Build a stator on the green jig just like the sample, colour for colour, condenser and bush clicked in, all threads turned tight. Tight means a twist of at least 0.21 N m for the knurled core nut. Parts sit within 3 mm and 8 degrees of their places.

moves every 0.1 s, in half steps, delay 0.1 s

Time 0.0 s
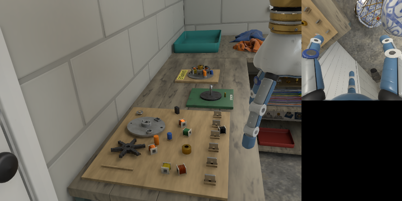C525 R549552345500600499513499401142t500418647i571541647m429541647e630481349

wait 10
B500498499
B500492495
B501484489
B501477484
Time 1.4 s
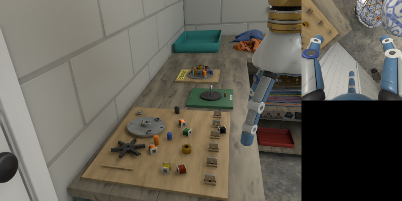C525 R549552348500600499512499401142t500418647i571541647m429541647e630481350

B501470480
B501463475
B501456471
B502451468
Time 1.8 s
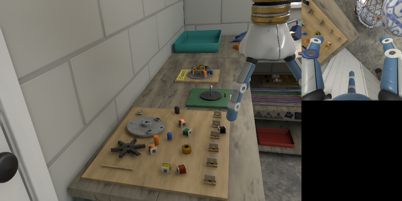C525 R550552368500600499505499400142t500418647i571541647m429541647e630481363

B502448466
B501445463
B501443462
B501442462
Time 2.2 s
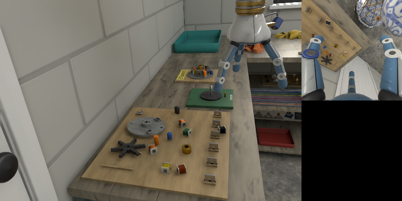C525 R553552400500600499495499400142t500418647i571541647m429541647e633481386

B501443462
B501445463
B501447465
B501451468
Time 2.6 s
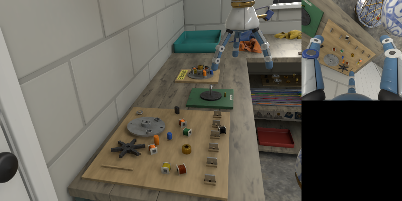C525 R560552434499600499483499401142t500418647i571541647m429541647e638481411

B501457471
B501463475
B501469480
B501477485
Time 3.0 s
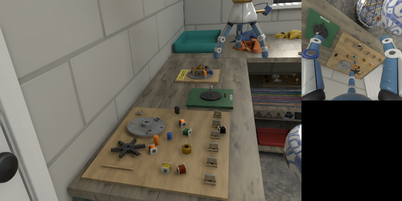C525 R568552458499600499475499403142t500418647i571541647m429541647e644481430

B501484490
B501492495
hold
hold
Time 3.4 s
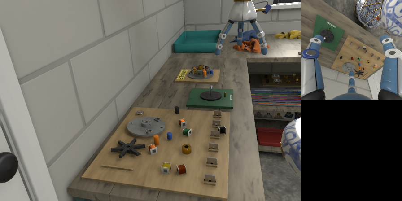C525 R571552466499600499473499404142t500418647i571541647m429541647e646481437

hold
hold
hold
R490496498t500501500i499500500m501500500
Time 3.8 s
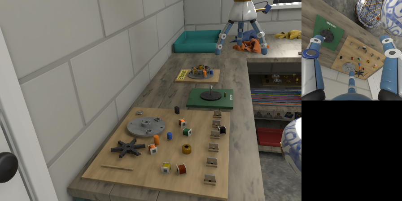C525 R570552466499600499473499404142t500418647i571541647m429541647e646481437

R478492496t500507500i494497500m506497500
R458490493t500512500i490494500m510494500
R443490492t500511500i491494500m509494500
R433494490499500502500t500508499i491495499m509495499
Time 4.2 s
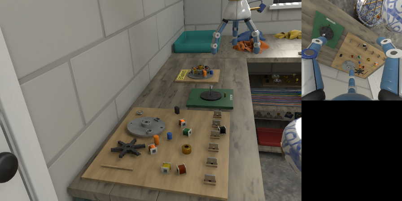C525 R564550464500600499473499404128t500428647i562536647m438536647e642480437

R429498489t500506500i491495500m509495500
R427502490501502503500t500505500i490495500m510495500
R427506490500502504500t500506500i490494500m510494500
R429508489t500507500i490494500m510494500
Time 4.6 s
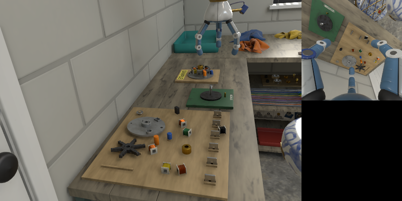C525 R549550462499600499472499404106t500436647i551530647m449530647e629481441

R429510489t500508500i490494500m510494500
R427512490t500508500i490494500m510494500
R429516491499502502500t500508500i490494500m510494500
R431518490499502504500t500508500i490494500m510494500
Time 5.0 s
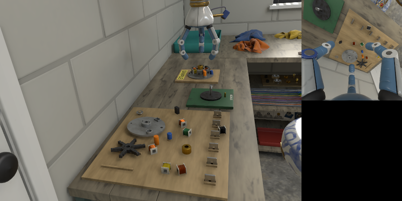C525 R533552459499600498472498404080t500446647i539523647m461523647e617486448

R431518490t500509500i489494500m511494500
R431522490t500512500i495497500m505497500
R433526490500502504500t500512500i495497500m505497500
R435528491t500512500e444528501
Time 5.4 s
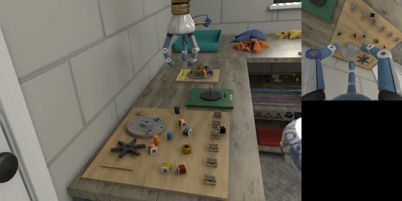C525 R519557457498600497471497404056t500459647i529517647m471517647e603493453

R437530492t500504499i493496498m507496498
R436534489t500514495i480488491m520488491
R439538492t500504500i501500500m499500500
R443542492500502504500t500508499i494496498m506496498
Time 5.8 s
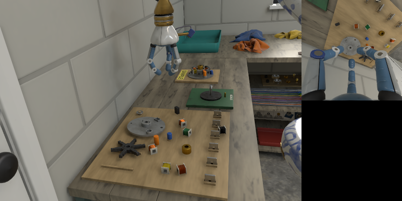C525 R505564455497600497471496405027t500472644i516509643m484509643e590501453

R447548493t500497502i510506504m490506504
R451552495499500504500
R455556494499500504500
R461558496
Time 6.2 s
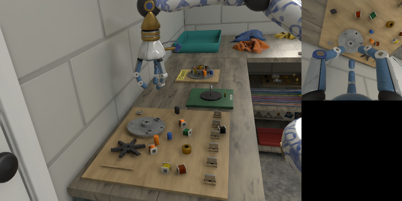C525 R494575453496600496470495405041t500471646i524514646m476514646e579510453

R465562496e472544507
R474566497499502502500e479542509
R480566497e485536507
R487558500
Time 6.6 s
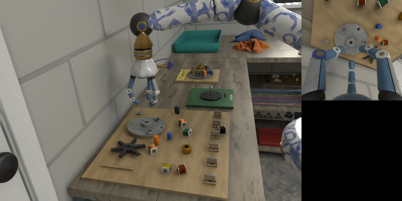C525 R487589452495600496469495405044t500471646i526515647m474515647e572519453

R492550499501500503500
R496536500
R500522500499500502500
R500510500
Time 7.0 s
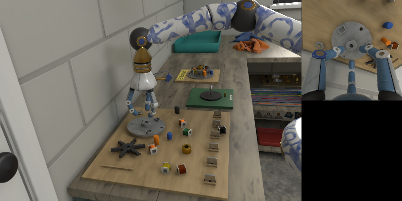C525 R485598452494600496469495405044t500471646i526515647m474515647e570524454

R500502500
hold
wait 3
R500512500499500502500
R500524500500500504500
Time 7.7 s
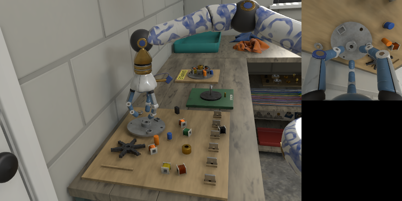C525 R485599452494600496469494405044t500471646i526515647m474515647e570525455

R502534501500500504500
R503536499t500502500i498499500m502499500
R501530498499500502500t500504500i496498500m504498500
R500520500m504498500
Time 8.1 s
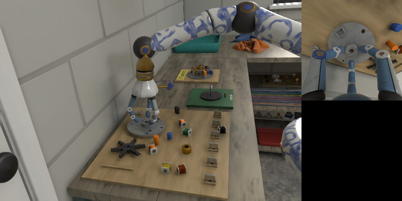C525 R485606452491600496469493405043t500471646i526515647m474515647e571527457

Rt500504500i496498500m504498500
R500502500t500499500i496498500m504498500
Rt500498500i496497500m504498500
Ri500499500m504497500
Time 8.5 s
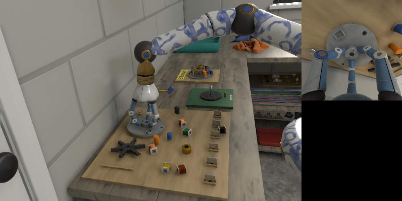C525 R485608452491599496469493405034t500474646i521512647m479512647e571528458

Rm504497500
R500500500t500508498i490495496m509495496
Rt500513496i483491492m515492492
Rt500514495i481490491m516491490
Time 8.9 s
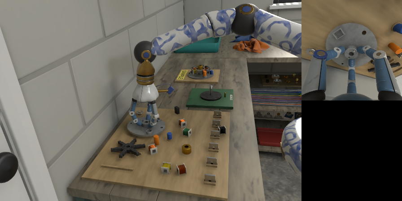C525 R485608452491599496469493405031t500473646i521511647m482510647e571528457

Rt500515494i479489489m519489489
Rt500517492i476487486m522488486
hold
R500494500
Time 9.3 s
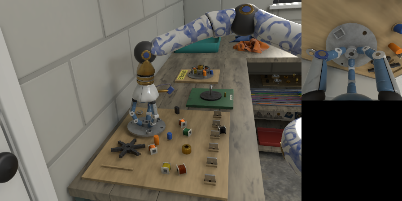C525 R485609452491599496469493405029t500475646i520511646m483509646e570528457

R500488500m522489487
R502476501500502500500t500518492i475486485m523488486
R507466505500506500500t500516493i476487486m522489487
R519456513498520499500t500519491i473485483m525488484
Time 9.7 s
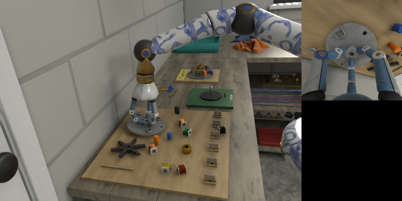C525 R485606452491599496469493405028t500476646i519511646m483509646e571527457

R533450525496540499500t500521489i470483480m528486481
R553452541495566496500t500524488i468482477m530485479
R567460550494586493500
R575470557492596493500i468481477e560460522
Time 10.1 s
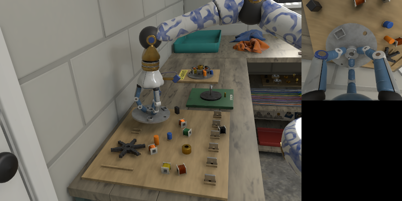C525 R492597457491600496443492419028t500476645i519511646m483509646e578519459

R577478558492600493500e560462518
R578482561494602493500e557458506
R579484559496602494500e556458504
R580488559496602494500e558470511
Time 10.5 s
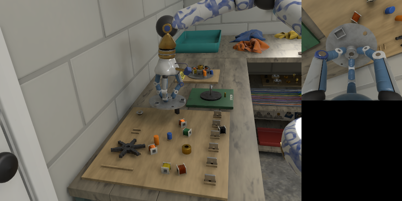C525 R508592470494600497403493479028t500476645i519511646m483509646e591509462

R580492561496600494500
R580494561496602494500e553480507
R579494559498602495500e550484508
R578496561498600495500e550488508
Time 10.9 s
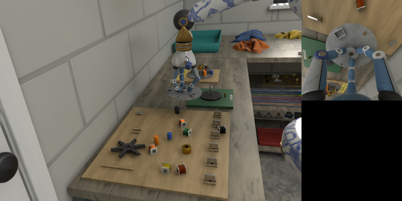C525 R525590483496600498415497552028t500476645i519511646m483509646e603503464

R577498558500600496500e550492510
R579502559500600496500m531486479e547492507
R575502557499596497500e544496508
R565506549501584498500e538500508
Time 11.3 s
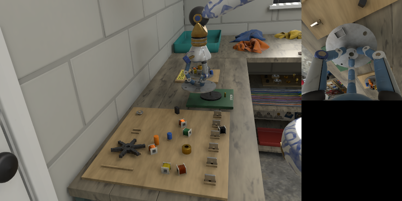C525 R542591496498600499474500596028t500476645i519511646m483509646e614501466

R556508540501566496500e534508512
R537508526501544496500e522508510
R520506516501522498500e511504506
R507502505500508500500e502500501
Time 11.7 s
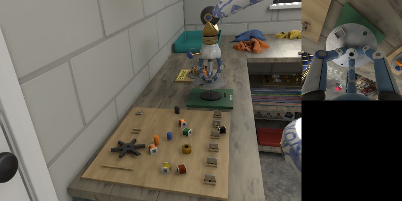C525 R554592505500600499524500597028t500476645i519511646m483510646e621502468

hold
R500498500
R500498500
hold
hold
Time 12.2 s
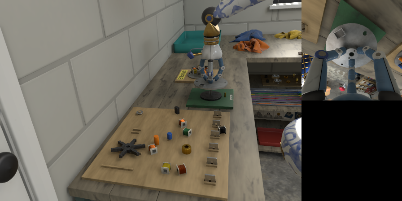C525 R555593506500600499527501596028t500476645i519511646m483510646e621502468

R502498501500498500500
R504500501501494498500i467481476m531487479
R504502501501494498500
R500504500
R500504500
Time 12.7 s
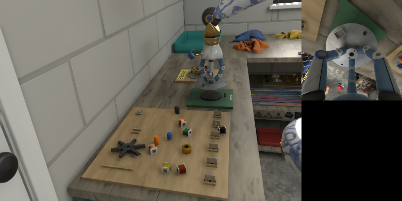C525 R555593506501600500524500597028t500477645i519511646m483510646e621502469

R500506500
R500506500
R500508500
R500508500
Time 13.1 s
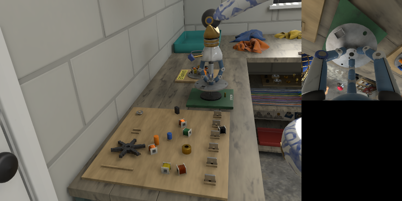C525 R555595506501600500524500597028t500477645i519511646m483510646e621503469

R500508500
R500510500
R500510500
R500510500
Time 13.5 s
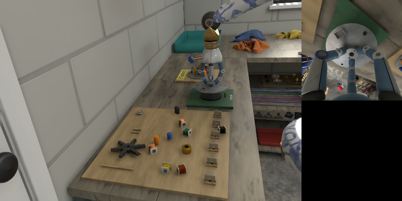C525 R555598506501600500524500597028t500477645i519511646m483510646e621504470

R500508500
R501508498
R501508498
R500510500
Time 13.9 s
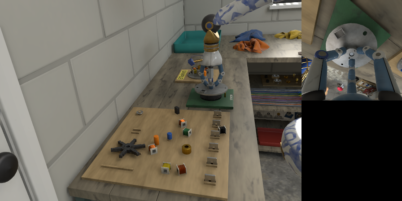C525 R555600506501600500524500597028t500477645i519511646m483510646e621505471

R500510500
R500510500t500522489i467482476m531487480
R501508498
R501508498
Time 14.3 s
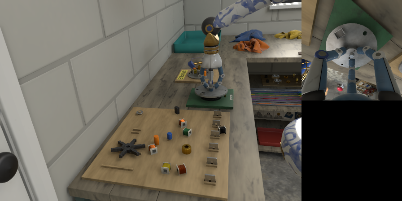C525 R555603506501600500524500597028t500477645i519511646m483510646e620506472

R500510500
R500510500e507512511
R500510500e510514512
R501510498e507512509
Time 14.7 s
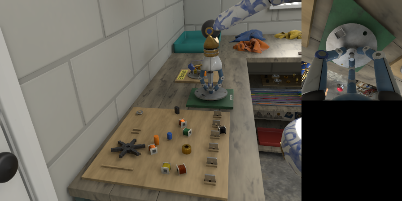C525 R555605506501600500524500597028t500477645i519512646m483510646e620508473

R500510500
R500508500
R500510500
R500514500
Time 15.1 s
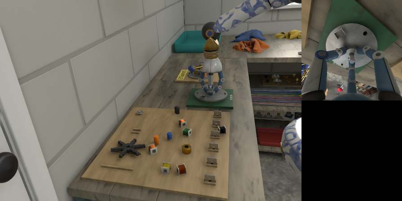C525 R555607506501600500524500597028t500477645i519512646m483510646e621510474

R500498500
Rm531489481
Rm531488480
hold
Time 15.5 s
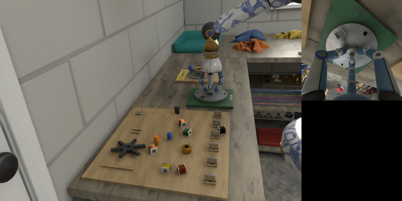C525 R555607506501600500524500597028t500477645i519512646m483511646e621510474

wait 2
R502502501t500515493i475486485m523490487
Rt500505498i492496497m507497497
Rt500499500i500501500m499500500
Rt500499500i501501500m499501500
Rt500499500m499501500
Rt500498500i501501500m499501500
Rt500497500i502501500m497502500
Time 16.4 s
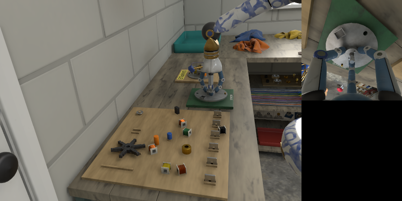C525 R555607506501600500524500597033t500474645i522513647m481511646e621510474

Rt500497500
Rt500499500i502501500
Rt500502500
R500498500i502501500
R498490499
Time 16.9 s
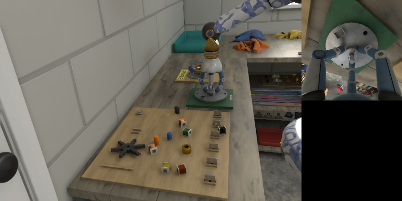C525 R555607506501600500524500597038t500472645i524514646m478513646e621510474

R497478497500498500500t500498500i503502500m496502500
R488458487t500491501i507504500m490505500
R475438476499496502500t500491501
R456430456497492501500t500493501
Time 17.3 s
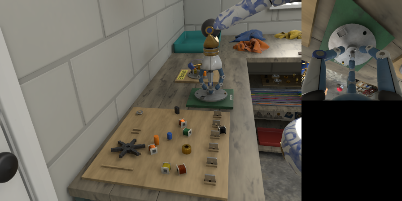C525 R554602505501600500523500597045t500470646i527516646m475515646e621507473

R441432440497490501500
R427442426497490501500
R421456420496490500500
R416468416496488500500
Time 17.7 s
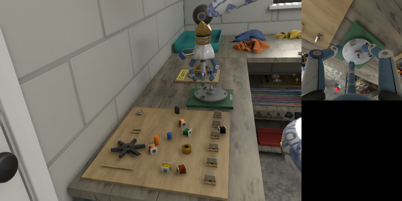C525 R542588493500600499517501599057t500464647i531519646m469518646e616502468

R413476412496488500500
R413482412497490503500
R413488412497490503500
R415494413497488503500
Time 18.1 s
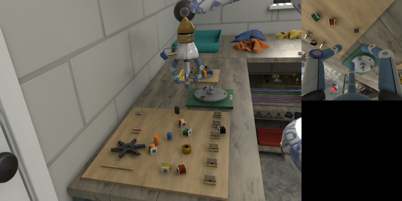C525 R524582474499600496509504600057t500464647i532519646m468518646e603503464

R413498412497488503500
R414502411497490503500
R414506411499490504500
R415512413499488504500
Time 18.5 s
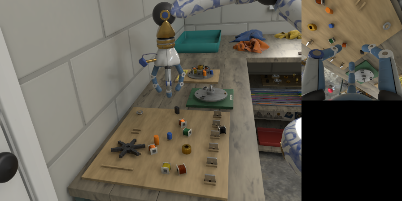C525 R505582455499600493500507600057t500464647i532519646m468518646e587508458

R415518413497488503500
R414526415497488503500
R419532419498490506500e426558452
R433538433498490506500e439556456
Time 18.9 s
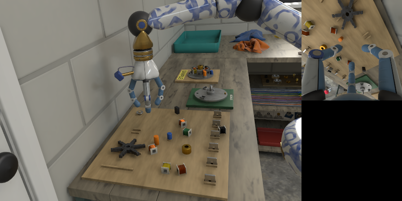C525 R487585436499600491492509599057t500464647i532519646m468518646e569518448

R446540444499492504500e452558463
R456540456499492504500e459578483
R471536470e470592502
R483530487e479596509
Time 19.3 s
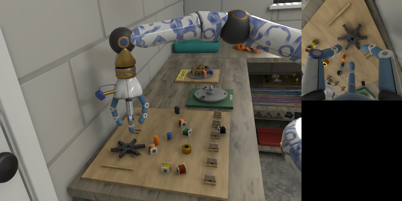C525 R475594422498599490485510598057t500463647i532519646m468518646e557532440

R492516499e489566507
hold
hold
hold
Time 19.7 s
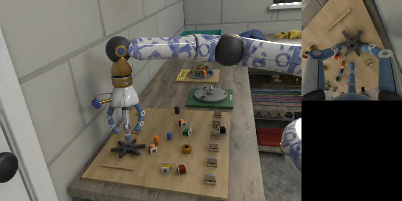C525 R473598421497599489484510598057t500463647i532519646m468518646e554546441

hold
R515494501
R531486503502500501500e526472539
R554476505e543448556
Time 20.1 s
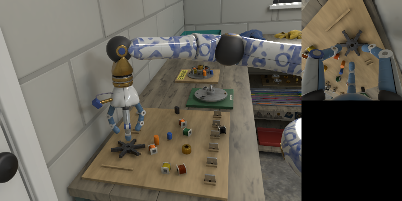C525 R474597421497599490484510598057t500463647i532519646m468518646e555545443

R573470504503500499500e560432563
R588466505e568418557
R594464505501500496500e571426550
R596462506501500496500
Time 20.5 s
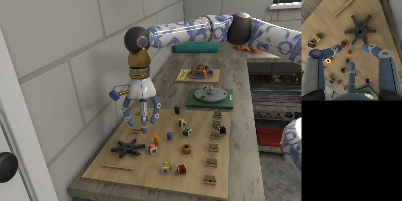C525 R488591422496600492484507598057t500463647i532519646m468518646e567531455

R594460505501500496500
R594460505501500496500
R594462505501500496500
R592462504501500496500e569466526
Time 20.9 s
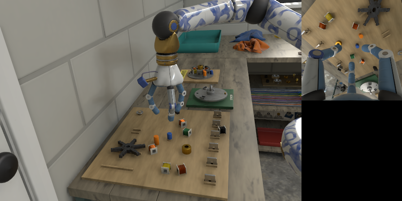C525 R508583423496600495484505599057t500463647i532519646m468518646e583519464

R592462504501500496500e571470522
R594460505502500494500e574468519
R595460503502500494500e574470514
R593462502501500496500e577474511
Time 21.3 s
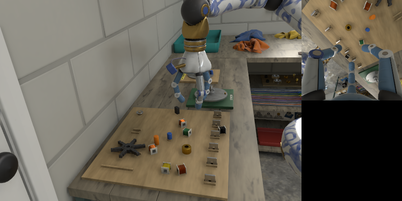C525 R528575424497600497484503599057t500463647i532519646m468518646e599512469

R592462504503500497500e580478508
R590462505e576482507
R581466504501500496500e568488506
R563474502e550494503
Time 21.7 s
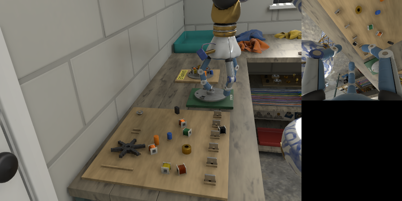C525 R548567425497600499484501599057t500463647i532519646m468518646e617507471

R540482500501500496500e530498500
R519492501
R506496500
hold
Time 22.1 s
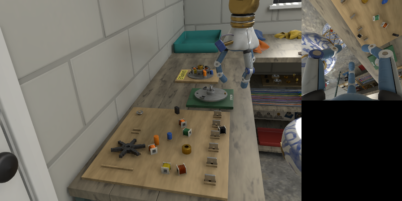C525 R558563425499600500484499599057t500463647i532519646m468518646e625506472

hold
hold
R499496502
R500486504501502503500e514488492
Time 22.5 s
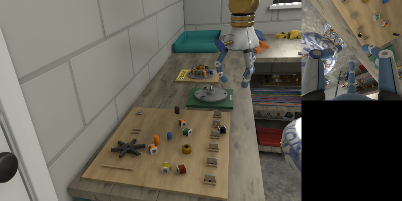C525 R558563425499600500484500599057t500463647i532519646m468518646e625506472

R500472506502504507500e528476481
R501458509503506510500e541464470
R501448509504506512500e550454457
R500438506507506515500e556444442
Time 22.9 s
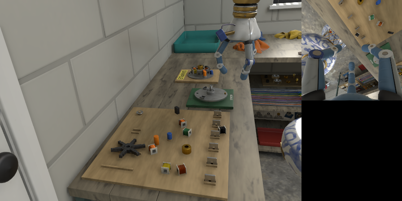C525 R558556427494600502487497599057t500463647i532519646m468518646e630501468

R498432499509506516500e557438425
R496432494512504515500e552436406
R490438486515502512500e540436391
R480448478516502508500e521438380
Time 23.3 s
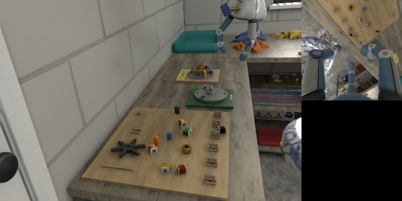C525 R557542427483598510492489599057t500463647i532519646m468518646e642488453

R466464470515500506500e500444372
R454484468515498501500e477454372
R443508468512496496500e452464380
R435530474507494492500e430474395
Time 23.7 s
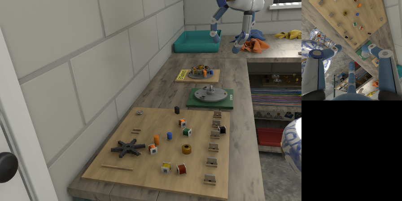C525 R549536421480596521492477597057t500463647i532519646m468518646e643476425

R430552483504494489500e413486412
R429572491498494489500
R430586500492496486500
R435592508490496488500e396516481
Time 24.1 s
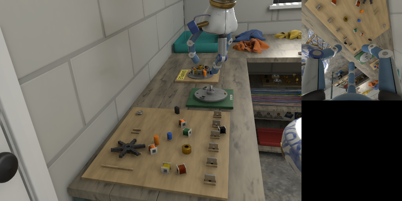C525 R534549417489597521486477596057t500463647i532519646m468518646e624473406

R444594513484498490500e405520503
R454592519482500491500e414524519
R463584518483500494500e427526524
R472572517484502496500e443524528
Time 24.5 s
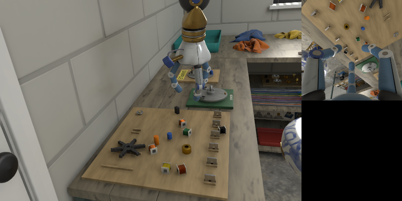C525 R523569420498599511483489598057t500463647i532519646m468518646e602477405

R480556514485502499500e459520525
R488540510487502500500e473514522
R493522506e484510513
R496508505497500501500
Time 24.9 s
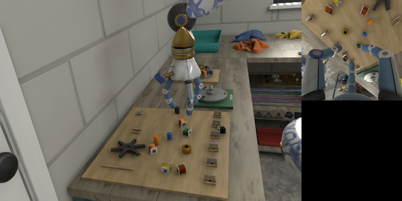C525 R519580422501600501485499599057t500463647i532519646m468518646e591482410

hold
R500500500
hold
hold
R490496498
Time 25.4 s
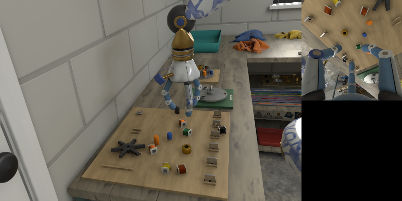C525 R518581423500600500485500599057t500463647i532519646m468518646e590483411

R475490497
R448490496497500501500
R419492496495500502500
R400502495495500502500
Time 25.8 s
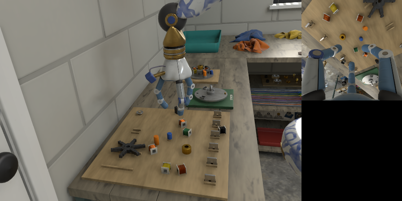C525 R510579422500600499485501599057t500463647i532519646m468518646e586485411

R393512495495498502500
R394526493495498502500
R396540494494500504500
R408556494494500504500
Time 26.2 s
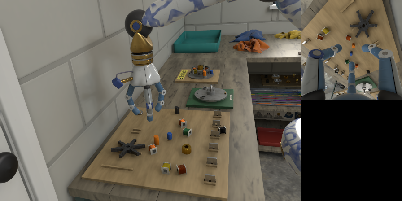C525 R487582420500600495484505599057t500463647i532519646m468518646e569500413

R423566495494498504500
R444566496494498504500
R467562498496500505500
R483546500
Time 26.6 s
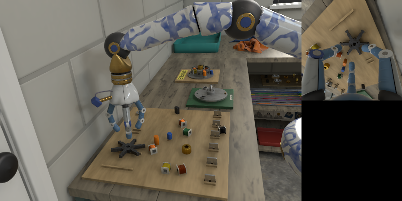C525 R473596419498600490483509598057t500463647i532519646m468518646e555520415

R491526501499500504500
R497512501
R502504501
R500500500500500500500
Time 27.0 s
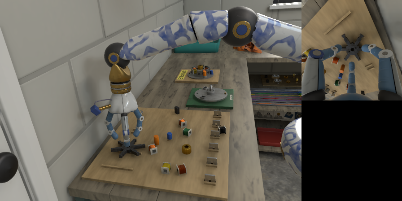C525 R471601419497599489483510598057t500463647i532519646m468518646e553525416

hold
R500500500
hold
hold
R502510501
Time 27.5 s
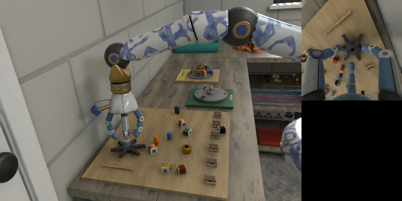C525 R471601419497599489483510598057t500463647i532519646m468518646e553525416

R504522501498500499500
R505530504
R503534503497500501500t500503500i498498500m502499500
R502528501t500505500i496497500m504498500
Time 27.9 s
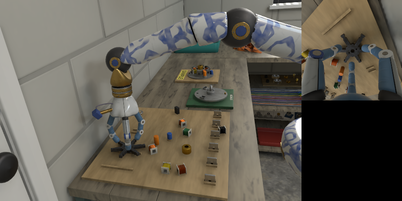C525 R472605419497599489483511598057t500463647i532519646m468518646e552526416

R500518500t500505500
R500508500t500505500i496498500m504498500
Rt500505500i496498500m504498500
Rt500505500i496498500
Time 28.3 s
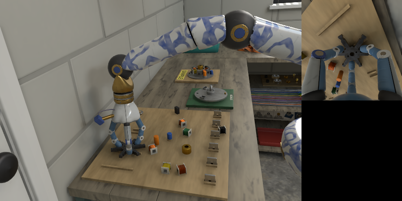C525 R472610419497599488483512598047t500469647i528516646m472516646e552527417

Rt500499500i501500500m503498500
Rt500499500i501500500m504498501
Rt500509497i489494496m509495497
Rt500518493i479488491m518489491
Rt500524490i472484485m526485485
Ri473483485
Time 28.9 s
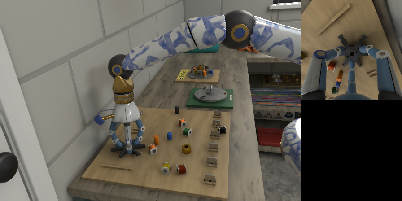C525 R472610419497599488483511598041t500472646i526516646m476514646e552527417

hold
Rm523488488
Ri474481486
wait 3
R502492501i475480486m524489488
R502486501
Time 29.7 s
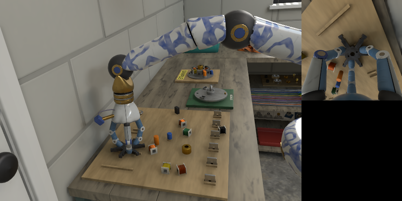C525 R472610419496599488483511598039t500474646i525517646m478512645e552527417

R507474505
R514462514
R532452533503500499500
R553450554503498499500
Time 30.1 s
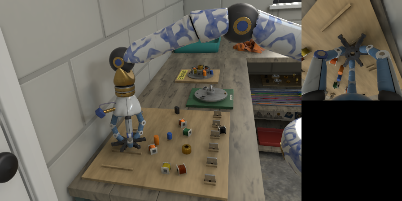C525 R474604421496599488483511598039t500473646i526516646m479513645e554523417

R568456570503498499500
R577466580503498499500
R581474581503498499500
R582480584503498497500
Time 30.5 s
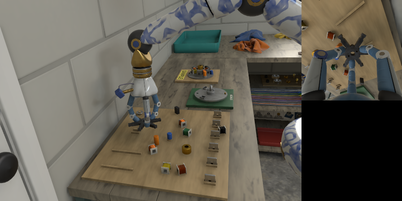C525 R489596437497599490481509598039t500473646i526516646m479513645e564508423

R582484584503498497500
R582486584503498497500i473481485m522489489
R584488584503498497500
R584490584503498497500
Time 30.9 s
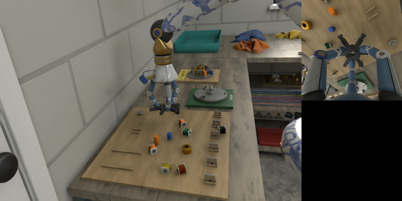C525 R506593455497600493480507598039t500473646i526516646m479513645e574498429

R584492584503496499500
R582494584503496499500
R582496584505498498500
R582498584505498498500e538488531
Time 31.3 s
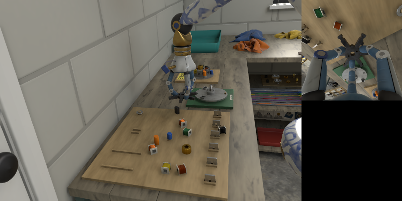C525 R524592473498600495478505597039t500473646i526516646m479513645e584493434

R583498582
R582500584503498499500
R578502578503498497500
R575504574503498497500
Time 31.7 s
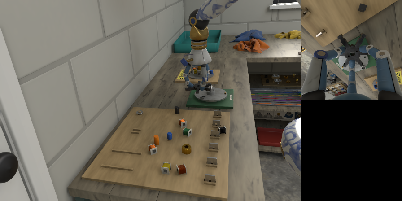C525 R541592491499600497476502597039t500473646i526516646m479513645e592491441

R564506564503498499500
R548508548503498499500
R531506531
R517504517i473480484
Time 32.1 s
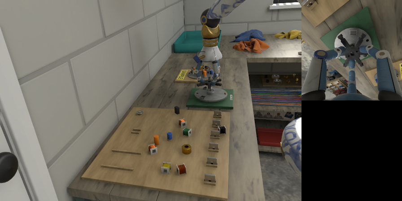C525 R554594504500600499475501597039t500473646i526516646m479513645e596492447

R506502507502500501500
hold
R500498500
hold
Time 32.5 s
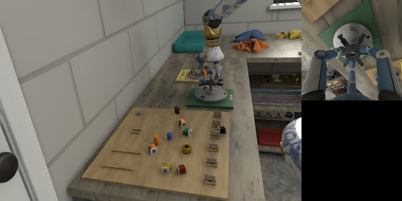C525 R555595506499600500475500597039t500473646i526515646m479513645e596492448

Rm521490489
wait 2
R502498501499504502500
R503498503499510504500
R503498503496510505500
R501502503
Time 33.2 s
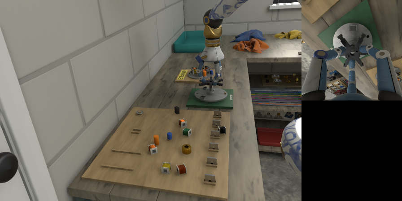C525 R555595506498600499478500598039t500473646i526515646m479513645e597492448

R500506500
R500506500m520490490
R500506500
R500506500
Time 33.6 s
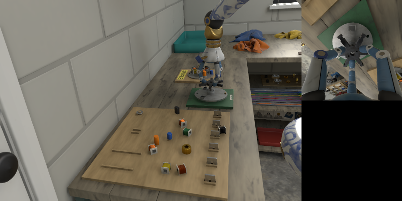C525 R555596506497600498480501598039t500473646i526515646m479513645e597493449

R501508498
R501510498
R500510500
R500508500
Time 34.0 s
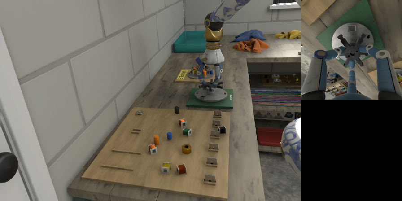C525 R555598506497600498480501598039t500473646i526515646m479513645e596494450

R500508500
R500510500
R500510500
R500508500t501522490m519490491
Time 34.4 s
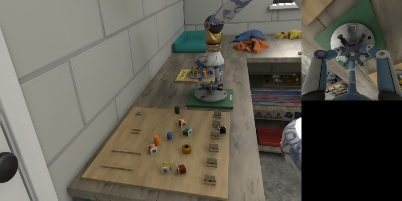C525 R555600506497600498480502598039t500473646i526515646m479513645e596495451

R500508500
R500508500
R501510498
R501510498
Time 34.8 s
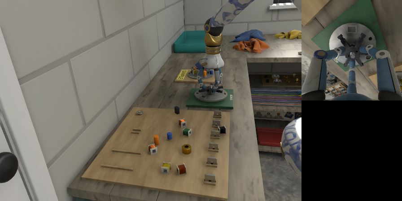C525 R555603506497600498480502598039t500473646i526515646m479513646e595496451

R500508500
R500514500
R500514500500500500500
R500498500
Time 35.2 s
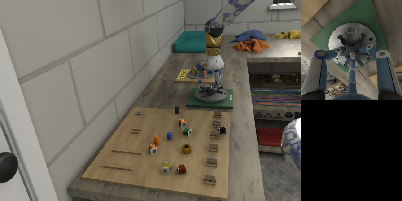C525 R555604506497600498480501598038t500474646i526515646m479513645e595496452

Rt501521490i472480483m518491492
hold
hold
R500500500
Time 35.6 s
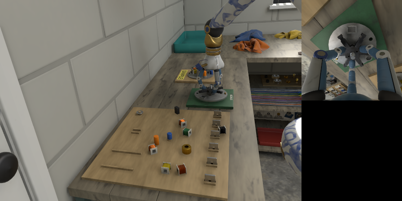C525 R555604506497600498480501598038t500474646i526515646m479513645e595496451

hold
R500502500t501516494i478485489m513493495
Rt500506498i492494497m505497498
Rt500499500i501500500m499500500
Rt500499500i501500500m499501500
Rt500499500i501501500m499501500
Rt500498500i501501500m498501500
Rt500494500i504502500m494503500
Rt500493500i505503500m492504501
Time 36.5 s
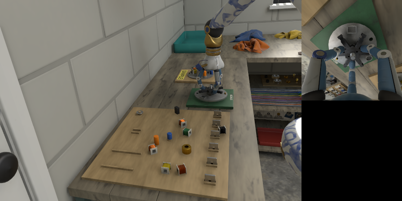C525 R555604506497600498480501598045t500471646i529517647m477515646e595496452

Rt500495500i503502500m494502501
Ri499500500
R500498500i498499500
R500490500m499500500
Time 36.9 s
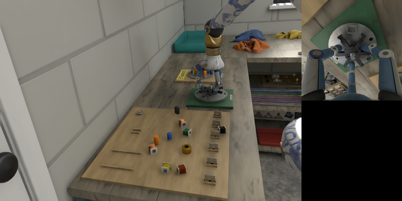C525 R555604506497600498480501598056t500464646i532519647m470518647e595496452

R501482498
R501474498
R500470500
R499468502
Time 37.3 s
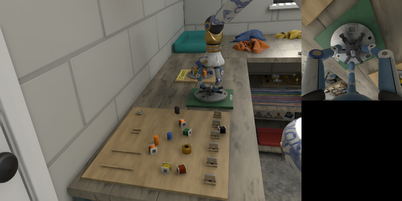C525 R555600506497600498480501598056t500464646i531518647m469518647e596494450

R500472500
R500484500
hold
hold
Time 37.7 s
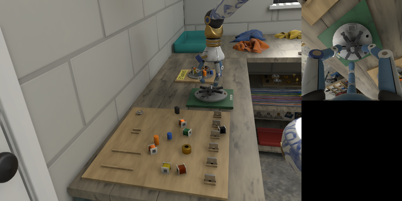C525 R555595506497600498480501598056t500464646i531518647m469518647e597493449

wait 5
Rt500498501i502501501m498501501
Rt500487504i511506503m488507503
R500500500t500472504i525514503m474515503
Rt500465500i533519499m466519499
Rt500471497i528516497m472516497
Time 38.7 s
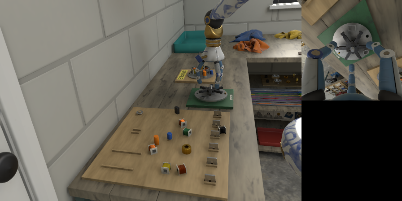C525 R555595506497600498480501598097t500443651i549528651m451528650e597493449

Rt500480496
Ri507504498
hold
Rt500500499
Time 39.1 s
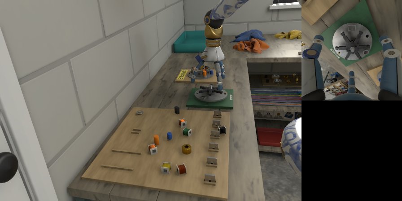C525 R555595506497600498480501598142t500417647i570541647m429540647e597493449

R496498499t500508500i496497500m505498500
R491496497t500513500i491495500m509495500
R481492493t500512500i491495499m509495499
R469490491t500509500i491495499m508495499
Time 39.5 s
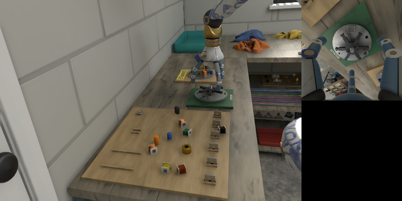C525 R554595506497600498480501598130t500428647i564537647m437537648e597493448

R460490487502500501500t500506499i491495499m509495499
R453494483t500504500i490494500m510494500
R451494482t500505500i489494500m510494500
R451496484501498503500t500507500i489494500m510494500
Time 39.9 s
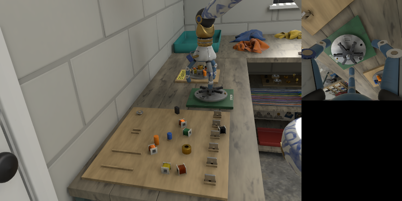C525 R545593502497600499480500598107t500436647i552530646m448530647e593494447

R452498486t500508500i489494500m510494500
R451498484t500508500i489494498m510494499
R451500484501500503500t500508500i490494494m510494495
R451500482t500508500i490494490m510494491
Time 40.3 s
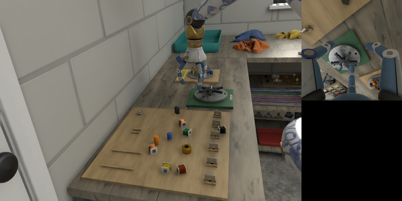C525 R534592499496600499479500598081t500446647i538522645m460523646e589496446

R451500482502498501500t500508500i489494489m511494488
R451500484502498501500t500511495i491495492m510494491
R451502484503500503500t500512491i497498496m503498495
R451502484t500511488i498499498m503499498
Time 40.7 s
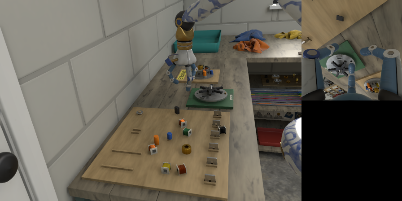C525 R524592495495600500479498598052t500458644i526515633m474515634e583499445

R451502482501498503500t500511491i499499500
R451502484t500507499i495497498m506497498
R451504484t500496504i499499500m501499500
R452504485501500503500t500498500
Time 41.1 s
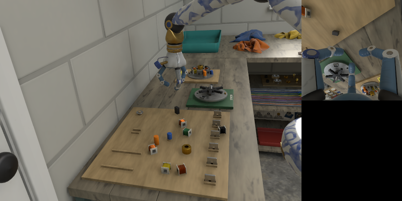C525 R513593492494600501478497598039t500470636i523513632m477514632e578503444

R452506485503498503500t500502496
R452506485t500505496
R451506484t500502498i497498499m503498499
R451508484501500503500t500507496i491495495m510494495
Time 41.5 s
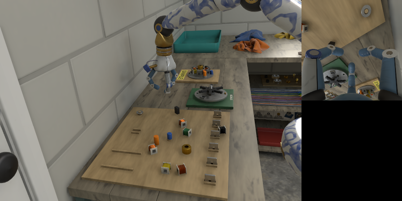C525 R503594488493600502477496597040t500471633i524514632m476514632e572508443

R451508482t500501499i501501500m499500500
R453510483
R452512485503498503500t500498502
R452514485
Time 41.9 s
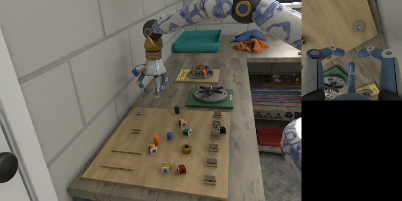C525 R492596484492600503477496597038t500472632i523513632m477513632e566516442

R454516485
R454520485502500501500
R460524487
R466528488501498503500
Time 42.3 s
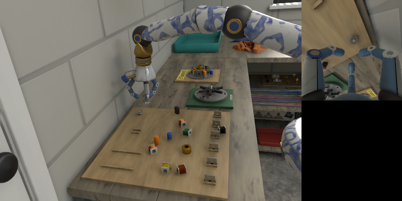C525 R482600481491600504477494597040t500472633i524514632m476513632e560526441

R475526493
R484520496501500503500
R492514497
hold
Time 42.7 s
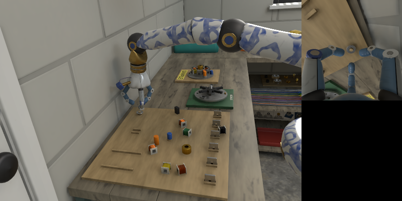C525 R478605480490599505477493597040t500472633i524514632m476513632e556535441

hold
hold
hold
hold
R499510502
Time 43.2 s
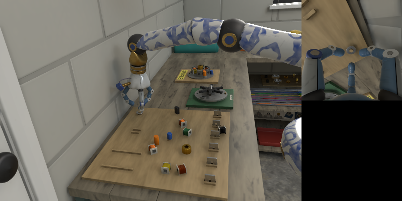C525 R478606480490599505477493597040t500472633i524514632m476513632e556535440

R499522502
R499532504502500501500
R499534502t500504500i498499501m502499501
R500528500t500506500i496498501m504498501
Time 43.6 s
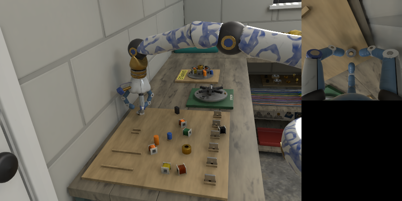C525 R477611480490599505477492597040t500472633i524514632m476513632e556537441

R502518501m504498500
R502508501t500504500i495497500m505498500
Ri495497500m505498500
Rt500503500i495497500m505497500
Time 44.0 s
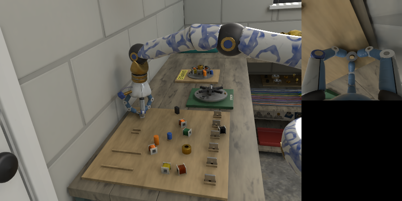C525 R478614480490599506477492597028t500479633i519511633m481511633e556538441

Rt500503500i498498500m505497500
R500500500t500500499i498499499m502499499
Rt500501497i495497496m504498496
Rt500502497m504497496
hold
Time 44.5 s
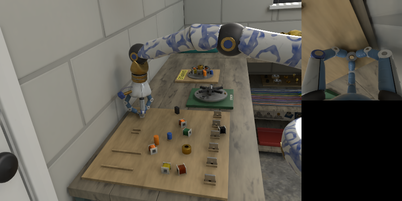C525 R478614480490599506477492597024t500479633i517510633m484510633e556538441

hold
Ri497498499
hold
Ri497497499
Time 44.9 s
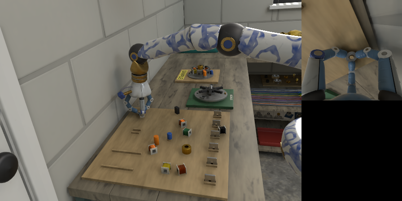C525 R478614480490599506477492597023t500479632i516510632m484509632e556538441

Ri496497498
Rt500503499m504497498
Ri497497498m503498498
Rt500501500i499499500m501499500
Rt500499500i501500500m499500500
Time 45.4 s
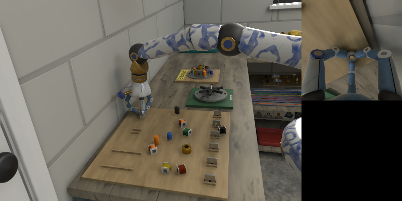C525 R478614480490599506477492597022t500479632i516510632m484509632e556538441

Rt500498500i501501500m499501500
Rt500498500i502501500m498501500
hold
hold
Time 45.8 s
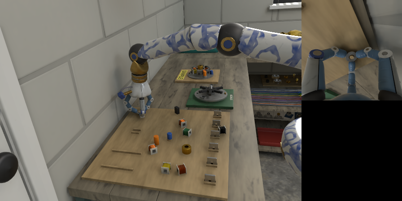C525 R478614480490599506477492597026t500478632i517510632m483510632e556538441

R500498500
R500496500t500504500i498499500m502499500
R500494500t500506500i496498500m504498500
Ri496498500m504498500
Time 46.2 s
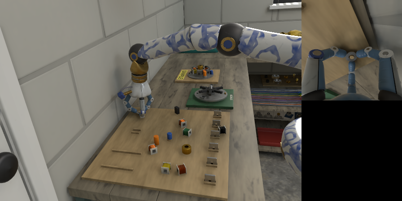C525 R478614480490599506477492597026t500478632i518511632m482511632e556538441

Rt500499500i500499500m500499500
Rt500501498i497498497m503497497
Rt500504497i494496495m505496495
Ri494497496
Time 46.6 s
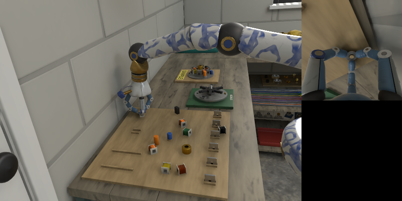C525 R478613480490599506477492597023t500480632i516510632m484510632e556538441

Rt500502499i497498498m503498498
Rm503498499
hold
hold
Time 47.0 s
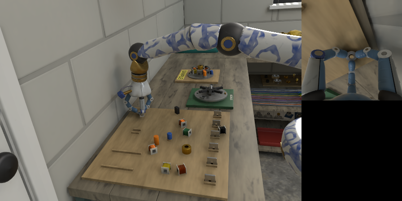C525 R478613480490599506477492597022t500480632i516509632m484509631e556538441

R500494500
R500488500t500503499i496498498
R500478500
R504468501i496498497
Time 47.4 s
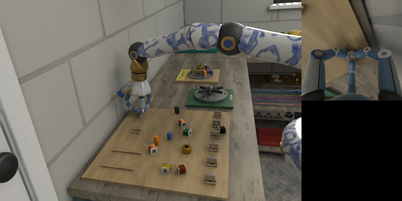C525 R478612480490599506477492597022t500480632i516509632m484509632e556538441

R521458508
R543452516
R572452524t500504498i495498497m504497498
R597458532498500499500i495497497
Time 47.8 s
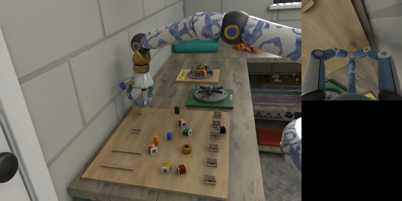C525 R482604482489599506477492597022t500480632i516509632m484510632e559528441

R613468535
R618478537m505497497
R618486539
R618490539t500504497
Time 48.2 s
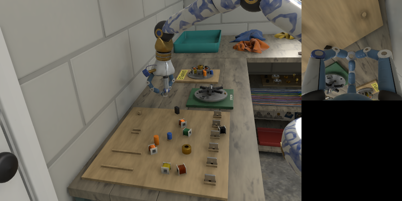C525 R505597489489599506476492597022t500480632i516509632m484510632e573506442

R620494540
R620496538
R617500537
R612504537498502499500
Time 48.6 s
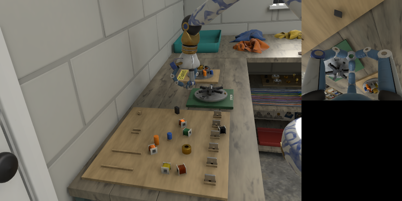C525 R530596498489599506476492597022t500480632i516509632m484510632e588495444

R596508533
R576510526
R549512516499500497500
R529510508e515500512
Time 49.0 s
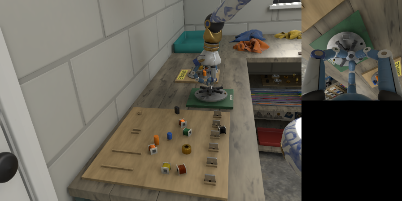C525 R551598505488599505477492597022t500480632i516509632m484510632e597491446

Ri494498497m504496498
R504500501
hold
hold
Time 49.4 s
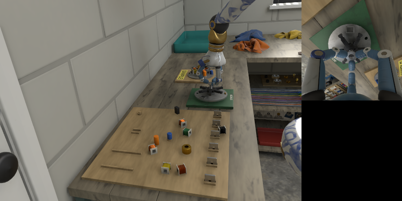C525 R555599506489599505477493597022t500480632i516509632m484510632e599491448

hold
R497500501496500499500
R497502501491498497500
R499504502487498495500
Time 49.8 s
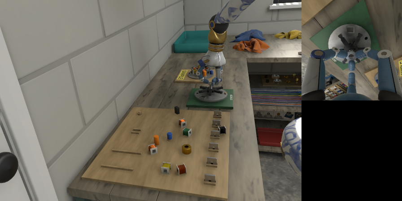C525 R554599506490599504477494597022t500480632i516509632m484509632e599491448

R499504502484498496500
R500504500488500498500
R500506500
R500508500
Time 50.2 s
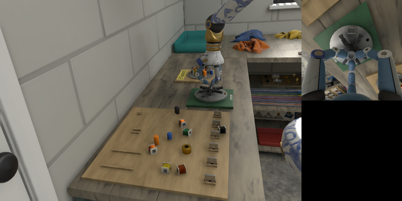C525 R554600506492600494476504597022t500480632i516509632m484509632e598495453

R500508500
R500510500
R500510500
R500510500
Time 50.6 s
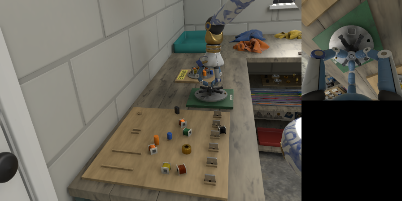C525 R554602506493600494476504597022t500480632i516510632m484509632e597496453

R500510500
R500510500
R500510500
R500510500
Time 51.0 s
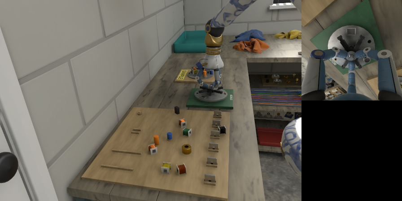C525 R554604506493600494476504597022t500480632i516510632m484509632e597497454

R501512498
R500500500
R500498500
hold
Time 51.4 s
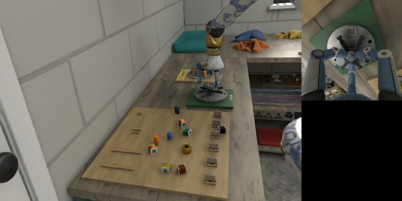C525 R554604506493600494476504597022t500480632i516509632m484509631e597497454

hold
Ri495497497
hold
Rt500503498i497498498m503498498
R501500498t500501500i499499500m501499500
Rt500499500i501500500m499500500
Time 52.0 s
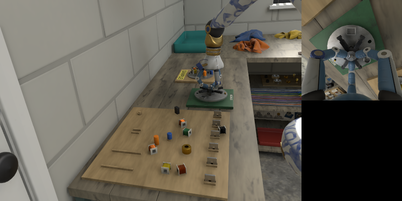C525 R554604506493600494476504597022t500480632i516509632m484509632e597497454

Rt500498500i501501500m498501500
Rt500497500i502501500
Rt500497500i503502500m497501500
Rt500495500i506503500m493504501
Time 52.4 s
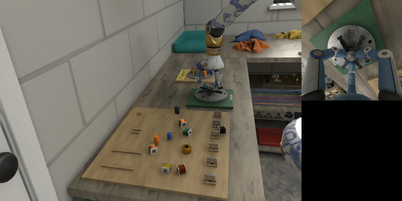C525 R554604506493600494476504597025t500478632i517510632m483510631e597497454

Ri505503500m492504501
Rm492504501
Rm494503501
R500498500t500500501m496502502
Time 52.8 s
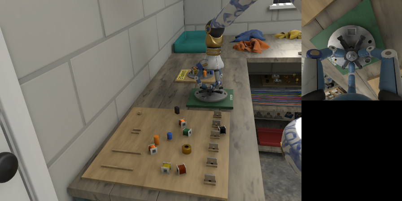C525 R554604506493600494476504597037t500473632i522513632m477513631e597497454

R500488500m497502502
R500474500m501500500
R500464500m503499500
R500464500
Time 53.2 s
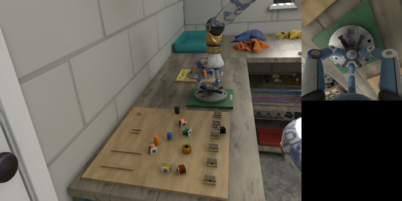C525 R554602506492600494476504597040t500473633i523513633m474515633e597496453

R499478502m502499500
hold
hold
hold
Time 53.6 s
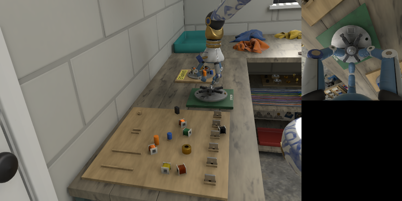C525 R554597506493600494476504597038t500473633i523513633m476514633e598494452

Rt500499500i501500500
Rt500492506i507504506m494503506
Rt500478513i522513515m478512515
Rt500458514i535520514m465520514
Rt500458507i538522506m462522506
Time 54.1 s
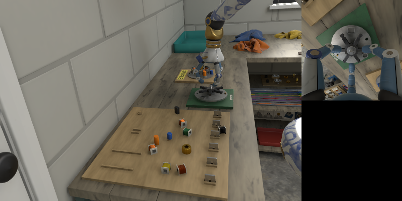C525 R554597506493600494476504597070t500457644i537522644m462522645e598494452

Rt500470500i527515500m473516499
Rt500485498i514508498
Rm495503499
hold
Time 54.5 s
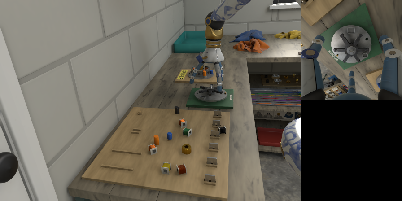C525 R554597506493600494476504597142t500418647i571541647m429541647e598494452

R499498497t500507500i497498500m503498500
R498492493500498500500t500513500i492496500m509495500
R494484487t500512500i490494500m510494500
R488476474500494500500t500508499i491495499m509495499
R485472460501488498500t500505500i491495500m509495500
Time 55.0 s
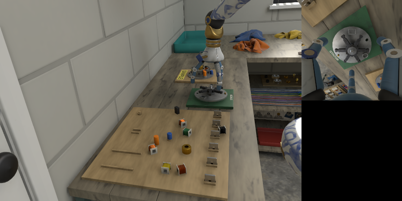C525 R554595505493600494475504597128t500430647i563536647m437536647e599493450

R481474448503484499500t500504500i490494500m510494500
R476480444502482501500t500505500i490494500m510494500
R476486442502482501500t500506500i490494500m510494500
R475488440501482498500t500507500i490494500m510494500
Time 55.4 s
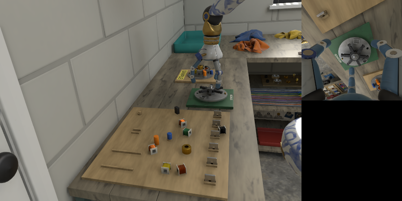C525 R550590495493600495465502594105t500436647i551529647m449530647e599488443

R475490440501480498500t500508500i490494500m510494500
R475492440501480498500t500508500i490494500m510494500
R475494440502482501500t500509500i490494500m510494500
R475496440502482501500t500508500i489494500m510494500
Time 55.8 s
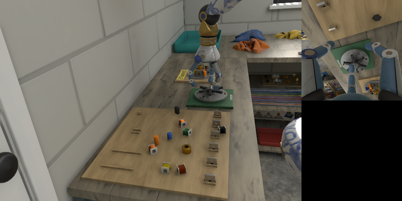C525 R544588482495600496452501588080t500446647i539522647m461523647e599485437

R475496440501482498500t500510500i489494500m511494500
R475496440501480498500t500512500i490495500m510494500
R475498440500480500500t500512500i495497500m505497500
R475500440500480500500t500513500i497498500m503498500
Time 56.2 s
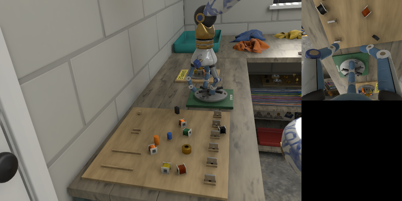C525 R539587469496600497440500580053t500458647i527516647m473515647e599483431

R475500440503482499500t500502499i497498499m503498499
R475502440503482499500t500504498i493496497m508496497
R475502440500480500500t500505500i500499500m501500500
R475504440500480500500t500505499i498499499m502499499
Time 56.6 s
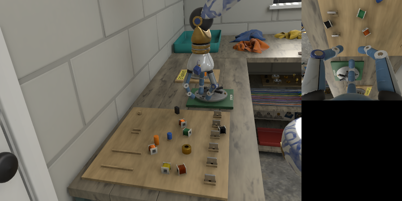C525 R534587455497600498429499571039t500468646i522513646m478512646e598482427

R475504440501482498500t500506499i495497498m505497498
R476506438501482498500t500499501i502501501m498501501
R475508440500480500500t500500501i504502502m496502502
R475508440500480500500
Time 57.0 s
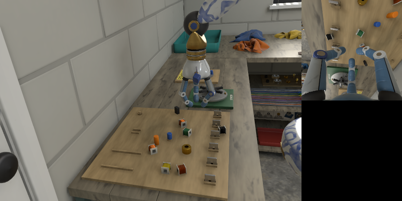C525 R529588442498600498420500560030t500474646i519511645m482511645e595482423

R475510440503482499500
R476512442503482499500i501501500
R476516442500480500500
R476518442500480500500
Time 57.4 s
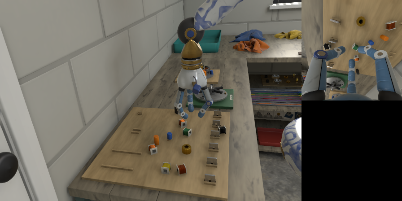C525 R524591429499600499412500548037t500473646i523513647m477513647e591483420

R476522444500482500500
R479528447500482500500
R482532455501482498500
R487532465501486498500
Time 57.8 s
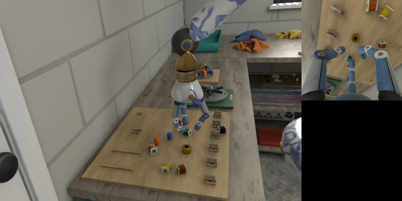C525 R519596417500600499406500535038t500473646i523514647m477513647e586486417

R491528479500490500500e482514504
R495518490e489508507
R499508497
hold
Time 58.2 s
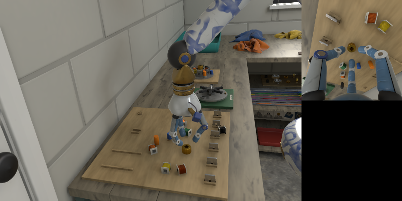C525 R517602412501600500404501527038t500473646i523514647m477513647e581489417

hold
hold
hold
R502512501
R501524503
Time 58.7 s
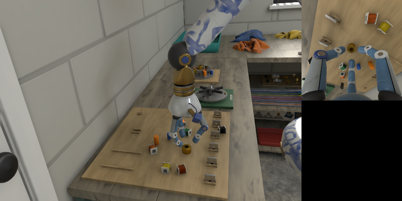C525 R517602412500600500404500527038t500473646i523514647m477513647e581489417

R499530502
R499532502t500502500i498499500m503498500
R502526501t500505500i496497500m505497500
R502518501
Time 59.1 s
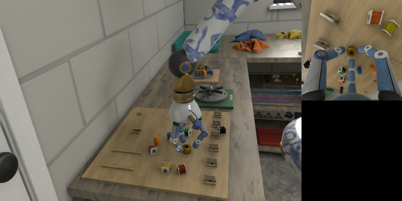C525 R517608412501600500404501527037t500474646i523513647m478513647e578492418

R500508500t500505500i496497500m505497500
Rt500504500i495498500m505497500
R500500500t500505500i495498500m505497500
Rt500499500i498499500m500500499
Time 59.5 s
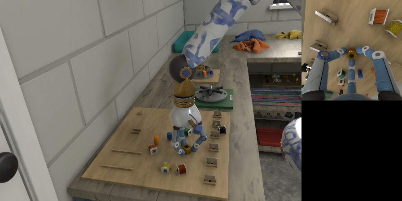C525 R517610412500600500404500528025t500479647i518510647m483510647e576493418

Rt500505498i494496497m507496496
Rt500510495i488493493m514492492
hold
Rm512493494
hold
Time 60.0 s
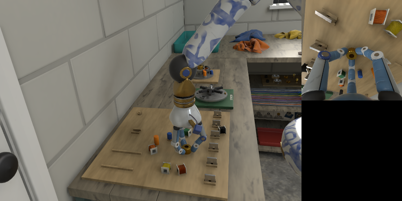C525 R517610412500600500404500527022t500480646i517509646m484509646e576493418

hold
R500494500m512492494
R500484504500498500500
R506468517500490500500
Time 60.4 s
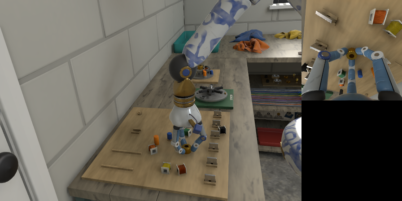C525 R517610412500600500404501527022t500480646i517509646m484509646e577493418

R515452533500478500500
R527446561500460500500
R533448583500444500500t500511495i487492493m514491492
R539460597501434498500t500512494i486491492m516490491
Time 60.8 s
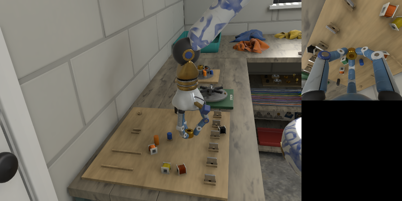C525 R521600422500600500400500505022t500480646i517509646m484509646e584488421

R544470606501430498500t500513494i485491492
R545476610499428497500
R547482611499428497500
R547486611501428498500
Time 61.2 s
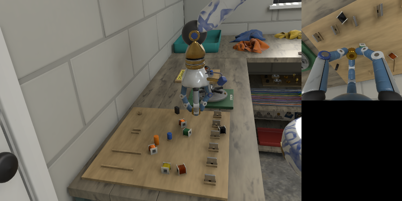C525 R530594445500600500411500455022t500481646i516509646m484509646e594485431

R545488610500428500500
R547492611500428500500
R546496613500428500500
R547498611503428499500e534520557
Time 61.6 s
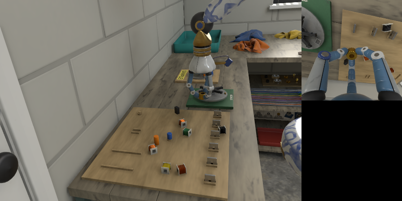C525 R540592469500600499446499416022t500481646i516509646m484509646e602486441

R547500611503428499500
R543502608500430500500
R540504600500436500500
R535508585502446501500
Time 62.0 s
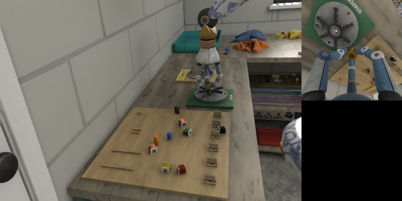C525 R549592493500600499496499400022t500481646i516509646m484509646e610491454

R529510566502456501500
R518510543503472499500
R511506523503488499500
R504502508502496501500
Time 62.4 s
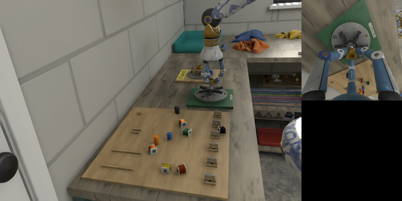C525 R554594506500600500523500403022t500481646i516509646m484509646e614496462

R501500503
hold
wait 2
R498500499
R499500497499498502500
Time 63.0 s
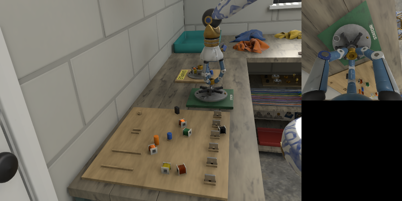C525 R555594506500600501524501403022t500481646i516509646m484509646e614497462

R499502497501498503500
R498504499501498503500
R498506499
R500506500
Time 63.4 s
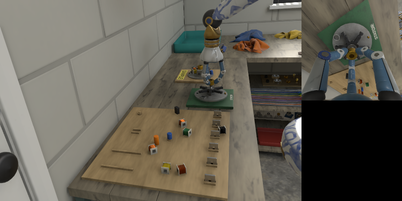C525 R554595506498600501526502403022t500481646i516509646m484509646e614497462

R501508498i485490492m515489491
R501508498
R500508500
R500508500
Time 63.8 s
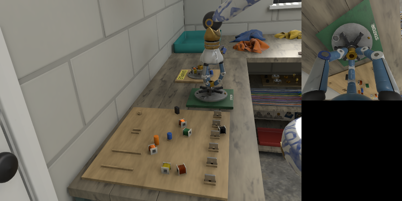C525 R554597506498600501526502403022t500480646i516509646m484509646e614497463

R500510500
R500510500
R500500500
R500498500
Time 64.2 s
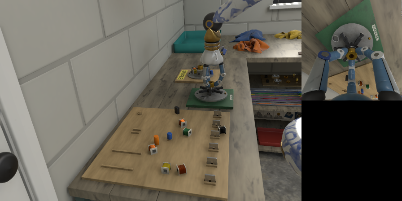C525 R554597506498600501526502403022t500480646i517509646m484509646e614498463

hold
hold
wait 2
R501500498500548500500
R501500498500594500500
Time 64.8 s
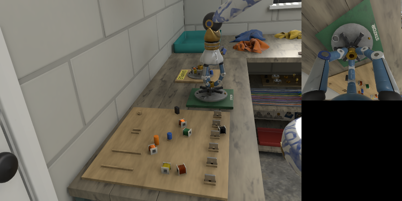C525 R554597506498600501521501402022t500480646i517509646m484509646e614498463

R499500497500612500500
R501500498500614500500
R501500498500614500500
R501500498500612500500i486493492m514489492
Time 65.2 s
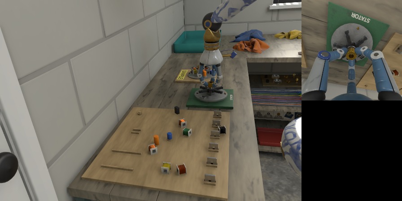C525 R554597506499600502443501418022t500480646i516508646m484509646e609495459

R501500498500614500500
R499500497501614498500
R500500496501614498500
R501500496500612500500
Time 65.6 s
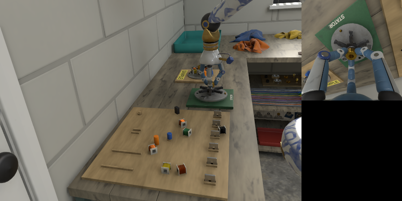C525 R554598506501600502401501489022t500480646i515508645m483508646e603494454

R501500496500612500500
R500500496500614500500
R499500497500614500500
R499500497500612500500
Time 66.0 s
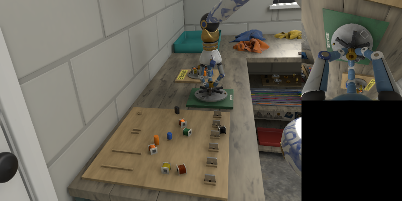C525 R554598506502600500426501567022t500481646i515509645m483509647e597494451

R500500496500612500500e483502489
R500500496500614500500
R499500497500614500500
R499500497500612500500
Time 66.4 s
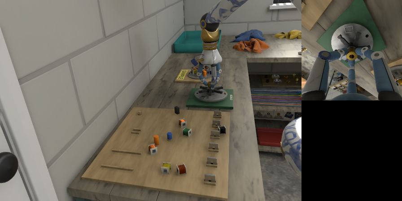C525 R554598506501600498501501600022t500481646i516510646m483510647e593495449

R499500497502614501500
R499500497502614501500
R499498497500614500500t499512494i487491493m516487491
R499498497500614500500
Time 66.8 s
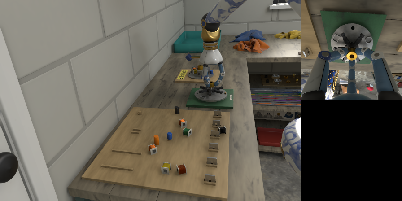C525 R554598506500600498576501565022t500481646i516509646m483510647e588495445

R499500497500612500500
R499500497502612501500
R499498497502614501500
R499498497500612500500t499510496i489494495m511490494
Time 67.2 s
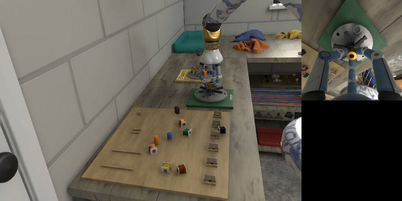C525 R554598506498600499599502486022t500481646i517509646m484510646e584497442

R498500499500612500500t500504498i496498498m504497498e480508484
R498500499503606499500t500500499i500501500m499500500
R501500498501566498500t500499500i500501500m498500500
R501500498500524500500t500498500i501501500m498500500
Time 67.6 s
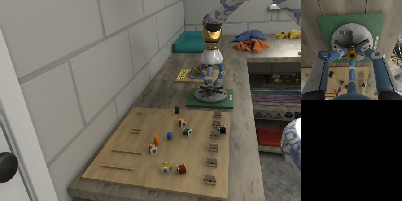C525 R554598506498600500561502421025t500479646i519509647m484511647e579498438

Rt500498500i501501500m498501500
Rt500497500i502502500m497501500
hold
R499500502500492500500t500499500m497501500
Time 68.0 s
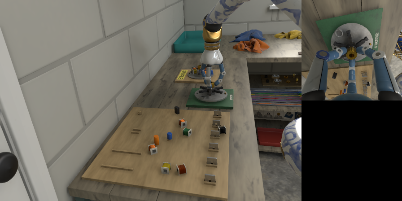C525 R554598506498600500557502418030t500476646i520511647m481512647e578498437

R500500500500452500500i501501500
R500500500501410498500t500499500
R502500501501390498500
R500500500501388498500i500501500
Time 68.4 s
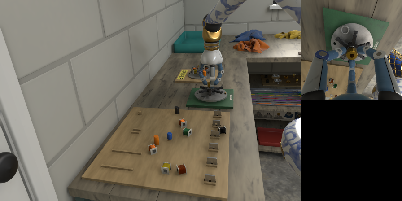C525 R554598506498600500587501451033t500475646i521512647m479513647e580497439

R500498500500388500500
R500498500500386500500
R500500500501386498500
R500500500501388498500
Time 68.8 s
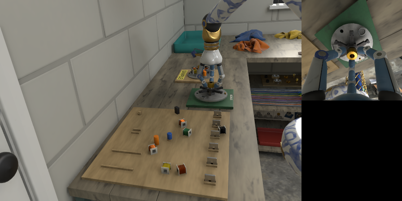C525 R554598506499600500595501533034t500475646i521512647m479513647e585496442

R500500500500388500500
R500500500500386500500
R500500500498386499500
R500500500498388499500
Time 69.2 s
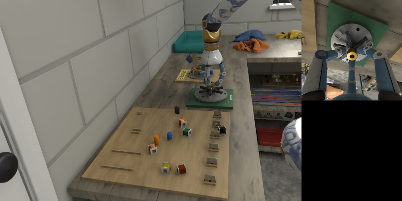C525 R554598506499600501538500593034t500475646i521512647m479513647e590494445

R499500502500388500500
R500498500500386500500
R500500500499386497500
R500500500499388497500
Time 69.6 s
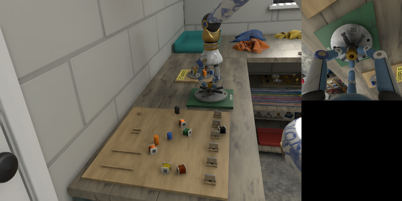C525 R554598506500600500456499590034t500475646i521512647m479513647e595494449

R500500500498386499500
R500500500497386501500e530502524
R500500500497386501500
R500500500500388500500
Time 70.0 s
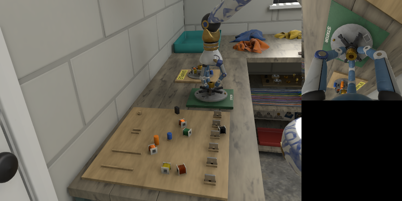C525 R554598506500600500403500526034t500475646i521512647m479513647e600494453

R500500500500388500500
R500500500500386500500
R500500500498386499500
R498500499498388499500
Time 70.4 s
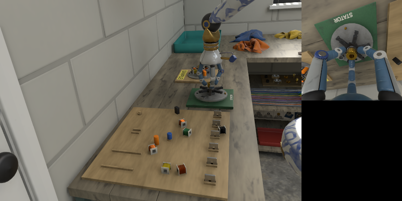C525 R554598506500600500416500445034t500475646i521512647m479513647e605495457

R500500500500388500500
R500500500500386500500t500502501i497498500m503498500
R500500500498386499500t500504501i496497500m505497500
R500500500498388499500t500505500i495497500
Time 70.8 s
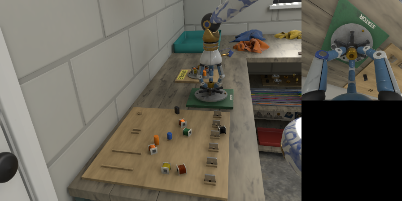C525 R554598506500600500486500401031t500476647i520512647m480512647e610497461

R500500500499388502500t500506500i495497500m505497500
R500500500499402502500t500506500i500500499m505497500e527514520
R500500500500482500500t500501499i498497499m502499499
R500500500500566500500t500506497i491493496m508496496
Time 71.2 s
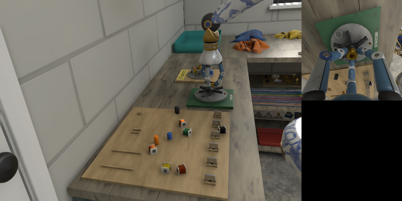C525 R554598506500600500555500416024t500481648i518512647m483510648e615500465

R500500500500608500500t500510495i485490493m514492492
R500500500502616501500t500514493i481490490m516489490
R500498500502616501500
R500498500500616500500m515490491
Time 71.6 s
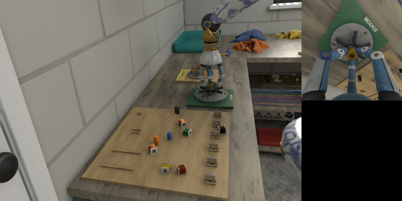C525 R554598506500600500480500402021t500481647i517510647m485509646e611497462

R500498500500616500500
R501498498500616500500
R501498498500616500500
R501498498501616498500
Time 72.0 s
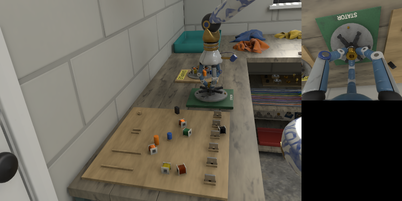C525 R554598506499600500413499451021t500481646i516510647m485509646e606495458

R501498498501614498500
R501498498502614501500
R501498498502616501500e482496485
R499498497500616500500
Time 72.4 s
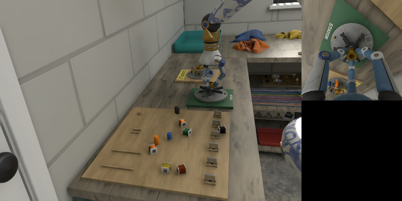C525 R554598506500600500406500535021t500481646i516510647m485509646e600494453

R499498497500614500500i484489491m516491491
R499498497502614501500
R499496497502616501500
R499496497500616500500
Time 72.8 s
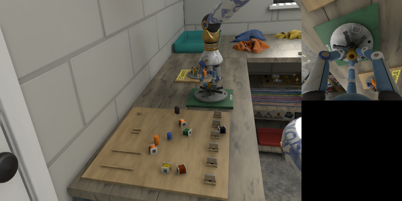C525 R554598506500600500465500594021t500481646i516510647m485509646e596494450

R498498499500614500500
R496496499502616501500
R496496499502616501500
R498496499500614500500
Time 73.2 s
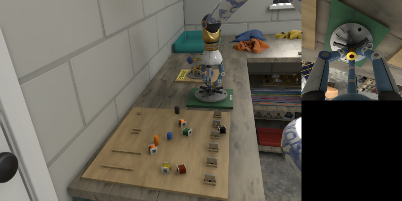C525 R554599506500600500549500587022t500481646i516510647m484509647e590495446

R498496499500616500500
R498496499503614499500
R498496499503614499500
R498496499502616501500e480508486
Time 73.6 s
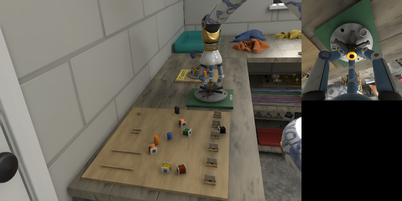C525 R554599506500600500598500520022t500481646i516510647m485509647e585496442

R498496499502616501500
R498496499502614501500t500510496i488491493m512492493
R499496502500616500500t500503499i496497498m504497498
R499496502500608500500t500499500i500501500m499500500
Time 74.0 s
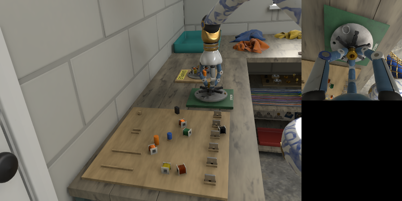C525 R554599506500600500579500438022t500481646i517510647m485509646e580498439

R500496500500566500500t500499500i500501500m499501500
R500498500501524498500t500498500i501501500m498501500
R502500501501504498500t500498499i501501499
Rt500496499i503502499m496502499
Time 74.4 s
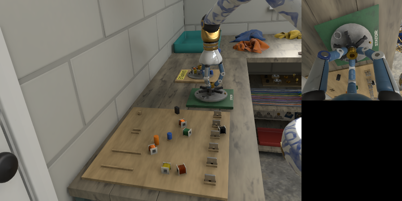C525 R554598506500600500547500412027t500478647i519512647m483511647e576500437

Rt500498500m497501500
R501500498500492500500m497501500
R500500500500452500500t500499500i501500500
R500500500500408500500t500499500
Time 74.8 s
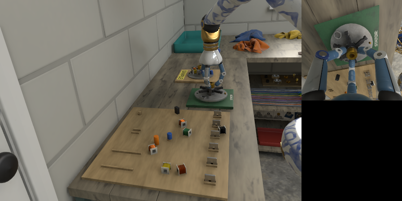C525 R554598506500600500553500415033t500476646i521513647m480512647e576500437

R500500500498388499500m499500500
R500500500498386499500
R500500500497384501500
R500500500497384501500
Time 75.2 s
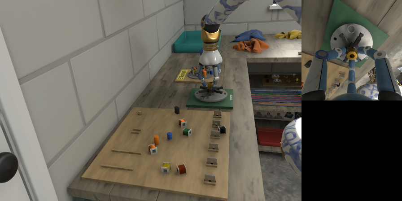C525 R554599506501600500598499481034t500475646i522513647m479512647e581498440

R500498500500384500500
R500498500500386500500
R500500500498386499500
R500500500498384499500
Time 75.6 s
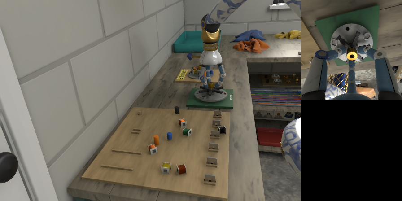C525 R554598506500600500578499563034t500475646i522513647m478512647e586496443

R500500500497384501500
R500500500497384501500
R500500500498384499500
R500498500500386500500
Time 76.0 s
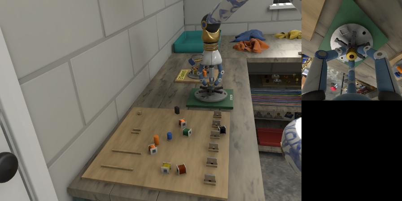C525 R554598506500600500503500600034t500475646i522513647m478512647e592495447

R500498500500386500500e530496522
R500500500498384499500
R500500500498384499500
R500500500498386499500
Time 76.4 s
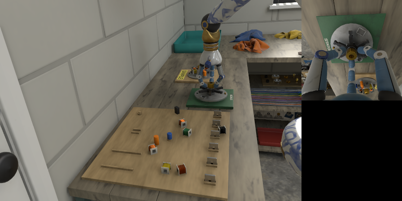C525 R554598506500600500426500567034t500475646i522513647m478512647e597494451

R500500500498386499500
R500500500497384501500
R500500500497384501500
R500500500500384500500
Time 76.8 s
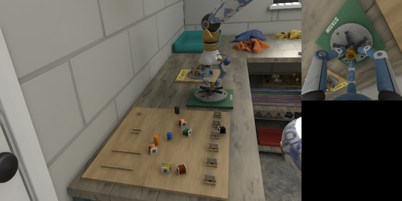C525 R554598506500600500401500487034t500475646i522513647m478512647e602495455

R500500500500386500500
R501500498500386500500
R500500500500384500500
R500500500498384499500t500502500i498498500m503499500
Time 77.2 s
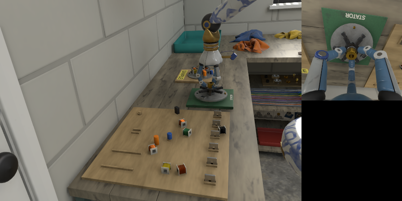C525 R554598506500600500446500416034t500475646i522513647m478512647e607496459

R500500500498386499500t500504500i496497500m505498500
R500500500500384500500t500504500m504497500
R500500500500384500500t500504500i496498500m504497500
R500500500500400500500t500504501i500500499m505497500
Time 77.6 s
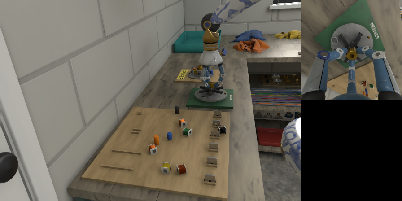C525 R554598506500600500529500404026t500479646i519511647m482510647e612498463

R500500500500480500500t500501500i497498499m503499499
R500500500500566500500t500506497i491494496m509496495e492496493
R500500500500608500500t500511494i485491492m515492491
R500500500500616500500t500513494i483491491m515490491
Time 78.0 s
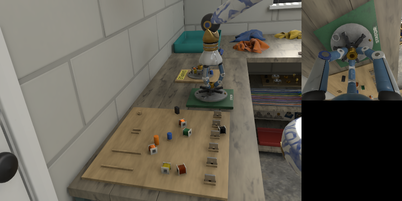C525 R554598506500600500525500403023t500480646i518510646m485510646e613499465

R500498500502616501500t500512494
R500498500502616501500i484492492
R501498498500616500500
R501498498500616500500
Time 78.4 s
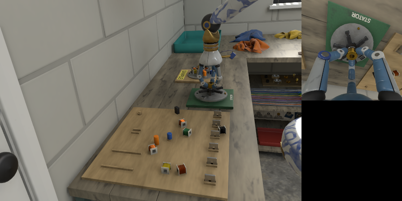C525 R554599506500600500442500418022t500480646i517510646m485509646e608497460

R501498498500616500500
R501498498500616500500
R501498498500616500500
R501498498503614499500i486491493
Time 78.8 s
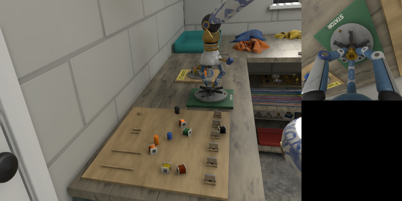C525 R554599506500600500400499491022t500480646i516510646m484508646e603495456

R499498497503616499500
R499498497500616500500
R499498497500614500500
R499498497500616500500
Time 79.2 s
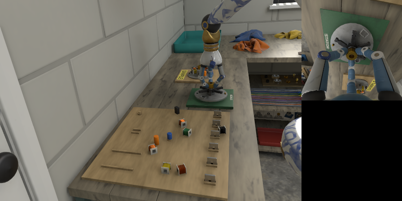C525 R554599506500600500428500570022t500480646i516509646m484509646e598494452

R499498497502616501500
R499498497502614501500e482500485
R498498499502616501500
R498498499500616500500
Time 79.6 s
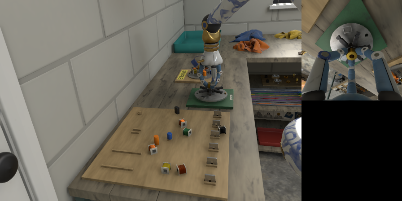C525 R554599506500600500506500600022t500480646i516510646m484509646e593494448

R498496499500616500500
R496496499503614499500
R498498499503614499500
R498498499502614501500
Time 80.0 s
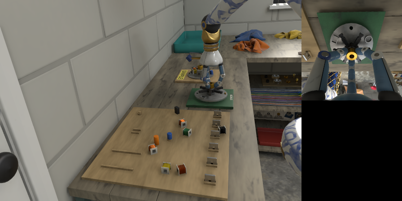C525 R554599506500600500580500560022t500481646i516510646m484509646e588495445

R498496499502616501500
R498496499500616500500
R498498499500616500500
R500496500502614501500t500509496i489493495m511492494
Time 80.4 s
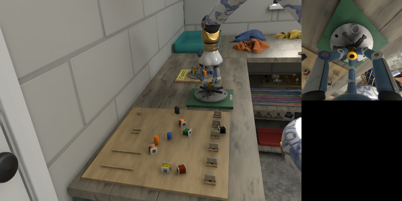C525 R554599506500600499598500478022t500481646i517510646m484509646e582497441

R500496500503614499500t500503499i496498498m504497498
R500496500502608501500t500499500i500501500m499500500
R500496500500568500500i501501500m499501500
R500498500500526500500t500498500i501501500m498501500
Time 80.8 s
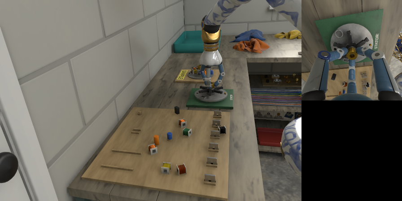C525 R554599506500600500553500415025t500479646i518510647m483510647e576500437

Rt500498500i502501500m498501500
Rt500497500m498501500
Rt500499500
R500500500500490500500t500499500i502501500m497501500e506496507
R500500500498452499500e517490513
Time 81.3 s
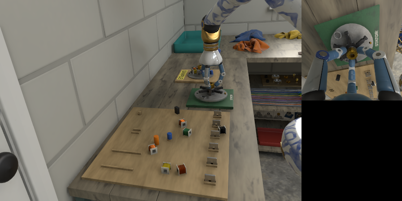C525 R554599506500600500548500412030t500476646i520512647m481512647e576500436

R502500501498410499500t500499500
R502500501500388500500
R500500500500384500500
R500500500500384500500
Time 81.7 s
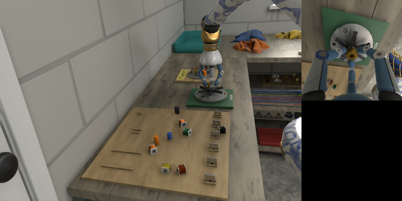C525 R554599506500600500588500452034t500476646i522512647m479512647e580498440

R500500500498384499500
R500498500498386499500
R500498500498386499500
R500500500498386499500
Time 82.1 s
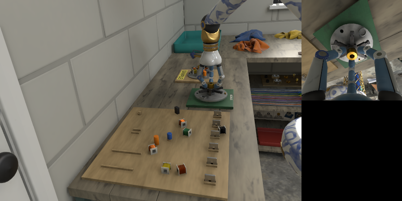C525 R554599506501600500593499536034t500475646i522512647m478512647e585496443

R500500500497386501500
R500500500497386501500
R500500500499384502500
R500500500500384500500
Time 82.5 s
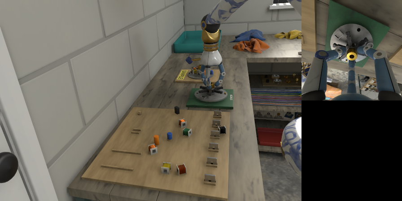C525 R554599506500600500534500594034t500475646i522512647m478512647e590495447

R500500500498384499500
R500500500498386499500
R502500501498386499500
R500498500500386500500
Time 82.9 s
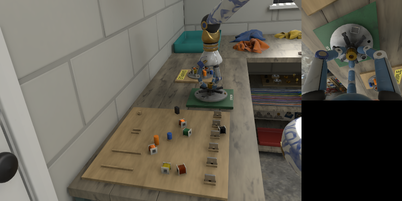C525 R554599506500600500451500587034t500475646i522512647m478512647e595494450

R500500500498384499500
R500500500498386499500
R500500500498386499500
R501500498499384502500e530506522
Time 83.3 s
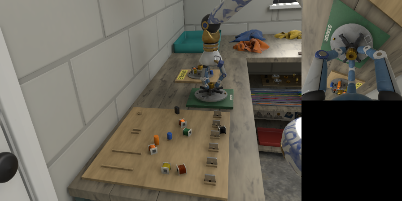C525 R554599506500600500402500520034t500475646i522512647m478512647e600495454

R500500500499384502500
R500500500498386499500
R498500499498386499500
R500500500500384500500
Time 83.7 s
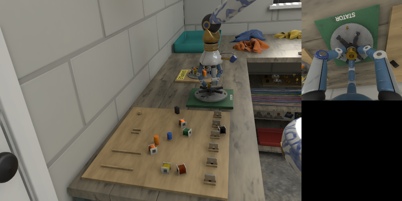C525 R554599506500600500421500438034t500475646i522512647m478512647e606496458

R502500501500386500500t500502501i497498500m503498500
R500500500500386500500t500504501i495497500m505497500
R498500499500386500500t500505500i495497500m505497500
R501500498500386500500t500506500i494497500m505497500
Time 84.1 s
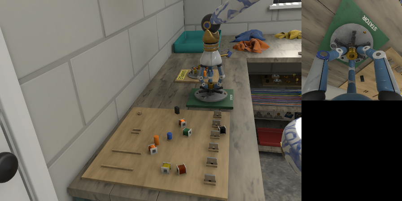C525 R554599506500600500496500400029t500477647i520511647m481511647e611498462

R500500500498400499500t500506499i499499499m505497499
R500500500500480500500t500502499i497497498m503499499
R500500500500566500500t500506497i491493495m509496496e492494493
R500500500500608500500t500511495i484490492m515492492
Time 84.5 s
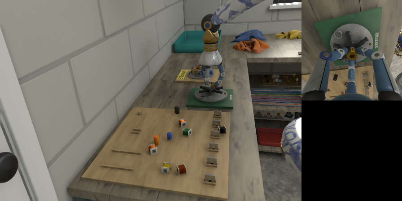C525 R554599506500600500550500413024t500481647i518511647m483509647e614500465

R500500500500616500500t500514493i480490489m517490490
R500498500502616501500i480491490
R500498500502614501500
R501498498500616500500
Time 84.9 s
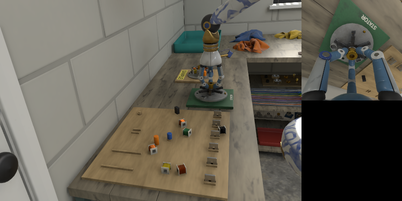C525 R554599506500600500470500405022t500481647i518509647m485509646e610497461

R501498498500616500500i481491490
R501498498500616500500
R501498498500616500500
R499498497501616498500
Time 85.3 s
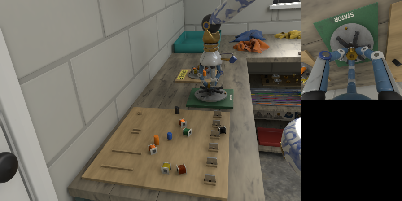C525 R554599506499600500408499461022t500481647i517510647m484508647e604495457

R499498497501616498500
R499498497502614501500
R499498497502614501500
R499498497500614500500
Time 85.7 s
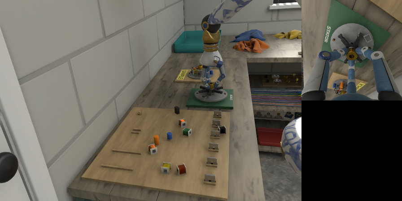C525 R554599506500600500411500545022t500481646i517510647m484508647e599495453

R498498499500614500500
R498498499502614501500e482500485
R498498499502616501500
R498496499500616500500i482492491
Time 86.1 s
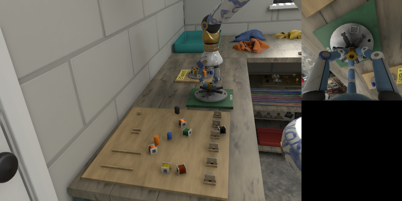C525 R554599506500600500475500597022t500481646i517510647m484508647e594495449

R498496499500616500500
R498498499503614499500
R498498499503616499500
R498496499502616501500
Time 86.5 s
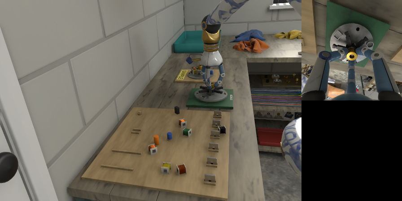C525 R554599506500600500558500582022t500482646i516511647m484508647e589495446

R500496500502614501500
R500496500502614501500
R500496500500616500500
R500496500500616500500
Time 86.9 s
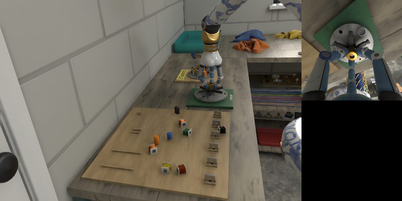C525 R554599506500600500600500510022t500482646i517511647m484509647e583497442

R500496500502616501500t500509496i486493493m514493493
R500496500503616499500t500503499i495497498m505497498
R500496500501606498500t500499500i501500500m499500500e480510486
R500496500500568500500t500499500i501501500m499500500
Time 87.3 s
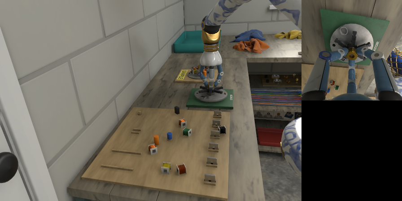C525 R554600506500600500572500430023t500481647i517511647m484509647e577500438

Rt500499500m498501500
R501500498500504500500t500498499i501501499m498501499
Rt500496499i503502499m496502499
R500500500t500495500m496502500
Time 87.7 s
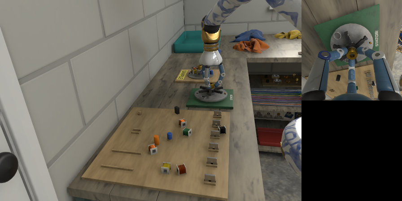C525 R554599506500600500547500412027t500479647i519512647m482510647e576500437

R500500500500492500500t500497500i502501500
R500500500500452500500i501500500m499501500
R500500500500410500500
R503500499500392500500
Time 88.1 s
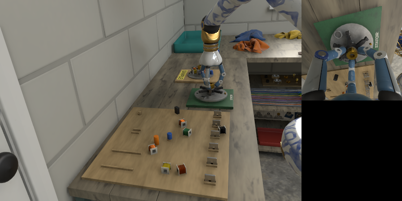C525 R554599506500600500560500420034t500475646i521513647m478512647e577500438

R501500498498388499500
R501500498498388499500
R500500500500388500500
R500498500500388500500
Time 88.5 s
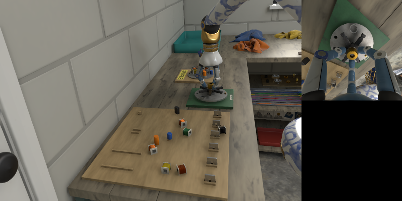C525 R554599506500600500599500490034t500475646i522513647m478512646e582497441

R501498498498386499500
R501500498498386499500
R500500500498388499500
R500500500498388499500
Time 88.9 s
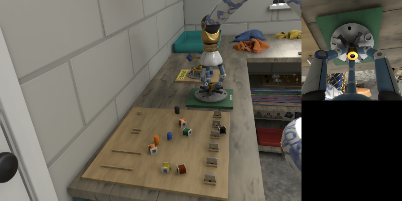C525 R554599506501600500574499567034t500475646i522513647m478512646e588495444

R500500500497388501500
R500500500497386501500
R500500500500386500500t500501501i498498500m502499500
R500500500500388500500t500504501i496497500m504498500
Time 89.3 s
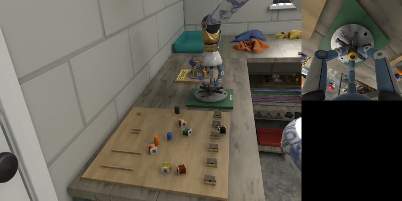C525 R554599506500600500499500600034t500475646i522513647m478512646e593494448

R500500500498388499500i496497500
R500500500498388499500t500506500i495498500m504498500
R500500500498396499500t500506500i495498500m499500500
R500498500498434499500t500506500i495497500m500501500
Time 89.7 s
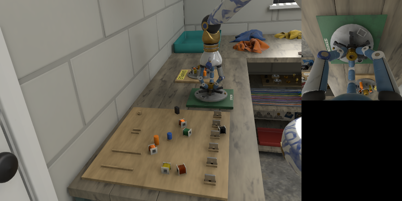C525 R554599506500600501425500566026t500479647i518510647m480511647e597494451

R500498500500476500500t500506497i494496497m509496496
Rt500516491i481488488m523487488
Rt500526484i471482477m533481477
Rt500522488i475485482m528484482
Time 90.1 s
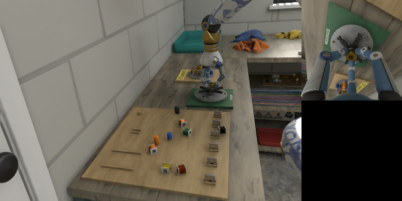C525 R554599506500600500409500541022t500482647i515509647m482511647e599494453

Rt500520489i478487485m525484484
Rm524484484
Ri477488485
hold
R500496500
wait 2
R500496500500542500500t500523487i474486482m527481481
R500496500500586500500t500524486i473485480m528480479
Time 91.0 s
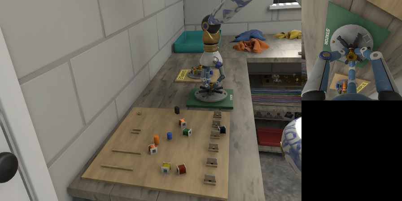C525 R554599506500600500409500541021t500482646i514508646m483511646e599494453

R500496500500602500500t500525485i471485478m529479478e485498488
R500496500502604501500t500527483i468483475m532477474
R503496499502604501500
R503496499502600501500
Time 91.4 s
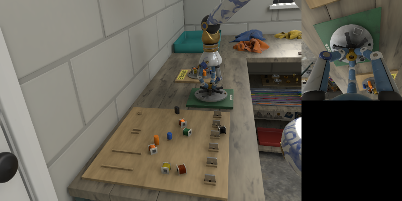C525 R554599506500600500456500590020t500483646i514508646m483511646e595494450

R503496499500574500500i468483475
R503496499500546500500
R503496497500532500500m531476475
R503494497500528500500
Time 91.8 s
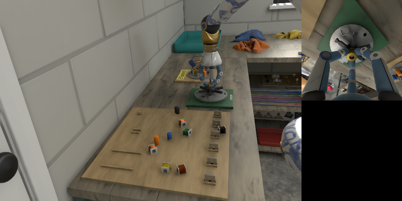C525 R554600506500600500511500599020t500483646i514508646m483511646e592495448

R503494497500528500500
R503496497500528500500
R503496497500528500500i468484475m530475475
R503494497500528500500
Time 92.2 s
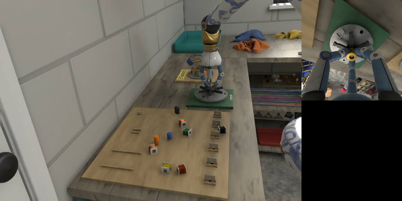C525 R554600506500600500532500595020t500483646i515508646m483511646e591495447

R503494497500530500500
R504496495500530500500
R504496495500528500500
R504494495498528499500
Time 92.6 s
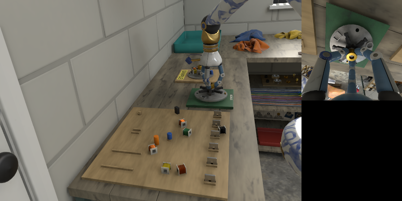C525 R554600506500600501552500585020t500483646i514508646m483511646e589495446

R504494495498530499500
R504494495500530500500
R502494494500528500500i467485475m529474475
R502494494500528500500
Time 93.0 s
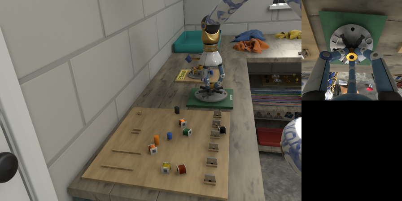C525 R554600506500600500570500571020t500483646i515508646m483511646e588495445

R502494494500530500500
R502494494500530500500
R502494494500530500500
R502494494500528500500
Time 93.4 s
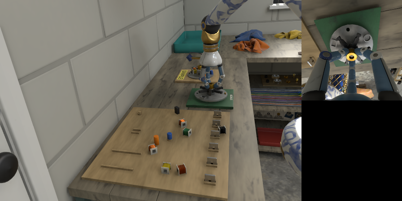C525 R554600506500600500584500554020t500483646i515508646m483511646e586496444

R502494494500528500500
R502494494500530500500
R502494494500530500500i466486475m529473474
R500494494498528499500
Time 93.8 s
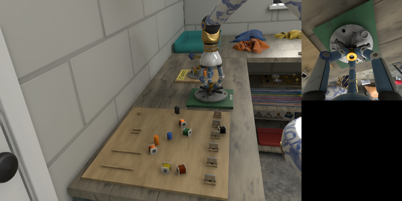C525 R554600506500600500594500535020t500483646i515507646m484512646e585496443

R500494494498522499500i466488475m527472474
R500494494500514500500
R500494494500510500500
R500494494500510500500i465490475m526470474
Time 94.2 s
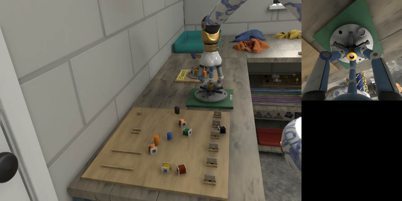C525 R554600506500600500598500519020t500483646i516506646m485512646e584497442

R500494494500510500500
R500494494500510500500
R501498498500498500500
Ri464491475m525469474
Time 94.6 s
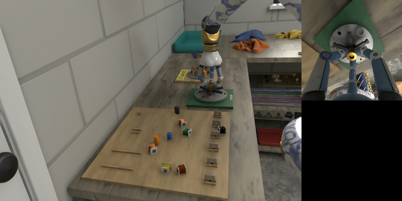C525 R554600506500600500599500512020t500483646i516506646m485512646e583497442

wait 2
Rt501527483i465491475m525468474
R501498496500502500500
R501498498500506500500
R501498498500510500500
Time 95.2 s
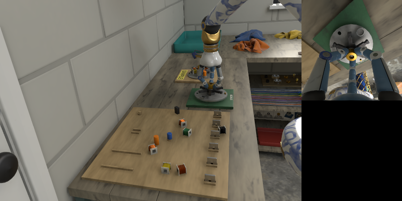C525 R554600506500600501599500515020t500483646i516507646m485512646e583497442

R500498496500512500500t501527484i464492476m524467474
R500498496500512500500
R501498498500510500500
R500498496
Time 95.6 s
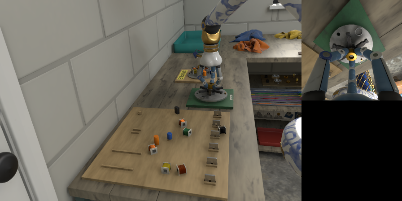C525 R554600507500600501600500507020t500483646i514508646m484511646e583497442

R500498496500504500500
R500498496500506500500
R500500500500500500500
hold
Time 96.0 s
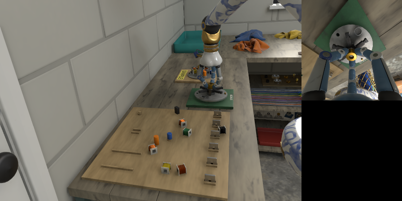C525 R554600507500600501600500504020t500482646i514508646m484511646e583497441

Rt501527484i466492477m525467474
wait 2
Rt501520489i475493484m523476481
Rt500506498i492498497m506493497
Rt500499500i501500500m499500500
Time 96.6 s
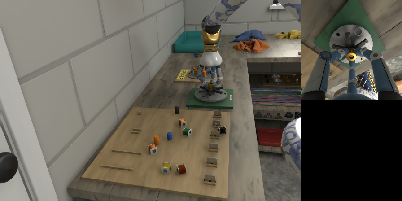C525 R554600507500600501600500506020t500482646i514508646m483511646e583497442

Rt500499500i501501500m499500500
R501500498t500499500m498500500
R501500498500500500500t500498500i501501500m498500500
Rt500494500i505504500m494502500
Rt500491500i509506500m493503500
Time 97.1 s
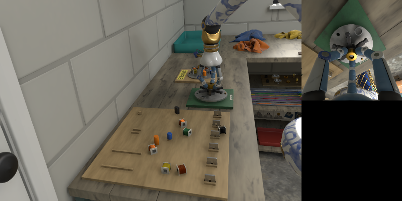C525 R554600506500600501600500506026t500479647i517509647m481513647e583497441

Rt500493500m495502500
Rt500497500i504502500
hold
hold
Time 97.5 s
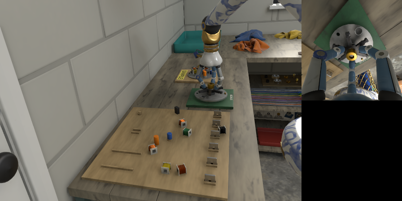C525 R554600506500600501600500506042t500471647i525514647m475515647e583497441

R500498500
R498490499
R496482492t500503500i497498500m503498500
R488470474500496500500t500505498i495497498m505496498
R477464451500494500500t500513496i485492494m515491494
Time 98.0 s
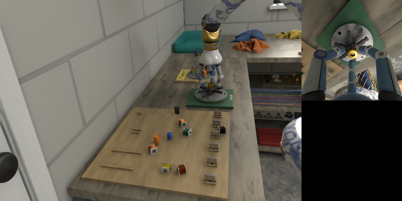C525 R554597505500600501600500506039t500473647i524514646m476514647e583496440

R463464422500490500500t500503499i496498499m504498499
R454472400500486500500t500503500i495497499m504498499
R450482392498484499500t500494502i506504503m493504503
R447492389498484499500
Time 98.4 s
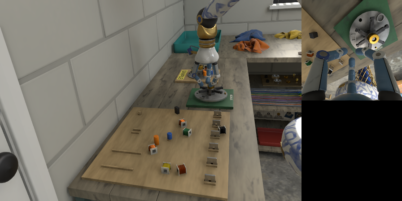C525 R545590487499600501599501515023t500479645i517510644m484510644e586489429

R447500389498484499500i505503502
R447504384498484499500
R448510387498482499500
R449514390498482499500
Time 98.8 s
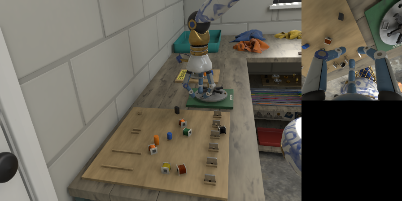C525 R534591463500600501596500527035t500475646i522513646m478513646e587485418

R451522395498484499500
R455530402500486500500
R463538422500488500500
R473538445497490501500
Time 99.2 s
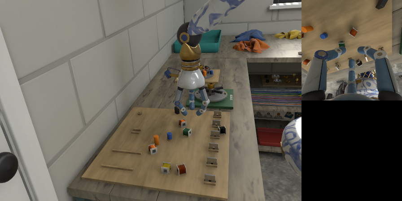C525 R525596441500600501593499538035t500475646i522513647m478513646e583486409

R486530469497494501500
R494518487
R500508496
hold
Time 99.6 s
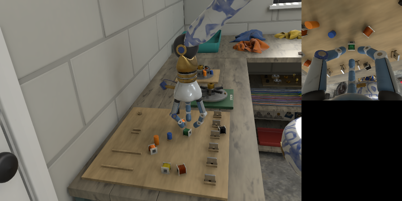C525 R522602435500600500591500541035t500475646i522513647m478513646e579489407

hold
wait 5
R499502502
hold
R500500500
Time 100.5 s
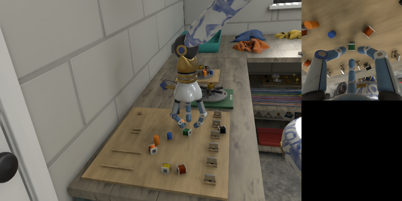C525 R522602435500600500591500541035t500475646i522513647m478513646e579489407

hold
hold
R500506500
R501518498
R501530498
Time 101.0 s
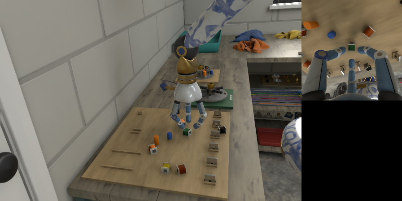C525 R522603435500600500591500541035t500475646i522513647m478513646e579489407

R501536498500502500500
R500530500t500504500i496497500m504498500
R500522500
R500512500t500504500i496497500m504498500
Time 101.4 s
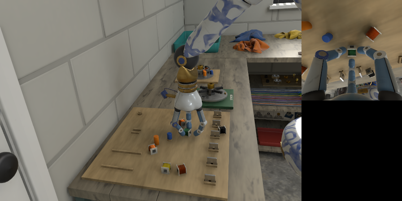C525 R522610435500600500592500540031t500477646i520512647m480512646e575492407

Rt500504500i496498500m504498500
Rt500504500i495498500m504498500
Rt500499500i500500499m504497500
Ri501500499m504497500
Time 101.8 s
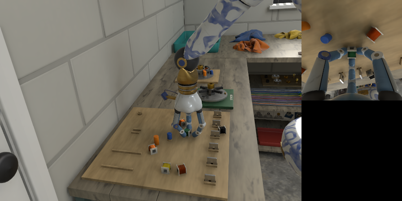C525 R522611434500600500592500540023t500480647i517511647m484509646e575493408

Rm504497500
Rm504498500
Rm504498500
Rm504498500
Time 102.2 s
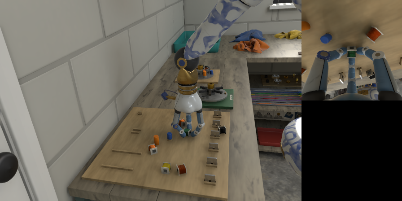C525 R522611434500600500592500540021t500478646i518511646m489506647e575493408

Rm504497500
Rm504497500
Rm505497500
Rt500503499i497498499m503498498
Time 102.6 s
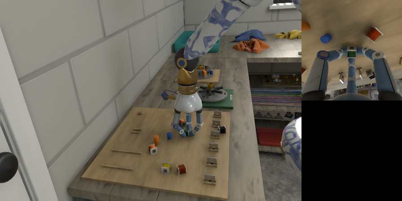C525 R522611434500600500592500540018t500478646i518511646m493504647e575493408

Rt500506498i492495497m507496495
Rt500505498i494496497m504498496
R500496500i495497498
R500492500t500505498i494496497m504498497
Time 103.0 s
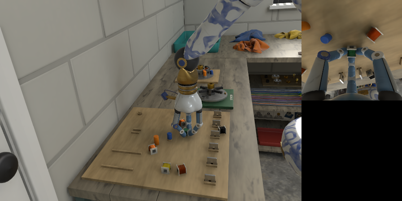C525 R522611434500600500592500540013t500480646i516510646m496502645e575493408

R505480510500504500500i493495497m505497497
R514468524500512500500t500505498
R525462548500530500500t500506498
R536464569500548500500m506498497
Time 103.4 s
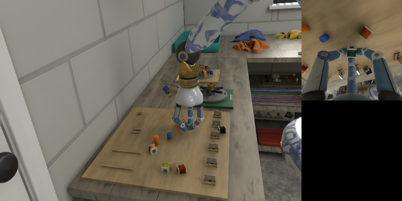C525 R524606438500600500594500534013t500480646i516510646m496502645e577491408

R545472585500560500500
R551482593501566498500t500507497i492494495m507497496
R551488598501568498500t500508497i490493495m508496495
R551494598501570498500e500506536
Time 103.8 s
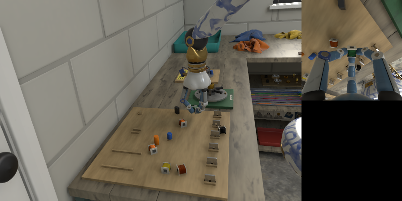C525 R533601457500600500599500489012t500481646i516510646m496502645e581489412

R552500596503568499500i490493495
R549504593503566499500
R541506579502556501500
R536510564502546501500
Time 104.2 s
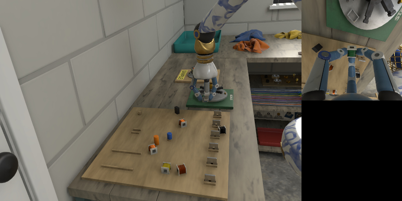C525 R544601477501600500582499442012t500481646i516510646m496502645e579491420

R524512545503530499500
R514510524501516498500
R507506511500506500500
R503502503502502501500
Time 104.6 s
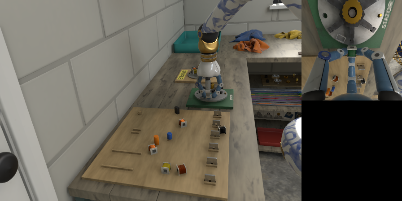C525 R548603486501600500569499427012t500481646i516510646m496502645e577494425

R500500500
hold
Rt500508496i490492494m507496496
hold
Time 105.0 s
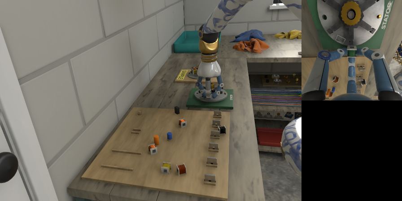C525 R549604486501600501568500427012t500481646i516510646m496502645e577494426

hold
R500500500
R501504503504498500500
R500506504507494498500
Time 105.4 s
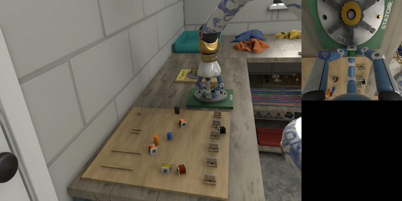C525 R549604486501600501569500427012t500481646i515510645m496502645e577494426

R502506505507494498500
R504504506506496500500
R504502508m506497496
R503500510
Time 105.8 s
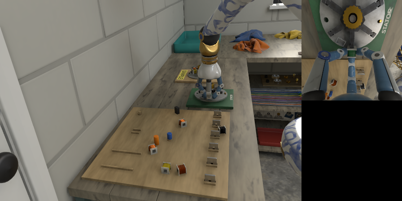C525 R549605487501600506571503430012t500481646i515510645m496502645e577494425

R503500510
R503498510
R505498510
R504500512
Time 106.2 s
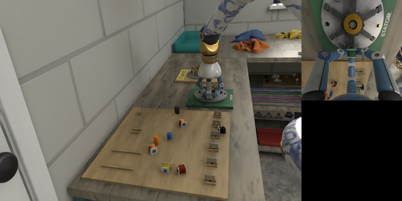C525 R550605490501600506571504430012t500481646i515510645m496502645e576495426

R502500511
R501500509
R502500505
hold
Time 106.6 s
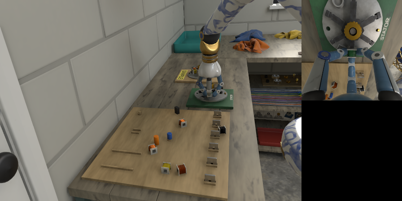C525 R550605492501600506571504430012t500481646i515510645m496502645e576495427

Rm506498497
hold
Rt500506497i493494496m504498498
Rt500502499i498498499m501499499
Rt500499500i501500500m499500500
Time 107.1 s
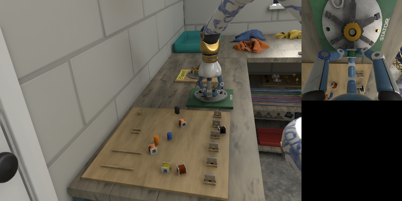C525 R550605492501600506571504430012t500481645i516510645m496502645e576495427

Rt500499500i501501500m499501500
Rt500498500i501501500m498501500
Rt500498500i502501500m498502500
Rt500493500i506503500m492505500
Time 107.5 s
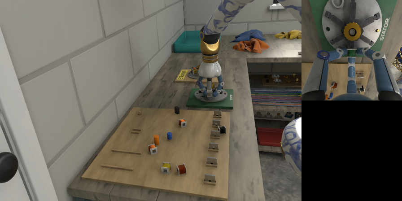C525 R550605492501600506571504430016t500479646i517512646m495503645e576495427

Ri507503500m486508501
Rt500497501i504501501m485509502
Rt500501501
R500498500503502499500
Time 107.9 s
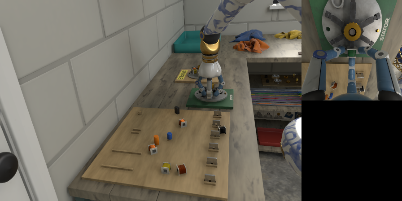C525 R550605492501600506571504430034t500472646i523514646m483510646e576496427

R499490504508506496500t500501500
R500482506513510494500
R498476510520518492500e477508453
R498476512522524491500e460522441
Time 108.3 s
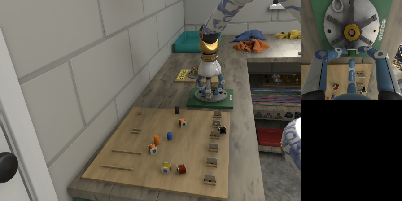C525 R550603493504599511568506427036t500474647i523514647m478513647e575495424

R497484514518530492500e453536449
R498494518512530496500e454542468
R501500522507520498500e467534490
R504500523e482522504
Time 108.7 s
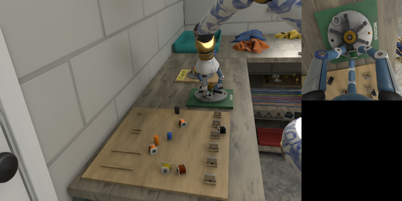C525 R550600496512597522552512416037t500474647i523514647m478513647e567502415

R507500522e488516508
R506500517e491512507
hold
R501500503
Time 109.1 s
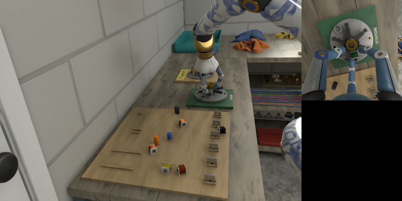C525 R551600501513597522550513414037t500474647i523514647m477514647e564505416

hold
hold
R501494498m501498499
R498488493t500501500i499499500m502498499e497504486
R487480476496494499500e490508469
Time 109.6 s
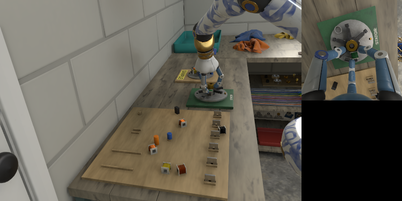C525 R551599501513597523550513414038t500474647i523514647m476514647e564505415

R473474458494486498500e496500460
R458476435490474498500e509484459
R447484419485464499500
R441492410484458498500
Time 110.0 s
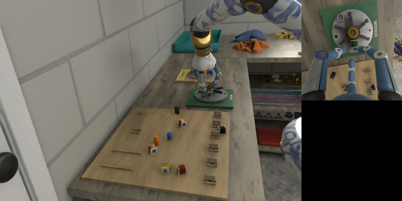C525 R546595492511597520559510420035t500475647i522513647m478513646e564505408

R440498410483454500500
R438504407482452502500
R440510408482454502500
R441516410484454503500
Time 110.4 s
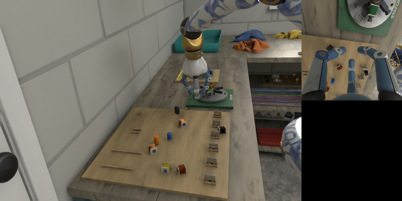C525 R533594472506599511582501443035t500475647i522513647m478512646e568500401

R445522418485456505500
R457526433487464506500
R469528450492472505500
R481522472495484502500
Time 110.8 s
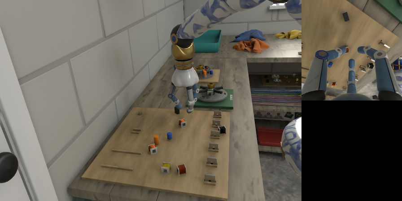C525 R522599454502600503596499472035t500475647i522513647m478512646e569499398

R490516486497492501500
hold
hold
hold
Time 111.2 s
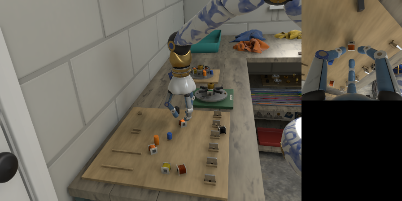C525 R519602449501600501598500480035t500475647i522513647m478512646e568500398

hold
hold
R500512500
R501524498
R499532497
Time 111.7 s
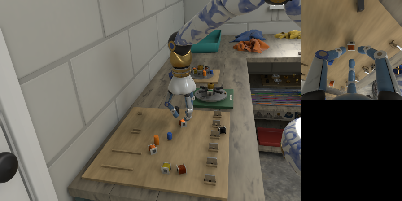C525 R519603449500600500598500480035t500475647i522513647m478512646e567500398

R498534499t500503500i498499500m501499500
R500528500499502502500t500505500i496498500m503498500
R502520501t500505500i496498500
R500508500500500500500t500505500i496497500m503498500
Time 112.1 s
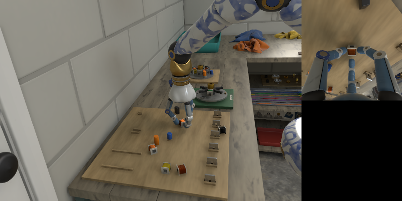C525 R519610449500600500598500479031t500478647i521512647m479512646e565503399

Rt500505500i496497500m503498501
R500500500t500499500i500499500m503498501
Ri500500499m504498500
Rm505497499
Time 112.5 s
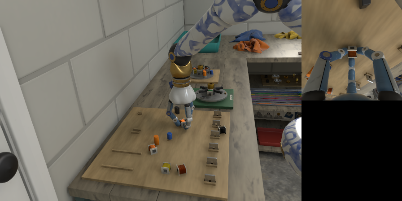C525 R519611449500600500598500479024t500481647i518511647m483510647e564504399

Rm505497500
Rm504498500
Rm504498500
Rm505498500
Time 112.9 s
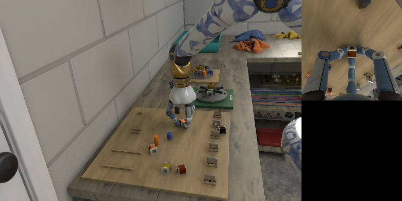C525 R519611449500600500598500479022t500479647i519511647m488507647e564504399

Rm505498500
Rm505497500
Rm505497500
Rt500505498i495497498m504497497
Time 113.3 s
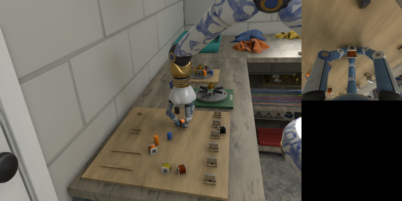C525 R519611449500600500598500479018t500479647i519511647m493504647e564504399

Rt500508497i491494496m507496494
R500498500t500505499i495496498m503498497
R500492500t500505498i494496497m503498497
R500482500t500506498i493495497m504497497
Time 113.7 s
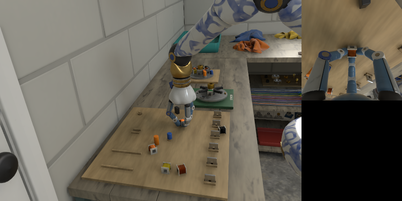C525 R519611449500600500598500479013t500481646i517511646m496502645e564504399

R504460501500498500500t500506497m505497497
R507434505500494500500t500506497
R516408514500492500500i493494496m506497497
R526394522500488500500t500507497i492493496
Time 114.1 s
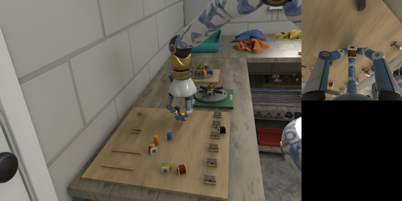C525 R519603450500600500598500481013t500481646i517511646m496503645e568499398

R541394534501486498500t500508497i490493495m507496496
R556402546501486498500t500509496i489492494m508495494
R568420557499484497500m508496495
R580438568499484497500
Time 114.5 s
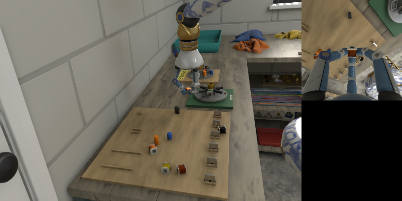C525 R528581457499600501600501491012t500482646i516511646m496502645e580489401

R588462573501484498500
R591484576501484498500
R591510576501486498500
R588534573501486498500
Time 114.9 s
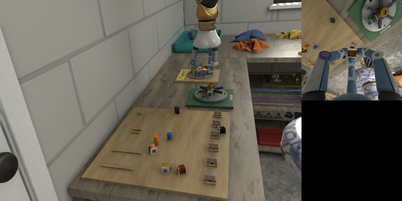C525 R546572472499600501600501503012t500482646i516511646m496502645e590483408

R578558565501484498500
R568576557501484498500m507496496
R552588543501486498500
R538592531502486501500
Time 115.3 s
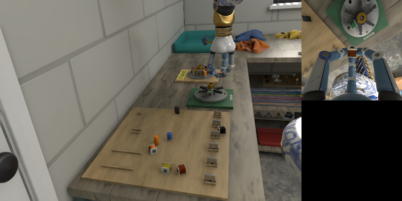C525 R562583486500600501599500514012t500482646i516511646m496502645e588484418

R522580516502490501500
R512562509502492501500
R503542503
R502524501
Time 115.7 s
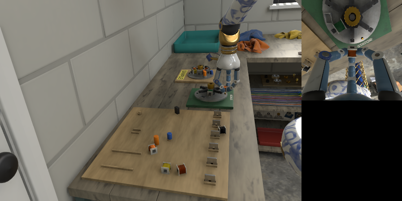C525 R568600491500600501598500522012t500482646i516511646m496502645e583490427

Rm506497496
hold
hold
hold
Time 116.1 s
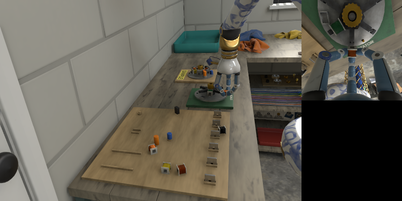C525 R568604491500600501597500522012t500482646i516511646m496502645e582491428

hold
R500502500501496503500
R499506502504492506500
R499506504504494508500
R497504503502496505500t500509496i490491494m506498497
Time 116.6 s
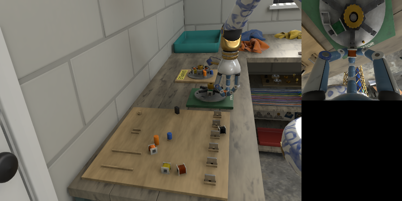C525 R568604492497600503597502526012t500482646i516511646m496502645e583490428

R496502505503498503500
R493502506501498503500
R493500508
R493500508500500500500
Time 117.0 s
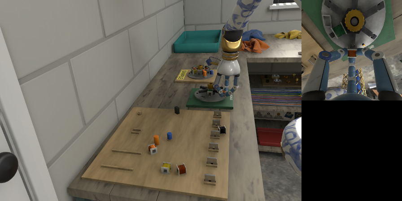C525 R567605493495600504596504527012t500482646i516511646m496503645e584490429

R493500506
R493500506
R493500508
R493500508
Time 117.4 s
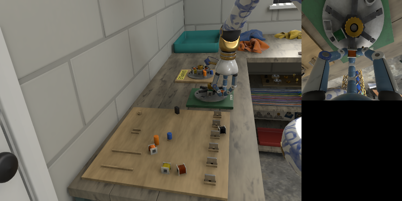C525 R565605494495600504596504527012t500482646i516511646m496503645e583491430

R496500505
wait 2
Rt500507497i492493496m504498498
Rt500502499i497497499m501499499
Rt500499500i501500500m499500500
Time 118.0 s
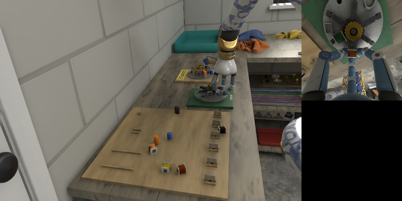C525 R565605495495600504596504527012t500482646i516511646m496503645e582492431

Rt500499500i501501500m499501500
Rt500498500i502501500m498501500
Rt500498500i502501500m498502500
Rt500494500i505502500m493504501
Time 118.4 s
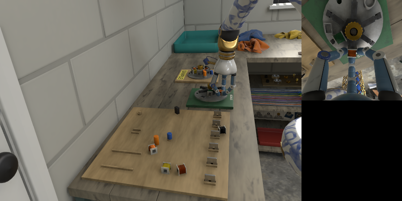C525 R565605495495600504596504527017t500479646i518512646m494503645e582492431

Rt500493500i507503500m486508501
Rt500496500i505502500m485508501
Ri502500501m489506501
R500498500i499499501
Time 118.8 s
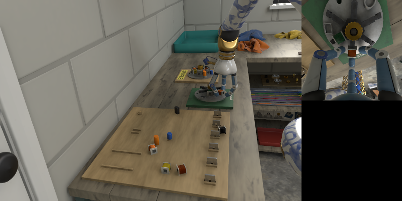C525 R565605495495600504596504527035t500473646i524515646m481511646e582492431

R497494501503504503500
R497488503508508507500i499499500
R494480504513514511500
R492476504517520513500
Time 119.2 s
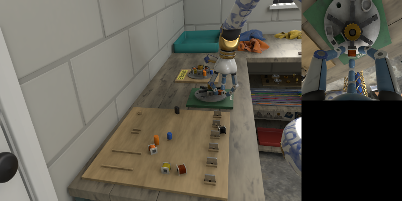C525 R564603496491599508597506523037t500473646i523514647m478513646e584491430

R489482502517528511500
R486490503514532509500
R485496507509524505500
R486498510503516503500
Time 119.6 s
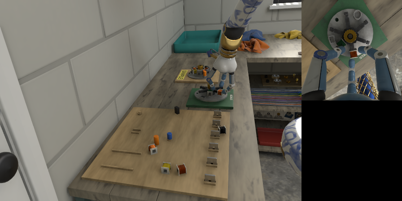C525 R561600497487597521599513504037t500473646i523513647m478513646e586487424

R484500513
R486500516
R488500515
R490500509
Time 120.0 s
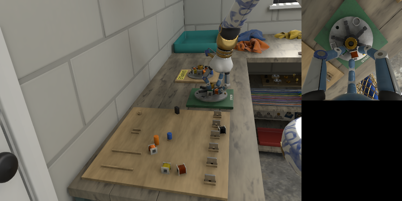C525 R558600500487597522599513500037t500473646i523513647m478513647e583489424

hold
hold
hold
R501494498
R499486491t500501501i499499500
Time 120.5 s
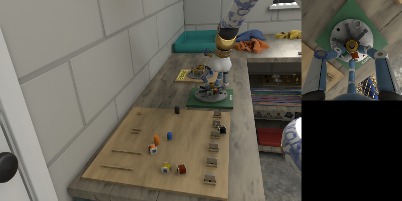C525 R557600501487597522599513500038t500473646i523513647m476514647e582490424

R491480471501496498500t500503499i495497498m505497498
R481476448500488496500t500506498i491494497m509495497
R468480420498478493500t500501500i501500500m500500501
R459486402497470490500t500498501i503502501m497502501e510484433
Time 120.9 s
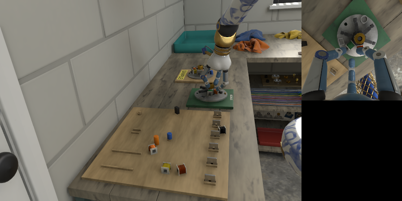C525 R555595493487597522599511506026t500477645i517510645m482510645e584487419

R455490392498466489500e509488435
R451494390496464488500
R452498388496462488500
R452500388495462490500
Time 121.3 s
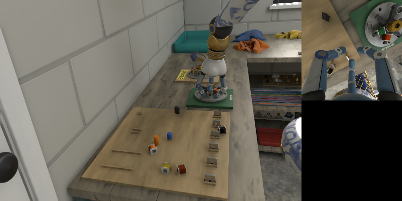C525 R545594469490598517595504531034t500475646i521512646m478513646e587484406

R452500388495462490500
R452500388495462492500
R452502388495462492500
R452504388495462492500
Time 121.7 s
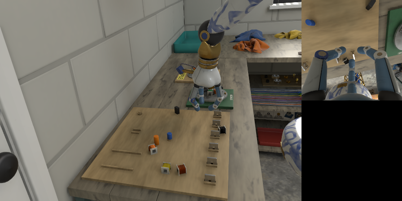C525 R535594444493599512582499557035t500475646i521512646m478513646e589483396

R451506390492462493500
R452506388492462493500
R452508388494462493500
R452512388493462495500
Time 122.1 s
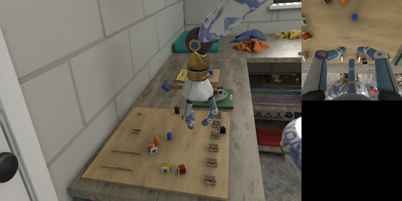C525 R525595420497600507563497578035t500475646i521512646m478513646e588485389

R453516395491464495500
R458518401491466495500
R465520417492472497500
R472522436494478500500
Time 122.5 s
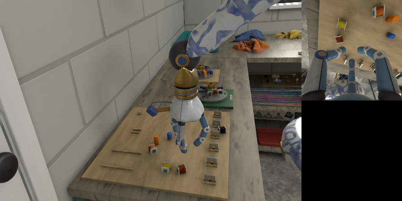C525 R516598397500600502540498592035t500475646i521512646m478513646e583490383

R482520461496486500500
R492514482497492501500
R498506495
hold
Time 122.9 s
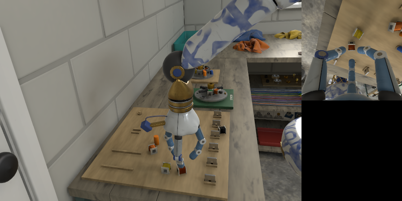C525 R513602390500600500531500595035t500475646i521512646m478513646e579494380

hold
hold
hold
R500510500
R503524499
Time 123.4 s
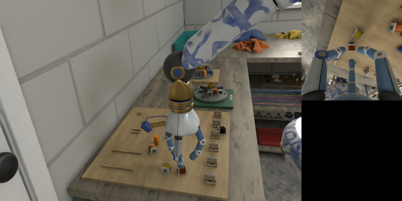C525 R513602390499600500531500595035t500475646i521512646m478513646e579494380

R503534499
R502534501500498500500t500502500i498499500m502499500
R502528501t500505500i497498500m504498500
R502518501500500500500i496498500
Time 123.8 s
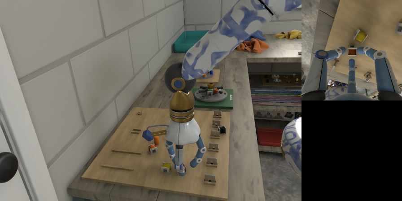C525 R513609390500600500530500595033t500476646i521512646m479513646e577496380

R500508500t500505500i496498500m504498500
Rt500505500i496498500m504497500
Rt500499500i501500500
Rm504497500
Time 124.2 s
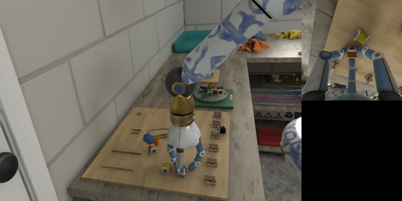C525 R513611389500600500531500595024t500481647i518511647m484510646e575497379

Rt500499500m504498500
Rm504498500
Rm504498500
Rm504498500
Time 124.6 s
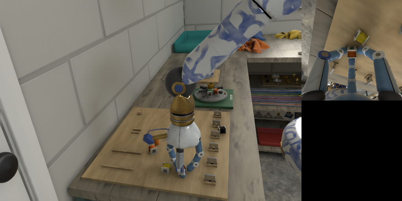C525 R513611390500600500531500595022t500479647i519511647m488507647e576497379

Rm504497500
Rm504497500
Rm504497500
Rm505498500
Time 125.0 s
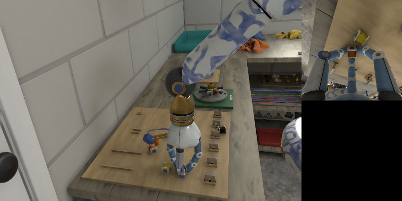C525 R513611390500600500531500595019t500479647i519511647m492504647e576497379

Rt500504498i496497498m504498497
Rt500508497i492495497m507496495
Rt500505498i494497498m503498497
R500494500t500505498m503498497
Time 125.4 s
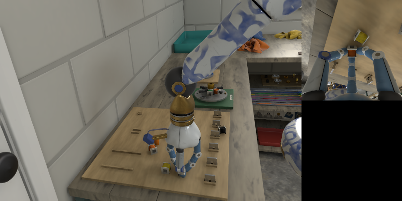C525 R513611390500600500531500595013t500481646i518510646m496502645e575497379

R499484502500498500500t500506498i493495497m504497497
R502462507500494500500m505497497
R503438514500488500500
R507418528501476498500t500506497i493494496m506497496
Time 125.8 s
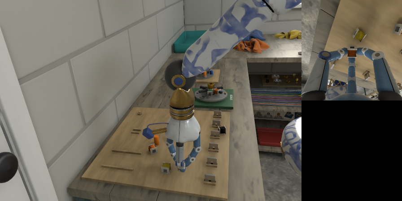C525 R513605390500600500528500596013t500481646i517511646m496503645e577495380

R511408547501466498500t500507497i492494496
R514412565500460500500t500508496i491493495m507496495
R519420582498456499500t500509496i489492494m508495495
R521432593499454497500
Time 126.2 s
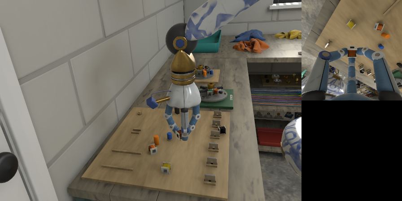C525 R516587402499600500502500600012t500482646i517511646m496502644e586487388

R522444602501456498500m507496496
R524456607501456498500
R526464610501456498500
R524470613501456498500
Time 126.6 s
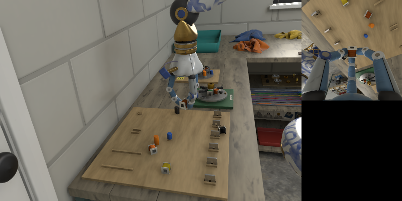C525 R520575424499600499468501595012t500482646i517511646m496502645e591482399

R524476613501454498500e498502535
R526484614501454498500e491506535
R526490614500456500500
R527496617500456500500
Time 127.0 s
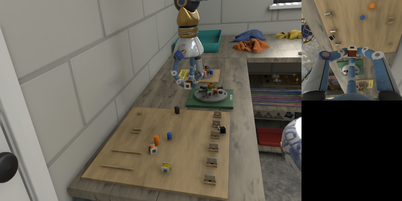C525 R526571448500600499439501579012t500482646i517511646m496502645e591482408

R527502619502454501500
R524508613502454501500
R526512614500456500500
R526518614500456500500
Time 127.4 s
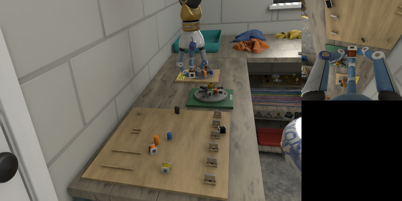C525 R531572473500600499416500554012t500482646i517511646m496502645e588485419

R526526614502456501500
R524534609502454501500
R523544606502454501500
R523556600502456501500i490491494
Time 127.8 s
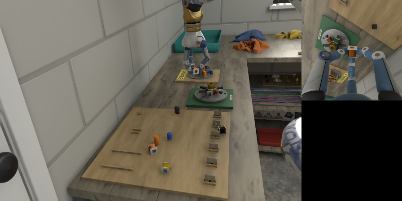C525 R536578498500600499403500523012t500482646i517511646m496502645e584492434

R520564590502456501500m506497497
R515572574502458501500
R513576558502462501500
R508568537502470501500
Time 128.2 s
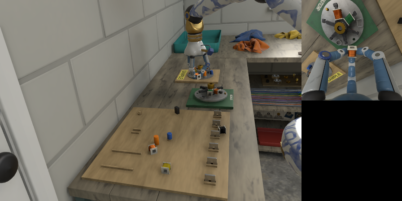C525 R540592516500600499400500492012t500482646i517510646m496502645e582504450

R503556520501478503500
R499538508501486503500
R499520502e491510501
R500508500e491504497
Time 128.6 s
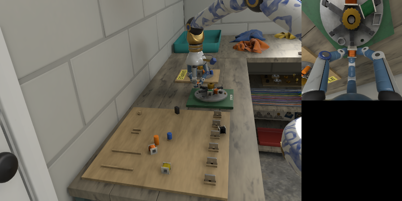C525 R541603521499600499402499478012t500482646i517510646m496502645e581511457

Re496500499
hold
hold
R499500497
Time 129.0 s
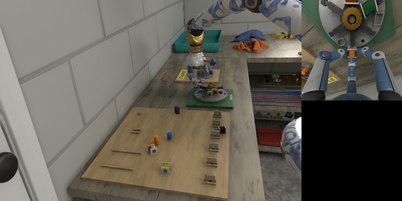C525 R541603521499600499402499478012t500482646i517510646m496502645e580511456

hold
hold
hold
R500500500499496497500
R498504499495494496500
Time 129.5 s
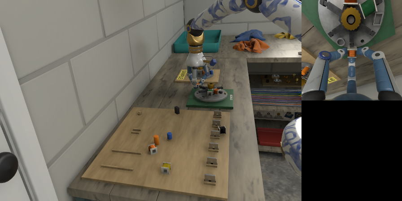C525 R541603520499600499403499478012t500482646i517510646m496502645e580511456

R498508499492494497500
R501506498494496498500
R504504495
R507500494
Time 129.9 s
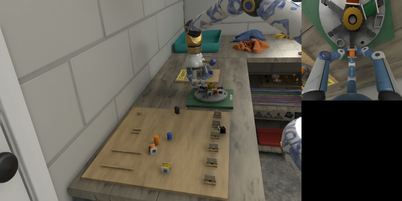C525 R541605520502600495403501474012t500482646i517510646m496502645e579514458

R507498492
R508500490
R508500490
R507500492
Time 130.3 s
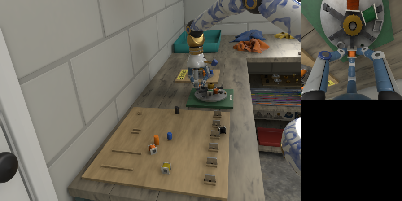C525 R542605518502600496403501474012t500482646i517510645m496502645e580512457

R507500492
R507500492
R505500493
hold
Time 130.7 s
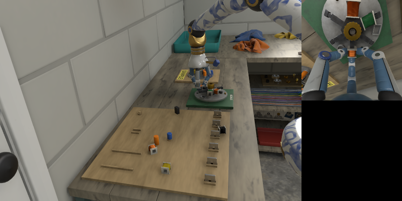C525 R544605517502600496403501474012t500482646i517510645m496502645e581510456

Ri489491493m505497497
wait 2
Rt500505498i494495497m503499499
Rt500501500i500500501m501500500
Rt500499500i501500500m499501500
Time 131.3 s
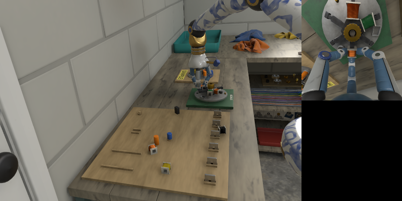C525 R544605517502600496403501474013t500482646i517510646m496502645e581510455

Rt500498500i501501500m498501500
Rt500498500i502501500m498501500
Rt500497500i502501500m497502500
Rt500491500i507503500m489506500
Rt500490500i505503500m484509501
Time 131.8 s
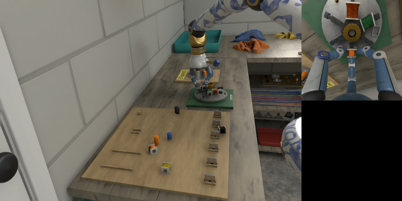C525 R544605516502600495403501474019t500478646i520512646m493504645e581510455

Rt500490501i503501501
Rt500494501i500500501
R503496499497502497500t500496501m496502501
R505490498492506493500
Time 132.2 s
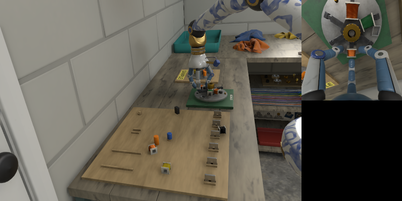C525 R544605516502600495403501474040t500468646i524514647m479512646e581510455

R506482496488514487500t500503500
R508476495484520481500t500506500
R511480493483526483500t500506500
R515490493485532488500
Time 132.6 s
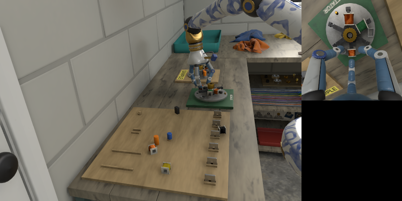C525 R546600515511598485402509485039t500471647i523514647m477513647e579514458

R519498490492528493500
R518500485497514497500
R517500483498504499500
R514498486
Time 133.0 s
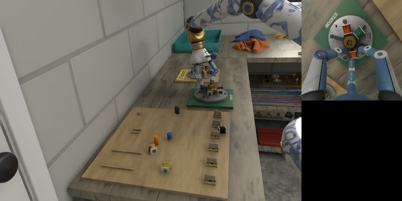C525 R550600512513597478401513500037t500473647i523514647m477513647e580516459

R510500491
hold
Rm502499499
Rm503498499
hold
R501496498m503497499
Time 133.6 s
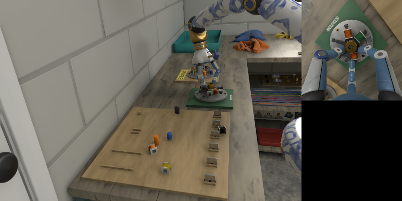C525 R551600511513597478401513500039t500473647i523514647m475515647e580513458

R498490499m504497499
R492482488500502500500t500503499i496498498m505497498
R483470470502506501500t500506498i492495497m508495497
R473466441504510500500t500502500i500499500m501499500
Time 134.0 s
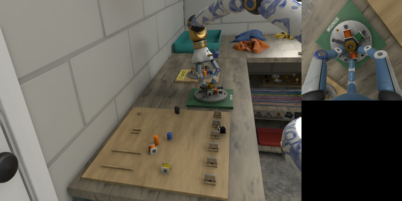C525 R551598510513597478401513501037t500473647i522513647m477513647e580512457

R462470413507514498500i502501501
R456476399507518498500
R454482394507520498500t500499500
R452488388507522498500
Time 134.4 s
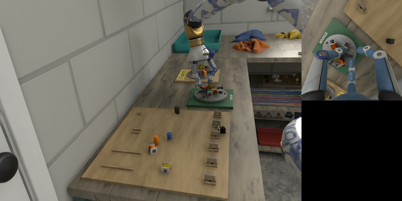C525 R543592494511598481401513511033t500475647i521512646m478512646e580501444

R452492388506522500500
R453496389508522501500
R453498389508522501500e498476429
R452498387506522500500e498482431
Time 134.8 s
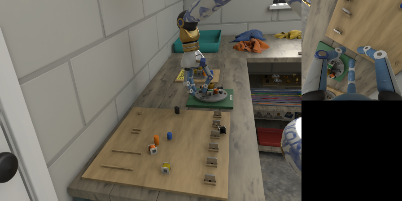C525 R533590470508599486405512528034t500475646i521512646m478512647e580493428

R452500388506522500500
R453502389506522502500
R453504389508520503500
R454506387508520503500
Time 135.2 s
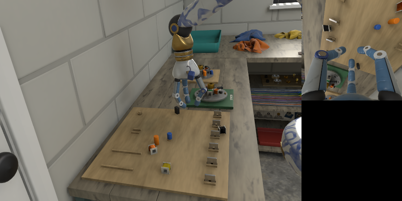C525 R523590446506599490411510544034t500475646i521512646m478512647e580489414

R452508388506522502500
R453512389506522502500
R453516389508522503500
R455520392507522505500
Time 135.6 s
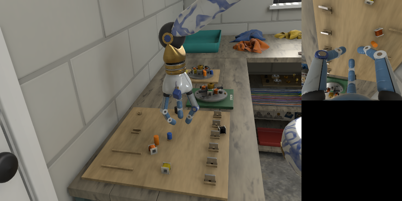C525 R513592421504600494419506558034t500475646i521512646m478512647e578490402

R457524397505522504500
R462528411505518504500
R471530434503514503500
R482528457501510503500e486522467
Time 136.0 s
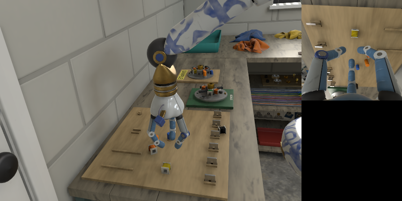C525 R504597400501600499429502570034t500475646i521512646m478512647e574495390

R491522478501506503500
R495512490
R499504497
R500500500
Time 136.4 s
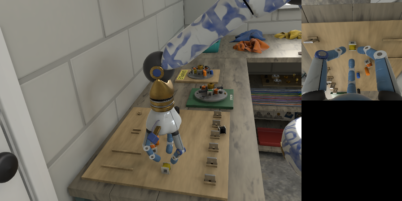C525 R502602393500600500433500574034t500475646i521512646m478512647e571499385

hold
hold
hold
R500510500
R499522502
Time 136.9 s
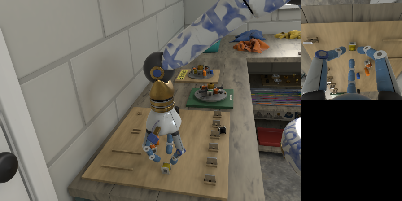C525 R502603393500600500433500574034t500475646i521512646m478512647e571499385

R499532502
R499534502t500502500i498499500m502499500
R500528500t500505500i496498500m504498500
R500518500m504498500
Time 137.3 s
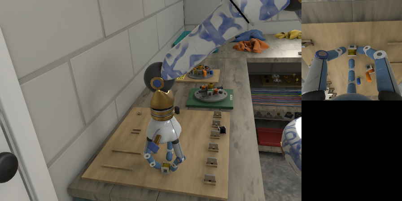C525 R501609393500600500433500574032t500476646i521512646m479512647e569502385

Rt500505500i496498500m504498500
Rt500505500i496498500m504498500
Rt500499500i501500500m504498500
Rt500499500m505497500
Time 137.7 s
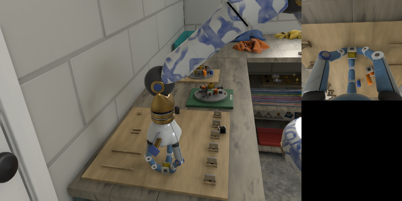C525 R501611393500600500433500574023t500481647i517511647m484509647e568503385

Rm505497500
Rm505497500
R500500500m505497500
Rm505497500
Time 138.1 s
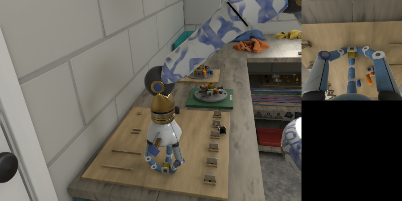C525 R501611393500600500433500574021t500479647i519511647m489506647e568503385

Rm505497500
Rm505497500
Rt500505498i495497498m505497497
Rt500508497i491495496m507496494
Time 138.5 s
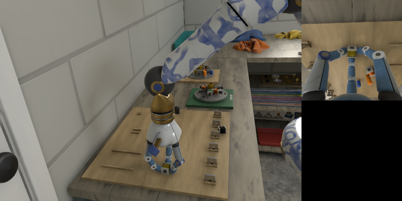C525 R501611393500600500433500574017t500479647i519511647m494503647e568503385

Rt500505498i494497498m503498496
Rt500505498i494496498m503498497
Rt500506498i493495497m505497497
R500494500t500506497i493494496
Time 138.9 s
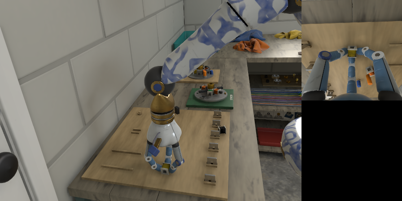C525 R501611393500600500433500574014t500481646i517511646m495503645e568503385

R501484503
R504462506500502500500t500506497i493494496m506497496
R508438514500506500500t500507497
R516416527500512500500i492494496
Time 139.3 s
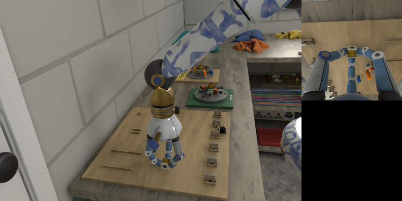C525 R502605394500600500433500575013t500481646i517511646m496503645e570501385

R527406542500518500500i491493496
R538410559500522500500t500508497i490492495m507496496
R546420572501522498500t500509496m508496495
R552434585501522498500
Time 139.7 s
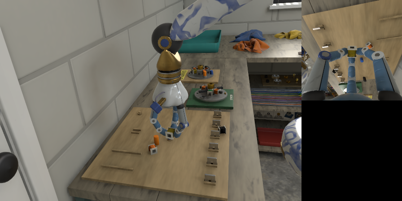C525 R508586404499600500444500583013t500482646i516510646m496502645e580491390

R556444591501522498500
R560454597501522498500
R561464599501522498500
R563472600501522498500
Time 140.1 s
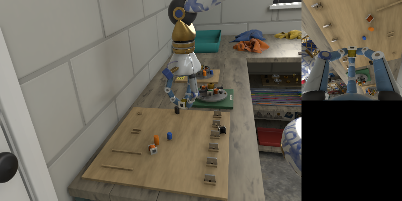C525 R520575424499600500458500591012t500482646i517511646m496503645e590483397

R564478603501524498500i490492494m507496496
R564484603501524498500
R564490603501522498500
R564494603501522498500e504500523
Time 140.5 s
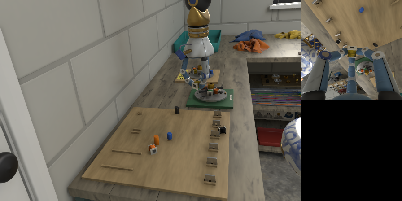C525 R534571446500600500474500597012t500482646i516510646m496502645e597479405

R564500603501522498500
R563508600501522498500
R564512603503522499500
R563518600503522499500i490491494m506497496
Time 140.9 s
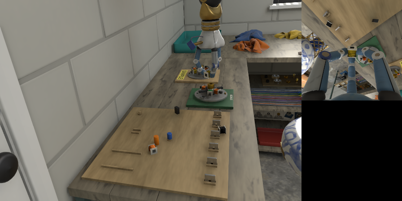C525 R547572469500600500491501600012t500482646i516510645m496502645e597479411

R562524597501522498500
R560534597500522500500
R560542597502522501500
R557552589503520499500
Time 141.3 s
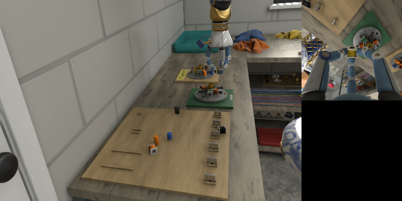C525 R560578490500600499507501600012t500482646i516510645m496502645e591483420

R551562581503520499500
R541572568502520501500
R533576555504518501500m505497497
R522568534504514501500e475538538
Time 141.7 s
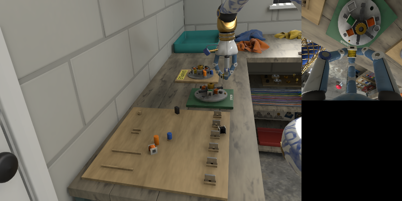C525 R571592507501600499522501597012t500482646i516510645m496502645e585492434

R511556517502512501500e478530526
R504538508
R500522504
R500510500502502501500
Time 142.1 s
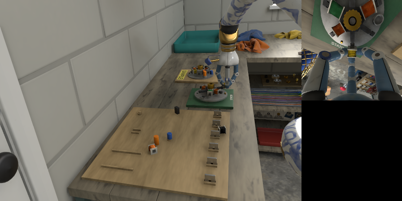C525 R573603511501600500529500596012t500482646i516510645m496502645e581498441

hold
hold
hold
hold
R502502501499496504500
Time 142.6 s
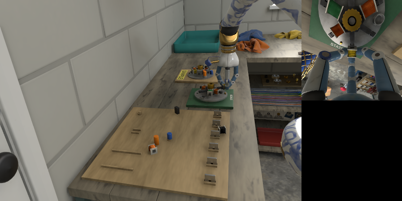C525 R573604510500600501530499595012t500482646i516510645m496502645e581499441

R504506501497494508500
R504506501496492511500
R500506500496492511500
R496504499
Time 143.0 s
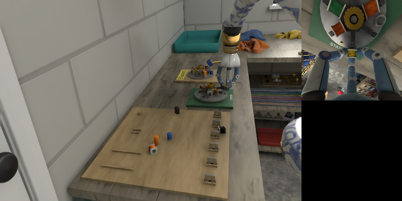C525 R573605511495600498525503597012t500482646i516510645m496502645e583498443

R492500499
R490500498t499510496i490490494
R490500498
R491500497
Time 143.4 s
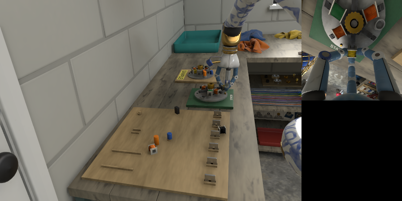C525 R572605510493600498524504597012t500482646i516510645m496502645e584498444

R491500497
R489500496
R488500498
R491500497
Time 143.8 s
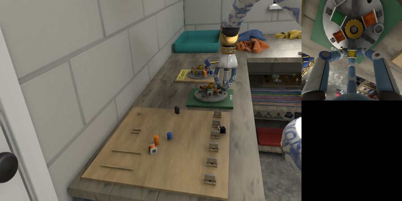C525 R569605510493600498524504597012t500482646i516511645m496503645e583498444

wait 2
R500502500
hold
Rt500505498i494495497m503498499
Rt500501500i499500500m500500501
Rt500499500i501500500m499501500
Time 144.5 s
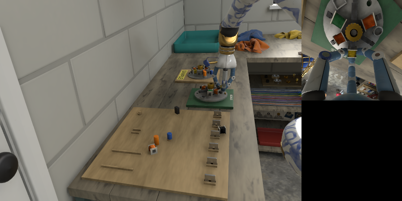C525 R569605510493600498524504597013t500482646i516511645m496503645e582498443

Rt500498500i501500500m498501500
Rt500498500i502500500m498501500
Rt500497500i502501500m497501500
Rt500492500i508503500m487507501
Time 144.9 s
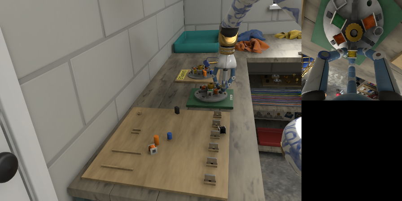C525 R569605509493600498524504597017t500480646i518512646m494504645e582498443

Rt500494500i508503500m483510501
Rt500497500i505502500m486508501
Ri501500501
R498494499500502504500i498498500
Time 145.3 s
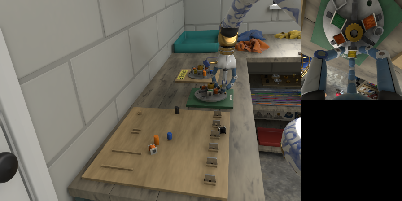C525 R569605509493600498524504597037t500473646i525515646m480512646e582498444

R496488499498508510500i497498500
R495480496496516516500i498499500
R491476495497524520500
R488478491497530520500
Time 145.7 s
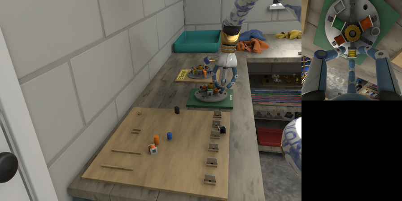C525 R568603509486599497530507595037t500473646i523513646m477514646e585496443

R487488489498532516500
R483496489498526510500
R477500492499514504500
R477500494
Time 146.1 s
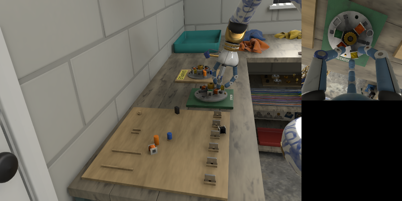C525 R564600507475597500548513587037t500474646i523513646m477514646e588493441

R481500495
R488500498
hold
R498500499m501499500
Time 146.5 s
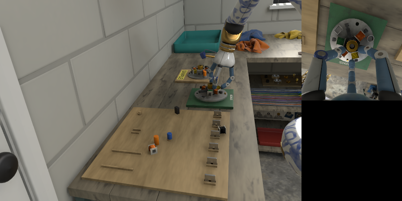C525 R560600506474597500550513586038t500474646i523513646m476514646e587493440

hold
Rm502498500
R500496500
R500490500m503498500
R493480489502496501500t500501500i498499500m503498499
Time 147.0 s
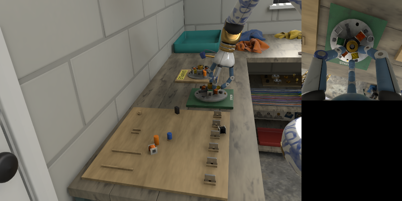C525 R560600506474597500550513586038t500474646i523513646m476514647e587493440

R482470474504488500500t500505499i494496498m507496497
R465466451506476496500t500506498i492495497m508495497
R443470428508462495500t500499501i499496500m499500501
R431476415511452493500i503501501
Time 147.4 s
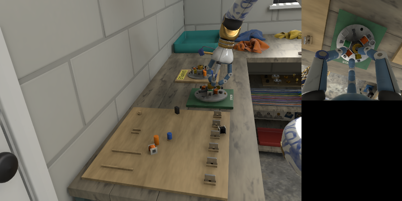C525 R556594500475597500541510590028t500478645i519512645m482511645e589489434

R427484409512446492500
R423490408512442492500t500499500
R424496406510442491500
R424496406508442490500i501500500
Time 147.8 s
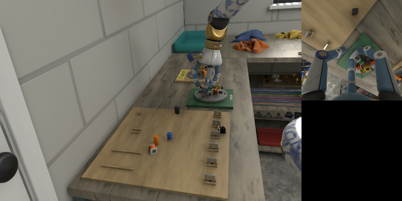C525 R541590481480598501504500600034t500475647i521513646m478512647e589485422

R424498406507442492500
R425502408507442492500e474510461
R424504406507442492500
R422506405505442493500
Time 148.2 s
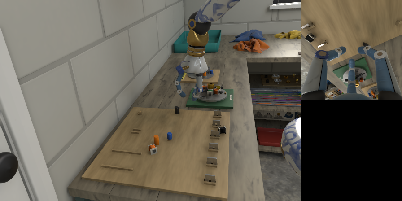C525 R526590461487599500461495592035t500475647i522513646m478512647e585486414

R423508408505442493500
R425510408505442493500
R426514407503442492500
R427520409501444492500
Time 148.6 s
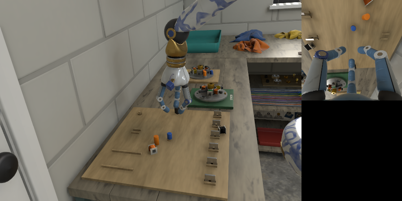C525 R509592440493600500426494567035t500475647i522513646m478512647e577491407

R429526414500446494500
R440530425500452494500
R455532443501460496500
R469530463501472498500
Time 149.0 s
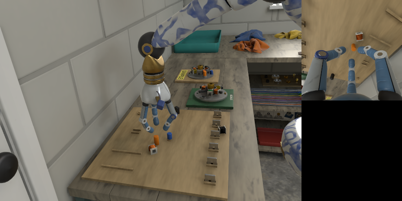C525 R495597422499600500405499532035t500475647i522513646m478512647e567500403

R484522481498486499500
R495512492497494501500
R498504499499498502500
hold
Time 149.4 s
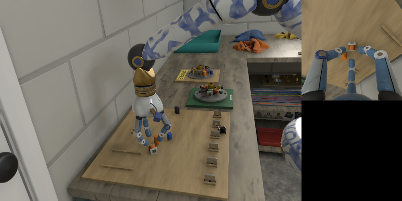C525 R491602416500600500402500519035t500475647i522513646m478512647e563505402

hold
R502500501
hold
hold
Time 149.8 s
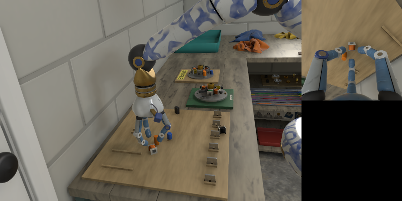C525 R491602416500600500402500519035t500475647i522513646m478512647e563505402

hold
R500510500
R500522500
R499532502500502500500
R499534502t500503500i498499500m503499500
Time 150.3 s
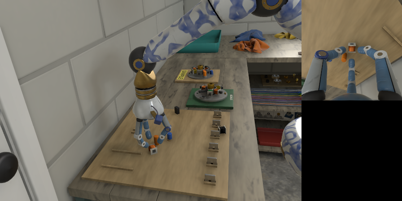C525 R491605416500600500402500519035t500475647i522513646m478512647e562506402

R500528500t500505500i496498500m505497500
R500518500t500505500i496498500
R502508501t500505500i496497500m505497500
Rt500505500i496497500m505497500
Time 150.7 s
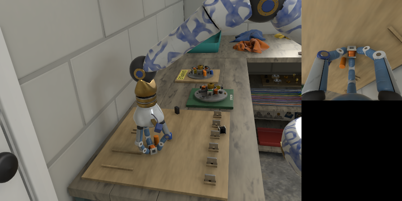C525 R491610416500600500402500520027t500479647i519511646m482510647e560509402

Rt500499500i501500500m505497500
Rt500499500m505497500
Rm505497500
Rm505497500
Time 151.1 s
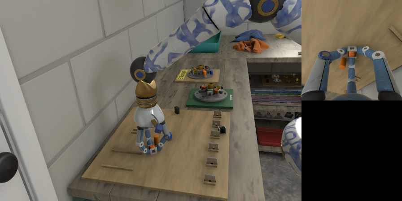C525 R491611417500600500402500520022t500480647i519511647m488507647e560509402

Rm505497500
Rm506497500
Rt500503499i497498499m503498498
Rt500507497i492495497m507496495
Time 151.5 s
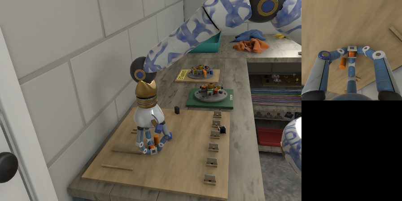C525 R491611417500600500402500520018t500480647i520511647m493504648e560509402

Rt500508497i491495496m507496494
Ri492495496
hold
hold
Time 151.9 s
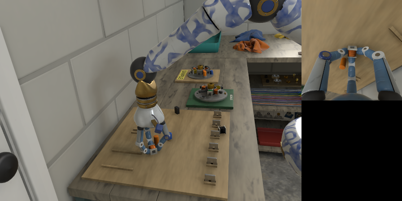C525 R491611417500600500402500520013t500482646i517511646m496503645e560509402

R500494500t500507497i492494496
R500484500500498500500
R503460503500494500500
R507434511500488500500t500508497i491494496m506496496
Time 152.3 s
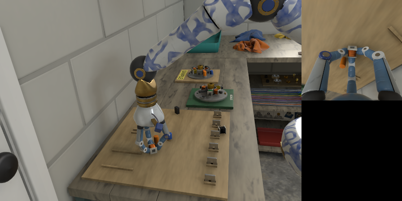C525 R491609417500600500402500519013t500482646i517511646m496503645e561508402

R513410524500478500500
R520398537500468500500t500508496i490493495m507496495e537456516
R531402556501462498500t500509496m508495495
R538412571501460498500i490492495
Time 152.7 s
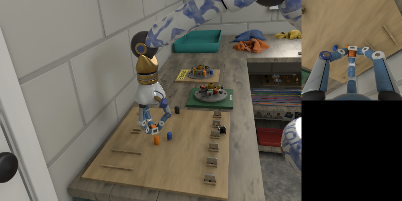C525 R493592421499600500400499503013t500482646i517511646m496503645e568500405

R544428584499460497500
R551440593499460497500i489492494
R553454600501460498500
R556466604501458498500
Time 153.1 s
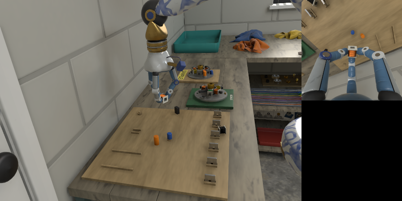C525 R502576439500600500404500474013t500482646i517511646m496503645e577492413

R557480606501460498500
R559492607501460498500
R559504607500460500500t500509496m507496496
R557516606500460500500
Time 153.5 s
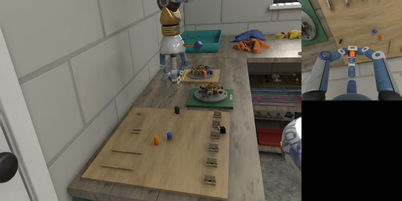C525 R514571462500600500416500446013t500482646i517511646m496503645e583489423

R556530604501460498500
R553542600501458498500
R551556593500458500500
R546570583500460500500
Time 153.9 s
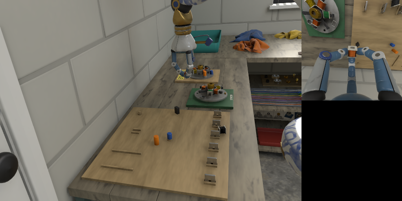C525 R526577484500600500436500423013t500482646i517511646m496503645e585491434

R536580564502462501500
R527584548502466501500e488532538
R517574530502472501500
R509560516503480499500
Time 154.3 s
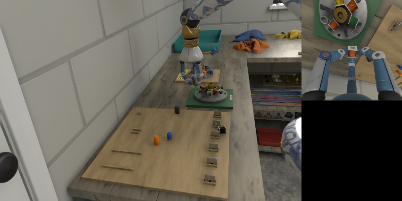C525 R534593499500600499461499408013t500482646i517511646m496503645e585498445

R504540506502488501500
R501524503500494500500i490491494m506496496
R500510500
hold
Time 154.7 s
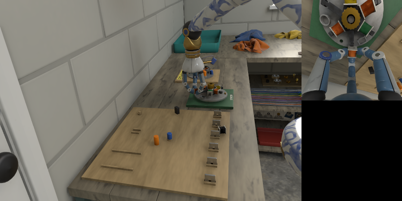C525 R535603502500600500471500404013t500482646i517511646m496503645e583502449

hold
hold
hold
R500500500503496499500
R501504498504488495500
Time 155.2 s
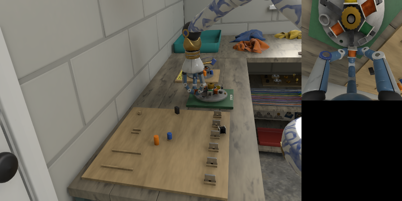C525 R535603501500600500471500404013t500482646i517511646m496503645e583502449

R503506499503488492500
R506504500
R510500502501498498500
R512500502
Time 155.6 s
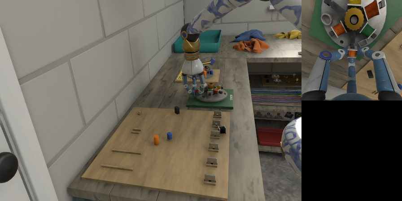C525 R536605501504600502477503403013t500482646i517511646m496503645e582502448

R512500502
R512500502
R512498502
R512498502t499510495i490491494m506497497
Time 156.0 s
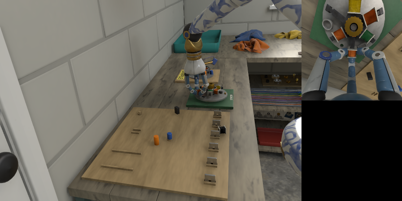C525 R538605502504600502477503403013t500482646i517511646m496503645e583502448

R510498502
hold
hold
hold
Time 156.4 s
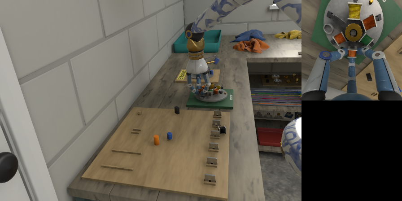C525 R540604503504600502477503403013t500482646i517511646m496503645e584501448

Rt500505498i495495497m503498498
Rt500501500i499500500m501500500
Rt500499500i501500500m499501500
Rt500499500i501501500m498501500
Rt500498500i502501500m498501500
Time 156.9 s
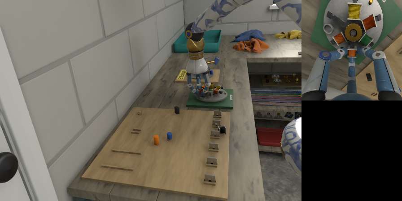C525 R540604503504600502477503403016t500480647i518512646m495503646e584501448

R500500500t500498500i502501500m497502500
Rt500492499i507504500m489506500
Rt500493500i506503500m485509501
Rt500497500i504501500m487508501
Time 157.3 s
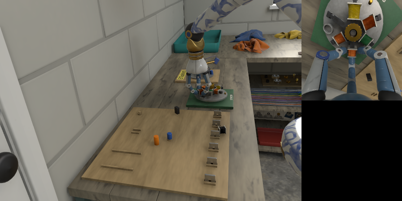C525 R540604502504600502477503403028t500475646i522514646m488507645e584501448

Rm492505501
R502498501501502498500
R504492501501506492500
R504484501501512485500m499500500
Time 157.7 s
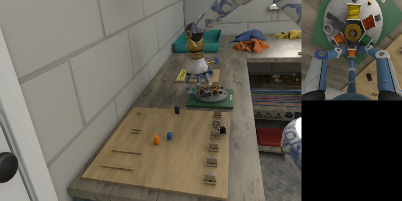C525 R541604503505600502476504403038t500474646i525515646m478513646e584501448

R505478504503518480500i501500501
R507480505505524476500i500500501
R506486507503530480500i498499500
R508492507503530486500
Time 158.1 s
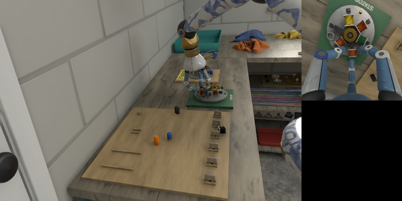C525 R542600503520598502463510408039t500474646i525515647m477513646e579504447

R514498507501524492500
R519500507500514496500
R523500508
R521500506
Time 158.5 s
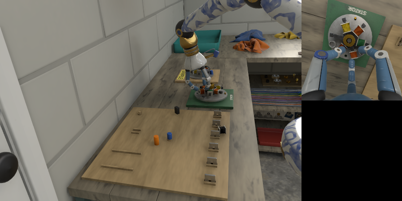C525 R546600505526597499450513414037t500474646i523514646m477513646e577507448

R516500504
R510500502
hold
hold
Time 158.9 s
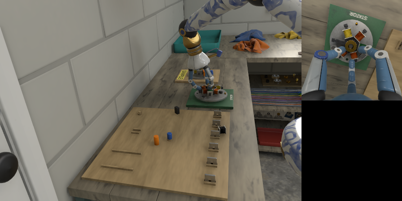C525 R548600506526597499450513414038t500474646i523514646m476514647e578506448

hold
R498494499m502498500
R498486495t500502500i498499500m501499500
R496476477m503498499
R495470456501500503500t500505498i494496498m507496497
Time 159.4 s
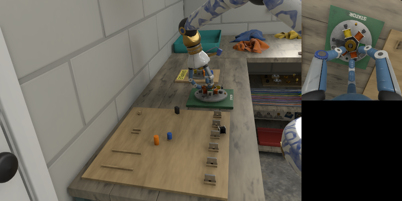C525 R548598505526597500450513414037t500475647i523513646m477513647e579505448

R497470427500498506500t500507498i492495497m508495497
R501476404498498510500t500507498i492495497m508496497
R501486392498496512500t500505499i494496498m506496498
R499492387498496512500t500497501i503502502m497502502
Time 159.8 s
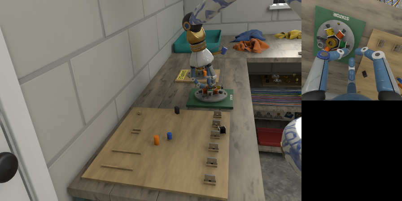C525 R548592488520598500451510414019t500482645i515508644m485509644e584494438

R500496385498496512500t500495502i506504503m494503503
R502502386498496512500
R502508386498496510500
R501514387498496510500
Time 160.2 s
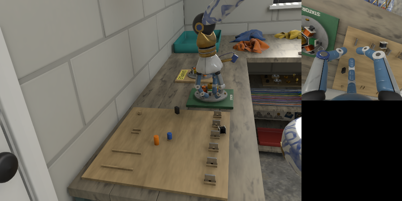C525 R548592463511599500453506412028t500478646i519511646m481511646e593484425

R501520394498498512500
R500524402498498512500
R499528421499496508500
R500532442498496506500
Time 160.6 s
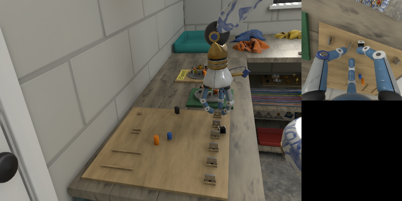C525 R548597441503600501455502411029t500477646i520511646m480511646e599479417

R501526468498498506500
R501518485
hold
hold
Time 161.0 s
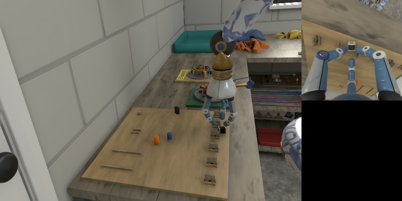C525 R548602435500600500456500410029t500477646i520511646m480511646e599479415

R500500500
hold
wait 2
R499512502500502500500
R497524501
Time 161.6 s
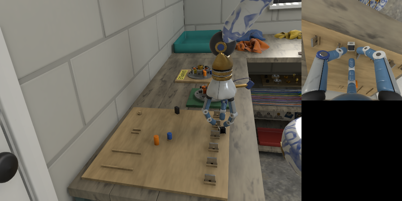C525 R548602435500600500456500410029t500477646i520511646m480511646e599479415

R496530500500502500500
R498530499t500502500i498499500m502499500e472512500
R500526500t500504500i496498500m503498500
R501520498t500504500m504498500
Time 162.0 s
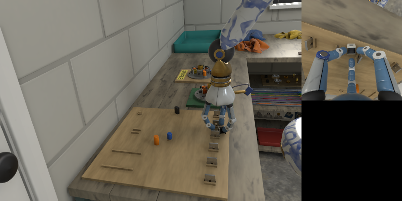C525 R547608435500600500454500411029t500478646i519511646m480511646e593481416

R500510500t500499500i499499500m504498500
R500504500t500499500i501500500m504498500
Rm504498500
Rm504498500
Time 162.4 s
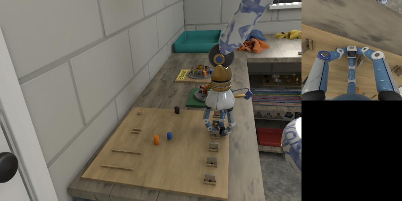C525 R547611435500600500454500411024t500479647i518511647m485509646e591482416

Rm504498500
Rm504498500
Rm504498500
Rm504498500
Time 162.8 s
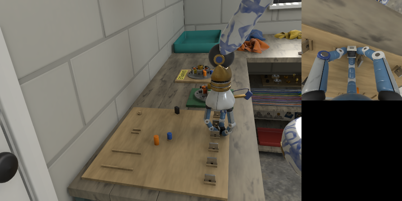C525 R547611435500600500454500411021t500479647i518511647m489506646e591482417

Rm504497500
Rm504497500
Rt500502499i498498499m501499499
Rt500506498i493495497m505497496
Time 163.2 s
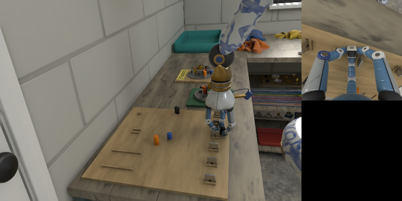C525 R547611435500600500454500411017t500479647i518511647m494503647e591482417

Rt500508497i490494496m507496495
Rt500505498i493496497m505497497
Rt500506497i492495496m506497496
R500494500
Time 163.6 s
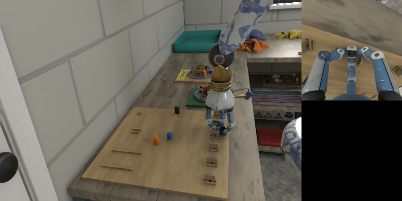C525 R547611435500600500454500411014t500480646i516510646m495502645e591482417

R502484501500502500500m507497496
R500460504500508500500t500506498i492494496
R502436511500516500500t500507498
R504416523500530500500i491494496m507496496
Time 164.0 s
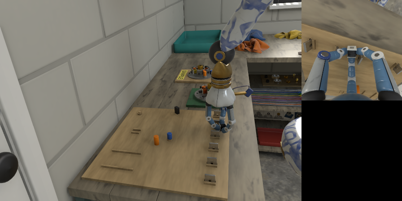C525 R547607435500600500452500412013t500481646i516510646m495502645e594481416

R505402538500542500500t500508497i490493495m508495495
R506402558501548498500t500509496i489492494m509495494
R509410574499552497500
R512426590498554499500m509495495
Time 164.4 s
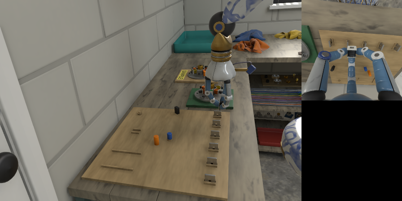C525 R549587443500600500430500429013t500481646i516510646m496502645e606476413

R514438601500554500500
R516454608501554498500
R516466613501554498500
R517480617501554498500
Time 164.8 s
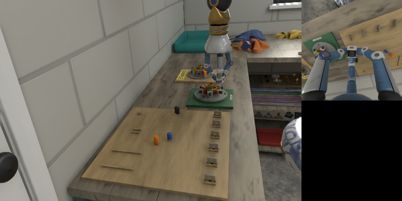C525 R551573464500600499408499462012t500481646i516510646m496502645e607476417

R518492618503554499500
R517506617502552501500
R517516617502554501500
R518532613502554501500m508496495
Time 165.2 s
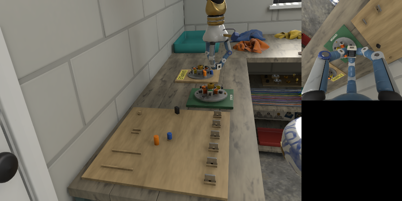C525 R555571489500600499400500501012t500481646i516510646m496502645e599481427

R516546608502554501500
R513560597503552499500
R512574588503552499500
R509582569504550501500e465562553
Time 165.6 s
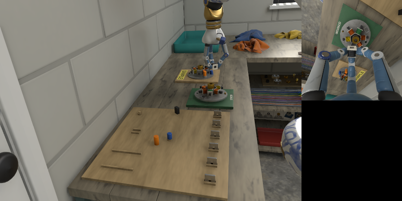C525 R558580512501600498408501540012t500481646i516510646m496502645e589493443

R507584551504544501500
R504574529502534501500
R503560516502526501500
R500540506502516501500
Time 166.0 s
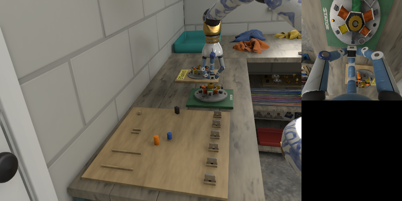C525 R559597524501600498426502567012t500481646i516510646m496502645e583505453

R499522502502508501500
R500510500
Ri489491494m507496496
hold
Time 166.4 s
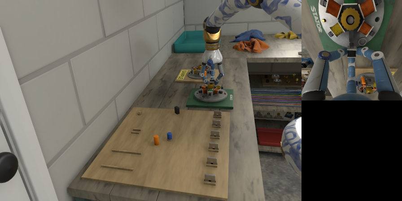C525 R560603525500600499432501573012t500481646i516510646m496502645e582508455

hold
hold
R500502500497498501500
R500506500492494504500
R500508500492492504500
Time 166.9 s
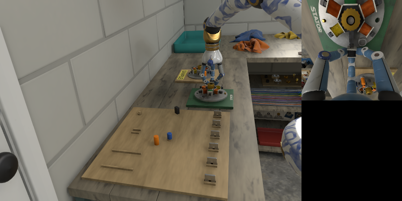C525 R559604525499600498431501572012t500481646i516510646m496502645e582508455

R501504498495494502500
R498502493496498500500
R498500493
R497500490
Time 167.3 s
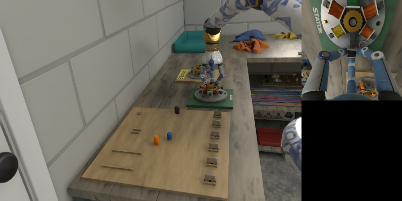C525 R559605524498600494429503570012t500481646i516510646m496502645e583510457

R498500489
R497500490
R497500490
R497500490
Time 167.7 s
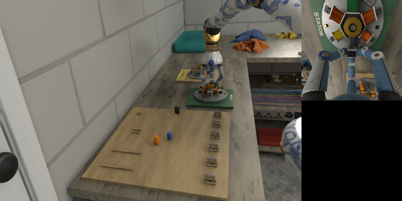C525 R559605522498600494429503570012t500481646i516510646m496502645e583509456

R497500490
R497502490t500510496m506497497
hold
hold
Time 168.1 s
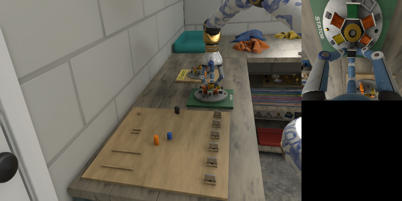C525 R558605520498600494429503570012t500481646i516510646m496502645e582508455

hold
R500500500
hold
hold
hold
R500500500
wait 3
Rt500507497i493493496m505498498
Rt500502499i498498499m501499499
Rt500499500i501500500m499500500
Rt500499500i501501500m499501500
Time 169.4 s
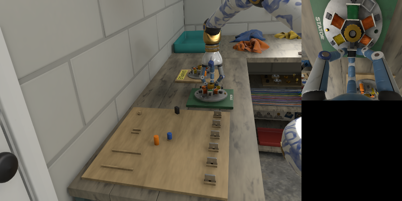C525 R558605520498600493429503570013t500481646i516511646m496503646e582507454

Rt500498500i501501500m498501500
Rt500498500i502501500m497502500
Rt500494500i506503500m492505500
Rt500493500i509504500m485509501
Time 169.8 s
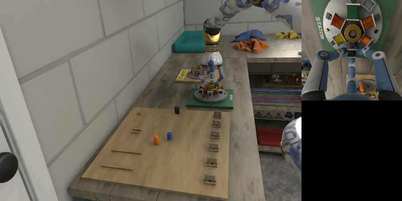C525 R558605520498600493429503570018t500478646i518512646m494504645e582507454

Rt500496500m486508501
Rt500499500i503501500
R500498500t500501500
R499492497495504502500m498501500
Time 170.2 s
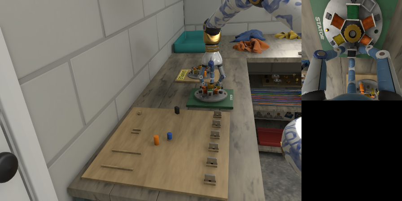C525 R558605520498600493429503570038t500473646i525515646m479512646e582507454

R500486494487510506500
R502480490480518508500
R500478487478524507500
R502484484481530506500
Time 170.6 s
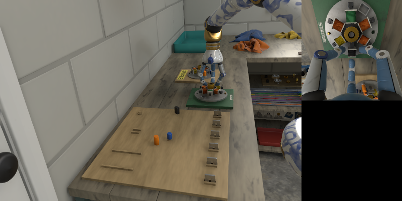C525 R558602519494599486434507575039t500473646i525515646m478513646e584508457

R502494482487530506500i498499500
R499498478494520504500i498498500
R496500475497508501500
R495500479
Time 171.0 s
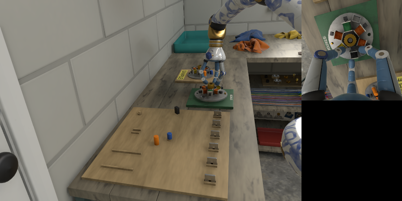C525 R558600515487597478449513585037t500474646i524514646m477513646e587506457

R497500486
R498500493
hold
hold
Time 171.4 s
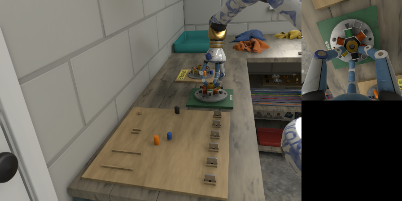C525 R557600511487597478449513585038t500474646i523513646m476515647e586504455

hold
R500494500m502498500
R496486499t500502500i499499501m500499500
R486472491503494499500t500501500i499500500m502498499
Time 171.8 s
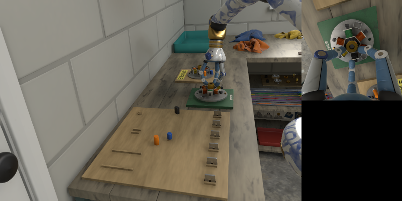C525 R557599511487597477449513585038t500474646i523513646m475515647e586504455

R471462481506484500500t500504498i495497498m507496497
R450462462513468500500t500506498i492496497m509495497
R431468445516456497500t500501501i499500501m500500501
R418478434519446494500t500498501i501501501m499501501
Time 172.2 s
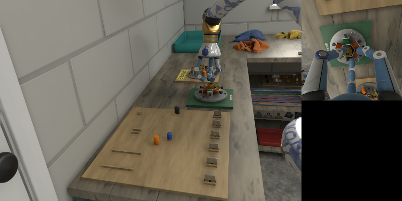C525 R549592505490598482436508576025t500479645i518510645m482510644e585500449

R412490431519442494500t500502499i496498499m504498499
R413500430517440494500t500500501i501500501m500500501
R413506430516440491500
R416516433515442488500t500498501
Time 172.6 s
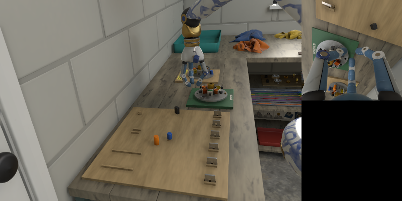C525 R531590491500600494410503543026t500478646i518510646m482511646e579497437

R423524437511444487500
R439530452508454490500
R457532465507466492500
R475526480504480495500
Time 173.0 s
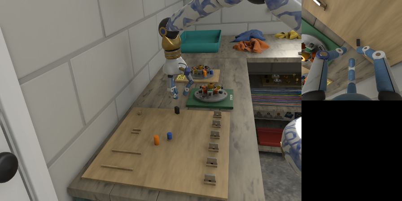C525 R517596479509600504401509507030t500477646i520511647m481511647e570502430

R489518490503490499500
R497510497
hold
hold
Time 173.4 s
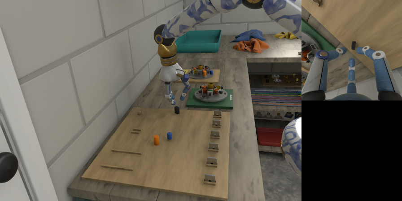C525 R514599477510599506401510500030t500477646i520511647m481511647e568505428

hold
hold
R500510500500502500500e491508497
R497524501500504500500
R497532501500504500500
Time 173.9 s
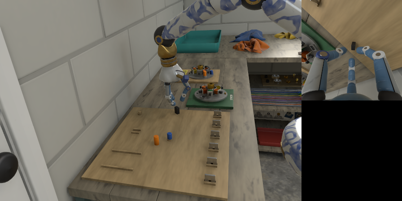C525 R514601477510599506401510501030t500477646i520511647m481511647e567505428

R499534502500504500500t500502500i497499500m503498500
R500528500t500505500i495497500m504497500
R500518500m505497500
R500508500t500505500i495497500m505497500
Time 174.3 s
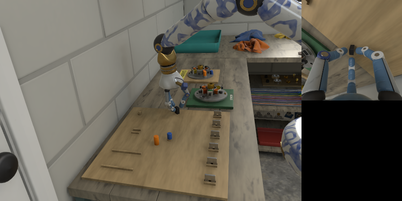C525 R514607477511599506401511503023t500480646i517510647m483509647e565509428

Rt500505500i495497500m505497500
R500500500t500505500i495497500m505497500
Rt500505500i495497500m505497500
Rt500499500i499500499m505497500
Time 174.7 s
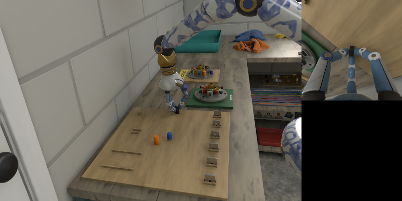C525 R514608477511599506401510503012t500485647i512507648m489506647e564509429

Rm505497500
Rt500505498i495496497m504498498
Rt500512496i488492494m509495494
Rt500514494i484490492m512494492
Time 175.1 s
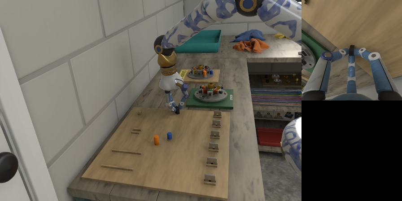C525 R514608477511599506401510503008t500485647i511507647m493504647e564509429

Ri485490491
Ri486489491
Rm511493492
Ri487488491
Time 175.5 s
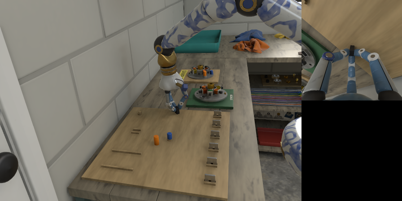C525 R514608477511599506401510503006t500487647i510508647m493504646e564509429

R500494500
R503486503
R514470509501498498500
R528458521500494494500
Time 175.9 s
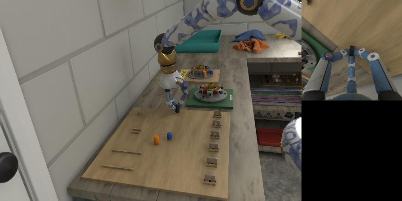C525 R514606477511599506401511503006t500487647i510507647m493503646e565508428

R549456535500486489500
R566462548499480487500t500512494i486487491m512494493
R578474554500478483500
R582490556500478483500t500514493i485486489m513493491
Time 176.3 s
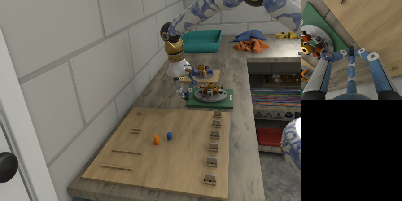C525 R526597486517598508402518491006t500487647i510507647m494503646e569504431

R571504550499482485500t500515491i483484487m515492489
R557512542499486487500t500516491i482484486m516491489
R537512526500490489500
R520510514t500511494i488487491m510495494
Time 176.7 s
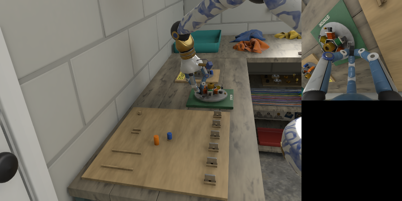C525 R540598496526596510406528479005t500487646i510507647m494503645e573502435

R509506505501498498500
Rt500512494
Ri488487491m509495494
hold
hold
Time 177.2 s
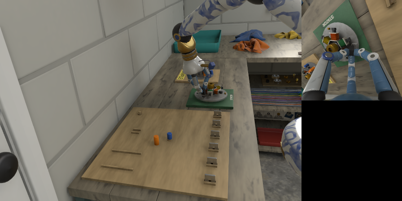C525 R542600497527596510407529478006t500486646i510506647m494503646e573503436

R500502500497500501500
R500504500489498502500
R502508501484498503500
R502508501487498501500
R502508501491498501500
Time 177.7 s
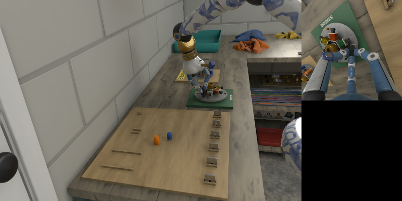C525 R542600497526596504407527475006t500486646i510506647m494503646e573504439

R500508500t500513494i488486491m509496495
R500506500
R500506500
R500506500
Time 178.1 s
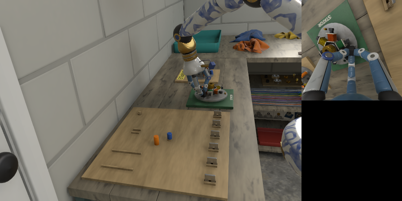C525 R542602497526597501407525473006t500486647i510506647m494503646e573506441

R500500500t501514493i487485490
Rt501515492i486485489m510495494
Rt501515492
Rt501515492
hold
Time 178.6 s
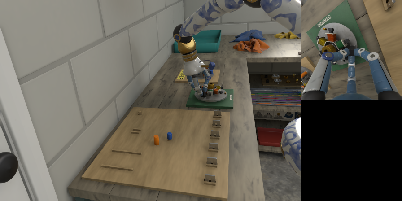C525 R542602497526597501407525473006t500487646i510506647m494503646e573506441

hold
R499500502
R497498503
R494498504
R495500502501500503500
R499502502499500508500i486484489m509495495
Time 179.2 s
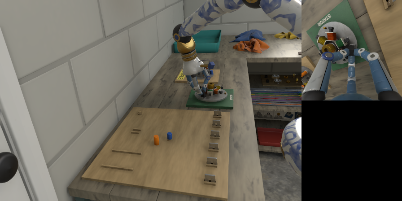C525 R541602498526597501407525473006t500487646i510506647m494503646e573506442

R504502501500500513500
R506500500499500515500t501515492m509495494
R506500500498500516500t501515492
R508500501496500516500t501516492i485483488m510495494
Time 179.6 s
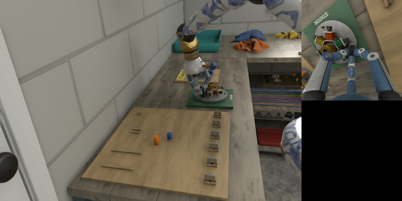C525 R542602498518598501405518473006t500486646i510506647m494503646e576503442

R508500501497500514500t501516492
R504500501499500508500
Rt501518490i483482486m512493492
Rt501517490
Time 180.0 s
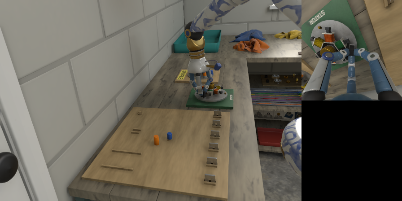C525 R543603498509600499404508473006t500487647i510506647m494503646e580500443

Rt501517491
Rt501517491
hold
Rt501513493i487486490m509495494
Rt500504498i496495497m503498498
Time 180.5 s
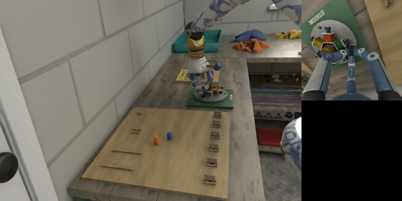C525 R543603498509600499404508473005t500487646i510506647m494503646e580500443

Rt500499500i501500500m499500500
Rt500499500i501500500m499501500
Rt500499500i501500500m498501500
Rt500498500i502501500m498501500
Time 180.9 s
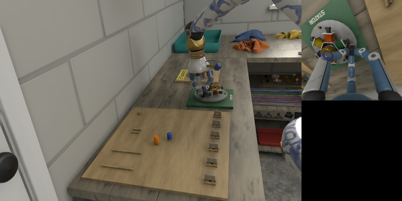C525 R543603498509600499404508473010t500484647i512508647m493504646e580500443

Rt500498499i502501499m498501500
Rm498501500
Rt500501500
Rt500502500m498501500
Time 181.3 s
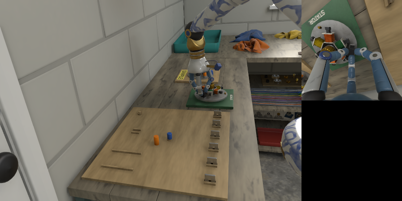C525 R543603498509600499404508473013t500482646i514508647m491505646e580500443

R502500501499500502500
hold
R503498499
R501492498
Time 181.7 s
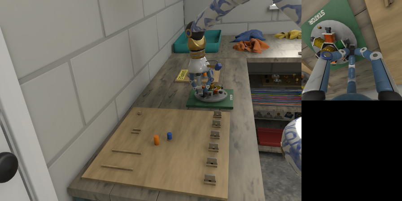C525 R543603498508600499404507473013t500484646i514509647m490506645e581500443

R501486496t500498500i503501500m496501501
R505478481t500495500i504502500m493504501
R510472461499502502500
R515474435500502504500i502501500
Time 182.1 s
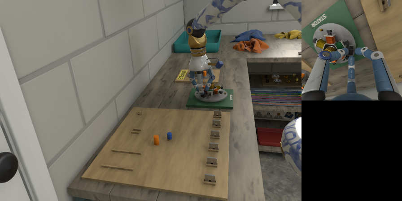C525 R544599495508600499404507473021t500481646i517510646m486508646e582497441

R521480414500502504500m498502500
R525490403500502506500
R527500403502504507500
R525510415500504506500
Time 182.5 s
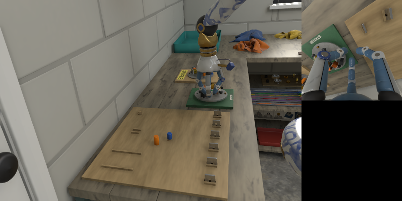C525 R548596477503600500403503475025t500479646i518510647m483510646e590487430

R519514430499502504500
R510514455499500502500
R506510477
R502506490
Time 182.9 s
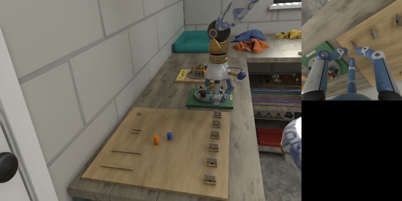C525 R552599464500600501403500476025t500479646i518510647m483510646e596481423

hold
R500500500
hold
hold
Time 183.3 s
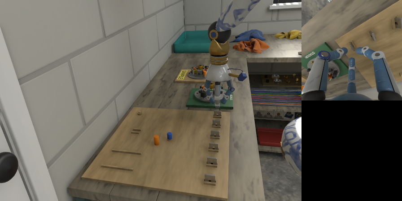C525 R552599463500600500403500476025t500479646i518510647m483510646e596481423

hold
R500510500
R499522502
R497532501
R497534501t500502500i498499500m502499500
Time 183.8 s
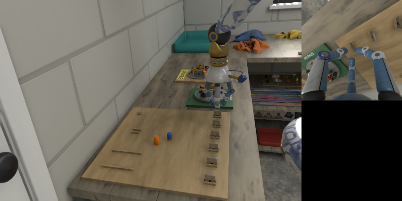C525 R552602463500600500403500476025t500479646i518510647m483510646e595482424

R499526502t500504500i496497500m504498500
R502518501t500504500
Rt500504500i496497500m504498500
Rt500504500i496498500m504497500
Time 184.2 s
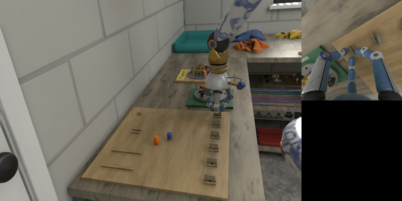C525 R552608463500600500403500476018t500483646i515508647m485509646e591485426

Rt500504500i495498500m504497500
Rt500504500i495498500m504497500
Rt500504500i495497500m504498500
Rt500505500i500500499m501500500
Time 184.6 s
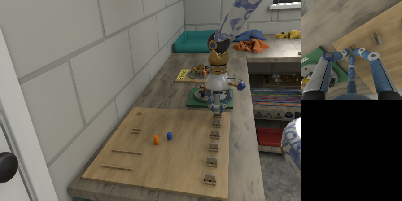C525 R552608463500600500403500476009t500487646i511506647m489506647e591485426

Rt500504497i492495495m507497496
Rt500509494i484491490m514493491
Rt500512492i478487485m518490487
R500500500m515494491
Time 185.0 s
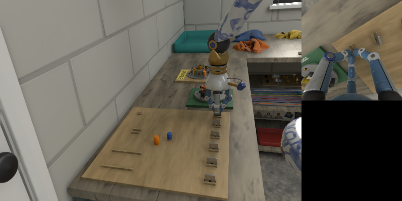C525 R552608463500600500403500476003t500491645i510506647m493503645e591485426

Rt500511494
Ri481488487m514496492
hold
R500496500
R500490500
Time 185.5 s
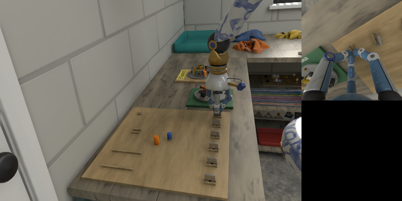C525 R552608463500600500403500476001t500492645i509506647m494502644e591485426

R500482500i481487486m514497492
R499474502499502502500
R498466510499506502500
R497458520499512502500m515498492
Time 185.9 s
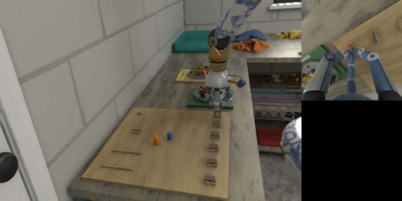C525 R552604463499600500403499477001t500492645i509506646m494502644e593483425

R492454544496530505500
R489456571491550507500
R485468593488566510500i481486486m515499492
R482480602485574512500
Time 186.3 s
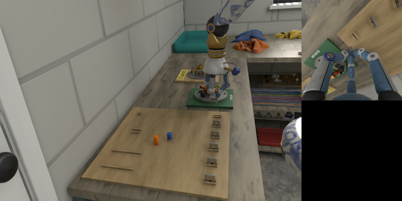C525 R550595473496600497400496499001t500492645i509506646m494502644e596483427

R481492604483576511500
R483500598482572508500
R488508585485560507500t501510495m515500493
R490514567489546507500
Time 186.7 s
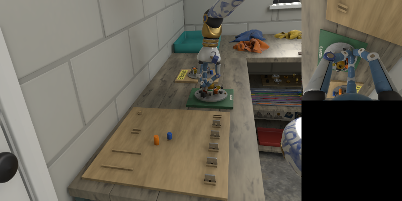C525 R546592494486598489415493552001t500492645i510506646m494502644e590491440

R493514542492530504500e483528528
R496512522497516503500
Rt501510494i480485485m515501493
hold
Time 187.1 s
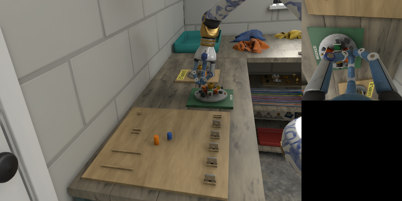C525 R544595504480597487430496572001t500492645i510506647m494502644e587497447

hold
hold
hold
R500502500
R504506501502502501500t501509495m514502494
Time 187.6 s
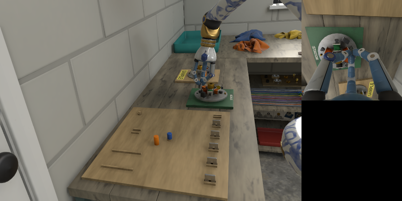C525 R544595504480597487431495572001t500492645i510506647m494502644e587497447

R506510502
R506508502501502503500
R504508501501502503500
R502508501
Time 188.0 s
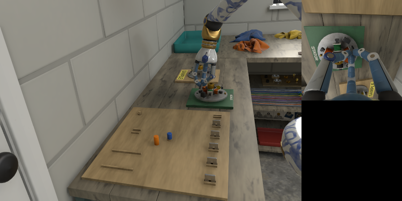C525 R545597505479597488431494573001t500492645i510506647m494502645e587497447

R501508498
R500508500t501509495i480484484m514503494
R500498500
Rt500510494i480489487m515492490
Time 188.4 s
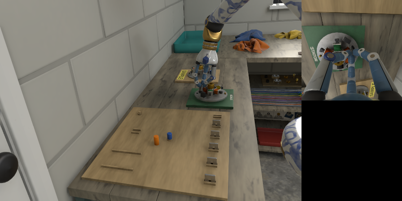C525 R545598505478597489432493573001t500492645i510506646m494503645e587497448

hold
hold
R500500500
Ri481488487
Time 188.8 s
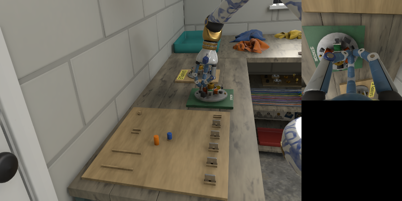C525 R545598505478597489432493573001t500492645i509506646m494501644e588497447

R501500498
R501500496
R500500494
R500500494
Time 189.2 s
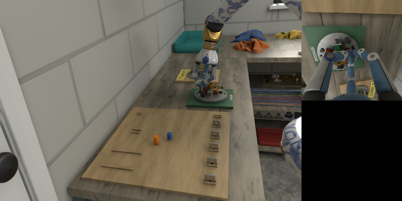C525 R545598505478597489432493573001t500492645i509506646m494501644e588497447

R501500496
R503500499
R504502500
R506502500
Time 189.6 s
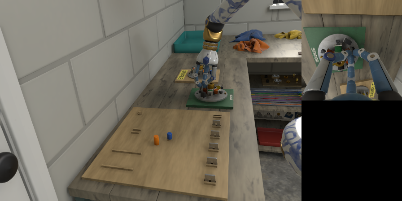C525 R545598504478597489432493573001t500492645i509506646m494501644e588496447

R504502501503500497500
R498502499508500490500
R494502498512500485500
R494502498512500485500
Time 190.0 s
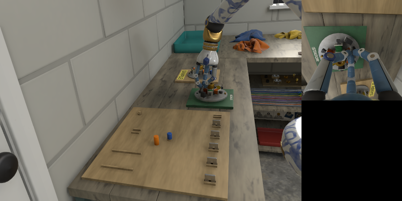C525 R545598504481598491432493573001t500492645i510506646m494501644e587496446

R494502498509500486500
R494502498509500486500
R494502498508500490500
hold
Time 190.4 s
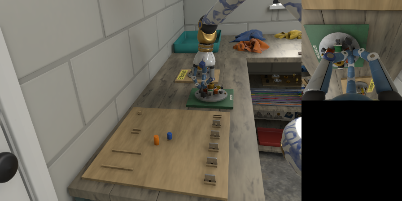C525 R544599504491600499431494572001t500492645i509506646m494501644e582497441

hold
hold
Rt500508496i485491491m511495493
Rt500503499i495497498m504498498
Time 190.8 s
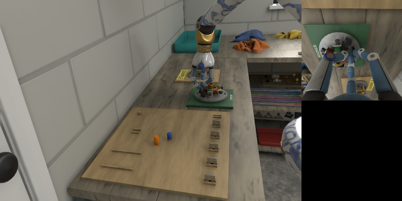C525 R544599504493600501431494572001t500492645i509506646m494501644e582497440

Rt500499500i501500500m499500500
Rt500499500i501500500m499501500
Rt500498499i501501499m499501499
Rt500498499i501501499m498501499
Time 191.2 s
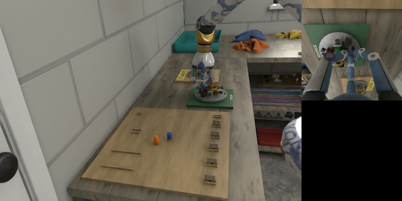C525 R544599504493600501431494572005t500490645i511507647m492501645e582497440

Rt500494500i504503499m494504500
Rt500492501i506503500m491507502
hold
Rt500496501m495505501
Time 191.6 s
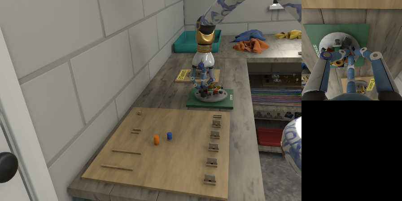C525 R544599504493600501431494572016t500484645i515509646m487505645e582497440

R501498498m498503501
R502494494
R500486487500496500500
R501480462501484498500
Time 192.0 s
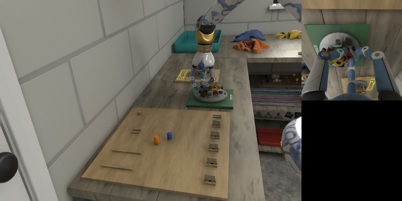C525 R544598503493600501431494572025t500480646i518510647m483510646e582496440

R503478435501472496500
R503480405503456497500
R504488386501442496500
R505494376502434494500
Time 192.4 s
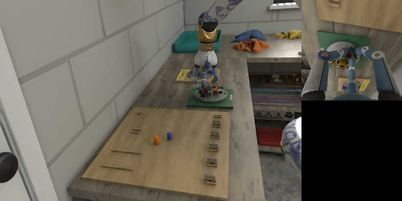C525 R545594490494600501418494556025t500480646i518511647m482510647e587489431

R503500375500432494500
R504508378500432494500
R504512386500436494500
R503516405498446493500
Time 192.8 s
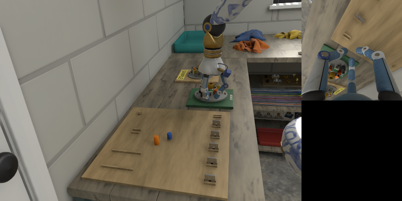C525 R546594464497600501401496510025t500480646i518510647m482510647e595481420

R501520428498458495500
R501520456499474497500
R500514477498488499500
R502508490498496499500
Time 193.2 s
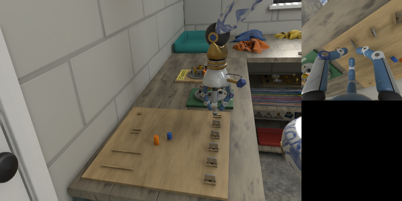C525 R547598448499600501402500478025t500480646i518510647m482510647e597480416

hold
hold
hold
hold
R500510500
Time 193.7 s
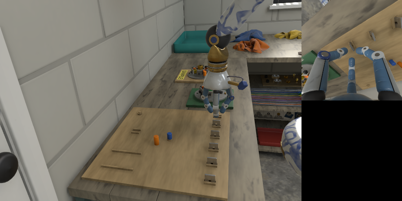C525 R547599446500600500403500476025t500480646i518510647m482510647e596480416

R500522500
R500532500
R500532500t500502501i497498500m502499500
R499526502t500504501i495497500m504497500
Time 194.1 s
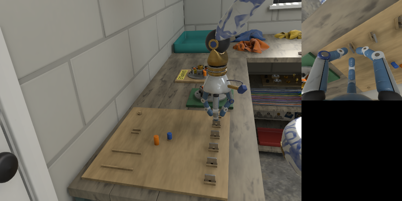C525 R547604446500600500403500476025t500480646i518510647m482510647e594481417

R501518503t500505500
R502508501t500506500i495497500m504497500
Rt500506500i495497500m505498500
Rt500505500i495497500m505498500
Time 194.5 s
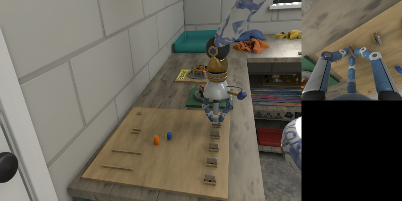C525 R547608446500600500403500476015t500485647i513508647m486508647e591483418

R500500500t500506500i495497500m505497500
Rt500500499i499499499m505497500
Rm506497499
Rt500501499i496498498m504498499
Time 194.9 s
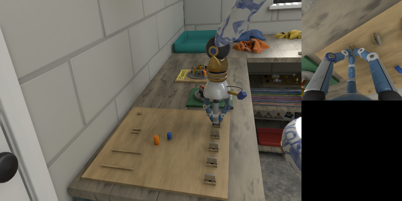C525 R547608446500600500403500476007t500490648i511506648m491505647e591483418

Rt500509497i488494494m508496495
Rt500514494i481490489m514493490
Rt500517491i477487485m519491486
Rt500515492i478486485m517492488
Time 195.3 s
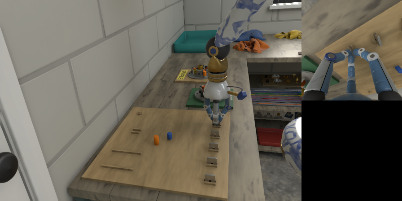C525 R547608446500600500403500476002t500492646i510506647m494502646e591483418

hold
hold
R500494500
R500488500
R500482500
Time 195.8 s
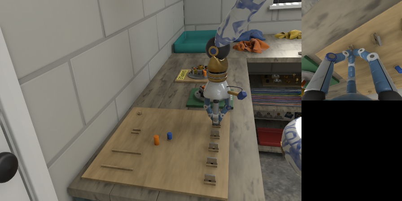C525 R547608446500600500403500476001t500493646i510506647m494502646e591483418

R499474502500502500500
R500462511502510501500m517492488
R500452523502520501500
R500448547503544503500
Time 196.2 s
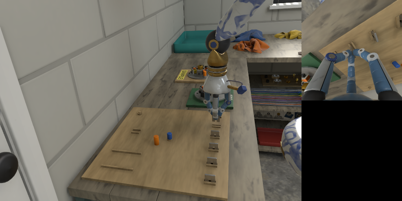C525 R547602447499600501402500479001t500493646i509507647m494502646e595481417

R501448573507568505500
R500458594508584507500
R498470604509594510500
R500482611508598512500e468516512
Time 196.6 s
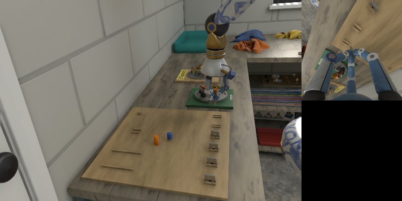C525 R547591462497600505403496524001t500493646i509506647m494502646e598479417

R502488611508598514500
R500496611507598515500
R499502613508598518500
R500510609508596520500
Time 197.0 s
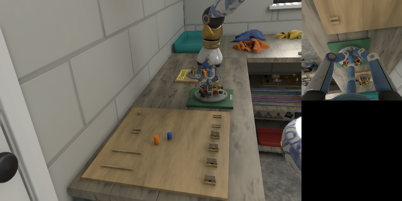C525 R546588486494599512445487583001t500493646i509507647m494502646e590484421

R501516603505590521500i479486486
R500522585504576518500
R499526566505560517500
R501522539505536510500
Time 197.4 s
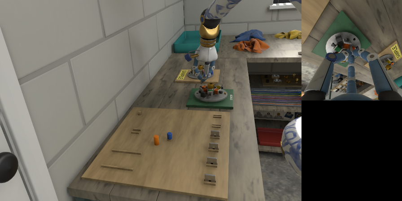C525 R546591508492598519510481598001t500493646i509506647m494502646e581493430

R501516520502518505500
R500510506501506503500
hold
hold
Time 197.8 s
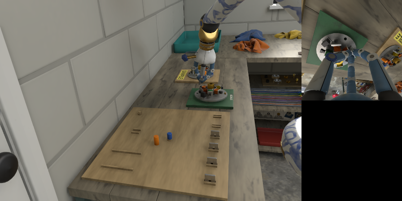C525 R546595513491597522528481594001t500493646i509506647m494502646e578496433

hold
hold
R501502498
R503504499500496500500
R503508499500494500500
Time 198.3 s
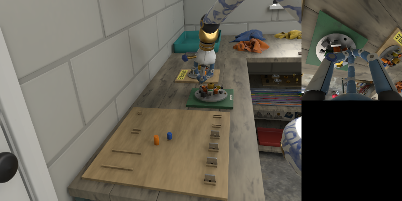C525 R546595513491597523528481594001t500493646i509506647m494502646e578496432

R505508498499494502500
R503508497499494502500
R501506498
R501508498500498500500
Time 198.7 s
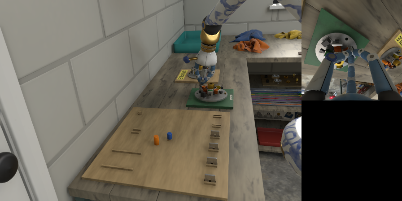C525 R547597513489597522524481595001t500493646i509506647m494502646e579495434

R503508499
R502506501
R500498500
R500498500
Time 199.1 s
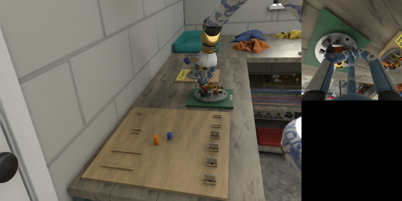C525 R547598513488597522523481595001t500493646i509506647m494502645e579496434

hold
hold
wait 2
R502500501
R504500501500498500500
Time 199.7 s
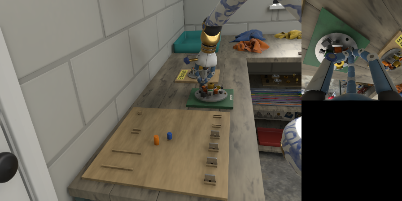C525 R547598513489597522523481595001t500493646i509506647m494502645e579496434

R506500502
hold
R502500501
R503502499
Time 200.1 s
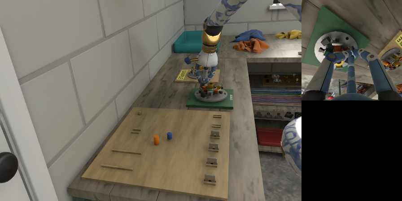C525 R548598513488597522522481596001t500493646i509506647m494502645e579495434

R504502495
hold
R500502500492500497500
R499502504485500494500
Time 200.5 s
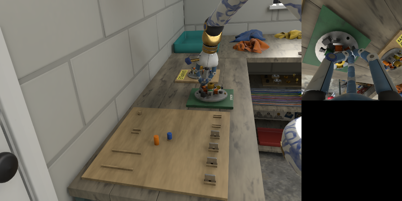C525 R548598512488597521522482596001t500493646i509506647m494502645e580495434

R498504506483500494500
R497502508483500494500
R495502507485500494500
R498502506487500495500
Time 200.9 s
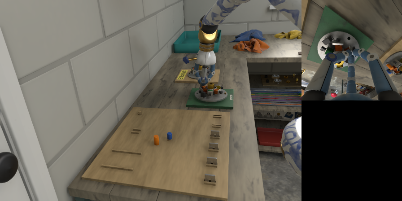C525 R547599513493599509522493597001t500493646i509506647m494502645e578499439

R499500502492500497500
R499500502
hold
hold
hold
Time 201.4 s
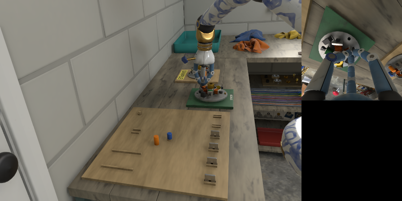C525 R547599514495600505521497598001t500493646i509506647m494502645e577502442

Rt500507496i489493494m509496495
Rt500501500i499500500m501500500
Rt500499500i501500500m499500500
Rt500499500i501500500m499501500
Rt500498499i501500499m499501499
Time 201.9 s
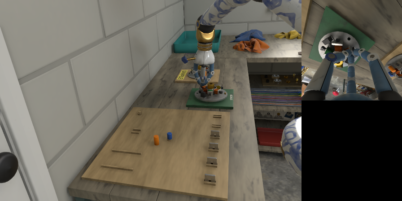C525 R547599514495600505521497598004t500491647i511508649m493502646e577502442

Rt500498499i501501499m498501499
Rt500492500i506503498m493505500
Rt500490501i507503499m491507501
Ri505502499
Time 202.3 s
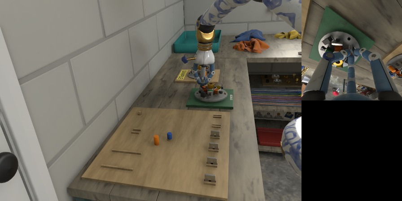C525 R547599514495600505521497598010t500487646i513509647m490504645e577502442

hold
hold
hold
R501496498
R500488496
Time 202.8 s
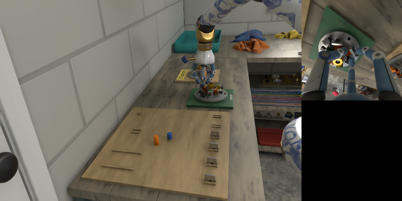C525 R547599514495600505522497598025t500480647i518511646m483510647e577502442

R500476483498506499500
R499464463498514499500
R496458437498522499500
R493462410498532499500
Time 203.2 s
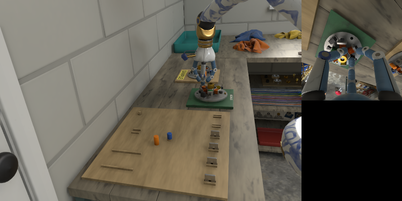C525 R547594510495600504526497596025t500480647i518511646m482510647e578499438

R491470392496538499500
R491480386496542499500
R492488384496542499500
R492494384496542499500
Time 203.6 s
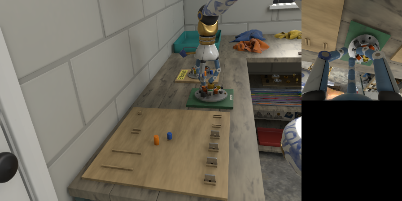C525 R545588488496600504551499586025t500480647i518511646m482510647e582489421

R492500384496542499500
R492504384496544499500
R492508384494544498500
R492512384496542499500e518492439
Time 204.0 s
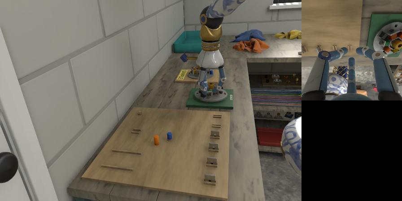C525 R544588463497600503575500566025t500480647i518511646m482510647e588483406

R491520390497540497500
R492528395497540497500
R494534412496536499500
R494536434498528499500
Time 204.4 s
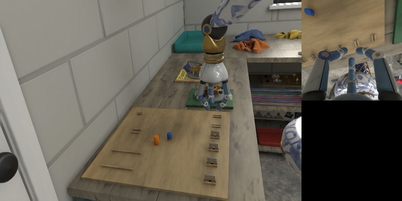C525 R543592439500600501592500540025t500480647i518511646m482510647e591482393

R496532458498520499500
R499524478498512499500
R499514491
hold
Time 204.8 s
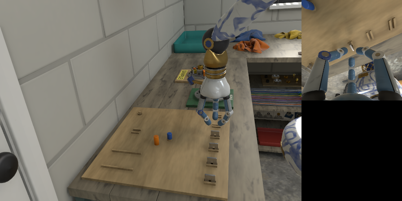C525 R542599429500600500597499525025t500479647i518511646m482510647e589484388

hold
hold
hold
hold
R503512499
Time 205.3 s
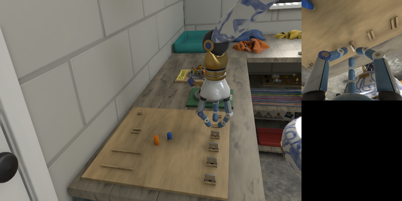C525 R542599428500600500597500524025t500479647i518511646m482510647e589484388

R505524498
R505532498
R503534499t500504499i498499500m502499500
R502528501t500506499i497498500m504498500
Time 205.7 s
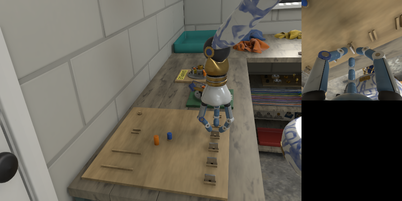C525 R543605428501600500597500524025t500480647i518511646m482510647e586486388

R500518500i497498500m504498500
R500510500t500504500i496498500m504498500
Rt500504500i496498500m504498500
Rt500504500i496498500m504498500
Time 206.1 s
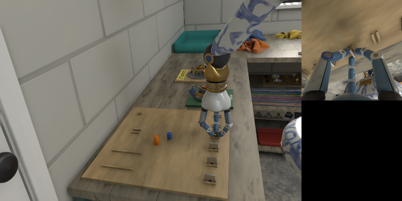C525 R543609428500600500597500524015t500486646i514509646m487508647e583488388

Rt500504500i496497500m505497500
Rt500504500i496497500m505497500
Rt500499500i500499500m505497500
Ri500500499m506497499
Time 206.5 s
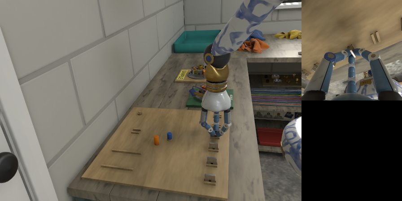C525 R543608428500600500597500524006t500490647i512507647m491505647e583488388

Rt500504498i494496497m505498497
Rt500511496i486492493m511494492
Rt500515493i480489488m517491487
Rt500514492i480489487m518491487
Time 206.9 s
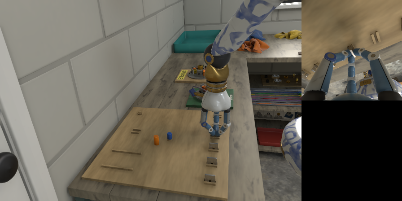C525 R543609428500600500597500524002t500492646i511506647m494502646e583488388

hold
R500498500
R500494500
R500490500
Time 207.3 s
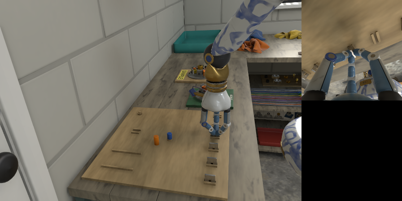C525 R543608428500600500597500524001t500493645i510506647m494502646e583488388

R500482500
R502474501
R502462507
R503452520501500498500
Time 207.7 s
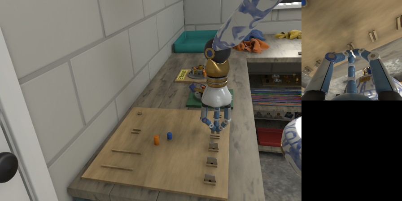C525 R543604428500600500597500524001t500493645i510506647m494502646e586486388

R505444544503500497500
R511442568506500496500
R514450588507500494500
R518462602507500492500
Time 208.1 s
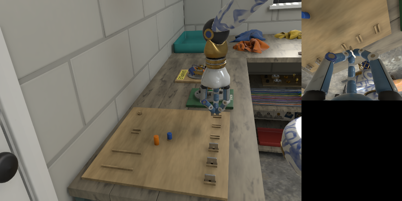C525 R545592439502600503597498525001t500493645i510506647m494502646e591483391

R517474609507500492500
R519480611508500495500
R518486613508500495500
R518492613508500495500
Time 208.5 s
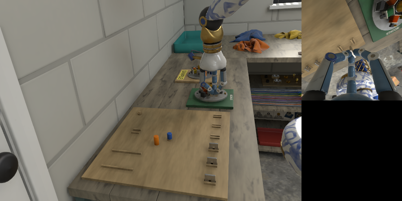C525 R548586463507600507597492524001t500493645i510506647m494502646e586485399

R518498613508500495500
R519500611508500495500
R519506611508500495500
R519512611508500495500
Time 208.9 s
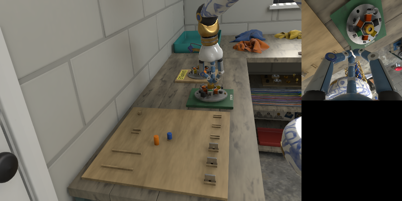C525 R552586488511599512596486524001t500493645i510506646m494502646e577491411

R516518606510498495500
R515524597510498495500
R512528577508500496500
R507530556505500498500
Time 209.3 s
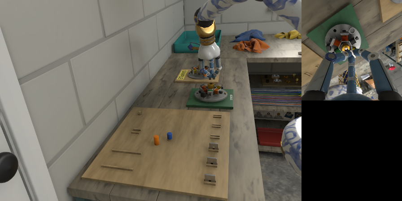C525 R556590510515597518595481523001t500493645i510506646m494502646e570500425

R505526534
R501518515
R500508506504500501500
hold
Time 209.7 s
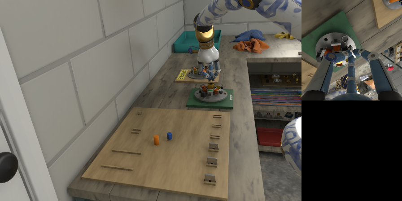C525 R557595517516597519595480523001t500493645i510506646m494502646e568506432

hold
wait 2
R501502498
R500506496500498500500
R500508496
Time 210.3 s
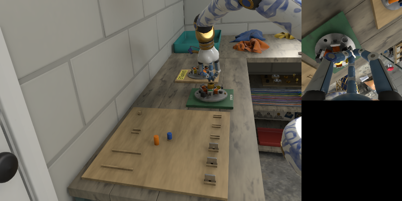C525 R557595517516597520595480522001t500493645i510506646m494502646e568506431

R500508496
R501508496
R501508498500498500500
R499508497
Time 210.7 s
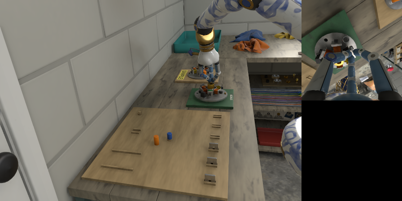C525 R557597516516597520595480523001t500493645i510506646m494502646e568506431

R499508497
R500506500
R500500500
hold
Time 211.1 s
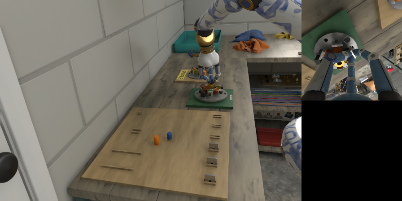C525 R557599516516597521595480524001t500493645i510506646m494502646e567506431

hold
hold
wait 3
R502500501
R504500500
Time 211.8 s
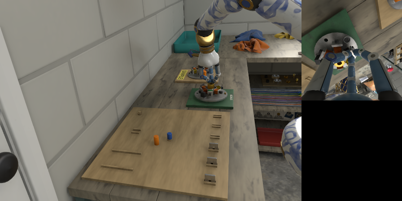C525 R557599516516597520595480524001t500493645i510506646m494502646e567506431

R505500498
R505500498
R503500497
R500500496
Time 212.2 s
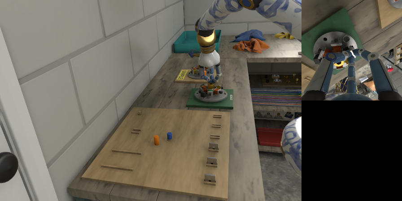C525 R557599515515597521595480524001t500493645i510506646m494502646e568506431

R498500495
hold
R502502501494500504500
R503504503488500510500
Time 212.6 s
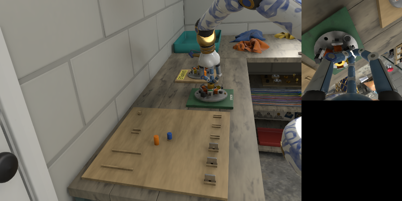C525 R557599515516597521595480524001t500493645i510506646m494502646e568505430

R504504506487500512500
R504502506488500510500
R502502505488500510500
R502502505488502510500
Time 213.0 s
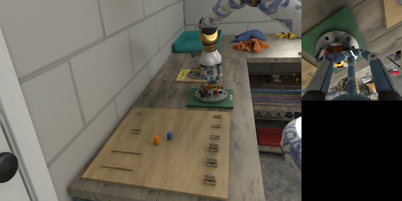C525 R558599515509599512596489525001t500493645i510506646m494502646e571504436

hold
hold
R500500500
hold
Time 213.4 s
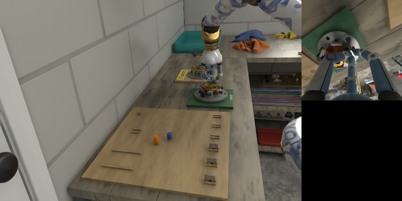C525 R558600516504600507597494525001t500493645i510506646m494502646e573504440

hold
Rt500510495i485491491m513493491
Rt500503498i495497497m505498497
Rt500499500i501500500m499500500
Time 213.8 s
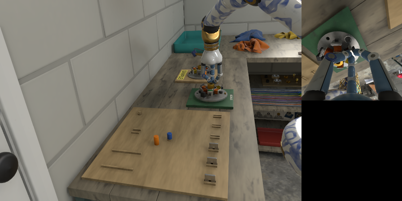C525 R558600516504600507597494525001t500493645i510506646m494502646e573504440

Rt500499500i501500500m499501500
Rt500498500i501501500m498501500
Rt500498500i501501499m498501500
Rt500494500i504502499m494504500
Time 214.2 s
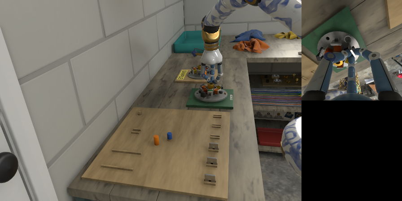C525 R558600516504600507597494525006t500491645i513508647m492503646e573504440

Rt500488501i507504500m490507501
Rt500487501i505503500m491506501
Rt500488501i502501500m493504501
R500500500t500492501m497502500
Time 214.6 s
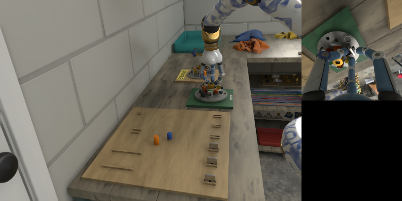C525 R558600516504600507597494525025t500479646i519511647m484509646e573504440

R501492498t500500501m499500500
R499480491t500504501i499500500
R492462469499500502500
R487448444
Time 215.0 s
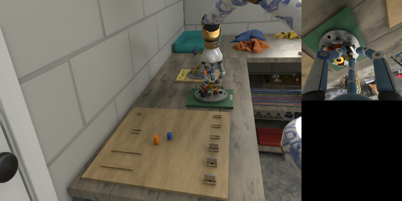C525 R558597514504600507597494525027t500478647i518511646m482510646e574503439

R484450415
R479460394497500501500
R475472382
R475480378
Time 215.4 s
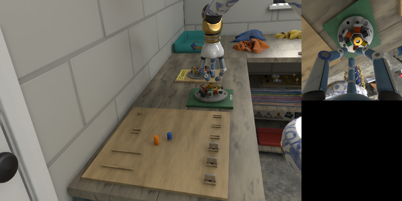C525 R554587495502600506597496525026t500479647i518511646m482510646e578493424

R475488378496500499500
R475492376496502500500
R475498378496502500500
R475500378
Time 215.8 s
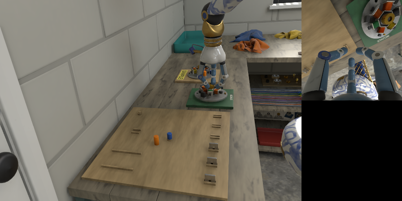C525 R549585469501600505597497525026t500479647i518511646m482510646e586484408

R475504378496500500500
R475508378
R477514378496500500500
R474520380
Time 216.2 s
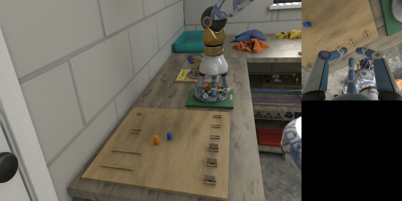C525 R543586442501600503597498525026t500479647i518511646m482510646e594480397

R476528385496500500500
R477534394
R482540415
R489542438497500501500
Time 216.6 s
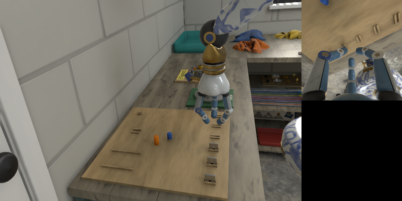C525 R539593418501600502597498525026t500479647i518511646m482510646e596481389

R493534466
R497522486
R500510496497500501500
hold
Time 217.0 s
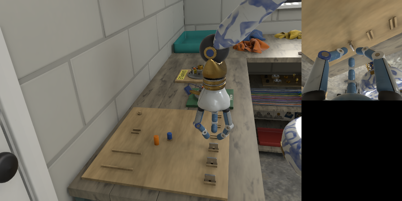C525 R538599412501600501597499525026t500479647i518511646m482510646e593483385

hold
hold
hold
R502510501
R502524501
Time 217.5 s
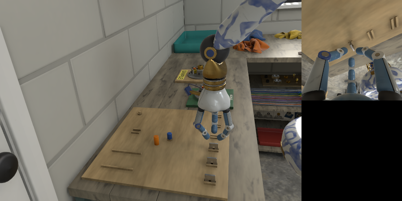C525 R538599411500600500597499525026t500479647i518511646m482510646e592483385

R503532499
R501534498t500504499i498499500m502499500
R500528500t500506499i496497500m504498500
R500518500m504498500
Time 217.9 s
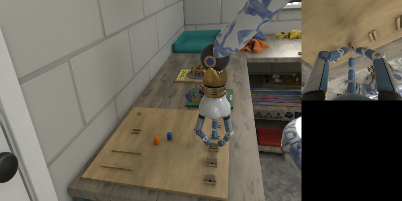C525 R538606411501600500597499524025t500480647i517510646m482510647e588486384

Rt500504500i496497500m505498500
R500502500t500504500i496498500m505498500
Rt500504500i496498500m505498500
Rt500504500i496498500m505497500
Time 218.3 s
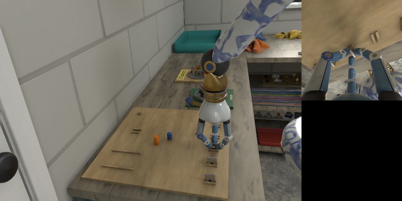C525 R538608411501600500597499525013t500486646i513507647m487507647e587487384

Rt500504500i499500500m505497500
Rt500499500m505497499
Ri500500499m506497499
Rt500505497i491494495m507497496
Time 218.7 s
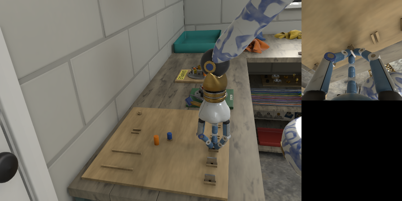C525 R538608411500600500597499525007t500490647i512507647m492504647e587487384

Rt500512495i484491491m513493491
Rt500516492i479488487m518491486
hold
Rm517492488
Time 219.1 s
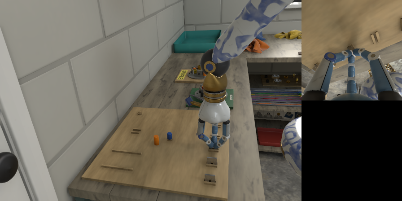C525 R538608411500600500597499524001t500492645i511506646m494502646e587487384

hold
R500494500
R500488500
R502480501
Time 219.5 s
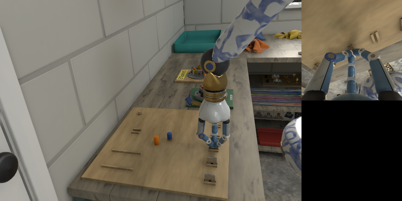C525 R538607411500600500597500525001t500492645i510506646m494502645e587487384

R501472503500502500500
R503460514500504500500
R510452531501510498500
R516450559500518494500
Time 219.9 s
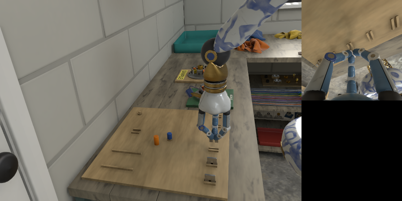C525 R538600413500600500598500522001t500492645i510506646m494502645e591484385

R524452586501526492500
R528464604501532492500
R531474614502536490500e472510524
R533482619502536490500e457518525
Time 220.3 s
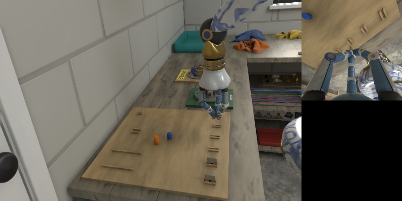C525 R544591432505600499600495502001t500492645i510506646m494502645e593482391

R533486619502536490500e452522533
R533490619503536491500
R533494619506536489500
R534498617506536489500
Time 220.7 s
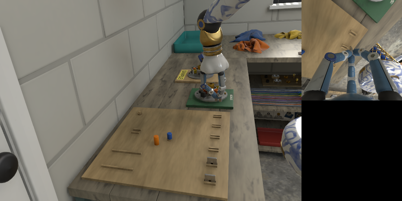C525 R551589458512599498596488475001t500492645i510506646m494502645e583486398

R534500617506536489500
R533502619506536489500
R534506617508534490500
R532512614510534491500
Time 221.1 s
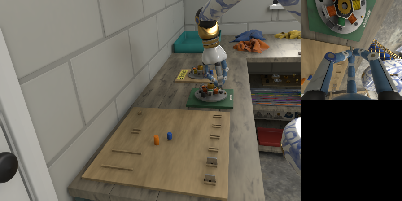C525 R558589484520598497584482450001t500492645i510506646m494502645e571496412

R529516607509532493500
R523520587507526494500
R518524566506520496500
R512520543505512498500
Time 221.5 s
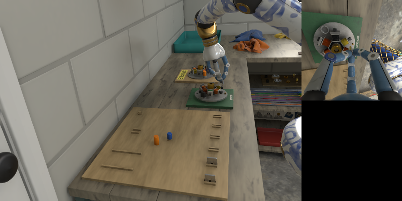C525 R564593505525597496570479432001t500492645i510506646m494502645e565508429

R505514521504506500500
R502506507503502499500
hold
hold
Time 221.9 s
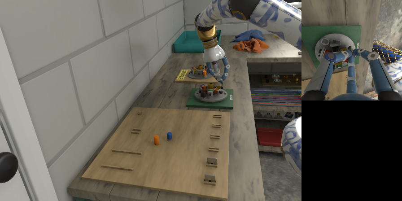C525 R565595509526596497567480428001t500492645i510506646m494502645e564512435

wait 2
R498502499
R498504499501500503500
R496508500
R496508499
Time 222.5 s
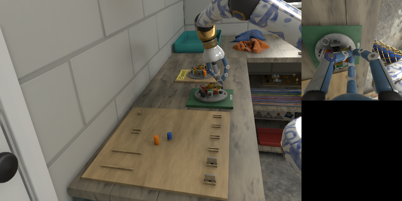C525 R565596509525597498567481428001t500492645i510506646m494502645e564512434

R498508499502498501500
R498508499501498503500
R498508499
R498508499
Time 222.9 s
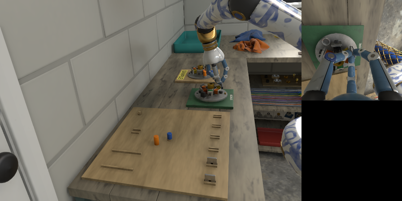C525 R564598509524597499568482429001t500492645i510506646m494502645e564513434

R500506500
R500498500t500512493
hold
R500500500
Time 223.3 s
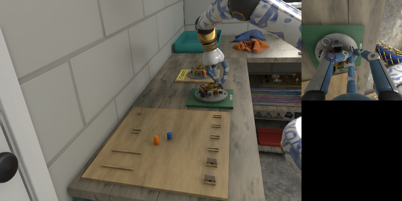C525 R564598509524597498568482429001t500492645i510506646m494502645e564513434

hold
hold
hold
R501500498
R501500496
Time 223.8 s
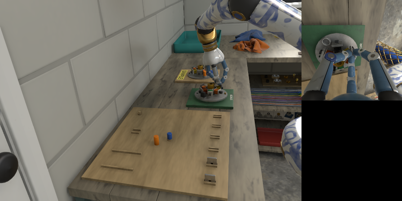C525 R564598509524597498568482429001t500492645i510506646m494502645e564513434

R500500496
R500500496
R499500497
R496500499
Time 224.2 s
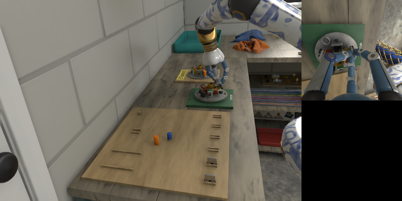C525 R564598508524597498568482429001t500492645i510506646m494502645e564512434

R494502498
R496502499499500502500
R500502500501500509500
R506502500503500516500t500511494i482490489m515493490
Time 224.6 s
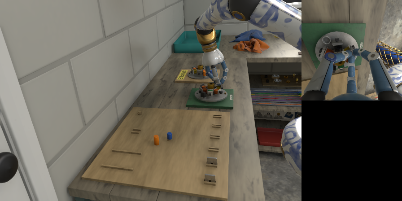C525 R563599508524597498568482429001t500492645i510506646m495502645e564512434

R509502499502500518500t500512493i480489487m517492488
R506502500503500516500t500510495i483490490m514493491
R506502500503500516500t500508496i486492492m511495493
R506500500503500514500
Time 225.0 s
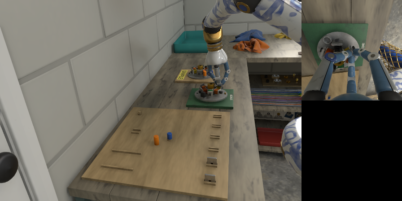C525 R564599508512599500569492428001t500492645i510506646m494502645e567507433

R504498500501500509500
R502500501
hold
hold
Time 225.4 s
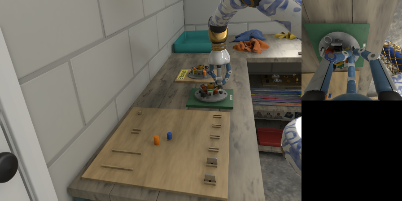C525 R565599508505600501570497428002t500492645i511506646m494502646e570505434

hold
Rt500504498i493496496m506497496
Rt500501500i499500500m501500500
Rt500499500i501500500m499500500
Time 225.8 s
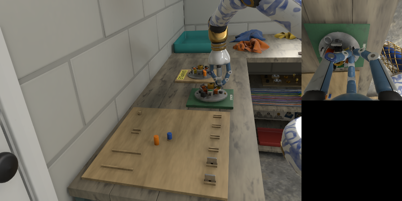C525 R565600508505600501570497428002t500492646i511506647m494502646e570505434

Rt500498500i501500500m499501500
Rt500498499i501501499m498501499
Rt500497499i502501499
Rt500491500i507504499m490506500
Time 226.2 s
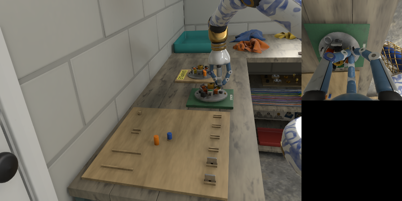C525 R565599508506600501570497428007t500490646i513507647m492503646e570505434

Rt500491501i506504500m491506501
Ri503502500m493506501
hold
R501494498
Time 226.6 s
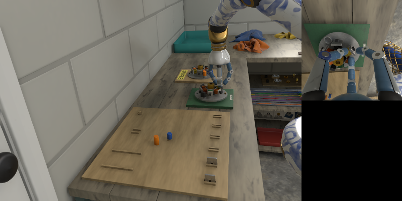C525 R565599508506600501570497428024t500481646i518511646m484509646e570505434

R500488496
R495474483500492500500
R489460462500480500500
R480454433497466501500
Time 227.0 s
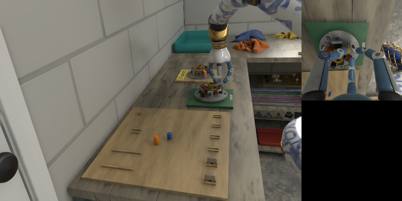C525 R564597507505600501571497430025t500480646i518510646m483510646e571503432

R473456407496452500500
R469464393496444499500
R466474385496440499500
R464484382496438500500
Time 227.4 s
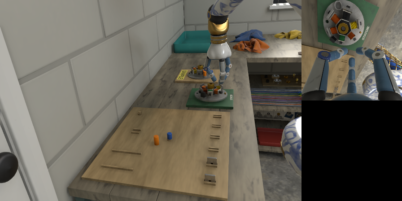C525 R559588489504600502590497457025t500480646i518510646m483510646e578491417

R465490381494438500500
R466492379494438500500
R465496381496436500500
R465500381496436500500
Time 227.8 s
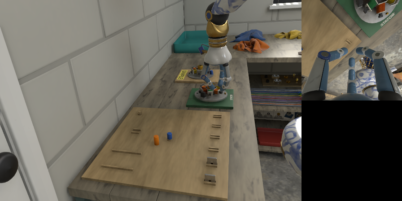C525 R552585463503600501600497501025t500480646i518510646m483510646e590482405

R465502381496438499500
R465506381498438499500
R465508381496438500500
R464512382496440500500
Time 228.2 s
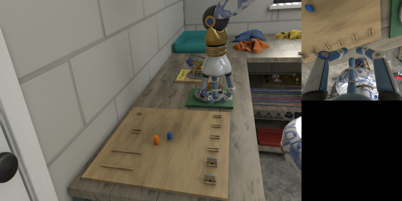C525 R545585437503600502588497547025t500480646i518510646m483510646e599478398

R464518382497440501500
R467526388497440501500
R469532393497440503500
R474538409495448502500
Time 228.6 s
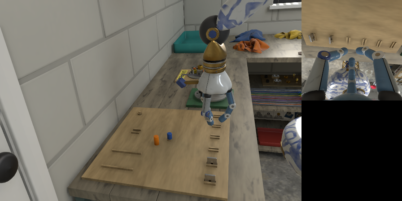C525 R538589412502600502559498581025t500480646i518510646m483510646e599478393

R481540431497458501500
R486536457497472501500
R493526478497486501500
R496516492497494501500
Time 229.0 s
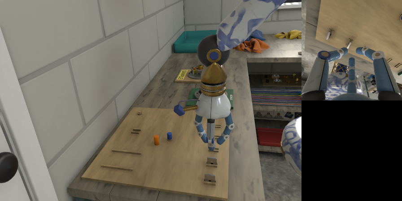C525 R534597396501600501530499595025t500480646i518510646m483510646e594482388

hold
hold
R499500502500500500500
hold
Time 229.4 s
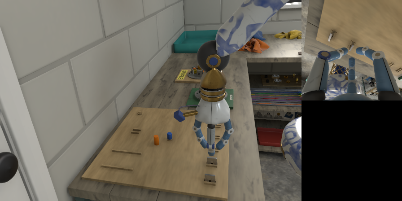C525 R533599395500600500528500596025t500480646i518510646m483510646e593482387

R500500500
hold
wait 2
R502510501
R504524501500502500500
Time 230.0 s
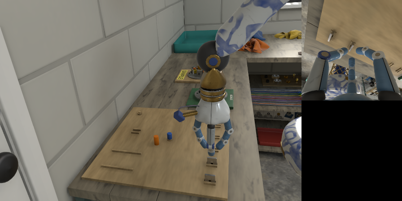C525 R533600395500600500527500596025t500480646i518510646m483510646e593483387

R504534501
R504536501t500502500i498499500m502499500
R502528501t500504500i496498500m504497500
R502518501t500504500
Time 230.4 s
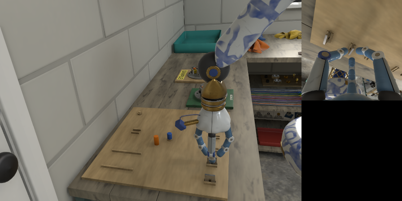C525 R534607396501600500528500596023t500481646i517510646m484510646e589485386

R502510501t500504500i496498500m504497500
Rt500504500i496498500m504498500
Rt500504500i496498500m504498500
Rt500504500i496498500m504498500
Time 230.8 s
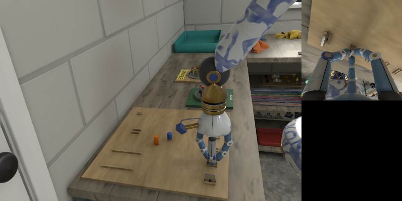C525 R534609396500600500528500596012t500486646i513507646m488507647e587486386

Rt500504500i496497500m505497500
Rt500499500i496497500m500499500
Ri495497500
Ri495496499m499500499
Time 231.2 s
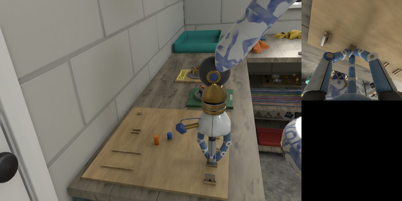C525 R534609396500600500528500596007t500487647i509506647m491506647e587486386

Rt500502499i498498499m502498499
Rt500509496i493495495m510494495
Rt500514493i487491490m516491490
Rt500517491i483489487m518489488
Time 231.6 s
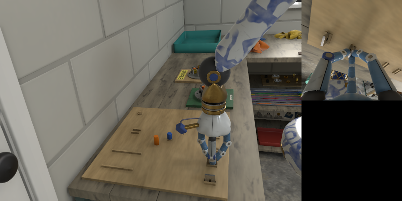C525 R534609396500600500528500596003t500487646i506504646m493504646e587486386

R500498500
R500494500t500515492i484490488
R500488500
R500480500
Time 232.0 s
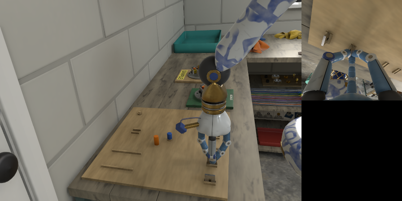C525 R534608396500600500528500596001t500488646i505504646m494504645e588486386

R500470504
R506462519500496500500
R511458538498490499500
R521460572496482499500
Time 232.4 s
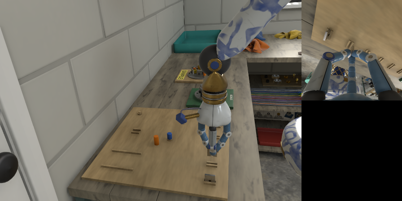C525 R535601398500600500526500597001t500488646i505504646m494504645e592483388

R528466598495474496500
R532474614493466495500
R534482617492464497500
R535488619492464497500
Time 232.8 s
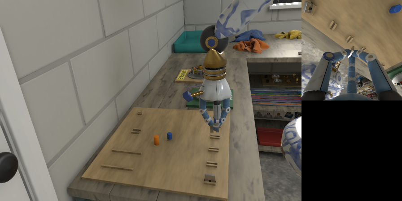C525 R541594420502600495505504600001t500488646i505504646m494504645e596479399

R535490619492462497500e487506542
R534492621492462499500
R533496619492464499500
R534498621492464499500
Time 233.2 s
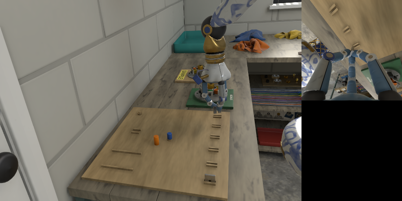C525 R548592445504599490478511597001t500488646i505504646m494504645e595480409

R535498619492462499500
R535500619493462502500
R535502619493464502500
R534504617491466501500
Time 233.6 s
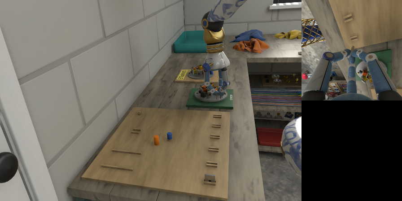C525 R555592471507599485453517587001t500488646i505504646m494504645e589485423

R531508612490466503500
R527510595492472504500
R522512574495478502500
R514510548499486502500
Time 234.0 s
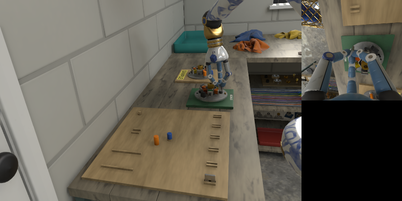C525 R561594494509597480434521572001t500488646i505504646m494504645e585494440

R507508526502492501500
R503504510
R499500502500500500500
R500500500
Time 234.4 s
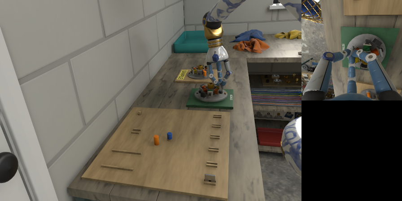C525 R563595499510597480430521569001t500488646i505504646m494504645e585497445

hold
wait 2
R500500500
R499504504
R498508506
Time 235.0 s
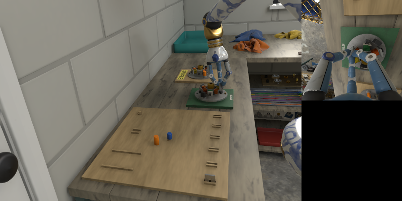C525 R563595499510597480431521569001t500488646i505504646m494504645e585497445

R499510504
R500508504501502498500
R500508504
R499508504
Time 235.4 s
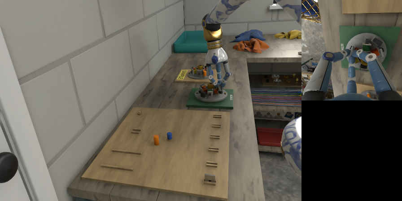C525 R562597500510597480431522569001t500488646i505504646m494504645e584499446

R499506502
R500506500
R501508498
R500498500
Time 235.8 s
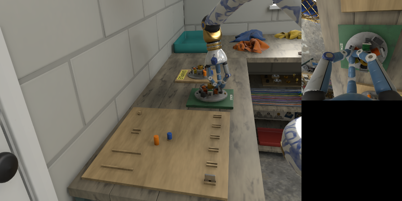C525 R562599500511597480431522569001t500488646i505504646m494504645e583500447

Ri484490488
R500500500
hold
hold
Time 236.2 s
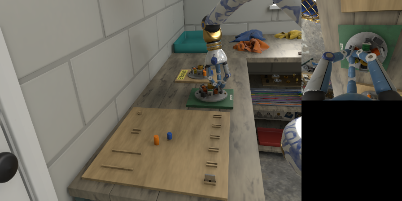C525 R562599500511597480431522569001t500488646i505504646m494504645e584500447

hold
R501500498498500499500
R499500497
R497500497
R498500495
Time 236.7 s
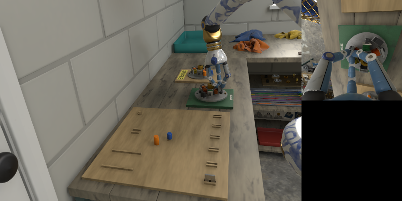C525 R562599500511597479431522569001t500488646i505504646m494504645e583500447

R496500499
R497502503
R497502503
R497502503
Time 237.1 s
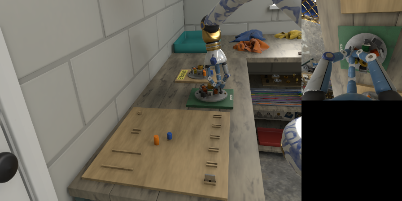C525 R561599500511597479431522569001t500488646i505504646m494504645e583500447

R500502500508500503500
R503502497515500506500
R503502492517500506500
R502500494517502506500
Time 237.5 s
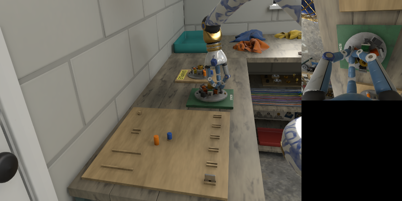C525 R562599500509598484431518570001t500488646i505504646m494504645e584498445

R502500494515502506500
R502502494514502503500
R503500497508502501500
hold
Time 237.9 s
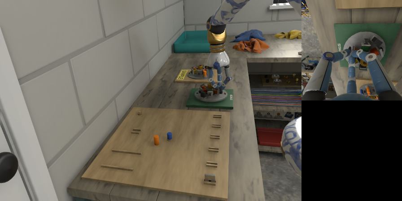C525 R562600499505600495432507573001t500488646i505504645m494504645e586493440

hold
R501500498500500500500
hold
hold
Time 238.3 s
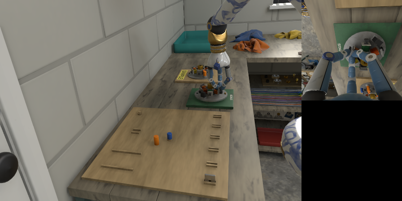C525 R562600499505600497432506573001t500488646i505504645m494504645e586493439

hold
hold
Rt500507497i492494495m508495495
Rt500499500i499500500m501500500
Ri501500500m499500500
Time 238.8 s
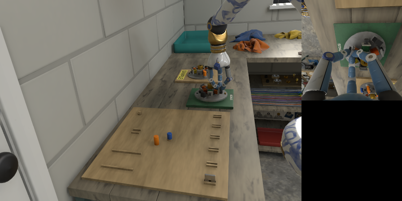C525 R562600499505600497432506573002t500488646i505504646m494504645e586493439

Rt500499500i501501500m499501500
Rt500499499i502501499m499501499
Rt500498499i503501500m498501500
Rt500492499i511505500m492504500
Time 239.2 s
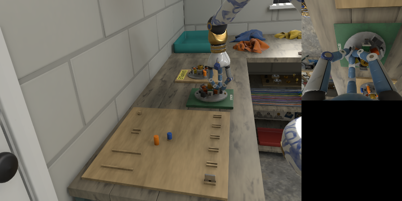C525 R562600499505600497432506573006t500485646i507505645m492505645e586493439

Rt500493500i511506501m491505501
Rt500497500i511506501m491505501
Rt500501501i509504502m495502501
R499498497i507503502
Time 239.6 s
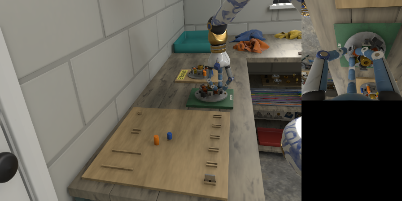C525 R562600499505600497432506573025t500479646i517510645m483510646e586493439

R498492495
R493484478500504500500i499500500
R486476450502510501500i496498500
R476474421502516501500
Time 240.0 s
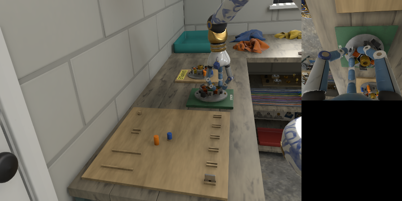C525 R561597495505600497434506575028t500480647i521512647m482510646e587491437

R470478397502524501500
R465484387502528501500
R465490381500530500500
R465494381500530500500
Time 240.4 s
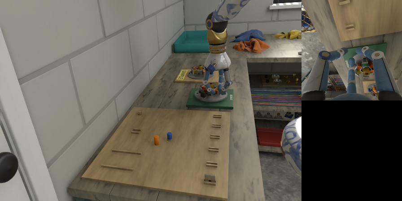C525 R555593473504600498448503585025t500480647i518510647m482510646e591484423

R465496381500530500500
R466496379502530501500
R465498381501530503500
R465500381499530502500
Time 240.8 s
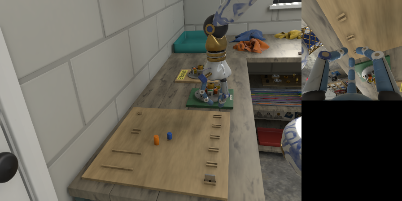C525 R548592447503600499468502595025t500480647i518510647m482510646e596479410

R465502381499530502500
R465502381499532502500
R465502381499532502500
R465506381499530502500
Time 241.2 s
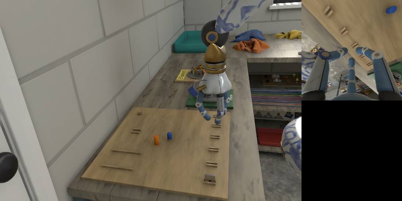C525 R540593421502600499491501600025t500480647i518510647m482510646e598478401

R465508381499530502500
R466510383499530502500e484514445
R467512388499528502500
R471516400499526502500
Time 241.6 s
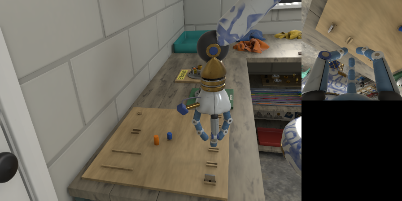C525 R533595395501600499513500599025t500480647i518510647m482510646e596480391

R477520419499522502500
R483518443499514502500
R490514469499508502500
R497508486
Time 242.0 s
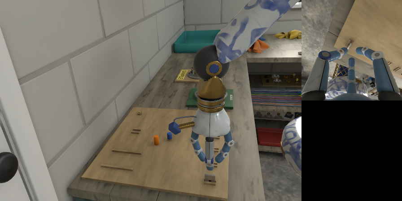C525 R529599380501600500526500596025t500480647i518510647m482510646e592485381

hold
R500500500
R499500502
hold
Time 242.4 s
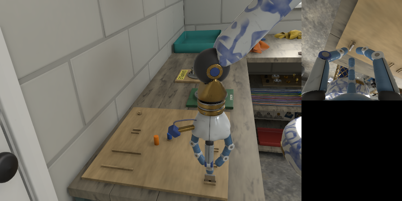C525 R529599379500600499527501596025t500480647i518510647m482510646e591485380

hold
hold
R502512501
R502524501500502500500
R502532501
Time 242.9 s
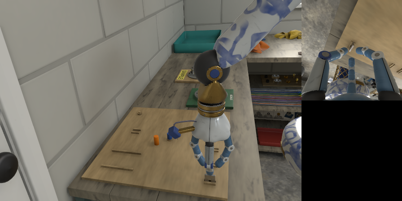C525 R529601379500600499527501596025t500480647i518510647m482510646e591486380

R504534501t500503500i497498500m502499500
R502528501t500506500i495497500m504498500
R502520501i495497500m504498500
Rt500506499i494497499m504498500
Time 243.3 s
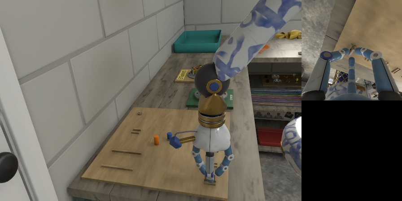C525 R529608379500600500528500596018t500484647i515508647m484509647e587488378

R500502500t500506499i494497499m504498500
Rt500505500i495497500m504498500
Rt500499500i500499500m504497500
Rt500503498i496497497m504497497
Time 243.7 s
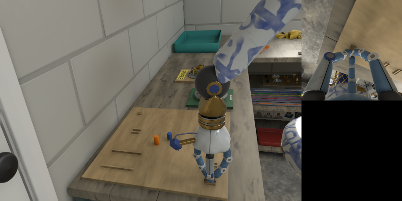C525 R529608379500600499528501596009t500489647i510507647m488507647e587489378

Rt500509495i489493493m510493494
Rt500515492i484490489m515491490
Rt500515492i485489489m515491490
Rt500515492i486490490m514491490
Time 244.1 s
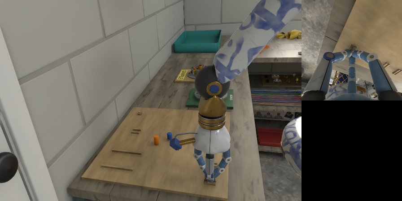C525 R529608379500600499528501596002t500489646i505505644m493505644e587489378

hold
hold
R499494502
R499488502
R502480501
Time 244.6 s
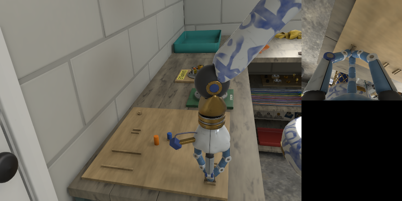C525 R529608379500600499528501596001t500490646i505505644m494505644e587488378

R500472504
R504464518
R509460540
R517460570497500503500
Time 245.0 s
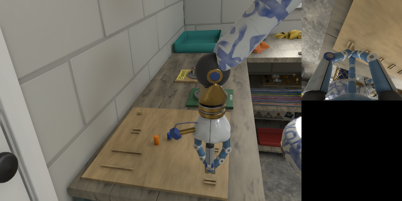C525 R530601381500600499528501596001t500490646i505505644m494505644e590486380

R522464597495500502500
R524474613495500502500
R524482620495500502500
R526486620495500502500
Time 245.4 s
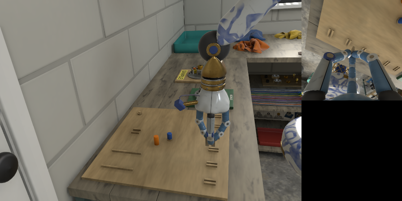C525 R534595403497600496528505596001t500490646i505505644m494505644e596480392

R527490623495500502500
R527492623495500502500
R527494623495500502500
R528496621496498505500
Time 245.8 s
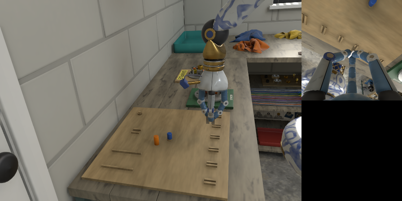C525 R539593429495599491528510596001t500490646i505505644m494505644e597478403

R526496620496498505500
R527498623495500502500
R527500623495500502500
R527502623496500505500e467528556
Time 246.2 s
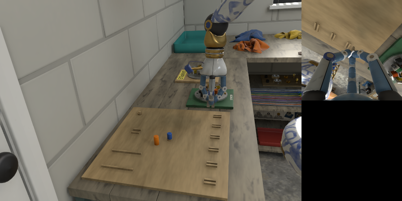C525 R545592455492599486527515595001t500490646i505505644m494505644e593481414

R526502620496500505500
R524506615497500503500
R525508612497500503500
R521510593497500503500
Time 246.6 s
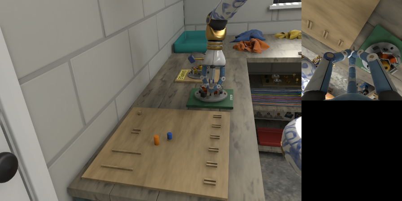C525 R550593481489598483526520595001t500490646i505505644m494505644e586488427

R516510572497500503500
R511508547
R507506528
R502504511
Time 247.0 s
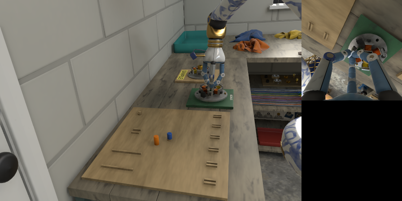C525 R553595495487597480525523594001t500490646i505505644m494505644e584495439

hold
hold
hold
hold
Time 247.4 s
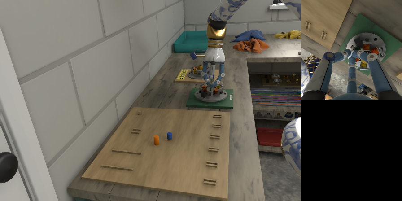C525 R553595496487597481525522594001t500490646i505505644m494505644e583495441

R500502500499498502500
R500506500497498501500
R502510501497498501500
R502512501497498501500
R502510501
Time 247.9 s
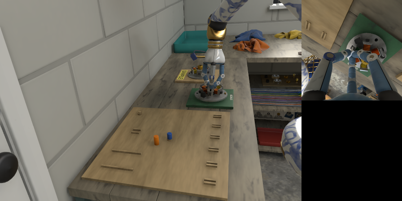C525 R553596496487597479524523594001t500490646i505505644m494505644e583496442

R500508500499500502500
R500508500
R500508500
R500498500
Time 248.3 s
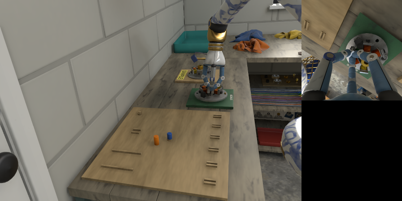C525 R553598496486597478523524594001t500490646i505505644m494505644e583497443

hold
hold
hold
hold
hold
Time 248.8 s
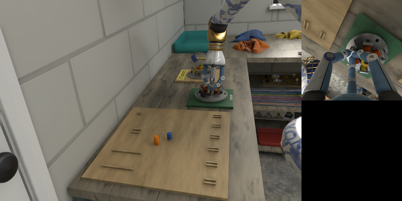C525 R553598496486597478523524594001t500490646i505505644m494505644e583497443

R497500501
R495500502
R495500502
R496500500
R497500501
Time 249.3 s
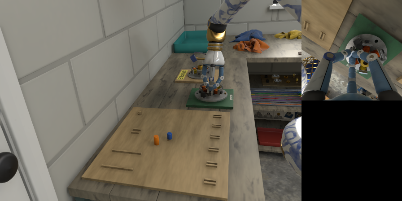C525 R552598496486597478523524594001t500490646i505505644m494505644e583497443

R499502504
R500502504
R502502505501500498500
R500502500507500494500
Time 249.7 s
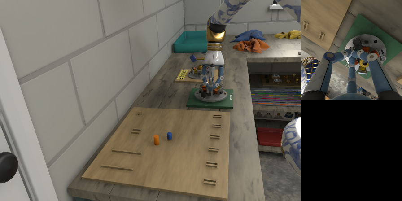C525 R552598497486597478523525594001t500490646i505505644m493505644e583498443

R497502497512498490500
R496502494515500488500
R496502494515500488500
R498502495512500490500
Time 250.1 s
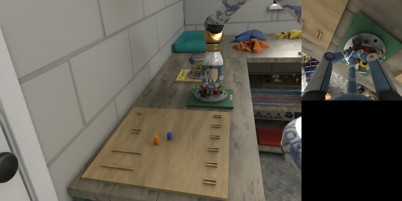C525 R552599496492599485524516596001t500490646i505505644m493505644e581497440

R498502495510500491500
R497500497507500494500
hold
hold
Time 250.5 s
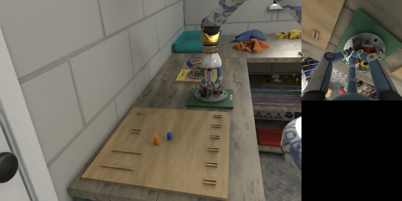C525 R552600496498600492525508596001t500490646i505505644m494505644e578497435

hold
Rt500507497i493495496m507495496
Rt500499500i499500500m501500500
Ri501500500m499500500
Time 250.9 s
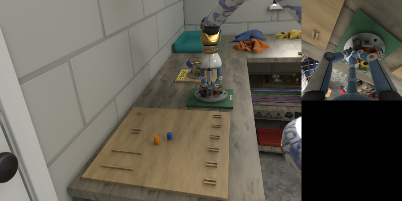C525 R552599496499600493525507597002t500489646i505506645m493505644e578497435

Rt500499499i501501499m499501499
Rt500499499i502501499m498501499
Rt500498500i502501500m498501500
Rt500493500i508503501m493503501
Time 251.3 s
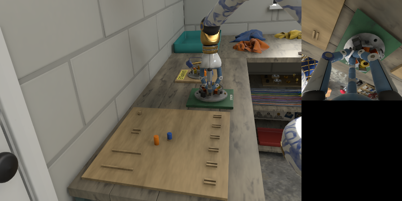C525 R551599496499600493525507597007t500487646i507507644m491507644e578497435

Ri509503502m493503502
hold
Ri505501501m496501501
R501496498
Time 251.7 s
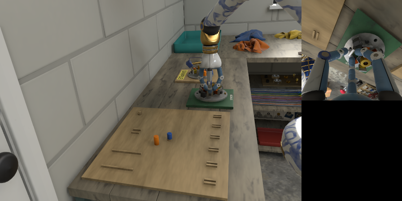C525 R551599496499600493525507597021t500480646i514509646m485510646e578496435

R498490495i503501501
R487482483500498500500t500498500i503502500m497501500
R470476466i502501500
R452474444502496501500
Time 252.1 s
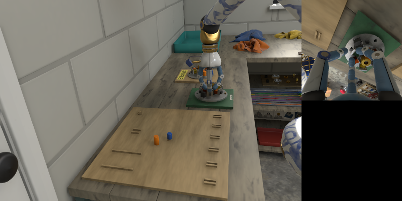C525 R550597494498600493525507597025t500479646i518511647m482510646e579495433

R438478426502492501500
R429484414501492498500
R426490411501492498500
R425494408500490500500
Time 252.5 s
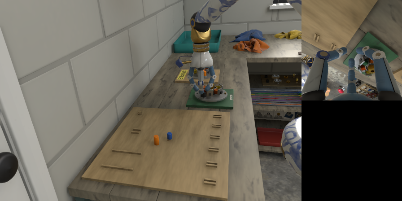C525 R538593479499600494520506598028t500478646i519511646m480511646e578492423

R426498411502490501500
R424500410502490501500
R424502410500492500500
R424504410499492502500
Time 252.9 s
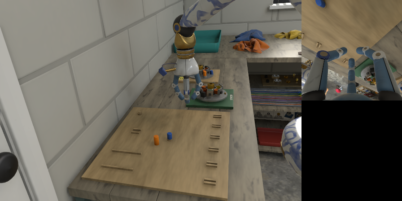C525 R522592459500600495513505599028t500478646i519511646m480511646e575493413

R426506411499490502500
R428510412502490501500
R431514415502492501500e468532459
R438518424500492500500
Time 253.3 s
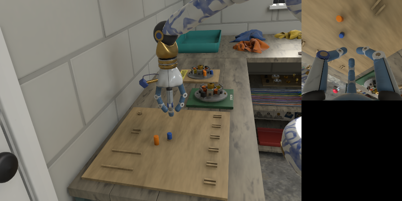C525 R506593440500600496506504600028t500478646i519511646m480511646e570497405

R449520441499494502500
R466518460499496502500
R481514476
R492510488
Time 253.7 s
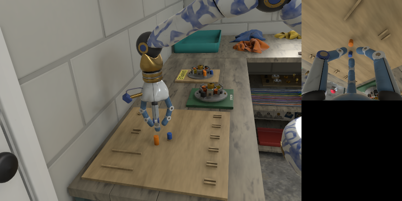C525 R496597427501600496502504600028t500478646i519511646m480511646e564504399

hold
hold
hold
hold
hold
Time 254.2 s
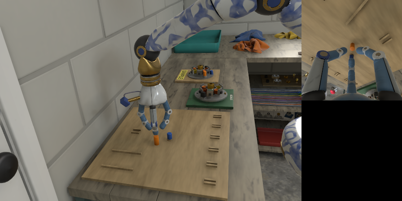C525 R494599425500600496502504600028t500478646i519511646m480511646e563505399

R500512500
R500524500
R499532502
R500534500t500502500i498499500m502500500
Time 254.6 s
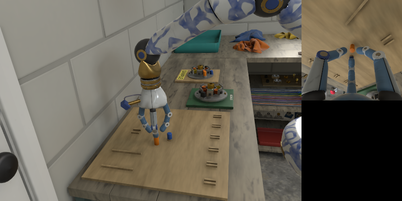C525 R494602425500600496502504600028t500478646i519511646m480511646e563506399

R502526501t500504500i496498500m504498500
R502518501
Rt500504500i496498500m504498500
R500502500t500504500i496498500m504498500
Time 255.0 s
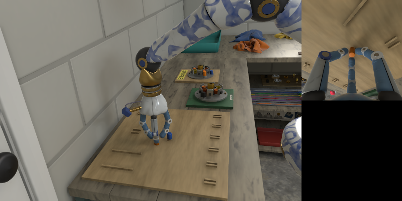C525 R495607425500600496502504600021t500482646i516509646m484509646e561508399

Rt500504500i496497500m504498500
Rt500504500i496497500m504498500
Rt500502500i498499500m504498500
Rt500502499i496498498m503498499
Rt500509496i488493493m511494494
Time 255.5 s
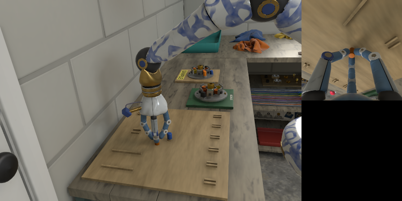C525 R494607425500600496502504600013t500485647i513507647m487507647e561508399

Rt500512494i484490490m515491491
Rm514492491
Ri485491491
hold
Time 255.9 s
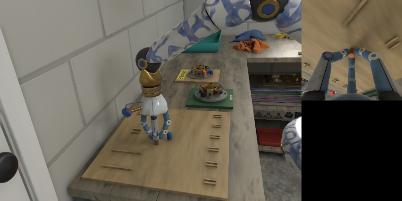C525 R494607425500600496502504600011t500487646i511507646m489506646e561508399

R500494500
R500484500
R502460505500498500500
R507434511
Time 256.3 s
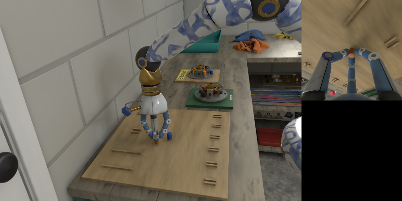C525 R494606425500600496502504600011t500487646i511507646m489506646e561507399

R514410524498496499500
R524400539496494499500t500512494i484490490m514492491
R534404557496494499500t500513493i482489489m516491490
R542412571496494499500t500515492i480488487m518490488
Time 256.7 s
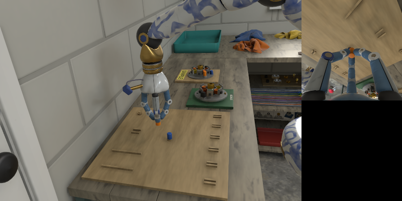C525 R497589430500600495499505600011t500487646i511507646m489506646e567500402

R550426584497494497500t500516491i480488486m519490487
R553438592497494497500
R558452598496494499500
R561462601496494499500
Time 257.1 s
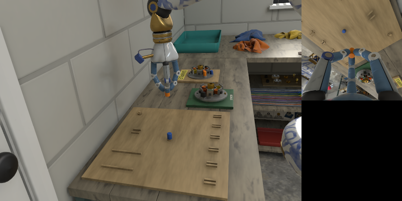C525 R507572447501600493494507600010t500487646i511507646m489506646e574493410

R562474604497494497500e509500544
R562484604497494497500
R564494605496494499500
R565502607496494499500
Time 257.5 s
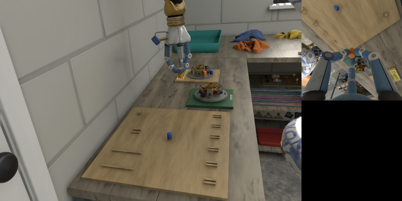C525 R520566469502599490489510599010t500487646i511507646m489506646e577492421

R564510605498494499500
R562520604498494499500t500510494i486491491m513493492
R561530601498494499500
R560542599496494499500
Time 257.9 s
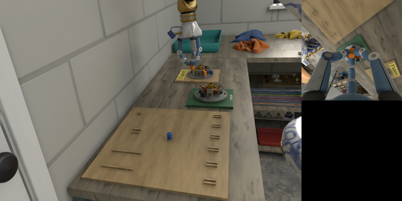C525 R534568492503599488485513598010t500487646i511507646m489506646e579496434

R556556591496494499500t500512494i485491490m514493491
R551570583498492499500m514493492
R541578568500494500500
R532582552500494500500t500513493i483489489m516492490
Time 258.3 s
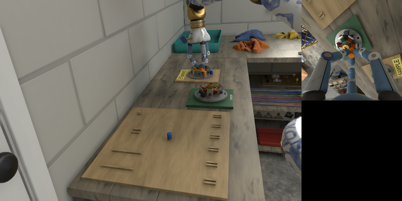C525 R546580512505599485480516597010t500486645i511506646m489506645e579506450

R520572533500496500500t500515492i481488487m518490488
R510560519499498502500t500516492i480488487m519490488
R504540508499498502500
R502522501t500513493i483489489m516492490
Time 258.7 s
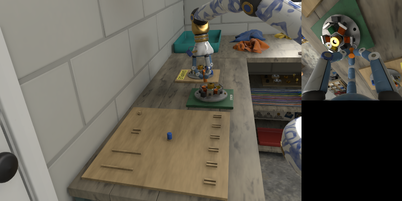C525 R551595521505599484477517596010t500487645i511506646m489506645e579515458

R500508500t500510495i486491492m513493493
hold
Ri486491491
hold
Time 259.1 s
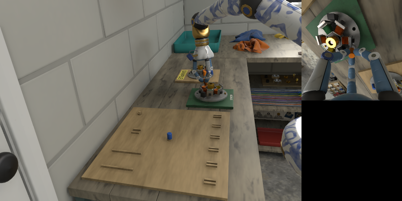C525 R551598521505599483477517596011t500487646i512507646m489506646e579516459

hold
R500502500499496502500
R500506500500486504500e498500499
R502508501500482506500
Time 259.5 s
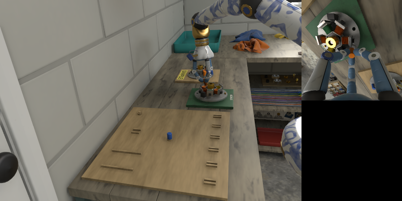C525 R551599521504599483475517595011t500487646i512507646m489506646e579516459

R502508501500486506500
R502508501
R500508500499498502500
R500508500
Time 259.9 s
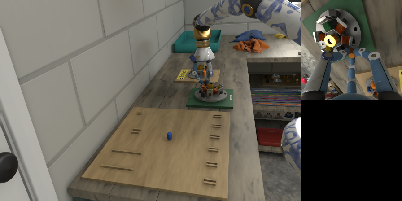C525 R551601521502599484466516593011t500487646i512507646m489506646e579516459

R500508500
R500506500
hold
hold
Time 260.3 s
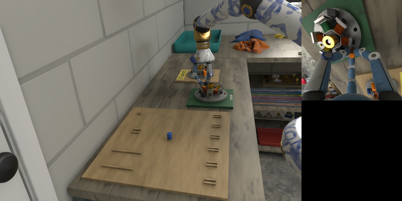C525 R551602521502599483465516592011t500487646i512507646m489506646e579516460

hold
R501500498508500501500
R501498496516500504500
R502498494518500504500
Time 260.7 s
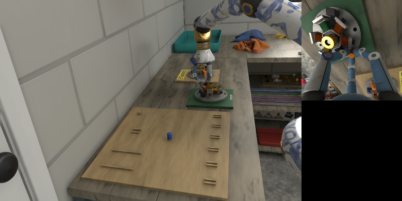C525 R551602521501599487465512593011t500486646i512506646m489506646e579515458

R502498494518500504500t500513494i484490490m515492491
Rt500511494i486491491m513493492
R501498498504500500500
hold
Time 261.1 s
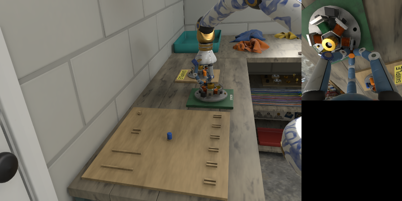C525 R551602520498600497465502594010t500487646i512506646m489506646e579508453

Rt500511495
hold
hold
R500504500
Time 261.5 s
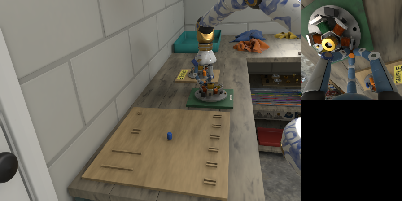C525 R551602520499600497465502594011t500486646i512506646m489506646e579508452

R500510500
R500514500
R500518500t500513493i484490490m515492491
R500522500t500514493i482489489m517491490
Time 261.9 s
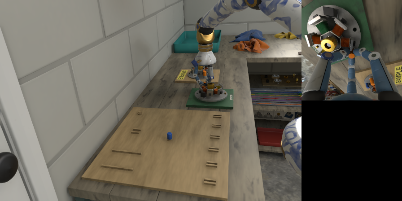C525 R551603520499600497465502594010t500487646i512506646m489506645e579509452

R502526501t500515492i480488487m519490489
Ri479488487m519489488
R502524501
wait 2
R502508501
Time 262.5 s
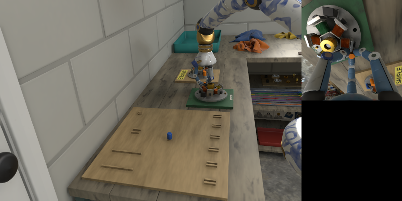C525 R551604520498600498465502594009t500487645i511506645m489506645e579509453

R502494501
R502494501
R502494501
hold
hold
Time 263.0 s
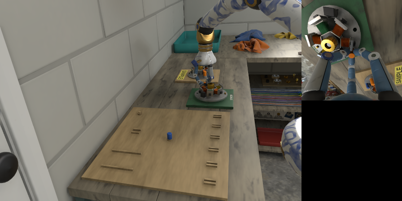C525 R551603520499600497465502594010t500487646i511506646m489506645e579509452

hold
R500498500
hold
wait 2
R500500500
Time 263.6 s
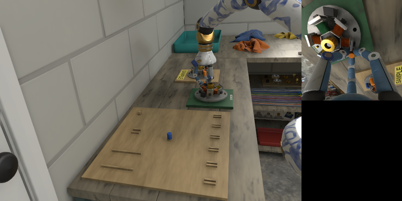C525 R551603520499600497465502594010t500487646i511506646m489506645e579509452

hold
hold
hold
Rt500511494i485492491m514493492
Rt500503499i495497498m504498498
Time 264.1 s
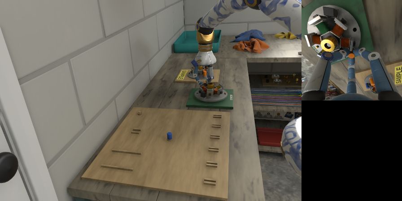C525 R551603520499600497465502594010t500487646i511506646m489506645e579509452

Rt500499500i501500500m499500500
Rt500499500i501501500m499501500
Rt500498500i501501500m499501500
Rt500498500i501501500
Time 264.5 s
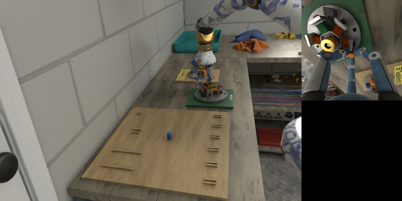C525 R551603520499600497465502594014t500485646i513507647m487507646e579509452

Rm499501500
Rt500498500
Rt500498500
R502498501t500497500
R502496501
R504494501
R504494501t500498501
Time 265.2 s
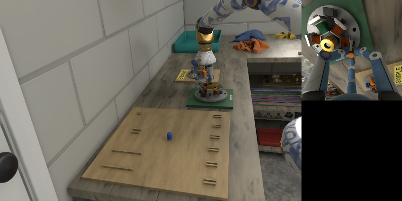C525 R551603520499600497465502594017t500483645i514508647m486508646e579509452

R502490501
R500480496t500494502i504502500m497502500
R492464482t500492502i505503500m496503500
R481454465498498499500t500494501i505503500m496503500
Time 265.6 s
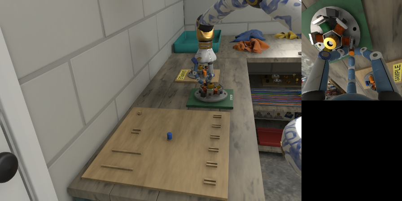C525 R551599520499600497465502594022t500479646i515509647m484509646e580507452

R467450439496496499500t500499500
R455454415495496496500t500502500
R447462402495494496500
R443474394495494496500t500501500
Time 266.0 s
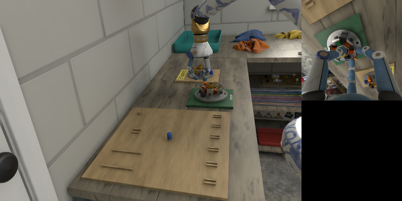C525 R543589505500600495463504593029t500477647i519511647m481511646e579500443

R442484391495494496500
R440490391493496495500
R442496391493496495500
R442500391492494497500
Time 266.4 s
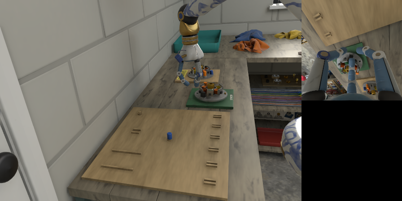C525 R531586481504600492460509591028t500478647i519511647m481511646e578495430

R443504389492494497500m499500501
R443508389494494498500
R442514391494496498500e476510455
R442518391494496498500
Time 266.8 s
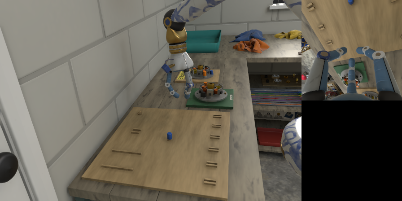C525 R519587457506599488456513589029t500478647i519511647m480511647e575494420

R444528398494494498500
R452536410494494498500
R462540429494496498500
R474540448
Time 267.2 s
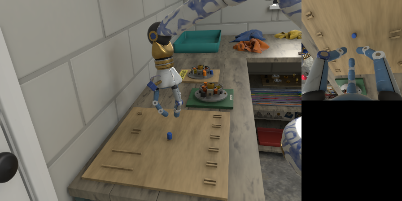C525 R508594436509598485453518586029t500478647i519511647m480511647e569498412

R485530471497498501500
R494520487
R499510497
R500502500
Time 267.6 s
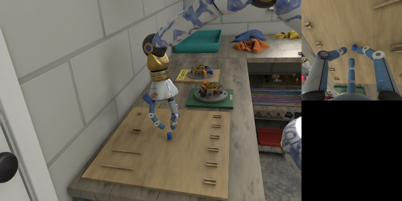C525 R505600431510598484452519586029t500478647i519511647m480511647e565502410

hold
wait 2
R500510500
R500522500
R500532500
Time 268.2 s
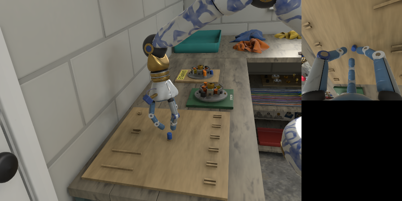C525 R505601431509598483452519586029t500478647i519511647m480511647e565503410

R499534502t500504500i497499500m503498500
R499526502t500506500i495498500m505497500
R500516500t500506500i495497500m505497500
R501508498t500506500i495497500m506497500
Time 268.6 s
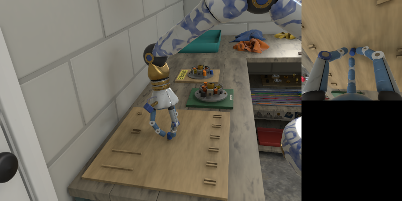C525 R505607431510598483452519586023t500481647i517510647m482510647e563505411

Rt500506500i495497500m506497500
R500500500t500506500i495497500m506497500
Rt500503498i496497498m505497497
Rt500509494i488493492m513493491
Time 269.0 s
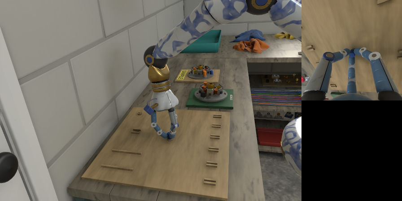C525 R505608431509598483452519586013t500487648i513508648m487507648e562506411

Rt500516490i480489486m520489486
Rt500517490i478488485m522488485
Rt500516491m521488486
hold
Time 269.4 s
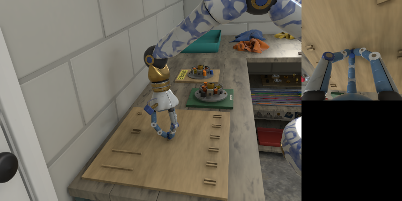C525 R505608431509598483452519586010t500488646i512507646m489506646e562506411

hold
R500494500
R500490500
R500482500
R500472500
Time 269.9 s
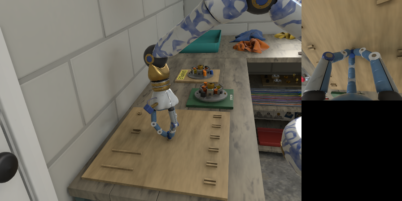C525 R505607431509598483452519586010t500488646i512507646m489506646e563505411

R501456503500498500500
R504440508500496500500
R508420520500490500500
R515408533501484498500
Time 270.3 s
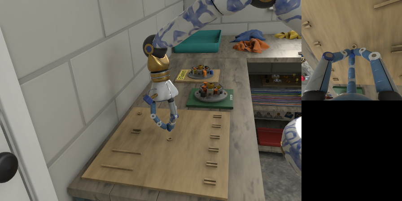C525 R505598431509598484451519585010t500488646i512507646m489506646e566502410

R524408551501480498500
R529416566500478500500
R535430579500478500500
R541442590501478498500
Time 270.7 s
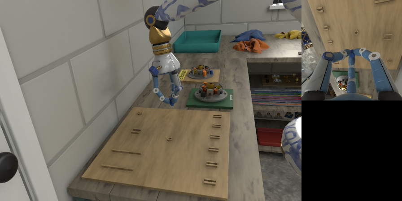C525 R510579442511598486439518577010t500488646i512507646m489506646e572495414

R543458597501478498500
R544472601501478498500
R547486605501478498500e502512541
R549496605501478498500
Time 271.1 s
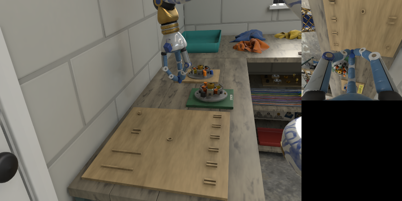C525 R519569462513598488427518566010t500488646i512507646m489506646e576494423

R547508603501478498500
R546520602500478500500
R544536599500478500500
R544548595501478498500
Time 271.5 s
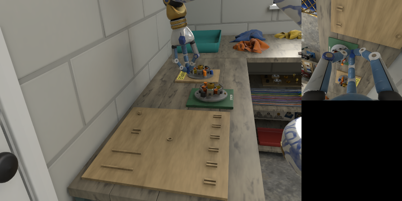C525 R529571485515598490417518553010t500488646i512507646m489506646e576498434

R539562585501478498500
R532574574501478498500
R525580558501478498500
R518582543502482501500
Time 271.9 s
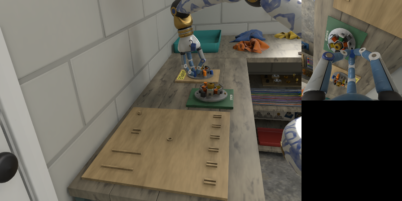C525 R537584504518598492410520539010t500488646i512507646m489506646e575507446

R512572526502486501500
R507556511502490501500
R502538505502492501500
R501522503
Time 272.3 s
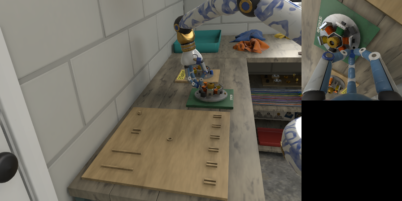C525 R540599510519598494406520528010t500488646i512507646m489506646e574513451

R500508500
hold
hold
hold
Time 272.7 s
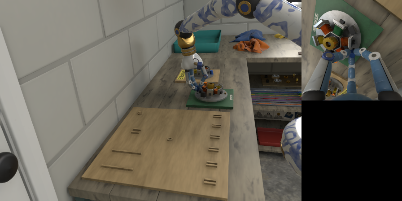C525 R540602511519598495406519527010t500488646i512507646m489506646e573514451

hold
R500502500497498501500
R500506500495496502500
R500508500494496504500
R501508498
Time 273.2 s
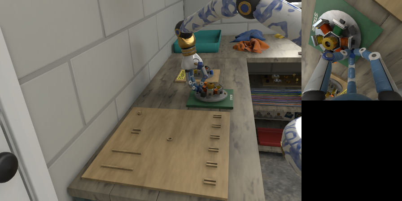C525 R540603511517598493405519525010t500488646i512507646m489506646e574515452

R501508498
R500508500t500515492i478487485m522489486
R500506500
R500506500
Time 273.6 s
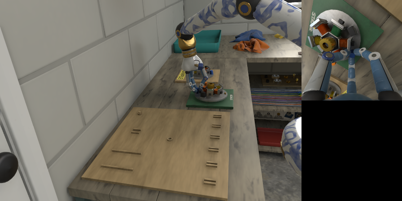C525 R540605510517598492405518524010t500488646i512507646m489506646e574515453

R500506500
hold
R500500500
hold
hold
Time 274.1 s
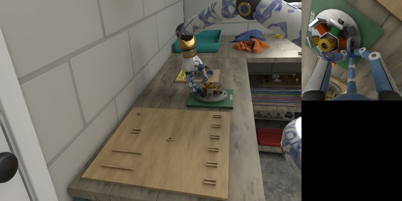C525 R540605510517598493405518524010t500488646i512507646m489506646e574515453

hold
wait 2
R502500501500500504500
R504500500501500509500
R504500500501500509500
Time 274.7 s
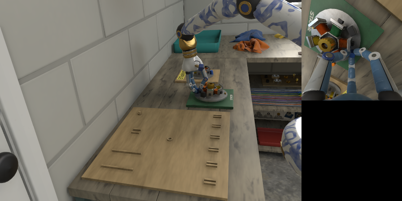C525 R540605511514599493404516524010t500488646i512507646m489506646e574515453

R503500499502500507500
R503500499500500504500
hold
hold
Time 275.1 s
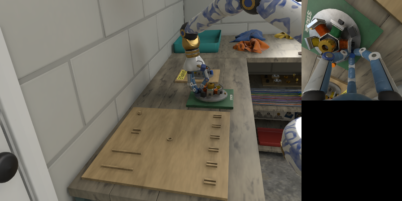C525 R541605510510599494404511524010t500488646i512507646m489507646e576512452

R502508501
R502516501
R502522501
R502526501
R502526501t500516491i479488486m521488486
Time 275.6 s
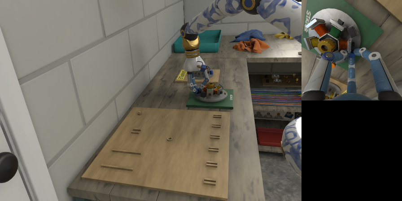C525 R541606510510599494404511524009t500489646i512507646m489506646e576512453

R502526501
hold
hold
R502508501
R502494501
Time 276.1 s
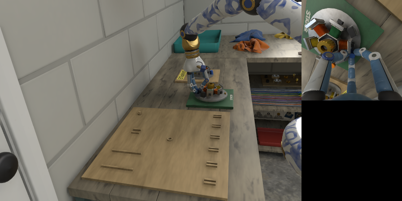C525 R541606510510599494404512525009t500489645i512507646m489506646e576512453

R502492501
hold
hold
hold
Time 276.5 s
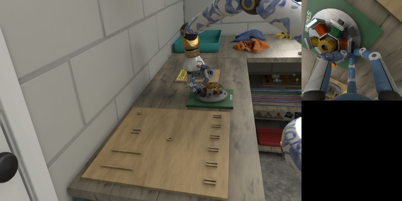C525 R541606510510599493404512524010t500488646i512507646m489506646e576512453

hold
Rt500508496i489493494m511493494
R500492500t500499500i499500500m501500500
R499494502i501500500m499500500
Rt500499499i501501499m499501499
R499496502t500498499i501501499m499501499
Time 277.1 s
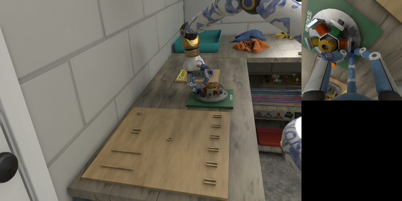C525 R540605510510599493404511524013t500487646i513508647m487507647e576512453

R499496502
R499494502t500499500
R499490502
R500480500
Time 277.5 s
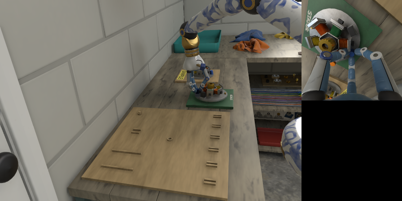C525 R540604511510599493404511524016t500485645i514509646m486508646e576512453

R498472499t500497500i503501500m497502500
R499464497t500491500i508504500m492505500
R503456497t500485501i512507501m487507501
R513450488501500503500t500482501i515508501m485509501
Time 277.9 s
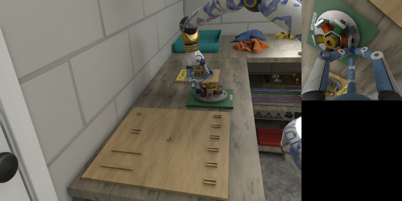C525 R540599511510599493404511524023t500481646i517510646m483510646e578510452

R522450476t500482500i516509500m484509500
R534454466503500503500t500485500i513508500m487508500
R541456458502500505500i509505500
R547456453502500505500t500496500
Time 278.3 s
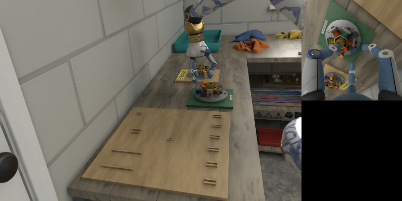C525 R544588506508600495403509524065t500459646i535520647m465520647e583499446

R547456453502500505500
R546456455
R544456455501500503500
R542458456502500505500
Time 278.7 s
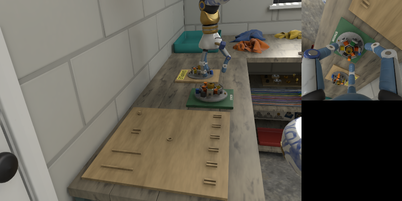C525 R555579496503600498403504525074t500455646i539522647m462523647e594486435

R540462460
R533472469499500502500
R520482482500500500500
R510490491500500500500
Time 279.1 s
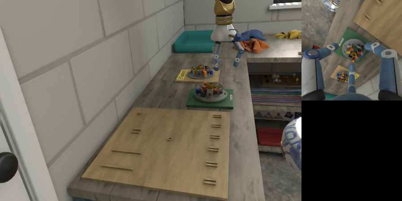C525 R563571488500600499403500524074t500455646i539522647m461523647e605479426

hold
hold
hold
hold
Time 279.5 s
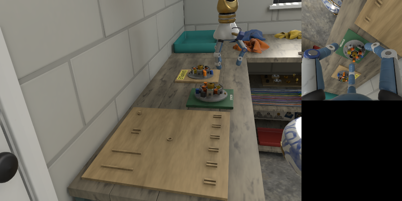C525 R564570487500600500403500524074t500455646i539522647m461523647e607478425

hold
hold
hold
hold
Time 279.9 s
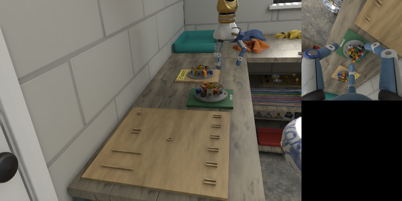C525 R564570487500600499403500524074t500455646i539522647m461523647e607478425

hold
hold
hold
hold
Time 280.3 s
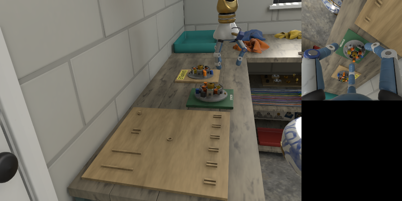C525 R564570487500600499403500524074t500455646i539522647m461523647e607478425

done
